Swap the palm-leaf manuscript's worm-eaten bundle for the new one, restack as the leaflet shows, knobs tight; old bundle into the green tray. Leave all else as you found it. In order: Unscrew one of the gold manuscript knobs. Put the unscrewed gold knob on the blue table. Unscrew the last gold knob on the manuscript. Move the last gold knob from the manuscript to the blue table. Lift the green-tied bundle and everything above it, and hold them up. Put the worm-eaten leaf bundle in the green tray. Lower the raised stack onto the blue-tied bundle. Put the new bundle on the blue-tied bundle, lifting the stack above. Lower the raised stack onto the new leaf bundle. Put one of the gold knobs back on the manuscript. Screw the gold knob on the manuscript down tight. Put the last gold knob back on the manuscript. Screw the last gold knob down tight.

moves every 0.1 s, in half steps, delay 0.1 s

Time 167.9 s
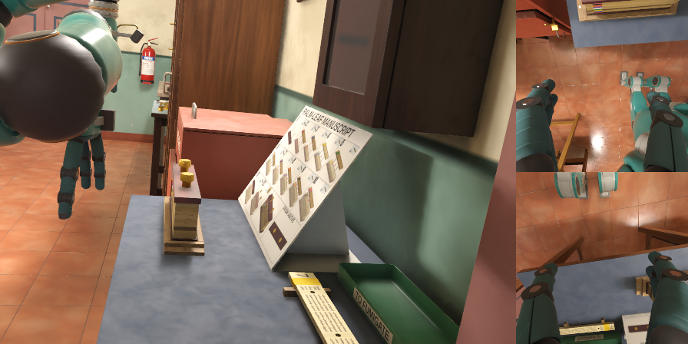C513 R439556428500600500494500600126t500425646i512574647m488574647e456508356 L419523513499600499507500400126t500575645i512426647m488426647e350487532

hold
B503500505
B510502517
B519504532
B528506547
B534507558
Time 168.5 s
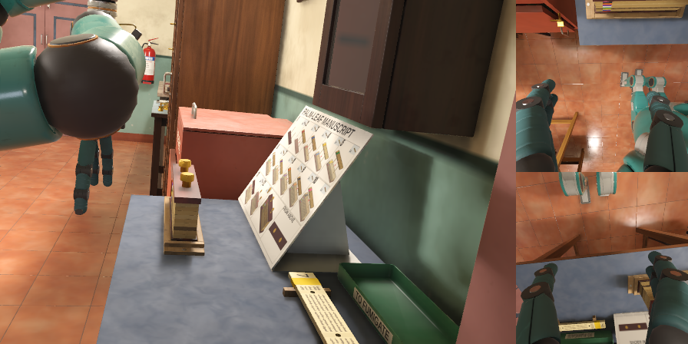C513 R443556438500600500485500599126t500425646i512574647m488574647e467508367 L416523521500600500516500401126t500575645i512426647m488426647e346487534

B538508566
B540509569
B540509567
B536508561
B530506553
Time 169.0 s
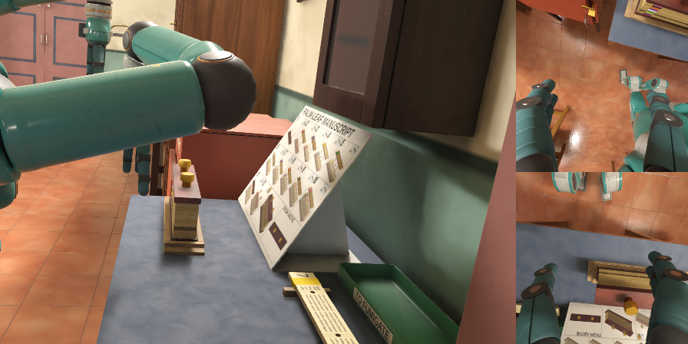C513 R454556469499600500461500592126t500425646i512574647m488574647e494508406 L406523542500600499540499408126t500575645i512426647m488426647e335488536

B523504540
B514503525
B505501510
hold
hold
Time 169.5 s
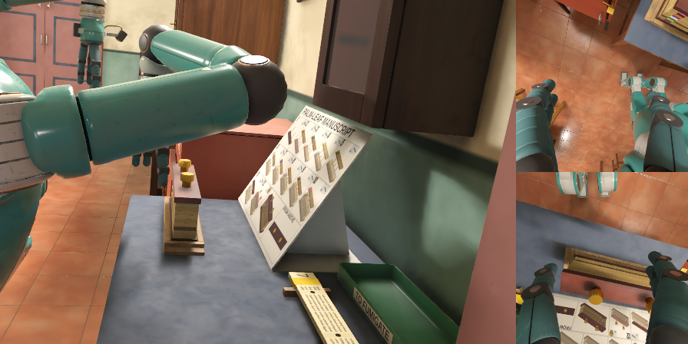C513 R454556479500600500454500589126t500425646i512574647m488574647e500508420 L401523548500600499548499412126t500575645i512426647m488426647e331488537

hold
hold
hold
hold
hold
L503502500499504498500
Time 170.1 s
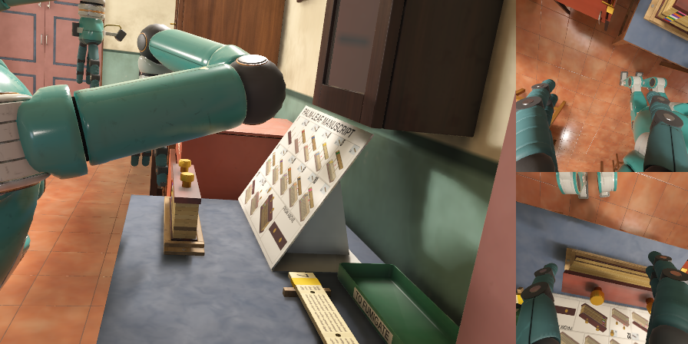C513 R454556478500600500454500589126t500425646i512574647m488574647e500508420 L401523548500600499547500412126t500575645i512426647m488426647e331487536

L507508502496514498500
L514516505495528496500e509522526
L522522503494540495500e516534538
L531526502492554493500e525542548
L542530499492566493500e536546556
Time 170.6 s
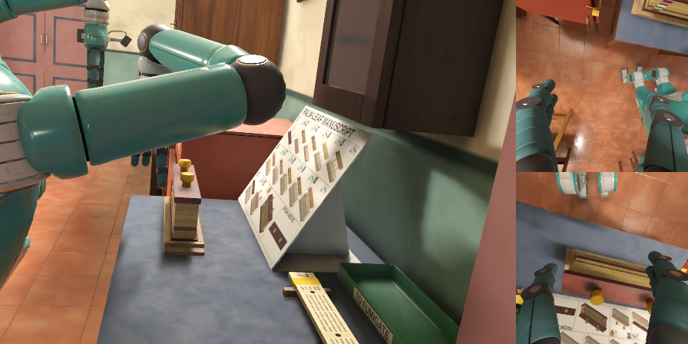C513 R454556479500600500454500589126t500425646i512574647m488574647e500508420 L405527549502600494524494403126t500575645i512426647m488426647e333492542

L552530494494576492500e547546557
L561530485496584491500e561544557
L568526478498590491500e573540553
L573520471503592490500
L573514464507592492500e590520535
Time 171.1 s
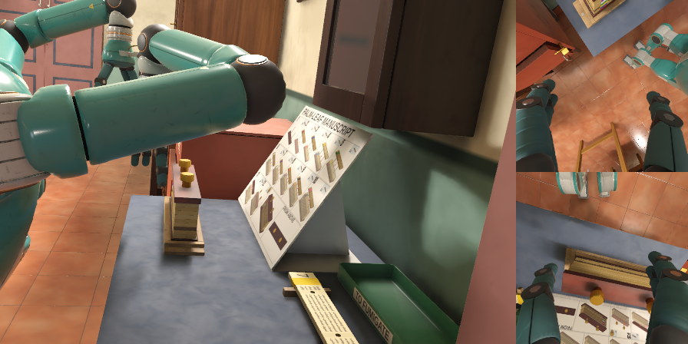C513 R454556479500600500454500589126t500425646i512574647m488574647e500508420 L421535544503599488448491415126t500575645i512426647m488426647e348504557

L571508458508590494500e589508527
L564502455511586495500e586498516
L555500457512576496500e578492508
L544498462512564499500e567486500
L535496470510552500500e550486498
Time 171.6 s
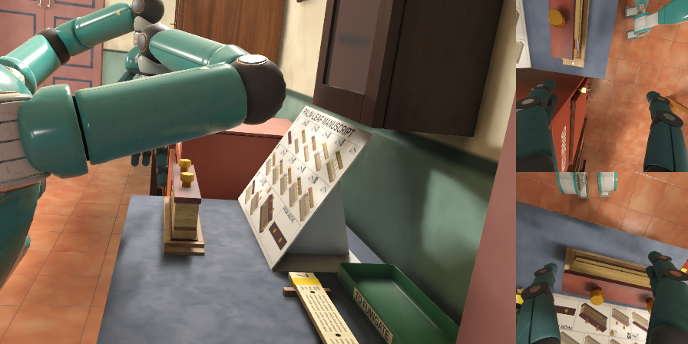C513 R454556479500600500454500589126t500425646i512574647m488574647e500508420 L439536532500600496401499483126t500575645i512426647m488426647e376505562

L526496478507538500500e538490497
L515498487504522499500
hold
hold
hold
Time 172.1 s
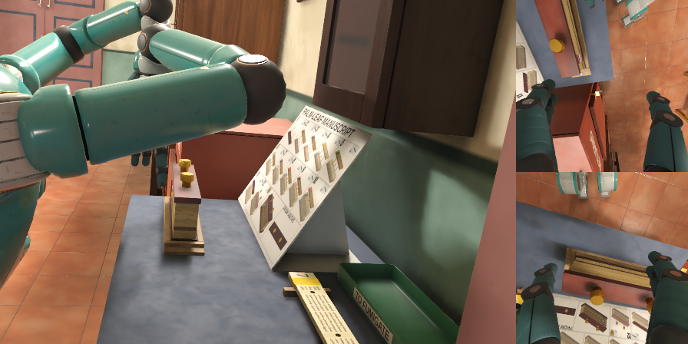C513 R454556479500600500454500589126t500425646i512574647m488574647e500508420 L443536529500600500400500502126t500575645i512426647m488426647e381503562

R502472499500504500500t500507500i500493500m500493500 L519508489500510500500t500492500i500508500m500508500
R505448494500514500500t500512500i500488500m500488500 L541516475500520500500t500488500i500512500m500512500
R519456479500548500500t500511500i500489500m500489500 L558522465500528500500t500489500i500512500m500512500
R532476462500580500500t500509499i500490499m500490499 L568526460500532500500t500491500i500511500m500511500
R537490456500594500500t500507500i500489500m500489500 L571528458500534500500t500493500i500511500m500511500e575508484
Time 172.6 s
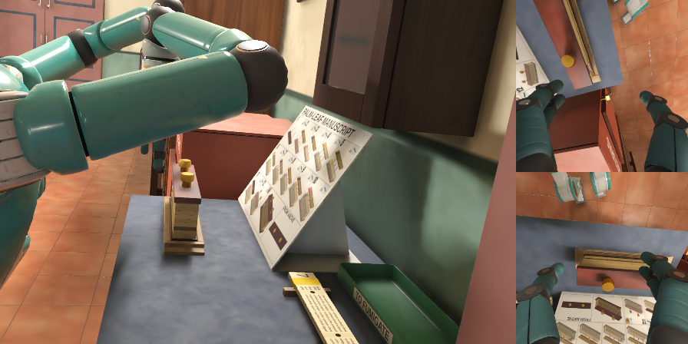C513 R458547474500600500486500599106t500437646i512561647m488561647e501502414 L454540522499600500402499522106t500563646i512439647m488439647e395505560

R537498456500598500500t500506500i500489500m500489500e515476437 L566528459499534498500t500494500i500511500m500511500e570506481
R537500456500598500500t500506500i500488500m500488500 L554520468500528497500t500494500i500511500m500511500
R537500456500598500500t500506500i500489500m500489500 L538516477500518497500t500494500i500511500m500511500
R537500456500598500500t500507500i500489500m500489500 L519510489500510500500t500493500i500511500m500511500
R535500457500598500500t500508500i500488500m500488500 L505508496t500492500i500511500m500511500
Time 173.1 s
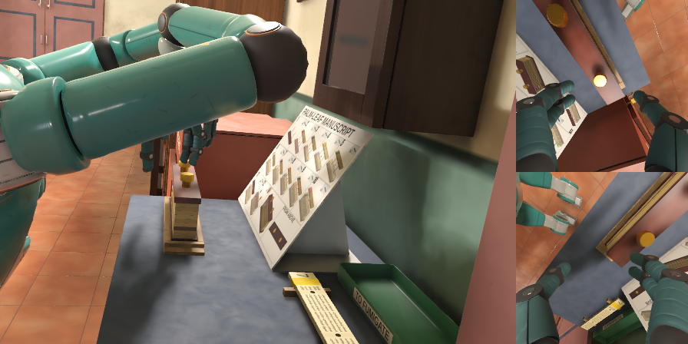C513 R468547462500600500571500570080t500447646i512544647m488544647e505498396 L467546514500600500409500542080t500553646i512456647m488456647e408507556

R535500457500598500500t500509500i500488500m500488500e501482437 L500504500t500491500i500512500m500512500
R537500456500598500500t500509500i500488500m500488500e498482437 Lt500491500i500512500m500512500
R533500461500588500500t500509500i500489500m500489500e499488444 Lt500491500i500512500m500512500
R526500468500570500500t500509500i500495500m500495500e498494457 Lt500491500i500506500m500506500
R514500482500540500500t500511500i500495500m500495500e497494475 Lt500489500i500505500m500505500
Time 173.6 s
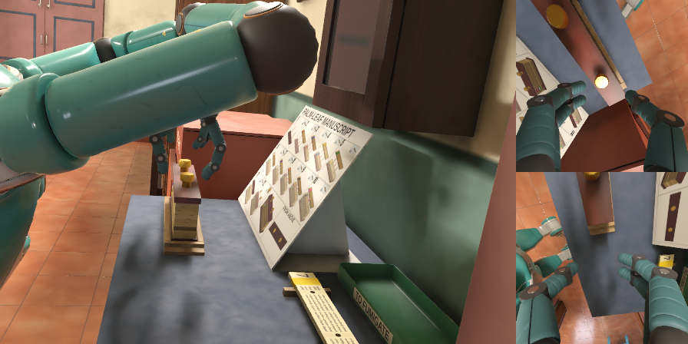C513 R477547451500600500600500499054t500458646i512530647m488530647e504494383 L467546514500600500410500543054t500542646i512470647m488470647e409507556

R504500495500514500500t500512500 Lt500488500
Rt500503499i500496499m500496499 Lt500497499i500504499m500504499
Rt500513496i500488497m500488497 Lt500487496i500512497m500512497
Rt500503499i500498499m500498499 L500502500t500494500i500502500m500502500
Rt500512497i500493498m500493498 L499518498500502500500t500492499i500504499m500504499
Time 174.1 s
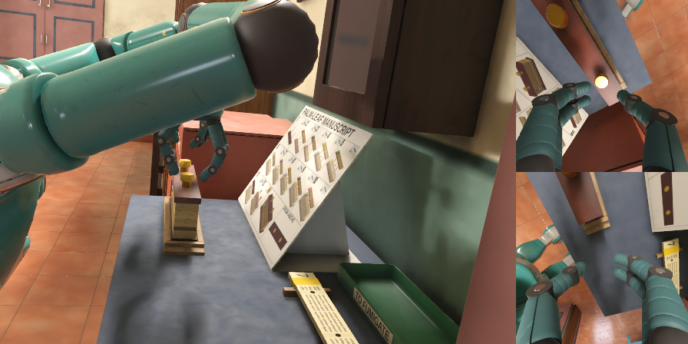C513 R478547450500600500599500487029t500474644i512520645m488520645e504494379 L467546514500600500409500543028t500525644i512480645m488480645e408508556

Rt500499502i500506502m500506502 L499534498502504499500t500500501i500496501m500496501
L499540498
L497540500500502500500t500501501
L500534500
Rt500499500i500501500m500501500 L500526500
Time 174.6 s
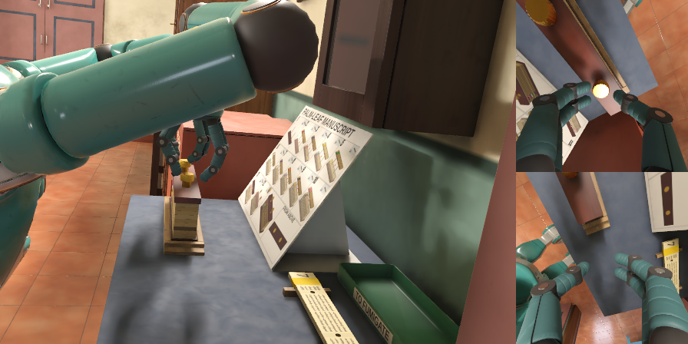C513 R478547450500600500599500487035t500474646i512526647m488526647e504494379 L466555514500600500411500545031t500525645i512476646m488476646e408511557

L500516500
hold
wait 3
Lt500495500i500504500m500504500
hold
Lt500495500i500504500m500504500
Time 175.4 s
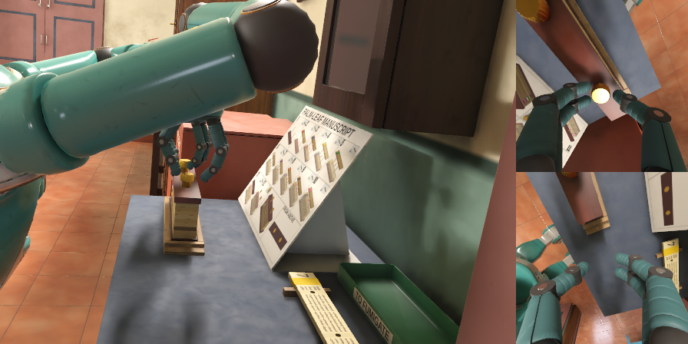C513 R478547450500600500599500487036t500473645i512526647m488526647e504494379 L466558514500600500411500545026t500522646i512478646m488478646e408513558

Lt500495500i500504500m500504500
Lt500495500i500504500m500504500
Lt500497500i500504500m500504500
Lt500500499i500499500m500504500
Lt500486495i500509497m500509497
Lt500474487i500519492m500518492
Lt500469483i500524490m500521490
L502500499500474500500t500475487i500519492m500517493
L500498497499428498500t500476488i500520492e498484497
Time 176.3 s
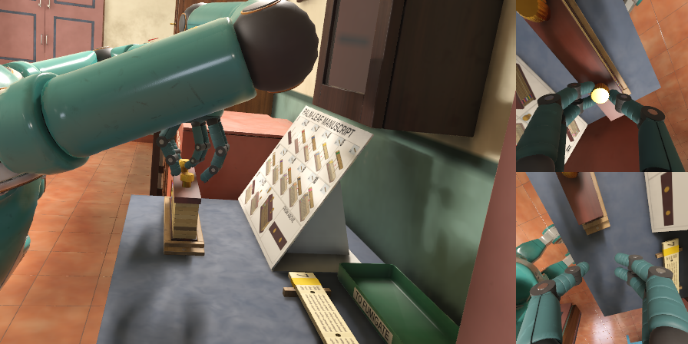C513 R478547450500600500599500488036t500473645i512526647m488526647e504494379 L466558514500600500410500545016t500516645i512482646m488484646e408513558

L500498497499396498500t500473486i500522491m500519492
L500498497499384498500t500470483i500525489m500522490
L503498498499382498500
L503498498499384498500e496484498
L502498499499384498500t500469482i500526488m500523489
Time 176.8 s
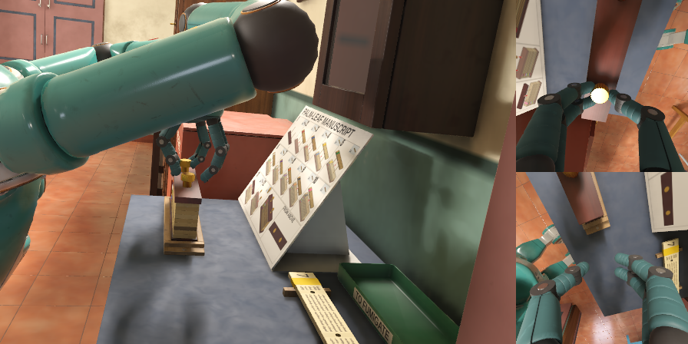C513 R478547450500600500599500487036t500473645i512526647m488526647e504494379 L466558513500600500415500447015t500516645i512482646m488484646e407509557

L502500499499382498500
L503498500499382498500t500468481i500528487m500524489
L502498503499384498500e498486497
L502498503499384498500
L502498503499382498500
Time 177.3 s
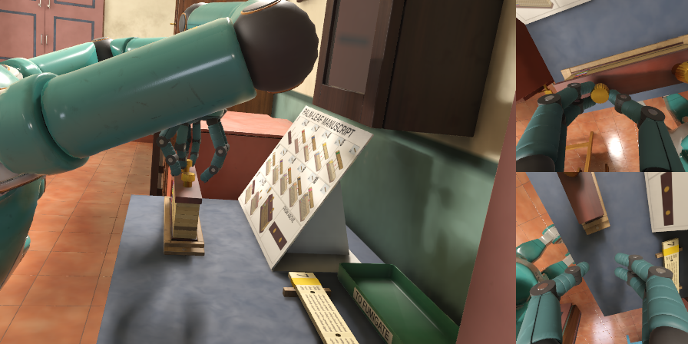C513 R478547450500600500599500487036t500473645i512526647m488526647e504494379 L467558513500600500497500400015t500516645i512482646m488485645e407507557

L501498504499382498500e495484496
L501498504499384498500
L501498504499384498500
L501498504499382498500e498488497
L499498506499382498500
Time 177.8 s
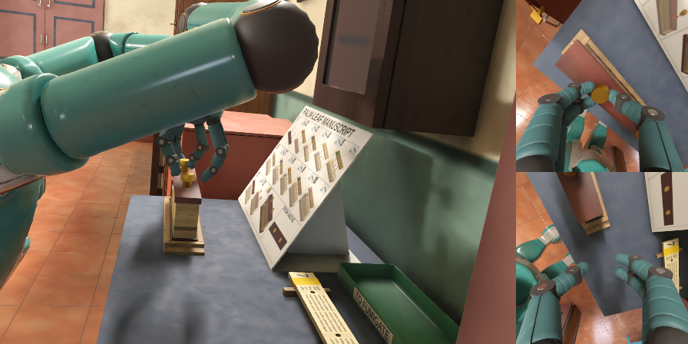C513 R478547450500600500599500487036t500473645i512526647m488526647e504494379 L467558513500600500593500463015t500516645i512482646m488485645e406503556

L499498506499384498500e493486498
L499498506499384498500
R500500500 L496498505499382498500
L496498505497382500500e492484496
L497498502498384501500
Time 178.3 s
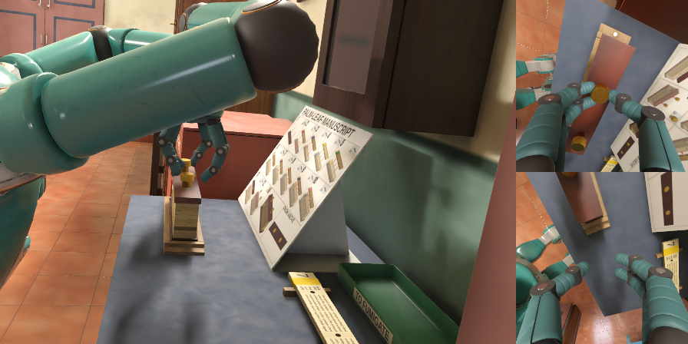C513 R478547450500600500599500488036t500473645i512526647m488526647e504494379 L468558513500600500582500558015t500516645i512482646m488485645e405501555

L497498502500384500500
L496500501499384498500
L497500500499384498500e494482495
L497498500500384500500
L498498497500410500500
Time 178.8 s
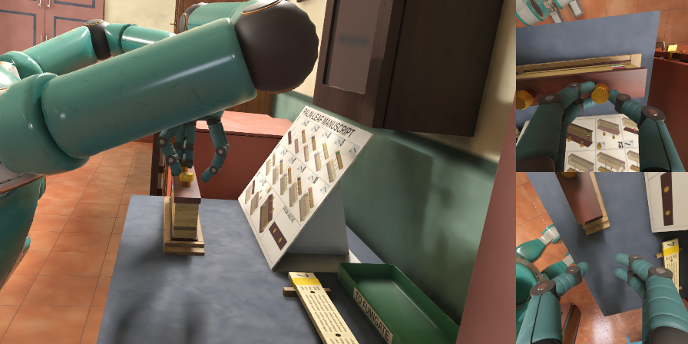C513 R478547450500600500599500487036t500473645i512526647m488526647e504494379 L467558514500600499475501597015t500516645i512482646m488485645e403496554

L499500498500456500500
L499498498
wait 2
Lt500483493i500515495m500512496
L499498498500502500500t500499500i500501500m500501500
Lt500501500i500499500m500499500
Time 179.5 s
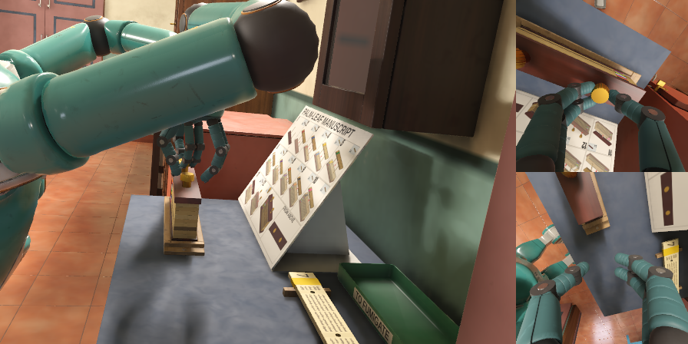C513 R478547450500600500599500487036t500473645i512526647m488526647e504494379 L467558514500600500447500585016t500516645i512482646m488485646e403496554

L499500498500504500500t500502500i500497500m500497500
L500500500500514500500t500503499i500497499m500496499
L500500500500530500500t500505500i500495500m500495500
L500500500503564500500t500506499i500497500m500495500
L503500500503596500500t500504501
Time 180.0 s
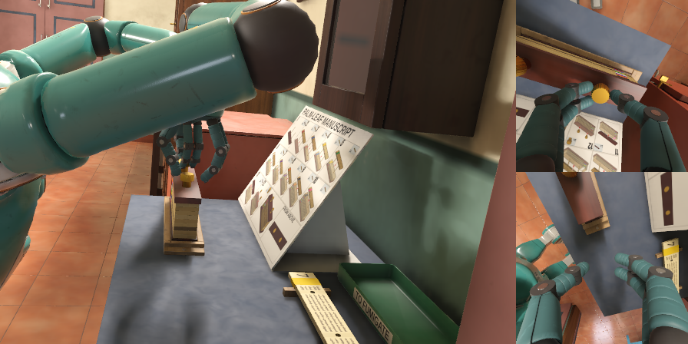C513 R478547450500600500599500487036t500473645i512526647m488526647e504494379 L467558514500600500463501593026t500522645i512478646m488480646e403497554

L503500500501610502500t500502500e504508502
L503500500500612500500
L502500499500614500500
L500500500501614502500
L502500499503614500500e506508501
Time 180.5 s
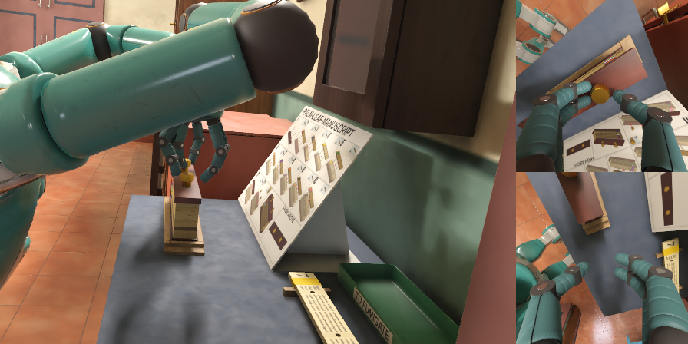C513 R478547450500600500599500488036t500473645i512526647m488526647e504494379 L467558514500600499553501585031t500525645i512477646m488477646e404499555

L502500499503614500500
L500500497501614502500
L500502500501614502500e504510502
L500500500500614500500
L499500498500612500500
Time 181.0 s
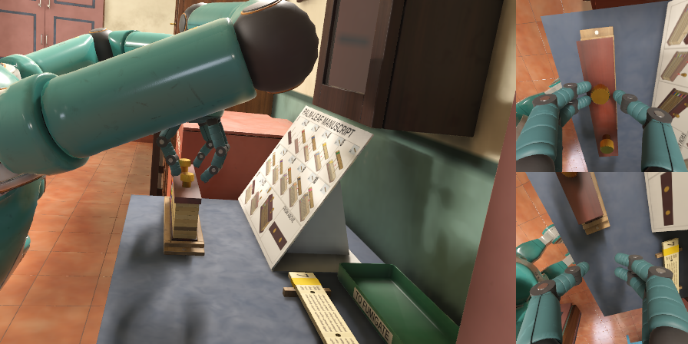C513 R478547450500600500599500487036t500473645i512526647m488526647e504494379 L467558513500600500598500482031t500525645i512477646m488477646e406503556

L499500498501612502500e504510502
L499500498503614500500
L499500498502614499500
L499500498501614502500e500506503
L500500500501614502500
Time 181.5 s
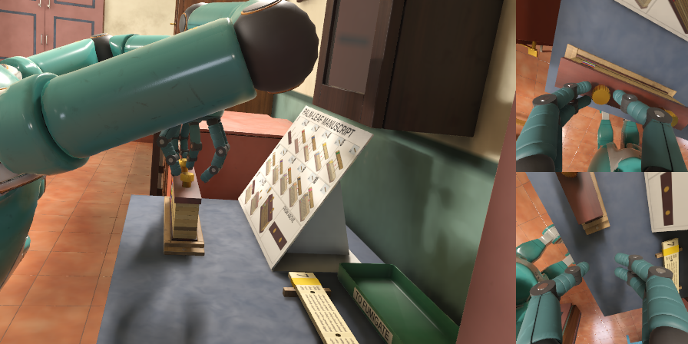C513 R478547450500600500599500487036t500473645i512526647m488526647e504494379 L467558513500600500531500405031t500525645i512477646m488477646e407506557

L500500500501614502500
L498500501501614502500
L498500501501614502500e500508503
L497500500501614502500
L498500501500614500500
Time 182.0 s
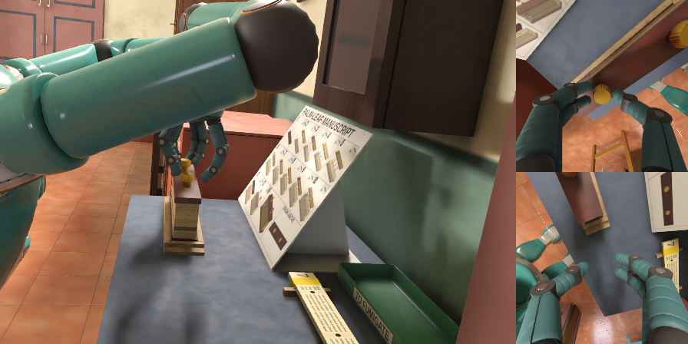C513 R478547450500600500599500487036t500473645i512526647m488526647e504494379 L467558513500600500431500428031t500525645i512477646m488477646e407509557

L498500501500614500500
L500500503501612502500e501508502
L501500502503612500500
L501500502503606500500
L500500500501566502500
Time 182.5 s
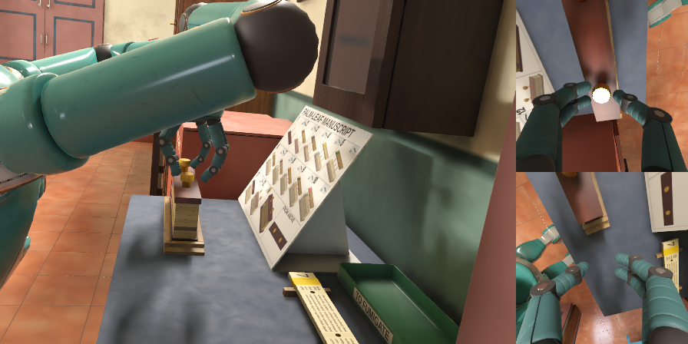C513 R478547450500600500599500487036t500473645i512526647m488526647e504494379 L467558514501600500403501526031t500525645i512477646m488477646e408512558

L500500500500524500500
hold
hold
Lt500496500i500503500m500503500
Li500504500
Lt500496500m500504500
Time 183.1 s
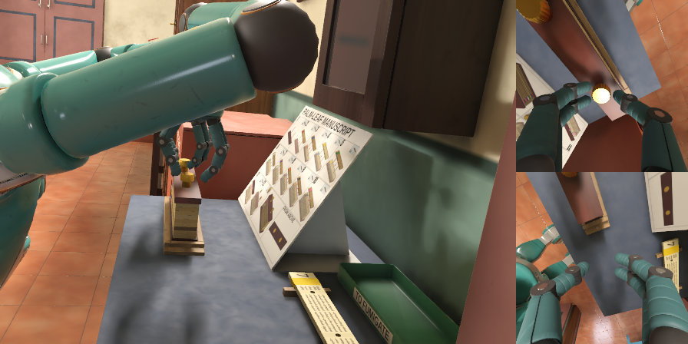C513 R478547450500600500599500487036t500473645i512526647m488526647e504494379 L467558514501600500410501545030t500524645i512477646m488477646e408513558

Lt500496500i500504500m500504500
Lt500496500i500504500
Lt500498500i500504500m500504500
Lt500501500i500499500m500504501
hold
Lt500493498i500505499m500503499
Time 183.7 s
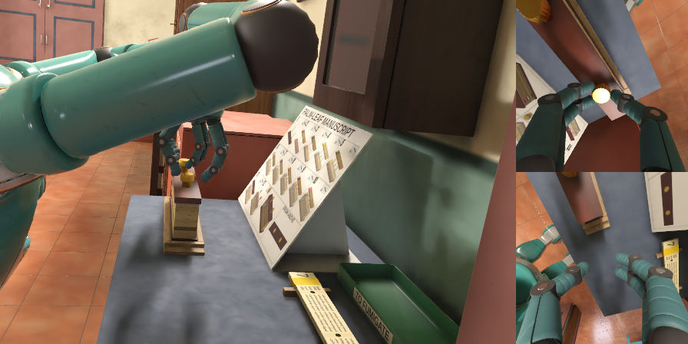C513 R478547450500600500599500487036t500473645i512526647m488526647e504494379 L467558514501600500410501544021t500521646i512481647m488483647e408513558

Lt500480492i500515495m500512495
L500500500498492501500t500478491i500517494m500514494
L500500500498450501500t500477489i500518493m500516493e497492500
L499500498500406500500t500477489i500519492m500516493
L500500497499386498500e498484497
L500500497499384498500t500476488i500521492m500517493
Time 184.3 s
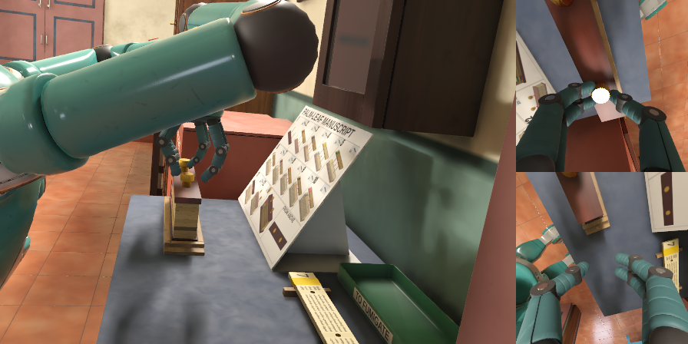C513 R478547450500600500599500488036t500473645i512526647m488526647e504494379 L466558514500600500400500509016t500517645i512483646m488485646e407512558

L503498498499382498500t500472485i500523490m500519491
L503498498499382498500t500469483i500525489m500522490
L503500498499382498500t500468482i500527488m500523489e499484496
L502500499499382498500t500469482i500527487
L503500500499382498500
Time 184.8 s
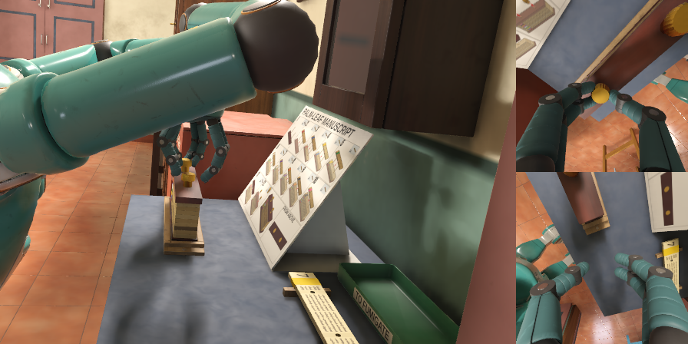C513 R478547450500600500599500487036t500473645i512526647m488526647e504494379 L467558513500600500448500415015t500517644i512483646m488486646e407508557

L503500500499382498500e498486497
L503500500499382498500
L502500503499382498500
L502500503497382500500
L501500504497382500500e495484496
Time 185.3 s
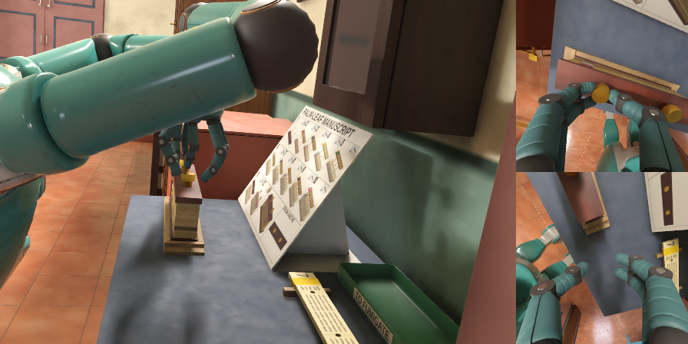C513 R478547450500600500599500487036t500473645i512526647m488526647e504494379 L467558513500600500563500422015t500517644i512483646m488486645e407505556

L501500504499382498500
L502498506499382498500
L502498506499382498500
L499498506500382500500e492486499
L499498506499382498500
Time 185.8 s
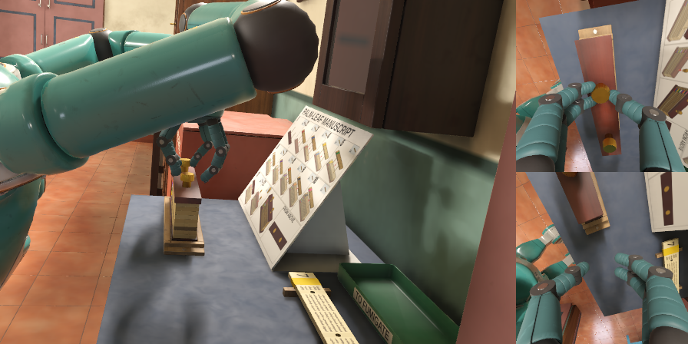C513 R478547450500600500599500487036t500473645i512526647m488526647e504494379 L467558513500600500598501522015t500517644i512483646m488486645e406501555

L499498506499382498500
L498498504500382500500e490482497
L498498504500382500500
L497498502499382498500
L496498501499382498500
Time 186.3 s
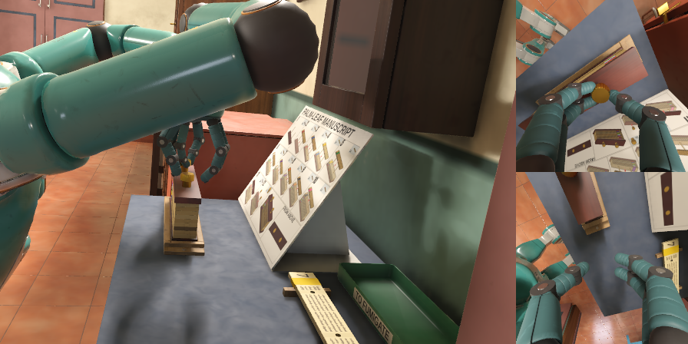C513 R478547450500600500599500487036t500473645i512526647m488526647e504494379 L467558514500600499523501597015t500517644i512483646m488486645e404498555

L496500501500382500500e494482495
L497500500500390500500
L497500500500432500500
Lm500522490
hold
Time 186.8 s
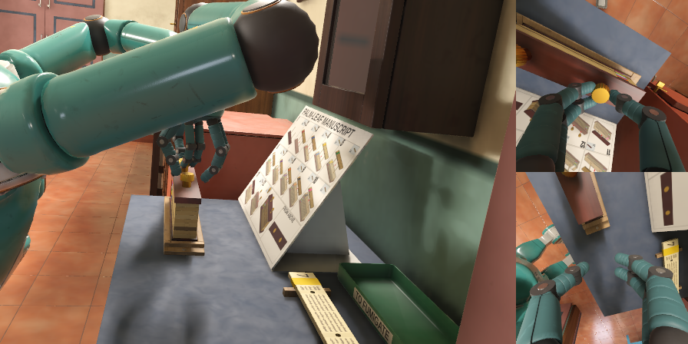C513 R478547450500600500599500487036t500473645i512526647m488526647e504494379 L467558514500600499443501582015t500517644i512483646m488486645e403495554

hold
Lt500483493i500515495m500511496
Lt500499500i500501500m500501500
L499500498500502500500t500501500i500499500m500499500
L500500500500504500500t500503500i500498500m500498500
L500500500500514500500t500503500i500497500m500497500
L500500500503530500500t500504500i500496500m500494500
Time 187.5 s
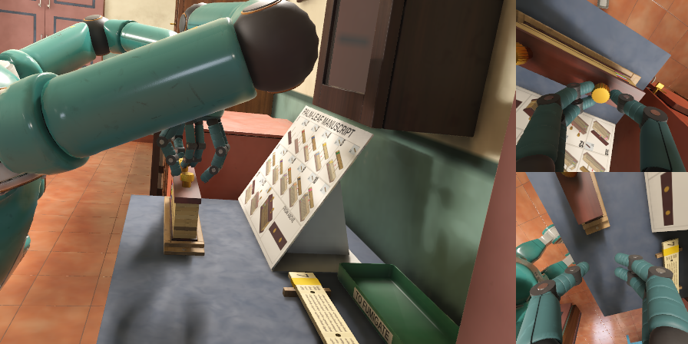C513 R478547450500600500599500487036t500473645i512526647m488526647e504494379 L467558514500600499444501583021t500520645i512481646m488483646e403495554

L500500500503564500500t500504500i500496500m500493500
L502500499501596502500m500494500
L503500500500610500500m500497500e502510503
L503500500500614500500
L500500500501616502500
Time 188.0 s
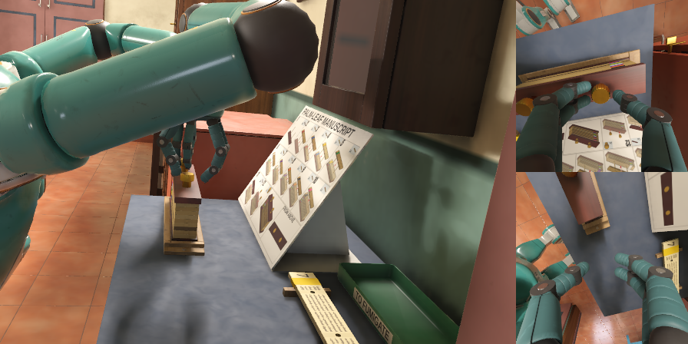C513 R478547450500600500599500488036t500473645i512526647m488526647e504494379 L467558514500600499528501596031t500524645i512476647m488476646e404498555

L502500499501616502500t500501500e507512502
L503500500502614499500
L502500499502614499500
L499500498501616502500e506508501
L500500497501616502500
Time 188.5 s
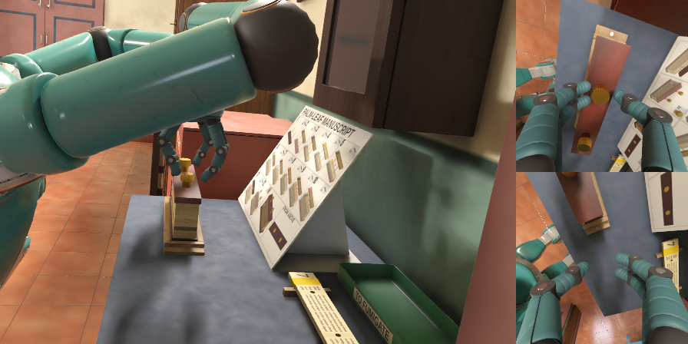C513 R478547450500600500599500487036t500473645i512526647m488526647e504494379 L467558514500600500596500530031t500525645i512476647m488476646e405501556

L502500499501614502500
L500500500501614502500e504510502
L499500498502616499500
L499500498502616499500
L499500498501614502500e502512503
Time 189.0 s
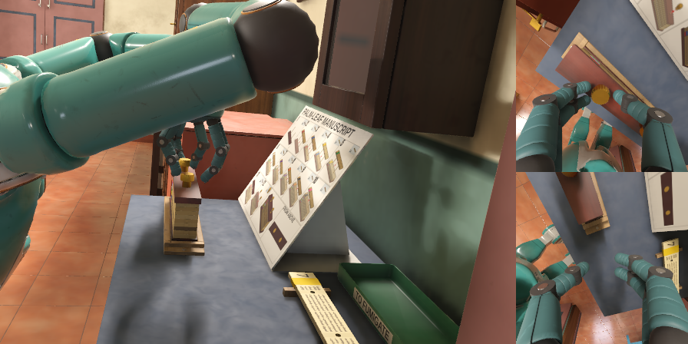C513 R478547450500600500599500487036t500473645i512526647m488526647e504494379 L467558513500600500570500429031t500525645i512476647m488476646e406504556

L499500498501614502500
L499500498501614502500e501506502
L497500500501616502500
L498500501501616502500
L498502501501614502500
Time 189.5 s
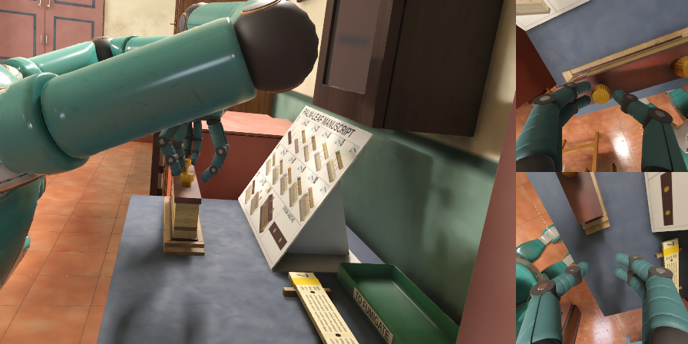C513 R478547450500600500599500487036t500473645i512526647m488526647e504494379 L467558513500600500469500405031t500525645i512476647m488476646e407507557

L498500501500614500500e500510503
L498500501500616500500
L500500503501616502500e500508503
L501500502503614500500
L501500502503614500500
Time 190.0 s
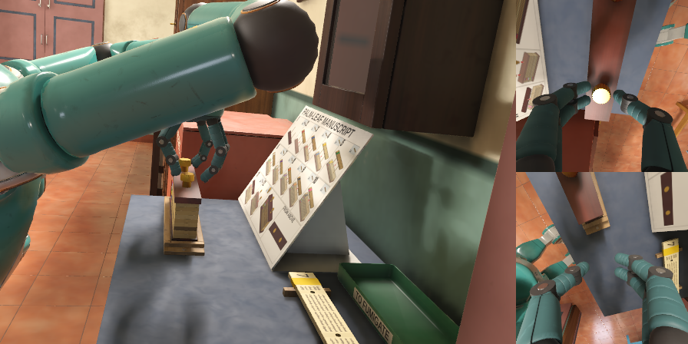C513 R478547450500600500599500487036t500473645i512526647m488526647e504493379 L467558513500600500400500494031t500525645i512476647m488476646e407511558

L498500501501608502500e501510502
L498500501500566500500
L500500500500522500500
hold
hold
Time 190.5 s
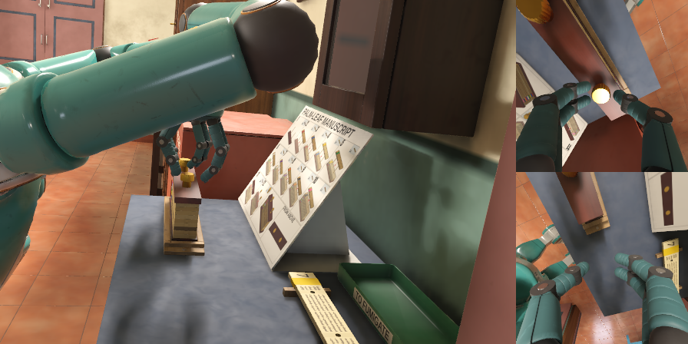C513 R478547450500600500599500488036t500473645i512526647m488526647e504494379 L466558514501600500410501544031t500525645i512476647m488476646e407512558

Lt500497500i500504500m500503500
Lt500496500i500505500m500504500
Lt500496500
Lt500496500i500505500m500504500
Lt500496500i500505500m500504500
Lt500496500i500505500m500504500
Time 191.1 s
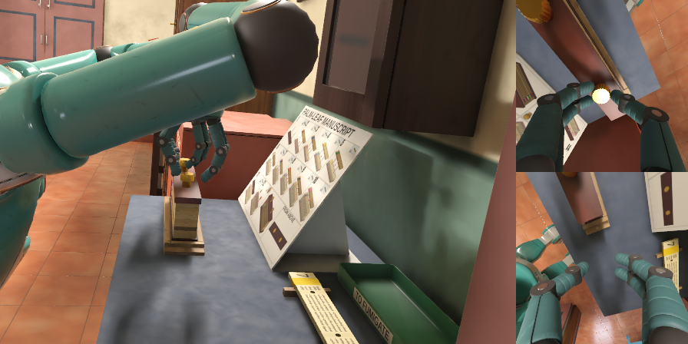C513 R478547450500600500599500487036t500473645i512526647m488526647e504494379 L467558514501600500410500544020t500520645i512482647m488482646e408512558

Lt500501500i500500499m500504500
Lt500499500i500502499m500499500
Lt500487495i500511496m500509497
Lt500474488i500521492m500518493
L500500500500492500500t500466480i500528487m500526488
L500500500500452500500
L500498500499408498500t500472485i500523490m500520491
L502498499499386498500t500477489i500520492m500516493e496484498
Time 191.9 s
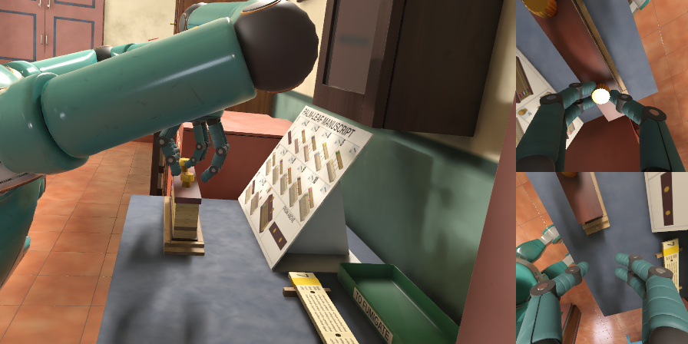C513 R478547450500600500599500487036t500473645i512526647m488526647e504494379 L466558514500600500402500520015t500517644i512484646m488485646e407512558

L502498499497382500500t500476488i500521491m500517493
L502498499499382498500t500472485i500524489m500520491
L502498499499382498500t500469483i500526488m500523490e499484496
L502498499499382498500t500468482i500528487m500524489
L502498499497382500500
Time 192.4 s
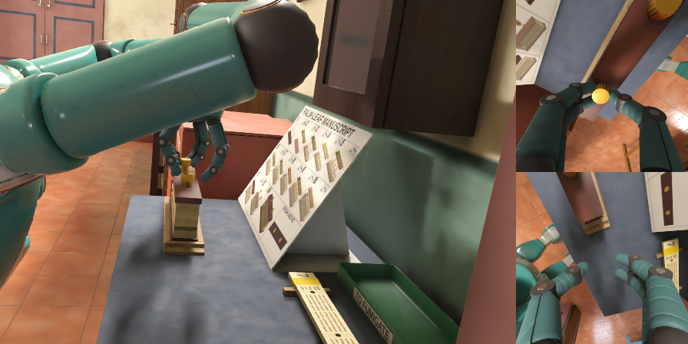C513 R478547450500600500599500487036t500473645i512526647m488526647e504494379 L467558513500600501439501421015t500517644i512484646m488485646e407508557

L502500499497382500500
L503498500499382498500e498486497
L503498500500384500500
L501500502499382498500
L501498502499382498500e496482495
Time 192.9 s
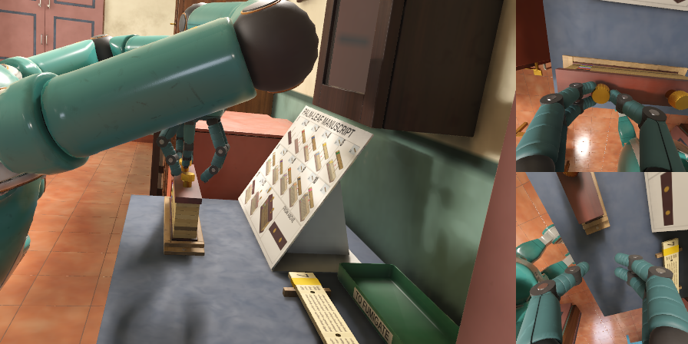C513 R478547450500600500599500487036t500473645i512526647m488526647e504494379 L467558513499600501544501410015t500517644i512484646m488485646e407505556

L502498503499382498500
L502498503499382498500
L501498504499382498500
L501498504499382498500e493486498
L501498504499382498500
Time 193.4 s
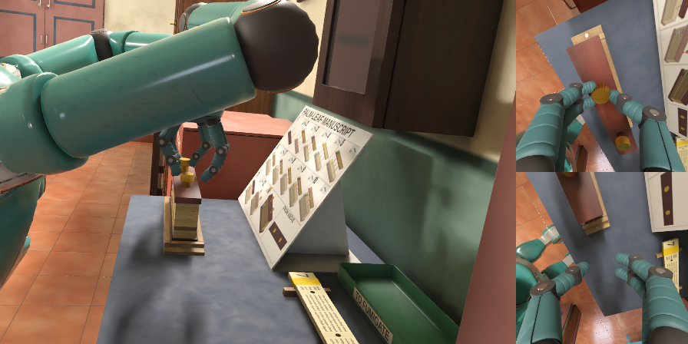C513 R478547450500600500599500487036t500473645i512526647m488526647e504494379 L467558513499600500600501500015t500517644i512484646m488485646e406502555

L501498504499382498500
L498498504499382498500e490484497
L498498504499382498500
L498498504500382497500
L497498502500382497500
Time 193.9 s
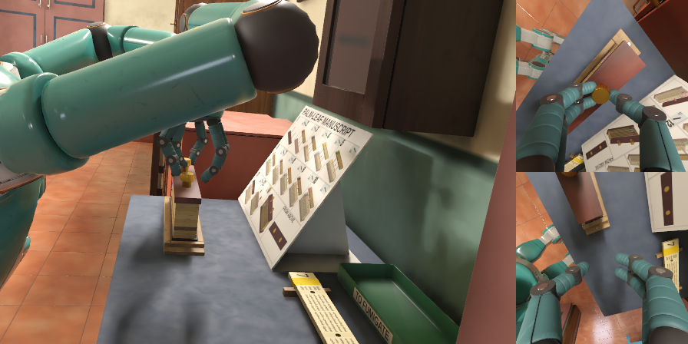C513 R478547450500600500599500487036t500473645i512526647m488526647e504494379 L467558514499600499554501584015t500517644i512484646m488485646e404499555

L498498501500382500500e495486496
L498498501500382500500
L497498500500392500500e494482495
L497500500499432498500
L498500501500476500500
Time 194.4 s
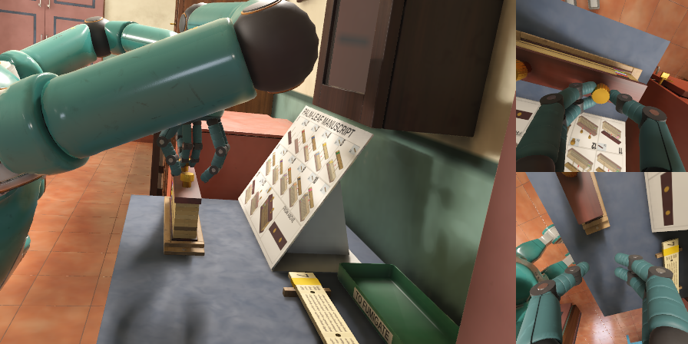C513 R478547450500600500599500487036t500473645i512526647m488526647e504494379 L467558514500600500450500587015t500517644i512484646m488485646e403496554

Lt500473486i500523490m500520491
Lt500476488i500521491m500518492
Lt500480491i500517493m500514494
Lt500493497i500506498m500505498
Lt500501500i500499500m500499500
L500500500502502499500t500502500i500498500m500499500
L500500500500506500500t500503500i500498500m500498500
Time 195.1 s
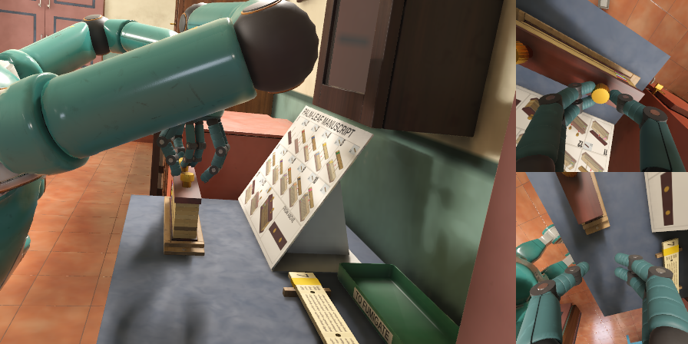C513 R478547450500600500599500487036t500473645i512526647m488526647e504494379 L467557514501600500442501581020t500519645i512482647m488483646e403495554

L500500500500514500500t500504500i500497500m500497500
L500500500500528500500t500505500i500495500m500495500
L500500500501564502500t500503500m500494500
L501500502501596502500t500502501m500496501
L503500500502612499500i500499500e504508502
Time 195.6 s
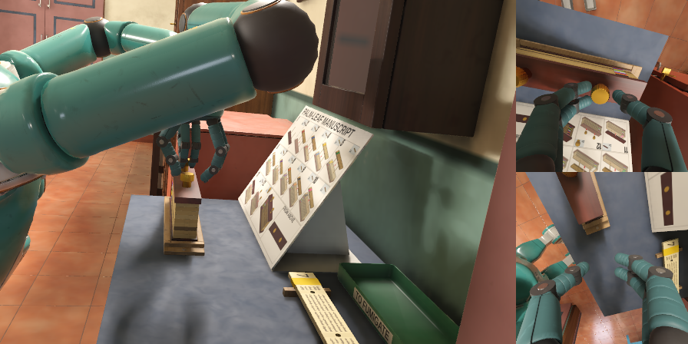C513 R478547450500600500599500487036t500473645i512526647m488526647e504494379 L467557514500600500485500599030t500524645i512476647m488477646e404497555

L502500499502614499500
L502500499501614502500
L502500499501616502500
L502500499501616502500e504510502
L502500499503614500500
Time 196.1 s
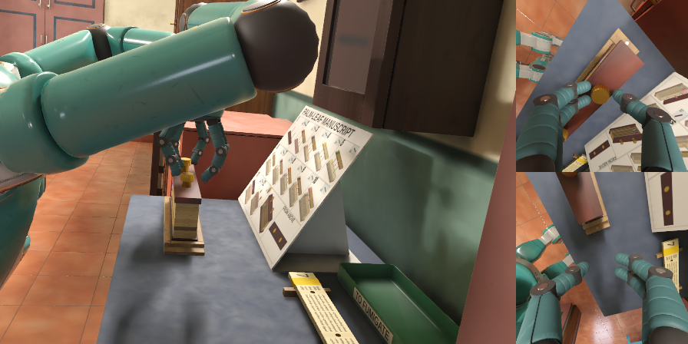C513 R478547450500600500599500488036t500473645i512526647m488526647e504494379 L467557514500600499574501567031t500524646i512476647m488476647e405500555

L502500499502614499500
L499500498501616502500e506508501
L499500498501616502500
L500500497501614502500
L499500498501614502500
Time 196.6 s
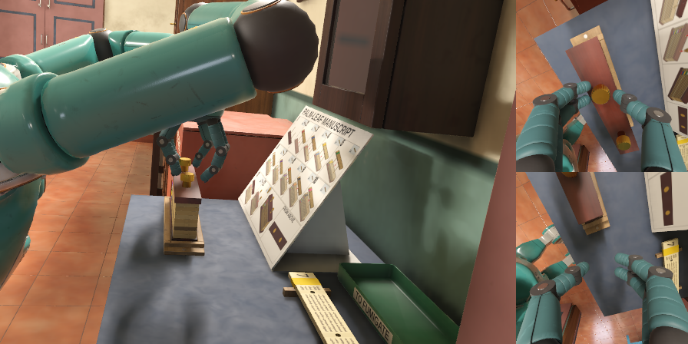C513 R478547450500600500599500487036t500473645i512526647m488526647e504494379 L467557513499600500590501455031t500524646i512476647m488476647e406504556

L500500500500616500500e503506500
L499500498500616500500
L497500500501614502500
L497502500501614502500
L500500500500616500500e501508502
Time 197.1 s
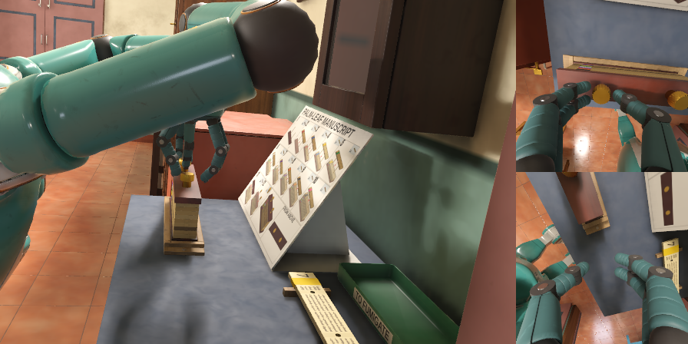C513 R478547450500600500599500487036t500473645i512526647m488526647e504494379 L467557513499600500513500401031t500524646i512476647m488476647e407506557

L498500501502616499500
L498498501503614500500
L498500501501614502500
L500500500501614502500e501508502
L498500501501616502500
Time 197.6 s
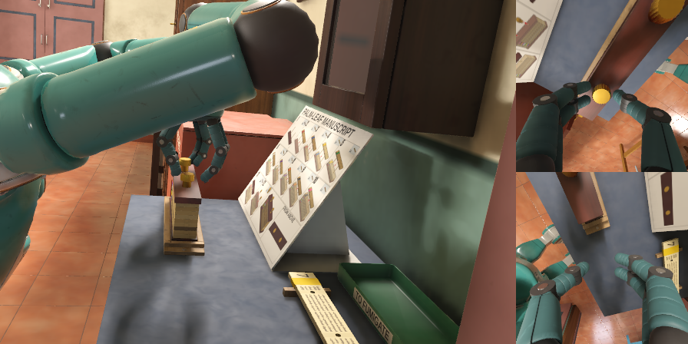C513 R478547450500600500599500488036t500473645i512526647m488526647e504494379 L467557513500600500418500443031t500524646i512476647m488476647e407509557

L498500501501616502500
L501502502501614502500e500508503
L501500502501606502500
L501498502500566500500
L500500500500524500500
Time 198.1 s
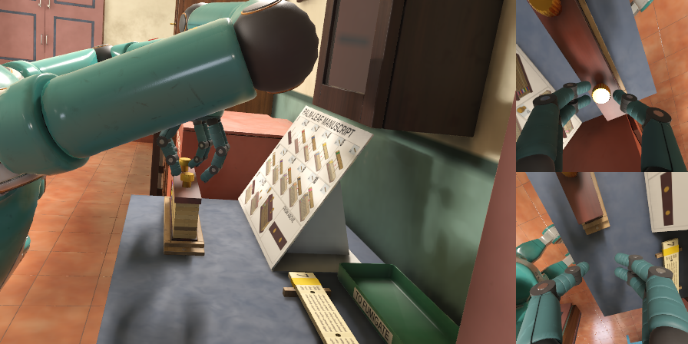C513 R478547450500600500599500487036t500473645i512526647m488526647e504494379 L467557514500600500409500542031t500524646i512476647m488476647e408512558

hold
hold
Lt500495500i500505500m500505500
Lm500506500
Lt500494500i500505500m500506500
Lt500494500i500505500m500506500
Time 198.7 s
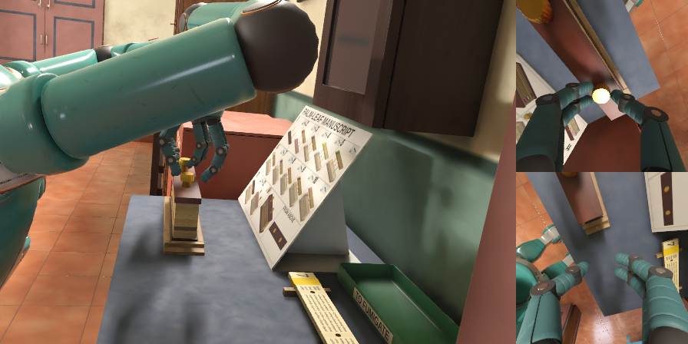C513 R478547450500600500599500487036t500473645i512526647m488526647e504494379 L467557514500600500410500544022t500520646i512480647m488481647e408512558

Lt500499500i500505500m500506500
Li500506500m500502500
Lt500486494i500510496m500511495
Lt500472487i500518492m500520491
L498502501500492500500t500463478i500526486m500527486
L500500500500450500500t500465479i500525487m500526487
L500500500499406498500i500526487m500527487
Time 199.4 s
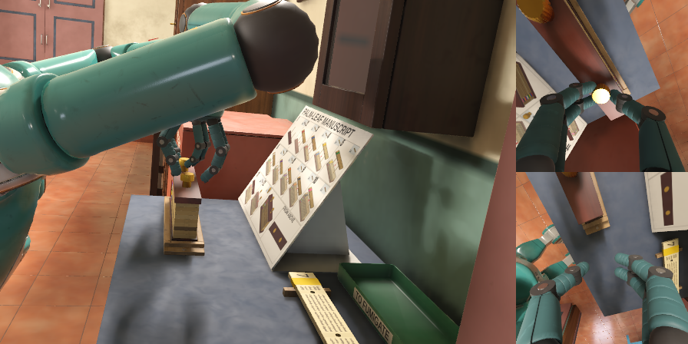C513 R478547450500600500599500487036t500473645i512526647m488526647e504494379 L466558514500600500407500537015t500517645i512484646m488485646e408512558

L500498497499388498500t500467480e496484498
L500498497499384498500i500527487
L502498499499382498500
L502498499499382498500
L503498498499382498500e498484497
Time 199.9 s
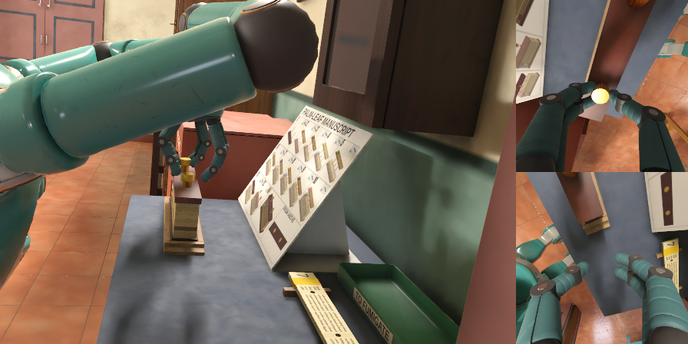C513 R478547450500600500599500487036t500473645i512526647m488526647e504494379 L466558513500600501423501437015t500516645i512484646m488485646e407509557

L503498500497382500500
L503498500497382500500
L503500500499382498500e498486497
L501500502499382498500
L501500502499382498500
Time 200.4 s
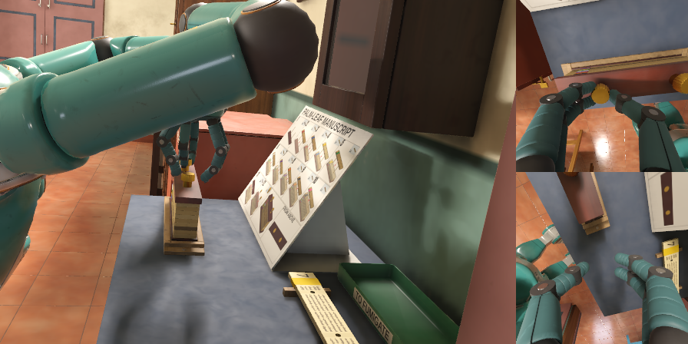C513 R478547450500600500599500487036t500473645i512526647m488526647e504494379 L467557513500600500523500403015t500517645i512484646m488485646e407505556

L502498503499382498500
L502498503499382498500e495484496
L501498504499382498500
L501498504499382498500
L501498504499382498500e493486498
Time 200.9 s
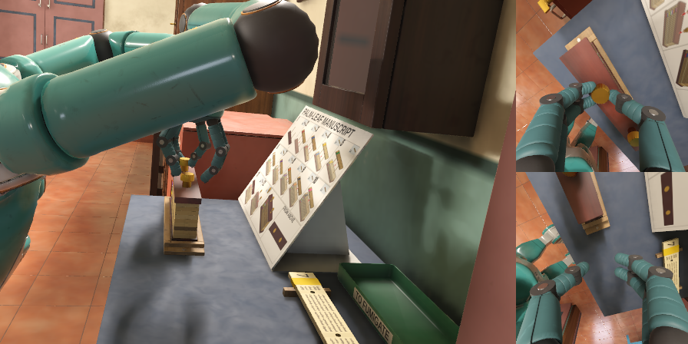C513 R478547450500600500599500488036t500473645i512526647m488526647e504494379 L467557513500600500594500467015t500517645i512484646m488485646e406503556

L501498504499382498500
L499498506499382498500
L498498504499382498500e492486499
L498498504499382498500
L497498502499382498500
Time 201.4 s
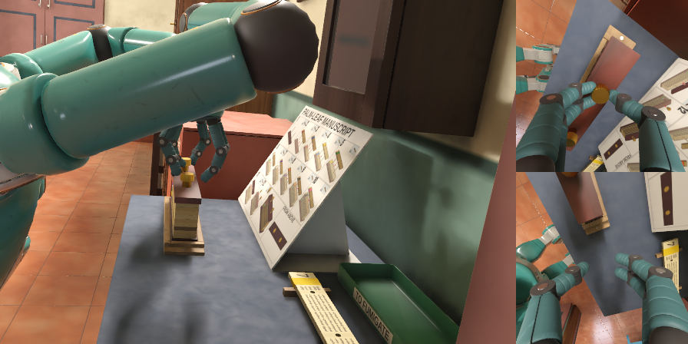C513 R478547450500600500599500487036t500473645i512526647m488526647e504493379 L467557514500600499563501578015t500516645i512484646m488485646e404499555

L497498502500382500500e494484495
L498500501500384500500
L497500500500382500500
L497498500499390498500
L497500500500432500500
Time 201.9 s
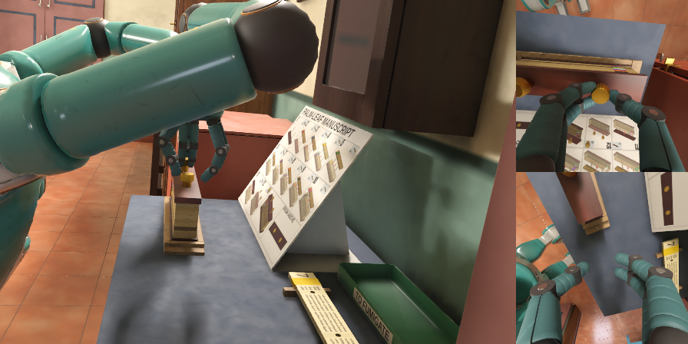C513 R478547450500600500599500488036t500473645i512526647m488526647e504494379 L467557514500600499458501591015t500516645i512484646m488485646e403496554

hold
L500500500500496500500
hold
hold
L500500500501502502500t500474487i500521490m500520491
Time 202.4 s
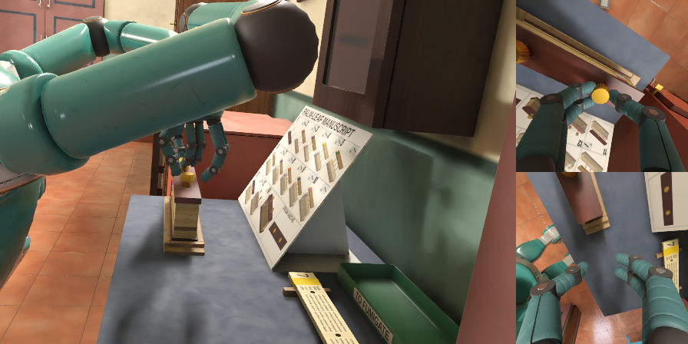C513 R478547450500600500599500487036t500473645i512526647m488526647e504494379 L467557514501600499441501581015t500516645i512484646m488485646e403496554

Lt500491497i500508498m500507498
L499500498502502499500t500501500i500499500m500499500
L499500498502504499500t500502500i500498500m500498500
L500500500500514500500t500503500i500497500m500497500e500494497
L500500500501528502500t500503500i500496500m500497500
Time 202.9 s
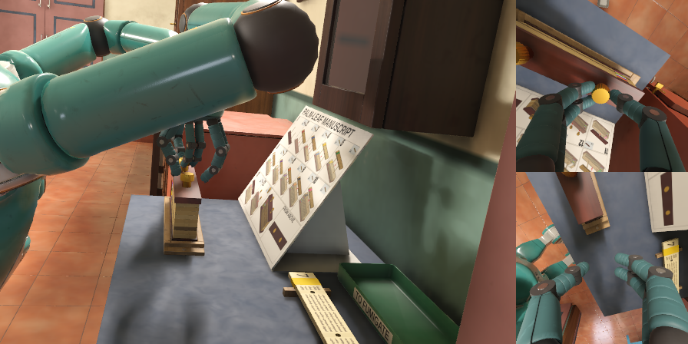C513 R478547450500600500599500487036t500473645i512526647m488526647e504494379 L467557514501600500444500583020t500519645i512481647m488482647e403495554

L501500502501560502500t500505500i500495500m500494500
L501500502500590500500m500495500
L501500502500600500500m500497500
L502500499501604502500i500499500e504508502
L503500498501604502500
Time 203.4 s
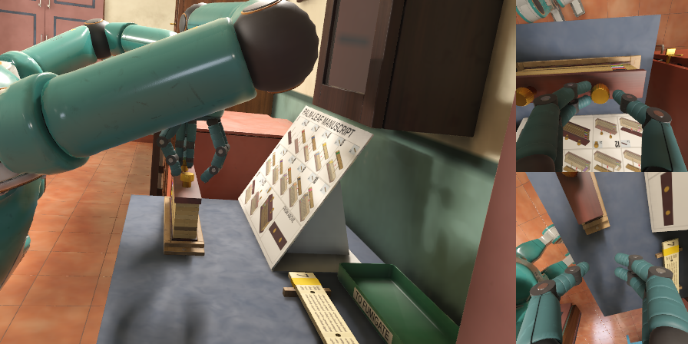C513 R478547450500600500599500488036t500473645i512526647m488526647e504494379 L467557514500600499511501599031t500524645i512476647m488477647e404498555

L502500499501604502500
L500500500502604499500
L502500499502604499500e501510504
L502500499501604502500
L502500499501604502500e506508501
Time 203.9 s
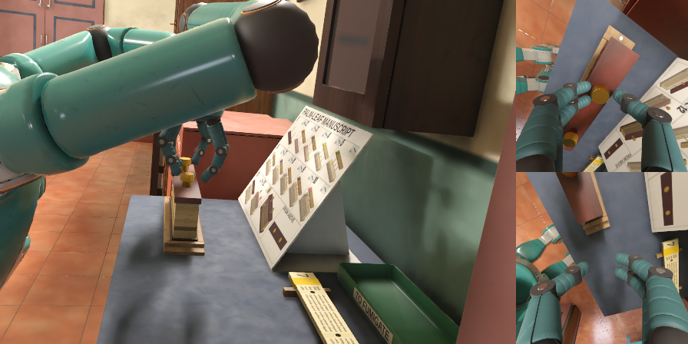C513 R478547450500600500599500487036t500473645i512526647m488526647e504494379 L467557514500600500585500553031t500525645i512476647m488477647e405501555

L500500500500606500500
L499500498500606500500
L499500498503604500500e504504499
L499500498503596500500
L500500500500560500500
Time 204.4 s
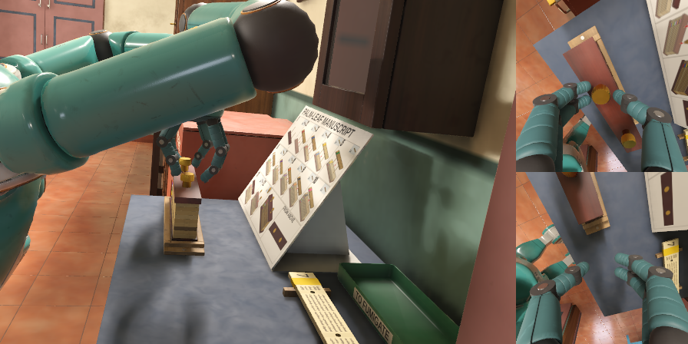C513 R478547450500600500599500488036t500473645i512526647m488526647e504494379 L467557513500600500591500458031t500525645i512476647m488477647e406503556

L500500500500522500500
hold
hold
Lt500496500i500504500m500505500
Lt500495500i500505500
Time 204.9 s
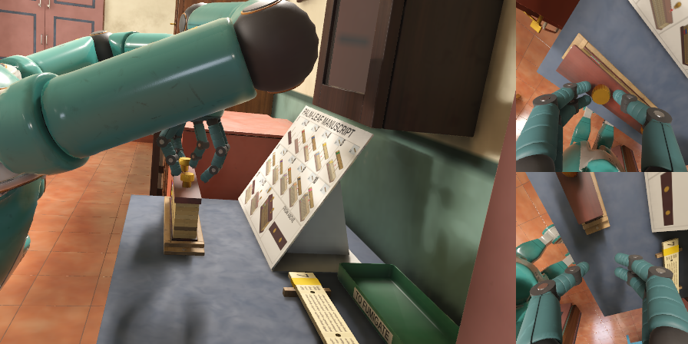C513 R478547450500600500599500487036t500473645i512526647m488526647e504494379 L467557513500600500576500435030t500524645i512477647m488477647e406504556

Li500505500m500505500
Lt500495500i500505500m500505500
Lt500495500i500505500m500505500
Lt500501500i500505500m500501500
Lt500494498i500505498m500506498
Lt500480491i500514494m500516493
Lt500469483i500523489m500524489
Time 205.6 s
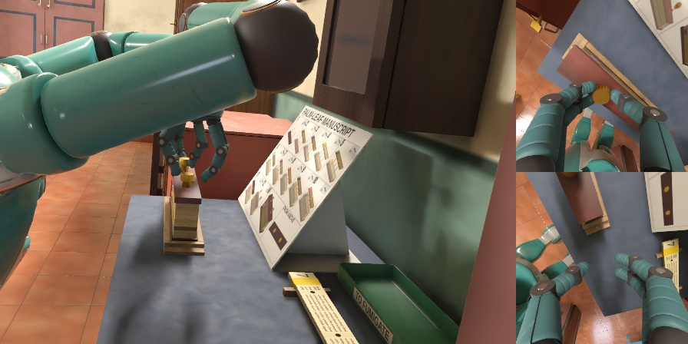C513 R478547450500600500599500487036t500473645i512526647m488526647e504494379 L467557513500600500576500435019t500519646i512483647m488483647e406504556

Lt500475488i500518493m500519492
L500500500500492500500i500517493m500520492
L500498500500454500500
L501498502499414498500
L501500502499396498500e494490499
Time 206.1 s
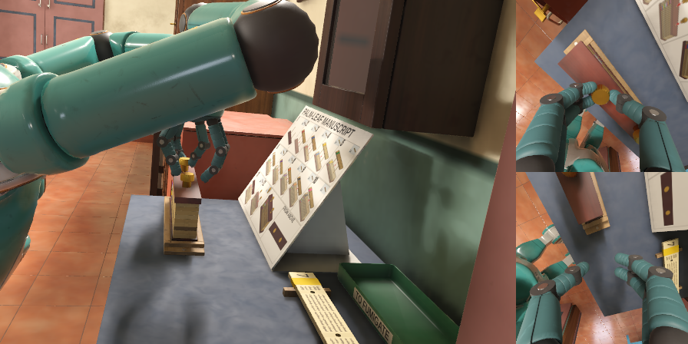C513 R478547450500600500599500487036t500473645i512526647m488526647e504494379 L467557513499600500589501455016t500517645i512485646m488483646e406504556

L500500500499392498500
L500498500499392498500t500475487i500519492m500521491
L500498500497392500500t500472485i500521491m500524490e493486498
L500500500499390498500t500469483i500524489m500526488
L500498500499390498500t500468481i500525488m500527487
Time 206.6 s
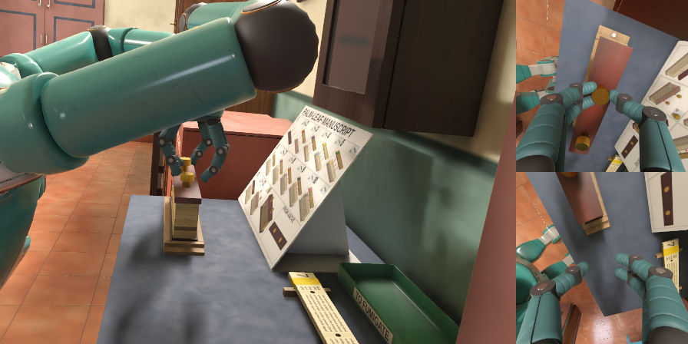C513 R478547450500600500599500488036t500473645i512526647m488526647e504494379 L467557514500600500579501562015t500517645i512485646m488484646e405500555

L500498500499392498500e493486498
L500498500499392498500
L500498500500392500500
L498496501500392500500t500471484i500522490m500525489e495484494
L500492500499390498500t500468482i500524489m500527487
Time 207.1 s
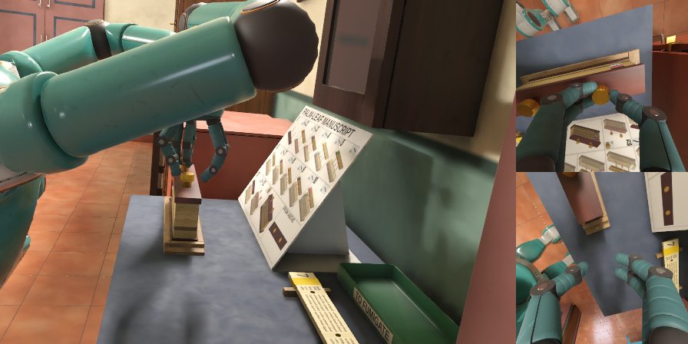C513 R478547450500600500599500488036t500473645i512526647m488526647e504494379 L467557514500600500488500599015t500517644i512485646m488484646e404497554

L500490500499398498500
L498494501500438500500
L498498501500478500500
hold
L500500500
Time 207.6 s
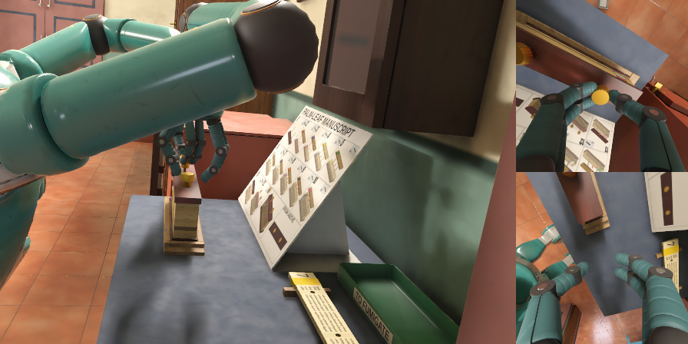C513 R478547450500600500599500487036t500473645i512526647m488526647e504494379 L467556514500600499443501582015t500517644i512485646m488483646e403495554

hold
hold
L500486500
L502472503
L522468516500492500500
L548472532500484500500
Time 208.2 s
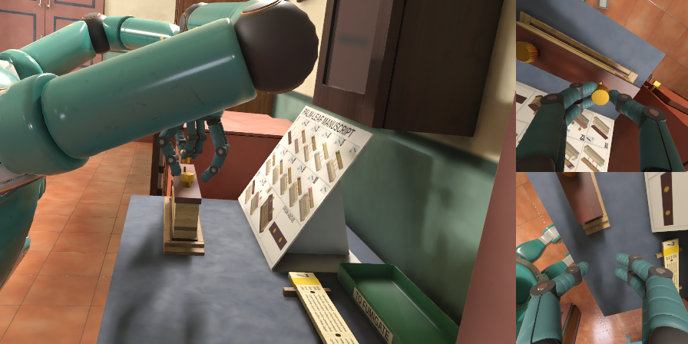C513 R478547450500600500599500487036t500473645i512526647m488526647e504494379 L467552515500600499442501582015t500517644i512485646m488483646e403494553

L569484546500478500500e539494482
R501500504500502500500 L580496555500474500500
R496502528500516500500 L580514555502474499500
R489502555500532500500 L571534550502478499500
R486502579500546500500 L544566530502486499500
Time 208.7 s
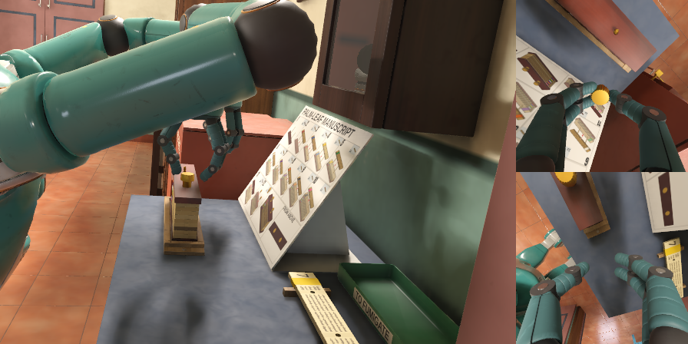C513 R477547456500600500597500475036t500473645i512526647m488526647e504493386 L489553529500600500425500566015t500517644i512485646m488484646e416496548

R483504592500554500500 L515594511
R481504596500556500500 L501606502
R481502593500554500500 L500602500
R486502575503544500500 L500584500e508532507
R490502554503530500500 L500562500e507520502
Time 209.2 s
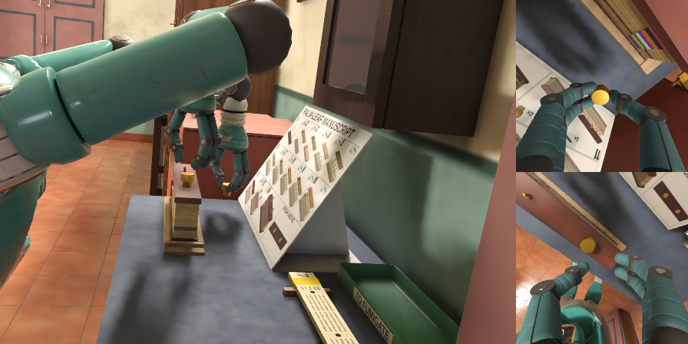C513 R473548479500600499576500435036t500473645i512526647m488526647e499491406 L491577530500600500423500564015t500517644i512485646m488484646e419505550

R496504528502516499500 L499538498
R499506508 L499522498
hold
L500502500
hold
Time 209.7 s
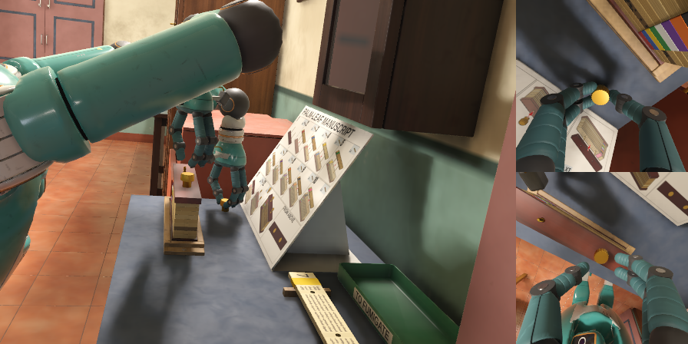C513 R472549484500600500569500428036t500473645i512526647m488526647e496491412 L491584530501600500423500564015t500517644i512485646m488484646e420509550

hold
hold
R497520502498504501500t500502499i500498499m500498499e500502503 Lt500483493i500513495m500515494
R496540505498508501500t500506499i500494499m500494499 Lt500501500i500501500m500501500
R498544504500506500500t500502499i500498499m500498499 Lt500501500i500499500m500499500
R500536503t500506499i500495499m500495499 Lt500502500i500497500m500497500
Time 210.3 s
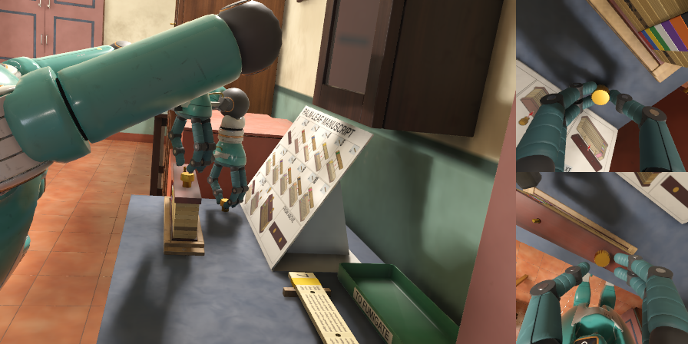C513 R472554485500600499566500425030t500476645i512523646m488523646e497493414 L491584530501600500423500564018t500519645i512484646m488483647e420509550

R500520500t500498501i500501501m500501501 Lt500502500i500496500m500496500
Rt500498501 Lt500507500i500491500m500492500
Lt500509500i500490500m500492500
Ri500501500m500501500 Lt500506500i500494500m500495500
hold
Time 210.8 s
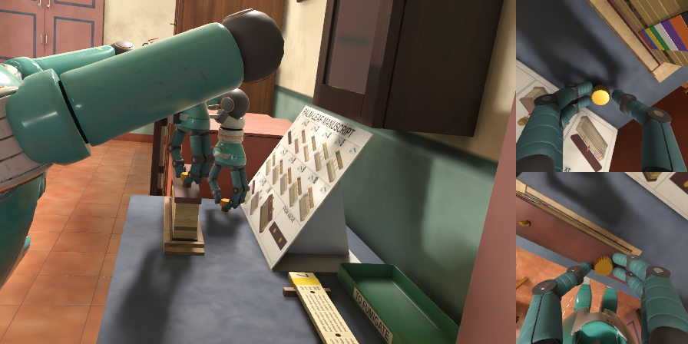C513 R472558485500600500566500425031t500475645i512523647m488523647e497494414 L491584530501600500423500564031t500525645i512476646m488476647e420509550

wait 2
Rt500505500i500495500m500495500
hold
Ri500495500m500495500
Rt500505500i500495500m500495500
Rt500505500i500499500m500495500
Rt500502500m500495500
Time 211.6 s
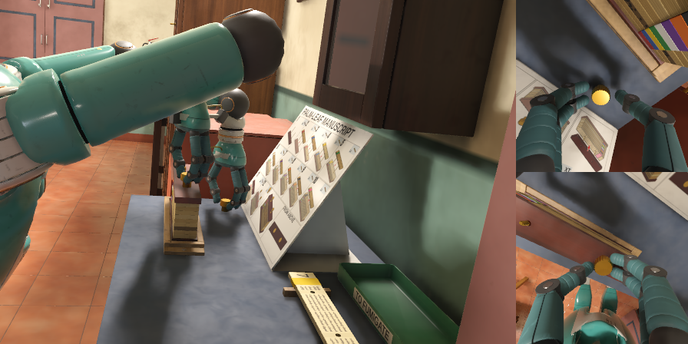C513 R472558485500600500566500425020t500481646i512519647m488518647e497494414 L491584530501600500423500564036t500527645i512474646m488474647e420509550

Rt500512495i500489496m500491496
Rt500523489i500479492m500482492
Rt500524488i500479491m500481491
Rt500524488i500479492m500481492
R500500500500474500500t500525487i500479491m500481492 L500484500
R500498500500428500500t500528485i500476489m500478490 L500456500
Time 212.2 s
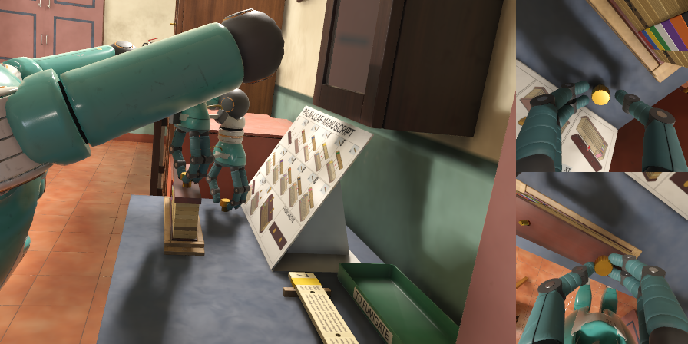C513 R472558485500600500568500427016t500483645i512517646m488515646e497494414 L491584530500600500423500564036t500527645i512474646m488474647e420509550

R500498500500396500500t500529484i500475489m500477490e509518498 L500428500
R500500500500384500500m500478490 L500410500
R500498500500382500500m500477490 L498402501498504501500
R500498500498384501500t500532481i500473487m500475488e507518502 L498400501498512501500
R500498500500384500500 L496416505501534502500
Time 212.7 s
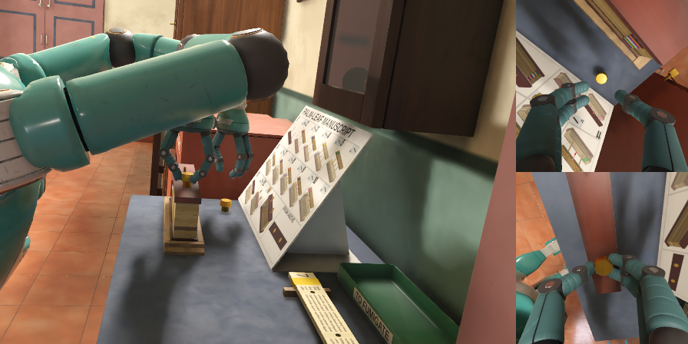C513 R472558484500600500599500517015t500483644i512517646m488515646e499500414 L491562530501600500425501566036t500527645i512474646m488474647e418501549

R500498500500382500500 L492442509503570500500
R500498500500382500500 L489470513501592502500
R500498500498384501500e506518501 L490484517501600502500
R501498502498384501500t500529485i500475489m500478490 L490492517501602502500
R501498502500384500500t500528485e502514503 L491496514501600502500e490506507
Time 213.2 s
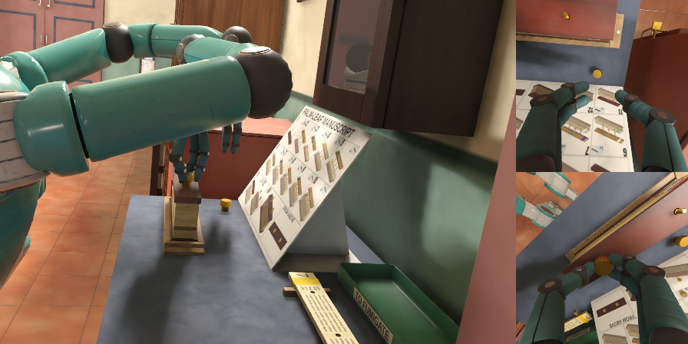C513 R472558484500600500519500598015t500483644i512517646m488515646e502506415 L488550534500600500499500600036t500527645i512474646m488474647e415499550

R500498500500382500500t500524488i500479491m500481492 L489498513500600500500e490504507
R500498500499382498500t500527486i500476490m500479491 L489498513500602500500e489506508
R498498501497384500500i500477490 L489500515501602502500e492510509
R500498500498384501500t500524488i500479491m500482492 L491502514501602502500e492510509
R501500502500384500500t500523489i500480492m500483493 L492500513500594500500
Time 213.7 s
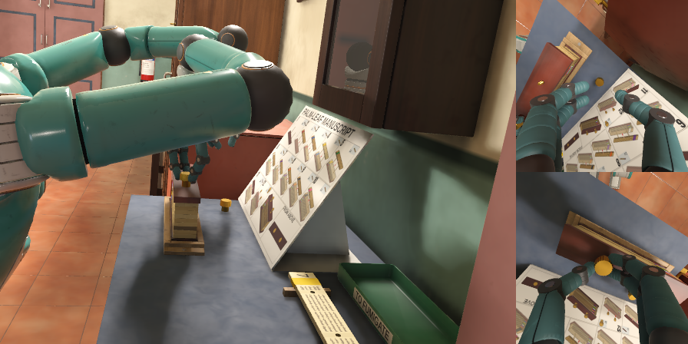C513 R472558484500600500428500569016t500483644i512517646m488515646e502510416 L486550537500600499575501566036t500527645i512474646m488474647e413500551

R501500502499382498500 L491500512502584499500
R500498500499382498500e501514504 L493500508503560500500
R500498500500384500500t500526486i500477490m500480491 L495500504501526502500
R500498500500384500500t500529484i500475489m500477490e500506503 L500500500500506500500
R498498501499384498500t500532481i500473487m500475488e498484497
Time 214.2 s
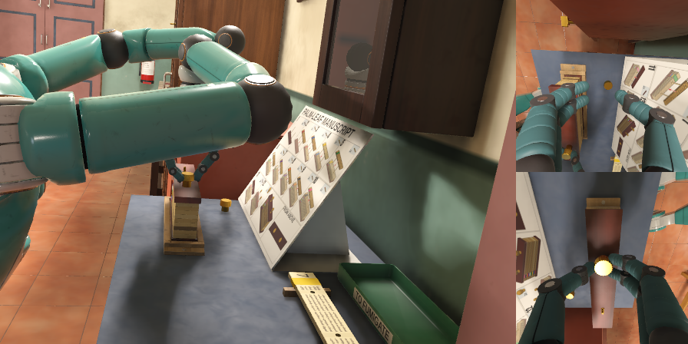C513 R472558485499600500410500457016t500483644i512517646m488515646e503515417 L484550539500600500598500518036t500527645i512474646m488474647e411502553

R498498501499384498500
R500498500500382500500e500500500
R500498500500382500500
R500498500502384499500
R499498498500410500500
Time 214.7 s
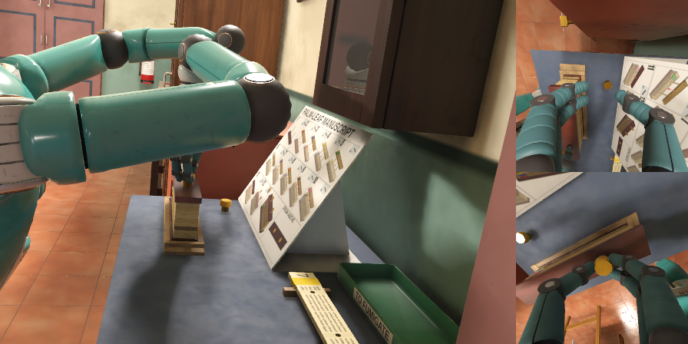C513 R472558485500600500488500401015t500484644i512517646m488515646e502514418 L484550539500600500598500518036t500527645i512474646m488474647e411502553

R500498500500458500500
hold
Rt500529484i500474488m500477489
Rt500524488i500479491m500481492
Rt500522489i500480492m500483493
Rt500517493i500485495m500487495
Rt500506498i500495499m500495499
Rt500499500i500501500m500501500
Rt500498500i500502500m500502500
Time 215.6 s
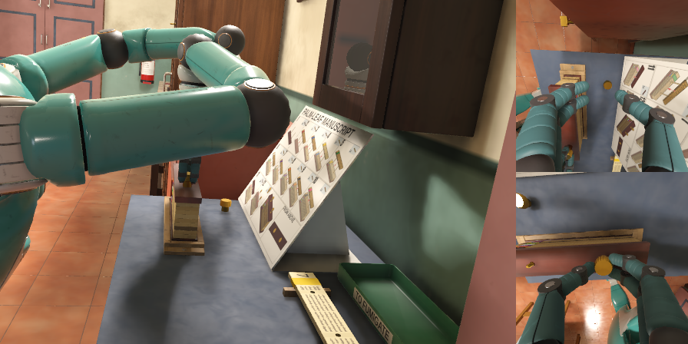C513 R472558485500600500517500401018t500482645i512518647m488516647e502516418 L484550539500600500598500518036t500527645i512474646m488474647e411502553

R500500500500504500500t500497499i500503499m500503499
R502500499500514500500t500497499i500503499m500503499
R502500499500530500500t500495500i500504500m500506500
R500502500500562500500t500496501m500506500e500490497
R500502500500596500500m500504500
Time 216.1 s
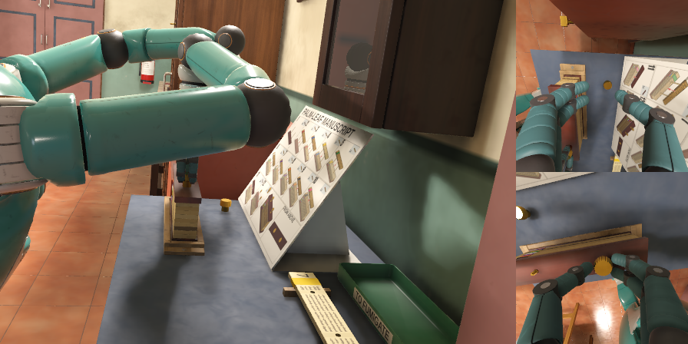C513 R472558485500600500490500400029t500477645i512523646m488522646e503515418 L484550539500600500598500518036t500527645i512474646m488474647e411502553

R502500499500610500500m500501500e500482493
R502500499500612500500
R502498499502614499500
R500500500502614499500e499488496
R500500500501614502500
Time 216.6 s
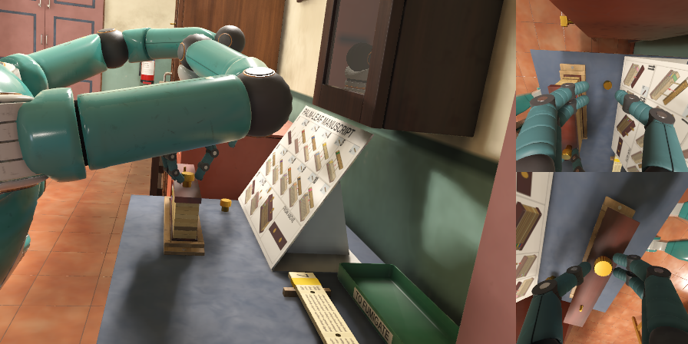C513 R472558485501600501408501460031t500475645i512524647m488524646e502511416 L484550539500600500598500518036t500527645i512474646m488474647e411502553

R500500497501614502500e498482494
R500500497500614500500
R499498498500614500500
R499500498500614500500e496480495 L500498500
R499500498500612500500
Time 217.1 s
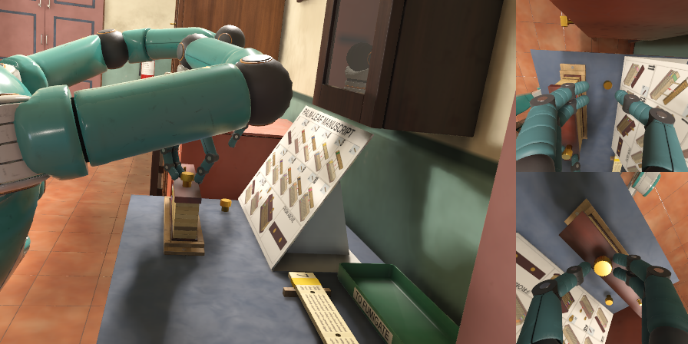C513 R472558484501600500416500554031t500475645i512524647m488524646e502508415 L484550539500600500598500518036t500527645i512474646m488474647e411502553

R497500500501612502500
R498500501501614502500e495480496
R500500500500614500500
R499500498500614500500
R497500500500614500500e494478495
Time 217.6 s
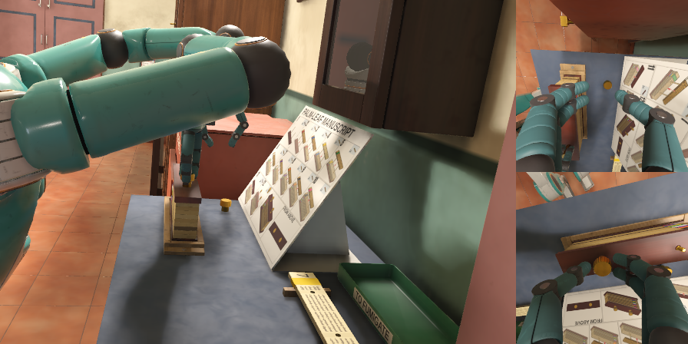C513 R472558484500600500518500598031t500475645i512524647m488524646e500502414 L484550539500600500598500518036t500527645i512474646m488474647e411502553

R498500501500614500500
R498498501500614500500
R498500501500614500500e490476497
R500500503502614499500
R500500503502614499500
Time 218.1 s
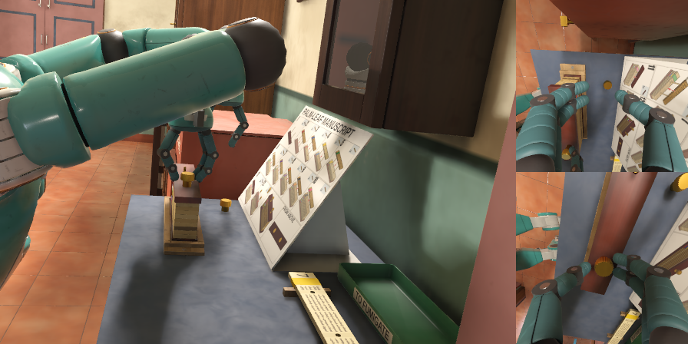C513 R472558484500600499595500531031t500475645i512524647m488524646e498495414 L484550539500600500598500518036t500527645i512474646m488474647e411502553

R500500500501612502500e489474495
R500500500501612502500
R498500501500614500500
R500500503500606500500e484474499
R501500502500566500500
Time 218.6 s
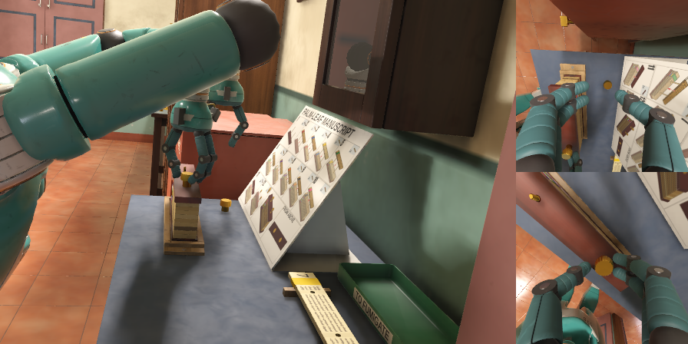C513 R472558485500600500574500432031t500475645i512524647m488524646e494488414 L484550539500600500598500518036t500527645i512474646m488474647e411502553

hold
R500500500500504500500
hold
hold
Rt500504500i500496500m500497500
Ri500495500m500496500
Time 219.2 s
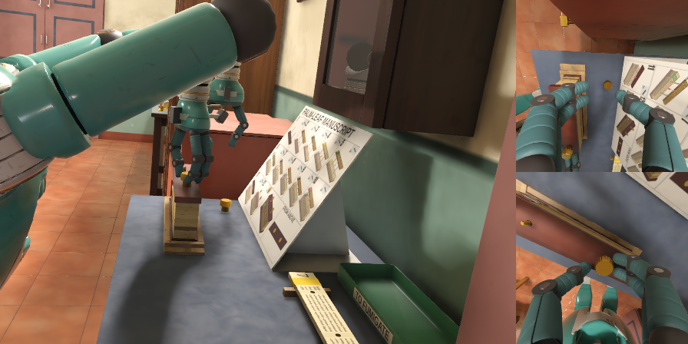C513 R472558485500600500566500425031t500475645i512524647m488524646e494487413 L484550539500600500598500518036t500527645i512474646m488474647e411502553

Rt500505500i500495500
Rt500505500i500495500m500496500
Rt500504500i500500499m500496500
Rt500504500m500496500
Rt500506498i500494498m500496499
Rt500517492i500483495m500487495
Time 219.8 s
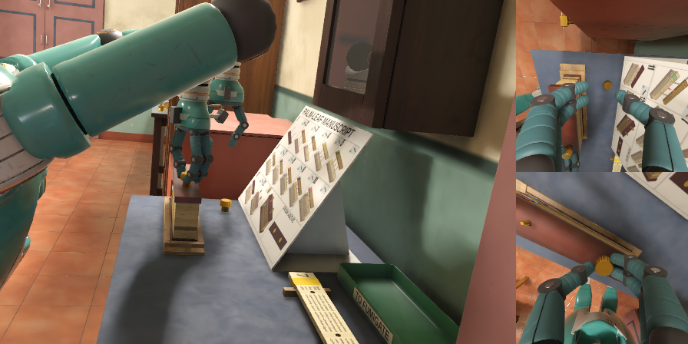C513 R472558485500600500566500425020t500482646i512520646m488519647e494487413 L484550539500600500598500518036t500527645i512474646m488474647e411502553

R500500500500492500500t500524488i500478492m500481492
R500500500500450500500
R499498498500406500500
R499498498500388500500e513522501
R500498500500384500500t500525487i500477491m500480492
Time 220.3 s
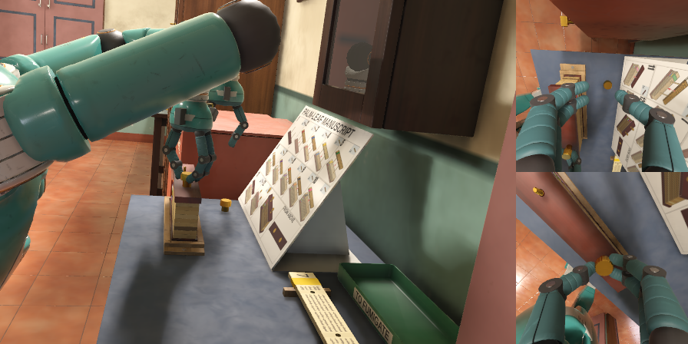C513 R472558484500600500597500474016t500484645i512518646m488517646e496492414 L484550539500600500598500518036t500527645i512474646m488474647e411502553

R500498500500382500500t500528484i500475489m500478490
R500498500500382500500t500531482i500473488m500475489e510522503
R500498500500384500500t500531481m500476489
R500498500500384500500
R501498502500382500500e507518502
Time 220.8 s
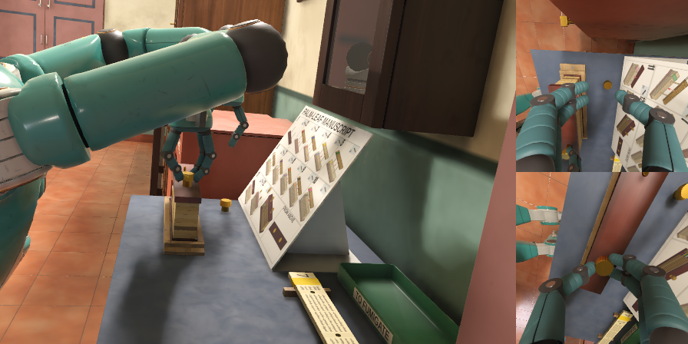C513 R472558484500600500574500567015t500484644i512517646m488517646e499497414 L484550539500600500598500518036t500527645i512474646m488474647e411502553

R501498502500382500500
R501498502500382500500
R501498502498382501500e505520504
R500498503498382501500
R500498503500384500500
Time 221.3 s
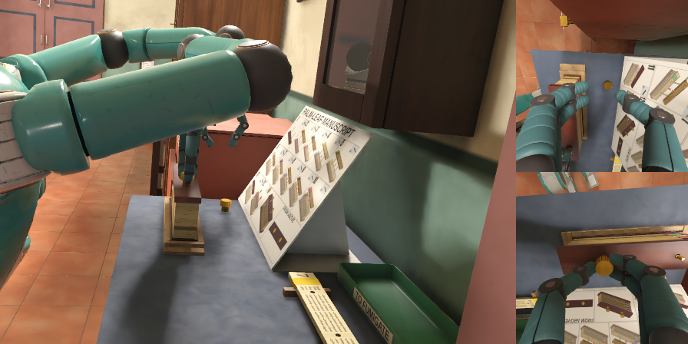C513 R472558484500600500472500596015t500484644i512517646m488516646e501503414 L484550539500600500598500518036t500527645i512474646m488474647e411502553

R500498503500384500500e502514506
R500498503499382498500
R498498501499382498500
R498498501500382500500e504518502
R500498500500382500500
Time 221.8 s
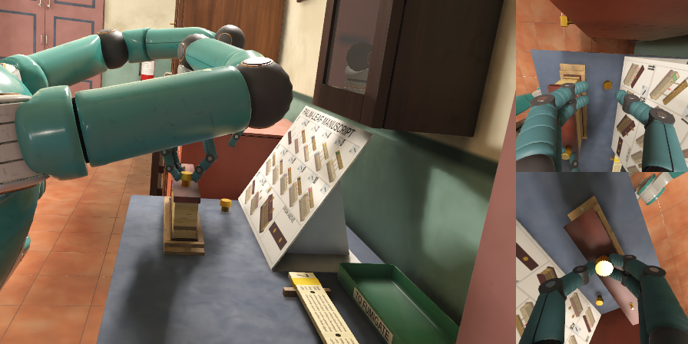C513 R472558484500600500402500518015t500485644i512517646m488517646e502509416 L484550539500600500598500518036t500527645i512474646m488474647e411502553

R500498500499384498500e501512504
R500498500499384498500
R500498500500382500500e501512504
R498498501500382500500
R498498501502384499500
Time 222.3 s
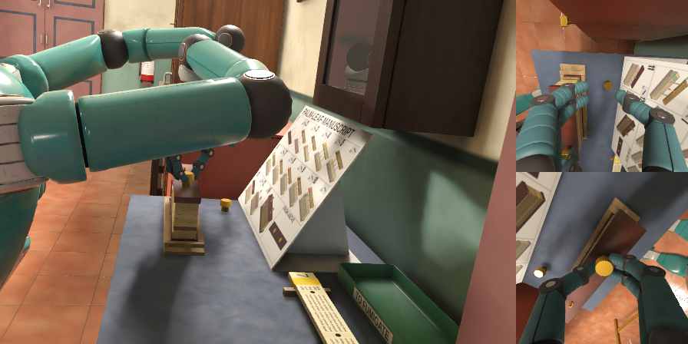C513 R472558485499600500449500414015t500484644i512517646m488517646e502514417 L484550539500600500598500518036t500527645i512474646m488474647e411502553

R500498500500384500500e501510502
R500498500500390500500
R500498500500432500500
R500498500502476499500t500529484i500475489m500477490
Rt500523488i500479492m500482492
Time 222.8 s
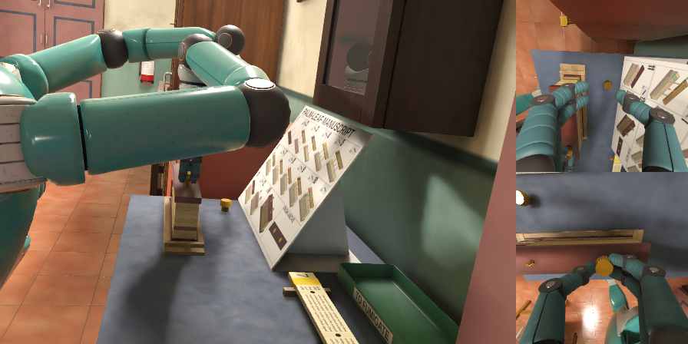C513 R472558485499600500521500402015t500485644i512518646m488517646e502516418 L484550539500600500598500518036t500527645i512474646m488474647e411502553

Rt500522489i500480492m500483493
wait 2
Rt500512495i500490497m500491497
R500500500500502500500t500501500i500499500m500499500
Rt500499500i500501500m500501500
R500500500500504500500t500498500i500503500m500502500
R503500500500514500500t500497500i500504500m500503500
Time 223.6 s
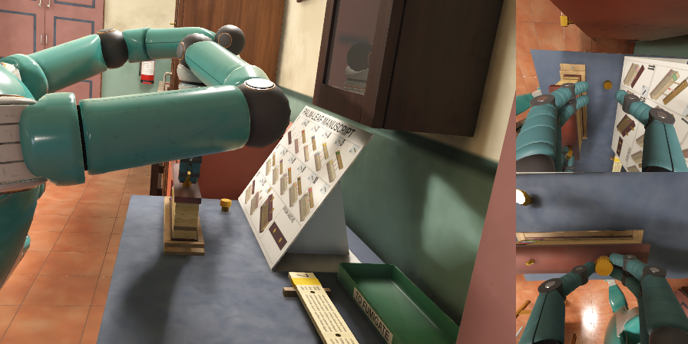C513 R472558485500600500520500402019t500482645i512519647m488518646e502516418 L484550539500600500598500518036t500527645i512474646m488474647e411502553

R503500500500530500500t500497500m500503500
R502500499500564500500t500497499m500503499e502492496
R500500500501596502500
R500500500501610502500t500498500m500501500e500482493
R502500499500614500500t500498501i500501500
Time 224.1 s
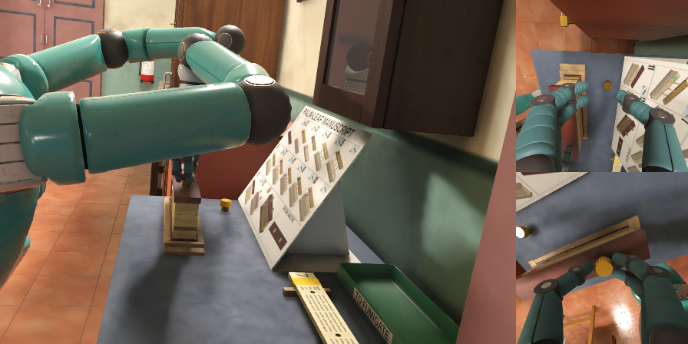C513 R472558485499600500463500407027t500478644i512523647m488523646e503514417 L484550539500600500598500518036t500527645i512474646m488474647e411502553

R502500499500616500500t500498501
R500500497500616500500m500500501
R499500498500614500500t500499500e498480494
R499500498500614500500
R500500497500616500500
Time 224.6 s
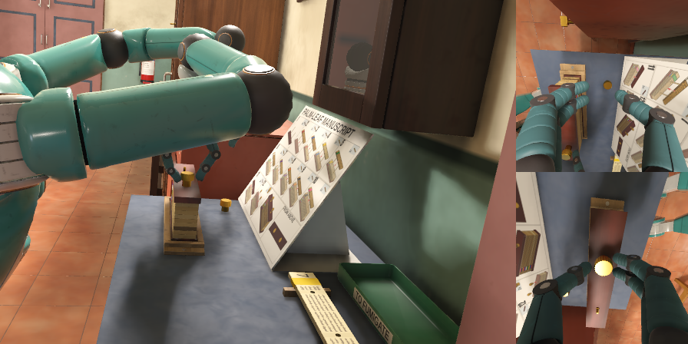C513 R472558484500600500401500489030t500476645i512524647m488523647e502509416 L484550539500600500598500518036t500527645i512474646m488474647e411502553

R502500499500616500500
R500500500500614500500e495478496
R497500500501614502500
R497498500502616499500
R499500498500616500500
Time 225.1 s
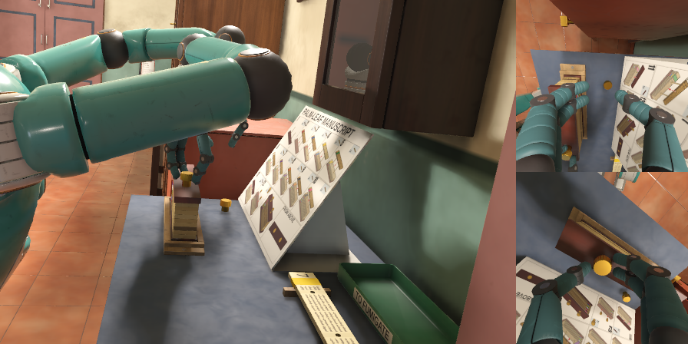C513 R472558484500600500436500577030t500476645i512524647m488523647e501506415 L484550539500600500598500518036t500527645i512474646m488474647e411502553

R499500498501614502500e495480496
R500500500501614502500
R498498501500616500500e490472497
R498500501500616500500
R498500501500614500500
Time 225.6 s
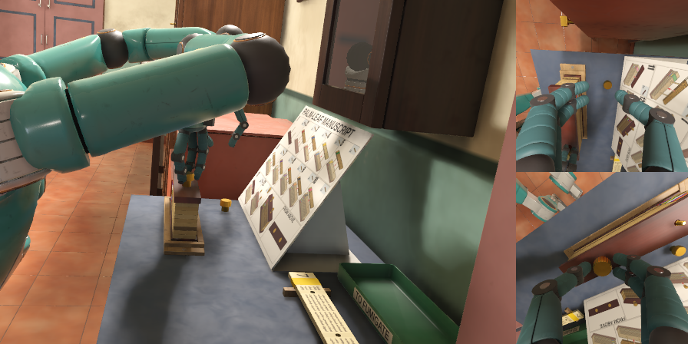C513 R472558484500600500549500587030t500476645i512524647m488523647e499499414 L484550539500600500598500518036t500527645i512474646m488474647e411502553

R498500501500614500500
R498500501500616500500e489474498
R498500501500616500500
R498498501500614500500
R501500502500614500500e488474497
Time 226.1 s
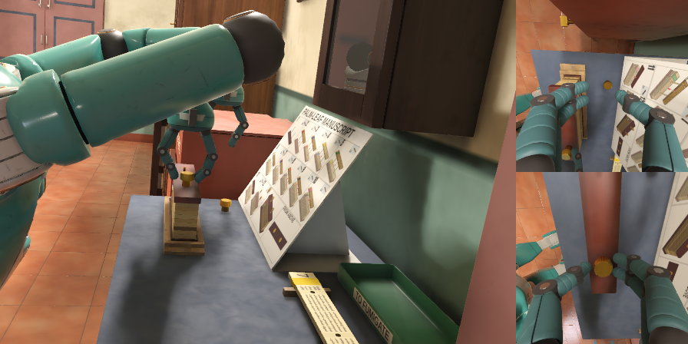C513 R472558484500600499600500508030t500476645i512524647m488523647e497494414 L484550539500600500598500518036t500527645i512474646m488474647e411502553

R501500502500614500500
R500500503502608499500
R498500501502566499500
R500500500500524500500
hold
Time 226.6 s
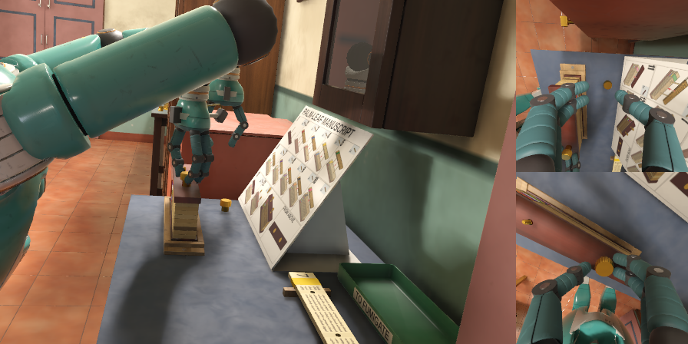C513 R472558485500600500565500424030t500476645i512524647m488523647e494488414 L484550539500600500598500518036t500527645i512474646m488474647e411502553

R500500500
Rt500503501i500495500m500495500
Rt500504501i500494500m500494500
Rt500505500
Rt500506500i500494500m500499500
Rt500506499i500499499m500500499
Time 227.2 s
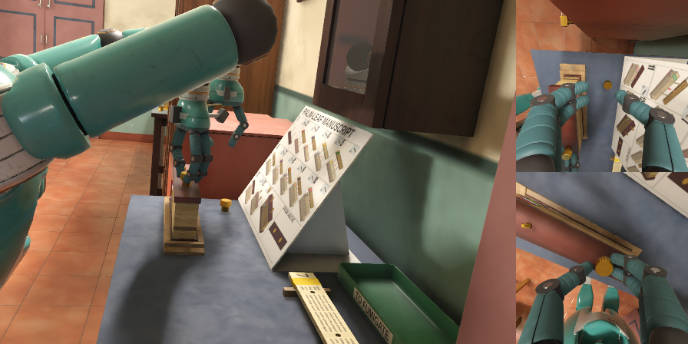C513 R472558485500600500564500423023t500479646i512520647m488520647e494488413 L484550539500600500598500518036t500527645i512474646m488474647e411502553

Rt500506499
Rt500507497i500493497m500492497
Rt500519491i500481493m500481493
Rt500528484i500473489m500473489
Rt500523488i500479492m500478492
R500498500500492500500m500480492
R500498500500450500500e504506499
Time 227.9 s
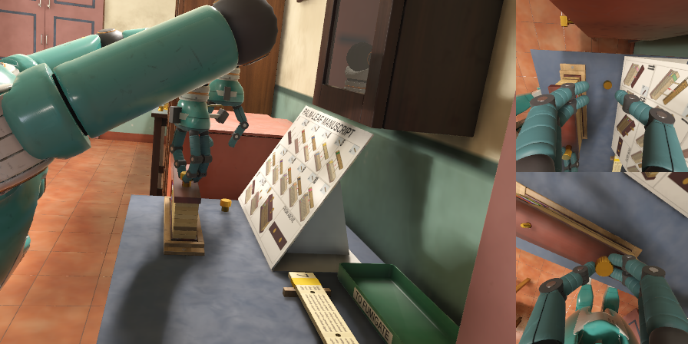C513 R472558485500600500564500423016t500484645i512517646m488518646e494488414 L484550539500600500598500518036t500527645i512474646m488474647e411502553

R499498498500406500500
R499498498500386500500
R500498500500384500500t500524487i500479491m500479491e513524498
R502498499500382500500t500527485i500476490m500476490
R502498499500382500500t500530482i500474488m500474488e510522503
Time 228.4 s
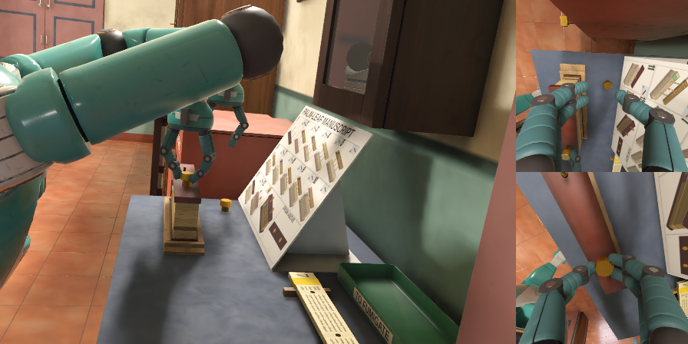C513 R472558484500600500600500494016t500484645i512517646m488518646e497493414 L484550539500600500598500518036t500527645i512474646m488474647e411502553

R502498499500382500500t500532481i500473487m500473488
R500498500500382500500
R501498502500382500500e506520505
R501498502500382500500
R501498502500382500500
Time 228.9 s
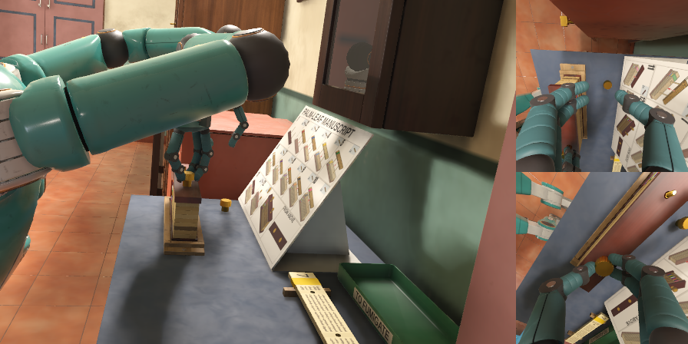C513 R472558484500600500549500587016t500484645i512517646m488517646e500500414 L484550539500600500598500518036t500527645i512474646m488474647e411502553

R501498502500384500500e504516505
R501498502499384498500
R501498502499382498500
R500498503498382501500e504518505
R500498503498382501500
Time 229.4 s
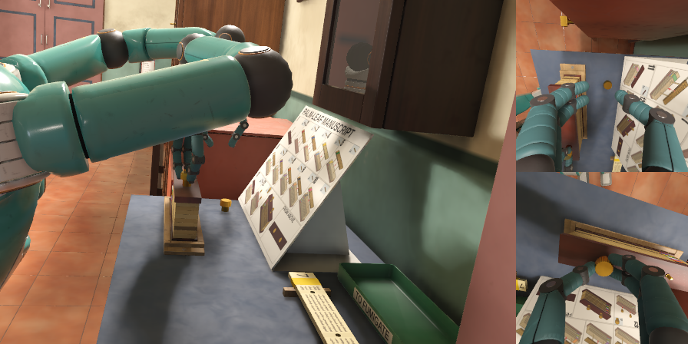C513 R472558484500600500435500576016t500484645i512517646m488517646e502507415 L484550539500600500598500518036t500527645i512474646m488474647e411502553

R500498503499382498500
R500498503499382498500e501510504
R498498501500382500500
R498498501500382500500
R498498501500382500500
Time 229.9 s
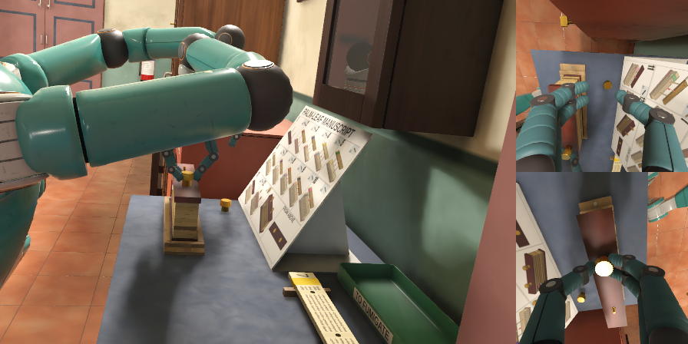C513 R473558484500600500401500486015t500484645i512517646m488517646e502510416 L484550539500600500598500518036t500527645i512474646m488474647e411502553

R498498501499382498500e499510506
R497498500499382498500
R497498500500382500500
R499498498500382500500e501510502
R499498498500390500500
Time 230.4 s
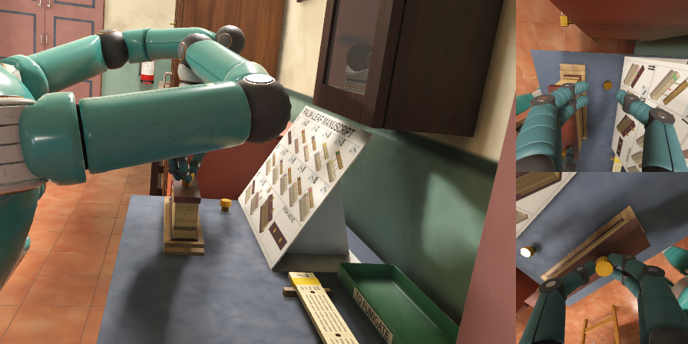C513 R472558485499600500469500405015t500484645i512517646m488517646e502515418 L484550539500600500598500518036t500527645i512474646m488474647e411502553

R499498498500432500500
R500498500500476500500t500530482i500475488m500475489
Rt500524487i500479491m500480492
Rt500523488i500480492m500481492
hold
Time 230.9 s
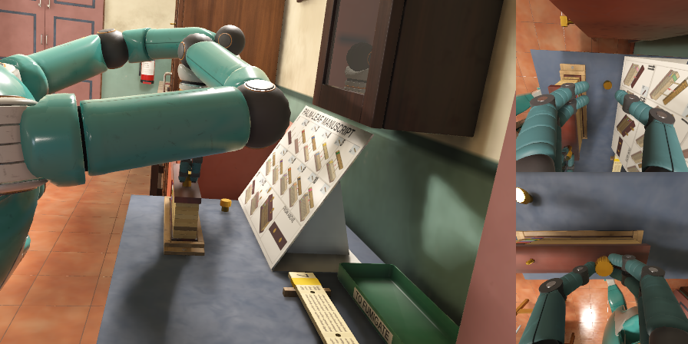C513 R472558485499600500522500402016t500484645i512517646m488517646e502516418 L484550539500600500598500518036t500527645i512474646m488474647e411502553

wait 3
R500496500
hold
hold
Rt500512495i500490497m500490497
R500498500502502499500t500499500i500499500m500499500
Rt500499500i500501500m500501500
R500498500500504500500t500498500i500503500m500502500
R500498500500514500500t500497500i500504500m500503500
R500500500500530500500t500495500i500505500m500505500
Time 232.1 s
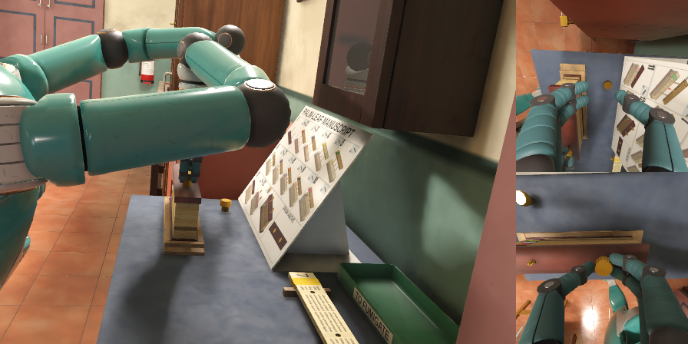C513 R472557485500600500519500402021t500481645i512519647m488520647e502516418 L484550539500600500598500518036t500527645i512474646m488474647e411502553

R500500500500564500500t500495500e500492497
R502500499500596500500m500502500
R502500499501612502500e500482493
R502502499501614502500
R502500499500614500500
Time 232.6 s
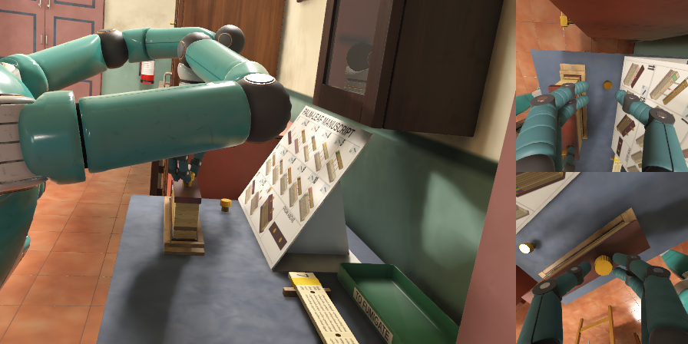C513 R472557485500600501444500417031t500475645i512524647m488524647e503513417 L484550539500600500598500518036t500527645i512474646m488474647e411502553

R502500499500616500500
R500500500500616500500e498480494
R499500498500614500500
R500498497500614500500
R500500497501616502500e498484494
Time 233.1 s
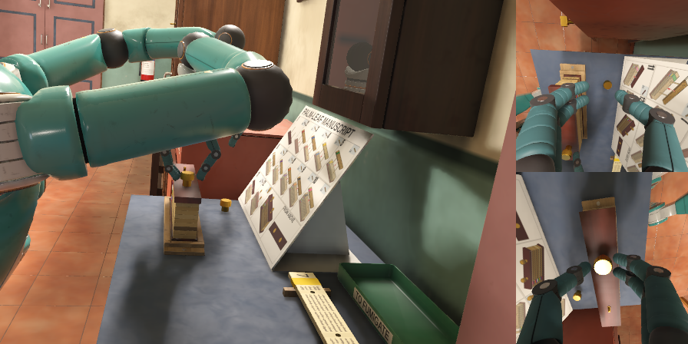C513 R472557484501600500401501511031t500475645i512524647m488524647e502509416 L484550539500600500598500518036t500527645i512474646m488474647e411502553

R499500498501616502500
R497500500500614500500
R497500500500614500500e495478496
R499500498500616500500
R500500500500616500500
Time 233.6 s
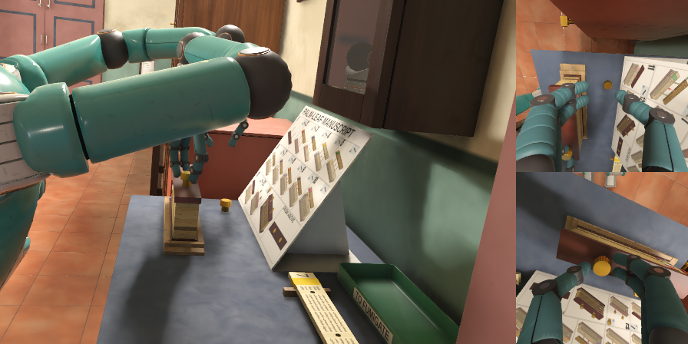C513 R472557484501600500464500593031t500475645i512524647m488524647e501503415 L484550539500600500598500518036t500527645i512474646m488474647e411502553

R500500500500614500500e495482496
R498500501500614500500
R498500501500616500500e492474493
R498500501503616500500
R498498501502614499500
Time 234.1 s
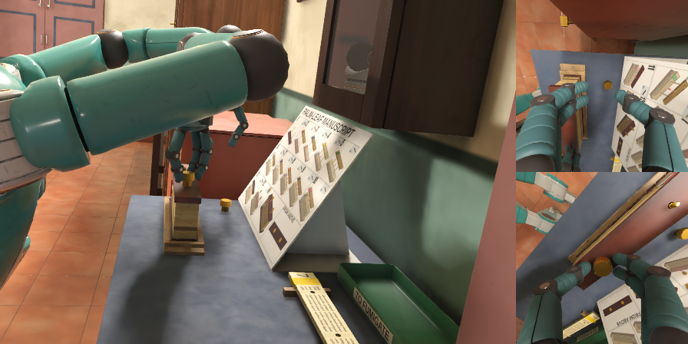C513 R472557484500600499558501582031t500475645i512524647m488524647e499499414 L484550539500600500598500518036t500527645i512474646m488474647e411502553

R498500501500614500500e488476501
R498500501500614500500
R498500501501616502500
R500500503501616502500e488474497
R501500502500614500500
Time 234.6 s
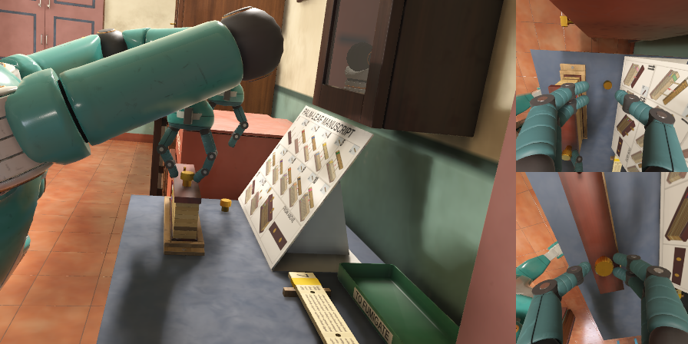C513 R472557484500600500599500486031t500475645i512524647m488524647e497493414 L484550539500600500598500518036t500527645i512474646m488474647e411502553

R500498500500606500500
R500500500500566500500
R500500500500524500500
hold
hold
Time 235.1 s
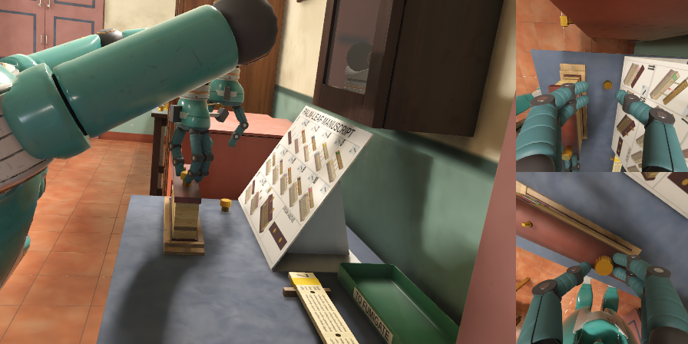C513 R472557485500600500564500423031t500475645i512524647m488524647e494488413 L484550539500600500598500518036t500527645i512474646m488474647e411502553

R500500500
hold
R500502500
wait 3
Rt500505500i500494500m500494500
hold
Rm500494500
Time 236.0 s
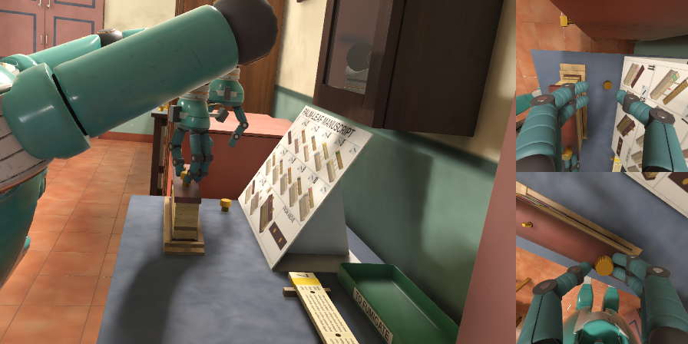C513 R472557485500600500565500424027t500477645i512522647m488522647e494488413 L484550539500600500598500518036t500527645i512474646m488474647e411502553

Rt500505500i500499499
R500500500t500505500i500500499m500499499
Rt500505500
Rt500506497i500493498m500492497
Rt500518491i500482494m500481493
Rt500529483i500473489m500472488
Rt500531481i500472487m500472487
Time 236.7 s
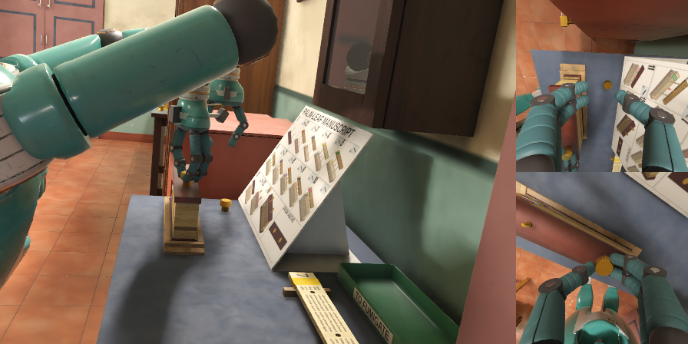C513 R472558484499600500565500424017t500483645i512518646m488517646e494488413 L484550539500600500598500518036t500527645i512474646m488474647e411502553

R500500500500474500500t500531481
R500498500500426500500i500473488m500474488e507512500
R500498500500394500500
R500498500500384500500
R500498500500382500500e511524505
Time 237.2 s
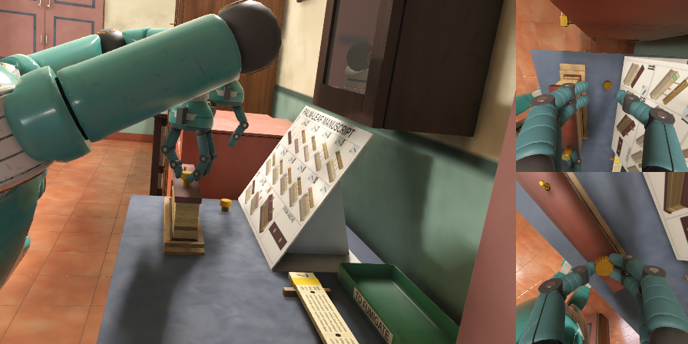C513 R472558484500600499599500483015t500484644i512518646m488516646e497493414 L484550539500600500598500518036t500527645i512474646m488474647e411502553

R500498500500382500500
R500498500500382500500e510522500
R500498500500382500500
R500498500500382500500e508520501
R500498500498382501500
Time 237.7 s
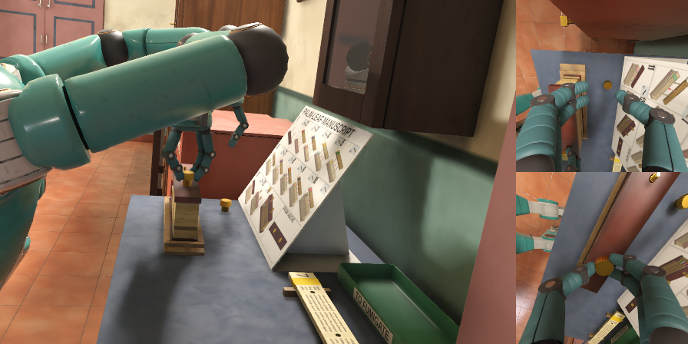C513 R472558484501600500567500574015t500484644i512517646m488516646e499498414 L484550539500600500598500518036t500527645i512474646m488474647e411502553

R501498502498382501500
R501498502498382501500e505518504
R501498502500384500500
R501498502500384500500
R501498502500382500500e504518505
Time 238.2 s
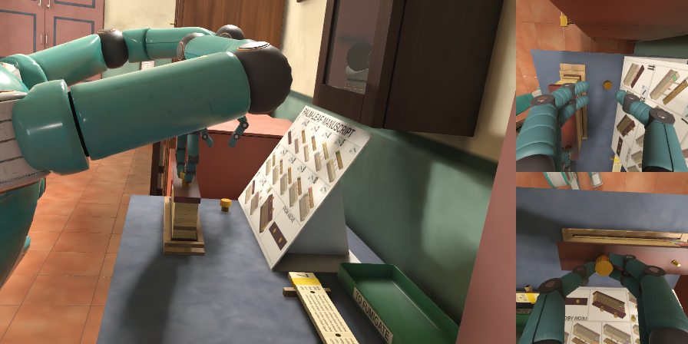C513 R472558484500600500464500593015t500484644i512517646m488516646e501504414 L484550539500600500598500518036t500527645i512474646m488474647e411502553

R500498500499382498500
R500498500499382498500
R500498500497382500500e502514503
R500498500497382500500
R500498500499382498500
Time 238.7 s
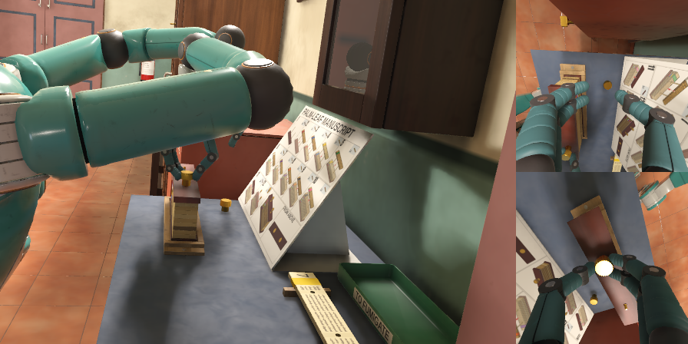C513 R472557484500600500400500497015t500484644i512517646m488516646e502510416 L484550539500600500598500518036t500527645i512474646m488474647e411502553

R498498501500382500500e501512504
R498498501500382500500
R500498500500382500500
R500498500502382499500e501510502
R500498500502382499500
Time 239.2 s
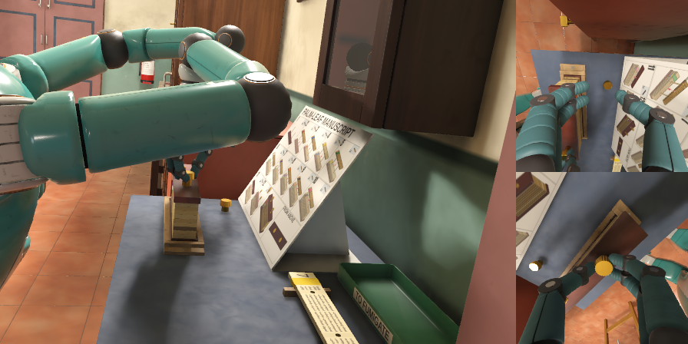C513 R472557485499600500459500409015t500484644i512517646m488516646e503514417 L484550539500600500598500518036t500527645i512474646m488474647e411502553

R500498500500382497500
R500498500499410498500
R502500499500458500500
hold
hold
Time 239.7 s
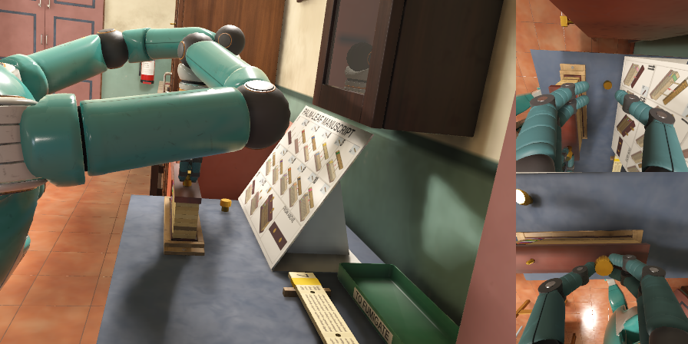C513 R472557485499600500521500402015t500484644i512517646m488516646e502517418 L484550539500600500598500518036t500527645i512474646m488474647e411502553

Rt500524487i500479491m500481492
Rt500509497i500493498m500493498
R500500500500502500500t500499500i500501500m500501500
R500500500500504500500t500498500i500502500m500502500
R500500500500514500500t500497500i500503500m500503500
R503500500502528499500t500497500i500504500m500504500e502488493
R503500500502560499500t500495500i500504500m500505500
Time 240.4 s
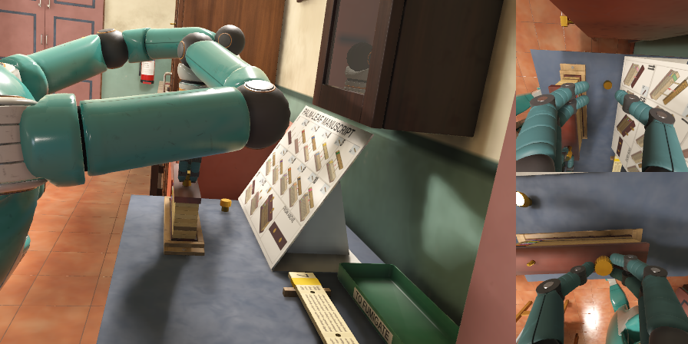C513 R472557485499600500516500401021t500481645i512520646m488519646e502517418 L484550539500600500598500518036t500527645i512474646m488474647e411502553

R502500499500590500500m500505500
R500500500501602502500
R500500500501604502500m500501500e499486496
R500500500500606500500
R502500499500606500500t500500501
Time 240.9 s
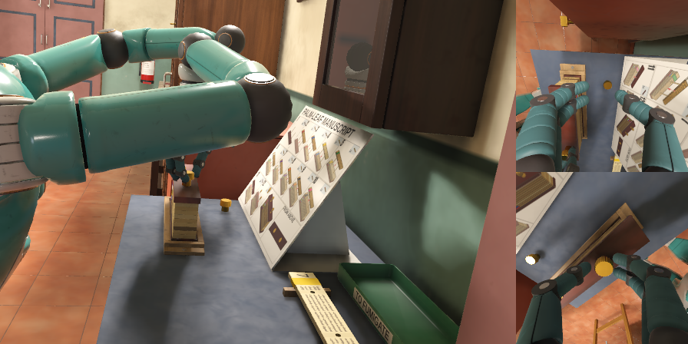C513 R472557485500600500433500426031t500476645i512524646m488524647e502512417 L484550539500600500598500518036t500527645i512474646m488474647e411502553

R502500499500606500500
R500500497500606500500e498480494
R499500498500606500500
R499500498500606500500
R499500498501606502500
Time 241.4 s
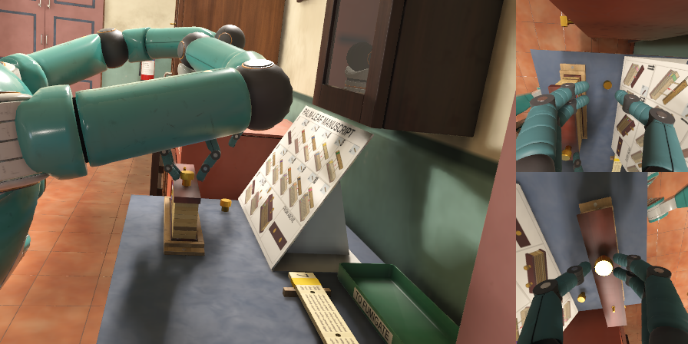C513 R472557484500600500400500507031t500476646i512524646m488524647e502509416 L484549539500600500598500518036t500527645i512474646m488474647e411502553

R499498498501606502500e498484494
R499500498500604500500
R500500500500598500500e496482495
R500500500500562500500
hold
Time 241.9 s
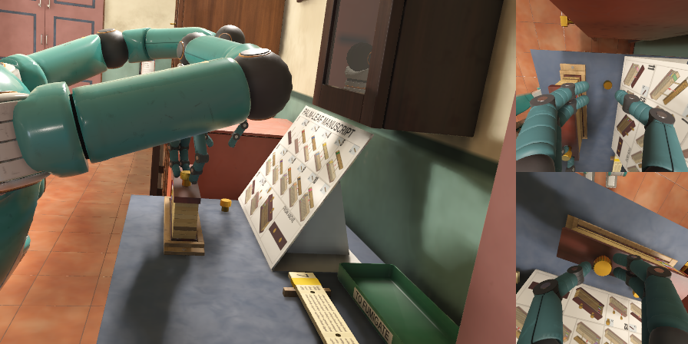C513 R472557484500600500450500587031t500476646i512524646m488524647e501505415 L484550539500600500598500518036t500527645i512474646m488474647e411502553

hold
hold
Rt500506500i500495500m500495500
hold
Rt500506500m500495500
Rt500506500i500495500m500495500
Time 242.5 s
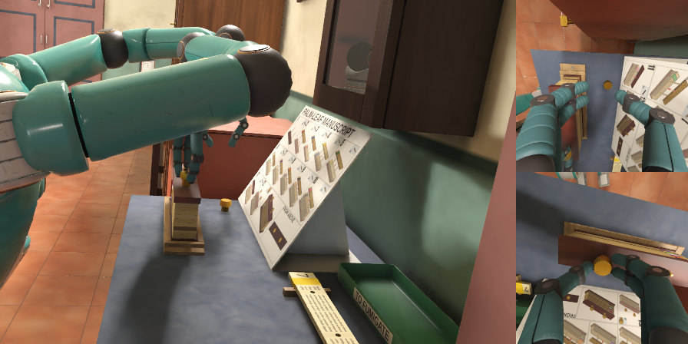C513 R472557484500600500458500591023t500480646i512520646m488520647e501505415 L484550539500600500598500518036t500527645i512474646m488474647e411502553

Rt500501499i500495500m500495500
Rt500500499i500498500m500495500
Rt500509497i500495498m500496498
Rt500523490i500486494m500487494
Rt500534482i500477489m500478489
Rt500536479i500474488m500475488
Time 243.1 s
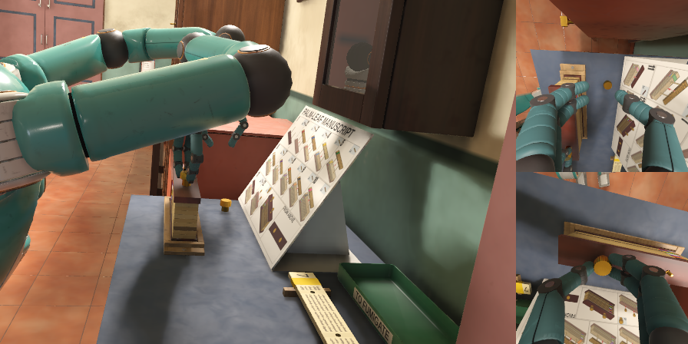C513 R472557484500600500458500591017t500483645i512517646m488516646e501505415 L484550539500600500598500518036t500527645i512474646m488474647e411502553

R498498501500476500500i500474488
R500498503500432500500t500534480
R500498503500400500500m500475488e502512503
R501498502500390500500
R500498503500390500500
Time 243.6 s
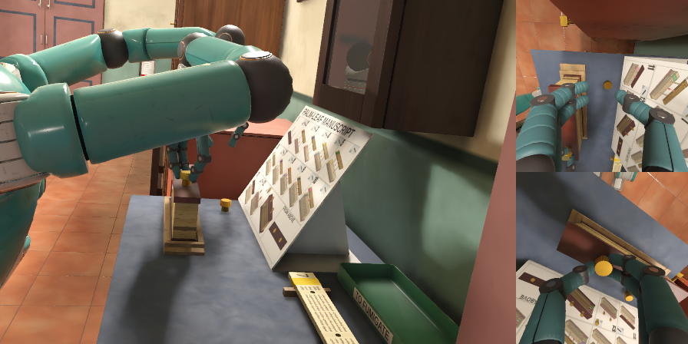C513 R472557484500600500417500556015t500484645i512517646m488516646e502508415 L484550539500600500598500518036t500527645i512474646m488474647e411502553

R500498503500390500500e500514507
R500498503500390500500
R498498501499390498500
R500498500499390498500e501512504
R500498500500390500500
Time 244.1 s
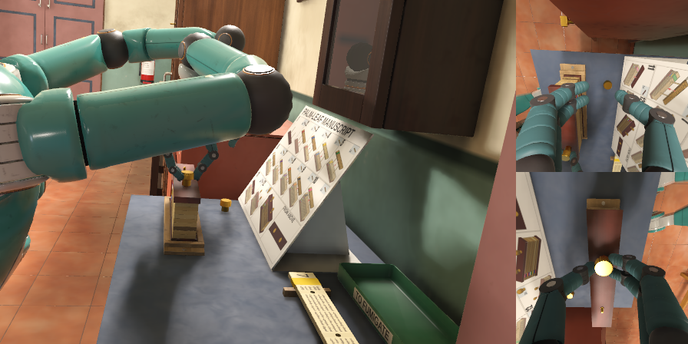C513 R472557484500600500410500457015t500484645i512517646m488516646e502512417 L484550539500600500598500518036t500527645i512474646m488474647e411502553

R500498500500390500500e501510502
R500496500500390500500
R500494500500390500500e498484497
R500490500500392500500
R500490500502416499500e498494501
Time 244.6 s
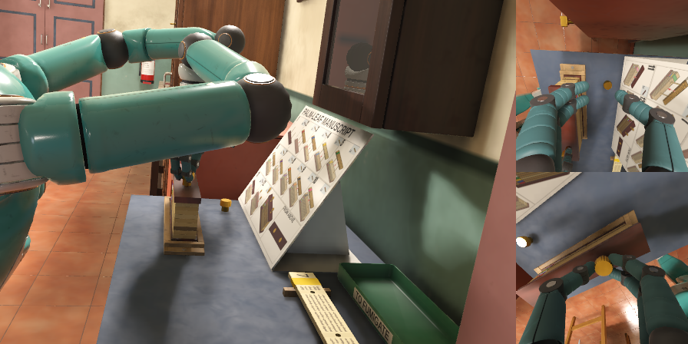C513 R472557485499600500481500402015t500484645i512517646m488516646e502513417 L484550539500600500598500518036t500527645i512474646m488474647e411502553

R500498500500458500500
R500500500
hold
hold
hold
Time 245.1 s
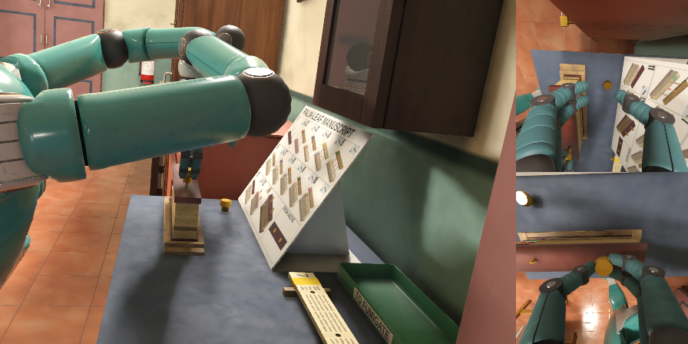C513 R472556485499600500520500402015t500484645i512517646m488516646e502512417 L484550539500600500598500518036t500527645i512474646m488474647e411502553

R500486500 Lt500509501i500491501m500491500
R504472499 Lt500511501i500489501m500489500
R524468492500506500500 Lt500510500i500490500
R550472481500514500500 L499500496
R576482472500520500500t500533481i500473487 L491502474
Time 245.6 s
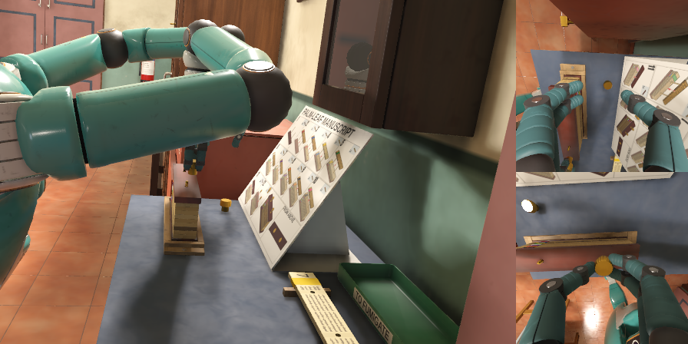C513 R476551483500600500516500401015t500484645i512517646m488516646e502510416 L484550539500600500598500518056t500537646i512464647m488464647e411502553

R590496467500522500500 L483502450
R588516468500522500500e521510450 L475502429
R577536473500520500500e518518454 L470504415
R547566486e516534471 L469504411
R516590495e512544486 L469504411e505494496
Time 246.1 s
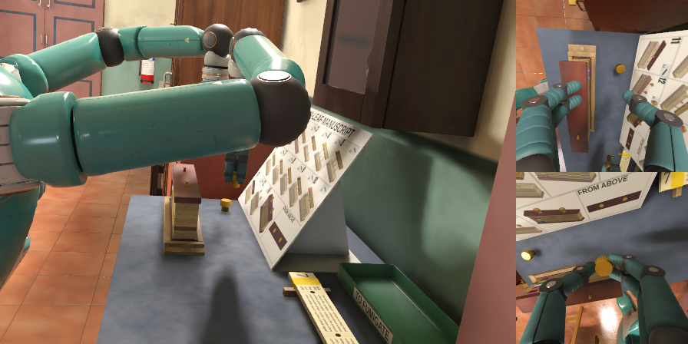C513 R498555475499600500497500400015t500484645i512517646m488516646e507512403 L478550522500600500598500518058t500539645i512463647m488463647e410501553

R500604500e510550493 L468506412e509482488
R498600501 L471506417
R500582500 L478502432
R500562500 L483502450
R498540501 L491504474
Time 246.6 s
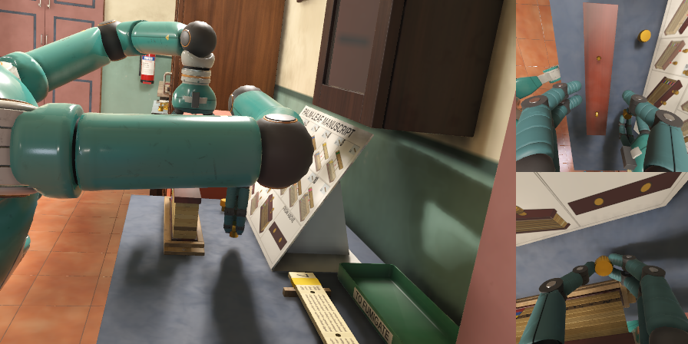C513 R498581475499600500498500400015t500484645i512517646m488516646e510527401 L470551500500600500598500518058t500539645i512463647m488463647e414497549

R498522501 L497506492
R500508500500502500500
hold
hold
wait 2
Rt500518493i500486495m500486495 L502524499
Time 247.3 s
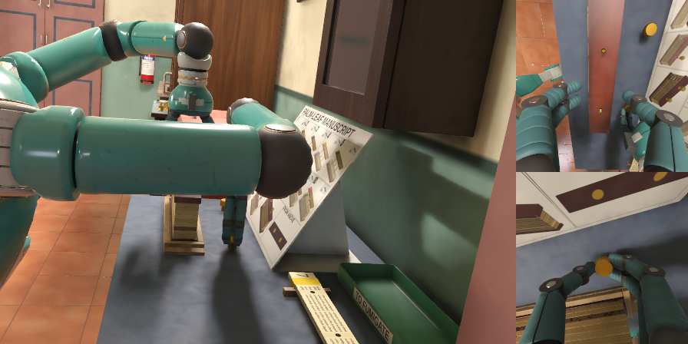C513 R498584475499600500497500400015t500484645i512517646m488516646e510529401 L470552499500600500598500518058t500539645i512463647m488463647e414497549

Rt500501500i500499500m500499500 L502548496
Rt500499500i500501500m500501500 L500558497
Rt500498500i500503500m500503500 L500558500
Rt500497499i500503499m500503499 L500558500
R500498500t500492500i500508500m500508500 L500556500
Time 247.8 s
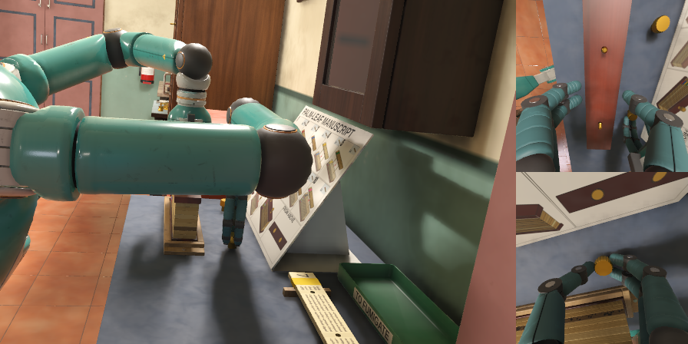C513 R498584475499600500497500400021t500481646i512520646m488519646e510529401 L470565498500600500598500518058t500539645i512463647m488463647e417504551

R500474500t500491499m500508500 L500552500e504518505
R500444500t500494500i500505501m500506501 L500544500e504512502
R500422500 L500526500
R499408498 L500512500
R498404497500504500500e494444502 L500504500
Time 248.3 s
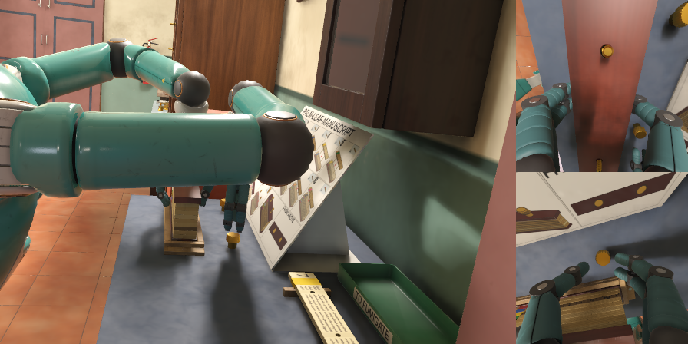C513 R498571475499600500497500400036t500473645i512526647m488526647e509521401 L470576498500600500598500518058t500539645i512463647m488463647e418507551

R498410491500514500500 L500502500
R498436470500544500500
R498464447500574500500
R497486435500590500500e507480438
R496496434500594500500
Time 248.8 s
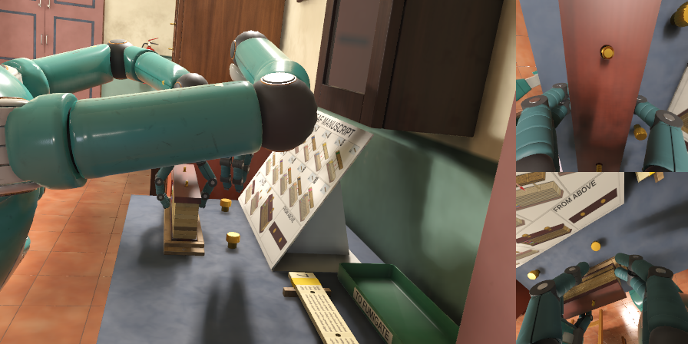C513 R498553467500600501457501410036t500473645i512526647m488526647e509511392 L470577498500600500598500518058t500539645i512463647m488463647e418508551

R494500435498596501500
R495502436500594503500
R497502442500584500500e497486438
R497500452500568500500
R498500474498540501500
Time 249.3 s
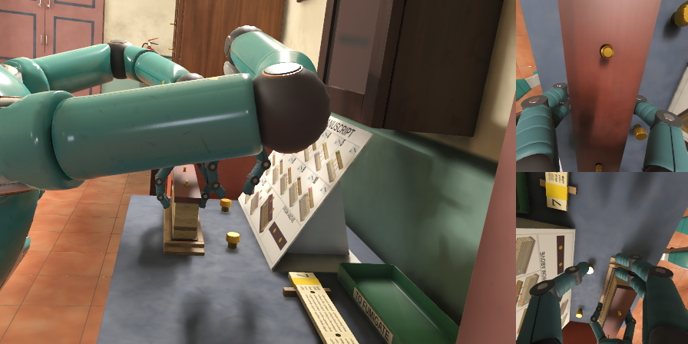C513 R496553450501600501404501472036t500473645i512526647m488526647e509508375 L470577498500600500598500518058t500539645i512463647m488463647e418508551

R500500493498514501500
hold
hold
Rt500496500i500504500m500504500 Lt500496500i500504500m500504500
Rt500491500i500509500m500509500 Lt500488500i500511500m500511500
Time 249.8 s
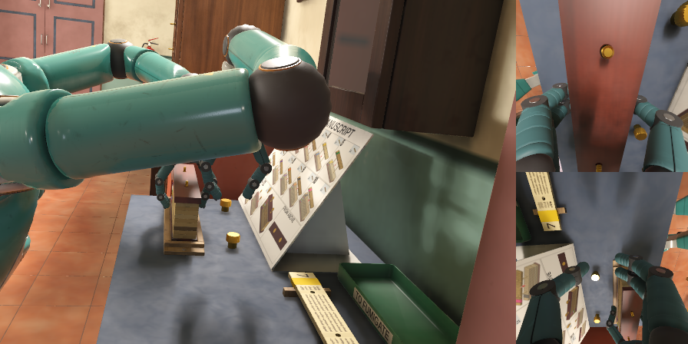C513 R496553448500600500401500483037t500472645i512527647m488527647e509508375 L470577498500600500598500518058t500538645i512463647m488463647e418508551

Lt500494499i500505499m500505499
Lt500498500i500502500m500502500
Lt500498500i500502500m500502500
Rm500501500 Lt500489498i500509499m500509499
Lt500479494i500516496m500517496
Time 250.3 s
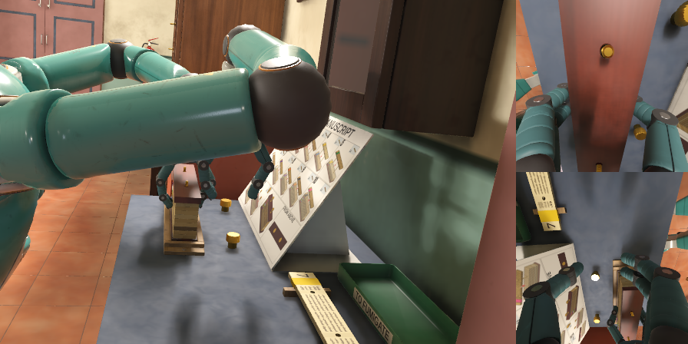C513 R496553448500600500401500483053t500464645i512535647m488535647e509508375 L470577498500600500598500518044t500531645i512470646m488470647e418508551

Lt500500501i500501500m500501500
Lt500491498i500507498m500508498
Lt500482494i500514496m500515496
R497500500 L500496500t500476491i500518495m500519494
R480500497 L500476500t500478492m500518495
R460500492 L500454500m500518495
R442500488 L499446498t500479493
R435500486 L499448498i500517496
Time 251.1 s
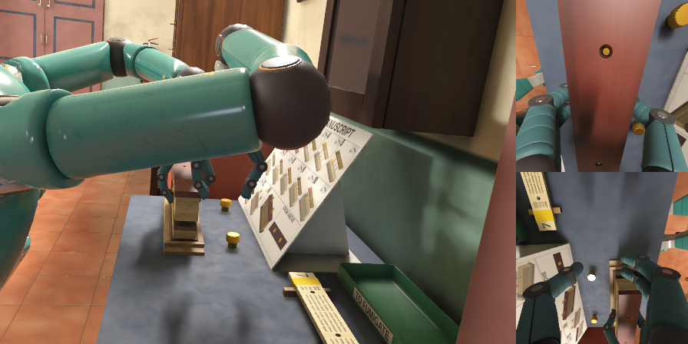C513 R490553447500600500401501483054t500464645i512535647m488535647e509507375 L470571498500600500598500518038t500527645i512472646m488472646e417505551

R445500489 L500464500m500517495
R460502492 L500482500t500480493i500516496
R478502497 Lm500516496
hold
Lt500481494i500515496
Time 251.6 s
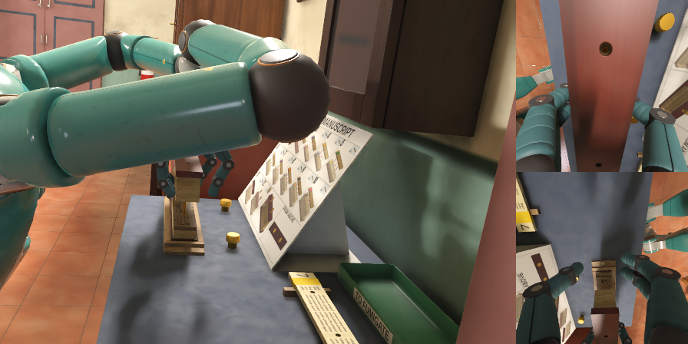C513 R479553445500600500401501483054t500464645i512535647m488535647e508506376 L470565498500600500598500518038t500527645i512472646m488472646e416503551

hold
hold
L500478500t500482494m500515496
L500460500
L500452500
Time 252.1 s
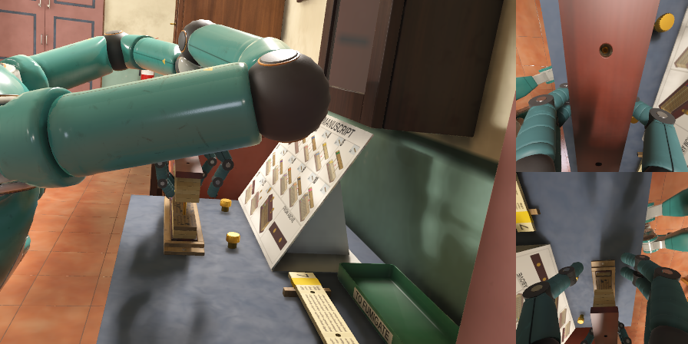C513 R479553445500600500401500483054t500464645i512535647m488535647e508506376 L470564498500600500598500518038t500528645i512472646m488472646e416502550

L500456500
L500464500
L501470502e495484496
L511476515e496490498
L524482529e497494500
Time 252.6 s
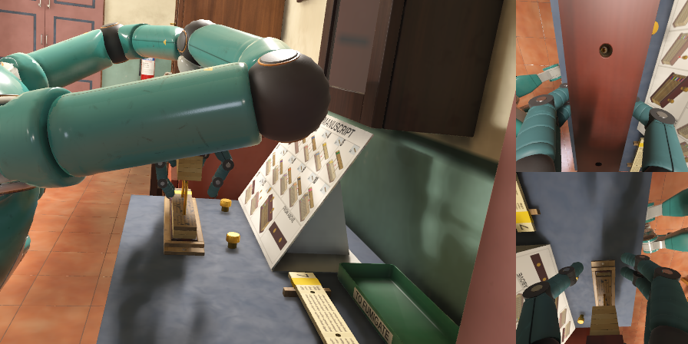C513 R479553445500600500401500483054t500464645i512535647m488535647e508506376 L470553498500600500598500518038t500528645i512472646m488472646e415498549

L536490546
L547494557
L551498562
L551498562
L549496563
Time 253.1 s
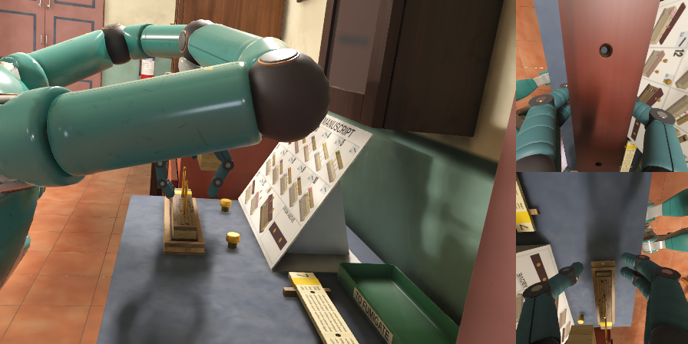C513 R479553445500600500401500483054t500464645i512535647m488535647e508506376 L480551511499600499598501518038t500528645i512472646m488472646e416499549

L548496562
L545496554
R498500504 L538496544
R495500526 L522496526
R490500554e499492556
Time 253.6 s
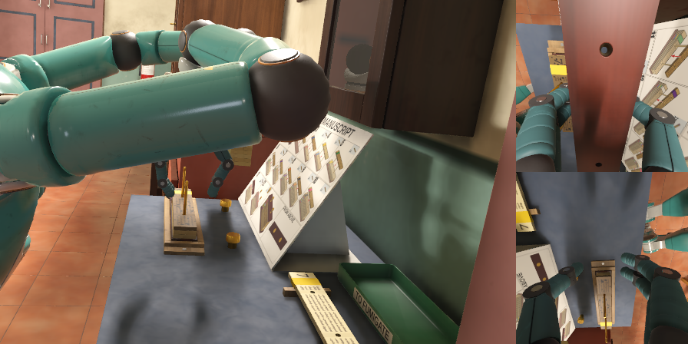C513 R479553445500600500401500483054t500464645i512535647m488535647e508506377 L493551527499600499598501518038t500528645i512472646m488472646e422502547

R485500578e495492578
R482498590e490496592
R483500595e484498593
R483500595e479500590
R480500594e474500586
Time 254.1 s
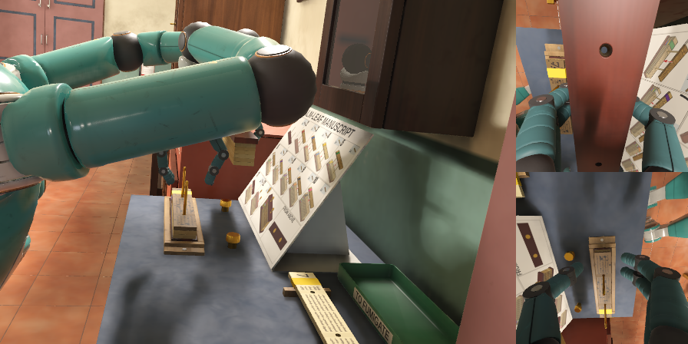C513 R475554469500600500401500483054t500464645i512535647m488535647e505505404 L494551528500600500598500518038t500528645i512472646m488472646e422503546

R481502596e467498584
R483506595 Le497496500
R483510589
R486512572503500500500
R491512552
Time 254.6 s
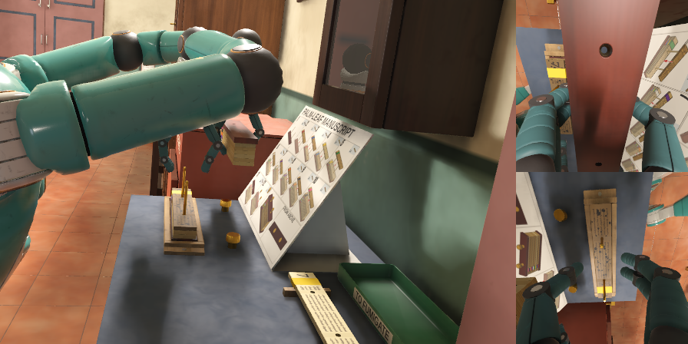C513 R471555492500600499401500483054t500464645i512535647m488535647e497505422 L494551528500600500598500518038t500528645i512472646m488472646e422502546

R495508526
R498506507
R500504500
hold
hold
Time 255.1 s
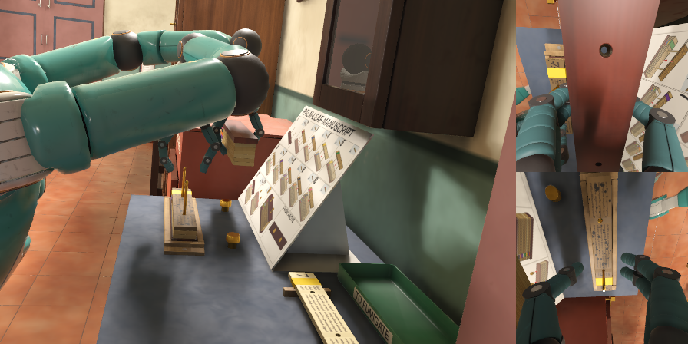C513 R470557499500600500401500483054t500464645i512535647m488535647e494507428 L494551528500600500598500518038t500528645i512472646m488472646e422502546

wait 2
R499526498
R498554497
R500566497497500500500
R500566500e506528501
R500562500500500500500
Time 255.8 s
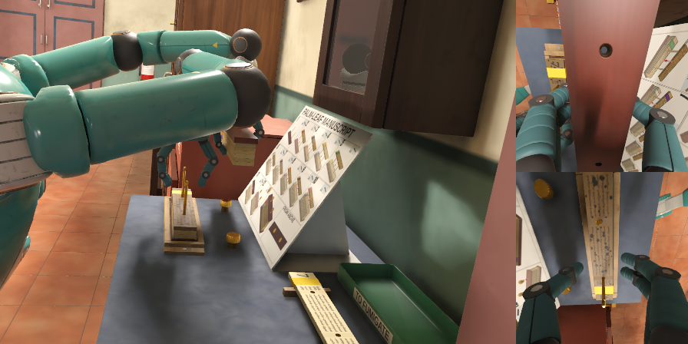C513 R469567499500600500401500483054t500464645i512535647m488535647e496512428 L494551528500600500598500518038t500528645i512472646m488472646e422502546

R500552500
R500532500
R499514498
hold
R500500500
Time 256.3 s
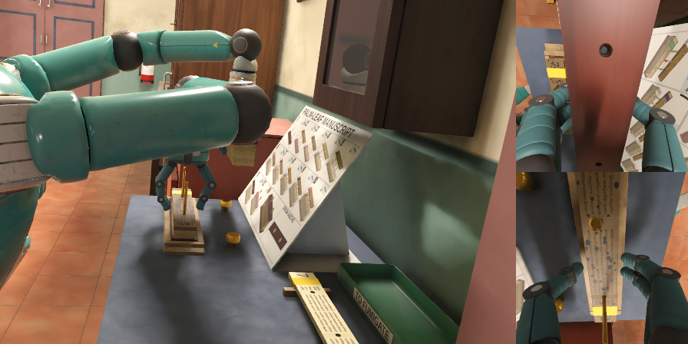C513 R469578499500600500401500483054t500464645i512535647m488535647e497518429 L494551528500600500598500518038t500528645i512472646m488472646e422502546

hold
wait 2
Rt500505500i500495500m500495500
hold
Ri500495500m500495500
Rt500505500i500494500m500495500
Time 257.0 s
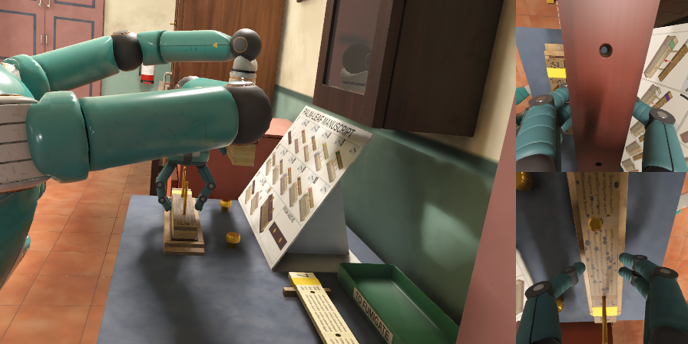C513 R469578499500600500401500483047t500468645i512532647m488531647e497518429 L494551528500600500598500518038t500528645i512472646m488472646e422502546

Rt500505500i500494500m500495500
Ri500494500m500495500
Rt500506499i500495499m500495499
Rt500520493i500485495m500485495
Rt500532486i500475490m500475491
Rt500535483i500472489m500473490
R500488500t500535484i500472490m500472490
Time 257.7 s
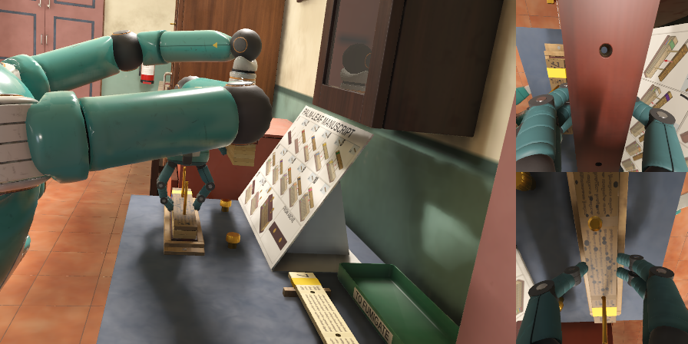C513 R469578499500600500401500483037t500472645i512527646m488527646e497518429 L494551528500600500598500518038t500528645i512472646m488472646e422502546

R500468500
R500450500
R499444498i500471489
R499444498
R499444498e492464499
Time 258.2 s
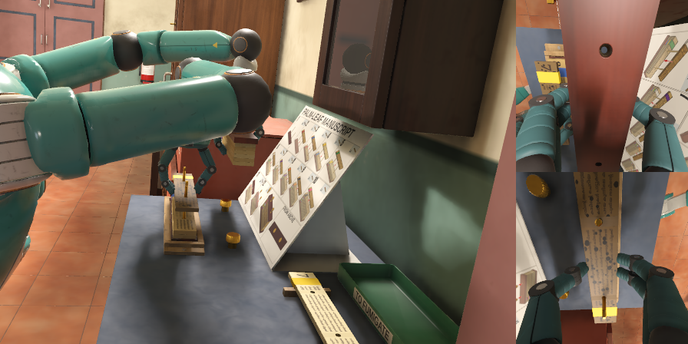C513 R469566499500600500401500483037t500473645i512527646m488527646e496512428 L494551528500600500598500518038t500528645i512472646m488472646e422502546

R500446500
R498448501
R500458500
R499468498
R501474492
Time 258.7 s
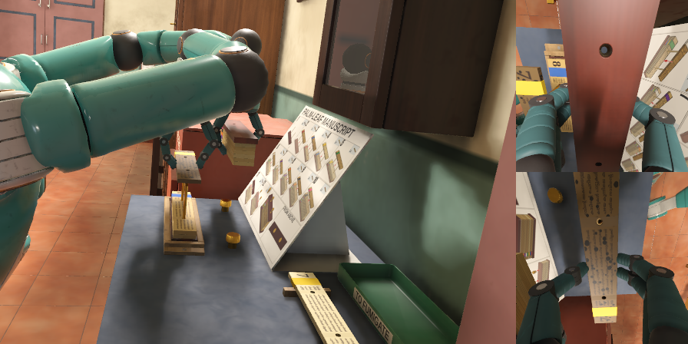C513 R469554499500600500401500483037t500473645i512527646m488527646e493505428 L494551528500600500598500518038t500528645i512472646m488472646e422502546

R508478477
R515488452
R523498423e541496430
R530502406e547498411
R531502400e543502406
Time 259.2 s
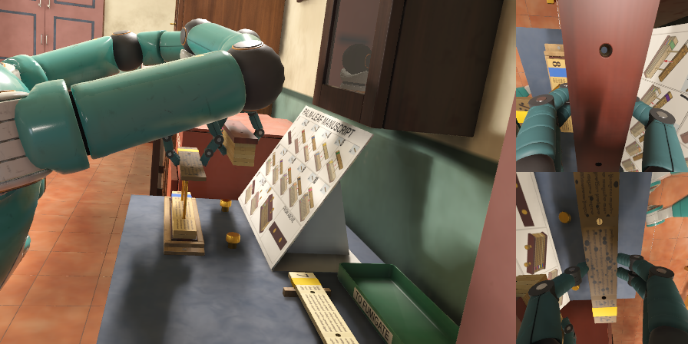C513 R474551483500600500401500483037t500473645i512527646m488527646e501503414 L494551528500600500598500518038t500528645i512472646m488472646e422502546

R529502402e536504407
R529504402e529506404
R532504402e521504403
R532502402
R529502402
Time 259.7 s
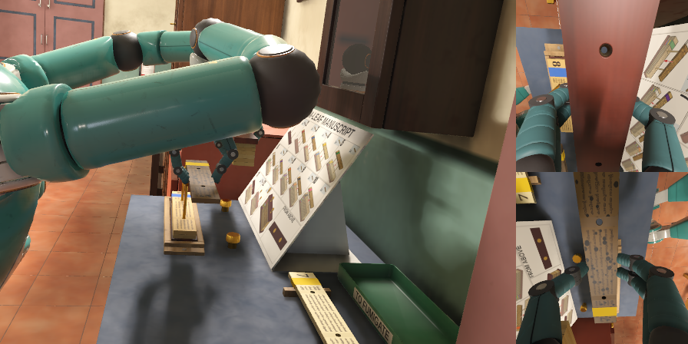C513 R483552456500600500401500483037t500473645i512527646m488527646e508505386 L494551528500600500598500518038t500528645i512472646m488472646e422502546

R529502402
R535504402
R539504404e481504393
R544506408e473504396
R549508412e467506400
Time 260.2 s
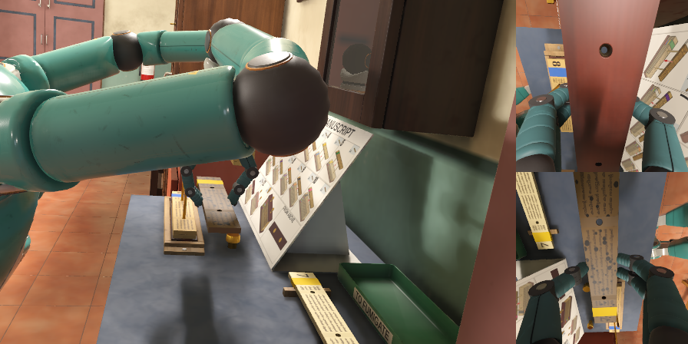C513 R491553432500600500401500483037t500473645i512527646m488527646e506507362 L494551528500600500598500518038t500528645i512472646m488472646e422502546

R557508416
R565510423
R572512432
R581514445
R589518459
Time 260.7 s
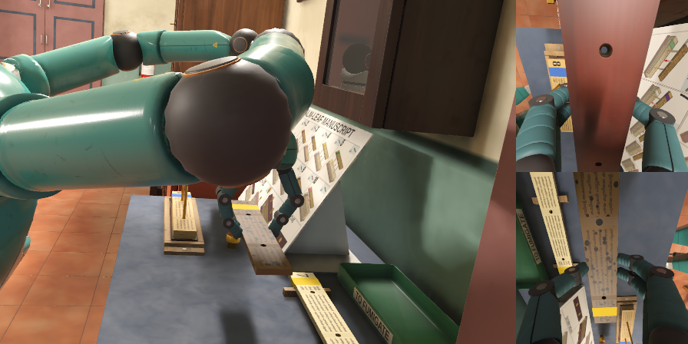C513 R511556409499600500401499483037t500473645i512527646m488527646e495510336 L494551528500600500598500518038t500528645i512472646m488472646e422502546

R595520475
R600520491
R599522507e527512537
R599522517e530514545
R600520521e533514555
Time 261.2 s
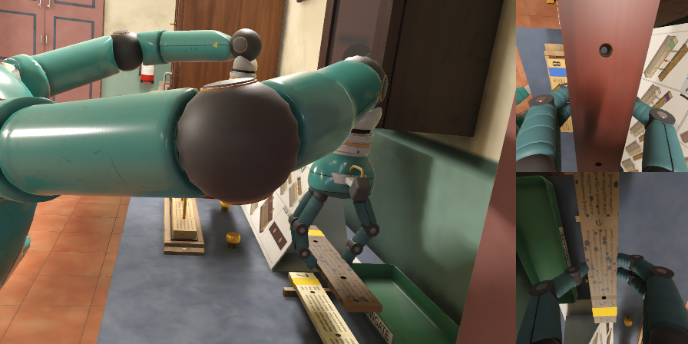C513 R535562406499600500401499483037t500473645i512527646m488527646e498513340 L494551528500600500598500518038t500528645i512472646m488472646e422502546

R600522521
R600520521
R589518519
R567516518
R542510514
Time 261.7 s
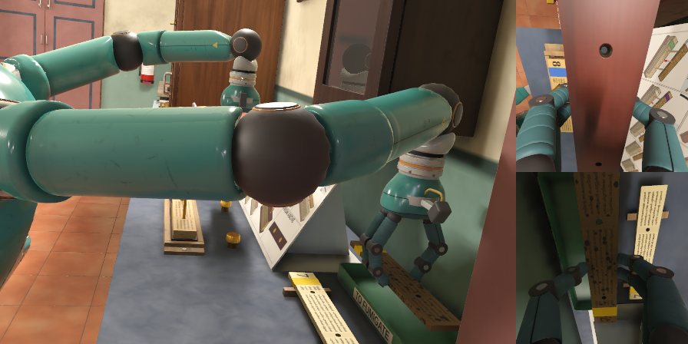C513 R561568410499600499401499483037t500473645i512527646m488527646e507518357 L494551528500600500598500518038t500528645i512472646m488472646e422502546

R518506507
R504504502
R500502500502500499500
hold
hold
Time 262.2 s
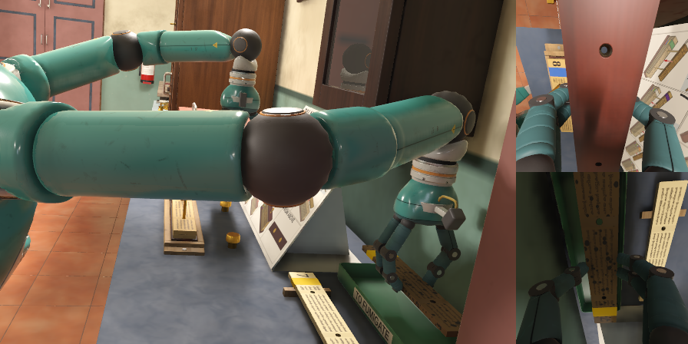C513 R565569411500600500401500483037t500473645i512527646m488527646e509519362 L494551528500600500598500518038t500528645i512472646m488472646e422502546

hold
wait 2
R510518507
R519536513
R517548513
R509550506
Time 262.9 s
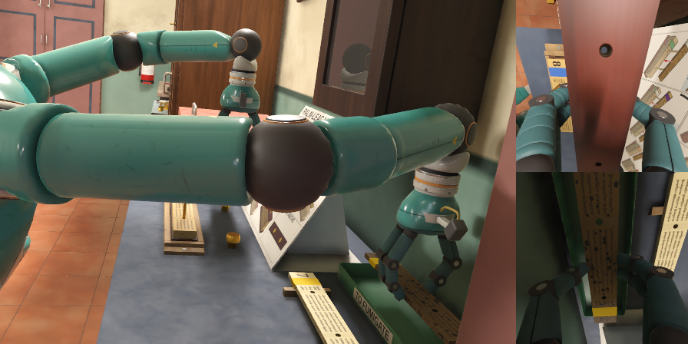C513 R568574413500600500401500483037t500473645i512527646m488527646e510521364 L494551528500600500598500518038t500528645i512472646m488472646e422502546

R503546500
R500538500e500510497
R500526503
R500512500
R500506500
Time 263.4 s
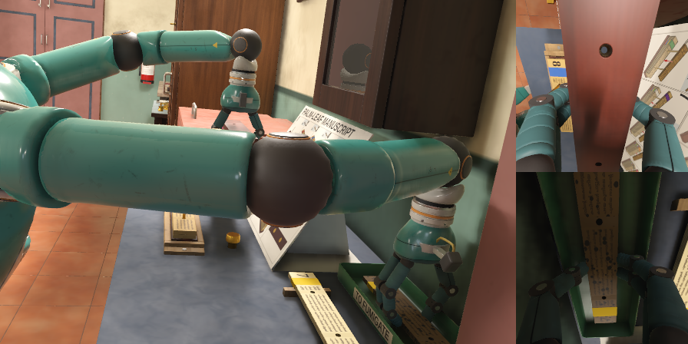C513 R568585413500600500401500483037t500473645i512527646m488527646e510526365 L494551528500600500598500518038t500528645i512472646m488472646e422502546

hold
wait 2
Rt500518494i500485496m500485496
Rt500499500i500499500m500499500
Rt500499500i500501500m500501500
Rt500498500i500503500m500503500
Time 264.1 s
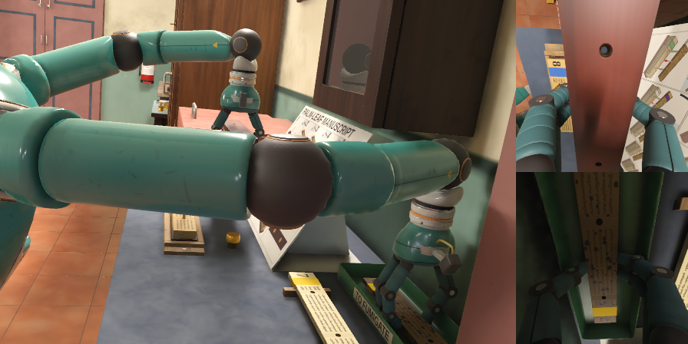C513 R568585413500600500401500483039t500472645i512527647m488527646e510526365 L494551528500600500598500518038t500528645i512472646m488472646e422502546

Rt500499500i500503500m500503500
hold
Ri500502500
Rt500499500m500501500
R499490498
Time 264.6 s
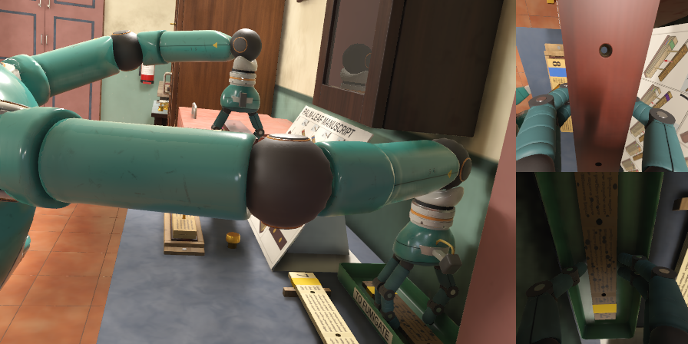C513 R568585413500600500401500483044t500469645i512531647m488531647e510526365 L494551528500600500598500518038t500528645i512472646m488472646e422502546

R499474498t500498501
R500462500
R500456500
R492446496
R480434490
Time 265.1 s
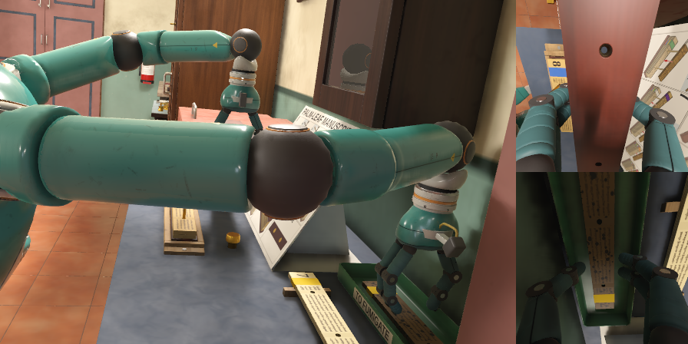C513 R568578413500600500401500483047t500467646i512532647m488531647e510523366 L494551528500600500598500518038t500528645i512472646m488472646e422502546

R453444487
R421476491e478476437
R401498493 Le500500500
R394504494
R405504495
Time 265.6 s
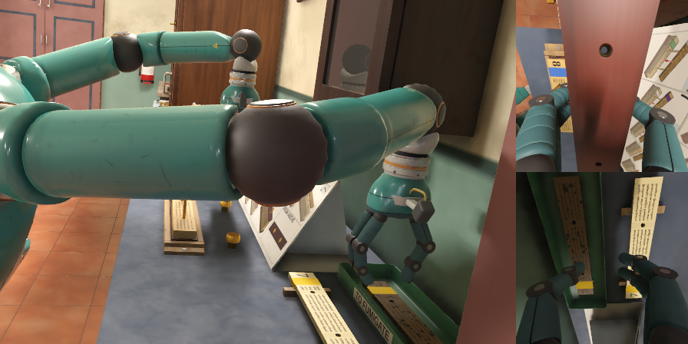C513 R553568411501600500401501483047t500467646i512532647m488531647e505516353 L494552528500600500598500518038t500528645i512472646m488472646e422503546

R425508496
R453506500
R480506500
hold
R500502500
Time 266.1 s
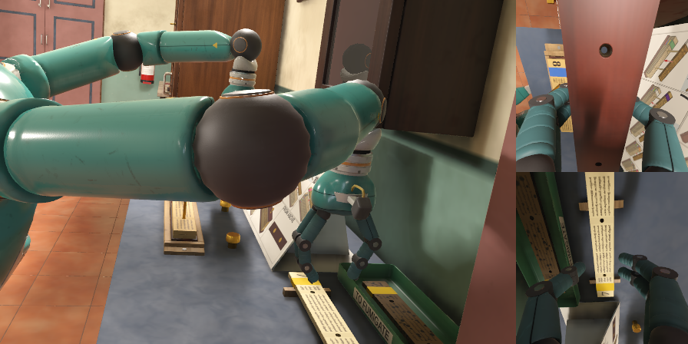C513 R536569411501600500401501483047t500467646i512532647m488531647e501515344 L494551528500600500598500518038t500528645i512472646m488472646e422502546

hold
hold
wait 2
R499522498t500496500i500504500m500505500
R498542497
R498550497i500504500
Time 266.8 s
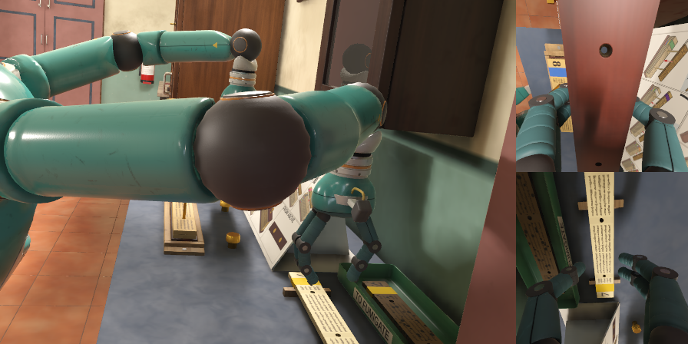C513 R536571411500600500401500483048t500467646i512532647m488532647e501515344 L494551528500600500598500518038t500528645i512472646m488472646e422502546

R499548498
R500542500
R500534500
R500522500
R497512500
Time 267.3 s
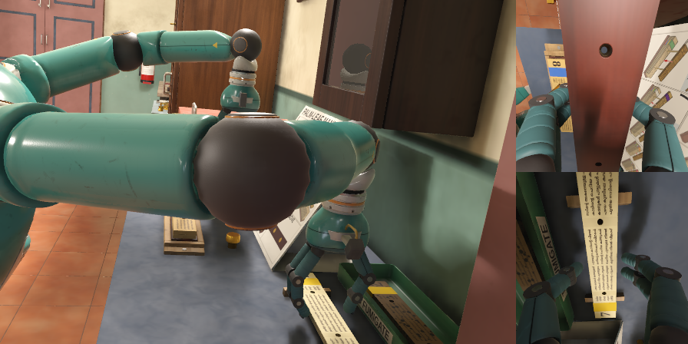C513 R535583410500600500401500483055t500463646i512536647m488536647e501519343 L494551528500600500598500518038t500528645i512472646m488472646e422502546

hold
R500500500
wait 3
Rt500505500i500495500m500495500
hold
Rt500505500i500495500m500495500
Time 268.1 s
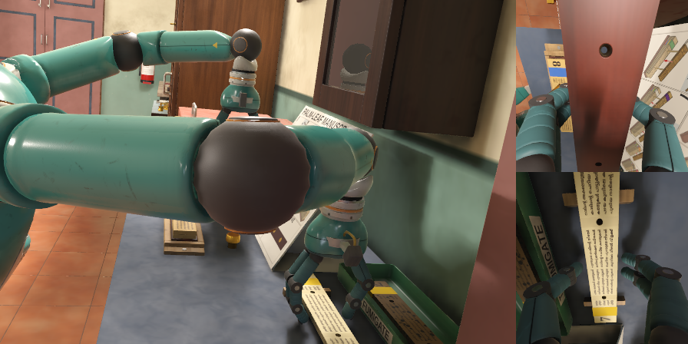C513 R535585410500600500401500483052t500465646i512534647m488534647e501520343 L494551528500600500598500518038t500528645i512472646m488472646e422502546

Rt500506500i500495500m500495500
Rt500506500i500495500m500495500
Rt500506500i500495500m500495500
Rt500502500i500499500m500499500
Rt500515495i500489497m500490497
Rt500528488i500479493m500479493
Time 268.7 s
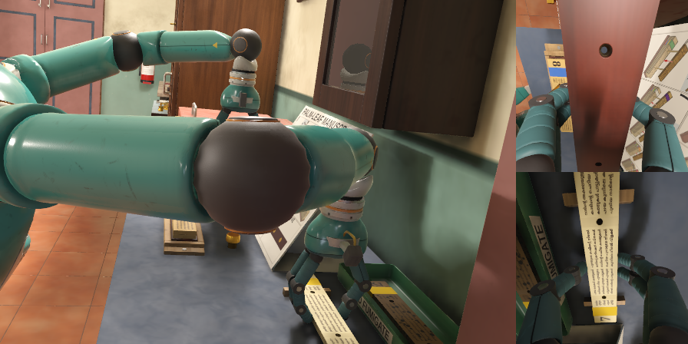C513 R535584410500600500401500483041t500471646i512529647m488529647e501520343 L494551528500600500598500518038t500528645i512472646m488472646e422502546

Rt500536482i500471489m500472490
R500484500m500472490
R499458498t500534484i500471490m500471490
R492436499i500470489
R479428498
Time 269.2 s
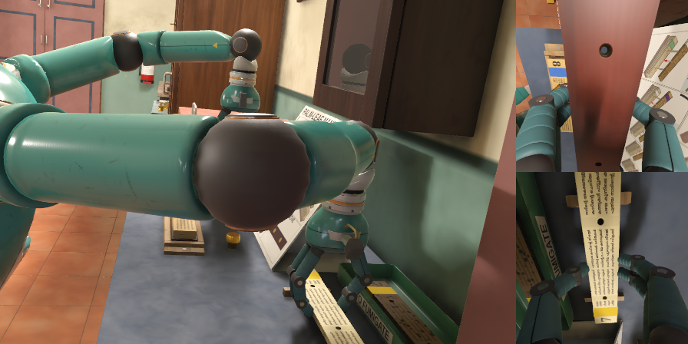C513 R535580410500600500401500483037t500474645i512528646m488528646e501518343 L494551528500600500598500518038t500528645i512472646m488472646e422502546

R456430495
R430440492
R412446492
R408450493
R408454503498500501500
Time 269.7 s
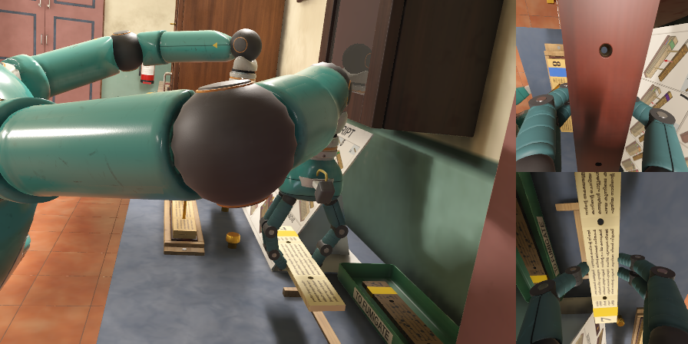C513 R521563409500600501401501483037t500474645i512528646m488528646e497512338 L494551528500600500598500518038t500528645i512472646m488472646e422502546

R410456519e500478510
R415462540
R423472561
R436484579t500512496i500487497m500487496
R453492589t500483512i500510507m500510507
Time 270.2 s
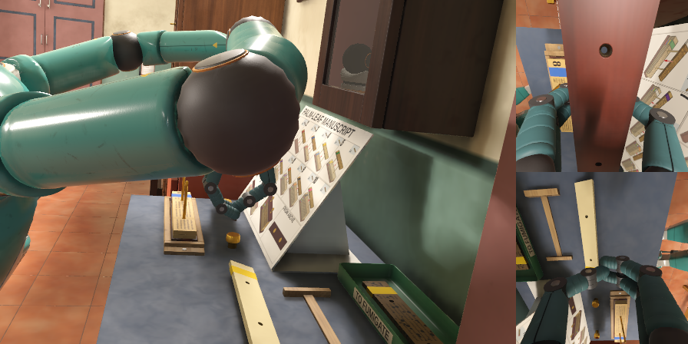C513 R497552417500600500401500483000t500501633i512505639m488506639e499508344 L494551528500600500598500518038t500528645i512472646m488472646e422502546

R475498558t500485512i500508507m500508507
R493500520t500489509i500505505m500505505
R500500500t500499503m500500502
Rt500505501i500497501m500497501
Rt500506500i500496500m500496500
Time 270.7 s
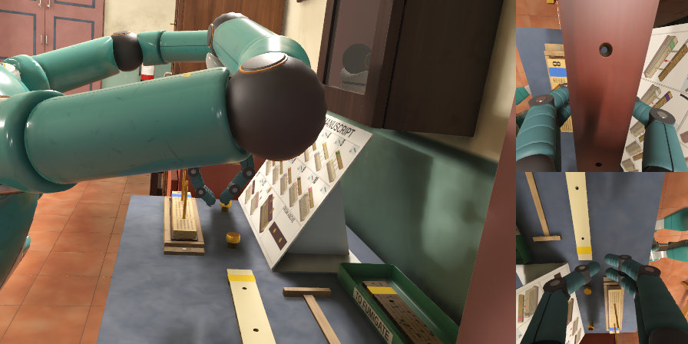C513 R491551430500600500401500483006t500489645i512512646m488512646e505507358 L494551528500600500598500518038t500528645i512472646m488472646e422502546

Rt500500501i500501500m500501500
R512508489t500487500i500510500m500510500 L488496484
R525520474500502500500t500477500i500519500m500519500 L471498464
R534528462t500473499i500524500m500524500 L461496450
R538530460 L454496444
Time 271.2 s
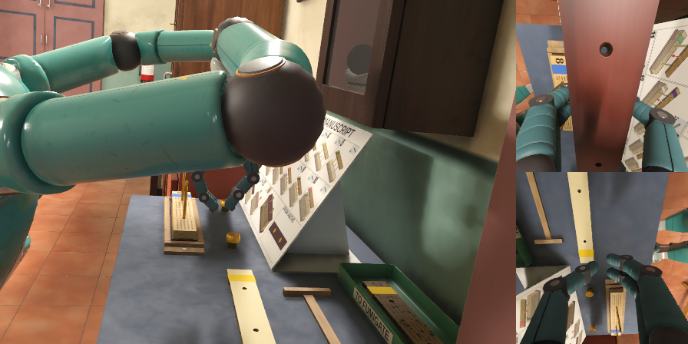C513 R495554426500600500401500484025t500478646i512521647m488521647e503510351 L490551523500600500598500518038t500528645i512472646m488472646e419502548

R540530460500502500500 L452498441
R540532460 L452498441
R537536463t500499500 L453498440
R532542466500502497500 L455498442
R522546479 L457502448e493486498
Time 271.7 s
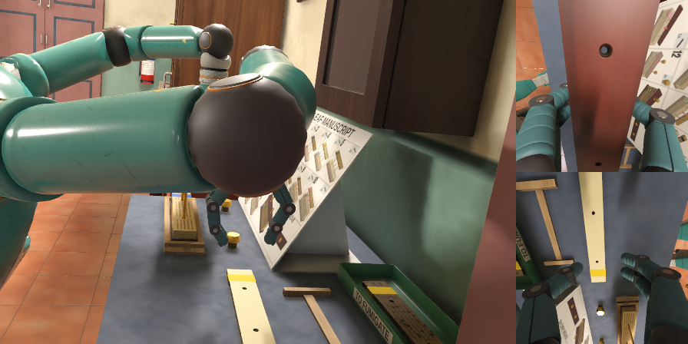C513 R505563415499600500401499485055t500463645i512535647m488535647e498513340 L477551507500600500598500518038t500528645i512472646m488472646e416500550

R508546491500500500500 L461508454
R500534497 L475518469
R500518500 L491528487
R500506500 L499526498
L500514500
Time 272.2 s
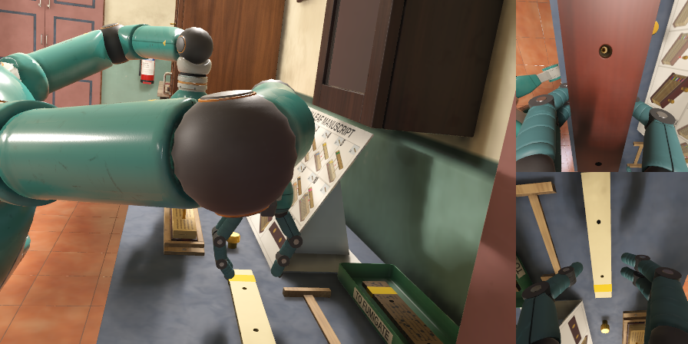C513 R507572413500600500401500485055t500463645i512535647m488535647e498515339 L470557498500600500598500518038t500528645i512472646m488472646e416500550

hold
hold
hold
L500498500
hold
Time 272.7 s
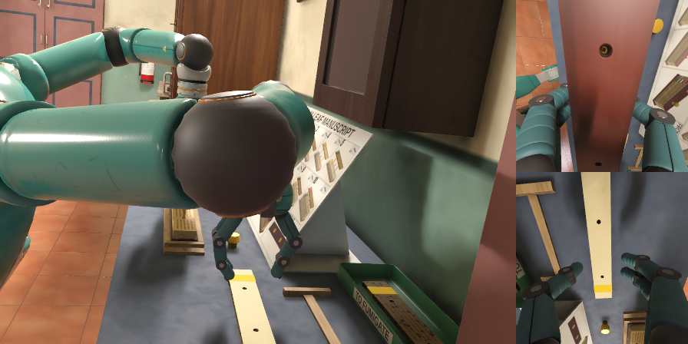C513 R507572413500600500401500485055t500463645i512535647m488535647e498515338 L470558498500600500598500518038t500528645i512472646m488472646e416500550

hold
hold
L500500500
L500504500
L500506500
L500506500
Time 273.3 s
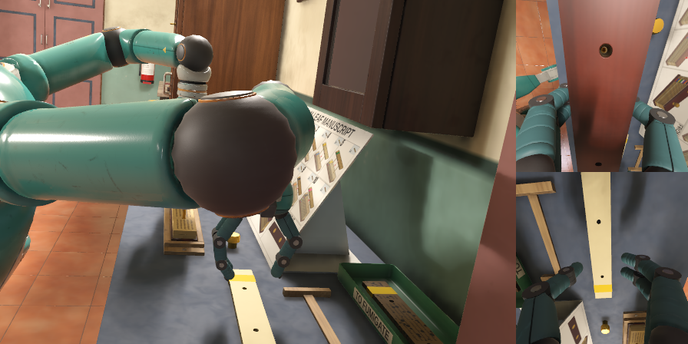C513 R507572413500600500401500485055t500463645i512535647m488535647e498515338 L470559498500600500598500518038t500528645i512472646m488472646e416501550

L500506500
L500504500
hold
hold
hold
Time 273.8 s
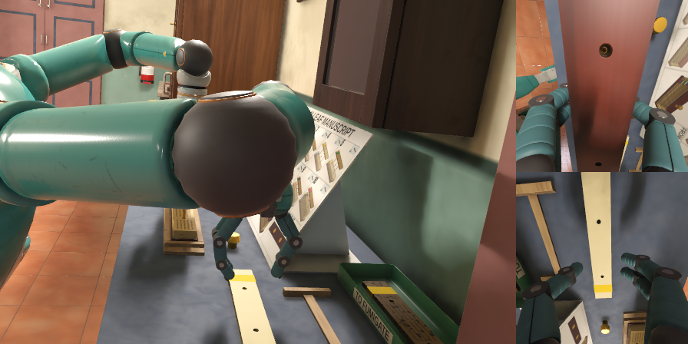C513 R507572413500600500401500485055t500463645i512535647m488535647e498515338 L470560498500600500598500518038t500528645i512472646m488472646e416502550

hold
L500502500
L499508498499500498500
L500508497495500494500
L502504499493500490500
L499500498491500502500
L499498498495500516500
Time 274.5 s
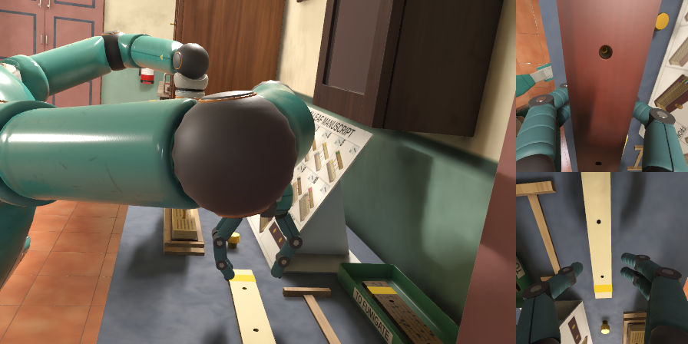C513 R507572413500600500401500485055t500463645i512535647m488535647e498515339 L470562498504600496598497518038t500528645i512472646m488472647e414503552

L500498500507500517500
L498498501519500509500
L500496503517500493500
L501498502509500481500e485486503
L500498500497500490500
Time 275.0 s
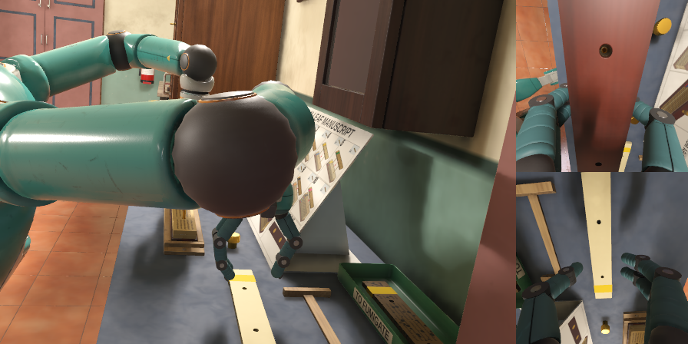C513 R507572413500600500401500485055t500463645i512535647m488535647e498515338 L470563498497600504598502518038t500528645i512472646m488472647e418502549

L499496498490500503500
hold
L500496500497500502500
hold
hold
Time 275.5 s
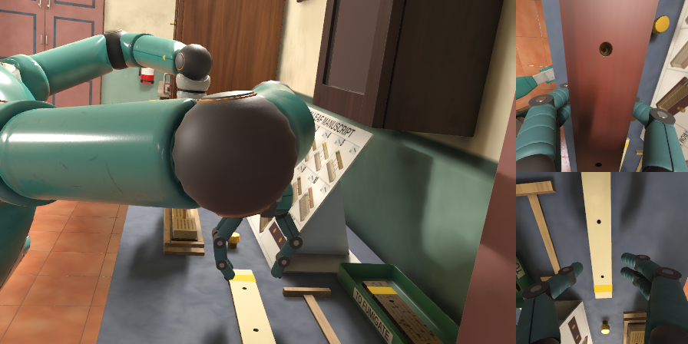C513 R507572413500600500401500485055t500463645i512535647m488535647e498515338 L470563498500600500598500518038t500528645i512472646m488472646e416502550

hold
L500500500
L500504500
L499512498503500500500
L499520498
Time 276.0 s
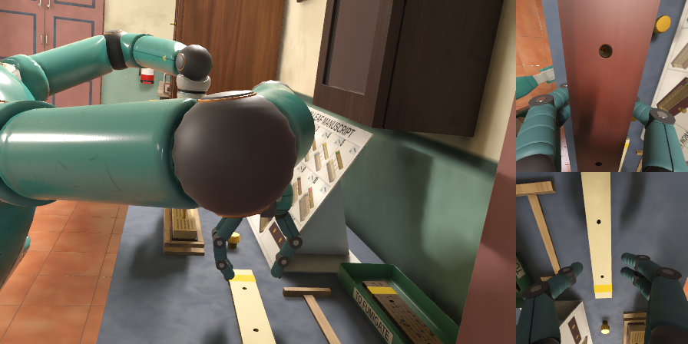C513 R507572413500600500401500485055t500463645i512535647m488535647e498515338 L470564498500600500598500518038t500528645i512472646m488472647e416503550

L502524499500500500500
L500524500
L500512500
R500500500 L500502500
hold
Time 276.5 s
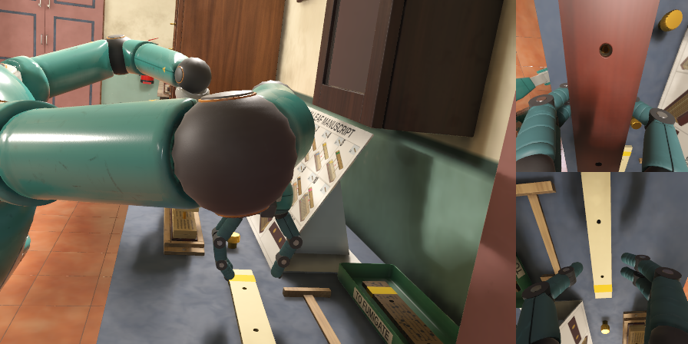C513 R507572413500600500401500485055t500463645i512535647m488535647e498515339 L470569498499600501598500518038t500528645i512472646m488472647e417505551

hold
hold
L500512500
L500526500
L500530500
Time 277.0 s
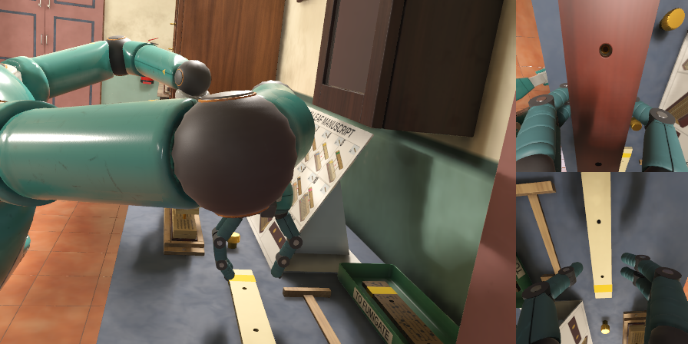C513 R507572413500600500401500485055t500463645i512535647m488535647e498515339 L470572498499600501598500519038t500528645i512472646m488472647e418507551

L500526500
L499520498
L499512498
L500508500499500498500
L500508500
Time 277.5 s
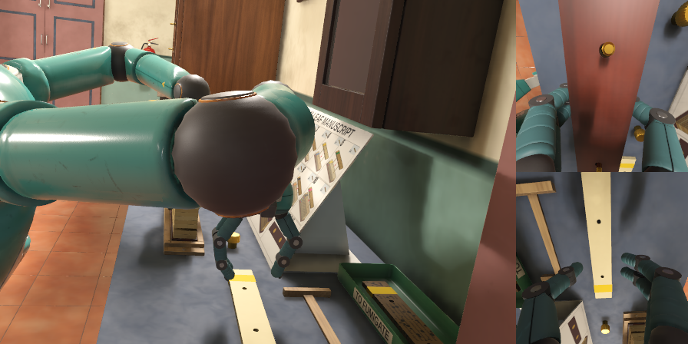C513 R507572413500600500401500485055t500463645i512535647m488535647e498515339 L470578498500600500598500518038t500528645i512472646m488472647e418510552

hold
hold
hold
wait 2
R501522502t500502500i500498500m500498500 L500500500t500491498i500508498m500507498
R503542500t500506499i500495499m500495499 Lt500499500i500501500m500501500
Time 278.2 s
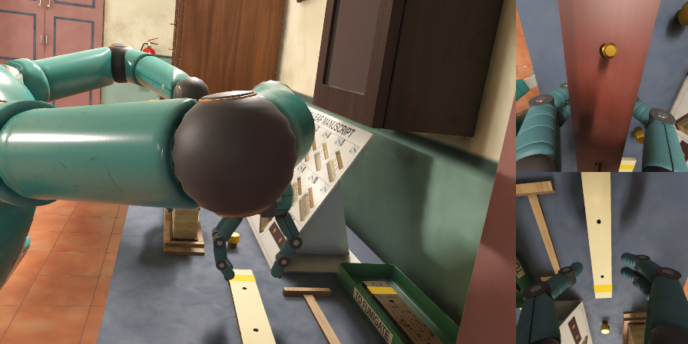C513 R507572413500600500401500485055t500463645i512535647m488535647e498515339 L470579498500600500598500518038t500528645i512472646m488472646e418510552

R503544500t500502500i500498500m500498500e502506499 Lt500501500i500498500m500498500
R503538500t500499500i500501500m500501500 Lt500503500i500497500m500497500
R501534502i500502501m500502501 Lt500503500i500496500m500496500
R500532500 L500498500t500507500i500494500m500494500
R500522500 L500476500e496484498
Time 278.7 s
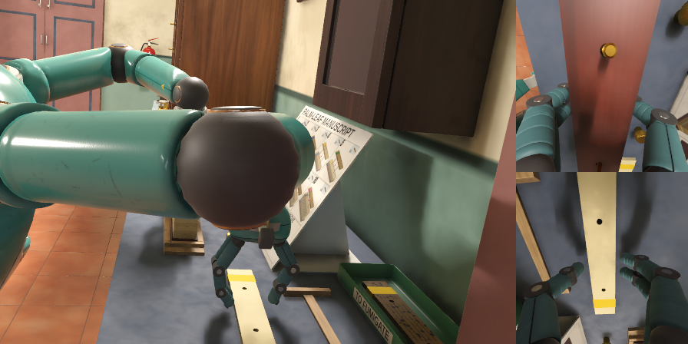C513 R508584413500600500401500485052t500465645i512534647m488534647e499518339 L470579498500600500598500518047t500532645i512468647m488468647e418510552

R500512500 L500450500e492470496
R500508500 L500434500
R500508500 L497428500
R500506500 L498426501t500501500
L500428500
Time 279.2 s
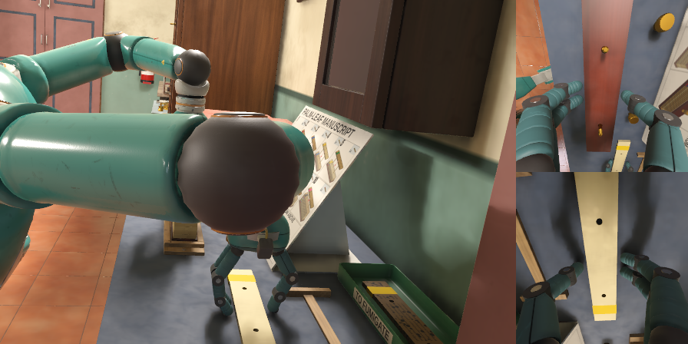C513 R508586413500600500401500485052t500464645i512534647m488534647e499519339 L470563498500600500598500518055t500537645i512464646m488464647e416503551

L500438500
L502448499
L502470499
hold
Ri500500499
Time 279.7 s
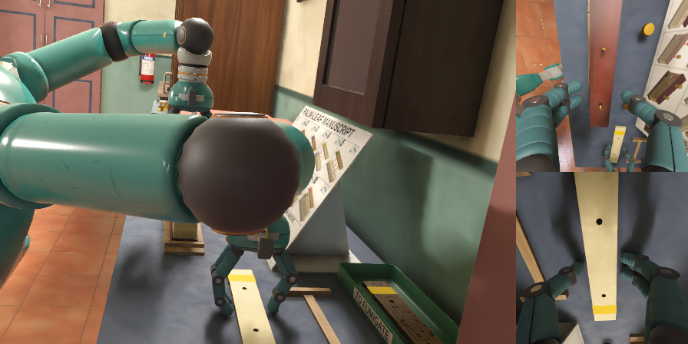C513 R508586413499600500401499485052t500464645i512534647m488534647e499519339 L470550498500600500598500518055t500537645i512464646m488464647e415498549

Rm500500499
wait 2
Rt500504501i500496501m500496501 Lt500495500i500505500m500505500
hold
Rt500505500 Li500505500m500505500
Rt500505500i500495500m500495500 Lt500495500i500505500m500505500
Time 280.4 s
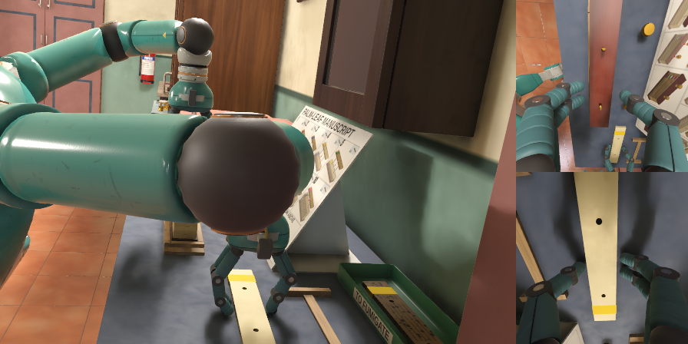C513 R508586413500600500401500485049t500467646i512533647m488533647e499519339 L470550498500600500598500518048t500533645i512468647m488468647e415498549

Rt500506500i500495500m500495500 Lt500497500i500502500m500502500
Rt500505500i500495500m500495500 Lt500494499i500504499m500504499
Rt500505500i500495500m500495500 Lt500499500i500501500m500501500
Rt500501500i500499500m500495500 Lt500496499i500504499m500504499
Rt500502500m500499500 Lt500501501i500500501m500500501
Rt500505498i500497499m500497499
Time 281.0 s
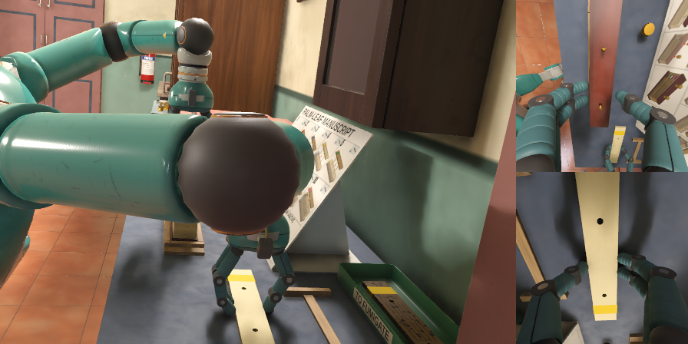C513 R508586413500600500401500485041t500471646i512530647m488530647e499519339 L470550498500600500598500518038t500528645i512473646m488473646e415498549

Rt500507498i500495499m500496499
hold
L500498500494506499500
L501492502485518496500
L500488503476524495500e470508520
L500486503475526493500e468512521
L500486500476526491500
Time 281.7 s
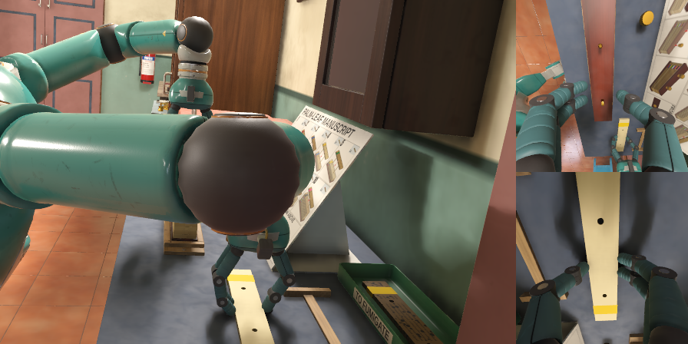C513 R508586413500600500401500485040t500473645i512530646m488530646e499519339 L470548498502599487600499505040t500529646i512472647m488472647e410500553

L500488500476524491500
R502492499 L501488502476524491500
R502468499 L501488502476526488500
R500446500 L500488500478524487500
R497436502 L498488501477524485500
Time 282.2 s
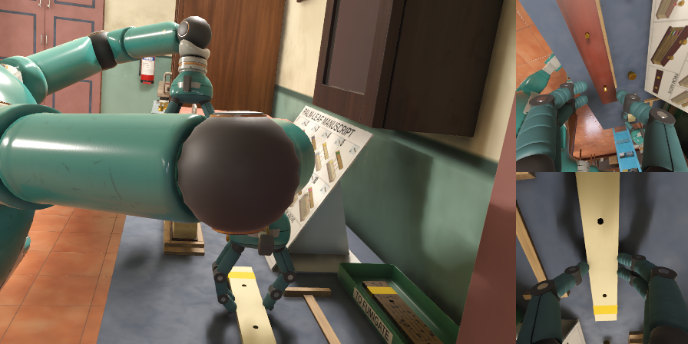C513 R508582413500600500401500485040t500473645i512530646m488530646e498517339 L470544498506593464598487483040t500529646i512472647m488472647e403505558

R494434505 L498488501477524485500
R489436513 L500488500477522485500
R483442520 L500488500477522482500
R477448529 L498488501477522482500
R473450535500498500500e516484535 L500488500479520481500
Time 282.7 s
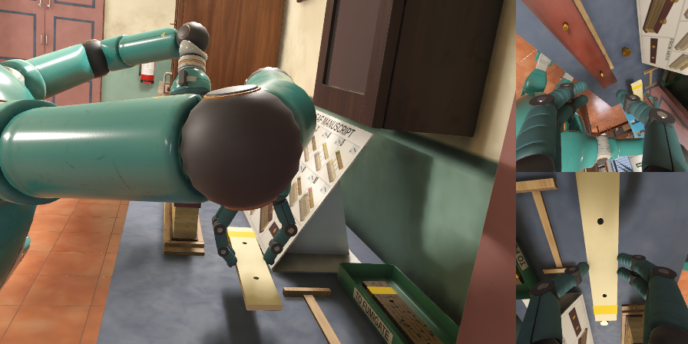C513 R506566416500600500401500485040t500473645i512530646m488530646e499514341 L470541497510583445590469469040t500529646i512472647m488472647e398510561

R472454536e515480541 L500490500477520479500
R470456537 L500490500476520478500
R470456537 L500490500479518478500
R470456537 L500488500478516477500
R470456537 L500488500478516477500
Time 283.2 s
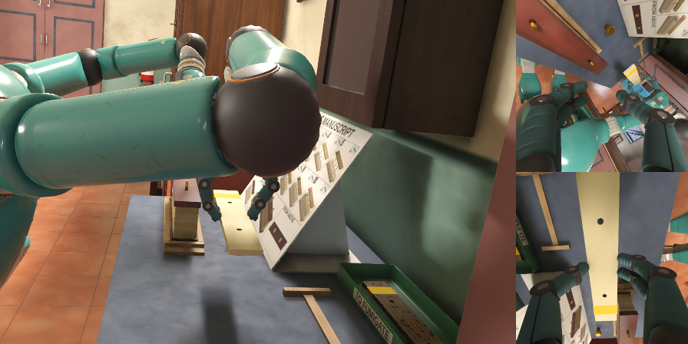C513 R498553426500600500401500485040t500473645i512530646m488530646e504509353 L470538497513567427575445463040t500529646i512472647m488472647e394516563

R470456540 L500488500479516475500e486518505
R470456540500498500500 L500490500478514474500e486520505
R470456537 L500490500478512474500e486522505
R470456537 L499490498478512474500
R468456538e494464546 L499488498480512473500
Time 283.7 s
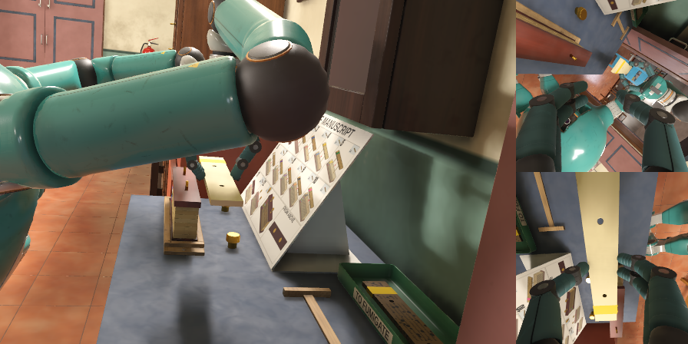C513 R490541437500600500401500484040t500473645i512530646m488530646e506504367 L470534497515547413554422468040t500529646i512472647m488472647e390522565

R470456537e486452542 L500490500480510473500
R470454537e486458542 L500488500479508471500
R468456538e488468548 L500488497479508471500
R472460536500498500500e489474545 L500490497479508471500
R475462531e487474539 L502490499479506471500
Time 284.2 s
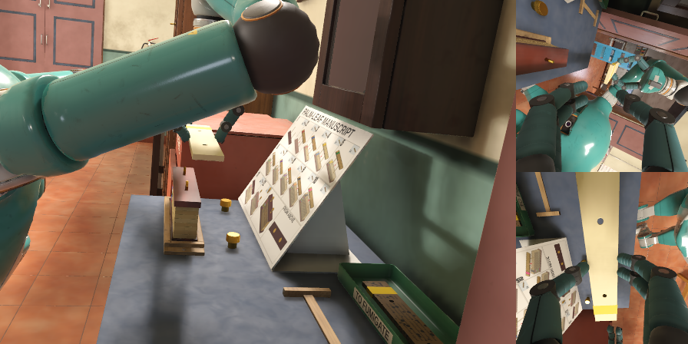C513 R481529447500600500401500484040t500473645i512530646m488530646e504493380 L470530496517524404528406481040t500529646i512472647m488472647e388530566

R484476522 L500490500479504471500
R493494510 L499488498479502471500
L500492497485500479500
L500496497493500490500
hold
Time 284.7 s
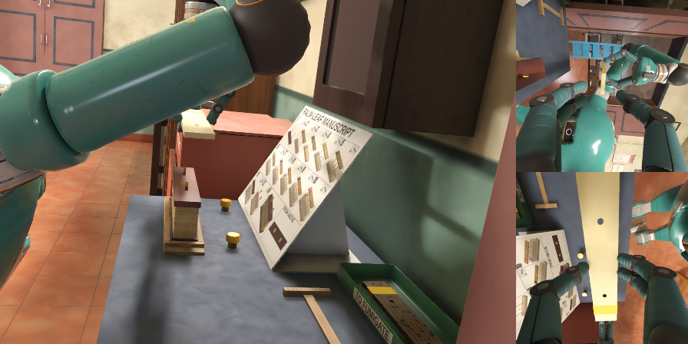C513 R477524452500600500401500483040t500473645i512530646m488530646e502490386 L470527496517501402502400499040t500529646i512472647m488472647e388539565

hold
hold
hold
L502502479
L506502458
L508500450500502500500e522500496
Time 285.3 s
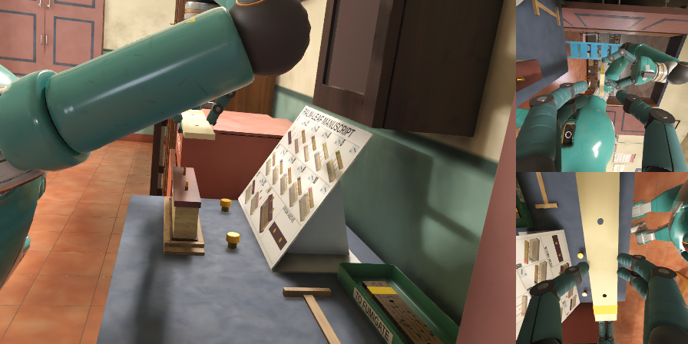C513 R477524452500600500401500483040t500473645i512530646m488530646e502490386 L471527491517500402501400500040t500529646i512472647m488472647e389540565

L508500450
L507502448
L507502448
L509500451
L508500457
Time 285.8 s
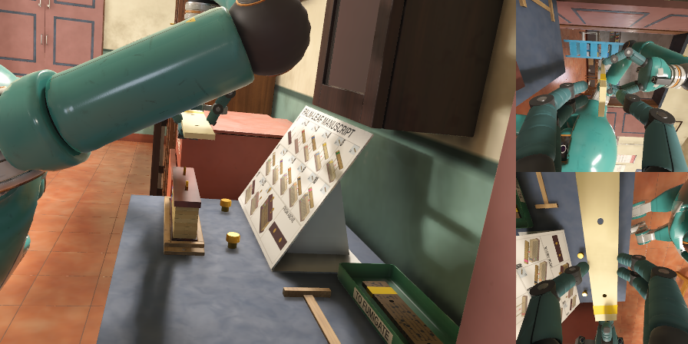C513 R477524452500600500401500483040t500473645i512530646m488530646e502490386 L473527477516500401501400500040t500529646i512472647m488472647e396542563

R500500500 L503500470
L502500486
L502500496
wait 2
Lt500494500i500506500m500506500
R500500500
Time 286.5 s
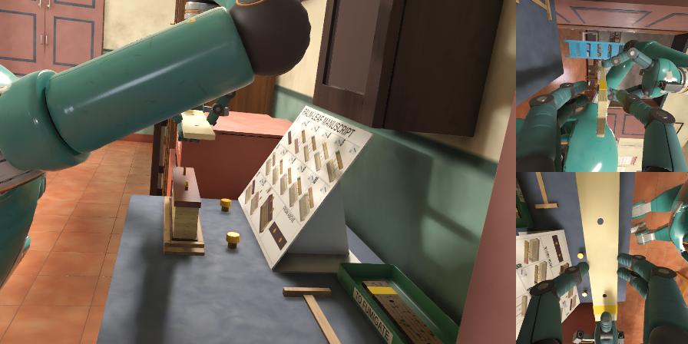C513 R477524452500600500401500483040t500473645i512530646m488530646e502490386 L474527473517500401501400500040t500529646i512472647m488472647e398542563

Lt500494500i500506500m500506500
Lt500494500i500506500m500506500
Lt500494500i500506500m500506500
Lt500494500i500506500m500506500
Lt500494500i500506500m500507500
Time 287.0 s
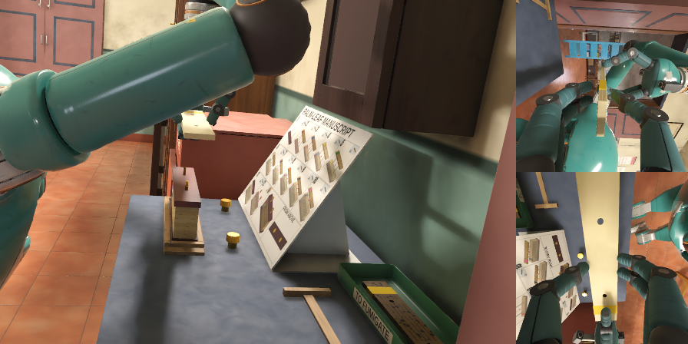C513 R477524452500600500401500483040t500473645i512530646m488530646e502490386 L474527473517500401501400500023t500520646i512480647m488480647e398542563

Lt500494500i500506500m500507500
Lt500494500i500506500m500507500
Lt500494499i500506499m500507499
Lt500494499i500506499m500507499
Lt500499500i500506500m500502500
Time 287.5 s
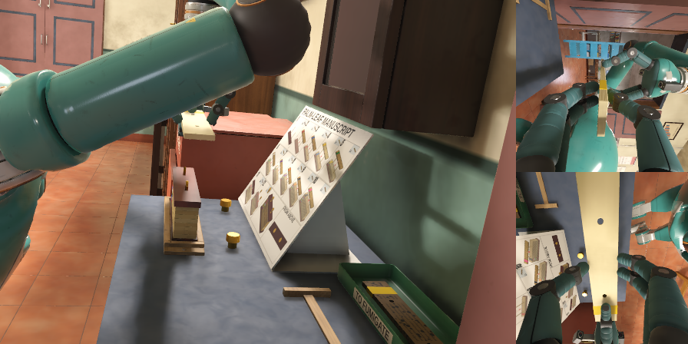C513 R477524452500600500401500483039t500473645i512529646m488529646e502490386 L474527473517500401501400500005t500512646i512489647m488489647e398542563

Rt500504500i500496500m500496500 Lt500493497i500505498m500506498
Rt500503500i500497500m500497500 Lt500478488i500515493m500515492
Rt500502502i500497501m500496501 Lt500468479i500523487m500525486
Rt500503501i500496501m500496501 Lt500466477i500525486m500526485
Rt500503501m500496501 Lt500468479i500525486
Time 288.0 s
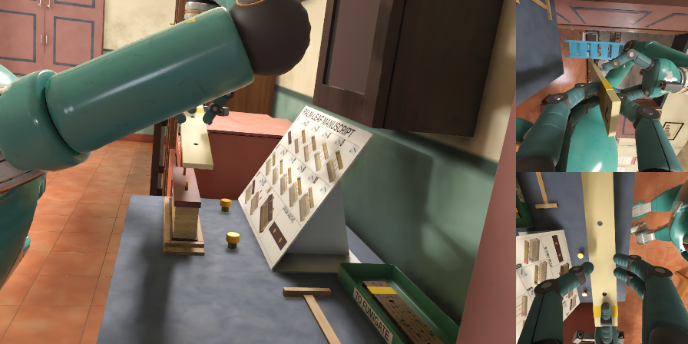C513 R477524452500600500401500483027t500480645i512523646m488524646e502490386 L474527473517501401501400500002t500510645i512491646m488491646e398542563

Rt500505500i500495500m500495500 Lm500526485
Rt500505500i500494500m500494500
Rt500499500i500499500m500498499
Rt500486500i500510500m500508499
Rt500478500i500519500m500519499
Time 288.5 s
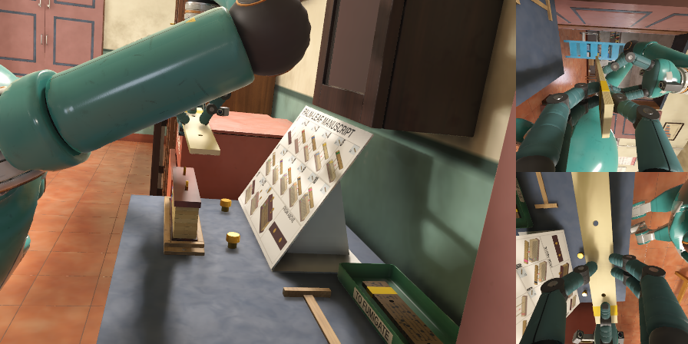C513 R477524452500600500401500483018t500484646i512518647m488521647e502490386 L474527473517501401501400500001t500510644i512491646m488491646e398542563

Rm500520499
Rm500513500
Rm500503500
Rm500498500
hold
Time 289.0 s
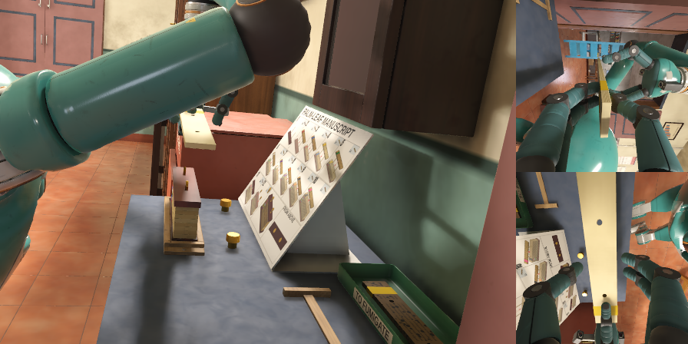C513 R477524452500600500401500483057t500463646i512536647m488537646e502490386 L474527473517501401501400500001t500510644i512491646m488491646e398542563

hold
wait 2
R500484500
R500464500
R499450498
R499444498
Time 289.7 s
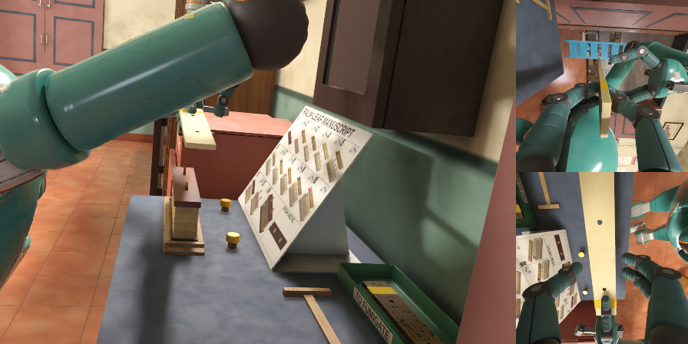C513 R478519452500600500401500483056t500463646i512536647m488537646e501488386 L474527473517501401501400500001t500510644i512491646m488491646e398542563

R500448500 Lt500469480i500526485m500527485
R500456500
R500474500
R500494500
R500504500e498496494
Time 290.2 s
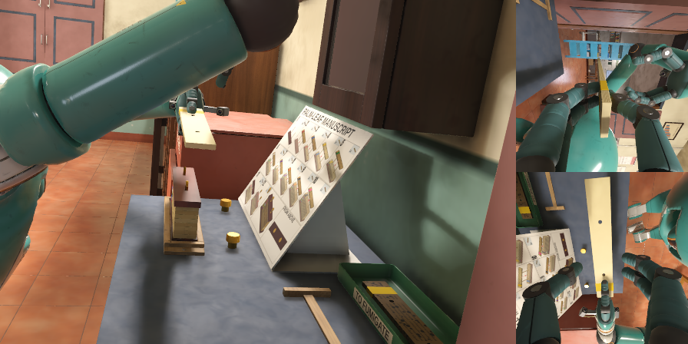C513 R477508452500600500401500483056t500463646i512536647m488537646e498484389 L474527473517501401501400500001t500510644i512491646m488491646e398542563

hold
hold
hold
hold
R498498501 L500500500496500525500
R496496501 L500500500491500552500
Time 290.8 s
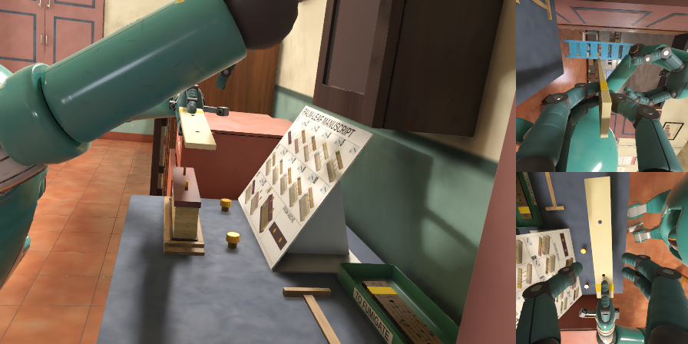C513 R477508452500600500401500483056t500463646i512536647m488537646e498483388 L474527473516501401509400501001t500510644i512491646m488491646e398541563

R496496501 L500500500489498563500
L500500500489498563500
L500500500489500563500
L500500500489500563500
L500500500489498563500e498470501
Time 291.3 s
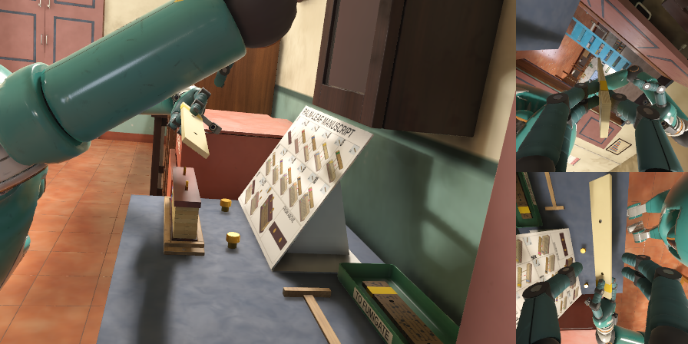C513 R477508452500600500401500483056t500463646i512536647m488537646e498483389 L474527473516501401564423510001t500510644i512491646m488491646e397535563

L500500500489498563500
L500498500489500563500
L500500500489500563500
L500500500489500563500
L500500500489500563500t500470481
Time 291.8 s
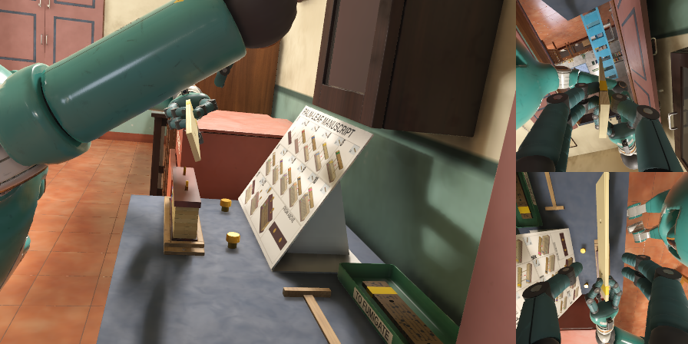C513 R477508452500600500401500483056t500463646i512536647m488537646e498483389 L474527473516501401595474516001t500509644i512491646m488491647e397529564

L500500500489498563500
L500500500489498563500e499472498
L498498501489500563500
L500498500489500563500
L500500500489498563500
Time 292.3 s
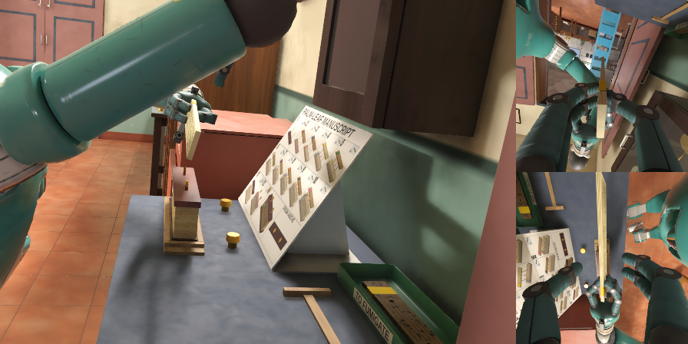C513 R477508452500600500401500483056t500463646i512536647m488537646e498483389 L474527473516501401594529516001t500509644i512491646m488491647e397523563

L500500500489498563500
L500500500489500563500
L500500500488500561500
L500500500489498563500
L500500500489500563500
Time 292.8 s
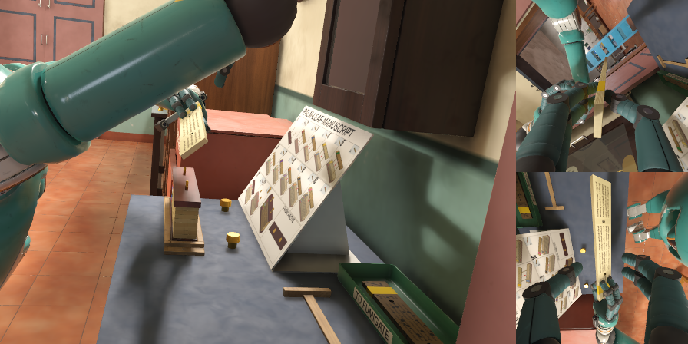C513 R477508452500600500401500483056t500463646i512536647m488537646e498483389 L474527473517501401556582510001t500509644i512491646m488491647e396518563

L500500500487500564500e502480496
L500500500489500563500
L500498500489500560500t500471483i500527484m500528484
L500500500489498553500
L500502500494500532500
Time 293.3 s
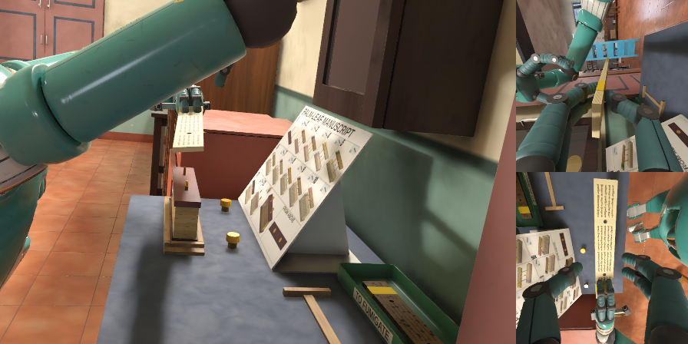C513 R477508452500600500401500483056t500463646i512536647m488537646e498483389 L474527473517500401507600502001t500509644i512491646m488491647e397514562

hold
hold
hold
hold
R497520500506504501500t500502500i500498500m500499500
R495540496510508503500t500506499i500495499m500496500
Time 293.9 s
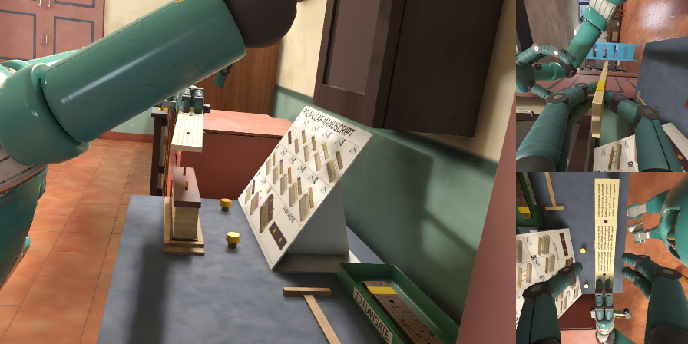C513 R477508453500600501401500483056t500463646i512536647m488537646e498483389 L474527473516500401498600500001t500509644i512491646m488491647e397514562

R495550494512508503500t500502500i500498500m500499500
R494548495511508502500t500499500m500499500
R494544499507506502500t500498500
R497538502i500501500e508514487
R500534503
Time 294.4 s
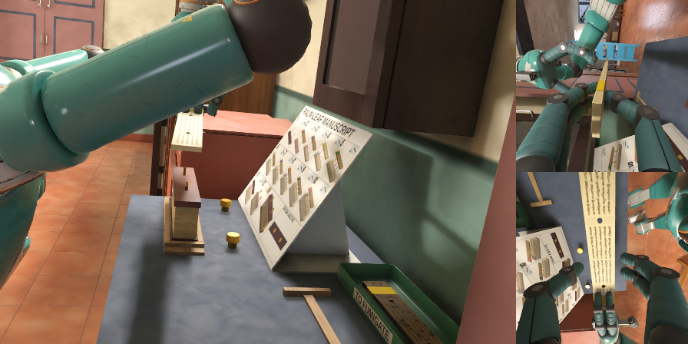C513 R475522452498600509400499490053t500465645i512534647m488535646e502490381 L474527473516500401498600500001t500509644i512491646m488491647e397514562

R500528503
R500520503
R501510502 Lt500472484m500529483
R500504500
hold
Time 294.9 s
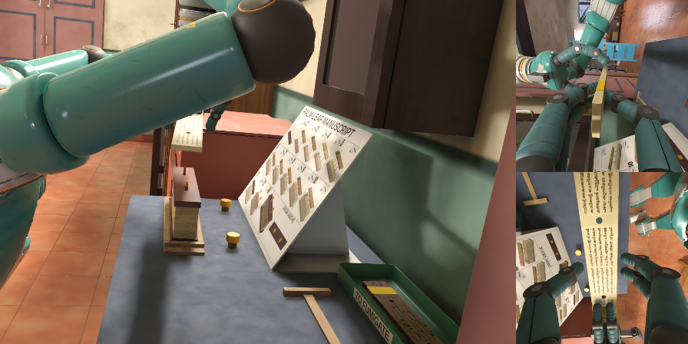C513 R475526452498600509401499490053t500465645i512535647m488535646e503492381 L474527473516500401498600500001t500509644i512491646m488491647e397514562

R500500500
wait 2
Rt500505500i500495500m500495500
hold
Ri500495500
Rt500505500i500495500m500495500
Rt500505500i500495500m500495500
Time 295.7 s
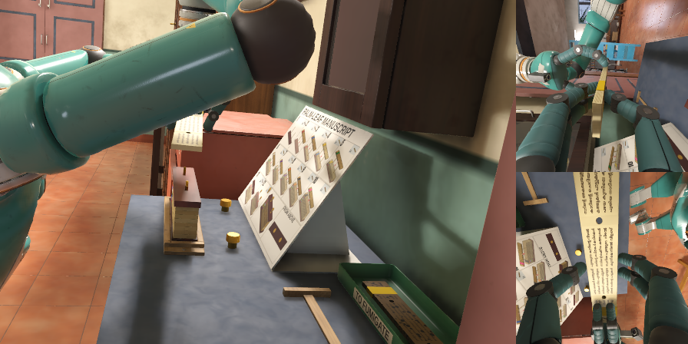C513 R475526452498600509401499490042t500470645i512529647m488530647e503492381 L474527473516500401498600500001t500509644i512491646m488491647e397514562

Ri500495500m500495500
Rt500506499i500495499m500496499
Rt500520494i500485496m500486496
Rt500532486i500475491m500476492
Rt500535483i500472489m500473490
Rt500535483i500471489m500472490
Ri500470489m500471490
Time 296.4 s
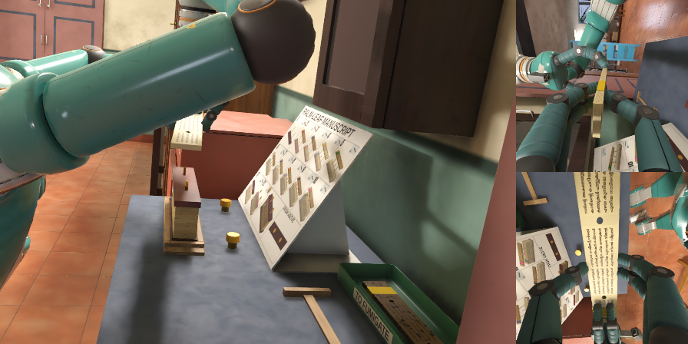C513 R475526452498600509400499490037t500473645i512528647m488528646e503492381 L474527473516500401498600500001t500509644i512491646m488491647e397514562

Rt500534484 Lt500473484i500528483m500529482
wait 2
Lt500485493i500515492m500516492
Lt500499500i500501500m500501500
Lt500502500i500499500m500499500
Lt500503500i500498500m500498500
Lt500504499i500497499m500497499
Lt500508500i500492499m500491499
Lt500518501i500484500m500483499
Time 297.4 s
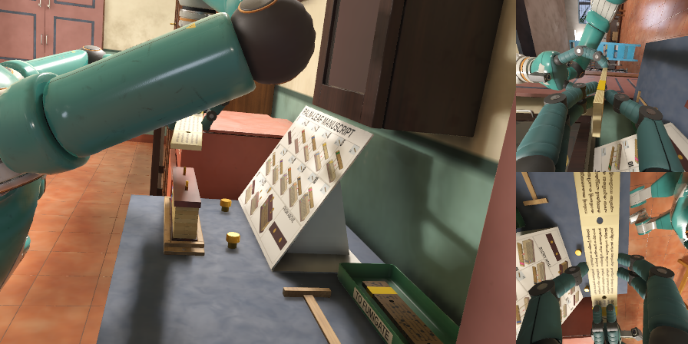C513 R475526452498600509400499490037t500473645i512528647m488528646e503492381 L474527473516500401498600500011t500514644i512486646m488486647e397514562

Lt500524501i500477500m500477500
Lt500518501m500482500
hold
Lm500496500
hold
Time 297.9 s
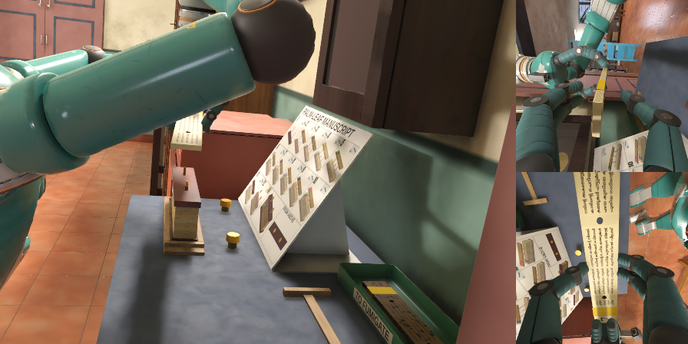C513 R475526452498600509401499490037t500473645i512528647m488528646e503492381 L474527473516500401498600500054t500536645i512465646m488465647e397514562

hold
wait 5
L497500512
L494500532
L491500549
L490500554
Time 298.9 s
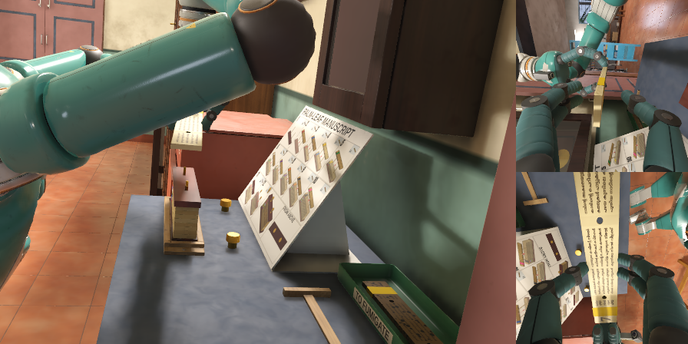C513 R475526452498600509401499490037t500473645i512528647m488528646e503492381 L473527478516500401498600500056t500537645i512464646m488464647e395514562

L490500554
L490500554e477490502
L491502549508500497500e478488501
L496504538518500487500
L496508525526502481500
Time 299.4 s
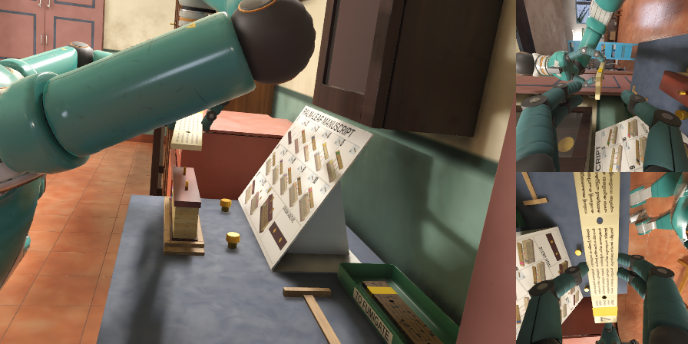C513 R475527452498600509401499490037t500473645i512528647m488528646e503492381 L470528492517504401501600504056t500537645i512464646m488464647e388512563

L497510512533504478500
R501506492 L499510506535506477500
R507518475499498498500 L501510502535506477500
R510528463496496498500 L501510502533508478500
R511530457 L501510502533510478500
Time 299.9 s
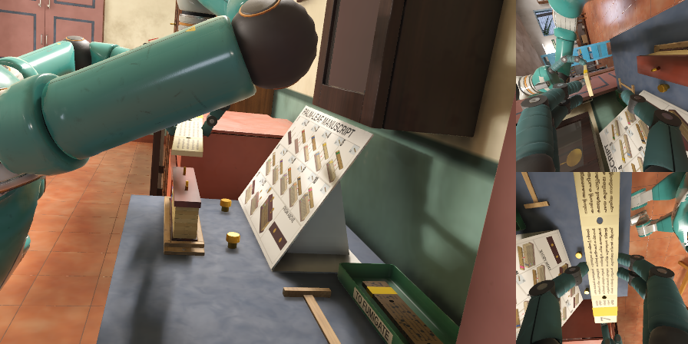C513 R476530448499600508401500489037t500473645i512528647m488528646e504494377 L470531495516533407525590536056t500537645i512464646m488464647e387508563

R511530457496498501500 L501512502533512478500
R512532459494496499500e499510458 L500510500535512480500
R512532459494496499500e499514458 L498510501535514480500
R511530457494496499500e499516458 L498512501533516481500
R511530457 L501512502534516482500
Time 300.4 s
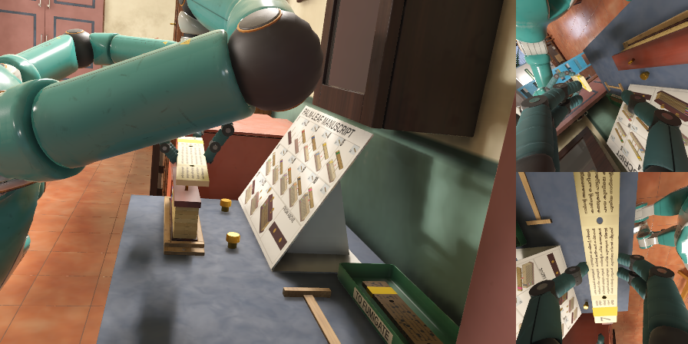C513 R479538437499600504401500486037t500473645i512528647m488528646e504497367 L470535496514555418545570555056t500537645i512464646m488464647e389505561

R512530459496498498500 L501510502534518482500
R510530460494498499500 L500512500533520484500
R510528463494496499500 L500512500534522485500e516476488
R508520474 L500512500532522486500
R503508488 L500512500533522488500
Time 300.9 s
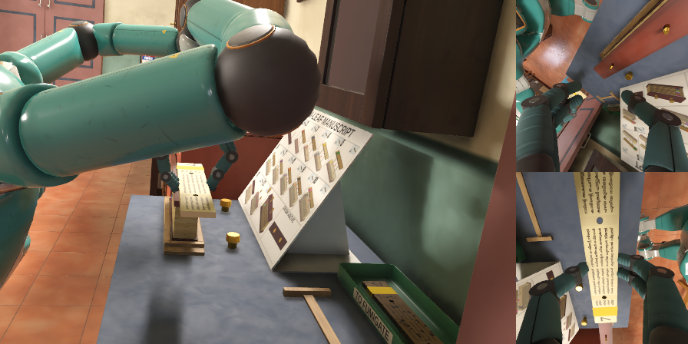C513 R482546426500600500401500483037t500473645i512528647m488528646e502502355 L470539496510578438568540562056t500537645i512464646m488464647e394498558

R500500497 L501512502532524489500
L501512502533526491500
L500512500533526491500
L500512500531526492500
L500512500531526495500
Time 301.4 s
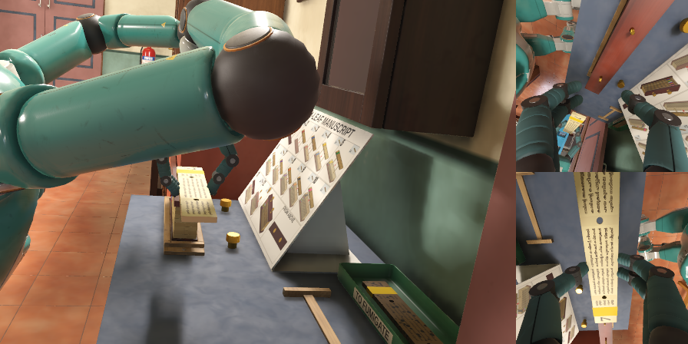C513 R482546425500600500401500483037t500473645i512528647m488528646e502502354 L470542497506593463585515551056t500537645i512464646m488464647e400494554

L500512500530526498500
L500512500530528498500
L500512500532528499500e528480477
L500514500531528502500e531478472
L500514500530530503500
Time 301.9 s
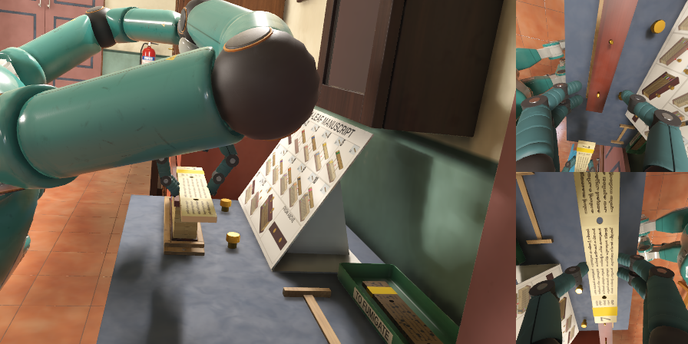C513 R482546425500600500401500483037t500473645i512528647m488528646e502502354 L470546498502599487595502531056t500537645i512464646m488464647e406490550

L502522499522524503500
L502538499
L500552500503502500500
L498558501
L500558500
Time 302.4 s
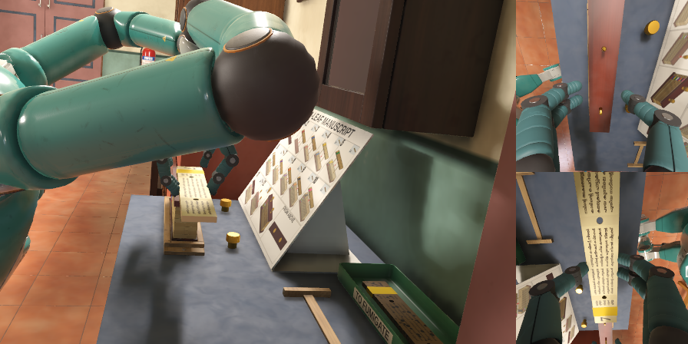C513 R482546425500600500401500483037t500473645i512528647m488528646e502503354 L470556498499600500598500518056t500537645i512464646m488464647e413490546

L500558500
L500558500e509520506
L500558500e510516503
L500556500
L500550500
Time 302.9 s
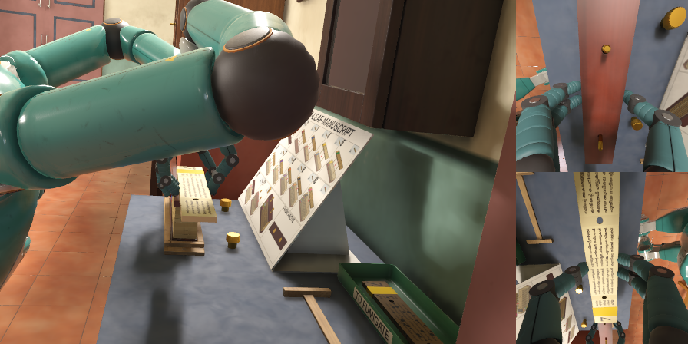C513 R482546425500600500401500483037t500473645i512528647m488528646e502503354 L470573498500600500598500518056t500537645i512464646m488464647e417497548

L500538500
L500520500
L500508500
hold
hold
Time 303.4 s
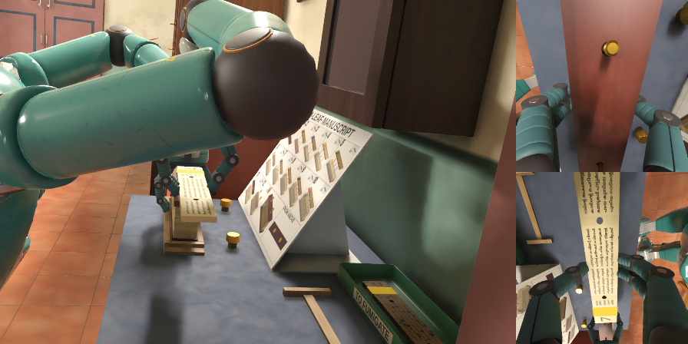C513 R482546425500600500401500483037t500473645i512528647m488528646e502503354 L470579498500600500598500518056t500537645i512464646m488464647e418500548

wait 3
Lt500492500i500508500m500509500
Lt500497500i500502500m500502500
Lt500488498i500509499m500509499
Lt500495500i500505500m500505500
Lt500495500m500505500
Lt500502500i500500501m500499500
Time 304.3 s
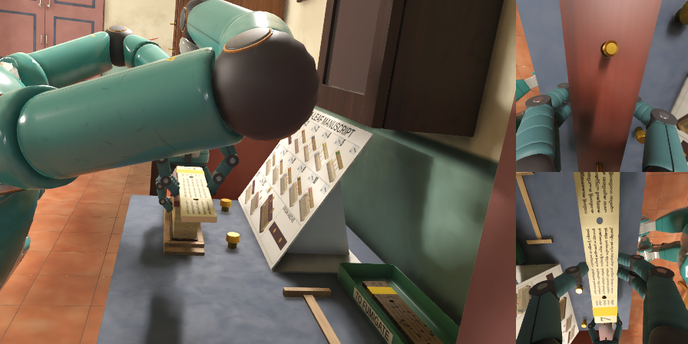C513 R482546425500600500401500483037t500473645i512528647m488528646e502503354 L470579498500600500598500518041t500530646i512471646m488471647e418500548

Lt500490497i500506499m500507498
Lt500480494i500513497m500514496
Lt500474490i500519494m500520494
L500500500t500477492i500517495m500518495
L500492500i500518495m500519495
L500476500i500517495m500518495
L500462500t500479493i500517496
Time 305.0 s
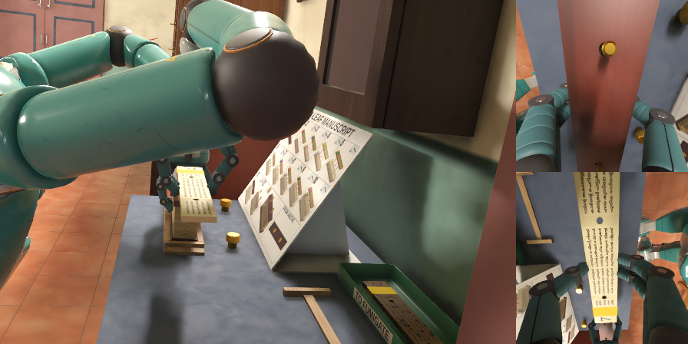C513 R482546425500600500401500483037t500473645i512528647m488528646e502503354 L470579498499600500598501518038t500527645i512472646m488472646e418500548

L499456498t500481494i500515496m500516496
L499456498
L500460500
L500472500
L500482500
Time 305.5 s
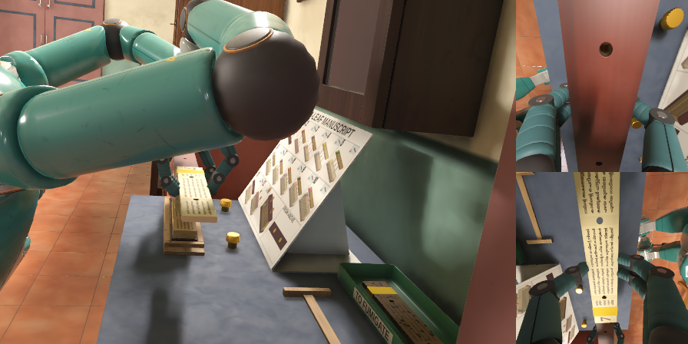C513 R482546425500600500401500483037t500473645i512528647m488528646e502503354 L470568498500600500598500518038t500528645i512472646m488472646e415496548

Rt500533485m500471489 L500490500
hold
hold
hold
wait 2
L500476500e493486498
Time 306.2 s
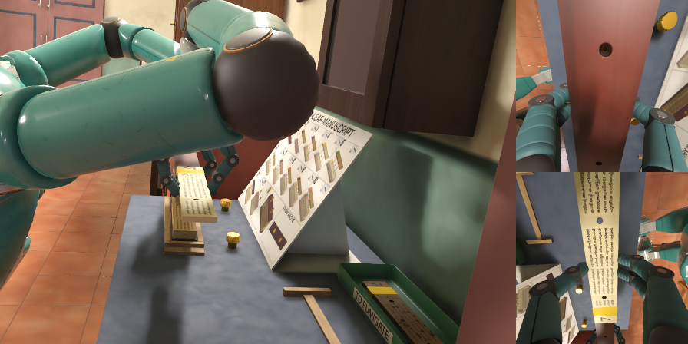C513 R482546425500600500401500483037t500473645i512527647m488528646e502503354 L470566498500600500598500518038t500528645i512472646m488472646e415495548

L499454498e490474493
L499446498t500482494i500514496m500515496
L500450500
L500460500
L501470502
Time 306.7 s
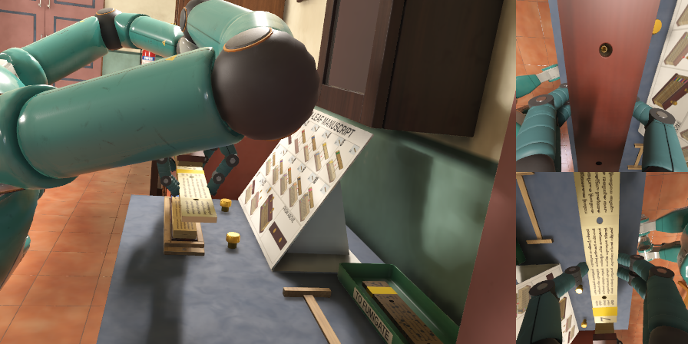C513 R482546425500600500401500483037t500473645i512527647m488528646e502502354 L470555498500600500598500518038t500528645i512472646m488472646e413490546

L511478515
L522482531
L536490546
R499500506 L547494557
R496502528 L551498562
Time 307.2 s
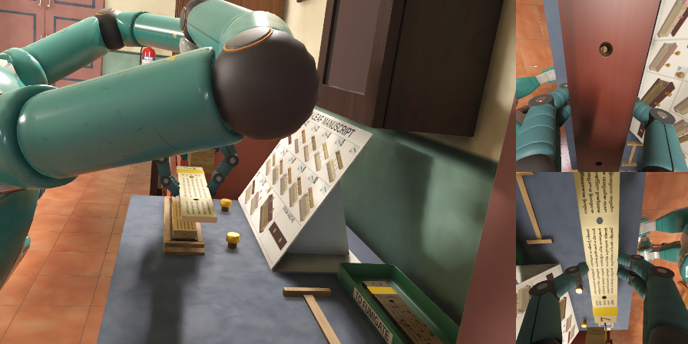C513 R482546426500600500401500483037t500473645i512527647m488528646e502502355 L477551508499600500598501518038t500528645i512472646m488472646e414492547

R490504554 L551498562e515510497
R486504572 L549498563e517506493
R485504581 L548496562
R484506586e509492593 L545496554
R484506586e502492590 L537496547
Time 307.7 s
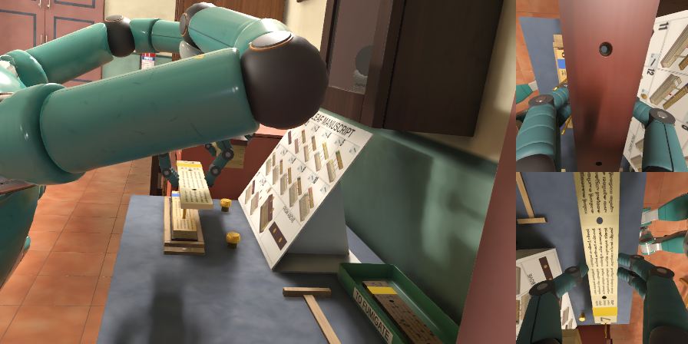C513 R479548445500600499401500483037t500473645i512527647m488528646e507501377 L491551524499600500598501518038t500528645i512472646m488472646e419495545

R484504586e498496586 L520496527
R483506585e494500584
R483506585e489500583 L500496497
R484504583e483500582
R486504585e479502580
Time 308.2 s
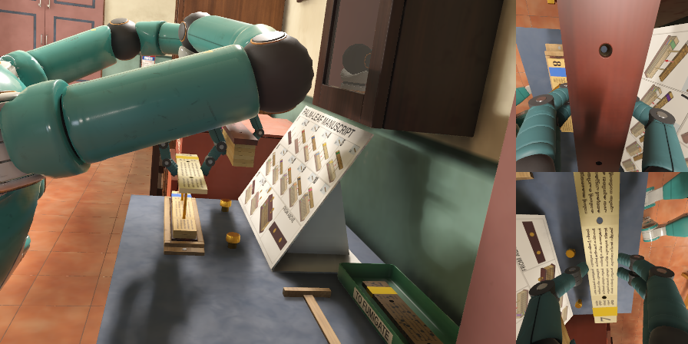C513 R475550469500600499401500483037t500473645i512527647m488528646e505501401 L494551528500600500598500518038t500528645i512472646m488472646e421496544

R484506586e474502579
R483506585e470502574
R484506583e466504572
R485506581e464506569
R486512572e465508560
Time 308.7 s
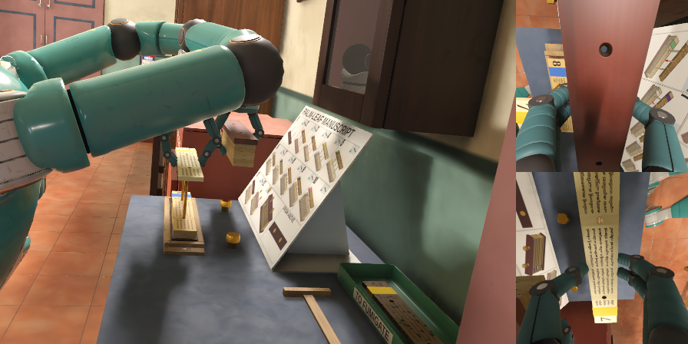C513 R471551490500600499401500483037t500473645i512527647m488528646e498502419 L494552528500600500598500518038t500528645i512472646m488472646e421496544

R490522547
R495530521
R499524506501500502500
R500512500
hold
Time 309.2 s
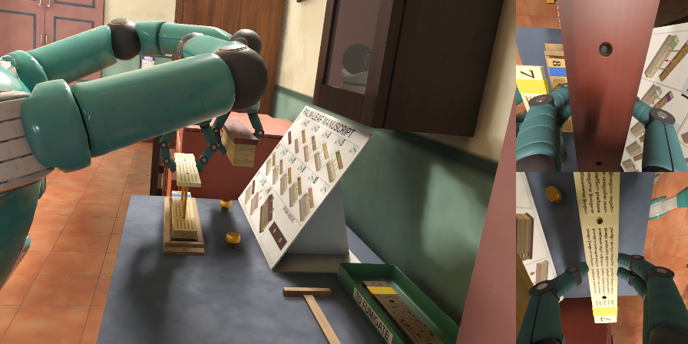C513 R469557499500600499401500483037t500473645i512527647m488528646e493505428 L494551528500600500598500518038t500528645i512472646m488472646e421496544

hold
hold
hold
hold
R500500500
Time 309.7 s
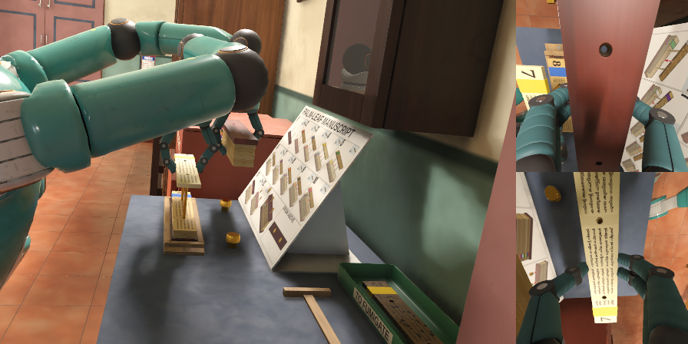C513 R469557499500600500401500483037t500473645i512527647m488528646e494505428 L494551528500600500598500518038t500528645i512472646m488472646e421496544

R500502500
R498506501
R498510501
R500512500
R500510500
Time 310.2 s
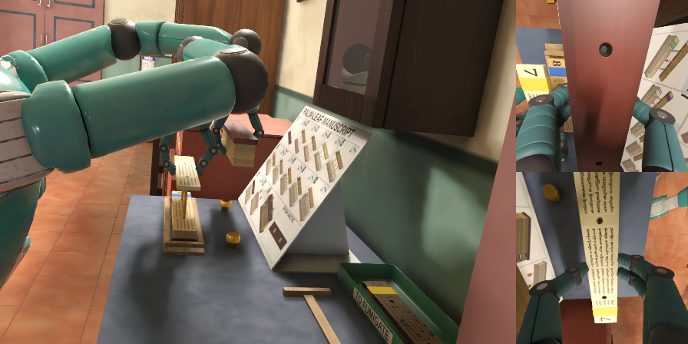C513 R469559499500600500401500483037t500473645i512527647m488528646e494507428 L494551528500600500598500518038t500528645i512472646m488472646e421496544

R500506500
hold
R499500498
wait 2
R500502500
R500504500
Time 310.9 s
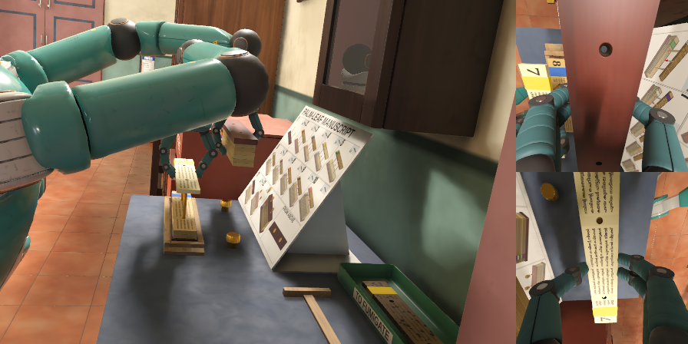C513 R469560499500600500401500483037t500473645i512527647m488528646e494507428 L494551528500600500598500518038t500528645i512472646m488472646e421496544

R499508498
R499510498
R500508500
R500504500
hold
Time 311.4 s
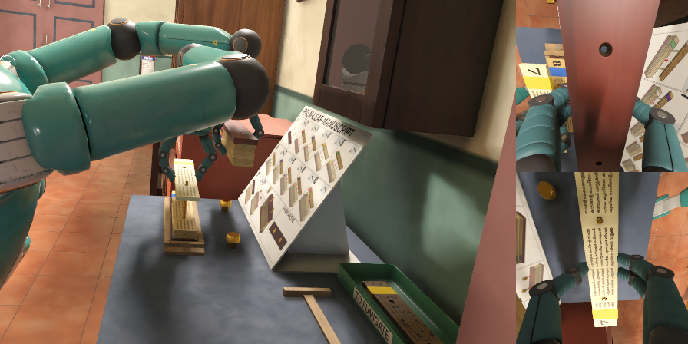C513 R469562499500600500401500483037t500473645i512527647m488528646e494508428 L494551528500600500598500518038t500528645i512472646m488472646e421496544

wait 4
R500498500
hold
hold
hold
R500520500
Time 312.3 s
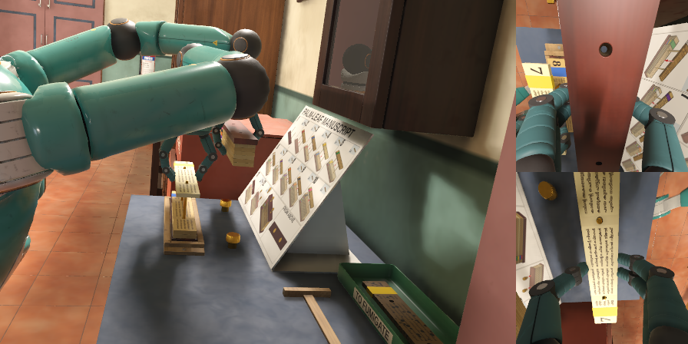C513 R469562499500600500401500483037t500473645i512527647m488528646e494508428 L494551528500600500598500518038t500528645i512472646m488472646e421496544

R500540500
R500550500e506522501
R498550501e504518499
R499546498
R499538498
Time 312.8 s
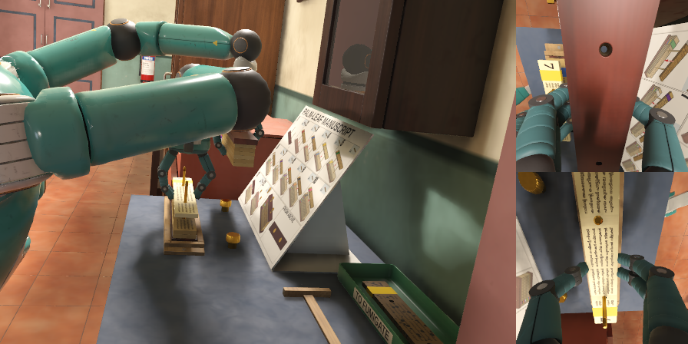C513 R469573499500600500401500483037t500473645i512527647m488528646e495513429 L494552528500600500598500518038t500528645i512472646m488472646e421496544

R500524500502502499500
R500514500
R500504500500500500500
hold
hold
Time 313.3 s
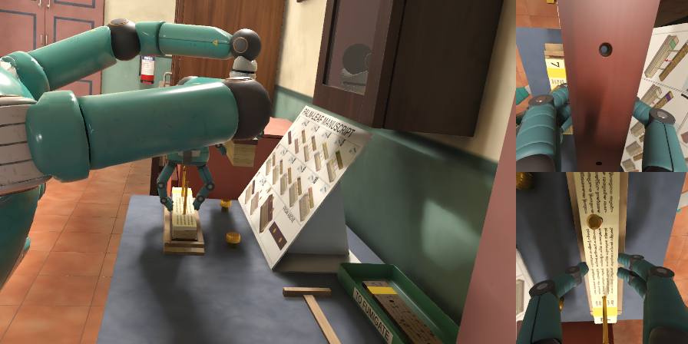C513 R469578499500600500401500484037t500473645i512527647m488528646e496516429 L494551528500600500598500518038t500528645i512472646m488472646e421496544

R500500500
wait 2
Rt500518495i500484496m500485496
Rt500499500i500499500m500499500
Rt500499500i500501500m500501500
Rt500498500i500503500m500503500
Rt500498500i500504500m500504500
Rt500494500i500506500m500506500
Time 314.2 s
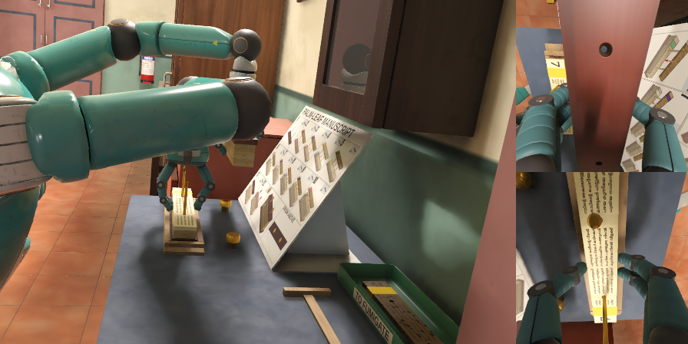C513 R469578499500600500401500483044t500470645i512530647m488531646e496516429 L494551528500600500598500518038t500528645i512472646m488472646e421496544

Rt500494500
Rm500503500
hold
hold
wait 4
R500484500
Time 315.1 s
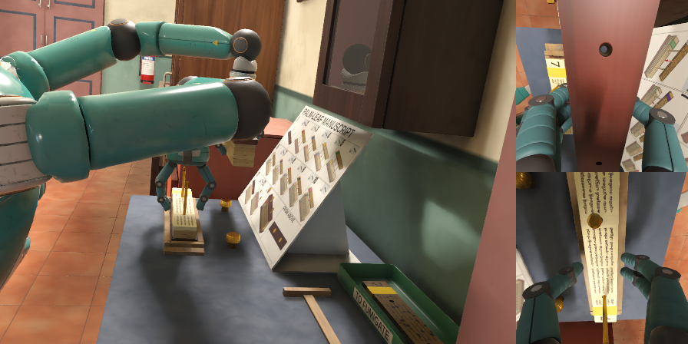C513 R469578499500600500401500483054t500464645i512535647m488535646e496516429 L494551528500600500598500518038t500528645i512472646m488472646e421496544

R499456498
R499430498 Lt500481494i500513497m500516496
R499418498
R500412497e488450497
R502412489e490448490
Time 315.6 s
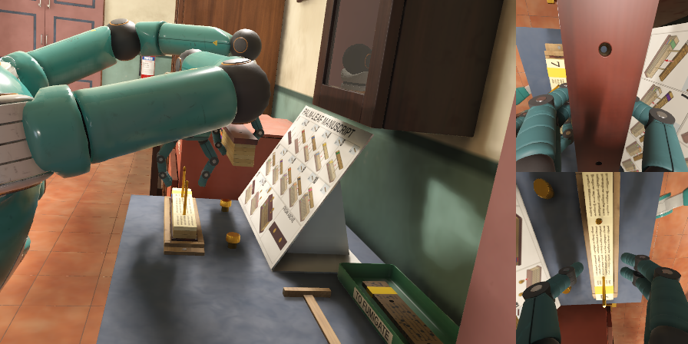C513 R469560499500600500401500483054t500464645i512535647m488535646e494507428 L494551528500600500598500518038t500527645i512472646m488472646e421496544

R506430464
R511460430
R519480407500498500500 Lt500482494m500515496
R521492400e543494409
R527496401498484501500e537498408
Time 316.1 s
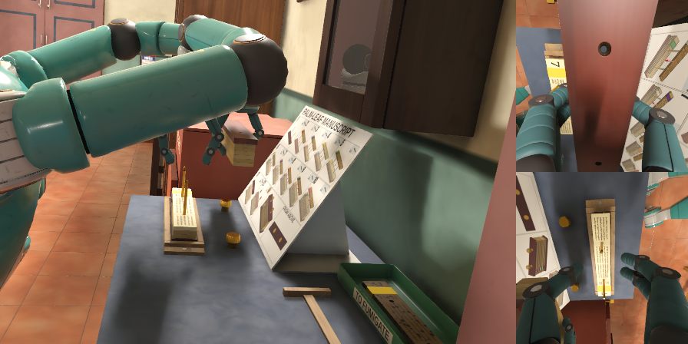C513 R472549483500600501402500483054t500464645i512535647m488535646e499501416 L494552528500600500598500518038t500527645i512472646m488472646e421496544

R536498404497460500500e534510408
R548500410497436500500e529520412 L492496489
R558500420498414501500e523524416 L475498469
R560500426498402501500e518528420 L463496453
R561500431499398498500e513530423 L455496446
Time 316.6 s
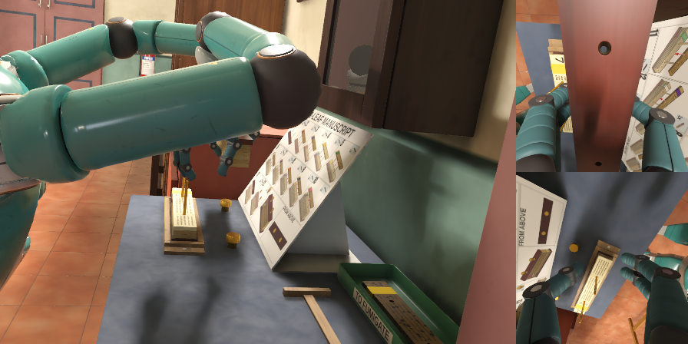C513 R485549458500600500425500433054t500464645i512535647m488535646e508505391 L490552523500600500598500518038t500527645i512472647m488472646e419495545

R557500436499406498500e506522431 L452498441
R547500446497422500500 L453498443
R531500465500448500500 L453498443
R514502485500478500500 L453498443
R503500498499494498500 L457500445
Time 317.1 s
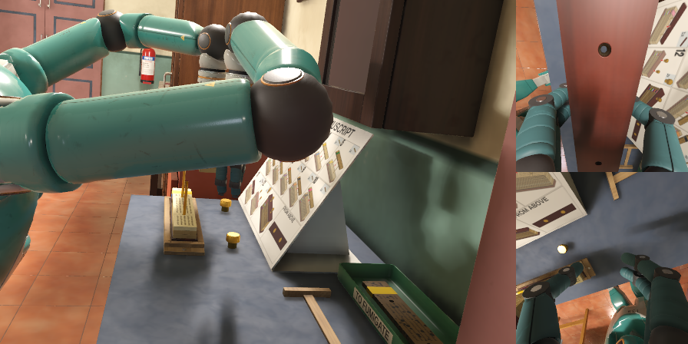C513 R497549444500600501485501401054t500464645i512535647m488535646e509511373 L476551506500600500598500518038t500527645i512472647m488472646e413491547

R498500501 L462506451
L472516466
L487526485
L498528497e501504502
L500516500
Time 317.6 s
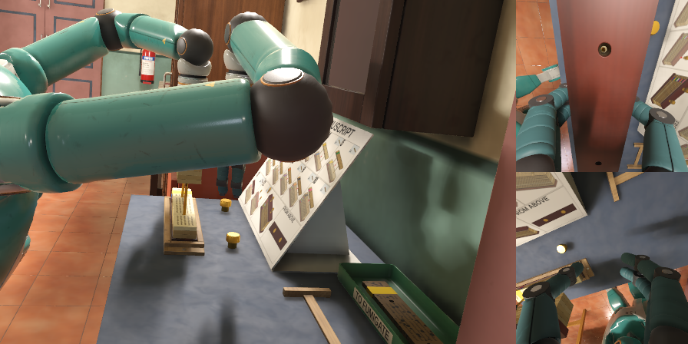C513 R497549444500600500486500401054t500464645i512535647m488535646e509511373 L470557498500600500598500518038t500527645i512472647m488472646e413491547

L499504498
hold
hold
hold
hold
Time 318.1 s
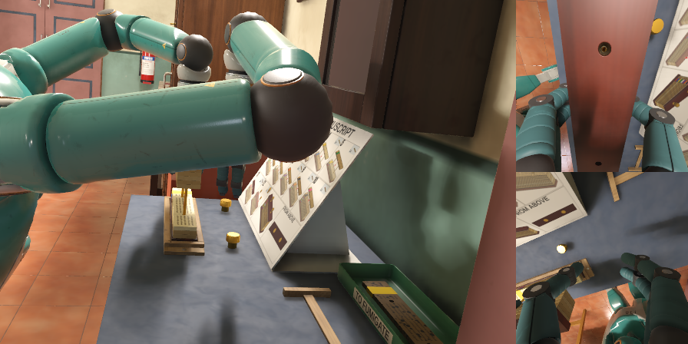C513 R497549444500600500485500401054t500464645i512535647m488535646e509511373 L470558498500600500598500518038t500527645i512472647m488472646e413491547

hold
hold
L500498500
L502504499
L502508499
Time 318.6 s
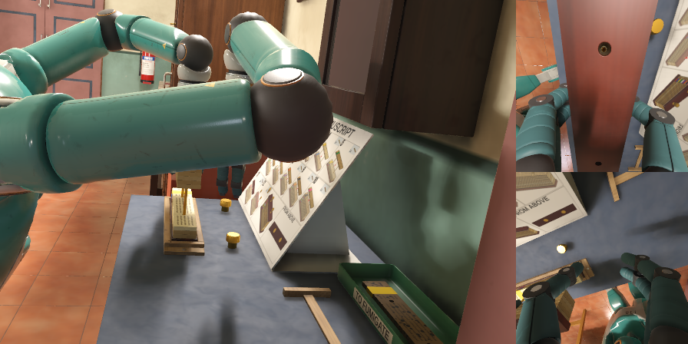C513 R497549444500600500485500401054t500464645i512535647m488535646e509511373 L470558498500600500598500518038t500527645i512472647m488472646e413491547

L500508500
L500506500
hold
hold
hold
hold
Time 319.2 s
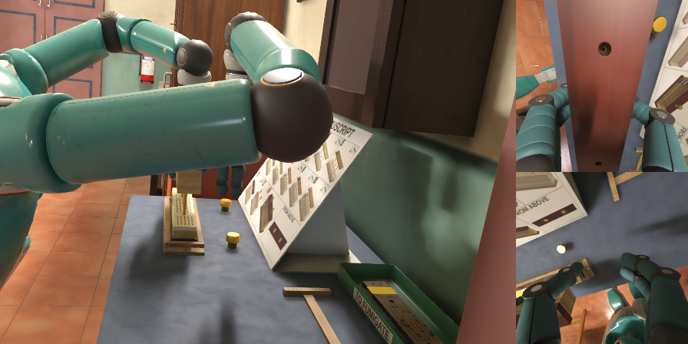C513 R497549444500600500485500401054t500464645i512535647m488535646e509511373 L470560498500600500598500518038t500527645i512472647m488472646e414492547

hold
L498504501
L500508500499500498500
L502508499495500494500
L502504499492500489500
L499502498491500502500
L497498500495500516500
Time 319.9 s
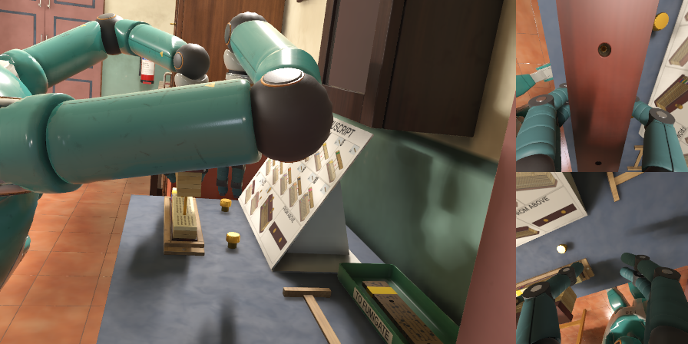C513 R497549444500600500485500401054t500464645i512535647m488535646e509511373 L470563498504600497598497518038t500527645i512472646m488472647e412494549

R502500499 L500498500507500517500
L498498501520500507500
L498496501518500491500
L501496502509500481500
L501496502497500490500
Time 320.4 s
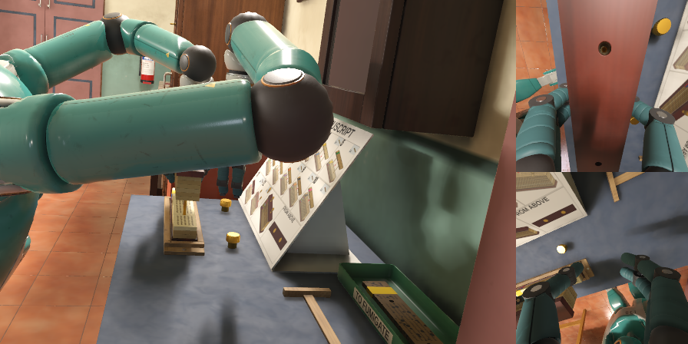C513 R497549444500600500485500401054t500464645i512535647m488535646e509511373 L470563498500600505598499518038t500527645i512472647m488472647e415493546

L500496500490500503500
L502498499490500507500
hold
hold
hold
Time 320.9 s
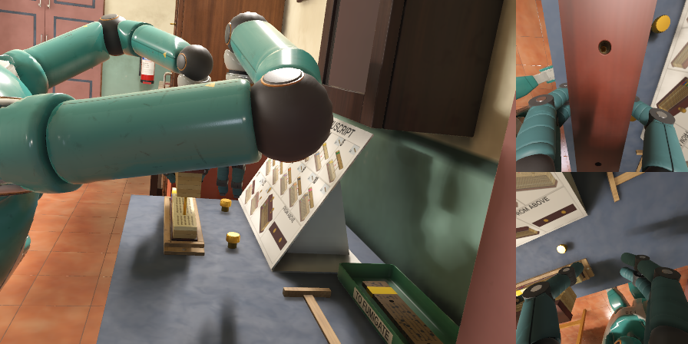C513 R497549444500600500485500401054t500464645i512535647m488535646e509511373 L470563498499600500598501518038t500527645i512472647m488472647e414494548

hold
L500498500
L499502498502500499500
L499512498
L500520500e504504499
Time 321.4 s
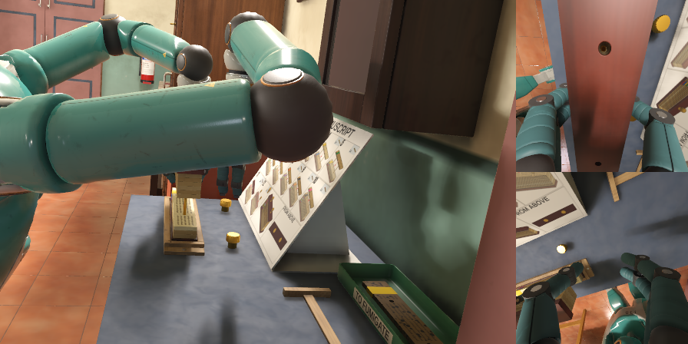C513 R497549444500600500485500401054t500464645i512535647m488535646e509511373 L470564498500600501598500518038t500527645i512472647m488472647e415494548

L500526500e504504499
L500524500
L500514500
hold
hold
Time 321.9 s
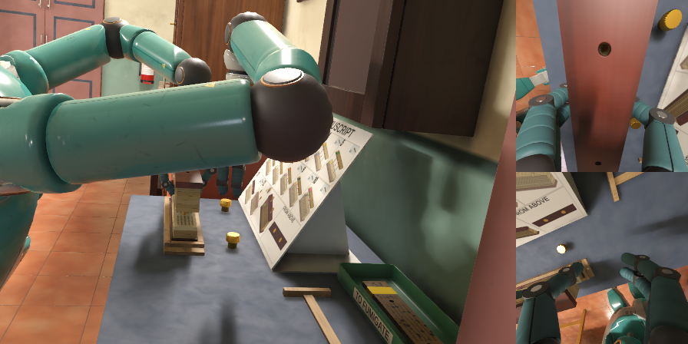C513 R497549444500600500485500401054t500464645i512535647m488535646e509511373 L470569498500600501598500518038t500527645i512472647m488472647e416496548

hold
hold
L500506500
L500518500
L500522500
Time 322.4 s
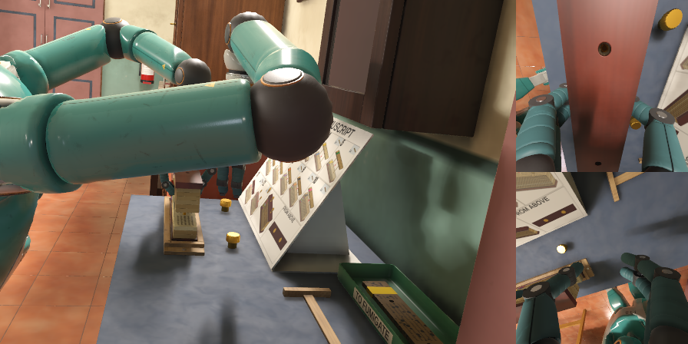C513 R497549444500600500485500401054t500464645i512535647m488535646e509511373 L470570498500600501598500518038t500527645i512472647m488472647e416496548

L500520500
L500514500
L500510500
L500508500
L500508500
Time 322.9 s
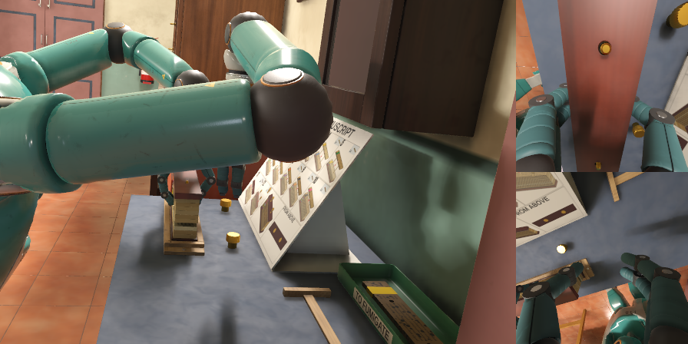C513 R497549444500600500485500401054t500464645i512535647m488535646e509511373 L470575498500600501598500518038t500527645i512472647m488472647e417498548

L500504500
hold
L500500500
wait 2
L500502500t500491498i500506499m500508498
Lt500499500i500501500m500501500
Lt500502500i500498500m500498500
Lt500503500i500497500m500497500
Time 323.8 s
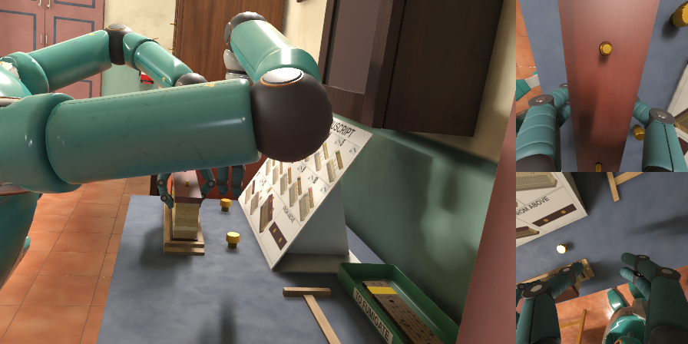C513 R497549444500600500485500401054t500464645i512535647m488535646e509511373 L470577498500600501598500518039t500528645i512471647m488471646e417499548

Lt500503500i500496500m500496500
Lt500506500i500495500m500494500
Lm500496500
hold
Lt500502500
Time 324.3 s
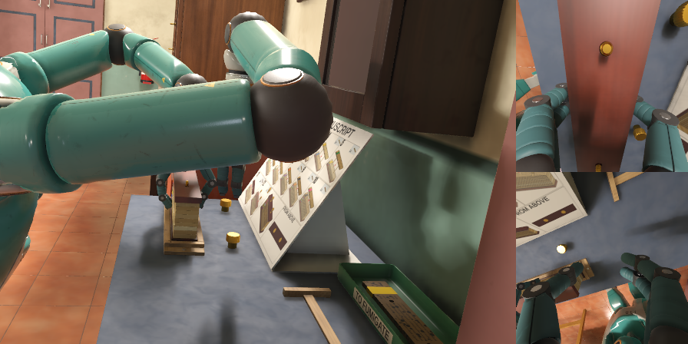C513 R497549444500600500485500401054t500464645i512535647m488535646e509511373 L470577498500600501598500518052t500535645i512465647m488465647e417499548

hold
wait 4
L500482500
L499452498
L499422498e481464494
L500402500e478458491
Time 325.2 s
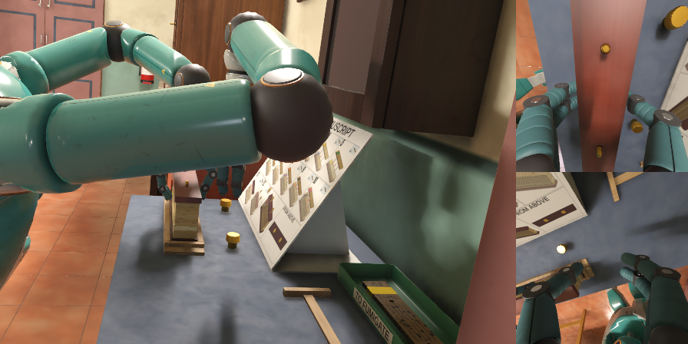C513 R497549444500600500485500401054t500464645i512535647m488535646e509511373 L470567498500600500598500518053t500536645i512465647m488465647e415495548

L504404509498482501500e480460490
L514422522498452501500
L524448537500424500500
L532478546500406500500
L534494550499396498500
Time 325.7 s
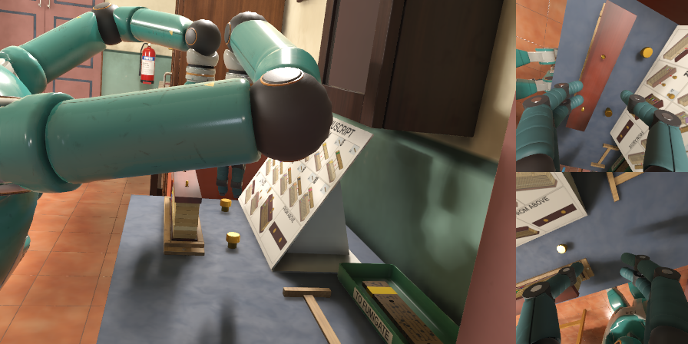C513 R497549444500600500485500401054t500464645i512535647m488535646e509510373 L474550504500600500582500557053t500536645i512465647m488465647e412488546

L533500552499394498500e501492494
L533500552500394500500e505488489
L534500550500394500500
L534500550500394500500
L533500552499394498500
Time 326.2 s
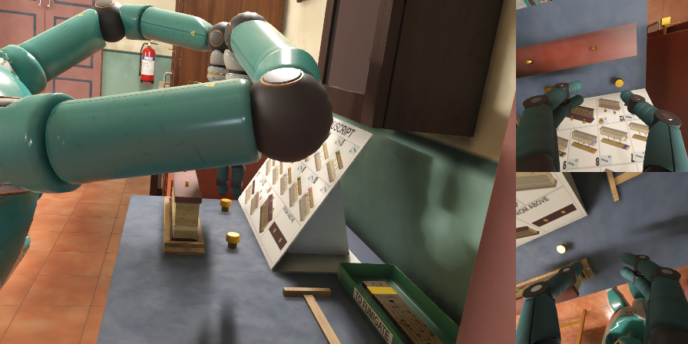C513 R497549444500600500485500401054t500464645i512535647m488535646e509511373 L484549520500600500485500599053t500536645i512465647m488465647e413487544

L531512549500396497500
L530532545500404500500e518506491
L524558532500430500500e519514496
L512586516502466499500e516526505
L502592506
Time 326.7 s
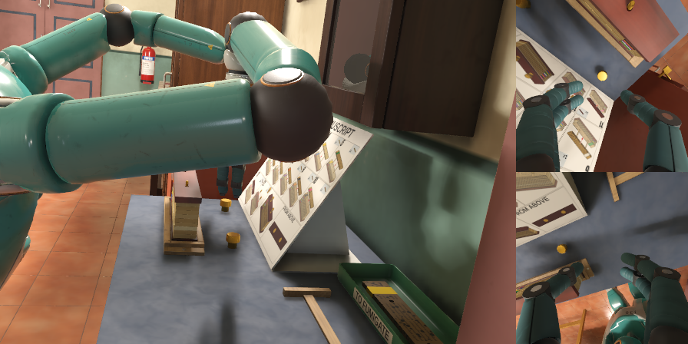C513 R497549444500600500485500401054t500464645i512535647m488535646e509511373 L491559529500600500424500565053t500536645i512465647m488465647e417488542

L500576500
L499550498
L499526498
L500508500
hold
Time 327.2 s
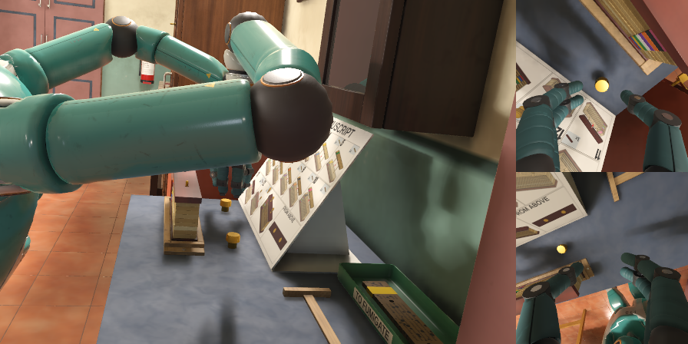C513 R497549444500600500485500401054t500464645i512535647m488535646e509511373 L491574530500600500423500564053t500536645i512465647m488465647e420495544

hold
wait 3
L501522502t500495500i500505500m500505500
L501544504498500501500
L501548504i500505500m500505500
L501536502t500495500i500505500m500505500
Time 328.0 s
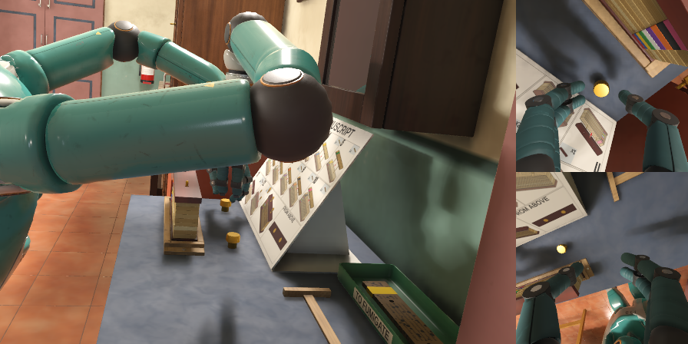C513 R497549444500600500485500401054t500464645i512535647m488535646e509511373 L491581530499600500423500564045t500532645i512469647m488469647e422498545

L500520500t500499500i500501500m500501500
Lt500493499i500506499m500506499
Lt500498500i500503500m500503500
Lt500493499i500506499m500506499
Lt500501500i500500501m500500501
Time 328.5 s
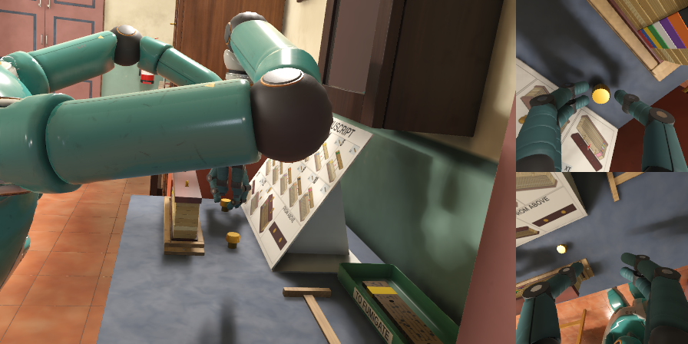C513 R497549444500600500485500401054t500464645i512535647m488535646e509511373 L491584530500600500423500564033t500525645i512475646m488475646e422499545

Lm500499500
Lt500502501
Lt500501501
Lt500497500i500505499m500504500
Lt500495500i500506499
Lt500495500i500506499
Lt500495500i500505500m500505500
Lt500495500i500505500m500505500
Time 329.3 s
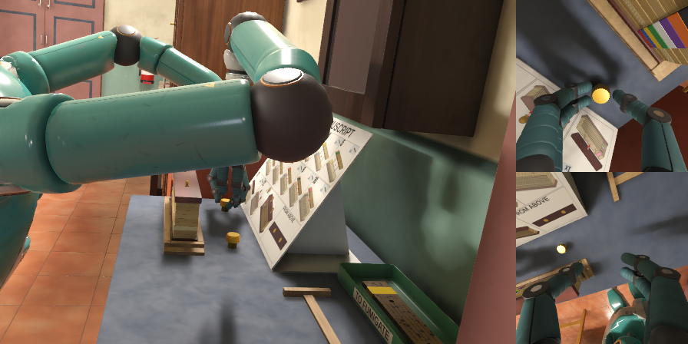C513 R497549444500600500485500401054t500464645i512535647m488535646e509511373 L491584530500600500423500564027t500523645i512479646m488478646e422499545

Lt500495500
Lt500495500i500505500m500505500
Lt500501500i500499500m500505500
Lt500499500i500501500m500501500
Lt500486494i500511496m500509496
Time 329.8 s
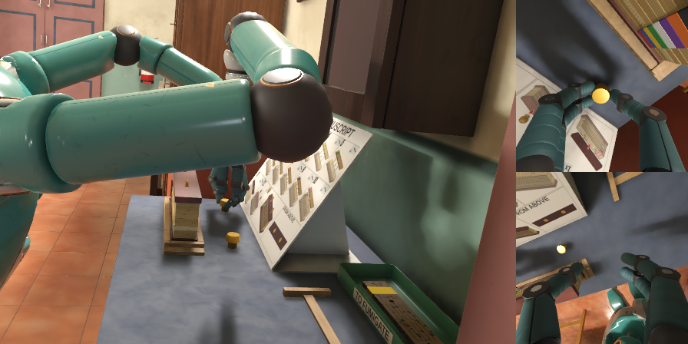C513 R497549444500600500485500401054t500464645i512535647m488535646e509511373 L491584530500600500423500564020t500519646i512482647m488482647e422499545

Lt500473487i500520492m500517492
Lt500474487i500520492m500518492
L500496500t500476488
L500472500t500477489i500520492m500518493
L500442500
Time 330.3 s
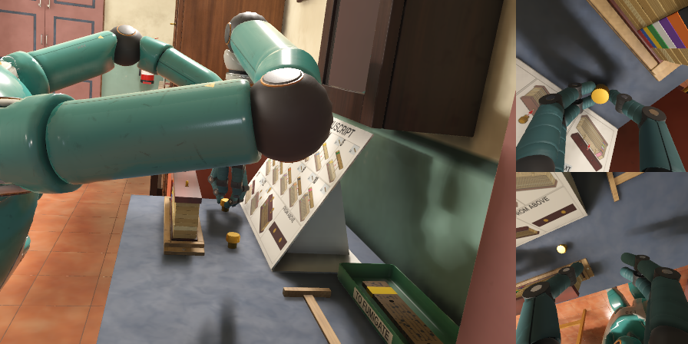C513 R497549444500600500485500401054t500464645i512535647m488535646e509511373 L491584530500600500423500564016t500517644i512483646m488483646e422499545

L500418500
L500404500t500475488i500521491m500519492
L500400500t500472485i500524489m500522490e487458485
L496404498t500469483i500526488m500524489
L485418489500504500500t500468482i500527487m500526488
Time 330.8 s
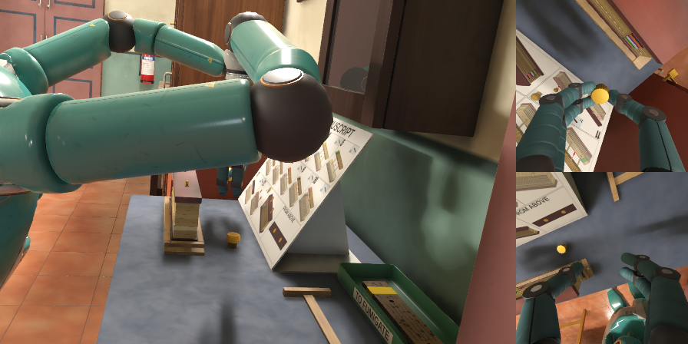C513 R497549444500600500485500401054t500464645i512535647m488535646e509511373 L491562531500600500423500564016t500516644i512483646m488484646e418491543

L470438480500506500500
L455466469501510502500t500469482
L443490460501512502500
L441502457500514500500
L442504458500512500500e464504522
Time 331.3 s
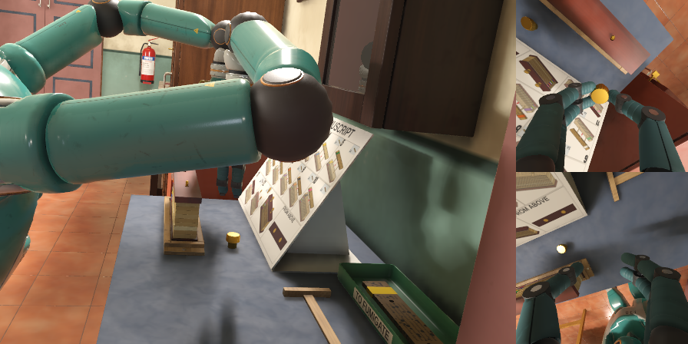C513 R497549444500600500485500401054t500464645i512535647m488535646e509511373 L480548523500600500429500570015t500516644i512483646m488484646e407483545

L450502465498510501500e470508520
L458504474498508501500e479510515
L478504484500506500500e489514513
L494504495e500512507
L500504500
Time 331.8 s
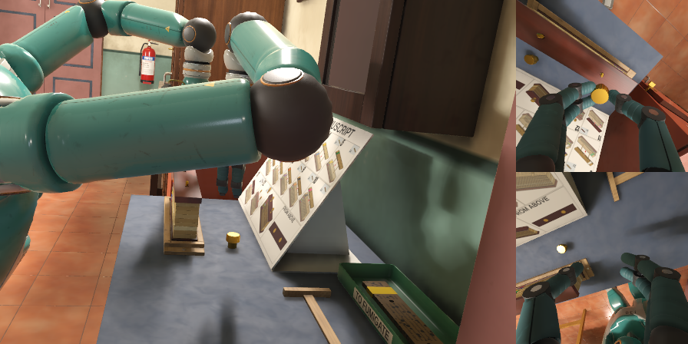C513 R497549444500600500485500401054t500464645i512535647m488535646e509511373 L469549516501600500435500576015t500516644i512483646m488484646e402486549

L500500500498500501500
hold
hold
hold
L491512492
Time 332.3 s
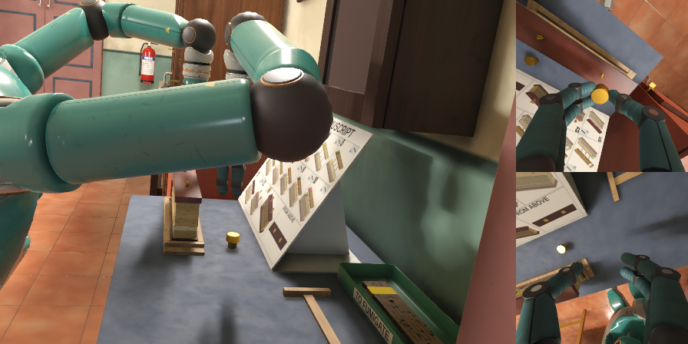C513 R497549444500600500485500401054t500464645i512535647m488535646e509511373 L469549516500600500435500576015t500516644i512483646m488484646e402486549

L482522486
L485524489
L494520495
L499516498
L500510500
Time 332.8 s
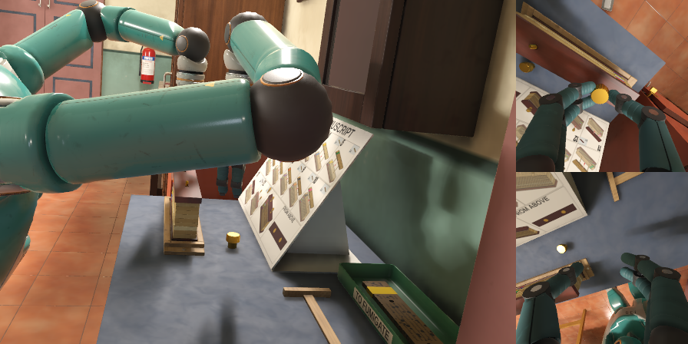C513 R497549444500600500485500401054t500464645i512535647m488535646e509511373 L467555513500600500435500576015t500516644i512483646m488484646e402488550

L500508500
L500510500
hold
hold
hold
L501508502
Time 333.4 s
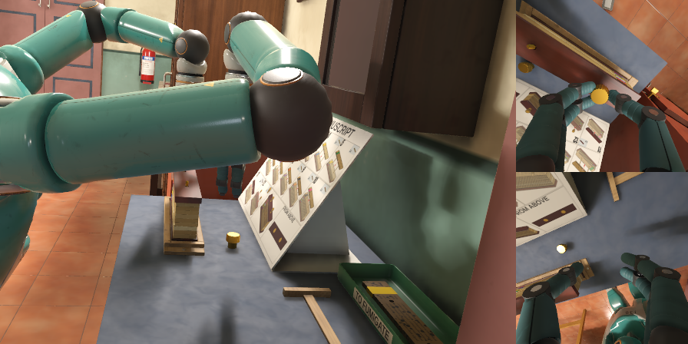C513 R496549444500600500485500401054t500464645i512535647m488535646e509511373 L467555513500600500435500576015t500516644i512483646m488483646e402488551

L501506502
hold
L501506502
L500506503
hold
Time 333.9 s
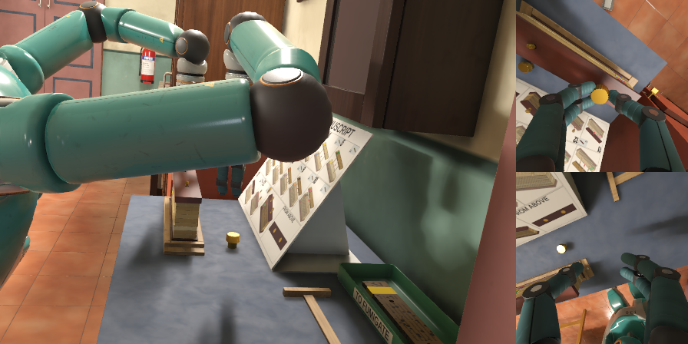C513 R496549444500600500485500401054t500464645i512535647m488535646e509511373 L467555513500600500435500576015t500516644i512483646m488483646e402488551

L500506503t500470483i500528486m500527487
L497506502
hold
L497506500
L499506498
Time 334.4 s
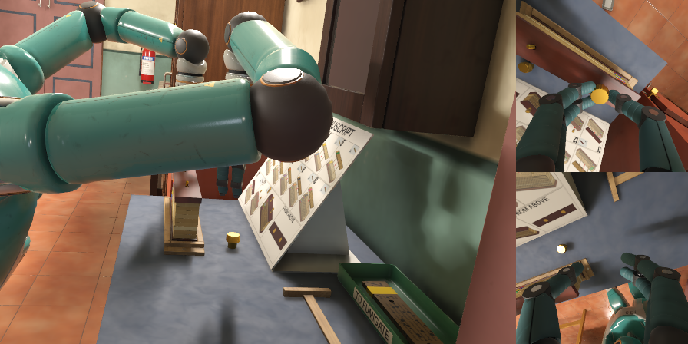C513 R497549444500600500485500401054t500464645i512535647m488535646e509511373 L466555513500600499435501576015t500516644i512483646m488483646e401488551

L499504498501500502500
L502504499
hold
L502506499
L503506500
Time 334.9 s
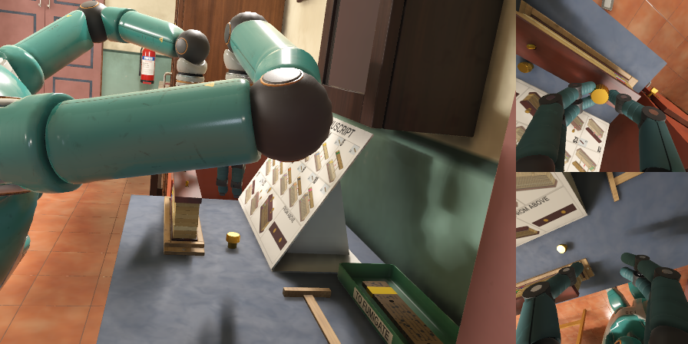C513 R496549444500600500485500401054t500464645i512535647m488535646e509511373 L467555513500600500435500576015t500516644i512483646m488484646e402488550

hold
L502504503
hold
L500506503
L498506504
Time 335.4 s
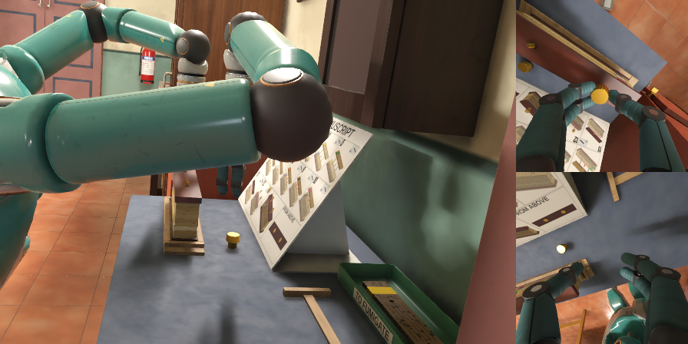C513 R497549444500600500485500401054t500464645i512535647m488535646e509511373 L467555513500600500435500576015t500516644i512483646m488483646e402488550

hold
L498504501
L499500498
L500500497
L500504497
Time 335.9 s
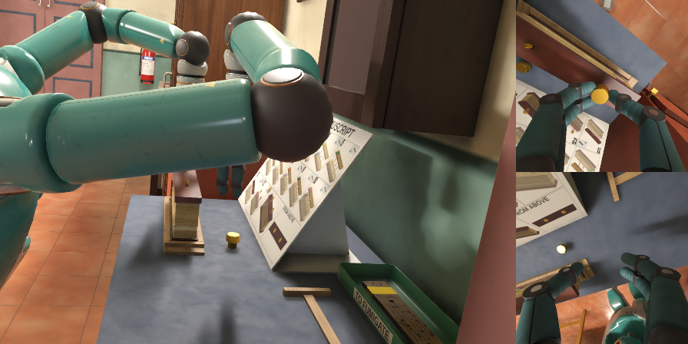C513 R497549444500600500485500401054t500464645i512535647m488535646e509511373 L467556513500600500435500576015t500516644i512483646m488484646e402488551

hold
hold
L500500500
hold
hold
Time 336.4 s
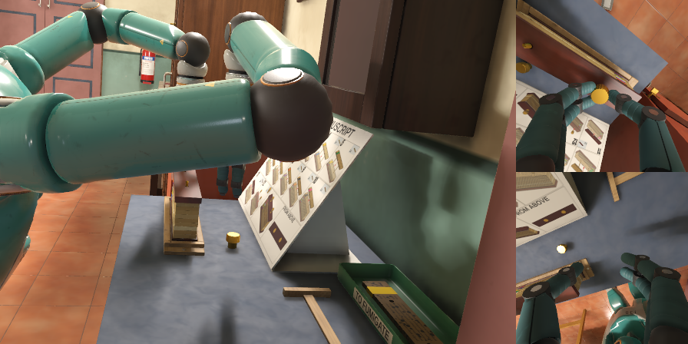C513 R497549444500600500485500401054t500464645i512535647m488535646e509511373 L467556513500600500435500576015t500516644i512483646m488484646e402488551

L500504500
L501506502500504500500t500470484
L501504502500520500500
L500502500500540500500
L501502502500572500500
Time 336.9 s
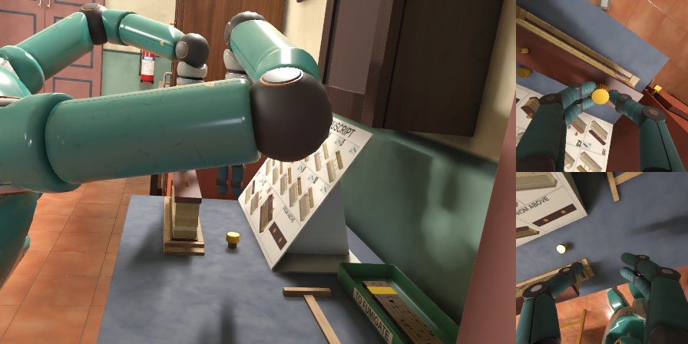C513 R496549444500600500485500401054t500464645i512535647m488535646e509511373 L467557514500600500443500582015t500517645i512484646m488484646e402489551

L503502500503600500500e504510505
L503502500503612500500
L502502499501614502500
L502502499501612502500e504512505
L502502499503614500500
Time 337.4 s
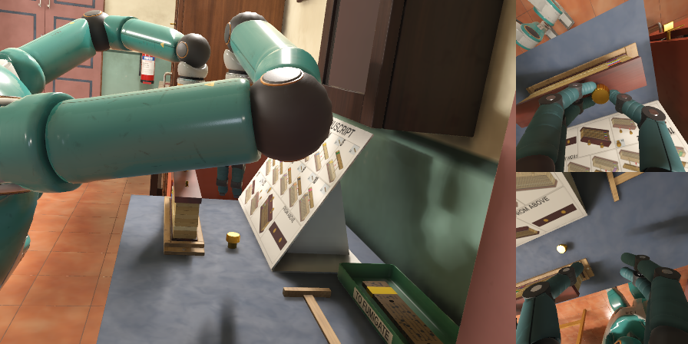C513 R497549444500600500485500401054t500464645i512535647m488535646e509511373 L467557514500600500544500590015t500517645i512484646m488484646e403493553

L502502499502614499500
L502502499500614500500e504514505
L502502499501614502500
L500502500503614500500e504508502
L500502500502614499500
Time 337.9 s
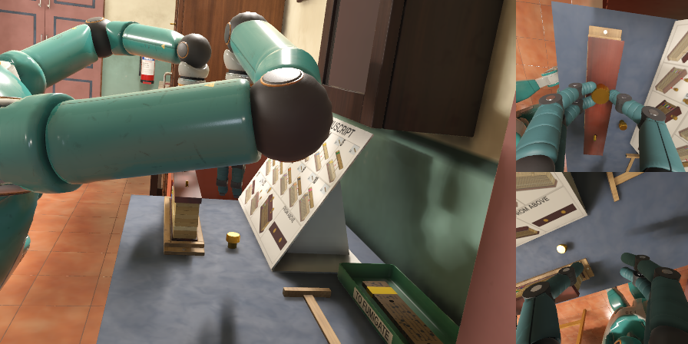C513 R497549444500600500485500401054t500464645i512535647m488535646e509511373 L467557513500600500600500503015t500517645i512484646m488484646e404497554

L499502498502612499500
L499502498501612502500e501510504
L500502500501614502500
L498502501501614502500
L498502501502614499500e501512504
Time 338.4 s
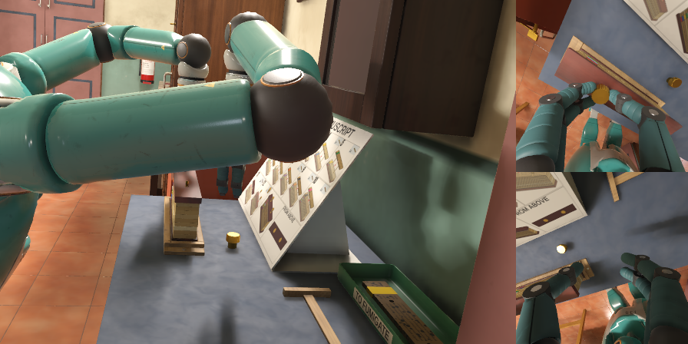C513 R497549444500600500485500401054t500464645i512535647m488535646e509511373 L467557513500600500559500420015t500517645i512484646m488484646e405499555

L498502501502614499500
L498502501501614502500
L498502501501614502500e502512503
L498502501500614500500
L500502503500614500500e500508503
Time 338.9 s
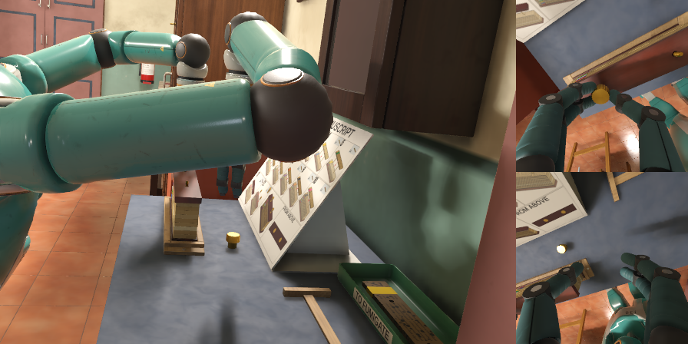C513 R497549444500600500485500401054t500464645i512535647m488535646e509511373 L467557513500600500457500410015t500517645i512484646m488484646e406503556

L500502503501614502500
L500502503503614500500
L500502503503612500500
L500502503501612502500e503506500
L502502503501606502500
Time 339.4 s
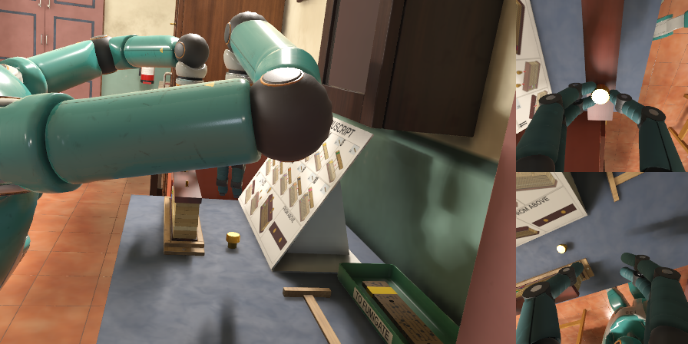C513 R497549444500600500485500401054t500464645i512535647m488535646e509511373 L466557513500600500400500505015t500517645i512484646m488484646e406506557

L501502502500566500500
L501502502500524500500
hold
hold
L501502502500498500500t500476488i500520491m500520491
L501502502500496500500t500491497i500507498m500507498
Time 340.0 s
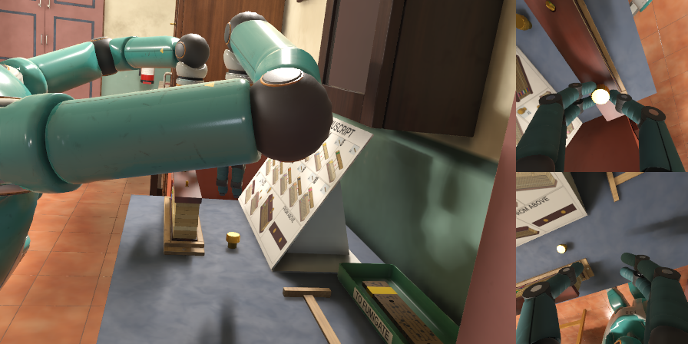C513 R497549444500600500485500401054t500464645i512535647m488535646e509511373 L467557513500600500406500535015t500517645i512484646m488484646e407507557

Lt500501500i500499500m500499500
L501502502500494500500t500502500i500498500m500498500
L500502500500486500500t500503500i500497500m500497500
L500502500500470500500t500503500i500497500m500496500
L500500500500436500500t500505500i500495500m500495500
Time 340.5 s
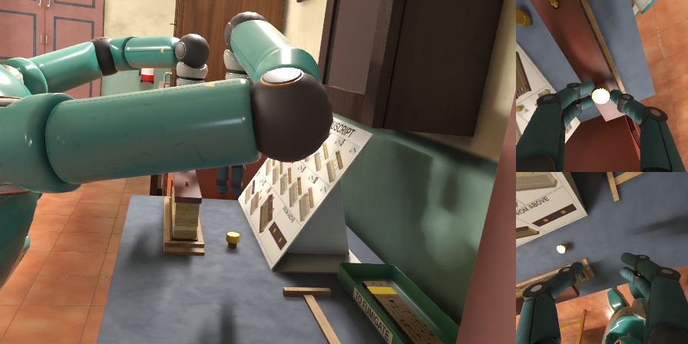C513 R497549444500600500485500401054t500464645i512535647m488535646e509511373 L467558513500600500404500527022t500520645i512481646m488481646e407507557

L500500497499404498500t500504500i500496500e496488498
L500500497499390498500
L500500497499388498500
L502500499499386498500e499486496
L502500499499386498500
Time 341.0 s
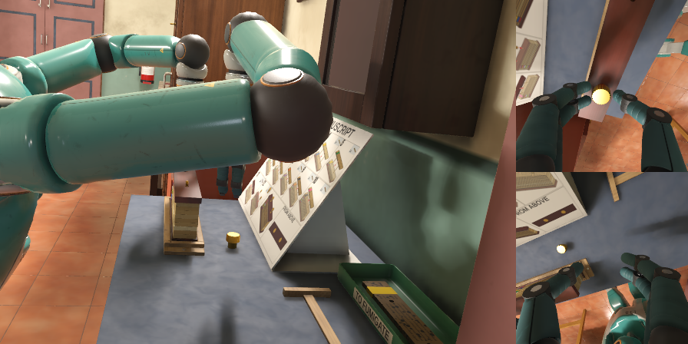C513 R497549444500600500485500401054t500464645i512535647m488535646e509510373 L467558513500600500421500439030t500525645i512476646m488477646e406504556

L500498500499386498500
L500500500497388500500e496484495
L502500499497388500500
L503498500499386498500
L501500502500386500500
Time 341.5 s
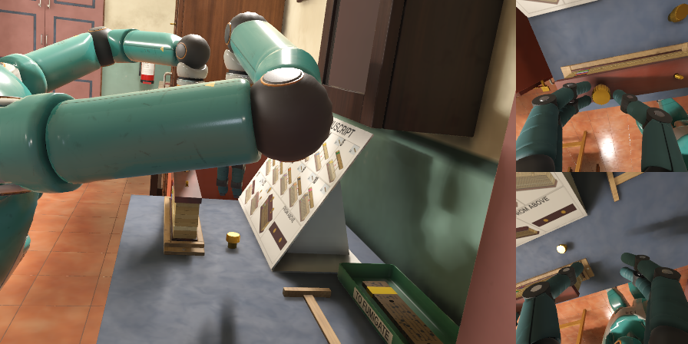C513 R497549444500600500485500401054t500464645i512535647m488535646e509511373 L467558513500600500505500400031t500525645i512476646m488477646e405501556

L501500502500386500500e496484495
L500500500499386498500
L500500500499386498500
L501500502499386498500e496486495
L501500502499386498500
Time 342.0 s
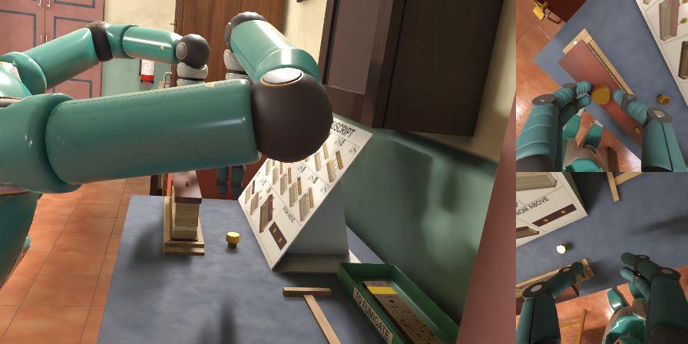C513 R497549444500600500485500401054t500464645i512535647m488535646e509511373 L467558513500600500595500468031t500525645i512476646m488477646e404498554

L500500500497388500500
L498500501498388501500e496486495
L500500503500386500500
L501498502499386498500
L498500501499386498500e498486494
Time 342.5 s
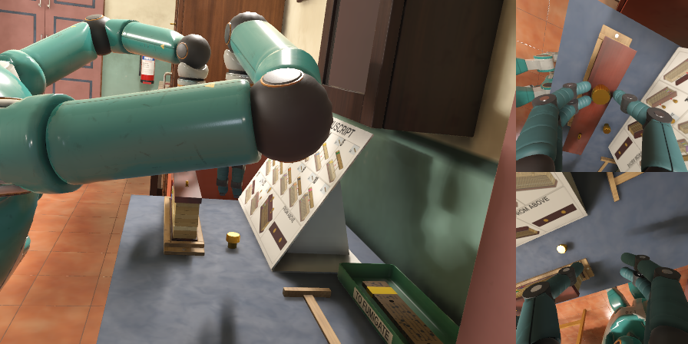C513 R497549444500600500485500401054t500464645i512535647m488535646e509511373 L467558514500600500580500560031t500525645i512476646m488477646e404495553

L498500501500386500500
L497500500497388500500
L497500500497388500500e495484494
L498500501500386500500
L499500498500394500500
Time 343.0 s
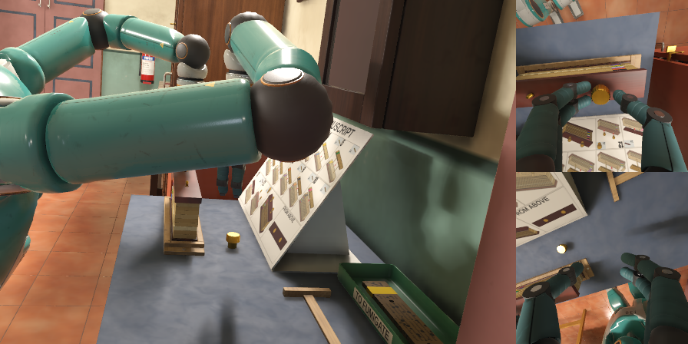C513 R497549444500600500485500401054t500464645i512535647m488535646e509510373 L467558514500600500486500599031t500525645i512476646m488477646e403491552

L499500498499434498500
hold
L500500500500496500500
hold
hold
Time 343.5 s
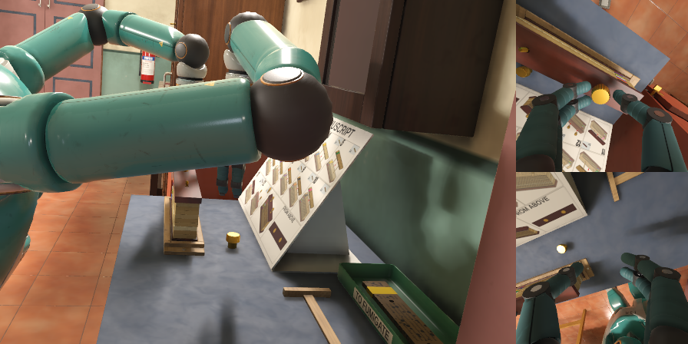C513 R497549444500600500485500401054t500464645i512535647m488535646e509510373 L467557514500600500439500579031t500525645i512476646m488477646e402489551

Lt500496500i500503500m500503500
Li500504500
Lt500496500m500504500
Lt500496500i500504500m500503500
Lt500496500i500504500m500503500
Lt500496500m500503500
Lt500501500i500501500m500504500
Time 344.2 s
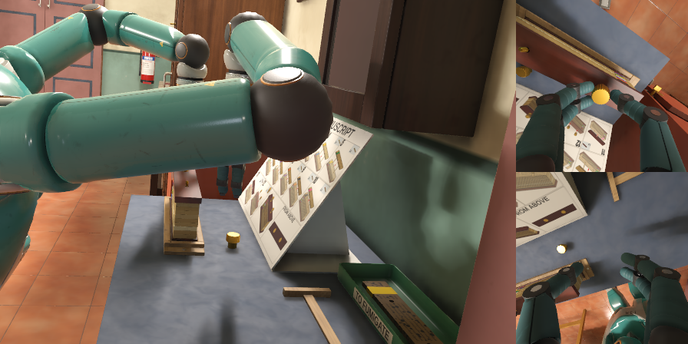C513 R497549444500600500485500401054t500464645i512535647m488535646e509510373 L467557513500600500439500579021t500520646i512481646m488482646e402489551

Lt500494498i500504499m500503499
Lt500481491i500514495m500513495
Lt500469484i500523490m500521491
L500500500500508500500t500476488i500518493m500517493
L501500502500550500500t500476489i500518493e500502500
L503500500501594502500t500476488m500518493
L503498500501614502500i500519493
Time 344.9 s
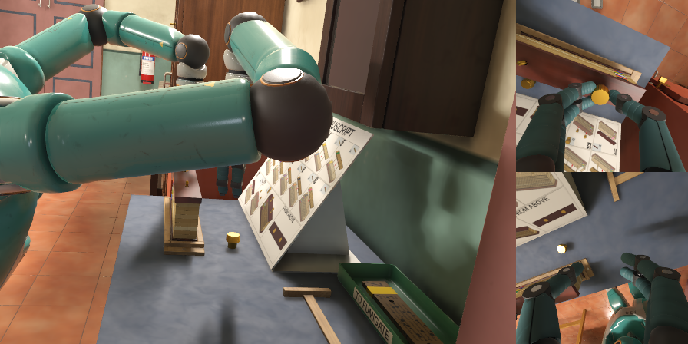C513 R497549444500600500485500401054t500464645i512535647m488535646e509511373 L467558514500600500461500592016t500517645i512483646m488483646e402490551

L503498500500618500500t500472485i500521491m500521491
L502500499502618499500t500469483i500524489m500524490e505512504
L502500499503618500500t500468481i500525488m500525488
L502498499503618500500
L500498497501616502500e502508503
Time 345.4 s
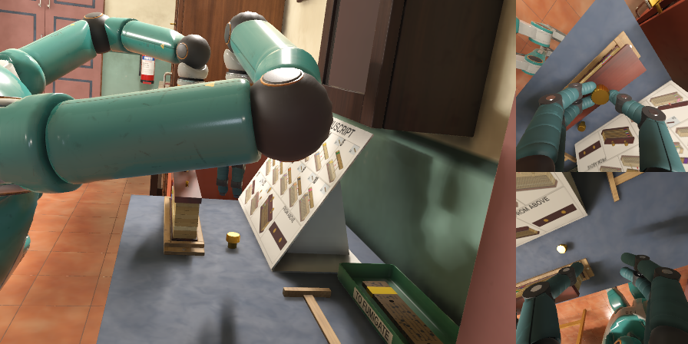C513 R497549444500600500485500401054t500464645i512535647m488535646e509511373 L467558514500600500565500576015t500516644i512484646m488483645e403494553

L500498497501616502500t500469482
L500498497502618499500
L500500497502618499500
L499498498501618502500e502510503
L499498498501618502500
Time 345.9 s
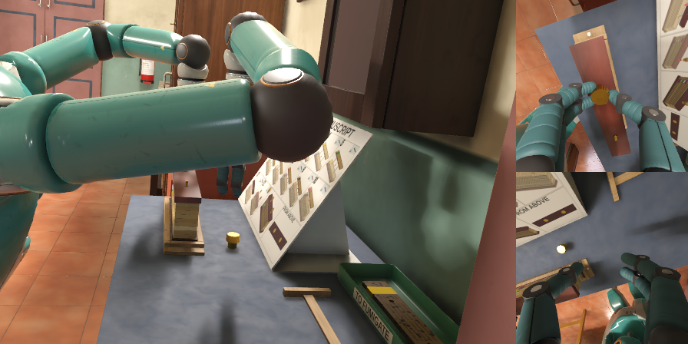C513 R497549444500600500485500401054t500464645i512535647m488535646e509511373 L467558513500600500597500475015t500516644i512484646m488483645e405498554

L499498498500618500500
L497498500500618500500e502510503
L498500501502618499500
L498498501502618499500
L498498501501618502500e501506502
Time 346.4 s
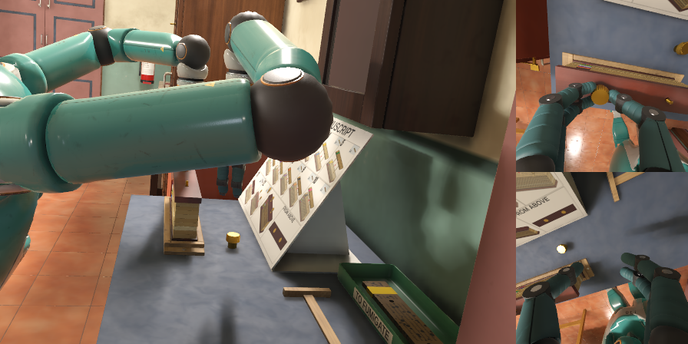C513 R497549444500600500485500401054t500464645i512535647m488535646e509511373 L467558513500600500509500400015t500516644i512484646m488483645e405502556

L498498501501618502500
L498498501500616500500
L500498503500616500500
L500498503503618500500e500506503
L500498503503618500500
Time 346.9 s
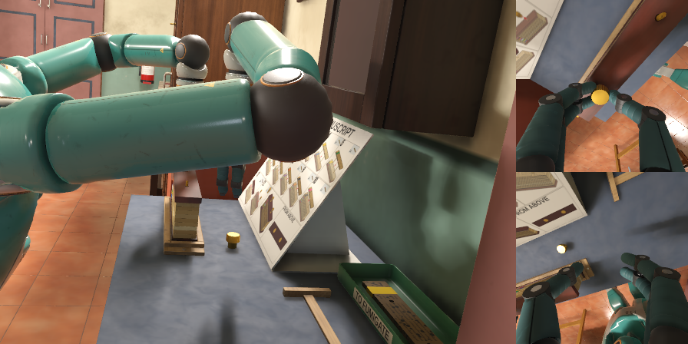C513 R497549444500600500485500401054t500464645i512535647m488535646e509511373 L467558513500600500421500439015t500516644i512484646m488483645e406505556

L500498503501618502500
L500498503501618502500
L501498502500610500500e501508502
L501498502500568500500
L500498500500524500500
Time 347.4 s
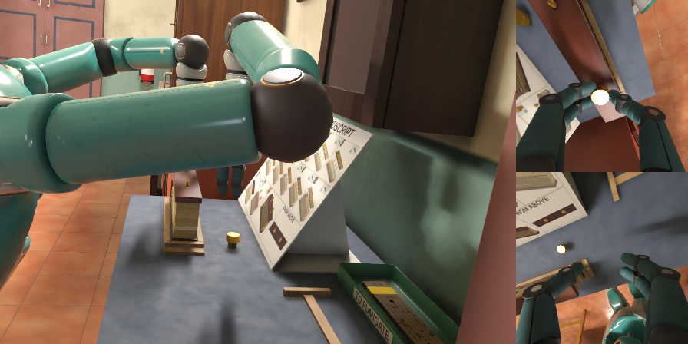C513 R497549444500600500485500401054t500464645i512535647m488535646e509511373 L466558513500600500407500537015t500516644i512484646m488483645e406508557

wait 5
L502496499
hold
hold
hold
Lt500483493i500513495m500513495
L500496500500498500500t500499500i500501500m500501500
Lt500501500i500499500m500499500
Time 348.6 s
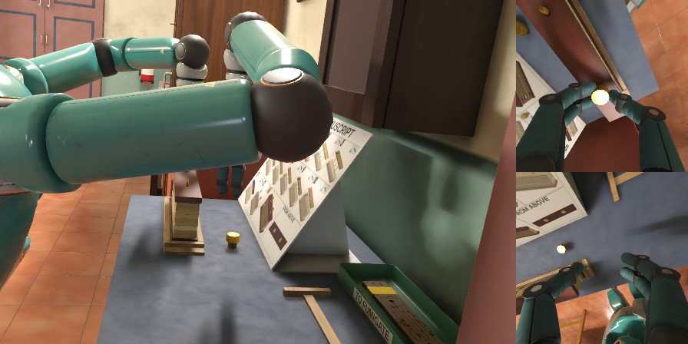C513 R497549444500600500485500401054t500464645i512535647m488535646e509511373 L467558513500600500409500541017t500517645i512483646m488483646e407508557

L502498499500496500500t500502500i500497500m500497500
L500498500500486500500t500503499i500497499m500496499
L500500500500470500500i500497500m500496500
L500502500500436500500t500502499m500498500
L499502498499404498500t500502500i500498500e498488497
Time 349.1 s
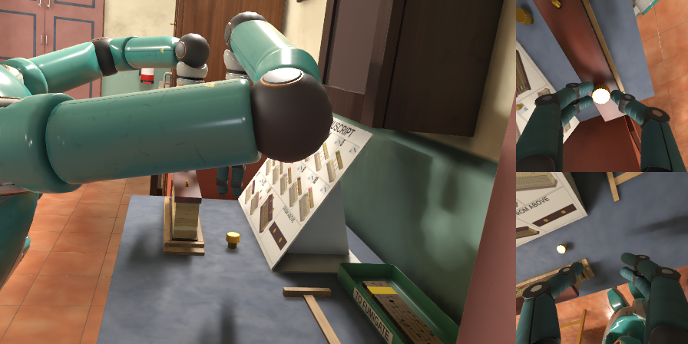C513 R497549444500600500485500401054t500464645i512535647m488535646e509511373 L467557513500600500401500515025t500522645i512480646m488478646e407507557

L499500498499388498500t500502501i500498501m500499501
L500500497499386498500t500502501i500498501m500498501
L502500499499386498500e499486496
L502500499498384501500t500501500i500499500
L500500500497384500500
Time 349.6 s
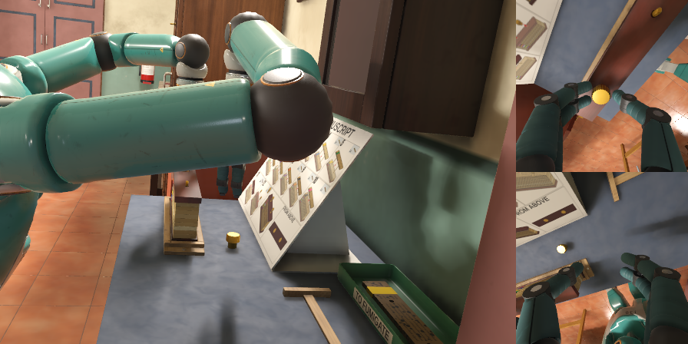C513 R497549444500600500485500401054t500464645i512535647m488535646e509510373 L467557513500600500431500427029t500524645i512477647m488477647e406504556

L502500499499386498500t500501500e496484495
L502500499500386500500i500499500
L502500499499384498500
L501500502499384498500e495486496
L500500503499384498500
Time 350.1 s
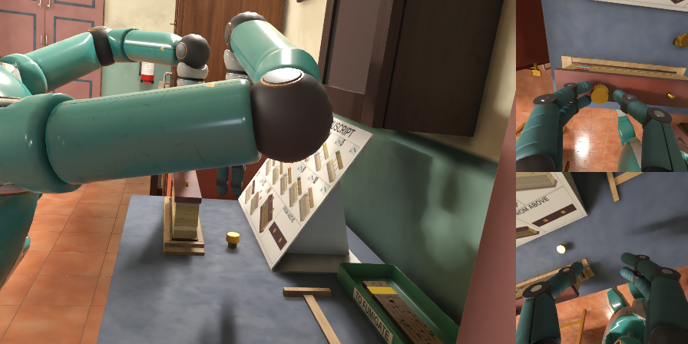C513 R497549444500600500485500401054t500464645i512535647m488535646e509511373 L467558513500600500543500410031t500525645i512476647m488477647e405500555

L501500502499386498500
L501500502498386501500e499488496
L501500502498384501500
L500498500499384498500
L500500500499386498500e496486495
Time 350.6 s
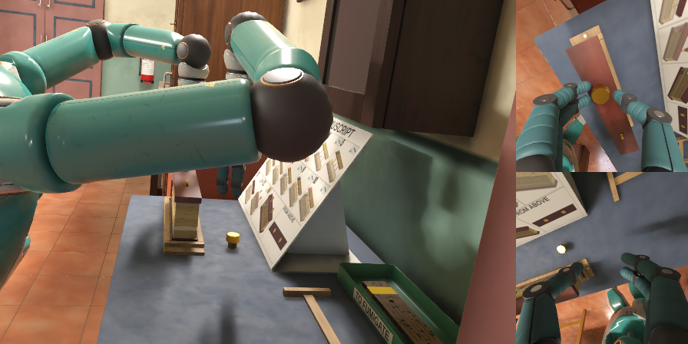C513 R497549444500600500485500401054t500464645i512535647m488535646e509511373 L467557513500600500600500497031t500525645i512476647m488477647e404497554

L500500503500386500500
L500500503500386500500
L498500501499384498500e495484494
L498500501499384498500
L498498501499386498500
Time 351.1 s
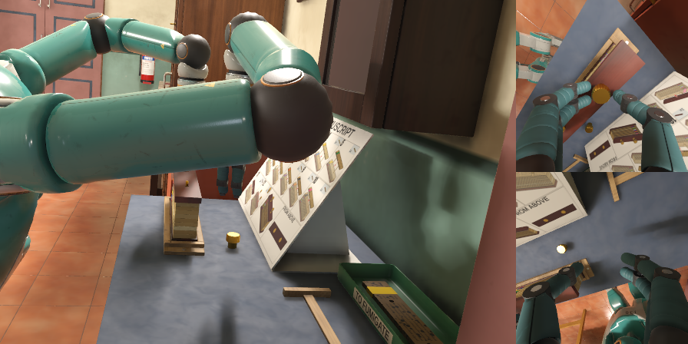C513 R497549444500600500485500401054t500464645i512535647m488535646e509511373 L467557514500600500549500587031t500525645i512476647m488477647e403493553

L499500498497386500500e497484492
L499500498497384500500
L498500501500384500500
L497500500500394500500
L499500498500434500500
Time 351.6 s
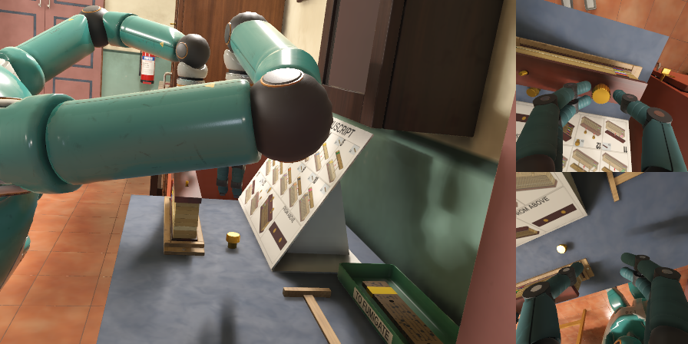C513 R497549444500600500485500401054t500464645i512535647m488535646e509511373 L467557514500600500455500590031t500525645i512476647m488477647e403490551

L500500500500476500500e498492497
hold
L500500500
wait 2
L500502500
hold
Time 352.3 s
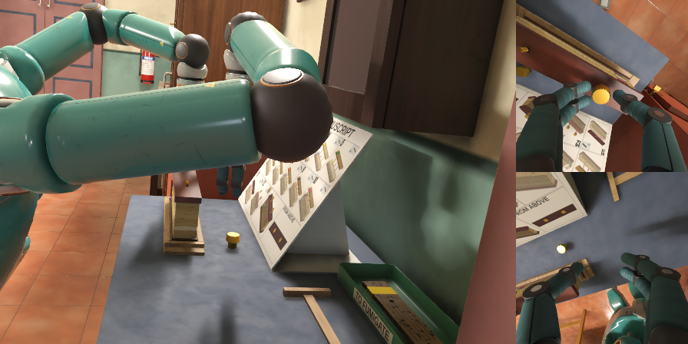C513 R497549444500600500485500401054t500464645i512535647m488535646e509511373 L467557514500600500439499579031t500525645i512476647m488477647e402489551

hold
hold
Lt500495500i500505500m500505500
hold
Li500505500m500505500
Lt500495500i500505500m500505500
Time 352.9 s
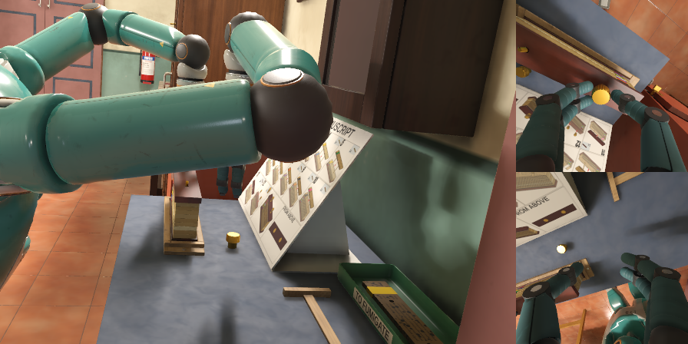C513 R497549444500600500485500401054t500464645i512535647m488535646e509511373 L467558514500600501439499579022t500520645i512481647m488481647e402489551

Lt500495500i500505500m500505500
Lt500501500i500506500m500501500
Lt500493497i500506498m500505498
Lt500480491i500515494m500516494
Lt500469484i500523489m500524489
Lt500475488i500518492m500519492
L500500500500526500500i500519492m500519492
L503500500500574500500
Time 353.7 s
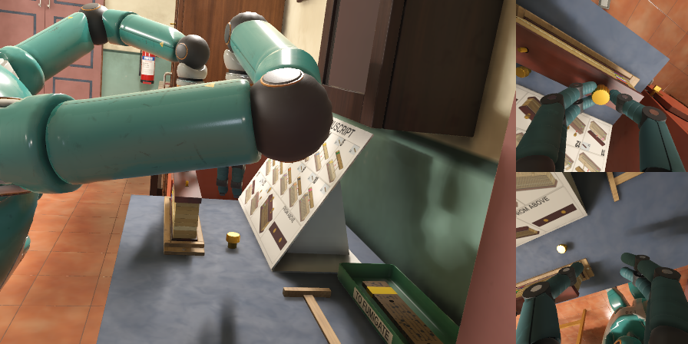C513 R497549444500600500485500401054t500464645i512535647m488535646e509511373 L467558514500600500445500584016t500517645i512484647m488484646e402489551

L503500500500608500500
L503500500501616502500t500474487i500520491m500521491e504510505
L503500500501618502500t500471485i500523490m500523490
L503500498503618500500t500469482i500525488m500526488
L503500498502618499500t500467481i500526487m500527487
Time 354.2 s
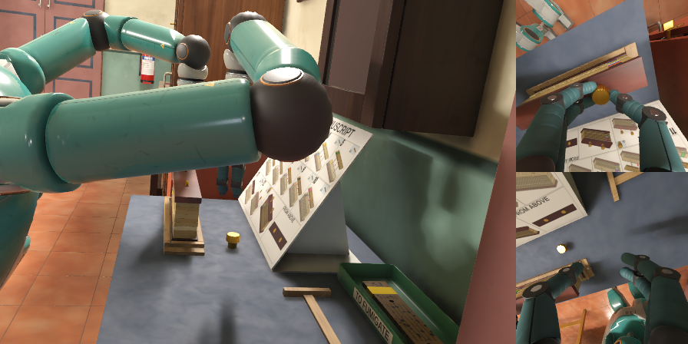C513 R497549444500600500485500401054t500464645i512535647m488535646e509510373 L467558514500600500537500593016t500517645i512485646m488484646e403493552

L503500498500618500500e502510503
L502500496501618502500
L502498496503618500500
L500500497500618500500e504512505
L500500497500618500500
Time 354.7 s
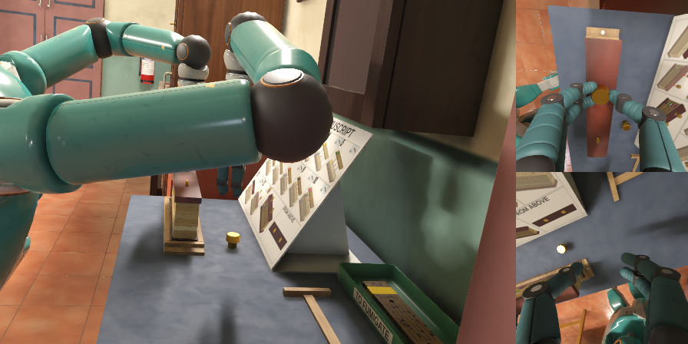C513 R497549444500600500485500401054t500464645i512535647m488535646e509510373 L467558513500600500600500497015t500517645i512485646m488484646e405497554

L500498497502616499500
L499498498503618500500e502510503
L499500498503618500500
L499500498501618502500
L497498500500618500500e501508502
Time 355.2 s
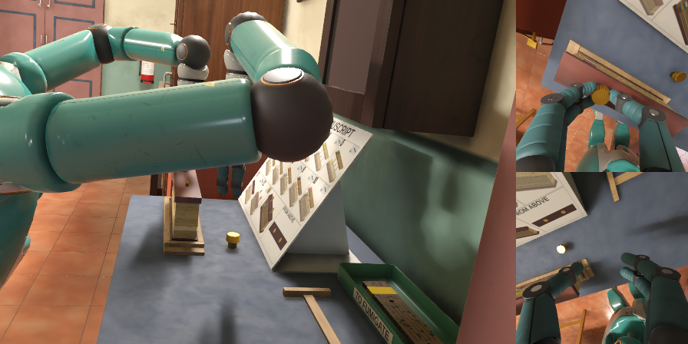C513 R497549444500600500485500401054t500464645i512535647m488535646e509510373 L467558513500600500551500414015t500517645i512485646m488484646e405500555

L497498500500618500500
L497498500501616502500
L498500501501616502500
L498500501500618500500e500508503
L497498502500618500500
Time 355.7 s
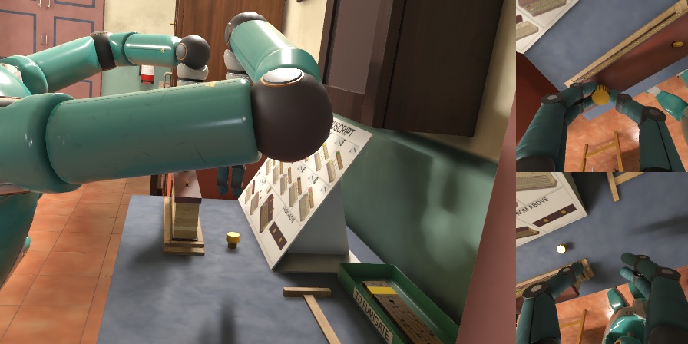C513 R497549444500600500485500401054t500464645i512535647m488535646e509511373 L467558513500600500437500423015t500517645i512485646m488484646e406504556

L498498504503618500500
L500500503503618500500e504512502
L500498503501618502500
L500498503501618502500e501508502
L501498502500592500500
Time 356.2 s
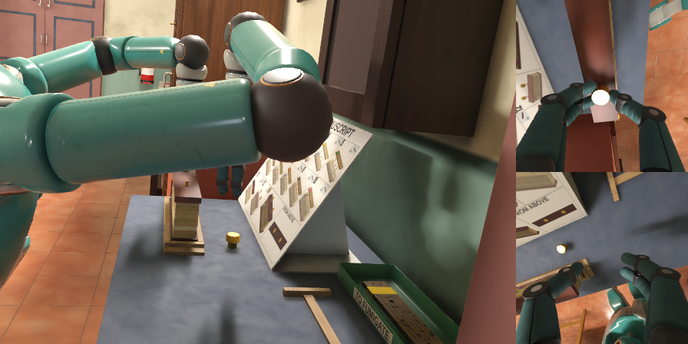C513 R497549444500600500485500401054t500464645i512535647m488535646e509511373 L466558513500600500401500512015t500517645i512485646m488484646e406507557

L501498502500544500500
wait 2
L501498502500498500500t500475487i500520491m500521491
Lt500491497i500507498m500507498
L500498500500498500500t500501500i500499500m500499500
L500500500500494500500t500502500i500498500m500498500
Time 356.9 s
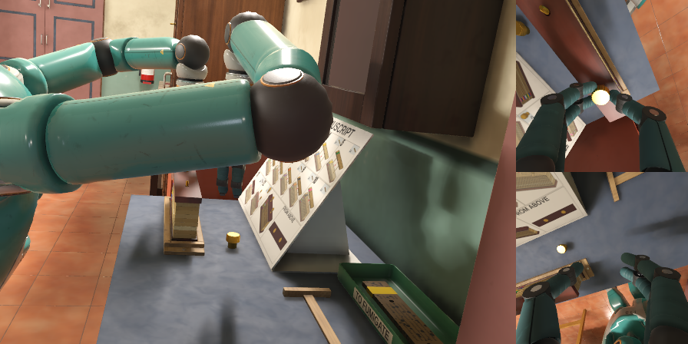C513 R497549444500600500485500401054t500464645i512535647m488535646e509511373 L467558513500600500409500541017t500518645i512484647m488483647e407508557

L500500500500486500500t500503500i500497500m500497500
L500500500500472500500t500503500i500497500m500496500
L500500500500436500500t500505500i500494500m500495500
L499500498499402498500e496488498
L500500497499388498500t500502500
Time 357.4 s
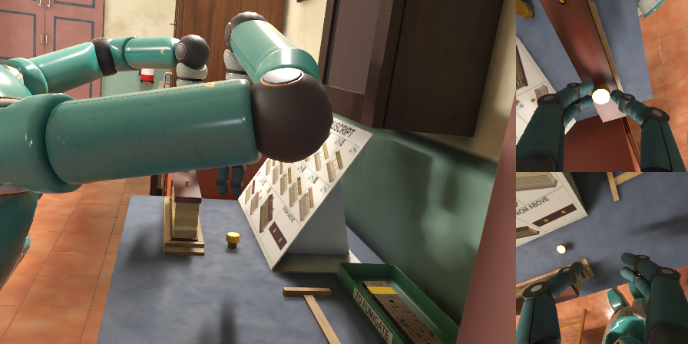C513 R497549444500600500485500401054t500464645i512535647m488535646e509511373 L467558513500600500400500505027t500523645i512479647m488478647e406506557

L500500497499386498500i500499500
L502502499497386500500e498488497
L502500499497386500500
L502500499499384498500e496482495
L500500500500384500500
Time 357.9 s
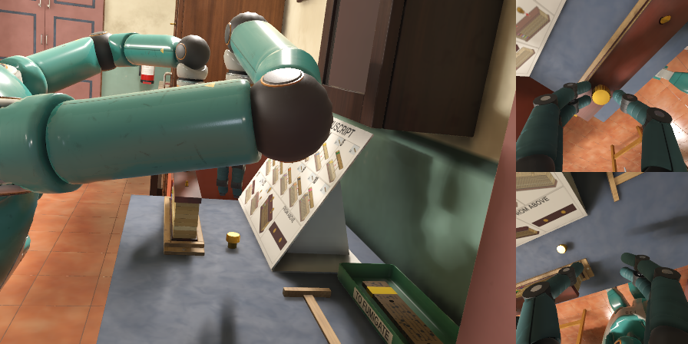C513 R497549444500600500485500401054t500464645i512535647m488535646e509511373 L467558513500600500449500414031t500524645i512476647m488477647e406503556

L500500500500384500500
L502500499499386498500
L503500500499386498500e496484495
L501500502499384498500
L500498500499384498500
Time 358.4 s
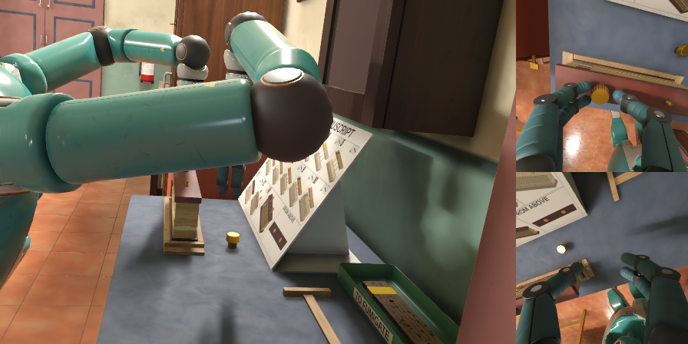C513 R497549444500600500485500401054t500464645i512535647m488535646e509511373 L467558513500600500543500410031t500524645i512476647m488477647e405500555

L500500500499386498500
L501500502497386500500e496486495
L500500503497386500500
L500500503500384500500
L500500503500384500500e498484494
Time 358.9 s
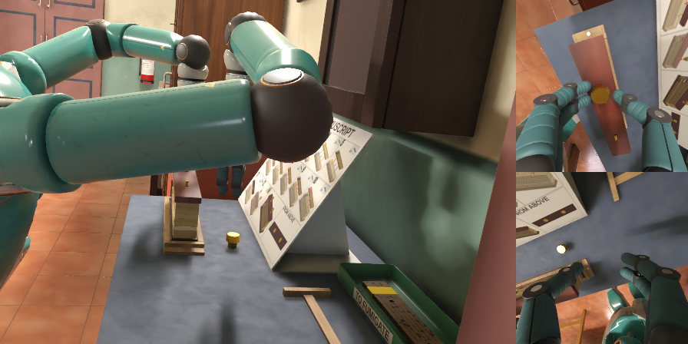C513 R497549444500600500485500401054t500464645i512535647m488535646e509511373 L467558513500600500600500496031t500524645i512476647m488477647e404497554

L500500500499386498500
L500500500499386498500
L498500501498384501500e498486494
L498500501498384501500
L498500501499386498500
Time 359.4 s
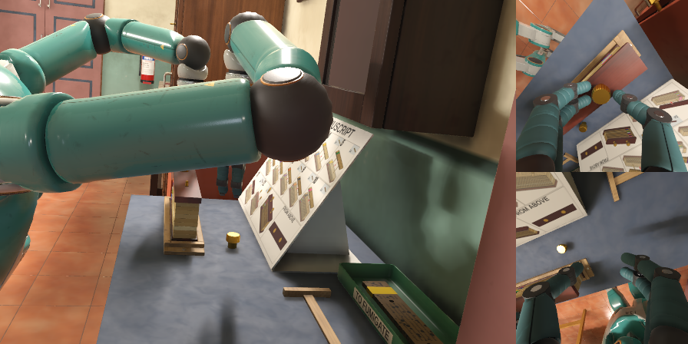C513 R497549444500600500485500401054t500464645i512535647m488535646e509510373 L467558514500600500539500592031t500524645i512476647m488477647e403493553

L497500500499386498500e495486494
L497500500499384498500
L499498498500392500500
L500500500500434500500e501486492
L500500500500478500500
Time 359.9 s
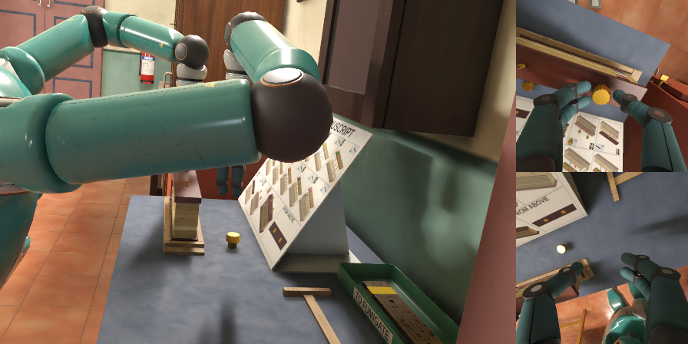C513 R497549444500600500485500401054t500464645i512535647m488535646e509511373 L467558514500600500447500585031t500524645i512476647m488477647e403490551

hold
hold
Lt500496500i500505500m500505500
Li500506500
Lt500496500m500505500
Lt500496501i500506500m500506500
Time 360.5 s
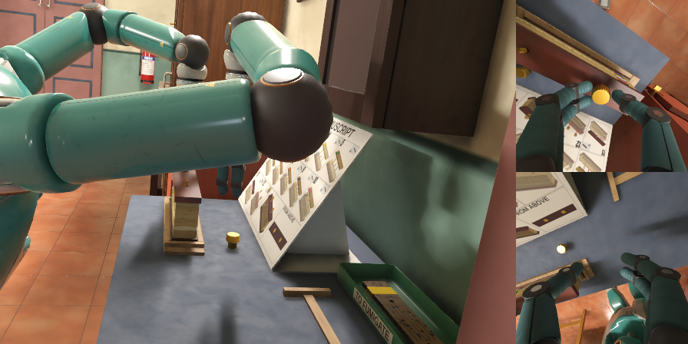C513 R497549444500600500485500401054t500464645i512535647m488535646e509511373 L467558514500600500439500579024t500521645i512480647m488480647e402489551

Lt500496501i500506500m500506500
Lt500499500i500501500m500501500
Lt500487495i500510496m500510496
Lt500475487i500520491m500520491
L500502500500508500500t500466480i500527486m500527486
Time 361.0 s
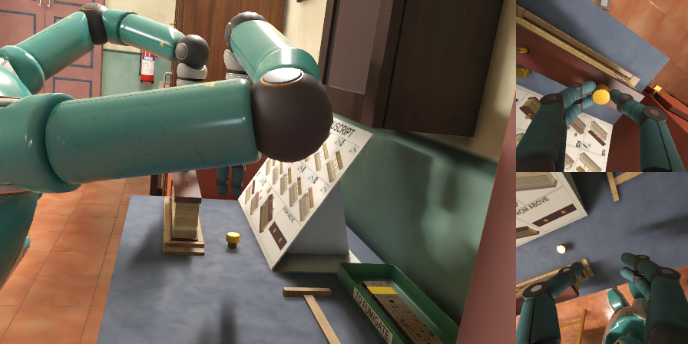C513 R497549444500600500485500401054t500464645i512535647m488535646e509511373 L467558514500600500439500579018t500519646i512484647m488483647e402489551

L501500502500548500500m500526487
L503498500500592500500i500527487m500527487
L503498500501614502500
L503498500501618502500e504512505
L502498499502618499500
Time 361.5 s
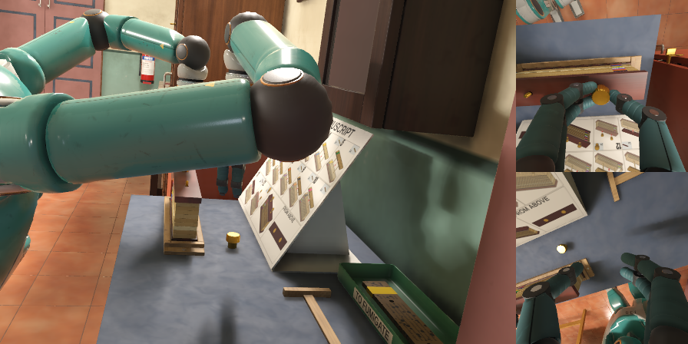C513 R497549444500600500485500401054t500464645i512535647m488535646e509511373 L467558514500600500515500599015t500517645i512485646m488484646e403493552

L502498499502618499500
L503498498501618502500e505510504
L503498498501618502500
L502498496502618499500
L500498497502616499500e502510503
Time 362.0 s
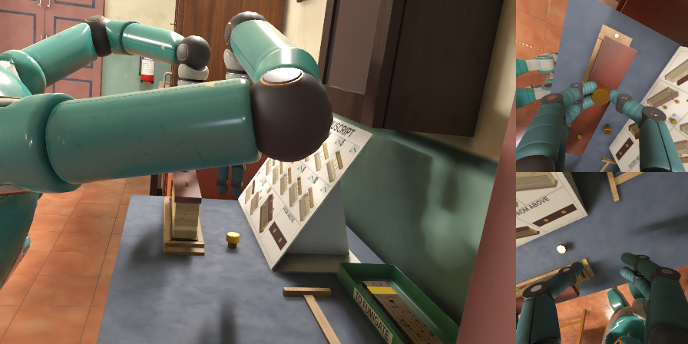C513 R497549444500600500485500401054t500464645i512535647m488535646e509511373 L467558514500600500592500540015t500517645i512485646m488484646e404496554

L500498497503616500500
L500498497503618500500
L500498497500618500500e502510503
L498498497500618500500
L498498497500618500500
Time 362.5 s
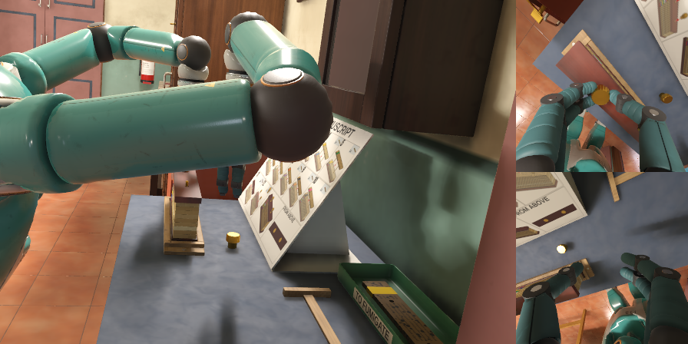C513 R497549444500600500485500401054t500464645i512535647m488535646e509511373 L467558513500600500569500428015t500517645i512485646m488484646e405500555

L499498498503618500500e502510503
L499498498503618500500
L497498500501618502500
L498498501500618500500e498510504
L498498501500618500500
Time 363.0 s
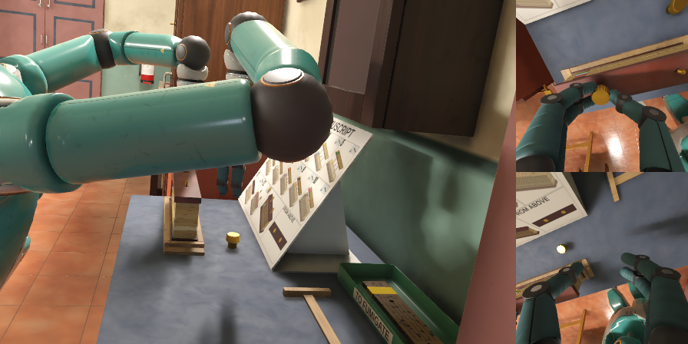C513 R497549444500600500485500401054t500464645i512535647m488535646e509511373 L467558513500600500476500403015t500517645i512485646m488484646e406503556

L498498501501616502500
L498498501501616502500e501512504
L500498503501618502500
L500498503501618502500e500506503
L500498503500618500500
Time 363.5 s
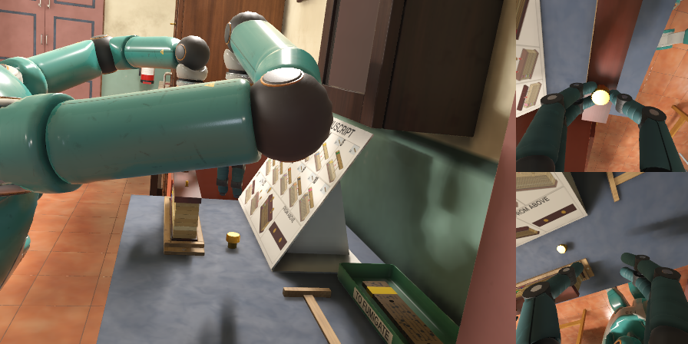C513 R497549444500600500485500401054t500464645i512535647m488535646e509511373 L467558513499600500402499479015t500517645i512485646m488484646e406506557

L500498503500610500500
L500498503502568499500
L501498502502524499500
L500498500501504502500
hold
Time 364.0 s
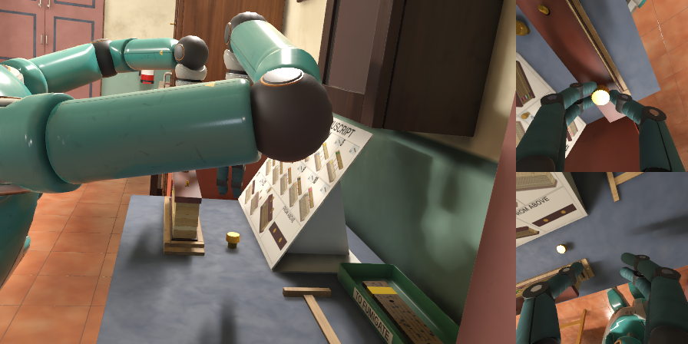C513 R497549444500600500485500401054t500464645i512535647m488535646e509511373 L467558513500600500409500541015t500517645i512485646m488484646e406508557

L500498500500500500500
Lt500475487i500520491m500521491
Lt500491497i500507498m500507498
L501498502500498500500t500501500i500499500m500499500
Lt500502500i500498500m500498500
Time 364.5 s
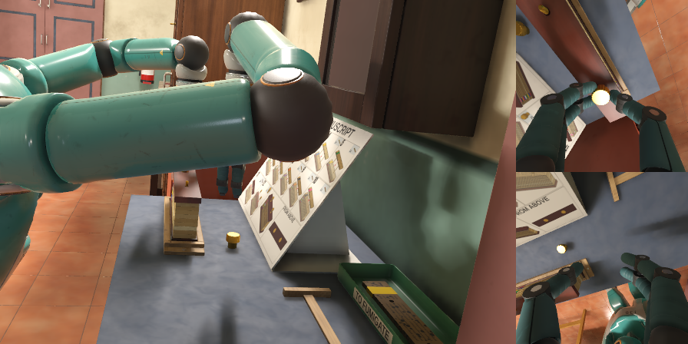C513 R497549444500600500485500401054t500464645i512535647m488535646e509511373 L467558513500600500409500541018t500518645i512484647m488483647e407508557

L500500500500496500500t500503500i500497500m500497500
L500500500500486500500t500503500i500497500m500496500
L500500500500472500500t500505500i500494500m500495500
L499500498500436500500t500504500e498486497
L499500498497402500500t500502500
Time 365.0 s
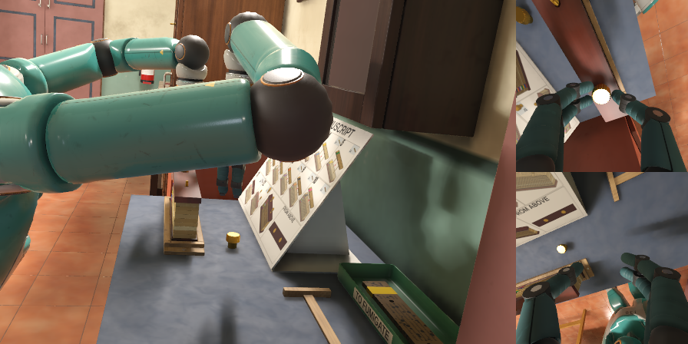C513 R497549444500600500485500401054t500464645i512535647m488535646e509511373 L467558513500600500401500515029t500524645i512478647m488478647e406507557

L499500498497386500500i500499500
L502502499499382498500e498488497
L502500499500384500500
L500498497499384498500
L502500499499382498500e498486497
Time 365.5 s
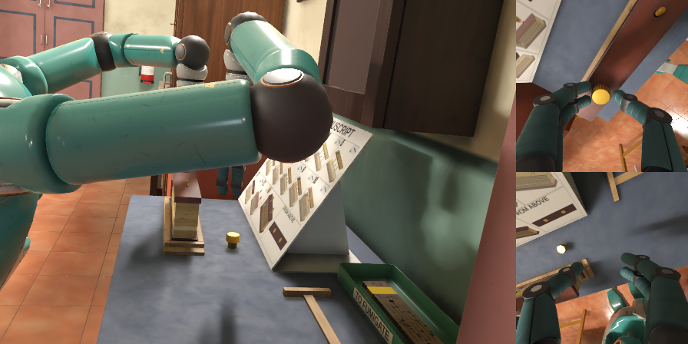C513 R497549444500600500485500401054t500464645i512535647m488535646e509511373 L467558513500600500433500426031t500525645i512476647m488477647e406505556

L501500502499382498500
L502500499499384498500
L502500499497384500500e498484494
L503500500497384500500
L501500502499382498500
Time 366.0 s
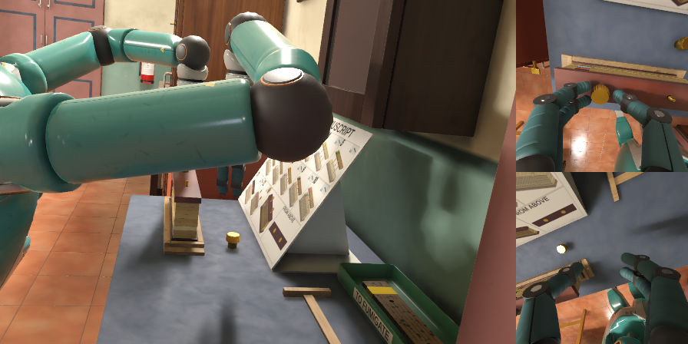C513 R497549444500600500485500401054t500464645i512535647m488535646e509511373 L467558513500600500546500411031t500525645i512477647m488477647e405500555

L501500502500382500500
L501500502500384500500e496484495
L500500500499384498500
L498498501499382498500
L500500503497382500500e496486495
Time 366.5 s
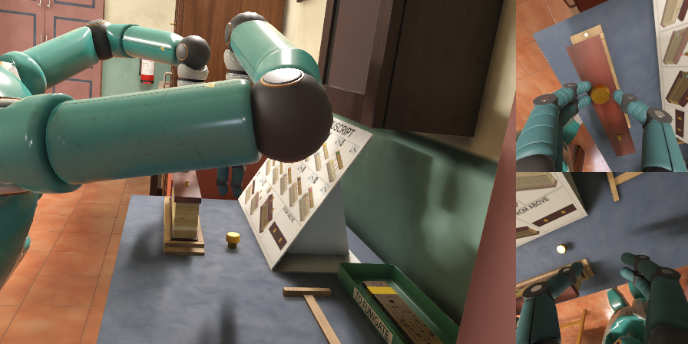C513 R497549444500600500485500401054t500464645i512535647m488535646e509511373 L467558513500600500600500502031t500525645i512477647m488477647e404497554

L500500503499384498500
L498500501500384500500
L498500501498392501500e498486494
L500500500498432501500
L500500500500476500500
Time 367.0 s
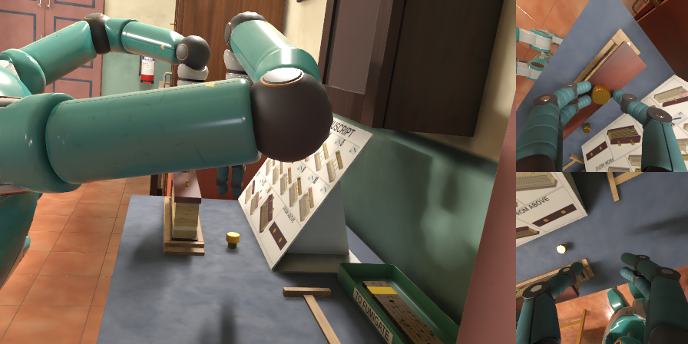C513 R497549444500600500485500401054t500464645i512535647m488535646e509511373 L467558514500600500559500581031t500525645i512477647m488477647e404494553

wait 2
Lt500496500i500504500m500504500
Li500505500m500505500
Lt500496500i500505500m500505500
Lt500496500i500505500m500505500
Lt500496500i500505500m500505500
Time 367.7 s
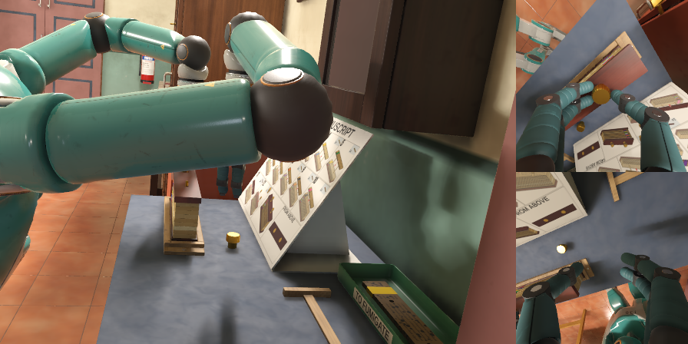C513 R497549444500600500485500401054t500464645i512535647m488535646e509511373 L467558514500600500555500583022t500521645i512481647m488481647e404494553

Lt500501500i500505500m500505500
Lt500488495i500510496m500509496
Lt500475488i500519491m500519491
L501500502500508500500t500465481i500526487m500526487
L500500500500546500500t500467482
L502498499502586499500
L502498499502606499500t500468482i500526488
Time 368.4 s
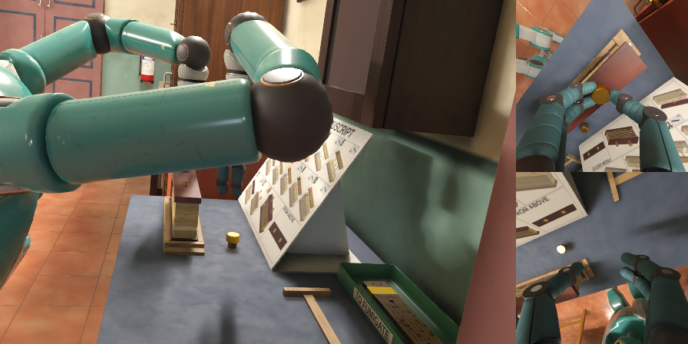C513 R497549444500600500485500401054t500464645i512535647m488535646e509511373 L467558514500600500567500574015t500518645i512484646m488485646e404495553

L502498499501610502500t500473486i500522490m500521491e502508503
L502498499501610502500t500477489i500518492m500517493
L499498498502610499500
L499498498502610499500i500519492e499512506
L499500498501610502500
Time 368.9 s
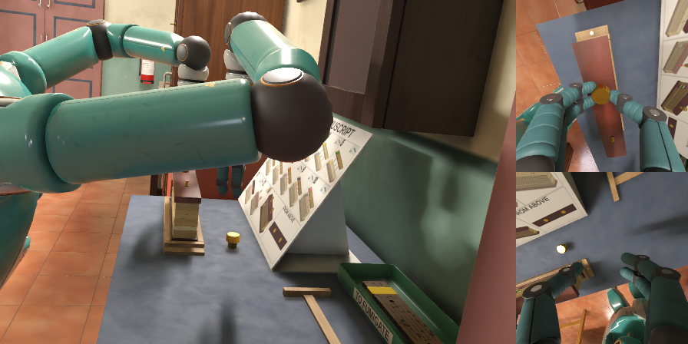C513 R497549444500600500485500401054t500464645i512535647m488535646e509511373 L467558513500600500598500482016t500518645i512484646m488485646e405498555

L500498500501610502500e502510503
L500498500500612500500t500476488i500520491m500519492
L499498498500612500500t500472485i500523489m500522490e501506502
L499498498500610500500t500470483i500525488m500524489
L500498500502610499500t500468482i500526487m500525488
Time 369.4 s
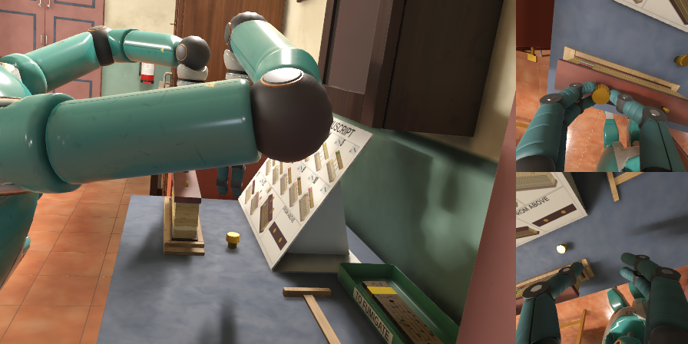C513 R497549444500600500485500401054t500464645i512535647m488535646e509511373 L467558513500600500534500406016t500518645i512484646m488485646e405501555

L500498500503610500500
L500498500501610502500e502510503
L500498500501604502500
L499498498500566500500
L499498498
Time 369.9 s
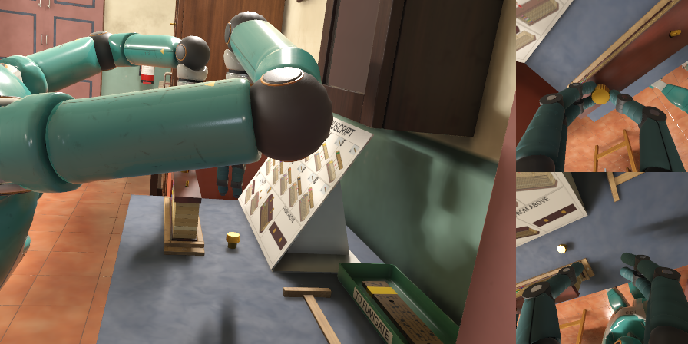C513 R497549444500600500485500401054t500464645i512535647m488535646e509510373 L467558513500600500438500422015t500517644i512484646m488485646e406504556

hold
hold
L500498500500532500500
L500498500500564500500e498502501
L500498500501574502500
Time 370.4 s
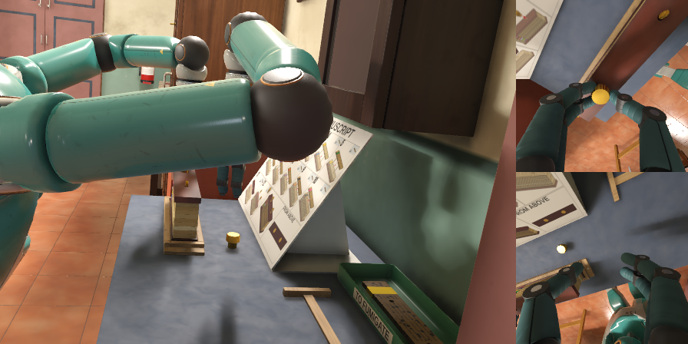C513 R497549444500600500485500401054t500464645i512535647m488535646e509510373 L467559513500600500424500435015t500517644i512484646m488485646e406505557

L500498500501568502500
L502498499500544500500
Lt500469482i500529486m500522489
hold
L501498494i500530485m500519490
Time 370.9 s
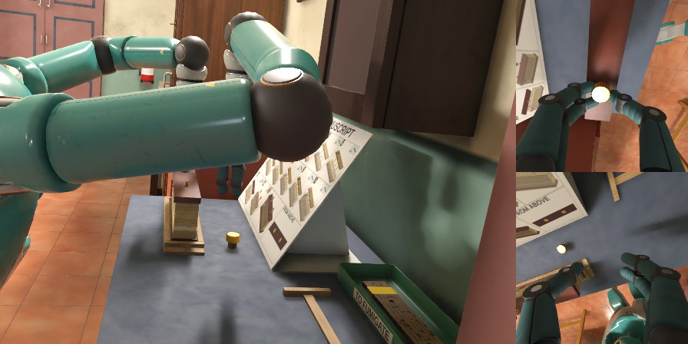C513 R497549445500600500485500401054t500464645i512535647m488535646e509511373 L466558514500600500403500476014t500517644i512482646m488489645e406507557

R500500503t500504500i500495500m500496500 Lt500476488i500523490m500514493
R501500524500498500500t500505500m500495500 Lt500491497i500508498m500505498
R502500550500494500500i500495500 Lt500501500i500499500m500499500
R503500572500492500500t500501500i500499499m500499500 Lt500502500i500498500m500498500
R503500585500490500500t500507499i500494499m500495499e496496582 Lt500503500i500497500m500497500
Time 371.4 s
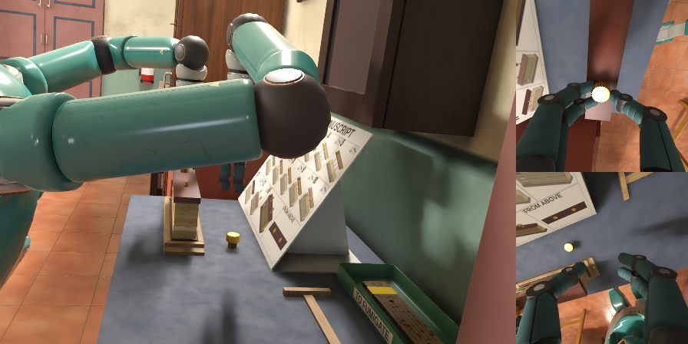C513 R497549452500600500488500401045t500468645i512531647m488531646e510511379 L466558514500600500403500476018t500519645i512481647m488487646e406507557

R502500590500490500500t500502500i500498500m500498500e489492587 Lt500503500i500496500m500497500
R502506588502490499500t500507499i500494499m500495499 L500496497500500500500t500513500i500489500m500484500
R502536568502492499500t500499500i500500501m500501500 L500478500t500517500i500488500m500479500
R502564543i500501500m500500501 L498456507t500511501
R501582519t500498501m500501501 L494452532t500504500m500492500e477480502
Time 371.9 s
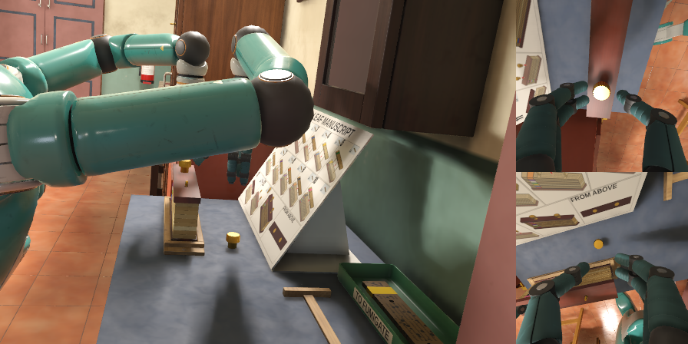C513 R498556474500600499497499400038t500472645i512527647m488528646e508514402 L467553514500600500403500477049t500535645i512469647m488467646e406505556

R501584504t500499501i500501500 L491458562m500499500e462484508
R500570500 L486470579m500502500
R500550500 L486478585
R500528500 L486480585
R500512500 L488480581
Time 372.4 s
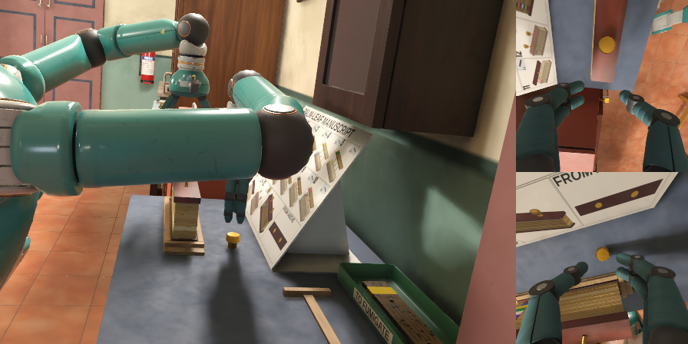C513 R498572475500600500496500400040t500471646i512528647m488528647e509522401 L464545532500600499403500476050t500534645i512467647m488466646e397503559

R500504500 L489484565
R500502500 L491490549
L496494525
hold
L500500500
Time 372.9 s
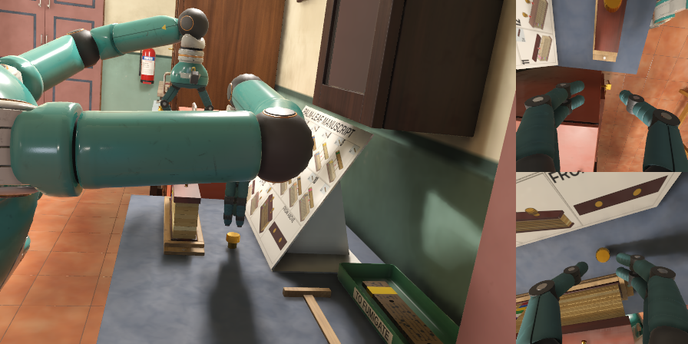C513 R498573475500600500496500400040t500471646i512528647m488528647e510523401 L462542545500600500403500476050t500534645i512467647m488467646e391504561

hold
hold
R500522500t500502500i500499500m500498500
R503544500501498502500t500507498i500495499m500495499e502518496
R503548500t500503500i500498500m500498500
R501538502500500500500t500499500
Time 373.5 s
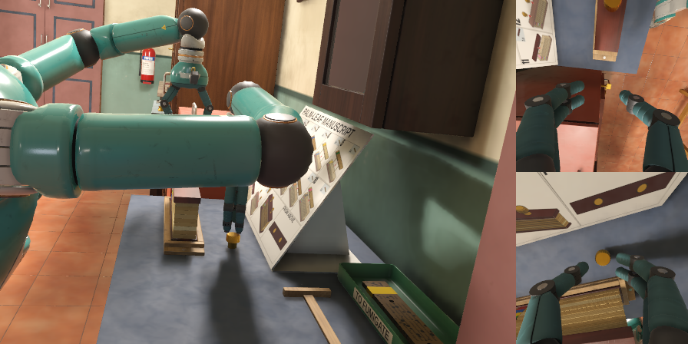C513 R498578475500600500497500400037t500473645i512527646m488527647e510525401 L462542545500600500403500476050t500534645i512467647m488467646e391504561

R498522501t500497501
hold
hold
R502500499
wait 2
Rt500504500i500496500m500496500
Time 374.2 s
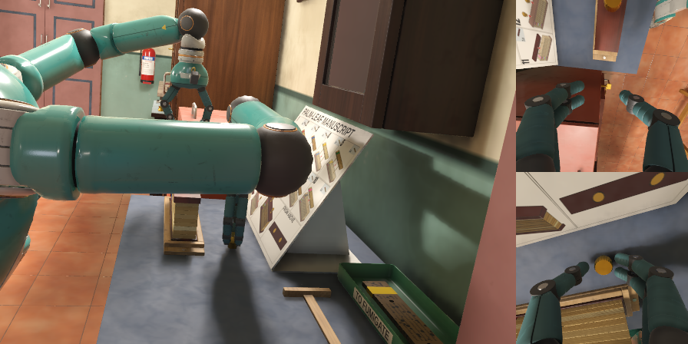C513 R498583475500600500497500400036t500473646i512526646m488526647e510528401 L462542545500600500403500476050t500534645i512467647m488467646e391504561

Rt500505500i500495500m500495500
Rt500505500m500495500
Rt500505500i500495500m500495500
Rt500505500i500495500m500495500
Rt500505500i500495500m500495500
Rt500505500i500495500m500495500
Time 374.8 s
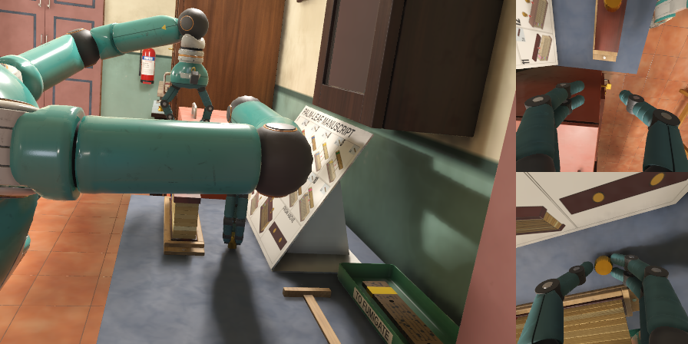C513 R498583475500600500497500400022t500480646i512519647m488519647e510528401 L462542545500600500403500476050t500534645i512467647m488467646e391504561

Rt500501500i500499500m500499500
Rt500513494i500491496m500490496
Rt500526487i500481492m500480491
R500496500t500534479i500473487m500472486
R500468500t500532481i500474488m500473487
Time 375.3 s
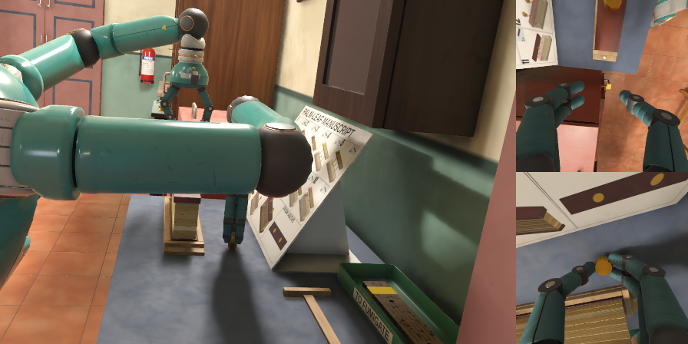C513 R498583475500600500497500400016t500483645i512517646m488517646e510528401 L462542545500600500403500476050t500534645i512467647m488467646e391504561

R500434500
R497410500m500472487
R497398500e492444506 Le500500500
R498392501e489438508 Le500500500
R494396502
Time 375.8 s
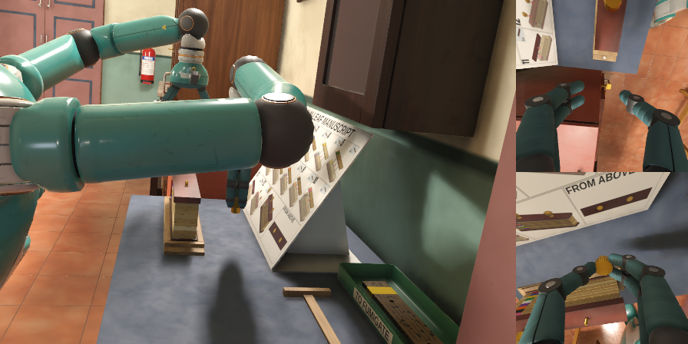C513 R498562475500600500497500400015t500484644i512517646m488517646e509519401 L462542545500600500403500476050t500534645i512467647m488467646e391504561

R473424507498492501500
R449454515500486500500
R433480520500482500500
R425496520500480500500
R424502521500480500500
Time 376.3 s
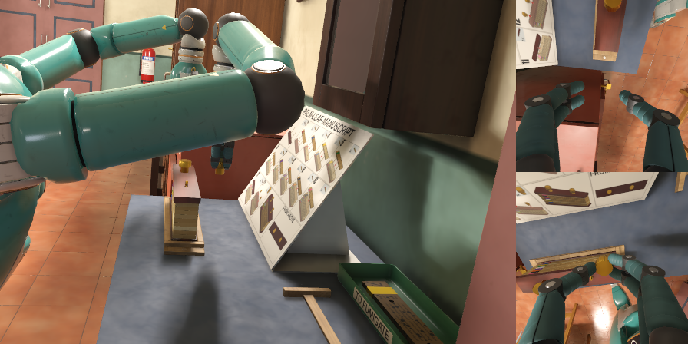C513 R484547479500600500510500401015t500484644i512517646m488517646e505509410 L462542545500600500403500476050t500534645i512467647m488467646e391504561

R427502522500480500500e481492539
R434502519500482500500e482490533
R446502515500486500500
R469504508498492501500
R490506503
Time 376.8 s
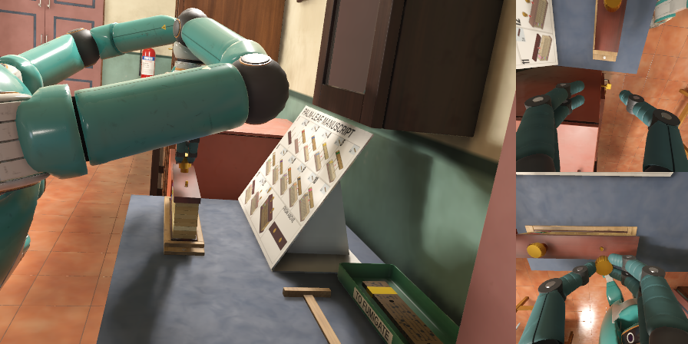C513 R469548484500600500524500403015t500484644i512517646m488517646e501508418 L462542545500600500403500476050t500534645i512467647m488467646e391504561

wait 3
Rt500530483i500473487m500472486
hold
hold
R514508502502500499500
R526516505
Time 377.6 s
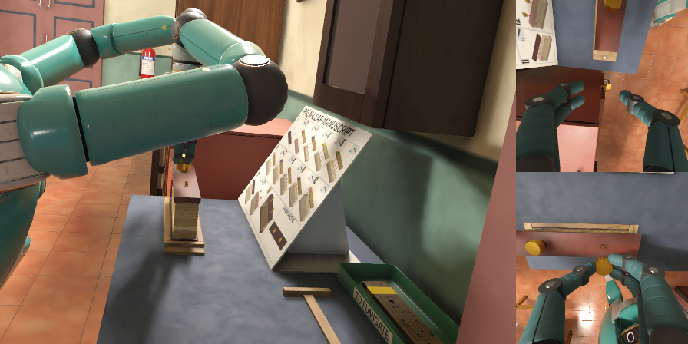C513 R468549484500600499524500403015t500484644i512517646m488517646e500508419 L462542545500600500403500476050t500534645i512467647m488467646e391504561

R522520503
R508518501
R501514502
R500510500
R500510500
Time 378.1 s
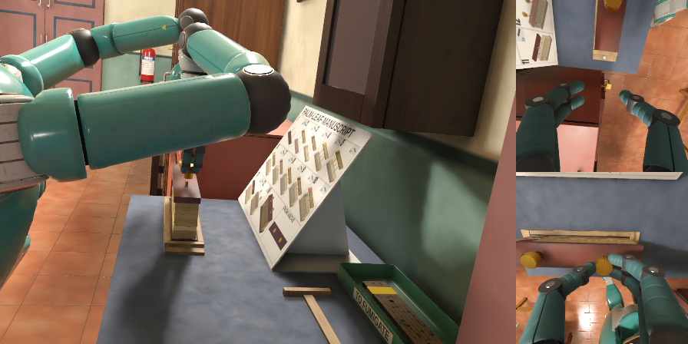C513 R473553485500600500524500403015t500484644i512517646m488517646e502512417 L462542545500600500403500476050t500534645i512467647m488467646e391504561

R500508500
hold
R500502500
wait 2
R500504500
R500508500
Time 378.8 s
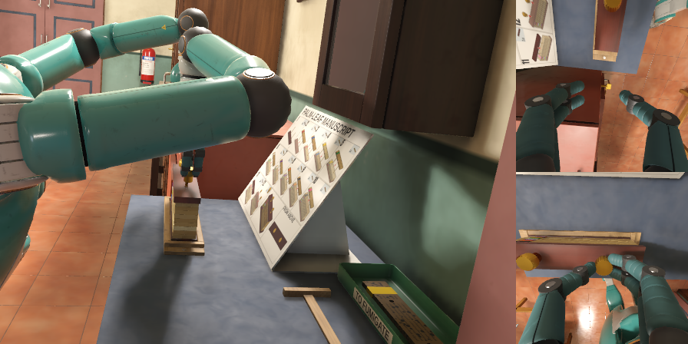C513 R473555484500600500524500403015t500484644i512517646m488517646e502512417 L462542545500600500403500476050t500534645i512467647m488467646e391504561

R500510500
R500512500
hold
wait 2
Rt500516494i500486495m500485495
Rt500501500i500499500m500499500
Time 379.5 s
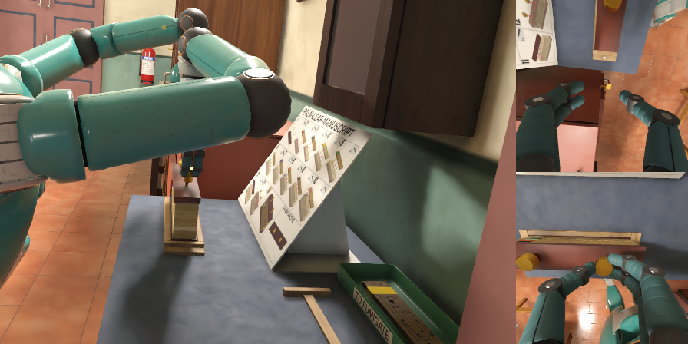C513 R473555484500600501524500403015t500484644i512516646m488517646e502513417 L462542545500600500403500476050t500534645i512467647m488467646e391504561

Rt500499500i500501500m500501500
Rt500498500i500503500m500503500
Rt500497499i500503500m500504500
Ri500503500
Rt500497500i500503500m500503500
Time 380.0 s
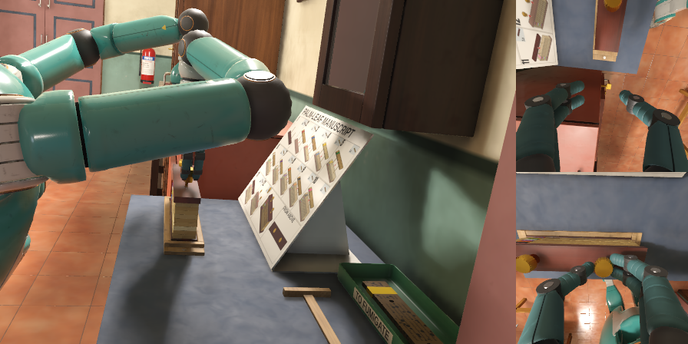C513 R473556484500600500524500403023t500480644i512520646m488520646e502513417 L462542545500600500403500476050t500534645i512467647m488467646e391504561

Rt500499500i500502500
Rt500499500
Rt500498501i500501500m500501500
R498502501m500501500
R496504501t500498501
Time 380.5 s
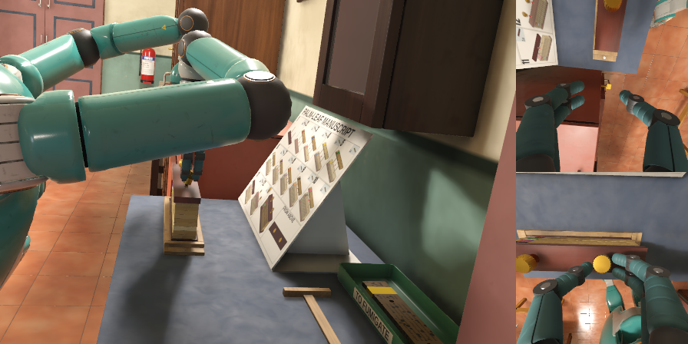C513 R472556484500600500524500403028t500478645i512523646m488523646e502513417 L462542545500600500403500476050t500534645i512467647m488467646e391504561

R496506501t500498500i500501500
hold
Rt500499500
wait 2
Rt500504500i500496500m500496500
hold
Rt500504500i500496500m500496500
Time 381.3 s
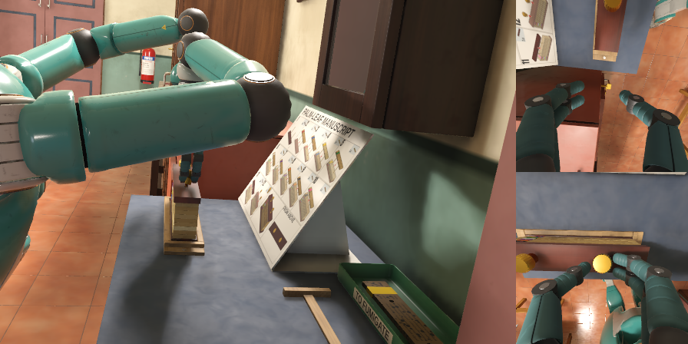C513 R472557485500600500524500403028t500477645i512522646m488522646e502514418 L462542545500600500403500476050t500534645i512467647m488467646e391504561

Rt500504500i500496500m500496500
Rt500504500i500496500m500496500
Rt500499500i500501500m500496500
Ri500501500m500496500
Rm500496500
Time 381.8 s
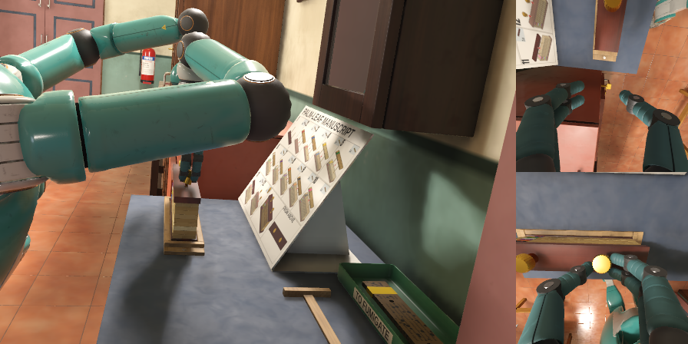C513 R472557485500600500524500403022t500479646i512520647m488516646e502514418 L462542545500600500403500476050t500534645i512467647m488467646e391504561

Rm500496500
Rm500495500
Rm500495500
Rt500506498i500495498m500496498
Rt500515494i500488496m500491495
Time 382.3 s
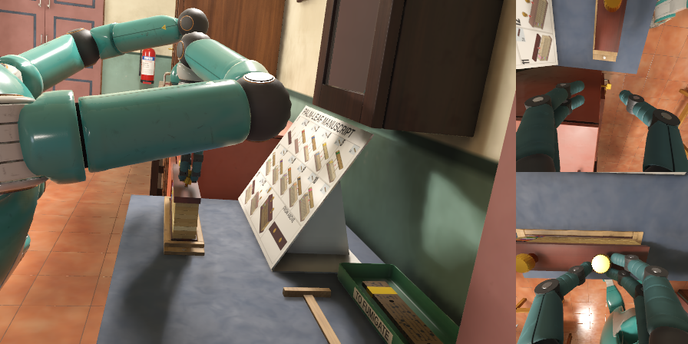C513 R472557485500600500524500403021t500478645i512521647m488512647e502514418 L462542545500600500403500476050t500534645i512467647m488467646e391504561

Rt500517494i500486496m500489495
Rt500518493i500484495m500487495
Rt500519492i500480493m500488495
Rt500520490i500478491m500488494
Rt500521490i500476490m500491496
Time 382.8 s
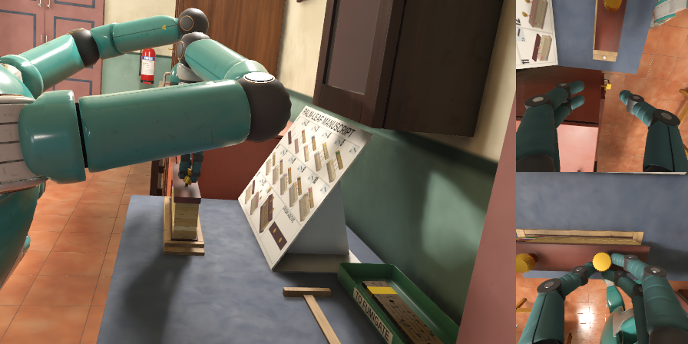C513 R472557485500600500524500403011t500484644i512520647m488504644e502514418 L462542545500600500403500476050t500534645i512467647m488467646e391504561

Ri500474489m500498500
Rm500504504
Rt500523488i500470486m500503502
R502500499500510500500t500525486i500467484m500500501
R502500499500528500500t500528484i500464482m500498499
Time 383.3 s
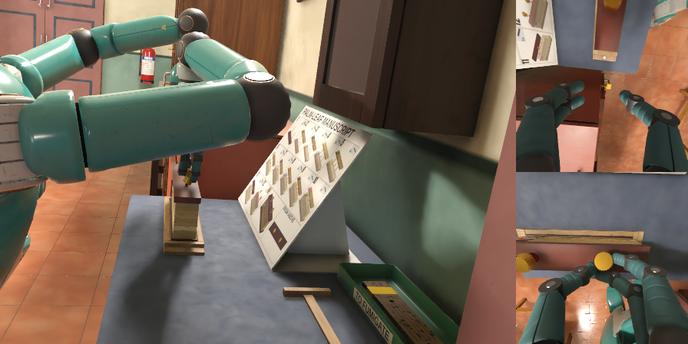C513 R472557485500600500523500403005t500486643i512521647m488497641e502514418 L462542545500600500403500476050t500534645i512467647m488467646e391504561

R503500498500556500500e499486496
R503500498500588500500i500463481m500498500
R503500498500608500500t500526485i500464482m500489493
R502502499500612500500e498484497
R500502497500614500500
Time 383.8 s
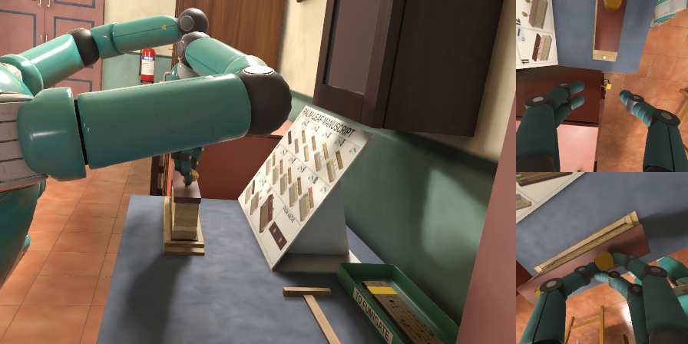C513 R472557485500600501453501412003t500487643i512521647m488494640e502510416 L462542545500600500403500476050t500534645i512467647m488467646e391504561

R499500496500614500500
R500500497498612501500e496480495
R499502498498612501500
R498500497500614500500
R496500498501614502500t500525486i500464481m500493495e496482495
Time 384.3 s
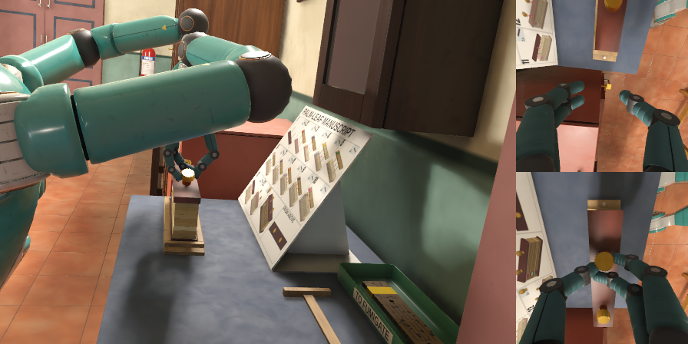C513 R473557484501600499400501499003t500487643i512521647m488493639e501506415 L462542545500600500403500476050t500534645i512467647m488467646e391504561

R496502498501612502500
R497502500500612500500
R497502500500612500500e493478498
R497502502501612502500
R497502502503612500500
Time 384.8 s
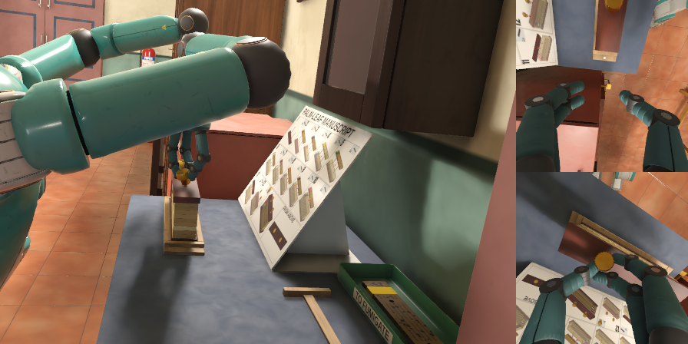C513 R472557483500600499451501587003t500487643i512521647m488493639e500500414 L462542545500600500403500476050t500534645i512467647m488467646e391504561

R497502502502614499500e492478496
R495500504500614500500
R496502505501612502500
R498502504503612500500t500525487i500463480e489474498
R500502503502614499500
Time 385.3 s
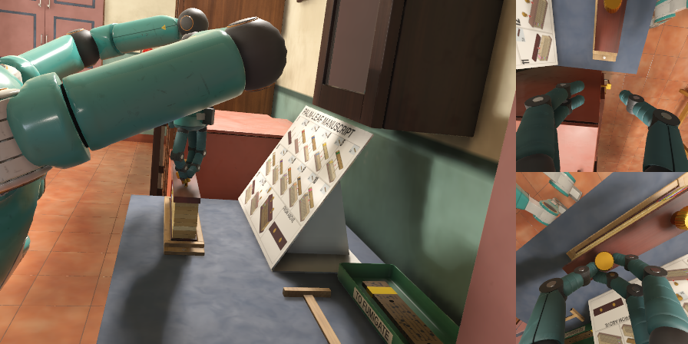C513 R472557483500600499543501590003t500487643i512521647m488493639e498496414 L462542545500600500403500476050t500534645i512467647m488467646e391504561

R501502504502614499500
R501502504500612500500e486474498
R502502503500612500500
R502502503500612500500
R502502503502614499500e482470499
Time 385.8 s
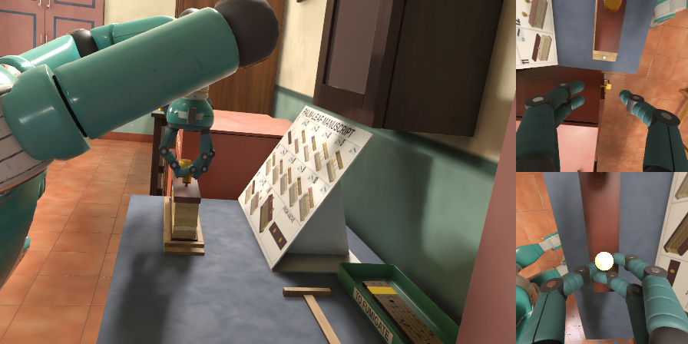C513 R471557484499600500600501495003t500487643i512521647m488493639e494487413 L462542545500600500403500476050t500534645i512467647m488467646e391504561

R501502502502614499500
R503502500500588500500
R503502500498542501500
hold
Rt500524487i500463479
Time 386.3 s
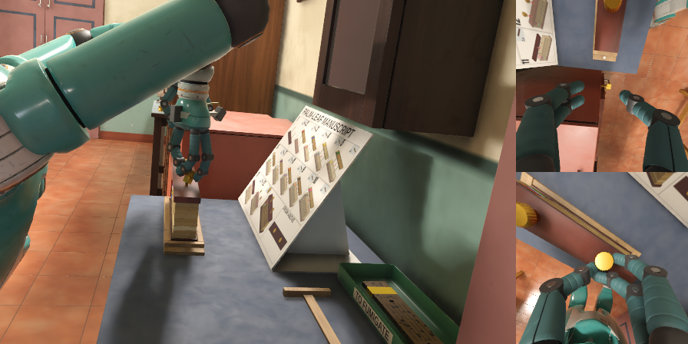C513 R471557485499600500571501430003t500487643i512521647m488493639e491483413 L462542545500600500403500476050t500534645i512467647m488467646e391504561

hold
Rt500513495i500479492m500496498
R502502499499498498500t500501500i500500501m500500501
Rt500499500i500502500m500502500
R502502499500496500500t500498500i500503500m500503500
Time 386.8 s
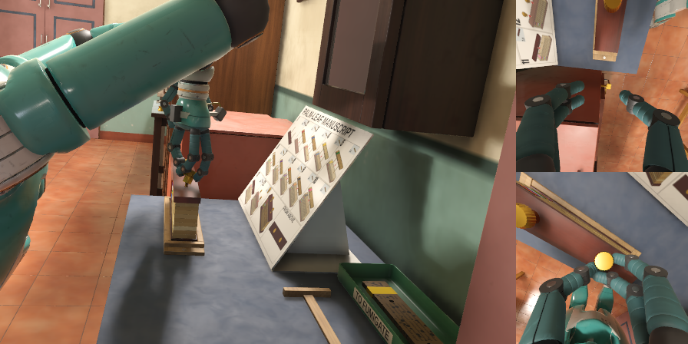C513 R471557485500600500572500430004t500486644i512522648m488494639e491483413 L462542545500600500403500476050t500534645i512467647m488467646e391504561

R502502499500490500500t500497499i500503499m500504499
R500502500500482500500t500492500i500505499m500514503
R500502500500456500500t500489501i500503499m500522505
R499500498500418500500t500490502i500499500m500524507e512516499
R502498499500396500500t500497502i500497500m500523506
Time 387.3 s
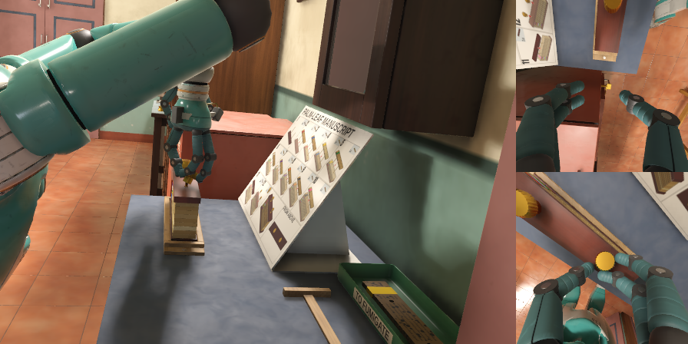C513 R472557484500600500583500445020t500478644i512527647m488504641e492485413 L462542545500600500403500476050t500534645i512467647m488467646e391504561

R500500500500388500500m500519504
R500500500500388500500m500507501e514524499
R500500497500388500500m500499500
R500498497500388500500
R502500499500388500500e511522502
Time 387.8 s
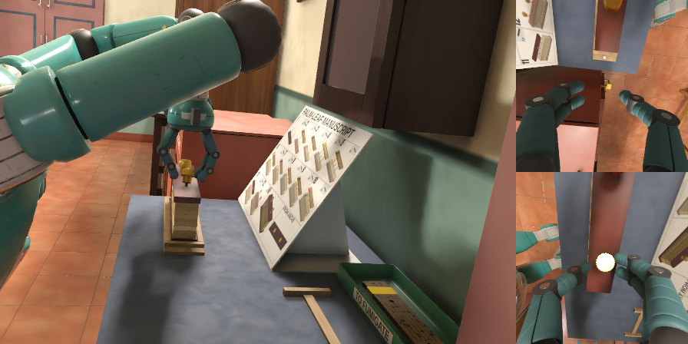C513 R472557484500600500585500552033t500475646i512525647m488526647e497493413 L462542545500600500403500476050t500534645i512467647m488467646e391504561

R502500499500386500500
R500500500500386500500
R500502500500388500500e508522504
R503500500500388500500
R503500500499388498500
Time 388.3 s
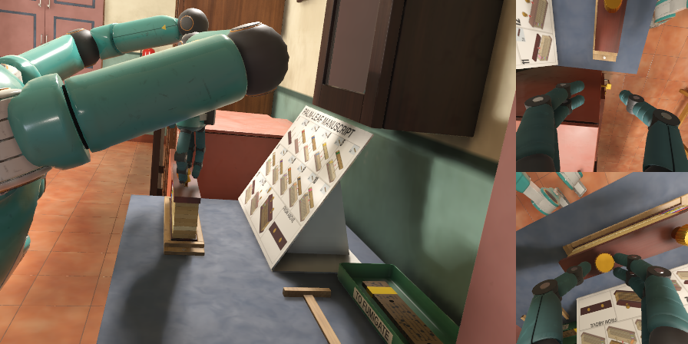C513 R472557484500600500495500600032t500475646i512525647m488524647e500499414 L462542545500600500403500476050t500534645i512467647m488467646e391504561

R501500502499388498500e505520506
R501500502500386500500
R503500500500386500500e506516501
R501500502500388500500
R500500503499388498500
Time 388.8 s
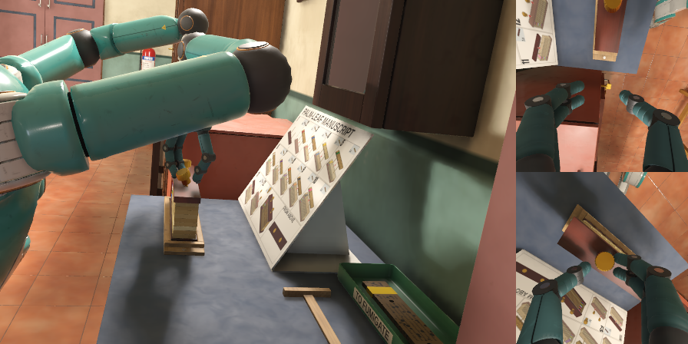C513 R472557484500600500415500553031t500475646i512524647m488524647e501504414 L462542545500600500403500476050t500534645i512467647m488467646e391504561

R500500503499388498500e502516506
R500500500500388500500
R500500500500386500500
R498500501499386498500e501510504
R498500501499388498500
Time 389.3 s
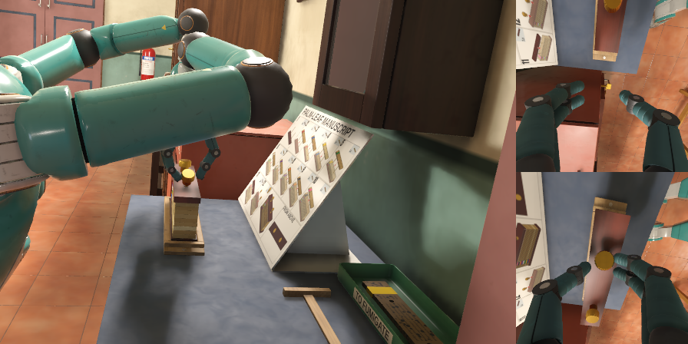C513 R472557484500600500419500442031t500475646i512524647m488524647e502510416 L462542545500600500403500476050t500534645i512467647m488467646e391504561

R498500501500388500500
R500502500500386500500e502516503
R498500501500386500500
R498498501500414500500
R500500500500460500500
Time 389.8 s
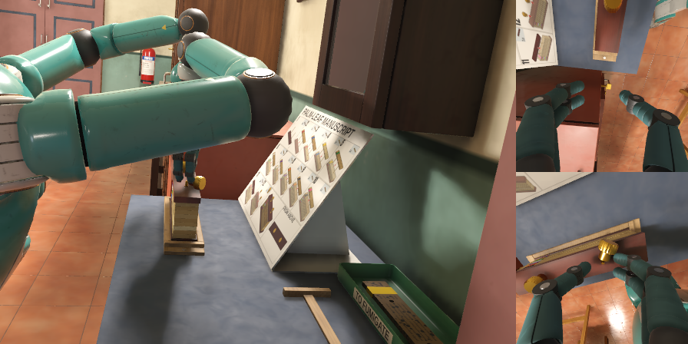C513 R472557485500600501510501400031t500475646i512524647m488524647e502514417 L462542545500600500403500476050t500534645i512467647m488467646e391504561

R500502500500490500500
hold
hold
hold
hold
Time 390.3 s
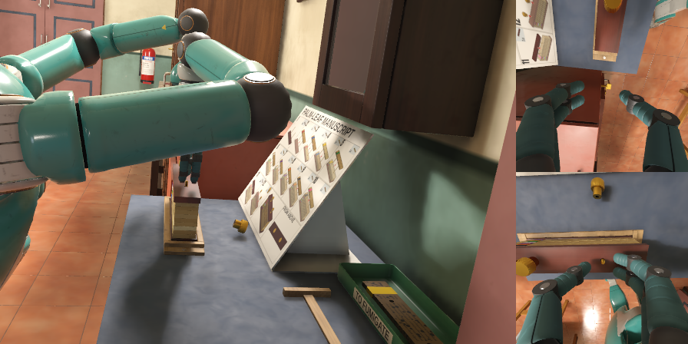C513 R472557485500600501519501402031t500475646i512524647m488524647e502514417 L462542545500600500403500476050t500534645i512467647m488467646e391504561

hold
Rt500505500i500494500m500495500
hold
Rt500505500i500494500m500495500
Rt500505500i500494500m500495500
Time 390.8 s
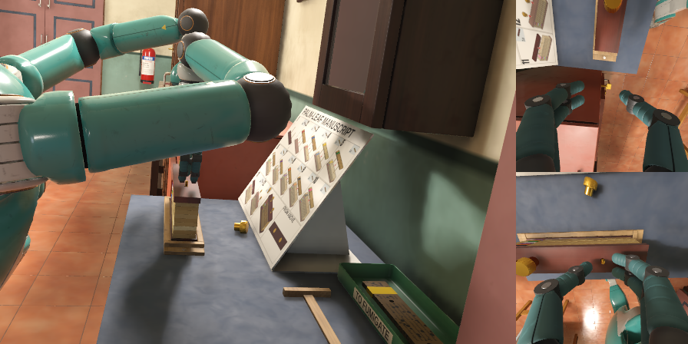C513 R472557485500600501519501402025t500479646i512521647m488521647e502514417 L462542545500600500403500476050t500534645i512467647m488467646e391504561

Rt500505500i500494500m500495500
Rt500505500i500494500m500495500
Rt500505500i500494500m500495500
Rt500505500i500494500m500495500
Rt500505500i500494499m500495500
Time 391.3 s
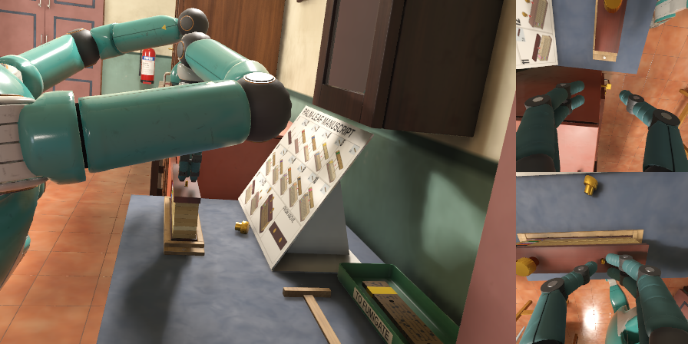C513 R472557485500600501519501402011t500486645i512513647m488514647e502514417 L462542545500600500403500476050t500534645i512467647m488467646e391504561

Rt500505500i500493499m500495500
Rt500505500m500495500
Rt500505500m500494500
R500500500500518500500t500503499i500498499m500497499
R502500499500562500500t500512494i500490496m500490495e497486500
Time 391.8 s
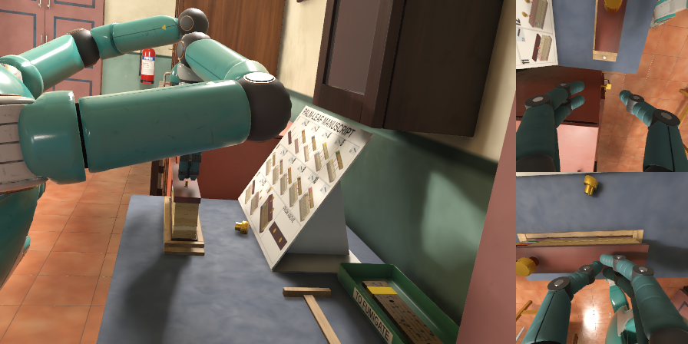C513 R472557485500600501519501402000t500493646i512505646m488507647e502514417 L462542545500600500403500476050t500534645i512467647m488467646e391504561

R502500499500600500500t500523486i500481490m500482490
R502498499500616500500t500529481i500476487m500477487
R502500499500618500500t500521487i500482491m500483492e498484497
R500500500500618500500t500513492i500488494m500490495
R500500500500618500500t500505497i500496498m500496498e496478495
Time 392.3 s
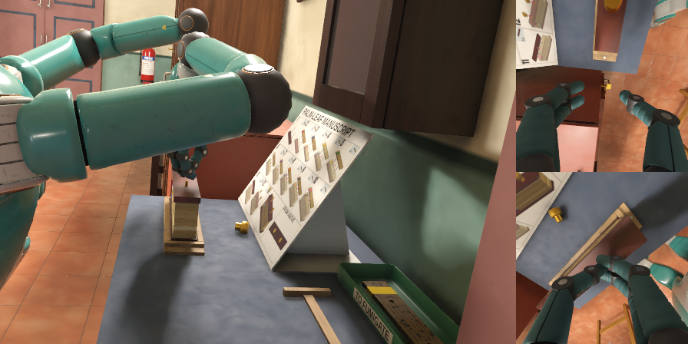C513 R472557484500600500437500422000t500500642i512500645m488501644e502510416 L462542545500600500403500476050t500534645i512467647m488467646e391504561

R502500499500618500500t500499500i500501500m500501500
R500500497500618500500t500497501i500503501m500503501
R499500498500618500500e496482495
R500500500500616500500t500498501
R499500498500616500500t500498500
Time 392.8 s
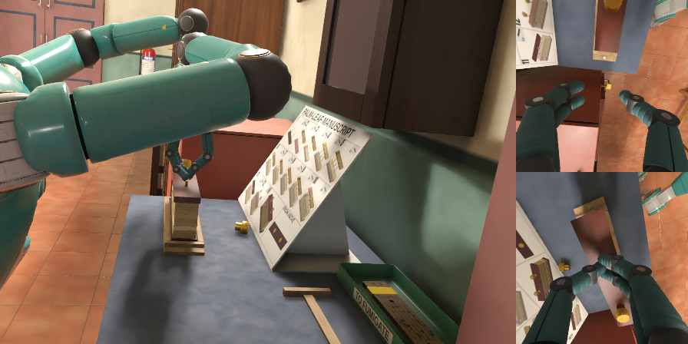C513 R472557484500600499406501533000t500497643i512503646m488504645e501504415 L462542545500600500403500476050t500534645i512467647m488467646e391504561

R499500498503618500500i500502501e495478494
R499500498503618500500t500498500
R499498498500618500500t500498500
R497500500498618501500e490474497
R498500501500618500500
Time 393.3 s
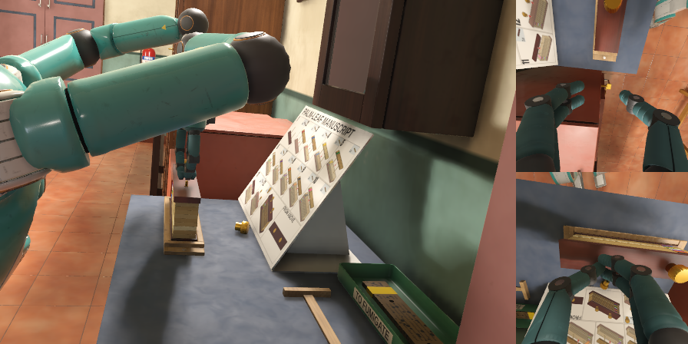C513 R472557484500600499488501599000t500496643i512503646m488504645e499498414 L462542545500600500403500476050t500534645i512467647m488467646e391504561

R498500501500618500500
R498500501500616500500e491476494
R498500501502616499500
R498500501500618500500
R498500501501618502500e488474497
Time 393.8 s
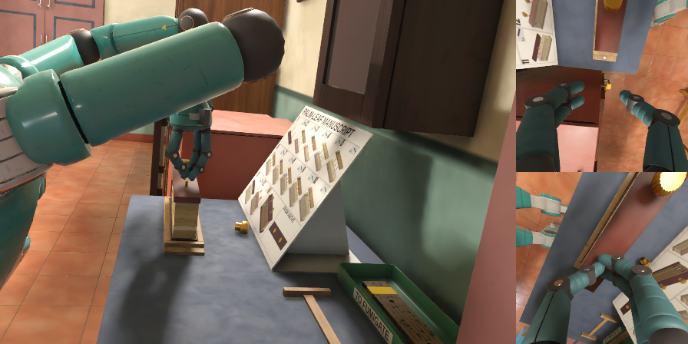C513 R472557484500600500584500555000t500495643i512503646m488504645e496492413 L462542545500600500403500476050t500534645i512467647m488467646e391504561

R498500501500618500500i500501500
R500500500500618500500e483470497
R501502502500618500500
R501500502500616500500e480470500
R500500503500598500500
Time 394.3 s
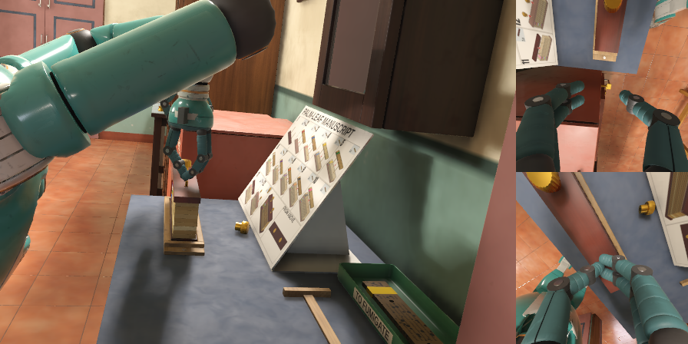C513 R472557484500600500591500458000t500495643i512504646m488504646e493486413 L462542545500600500403500476050t500534645i512467647m488467646e391504561

R500498500500554500500i500499500m500499500
hold
R500500500t500500501
hold
R501492502500494500500t500499501i500501500m500501500
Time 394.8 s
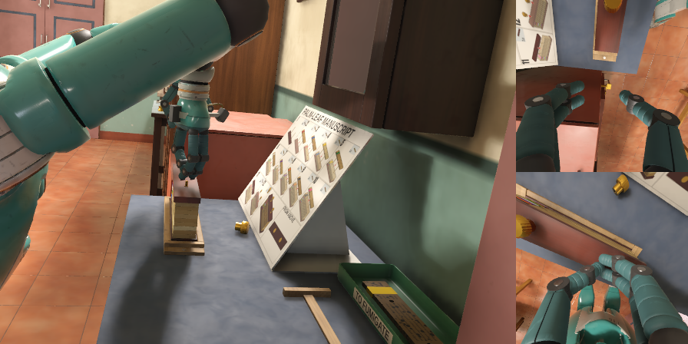C513 R472557485500600500563500423000t500495643i512504646m488504646e491483413 L462542545500600500403500476050t500534645i512467647m488467646e391504561

R510472503500480500500t500491501i500509501m500509501
R519464506502456499500t500480502i500520501m500519501
R533478511502424499500t500476501i500524500m500523501e512516499
R545494514499402498500e518530507
R549500516499396498500t500491500e520538510
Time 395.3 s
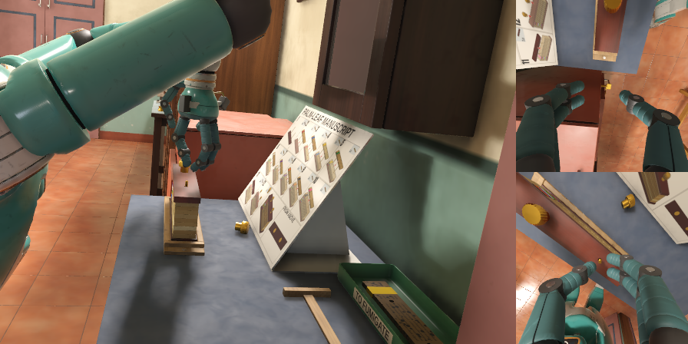C513 R477552486500600501590500457029t500475645i512522647m488522647e493486413 L462542545500600500403500476050t500534645i512467647m488467646e391504561

R547502517500394500500i500504500e517536510
R547502517500392500500e514534509
R546500516500392500500e512534513
R546500516500392500500e509532513
R547500517502392499500t500501500i500499500e505524514
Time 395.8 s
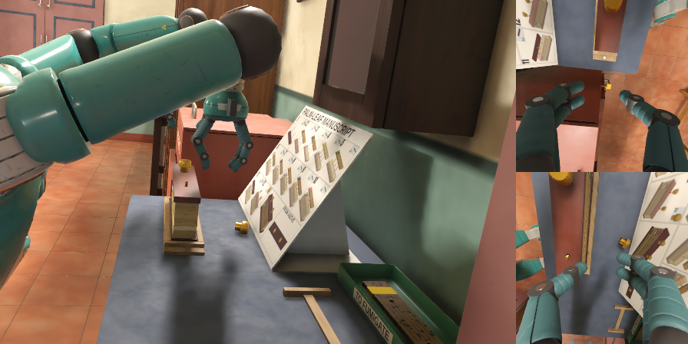C513 R490552491499600500585501553041t500470645i512529647m488528647e497496416 L462542545500600500403500476050t500534645i512467647m488467646e391504561

R547504517502392499500
R545514514500398500500
R539532513500408500500
R531550512502428499500e507532512
R518562507502462499500
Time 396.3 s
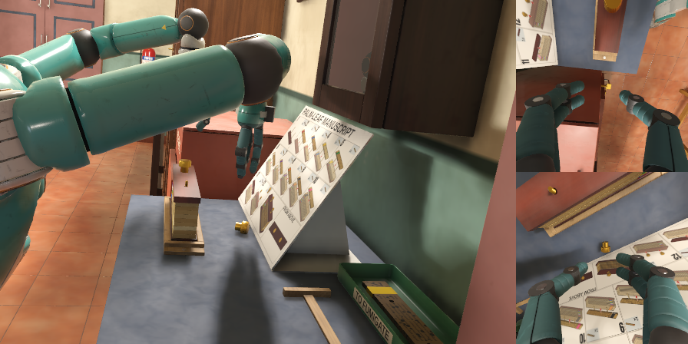C513 R502557494499600500508500600040t500471645i512528647m488528647e499505420 L462542545500600500403500476050t500534645i512467647m488467646e391504561

R506564501500488497500
R500560500
R500548500500500500500
R500528500
R500510500
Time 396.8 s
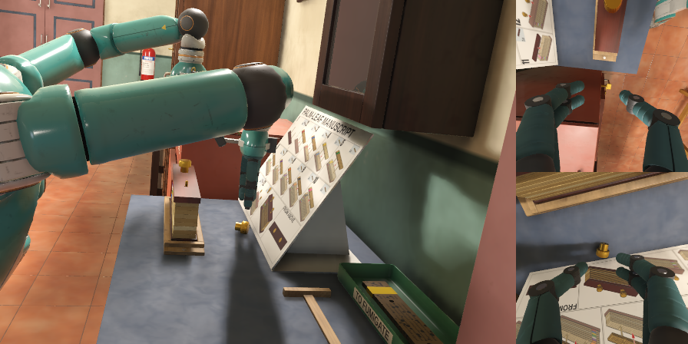C513 R504572495500600500497500600040t500471645i512528647m488528647e501512420 L462542545500600500403500476050t500534645i512467647m488467646e391504561

hold
hold
hold
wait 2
R498516501500508500500t500501500i500499500m500498500
R496534501500518500500t500506499i500495499m500495499
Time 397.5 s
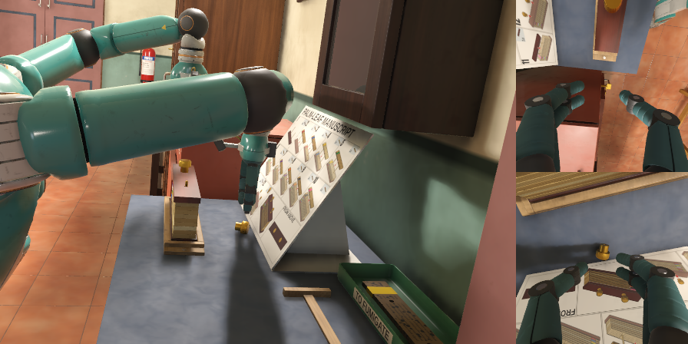C513 R504574495500600500500500600040t500471645i512528647m488528647e501512420 L462542545500600500403500476050t500534645i512467647m488467646e391504561

R497540500500516500500t500503499i500498499m500497499
R501536502t500507499i500494499m500494499e502512503
R501532502500502500500t500498500i500501500m500501500
R501528502t500498501
R502520499
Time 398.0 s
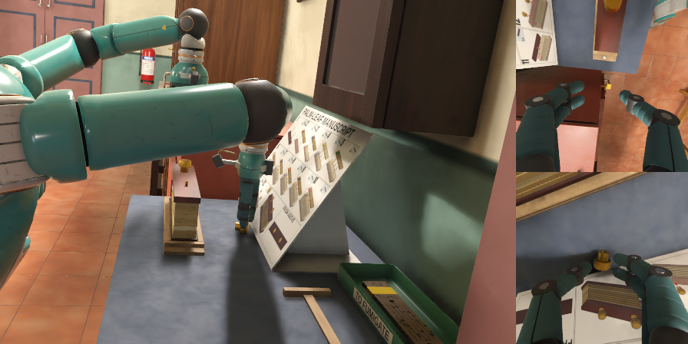C513 R503583495500600500507500600033t500474645i512525646m488524646e501517420 L462542545500600500403500476050t500534645i512467647m488467646e391504561

R502512499
hold
R500502500
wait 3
Rm500501501
hold
R500502500
hold
hold
Rm500502500
hold
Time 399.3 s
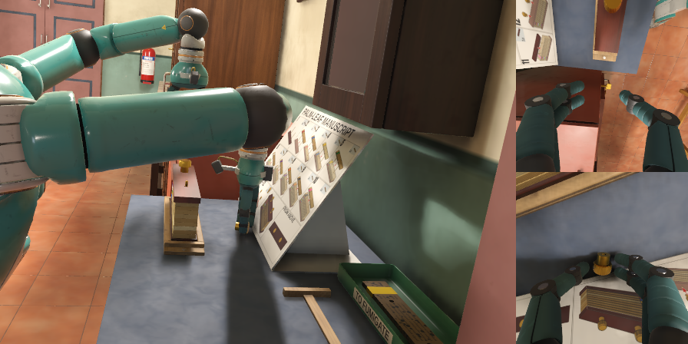C513 R503585495500600500507500600036t500473646i512526646m488526647e502517420 L462542545500600500403500476050t500534645i512467647m488467646e391504561

Rt500504500i500497500m500496500
Rt500505500i500496500
Rt500505500m500495500
Rt500505500i500496501m500495500
Rt500505500i500496501m500495500
Rt500505500i500496500m500495500
Rt500501500i500494500m500498500
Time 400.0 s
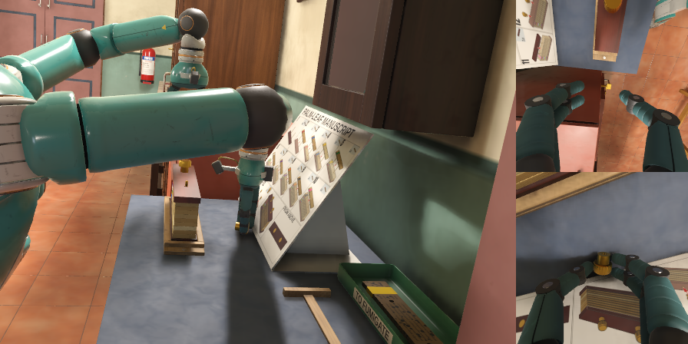C513 R504585495500600500507500600024t500480646i512521647m488520647e502518420 L462542545500600500403500476050t500534645i512467647m488467646e391504561

Rt500499500i500494500m500500499
Rt500502500i500499500m500498500
Rt500516494i500492496m500489496
Rt500529486i500483492m500479492
Rt500536479i500474487m500472487
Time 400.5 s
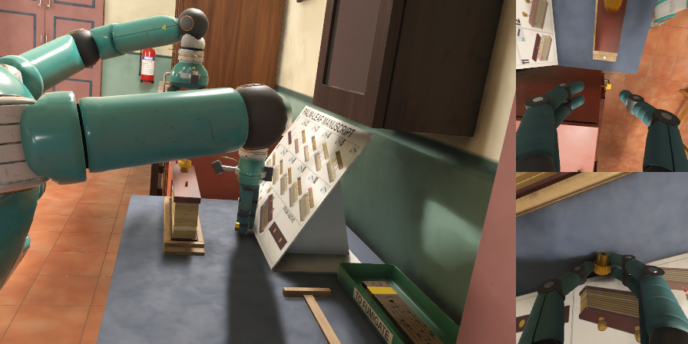C513 R503585495500600500507500600019t500482646i512517646m488519647e502518420 L462542545500600500403500476050t500534645i512467647m488467646e391504561

R500496500t500533480m500471486
R500474500t500532481
R497448500
R496434501t500531482m500470486
R496432501e490458500
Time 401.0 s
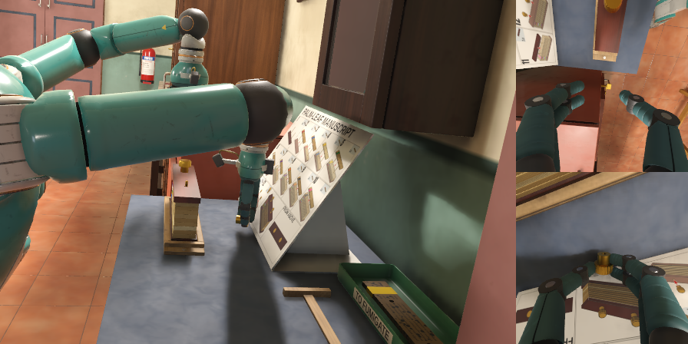C513 R503580495500600500507500600017t500484644i512517646m488519647e501515420 L462542545500600500403500476050t500534645i512467647m488467646e391504561

R496432498e490458500
R496430498
R496432498
R494434499500498500500
R491442494508488504500
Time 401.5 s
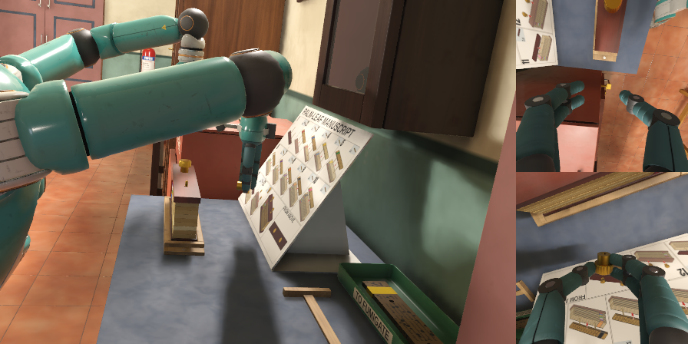C513 R502559495500600500507500600017t500484644i512517646m488519647e498504420 L462542545500600500403500476050t500534645i512467647m488467646e391504561

R487452489516476508500
R487472482522466509500
R484488482526460508500e529510439
R484496482529460509500e530518436
R484500482530460508500e528524437
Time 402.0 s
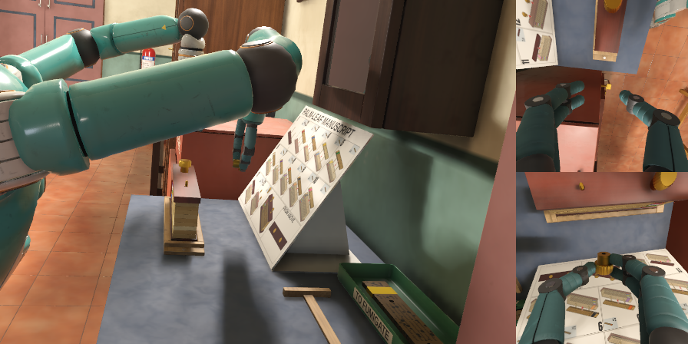C513 R499550492492599515483484597017t500484644i512517646m488519647e503503409 L462542545500600500403500476050t500534645i512467647m488467646e391504561

R484502482531460505500
R484502482532462504500
R484502482533462501500
R484500482534462500500
R483502483534464500500
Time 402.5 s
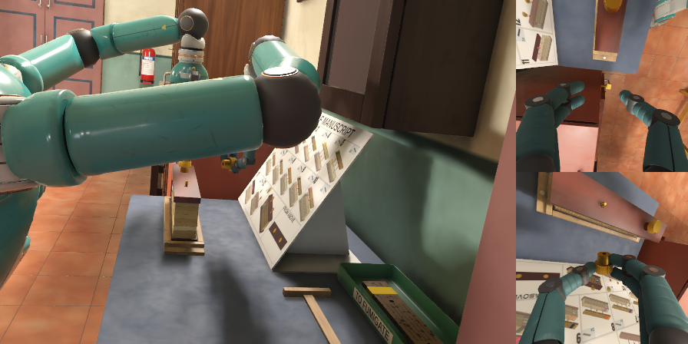C513 R494550488479590538451456575017t500484644i512517646m488519647e510512392 L462542545500600500403500476050t500534645i512467647m488467646e391504561

R483502483535466497500
R484502482535468494500e505534446
R484502482537468493500e503534443 Le499494498
R483502483538468492500
R483502483540470490500
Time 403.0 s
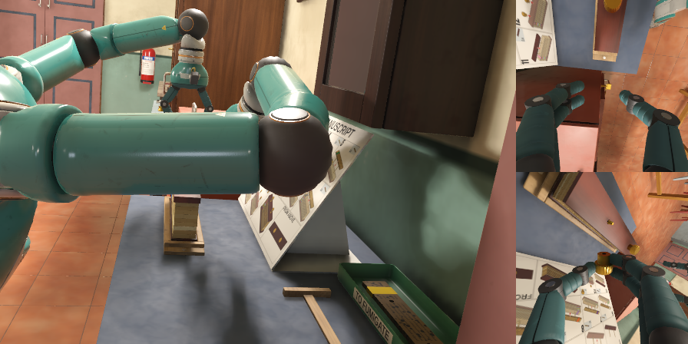C513 R488550483466573560428439533017t500484644i512517646m488519647e511524373 L462542545500600500403500476050t500534645i512467647m488467646e391503561

R484506482542472489500t500531483m500469485
R485502483542474486500
R483502483542476486500
R481504484544478485500
R483504483543480484500e485548456
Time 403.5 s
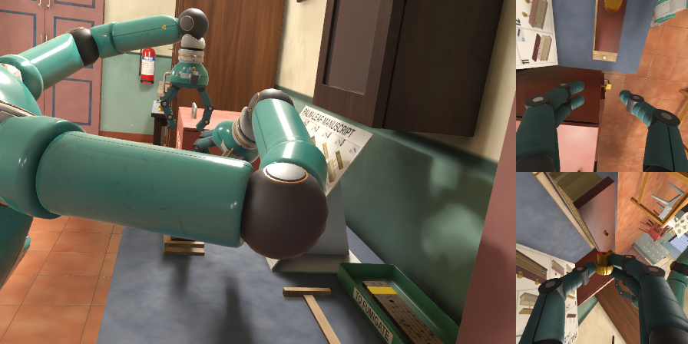C513 R483550479457550575417445490017t500484644i512517646m488519647e509538360 L462542545500600500403500476050t500534645i512467647m488467646e391503561

R484502485544482482500e483550460
R482502486544484482500
R481504484544486482500
R481504484546488481500
R482504486546490478500
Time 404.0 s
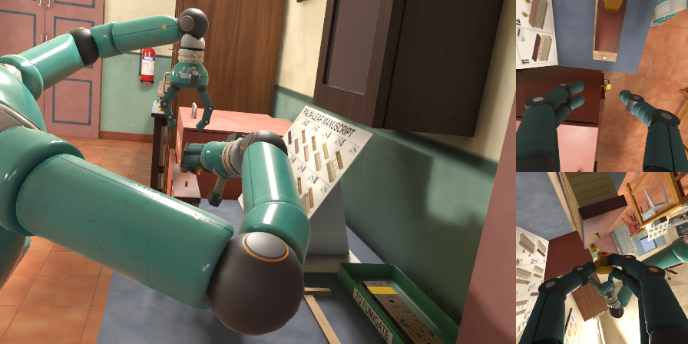C513 R478551475452525584413471460016t500484644i512517646m488519647e503555352 L462542545500600500403500476050t500534645i512467647m488467646e391503561

R482504486546492478500
R482506486543494481500
R488512491526496488500e469556495
R496520498e485526496
R500524500503500500500e490516497
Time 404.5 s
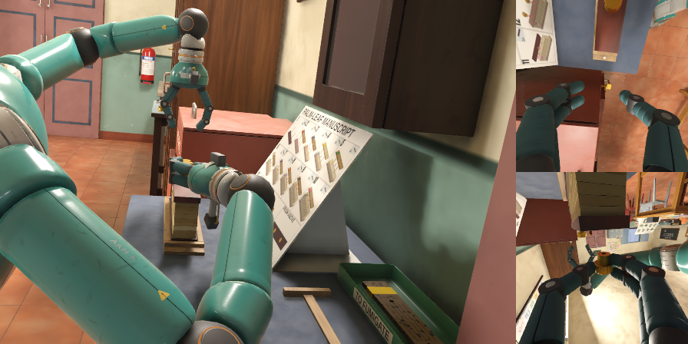C513 R475552471450504587413500450016t500484644i512517646m488519647e495571350 L462542545500600500403500476050t500534645i512467647m488467646e391503561

R500524500e490514497
R500514500e494508499
Re498502501
hold
Rt500530484m500469484
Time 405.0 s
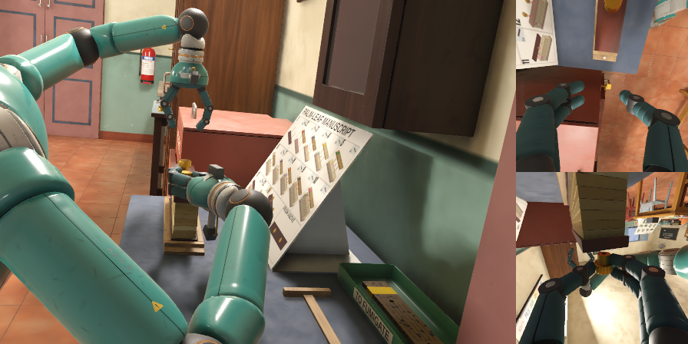C513 R475556471450503587413500450016t500484644i512517646m488519647e493574349 L462542545500600500403500476050t500534645i512467647m488467646e391503561

hold
hold
R506510501
R510520503
R507518502
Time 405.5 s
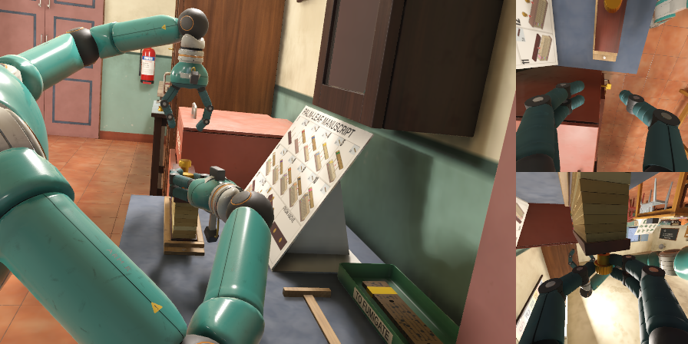C513 R476558472450503587413500450016t500484645i512516646m488518646e492576350 L462542545500600500403500476050t500534645i512467647m488467646e391503561

R503512500
hold
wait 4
Rt500516493i500487495m500483493
Rt500501500i500499500m500499500
Rt500499500i500501500m500501500
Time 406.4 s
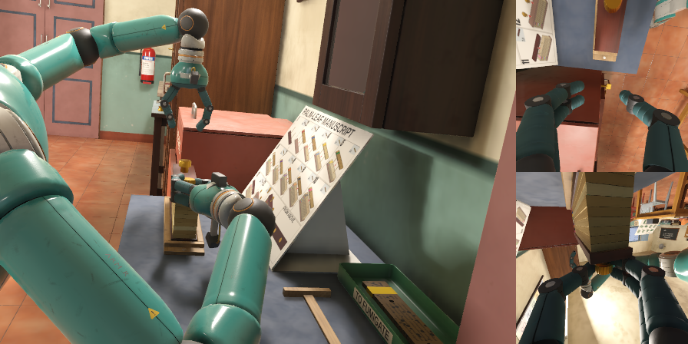C513 R476560472451503587413500450017t500483645i512516646m488519646e491577350 L462542545500600500403500476050t500534645i512467647m488467646e391503561

Rt500498500i500503500m500503500
Rt500497500i500504500m500503500
Rt500492500i500509500m500507500
Rt500489500i500513500m500509500
Rt500491500i500514500m500506500
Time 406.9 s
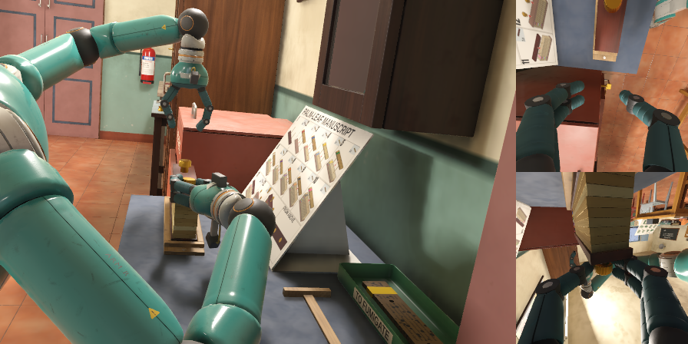C513 R476560472451503587413500451029t500476645i512521646m488524647e491577350 L462542545500600500403500476050t500534645i512467647m488467646e391503561

Rt500495500i500511500
Ri500508500
hold
Ri500503501
Ri500500501
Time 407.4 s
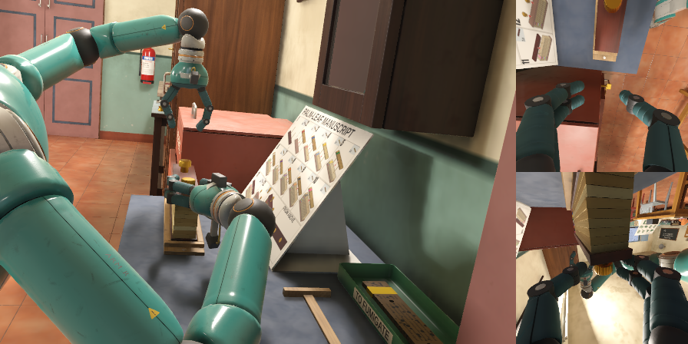C513 R476560472450503587413500450045t500470645i512535646m488529647e491577350 L462542545500600500403500476050t500534645i512467647m488467646e391503561

Ri500496501
R504496495i500494500
R510490483
R514484475i500496500
R514480475i500498500
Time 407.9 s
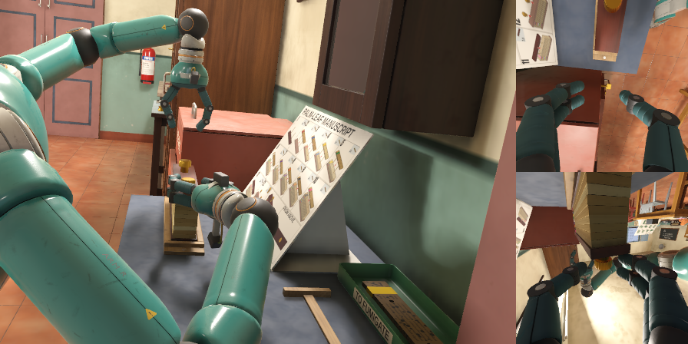C513 R477559469451503587413500451043t500470645i512531647m488529647e491576349 L462542545500600500403500476050t500534645i512467647m488467646e391503561

R510470483499500498500
R504458492496500495500e521460495
R498456501489498485500e537434500
R495470506479496468500e549406509
R495482506474496457500e548396515
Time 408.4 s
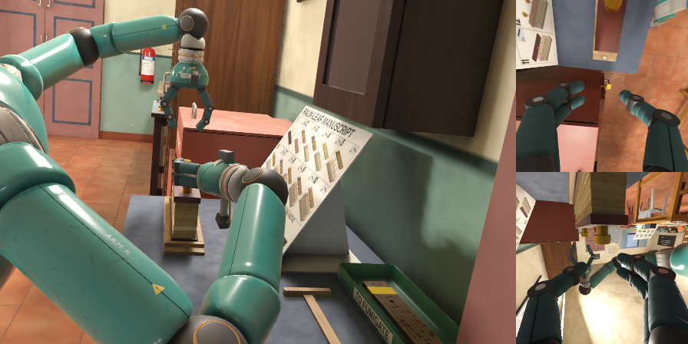C513 R479549467450513586414504449042t500470645i512529647m488529647e495567346 L462542545500600500403500476050t500534645i512467647m488467646e391503561

R495490506472496459500e539406523
R495494506472494461500e533420535
R496494508473492460500e530430545
R496496508472490461500e527436554
R494496509470488462500
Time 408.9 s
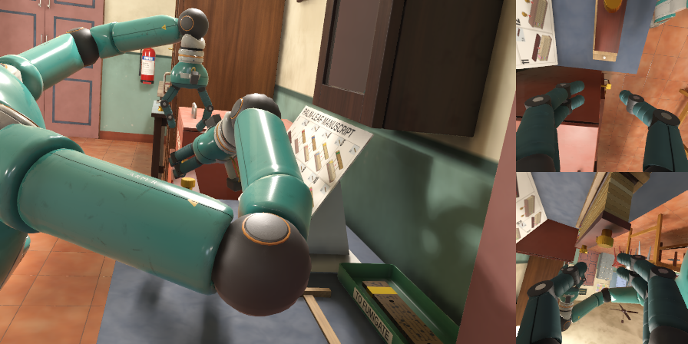C513 R477548468458553574423522440042t500470645i512529647m488529647e506543353 L462542545500600500403500476050t500534645i512467647m488467646e391503561

R494494509470486462500
R494496509471484464500
R494496509470484465500
R493496510468484466500
R493496510469482468500
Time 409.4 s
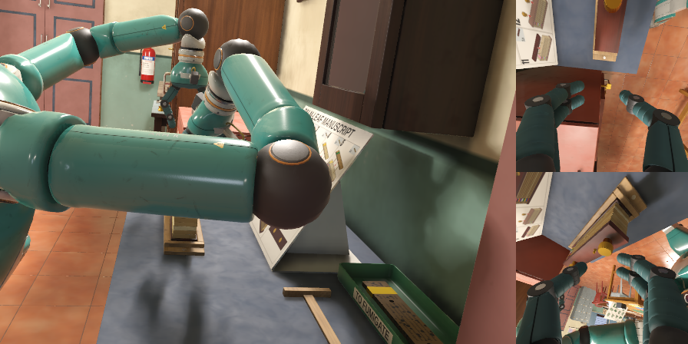C513 R476548471474585545443525421042t500470645i512529647m488529647e512526378 L462542545500600500403500476050t500534645i512467647m488467646e391503561

R493498510468480469500
R493498510466480470500e488446585
R491498512465480473500e480446581
R491498512467480475500
R493498510466480478500e470452574
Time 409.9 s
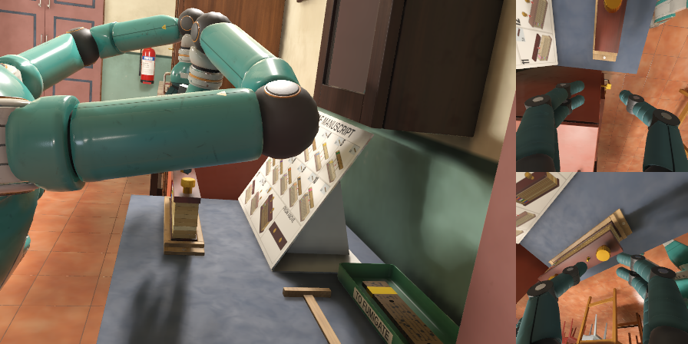C513 R474547473491598515463511408042t500470645i512529647m488529647e510515396 L462542545500600500403500476050t500534645i512467647m488467646e391503561

R495502506474486482500e474454549
R498504504488494491500e487476519
hold
hold
R500500500
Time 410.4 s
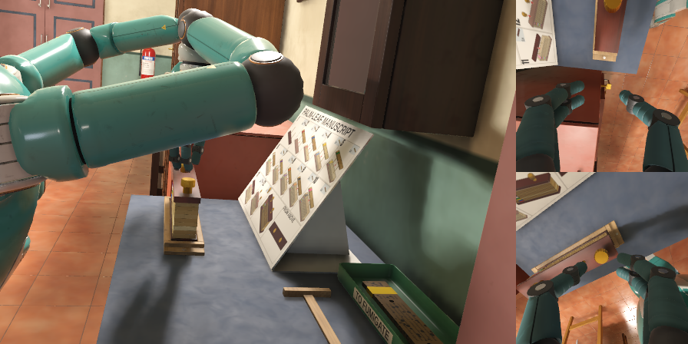C513 R474548473500600500472500404042t500470645i512529647m488529647e505507407 L462542545500600500403500476050t500534645i512467647m488467646e391504561

hold
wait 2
R500522503t500502500i500498500m500498500
R499544506t500509498i500492498m500492498
R499548506t500503499i500497499m500497499
R500540503t500511497i500491498m500491498
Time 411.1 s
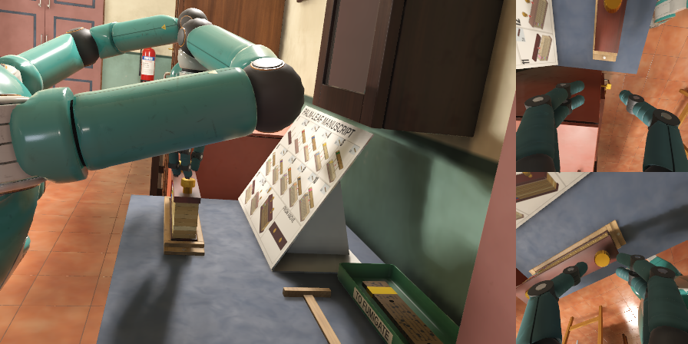C513 R474554474500600500472500404034t500474645i512526646m488525646e506511408 L462542545500600500403500476050t500534645i512467647m488467646e391503561

R500522500t500498501i500502501m500502501
Ri500502501
hold
hold
hold
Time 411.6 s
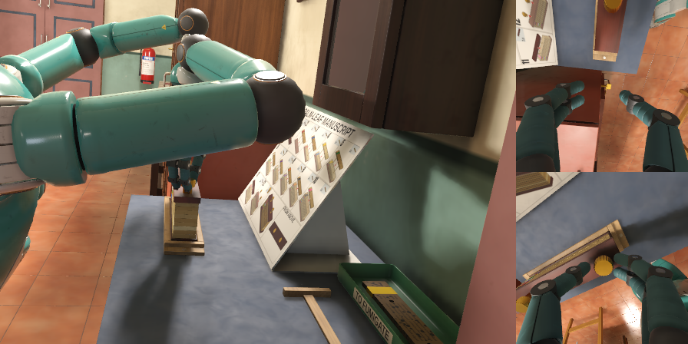C513 R474558474500600500472500404035t500473645i512526647m488526647e506513408 L462542545500600500403500476050t500534645i512467647m488467646e391503561

Rt500504500i500496500m500496500
Ri500495500m500495500
Rt500504500m500495500
Rt500504500i500495500m500495500
Rt500504500i500495500m500495500
Rt500504500i500495500m500495500
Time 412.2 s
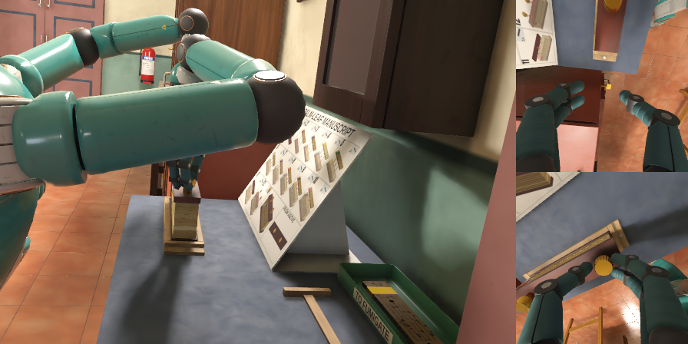C513 R474558474500600500472500404023t500479645i512520647m488519647e506513408 L462542545500600500403500476050t500534645i512467647m488467646e391503561

Rt500504500i500495500m500495500
Rt500499500i500500499m500495500
Rt500501500i500498500m500499500
Rt500514495i500489496m500490496
Rt500527488i500479492m500482492
Rm500482492
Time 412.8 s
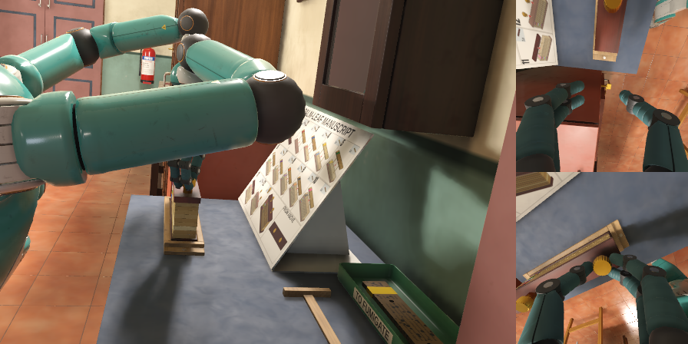C513 R474558474500600500472500404018t500481645i512518647m488515646e506513408 L462542545500600500403500476050t500534645i512467647m488467646e391503561

R500496500t500524488i500479491m500482492
R500474500500498500500i500478491
R496452505500492500500
R487452522500466500500t500523489e483472525
R477466539500440500500t500526487i500475490m500479491
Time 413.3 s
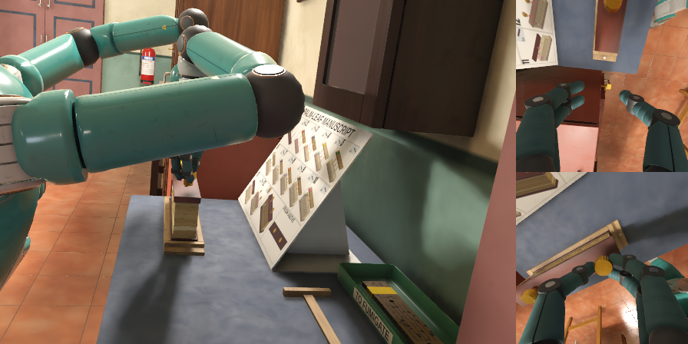C513 R473553475500600500474500403016t500483645i512518647m488514646e505510408 L462542545500600500403500476050t500534645i512467647m488467646e391503561

R475484543500434500500t500529484i500473488m500477489
R478498538500440500500t500532481i500471486m500474487
R488504521500464500500
R496506508i500471486
Rt500531482
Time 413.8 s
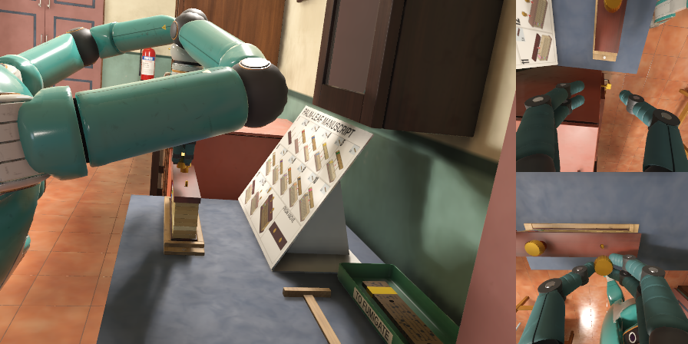C513 R468549484500600500524500403015t500484644i512518647m488514646e501509419 L462542545500600500403500476050t500534645i512467647m488467646e391503561

hold
hold
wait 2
R512510499
R520522500
R518524501
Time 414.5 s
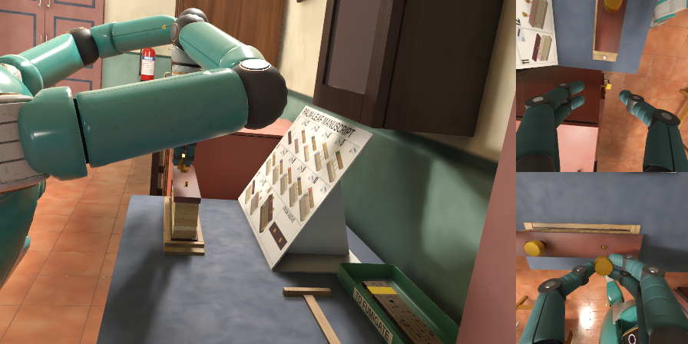C513 R469550484500600500524500403015t500484644i512518647m488514646e501510419 L462542545500600500403500476050t500534645i512467647m488467646e391503561

R508522501
R501516502
R500512500e500500500
R500510500e502500496
R500506500
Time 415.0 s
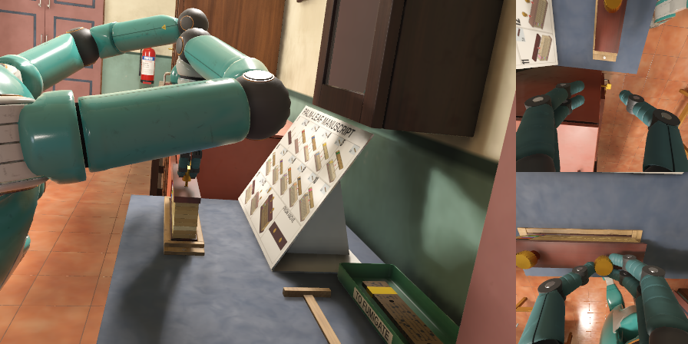C513 R471556484500600500524500403015t500484644i512518647m488514646e502513418 L462542545500600500403500476050t500534645i512467647m488467646e391504561

R500504500
hold
hold
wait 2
R500502500
R501506502499502498500
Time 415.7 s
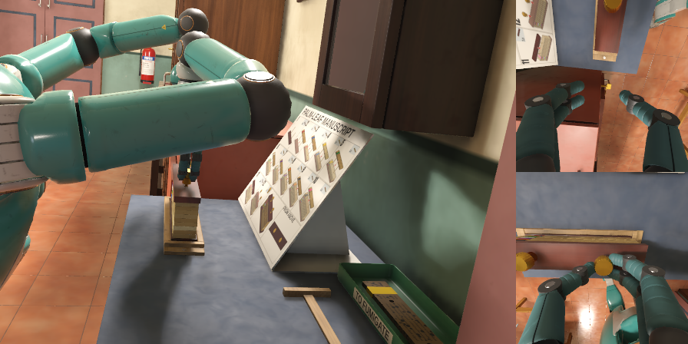C513 R471557484500600500524500403015t500484644i512518647m488514646e502513417 L462542545500600500403500476050t500534645i512467647m488467646e391503561

R501504502500518500500
R503500500500542500500
R504500499500574500500
R502500499500600500500e500484493
R503500498502610499500
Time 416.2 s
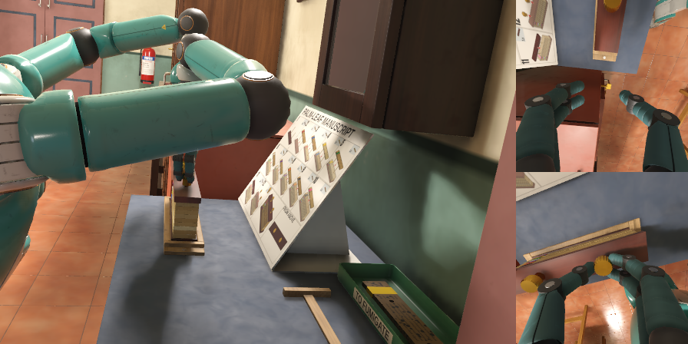C513 R472558485500600499473499404015t500483644i512517646m488514646e502512418 L462542545500600500403500476050t500534645i512467647m488467646e391503561

R503500498502612499500
R502500496501614502500e500484493
R502500496501614502500
R501500494502614499500
R499500496500614500500e498480491
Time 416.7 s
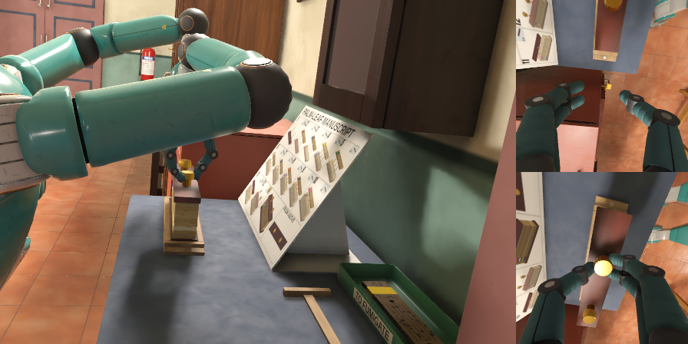C513 R472558485500600500403500477015t500483644i512517646m488514646e502508416 L462542545500600500403500476050t500534645i512467647m488467646e391504561

R499500496500614500500
R499500496500614500500
R498500497500612500500e497480492
R498500497500612500500
R496500498500614500500
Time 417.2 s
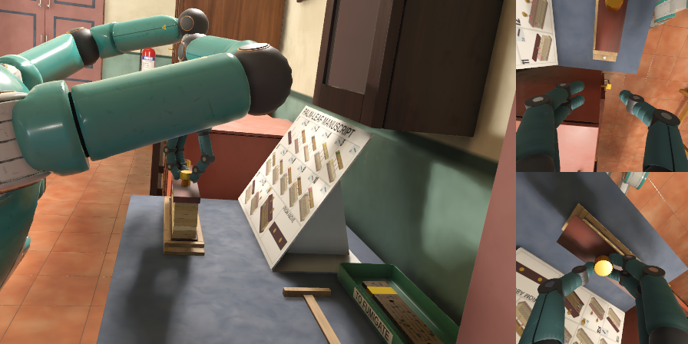C513 R472558484500600500433500575015t500483644i512517646m488514646e501503414 L462542545500600500403500476050t500534645i512467647m488467646e391503561

R496500498500614500500e492474496
R497500500500612500500
R496500501500612500500
R497500502500612500500e490476497
R497500502500612500500
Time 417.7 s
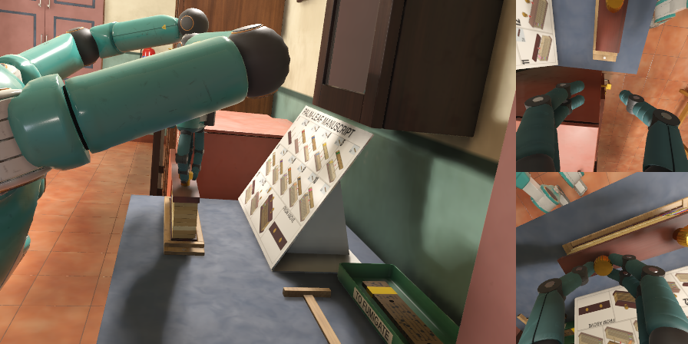C513 R472558483500600500534499594015t500483644i512517646m488514646e499497413 L462542545500600500403500476050t500534645i512467647m488467646e391503561

R495500504500614500500
R495500504500614500500e487476502
R496500505501612502500
R496500505501612502500e484472502
R496500505501612502500
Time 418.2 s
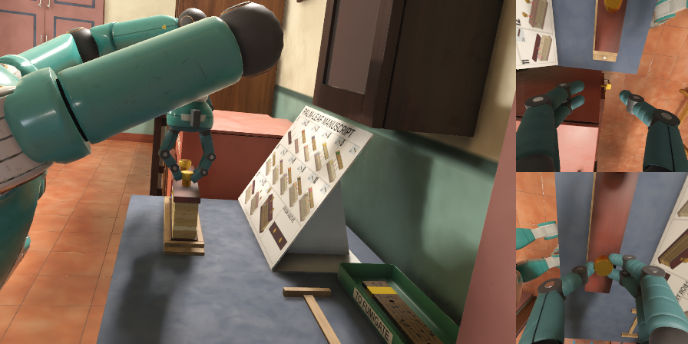C513 R472558484501600500596499526015t500483644i512517646m488514646e497492413 L462542545500600500403500476050t500534645i512467647m488467646e391503561

R496500505500612500500e481472504
R498500504500612503500
R499500506501606502500e481474501
R498500504500566500500
R500500503500524500500
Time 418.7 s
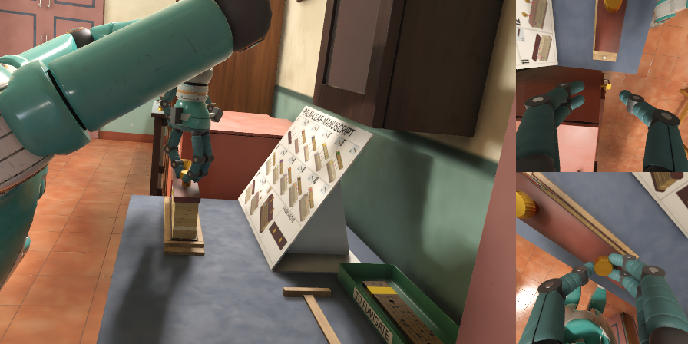C513 R471558484501600500574499433015t500483644i512517646m488514646e492484413 L462542545500600500403500476050t500534645i512467647m488467646e391503561

hold
hold
R500500503501496502500t500524488i500477490m500481491
Rt500509497i500492498m500493498
Rt500499500i500501500m500501500
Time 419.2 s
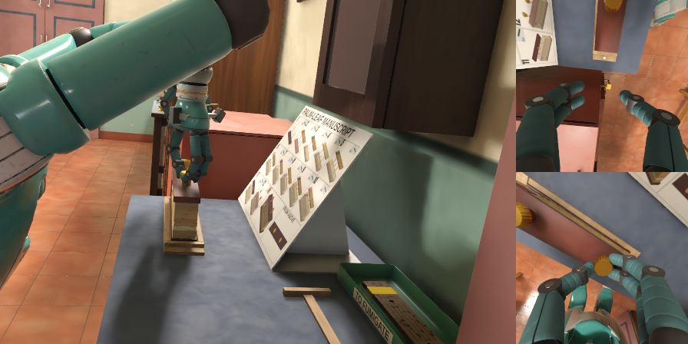C513 R471558484500600500572500430015t500483644i512518646m488514646e491483413 L462542545500600500403500476050t500534645i512467647m488467646e391503561

R500500503500496500500t500498500i500502500m500502500
R500500503500486500500t500497500i500502500m500503500
R500502500500470500500t500496500i500503500m500503500
R500500500500436500500t500495500i500503499m500507499
R500500500500402500500i500503500m500507500e516522498
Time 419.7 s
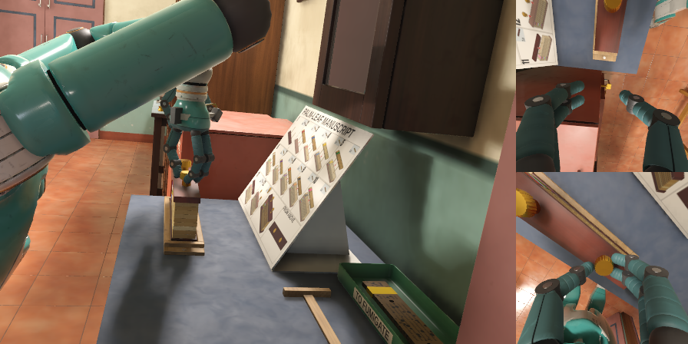C513 R471558484501600500587499451026t500478645i512522647m488519646e493486413 L462542545500600500403500476050t500534645i512467647m488467646e391503561

R502500499500388500500i500502500m500507500
R500500497500388500500m500502500
R502500499500388500500t500499501e514524499
R502500499500388500500m500499500
R502500499500388500500
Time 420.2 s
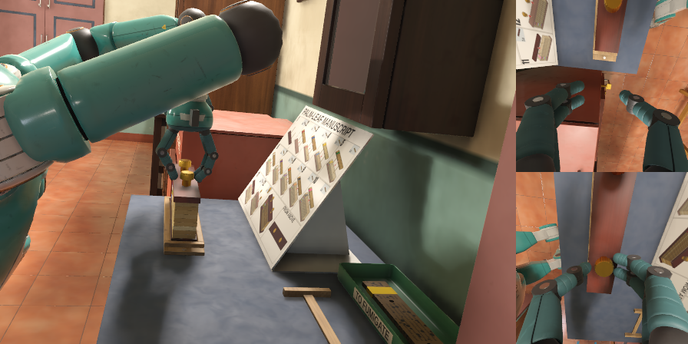C513 R471558484500600500590499543031t500476645i512524647m488525646e496491413 L462542545500600500403500476050t500534645i512467647m488467646e391503561

R502500499500386500500e511524502
R502500499500386500500
R502500499499388498500e506520505
R500500500499388498500
R501500502500386500500e505518506
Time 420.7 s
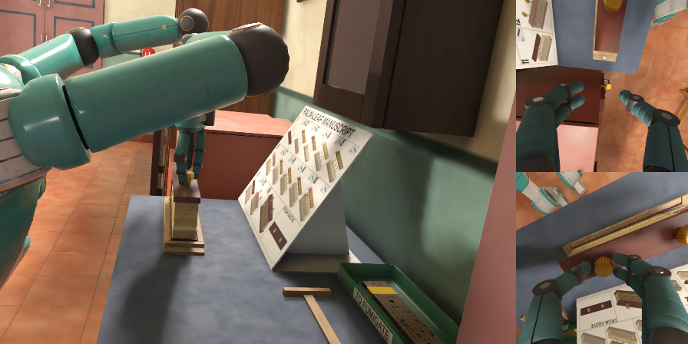C513 R472558484500600500495500600032t500475646i512524647m488524646e500499414 L462542545500600500403500476050t500534645i512467647m488467646e391503561

R503502500498386501500
R502500499499388498500
R501500502500388500500
R501500502500388500500e502514506
R501500502500388500500
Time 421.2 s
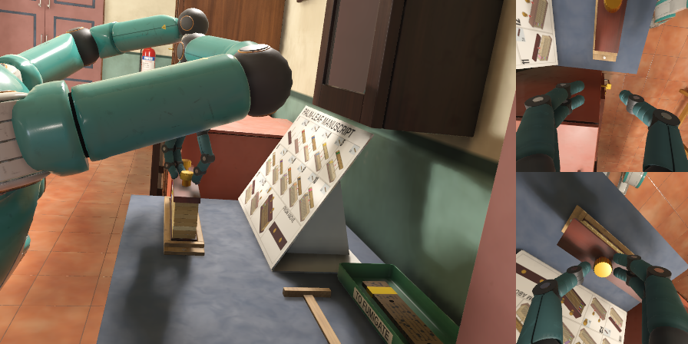C513 R472558484500600500410500543032t500475646i512524647m488524646e501505415 L462542545500600500403500476050t500534645i512467647m488467646e391503561

R500498503500386500500
R500500503499386498500e502516506
R500502500499388498500
R498500501500388500500
R498500501500386500500e500514507
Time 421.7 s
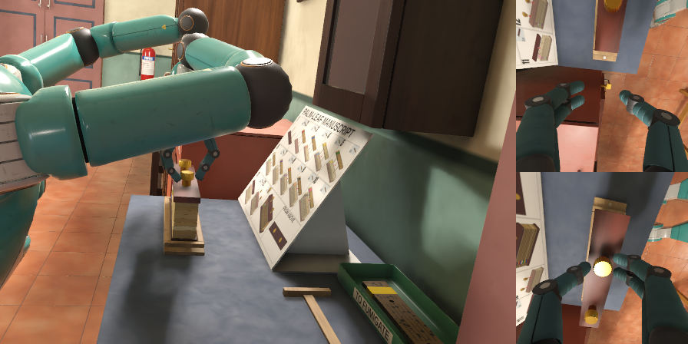C513 R472558484500600500413500451032t500475646i512524647m488524646e502509416 L462542545500600500403500476050t500534645i512467647m488467646e391503561

R500500503500386500500
R500500500500388500500
R497500500500388500500e499508506
R497500500499394498500
R500500500500434500500
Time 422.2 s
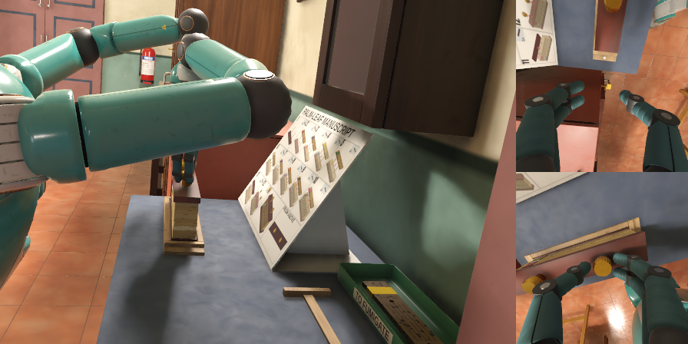C513 R472558484500600500501500400032t500475646i512524647m488524646e502513417 L462542545500600500403500476050t500534645i512467647m488467646e391503561

R500500500500478500500
hold
R500500500500500500500
hold
Rt500505500i500496500m500497500
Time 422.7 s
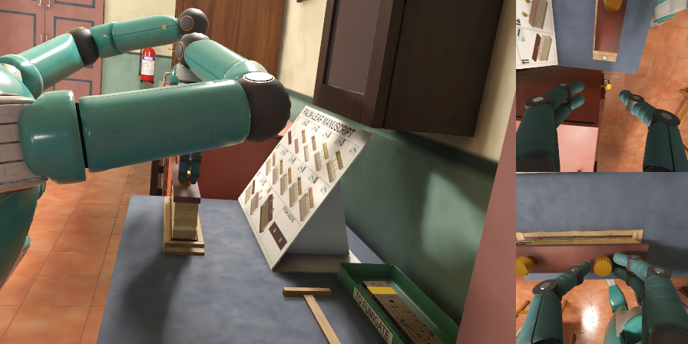C513 R472558484500600500520500402032t500475646i512524647m488524646e502514418 L462542545500600500403500476050t500534645i512467647m488467646e391503561

Rt500506500i500495500m500496500
Ri500495500
Rt500506500i500495500m500496501
Rt500501500i500495500m500496501
Ri500495500m500495500
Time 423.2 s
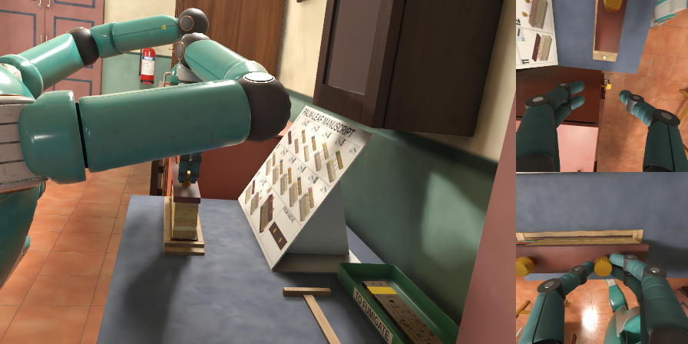C513 R472558485500600500520500402022t500481646i512519647m488520647e502514418 L462542545500600500403500476050t500534645i512467647m488467646e391503561

Ri500500499m500494499
Rt500503499i500498499m500498499
Rt500516494i500489496m500490496
Rt500526488i500480493m500483493
R500500500500508500500t500527487i500479492m500481492
R500500500500550500500
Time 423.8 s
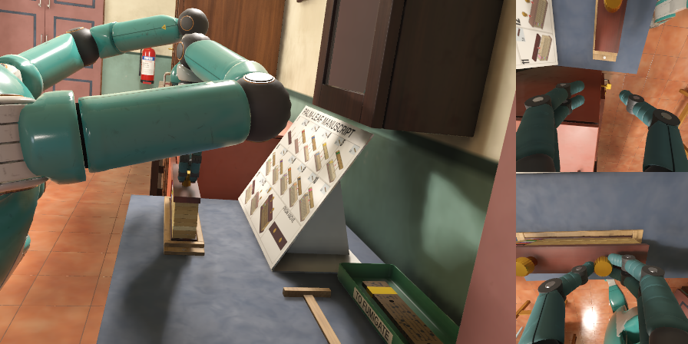C513 R472558485500600500519500402017t500482645i512516646m488516646e502514418 L462542545500600500403500476050t500534645i512467647m488467646e391503561

R500500500500594500500e499488496
R502500499500612500500
R502500499500616500500t500527486i500479491m500480491
R500500497500618500500t500530484i500477490m500478490e500484493
R500500497502618499500t500533482i500475488m500475489
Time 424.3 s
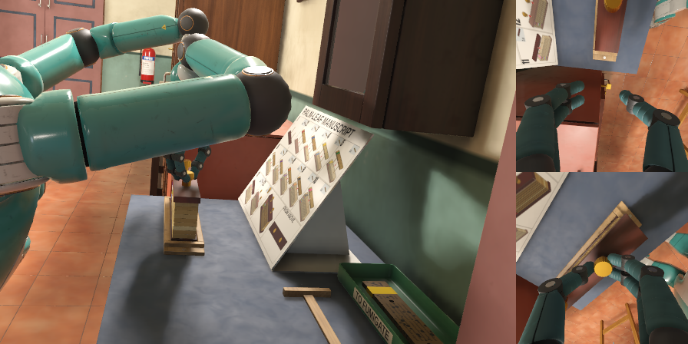C513 R472558484500600500426499432016t500482645i512516646m488516646e502511417 L462542545500600500403500476050t500534645i512467647m488467646e391504561

R500500497502618499500t500534480i500473487m500474488e498478491
R499500498501618502500
R499500498501618502500i500474487
R499500498500618500500e496482495
R499500498500618500500
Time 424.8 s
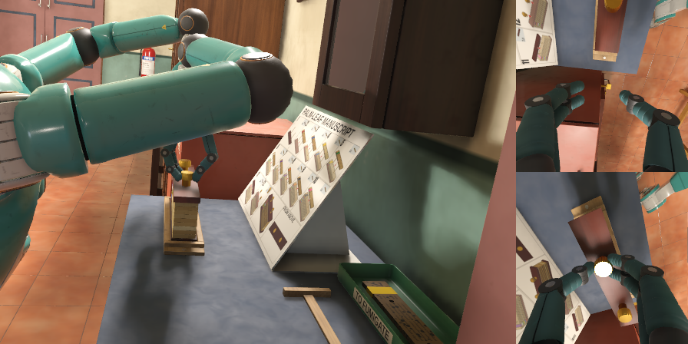C513 R472558484500600500403500526016t500483645i512516646m488516646e502507415 L462542545500600500403500476050t500534645i512467647m488467646e391503561

R497498500500618500500e495478494
R497498500500616500500
R497500500500616500500e492474496
R497500500500618500500
R497500500500618500500
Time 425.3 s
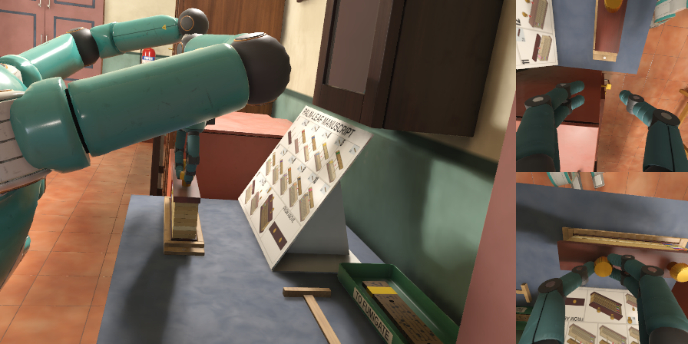C513 R472558484500600500480500598015t500483645i512515646m488516646e500501414 L462542545500600500403500476050t500534645i512467647m488467646e391503561

R497500500500618500500e490476500
R497500500500618500500
R496500501500618500500e488472497
R498498501500618500500
R498498501500618500500
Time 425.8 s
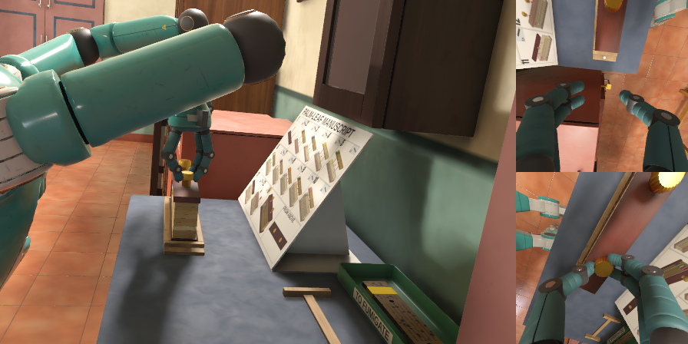C513 R471558484500600500580500561015t500483645i512516646m488516646e498494413 L462542545500600500403500476050t500534645i512467647m488467646e391503561

R498500501500618500500e484472502
R498500501501618502500
R498500501501616502500
R498500501500616500500e480470500
R498500501500610500500
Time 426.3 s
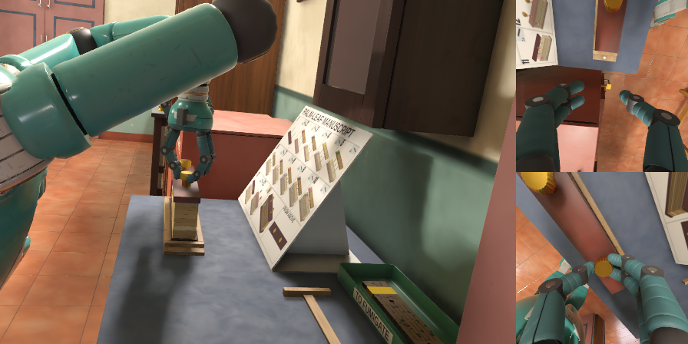C513 R472558484500600500584500446015t500483645i512516646m488516646e492486413 L462542545500600500403500476050t500534645i512467647m488467646e391503561

R497498500500570500500
hold
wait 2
Rt500518492i500486495m500486495
Rt500501500i500499500m500499500
R500500500501498502500t500499500i500501500m500501500
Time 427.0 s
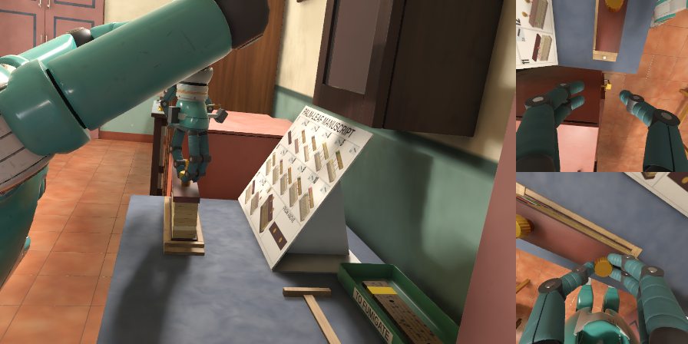C513 R471558484501600500564499423017t500482645i512517646m488516647e491483414 L462542545500600500403500476050t500534645i512467647m488467646e391503561

R500500500501494502500t500498500i500502500m500503500
R499500498500486500500t500497499i500503499m500503499
R497500500500472500500t500495500i500505500m500505500
R497500500500436500500t500495500i500505500m500505500e508512501
R500500500500404500500i500504500
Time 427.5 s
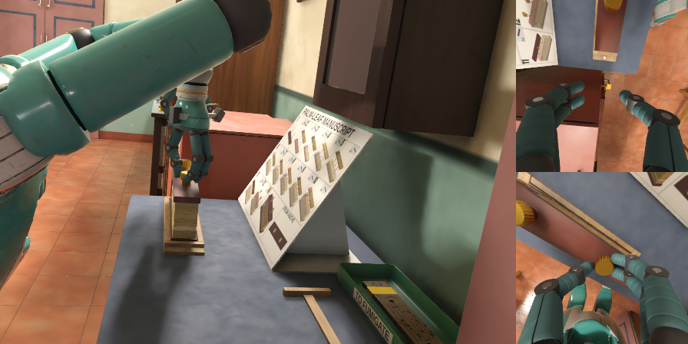C513 R471558484500600500577500436027t500478645i512522647m488521646e492485413 L462542545500600500403500476050t500534645i512467647m488467646e391503561

R502500499500390500500i500502500
R503502498500386500500i500500499e517528500
R500500497500384500500i500499500
R499500498500384500500e513524501
R502500499500386500500
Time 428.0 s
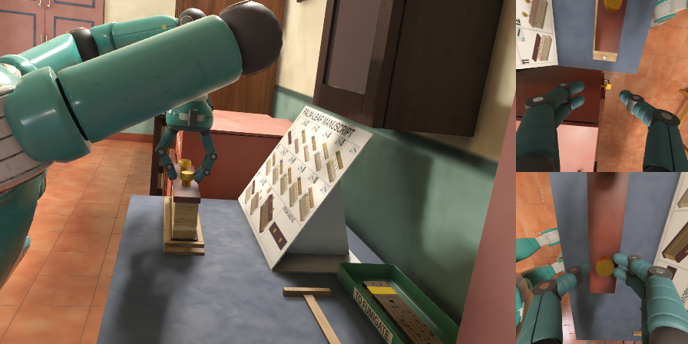C513 R471558484500600500589500546032t500475645i512524646m488524647e497493413 L462542545500600500403500476050t500534645i512467647m488467646e391503561

R503500500500386500500
R503500500499386498500e510522500
R502500499499384498500
R502500499500384500500e508520501
R502502499500384500500
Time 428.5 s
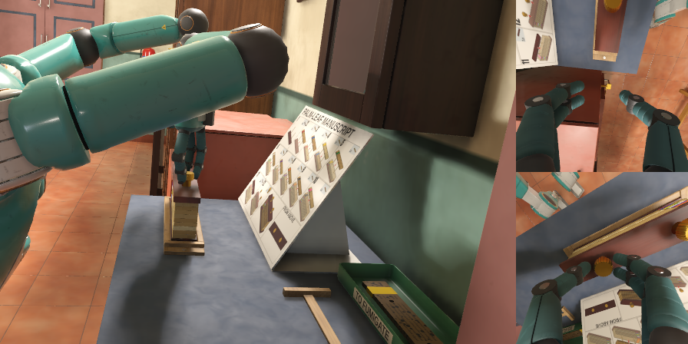C513 R472558484500600500501500600031t500475645i512524647m488524647e500499414 L462542545500600500403500476050t500534645i512467647m488467646e391503561

R503500500500386500500
R501500502500386500500e504516505
R501500502500384500500
R501500502499384498500
R501502502499386498500e503520508
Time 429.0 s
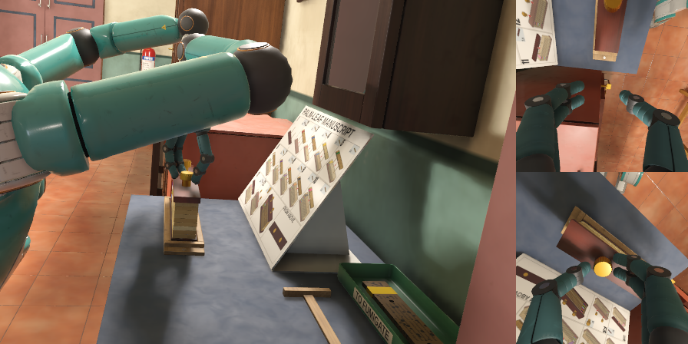C513 R472558484500600500417499556031t500475645i512524647m488524647e501504414 L462542545500600500403500476050t500534645i512467647m488467646e391503561

R501500502500386500500
R498500501500384500500e502516506
R498500501500384500500
R498500501500386500500e500514507
R501502502499386498500
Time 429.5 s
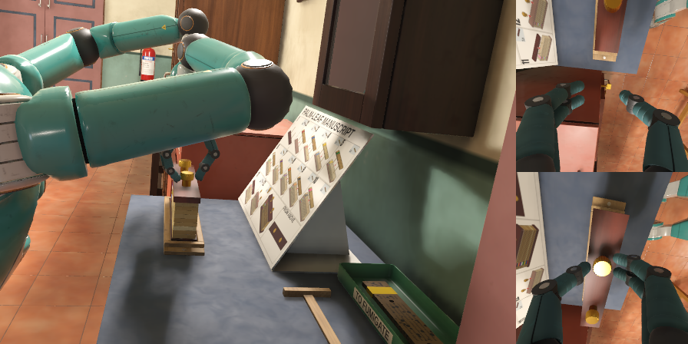C513 R472558484499600500412500452031t500475645i512524647m488524647e502509416 L462542545500600500403500476050t500534645i512467647m488467646e391503561

R500500503499384498500
R498500501500384500500e501512504
R497500500500386500500
R499500498500394500500
R500500500500434500500
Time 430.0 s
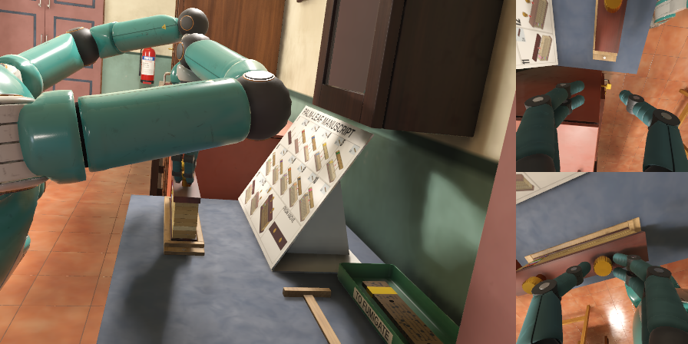C513 R472558484500600500501500400031t500475645i512524647m488524647e502513417 L462542545500600500403500476050t500534645i512467647m488467646e391503561

R500500500500476500500
hold
hold
Rt500504500i500496500m500496500
Rt500505500i500495500m500495500
Ri500495500
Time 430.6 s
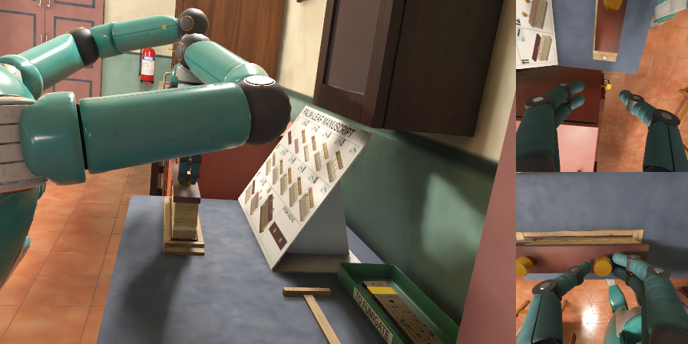C513 R471558484500600500520500402026t500478645i512521647m488521647e502515418 L462542545500600500403500476050t500534645i512467647m488467646e391503561

Rt500505500i500495500m500495500
Rt500505500i500495500m500495500
Rt500499500i500499500m500495500
Rt500501500i500498500m500499500
Rt500514494i500489496m500491496
Rt500528487i500479491m500482492
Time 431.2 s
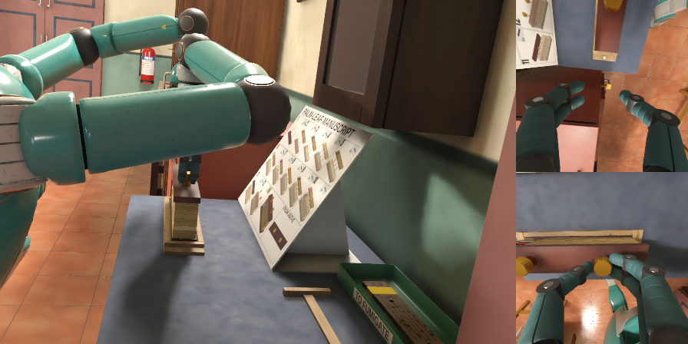C513 R472558484500600500520500402018t500481645i512517647m488516646e502515418 L462542545500600500403500476050t500534645i512467647m488467646e391503561

Rt500531484i500476489m500478490
R500500500500508500500t500530484i500476489m500478490
R502500499500550500500i500475489m500478490e499488496
R502498499500594500500t500530483
R502498499500614500500t500532482i500474488m500476489
R502498499500618500500t500533481i500473487m500476488e498482497
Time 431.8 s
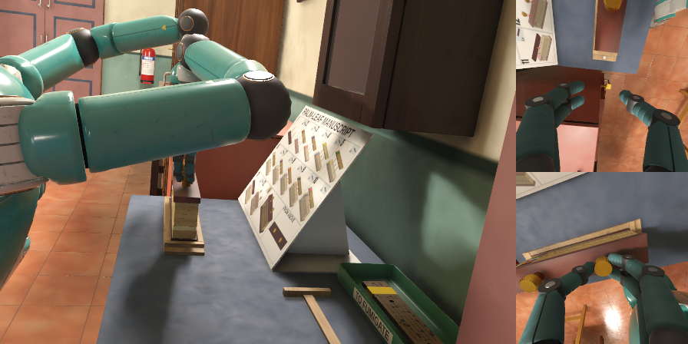C513 R472558485500600500474500404016t500483645i512517646m488515646e502513417 L462542545500600500403500476050t500534645i512467647m488467646e391504561

R502498499500618500500
R500500497500618500500
R500498497500618500500e498478491
R500498497500618500500
R499500496502618499500
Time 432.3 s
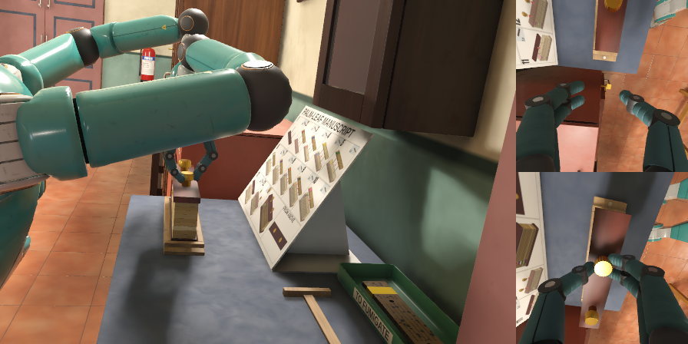C513 R472558484500600500404500471016t500483645i512517646m488515646e502509416 L462542545500600500403500476050t500534645i512467647m488467646e391503561

R498498497502618499500e496482495
R498498497500616500500
R498500497501616502500e497480492
R498500497501618502500
R497500500500618500500e494476495
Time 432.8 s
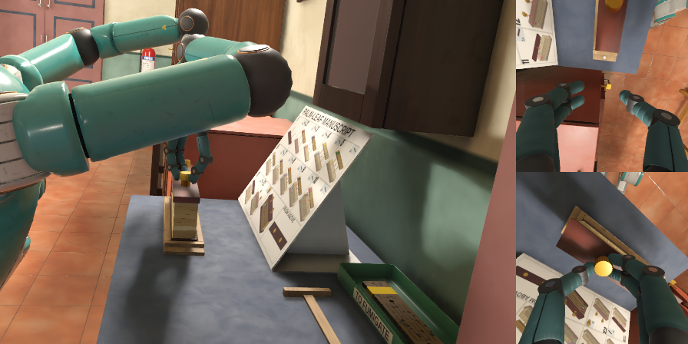C513 R472558484500600500431500573015t500483645i512517646m488515646e501504414 L462542545500600500403500476050t500534645i512467647m488467646e391503561

R497500500500618500500
R497500500500618500500e492476496
R496500501500618500500
R497500502500618500500e489474498
R497498502501616502500
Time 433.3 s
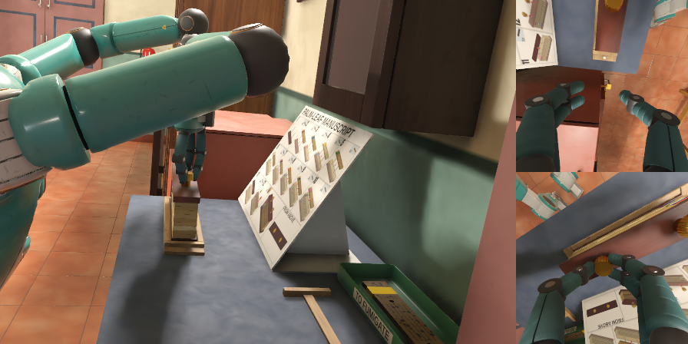C513 R472558484500600500536500593015t500483645i512517646m488515646e499498413 L462542545500600500403500476050t500534645i512467647m488467646e391503561

R497498502501618502500
R497500502500618500500e486472501
R498500504500618500500
R498498504500618500500
R498498504500618500500e481470501
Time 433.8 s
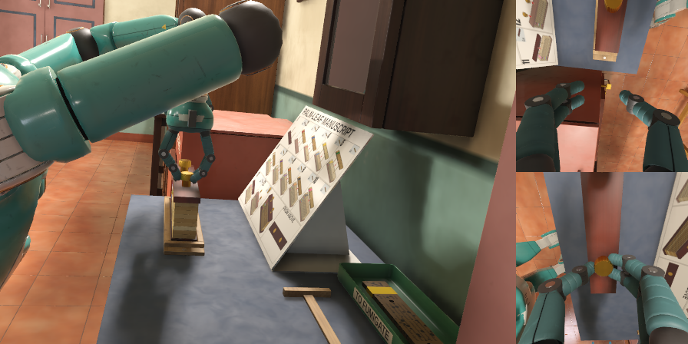C513 R471558484500600500600500498015t500483645i512517646m488515646e495490413 L462542545500600500403500476050t500534645i512467647m488467646e391503561

R498500504500616500500
R500498503500608500500
R498498501501568502500
R498498501501524502500e493490498
R498498501500504500500
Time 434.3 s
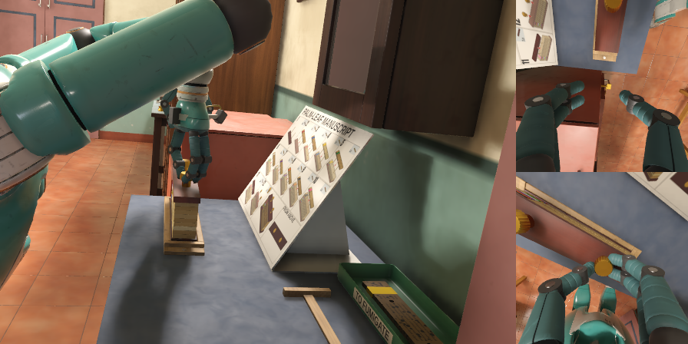C513 R472558484500600500564500423015t500483645i512517646m488515646e491484413 L462542545500600500403500476050t500534645i512467647m488467646e391503561

hold
Rt500525487i500478491m500481492
Rt500509497i500492498m500493498
Rt500499500i500501500m500501500
R498500501500496500500t500498500i500502500m500502500
R500500500500494500500t500497500i500502500m500503500
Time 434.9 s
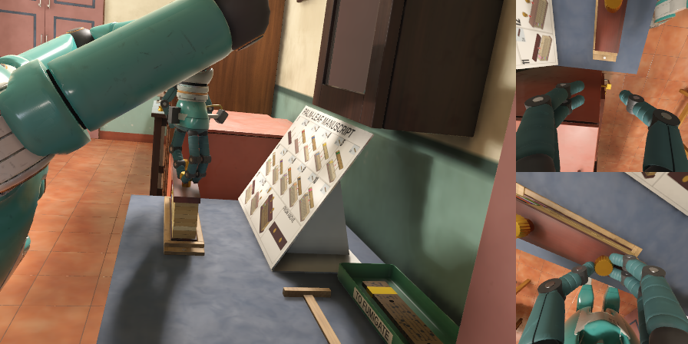C513 R471558484500600499564499423020t500481645i512520647m488518646e491484414 L462542545500600500403500476050t500534645i512467647m488467646e391503561

R500500500500486500500t500496499i500503499m500503499
R500500500500470500500t500495500i500504499m500505500
R499500498500436500500m500505500
R500500497500404500500i500502500m500505500e516522498
R500502497500388500500m500502500
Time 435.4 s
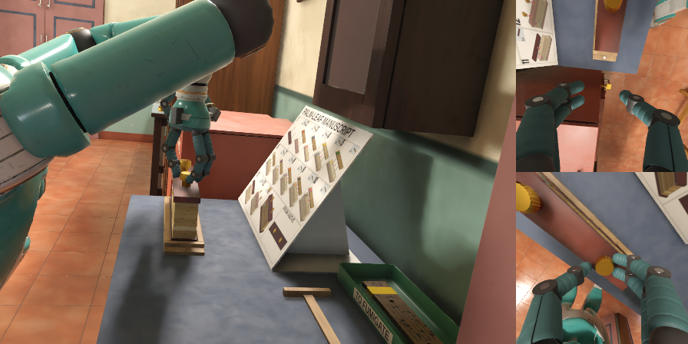C513 R471558484500600500587500452029t500477645i512524646m488523646e493486414 L462542545500600500403500476050t500534645i512467647m488467646e391504561

R502500499500384500500
R502500499500386500500e514526502
R502500499500386500500
R500500497500384500500e512522499
R502500499500384500500
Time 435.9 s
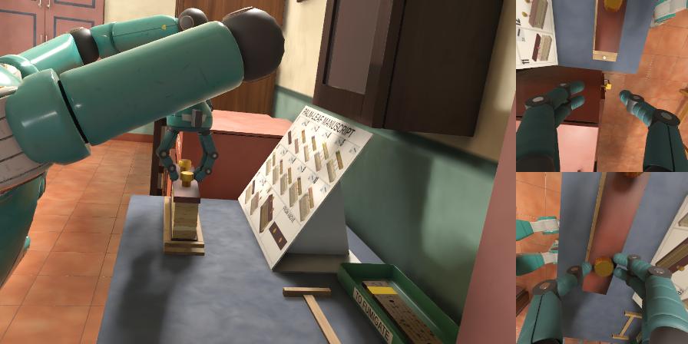C513 R471558484500600500577500564031t500476645i512524646m488524646e498495413 L462542545500600500403500476050t500534645i512467647m488467646e391503561

R500500500500386500500
R502502499500386500500e508522504
R502500499499384498500
R503500500499384498500
R501500502498386501500e506522505
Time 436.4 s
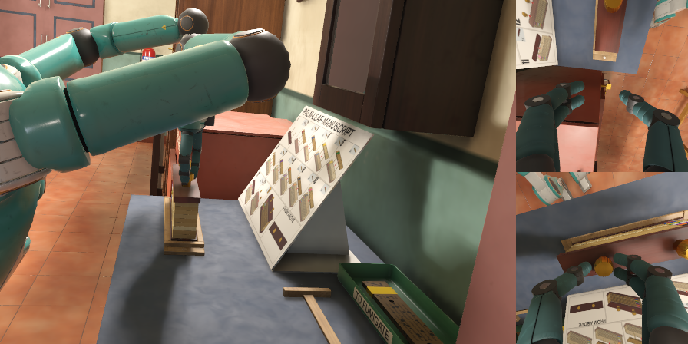C513 R472558484500600501489499599031t500476645i512524646m488524646e500500413 L462542545500600500403500476050t500534645i512467647m488467646e391504561

R501500502500386500500
R501500502500386500500e504516505
R501502502500384500500
R501500502500384500500
R501500502499386498500e502516506
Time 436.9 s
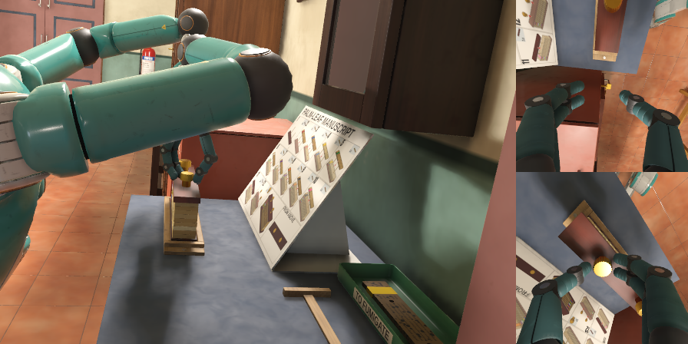C513 R472558484499600500404499526031t500476645i512524646m488524646e502507415 L462542545500600500403500476050t500534645i512467647m488467646e391503561

R501500502499386498500
R498500501500384500500e502514503
R498500501500384500500
R498500501500386500500
R498500501500386500500e501512504
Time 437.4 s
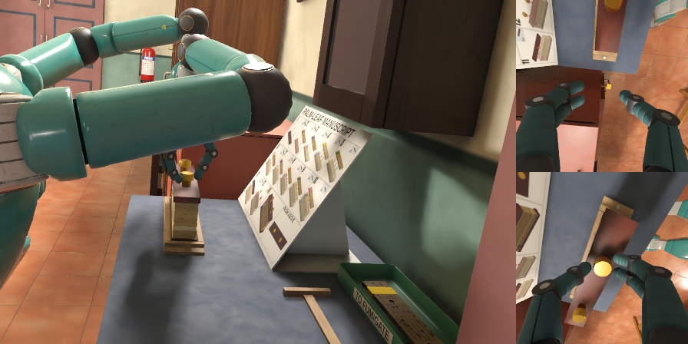C513 R472558484500600500432500427031t500476645i512524646m488524646e502512417 L462542545500600500403500476050t500534645i512467647m488467646e391503561

R498500501500384500500
R498500501500384500500
R500502500499394498500e499512506
R500500500500434500500
R500500500500476500500
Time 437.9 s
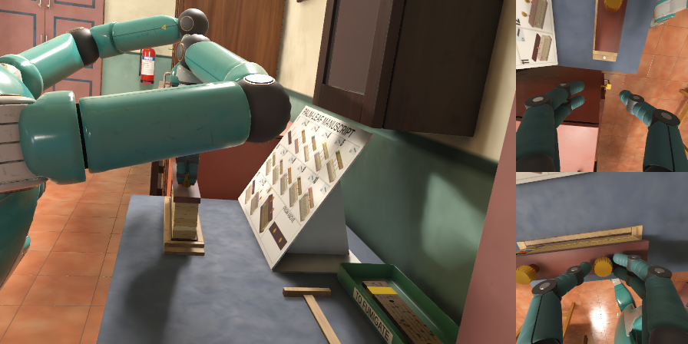C513 R472558485500600500516500401031t500476645i512524646m488524646e502514418 L462542545500600500403500476050t500534645i512467647m488467646e391503561

R500500500
hold
Rt500503500i500496500m500497500
Ri500495500m500496500
Rt500504500
Rt500504500i500495500m500496500
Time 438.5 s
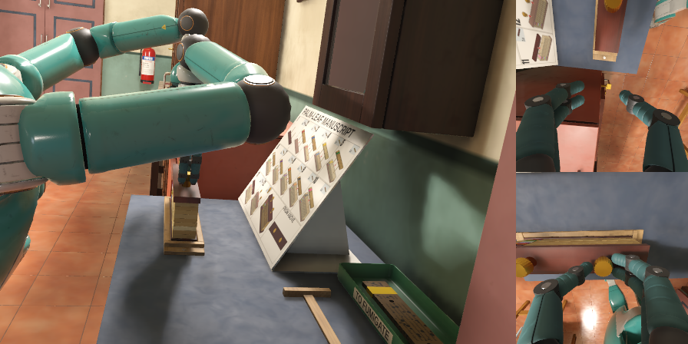C513 R472558485500600500520500402026t500478645i512521646m488522646e502515418 L462542545500600500403500476050t500534645i512467647m488467646e391503561

Ri500495500m500496500
Rt500501500
Rt500498500i500501500m500496500
Rt500506498i500495498m500496499
Rt500520492i500485494m500487495
Rt500530485i500476489m500478490
R500500500500508500500t500523489i500481492m500482492
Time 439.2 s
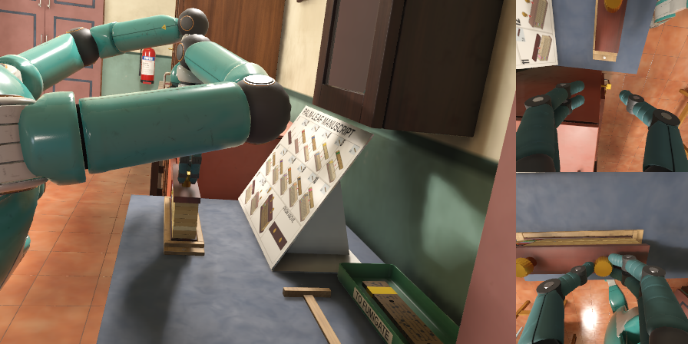C513 R472558485500600500520500402017t500483645i512517646m488517646e502515418 L462542545500600500403500476050t500534645i512467647m488467646e391503561

R502498499500550500500i500481492
R502498499500594500500m500483493e499486496
R502498499500614500500t500524489i500479492m500482493
R502498499502616499500t500527486i500477490m500479491
R500498497502618499500t500530483i500474488m500477489e498480494
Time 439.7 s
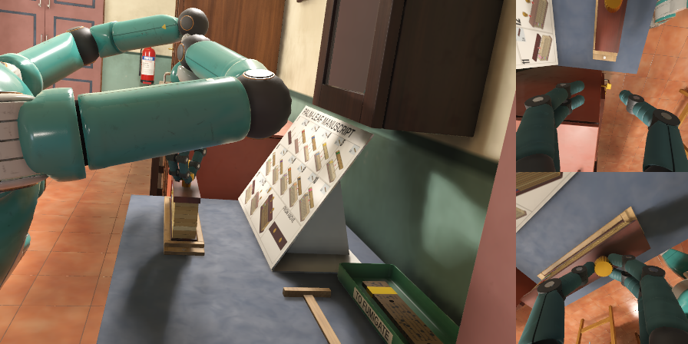C513 R472558485500600500452500412016t500483644i512516646m488516646e502513417 L462542545500600500403500476050t500534645i512467647m488467646e391503561

R500498497500618500500t500531482i500473488m500476489
R500498497501618502500
R500498497501618502500i500474488e498478491
R498498497500618500500
R498498497500618500500
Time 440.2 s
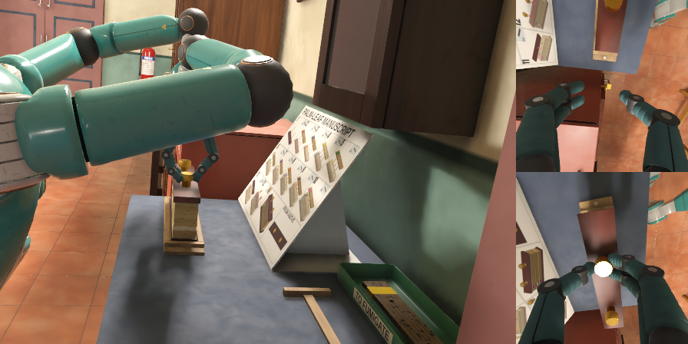C513 R472558484500600500401500515016t500483644i512516646m488516645e502507415 L462542545500600500403500476050t500534645i512467647m488467646e391503561

R499498498500616500500
R499500498500616500500e495480496
R499500498500618500500
R497498500500618500500e494476495
R497498500500618500500
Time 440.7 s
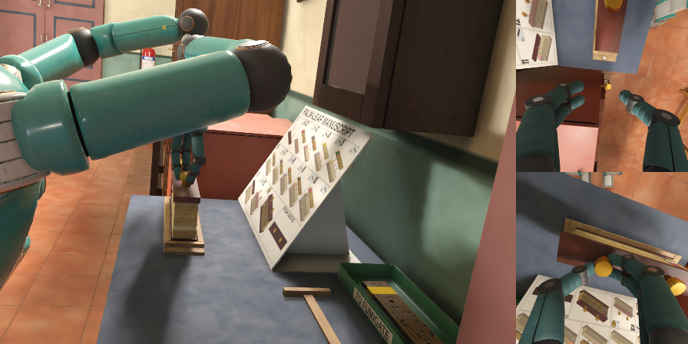C513 R472558484500600500470500595016t500483644i512516646m488516645e501502414 L462542545500600500403500476050t500534645i512467647m488467646e391503561

R497500500502618499500e492476496
R496498501500618500500
R496498501500618500500e488474501
R497498502500618500500
R497500502501618502500e489474498
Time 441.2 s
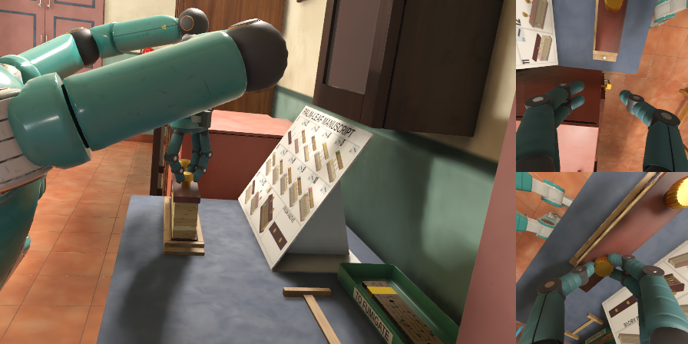C513 R471558484500600500573500569015t500483644i512516646m488516645e498496413 L462542545500600500403500476050t500534645i512467647m488467646e391503561

R497500502500616500500
R497498502500616500500
R497498502500618500500e484472499
R500498503500618500500
R500498503500618500500e482470499
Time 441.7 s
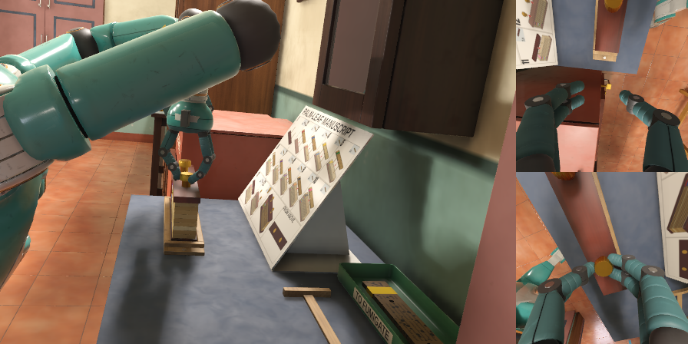C513 R471558484501600500597499476015t500483644i512516646m488516645e495490413 L462542545500600500403500476050t500534645i512467647m488467646e391503561

R498498501501610502500
R498498501501568502500
R498498501500524500500
hold
hold
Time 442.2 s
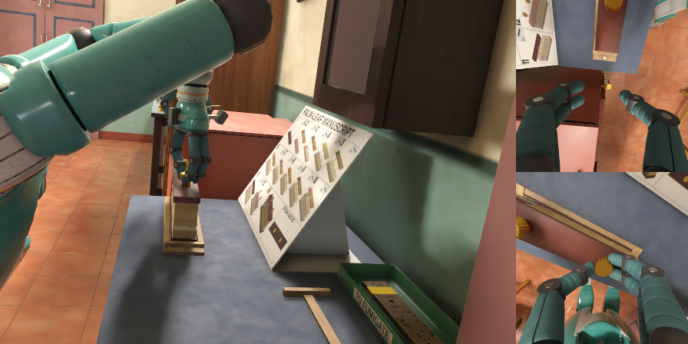C513 R472558484500600500563499423015t500483644i512516646m488516645e492485414 L462542545500600500403500476050t500534645i512467647m488467646e391503561

Rt500524488i500479491m500482492
R499498498500496500500t500509497i500493498m500494498
Rt500499500i500501500m500501500
R500500500500496500500t500498500i500502500m500502500
R500500500501486502500t500497500i500503500m500503500
R499500498500470500500t500497500i500503500m500503500
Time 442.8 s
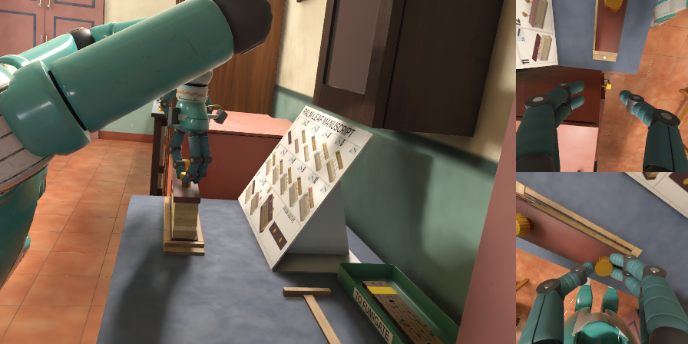C513 R471558484500600500568500426021t500481645i512520647m488519646e492485413 L462542545500600500403500476050t500534645i512467647m488467646e391503561

R499500498500436500500t500497500e509512498
R499500498500404500500t500499500
R502500499500388500500e516526501
R502502499500384500500
R502500499500386500500t500499500i500501500m500501500e513524501
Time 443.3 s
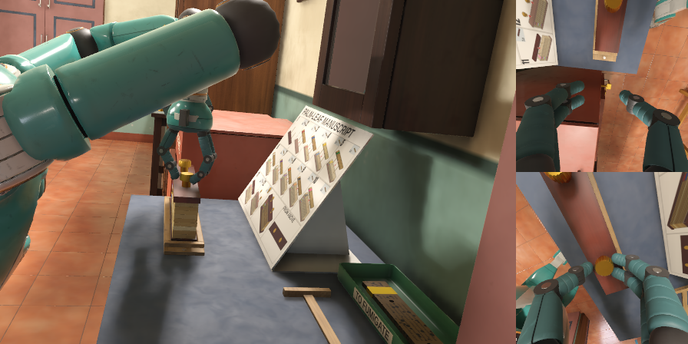C513 R471558484500600500600500504026t500479645i512522647m488521646e496491413 L462542545500600500403500476050t500534645i512467647m488467646e391503561

R500500497499386498500t500498500m500502500
R502500499499384498500t500497501i500502500
R500500500500384500500e511524502
R500500500500386500500
R502500499500386500500e508520501
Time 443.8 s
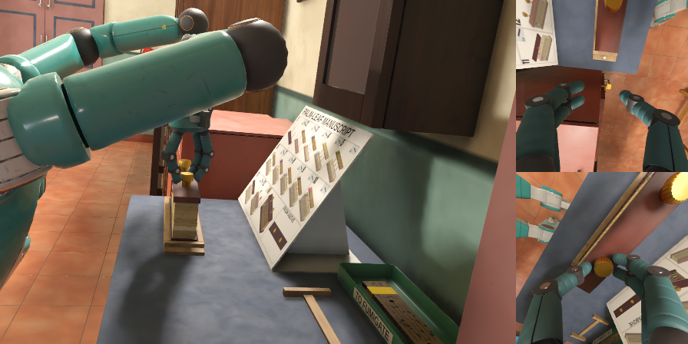C513 R471558484500600501543499590030t500476645i512524647m488523646e499498413 L462542545500600500403500476050t500534645i512467647m488467646e391503561

R502502499498386501500
R503500500499384498500
R501500502500384500500e505518504
R501500502500384500500
R503500500500386500500
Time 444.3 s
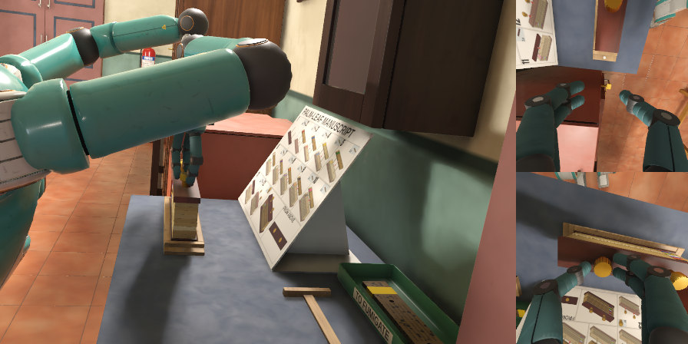C513 R472558484500600500439500580030t500476646i512524647m488523646e501504414 L462542545500600500403500476050t500534645i512467647m488467646e391503561

R501500502500386500500e504518505
R501500502499386498500
R501500502499384498500
R500500503500384500500e502518506
R498500501500386500500
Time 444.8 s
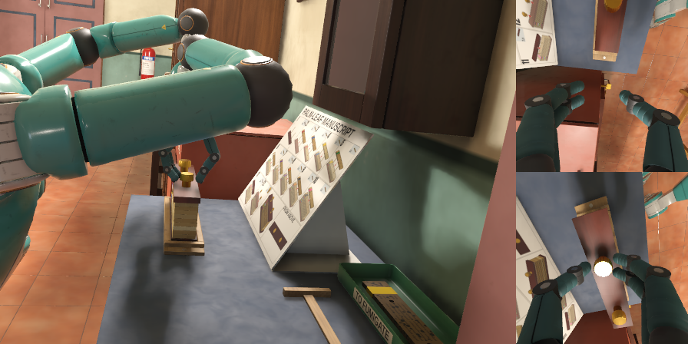C513 R472558484500600500400500494030t500476646i512524647m488523646e502508416 L462542545500600500403500476050t500534645i512467647m488467646e391503561

R500500500500386500500e502514503
R498500501500384500500
R498500501499384498500e499512508
R498502501499386498500
R498500501500386500500e501510502
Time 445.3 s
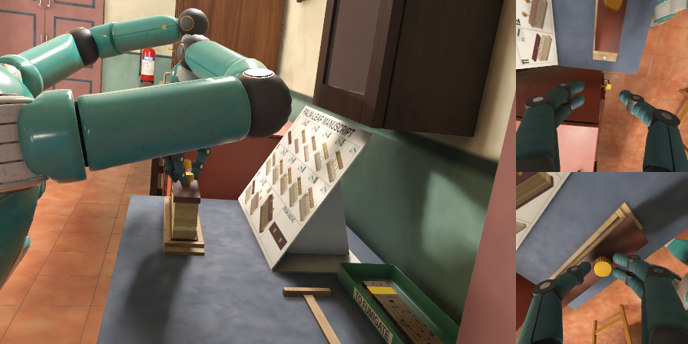C513 R472558484500600500459500409030t500476646i512524647m488523646e502512417 L462542545500600500403500476050t500534645i512467647m488467646e391503561

R500500500500392500500
R500500500500432500500
hold
hold
R500500500500500500500
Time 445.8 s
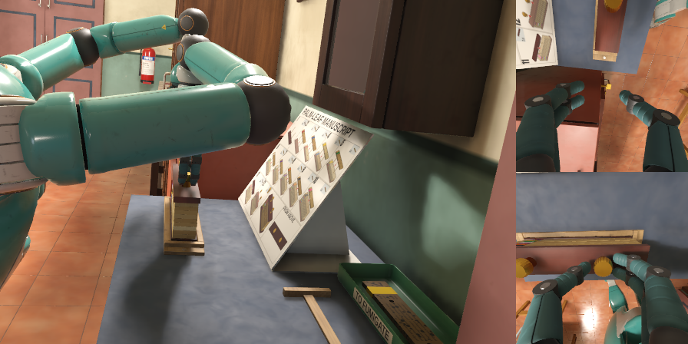C513 R472558485500600500520500402030t500476646i512524647m488523646e502515418 L462542545500600500403500476050t500534645i512467647m488467646e391503561

hold
Rt500504500i500495500m500497501
Rt500505500m500496501
Rt500505500i500494500m500496500
Rt500505500i500494500m500494500
Rt500505500i500494500m500494500
Rt500500499i500499500m500498500
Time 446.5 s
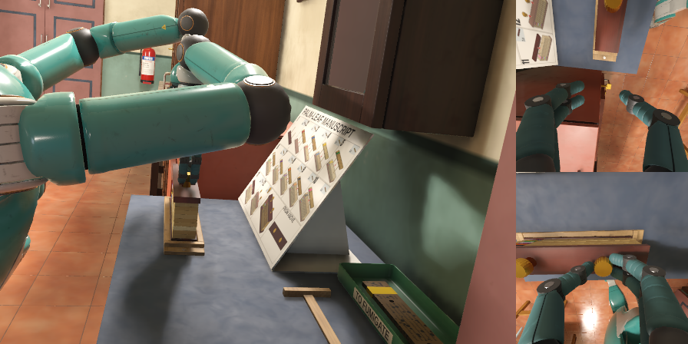C513 R472558485500600500520500402020t500481646i512518647m488519647e502515418 L462542545500600500403500476050t500534645i512467647m488467646e391503561

Rt500513495i500490496m500491496
R500500500t500526487i500480491m500481491
R500500500500508500500t500535480i500473486m500474487
R500498500500546500500
R502498499500588500500i500473487m500474488e499486496
R502498499500608500500
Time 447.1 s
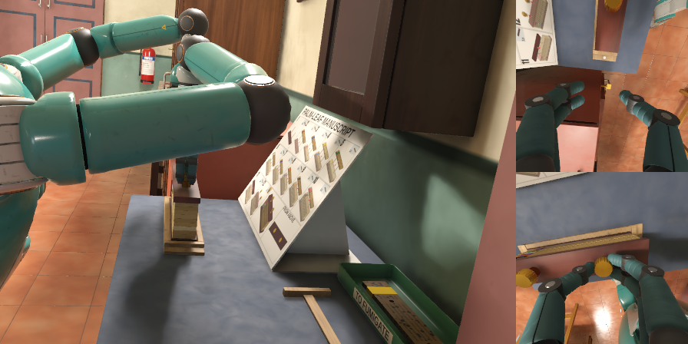C513 R472559485500600500486499401016t500483645i512516646m488516646e502514418 L462542545500600500403500476050t500534645i512467647m488467646e391503561

R502498499502612499500
R502498499502612499500e500484493
R500498497500610500500
R499498498501610502500
R499498498501612502500e498482494
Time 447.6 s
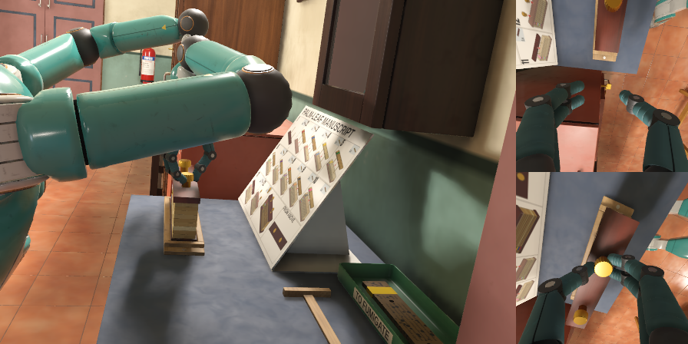C513 R472559484500600500412500453015t500483645i512516646m488516646e502511417 L462542545500600500403500476050t500534645i512467647m488467646e391503561

R499498498500612500500
R499498498500612500500
R499498498500612500500e496480495
R499498498500612500500
R497498500500612500500
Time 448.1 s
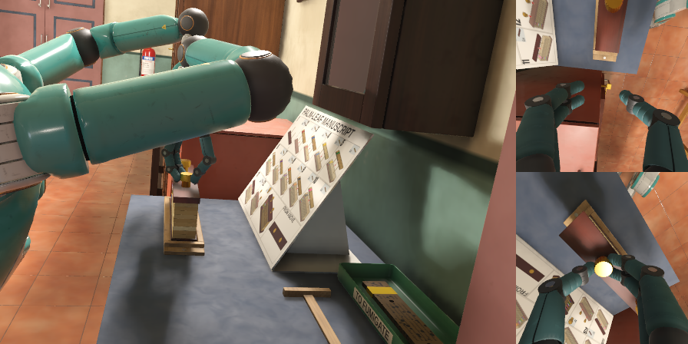C513 R472559484500600500416500554015t500483645i512516646m488516646e502506415 L462542545500600500403500476050t500534645i512467647m488467646e391503561

R497498500500610500500e495478494
R497498500502610499500
R497498500500612500500
R498498501500612500500e492476499
R498498501500612500500
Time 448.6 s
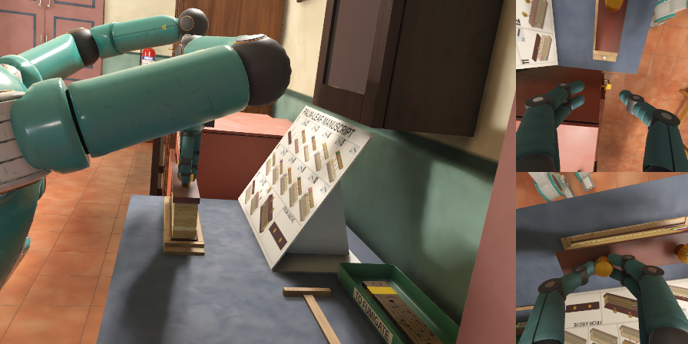C513 R472559484500600500515500599015t500483645i512516646m488516646e500500414 L462542545500600500403500476050t500534645i512467647m488467646e391503561

R496498501500612500500
R497498502500612500500e489474498
R497498502500612500500
R497498502500604500500
R497498502500566500500
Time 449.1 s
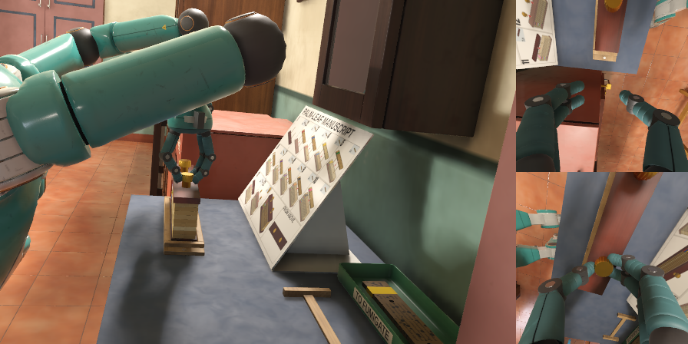C513 R471559484500600500589500546015t500483645i512516646m488516646e498495414 L462542545500600500403500476050t500534645i512467647m488467646e391503561

R498498501
hold
hold
R498498501500532500500e495488496
R498498501500562500500
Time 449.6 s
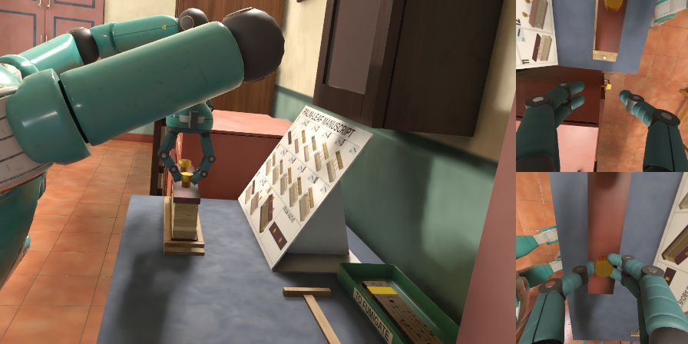C513 R471559484500600500598500519015t500483645i512516646m488516646e497493414 L462542545500600500403500476050t500534645i512467647m488467646e391503561

R498498501500572500500
R498498501501568502500e490482500
R498498501501544502500
R499498498500516500500
Rt500532482i500477489m500472487
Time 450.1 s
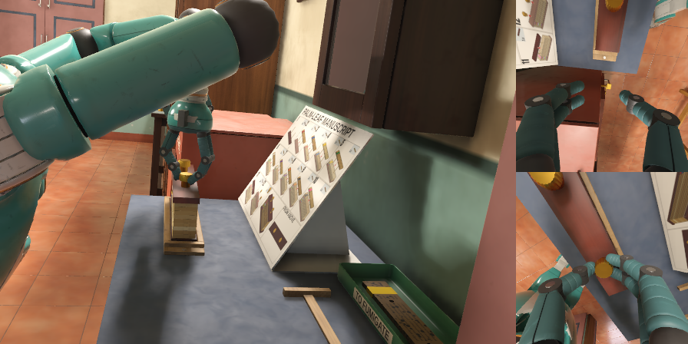C513 R471559485500600500596500473015t500484644i512514646m488517646e495489413 L462542545500600500403500476050t500534645i512467647m488467646e391503561

hold
Rt500525488i500482492m500478491
Rt500509497i500494498m500492498
Rt500499500i500501500m500501500
Rt500498500i500502500m500502500
Rt500497500i500503500m500503500
Rt500496500i500503500m500503500
Rt500487500i500514499m500512499
Rt500481500i500524498m500518499
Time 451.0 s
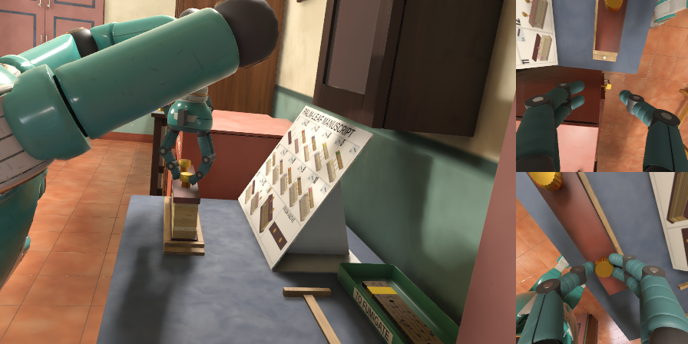C513 R471558484500600500596500473023t500480645i512519647m488521647e495489413 L462542545500600500403500476050t500534645i512467647m488467646e391503561

Ri500523499m500515500
Ri500512500
Rt500496500i500502500
Ri500498501
hold
hold
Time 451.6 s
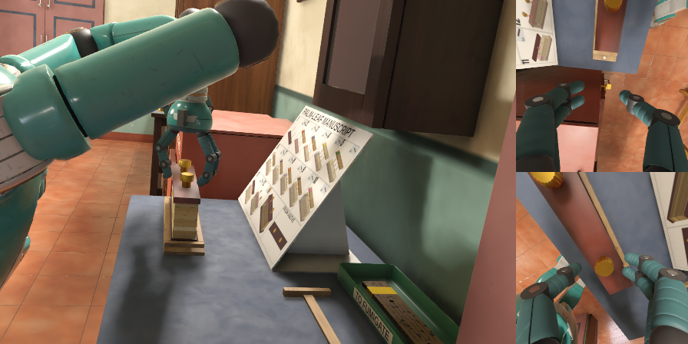C513 R471558484500600500596500473060t500461645i512539647m488538647e495489413 L462542545500600500403500476050t500534645i512467647m488467646e391503561

Ri500499500
hold
R500496500
R500470500
R500444493
R503442463
R508454432
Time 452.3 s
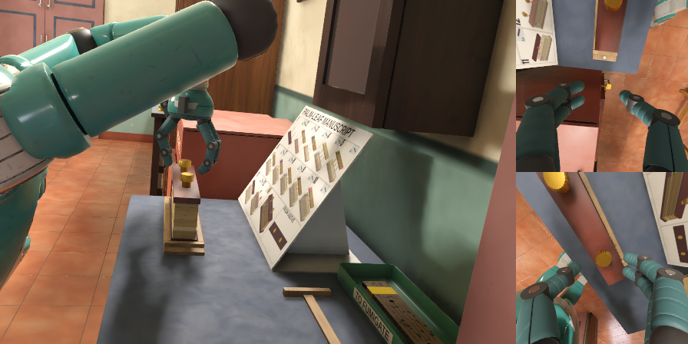C513 R471549481500600500596500473060t500461645i512538647m488538647e494485409 L462542545500600500403500476050t500534645i512467647m488467646e391503561

R511470410e527498418
R509480401e528506410
R509488411
R508492432
R504496465
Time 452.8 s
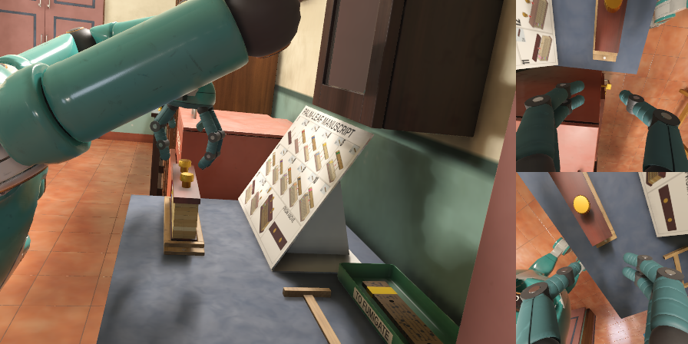C513 R474544460500600501596500473060t500461645i512538647m488538647e499485390 L462542545500600500403500476050t500534645i512467647m488467646e391503561

hold
R500500500
hold
hold
hold
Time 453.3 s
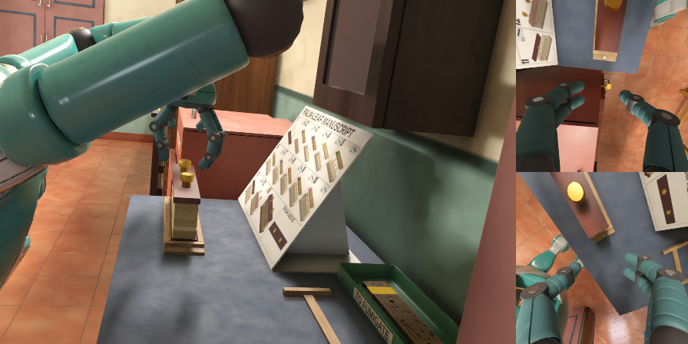C513 R474543457500600500596500473060t500461645i512538647m488538647e500485386 L462542545500600500403500476050t500534645i512467647m488467646e391503561

hold
hold
hold
hold
hold
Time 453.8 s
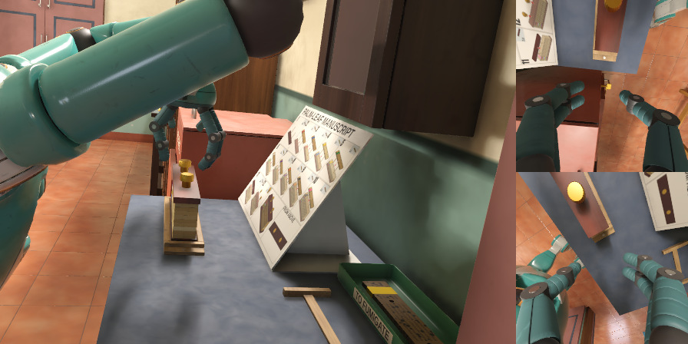C513 R474543457500600500596500473060t500461645i512538647m488538647e500485386 L462542545500600500403500476050t500534645i512467647m488467646e391503561

done
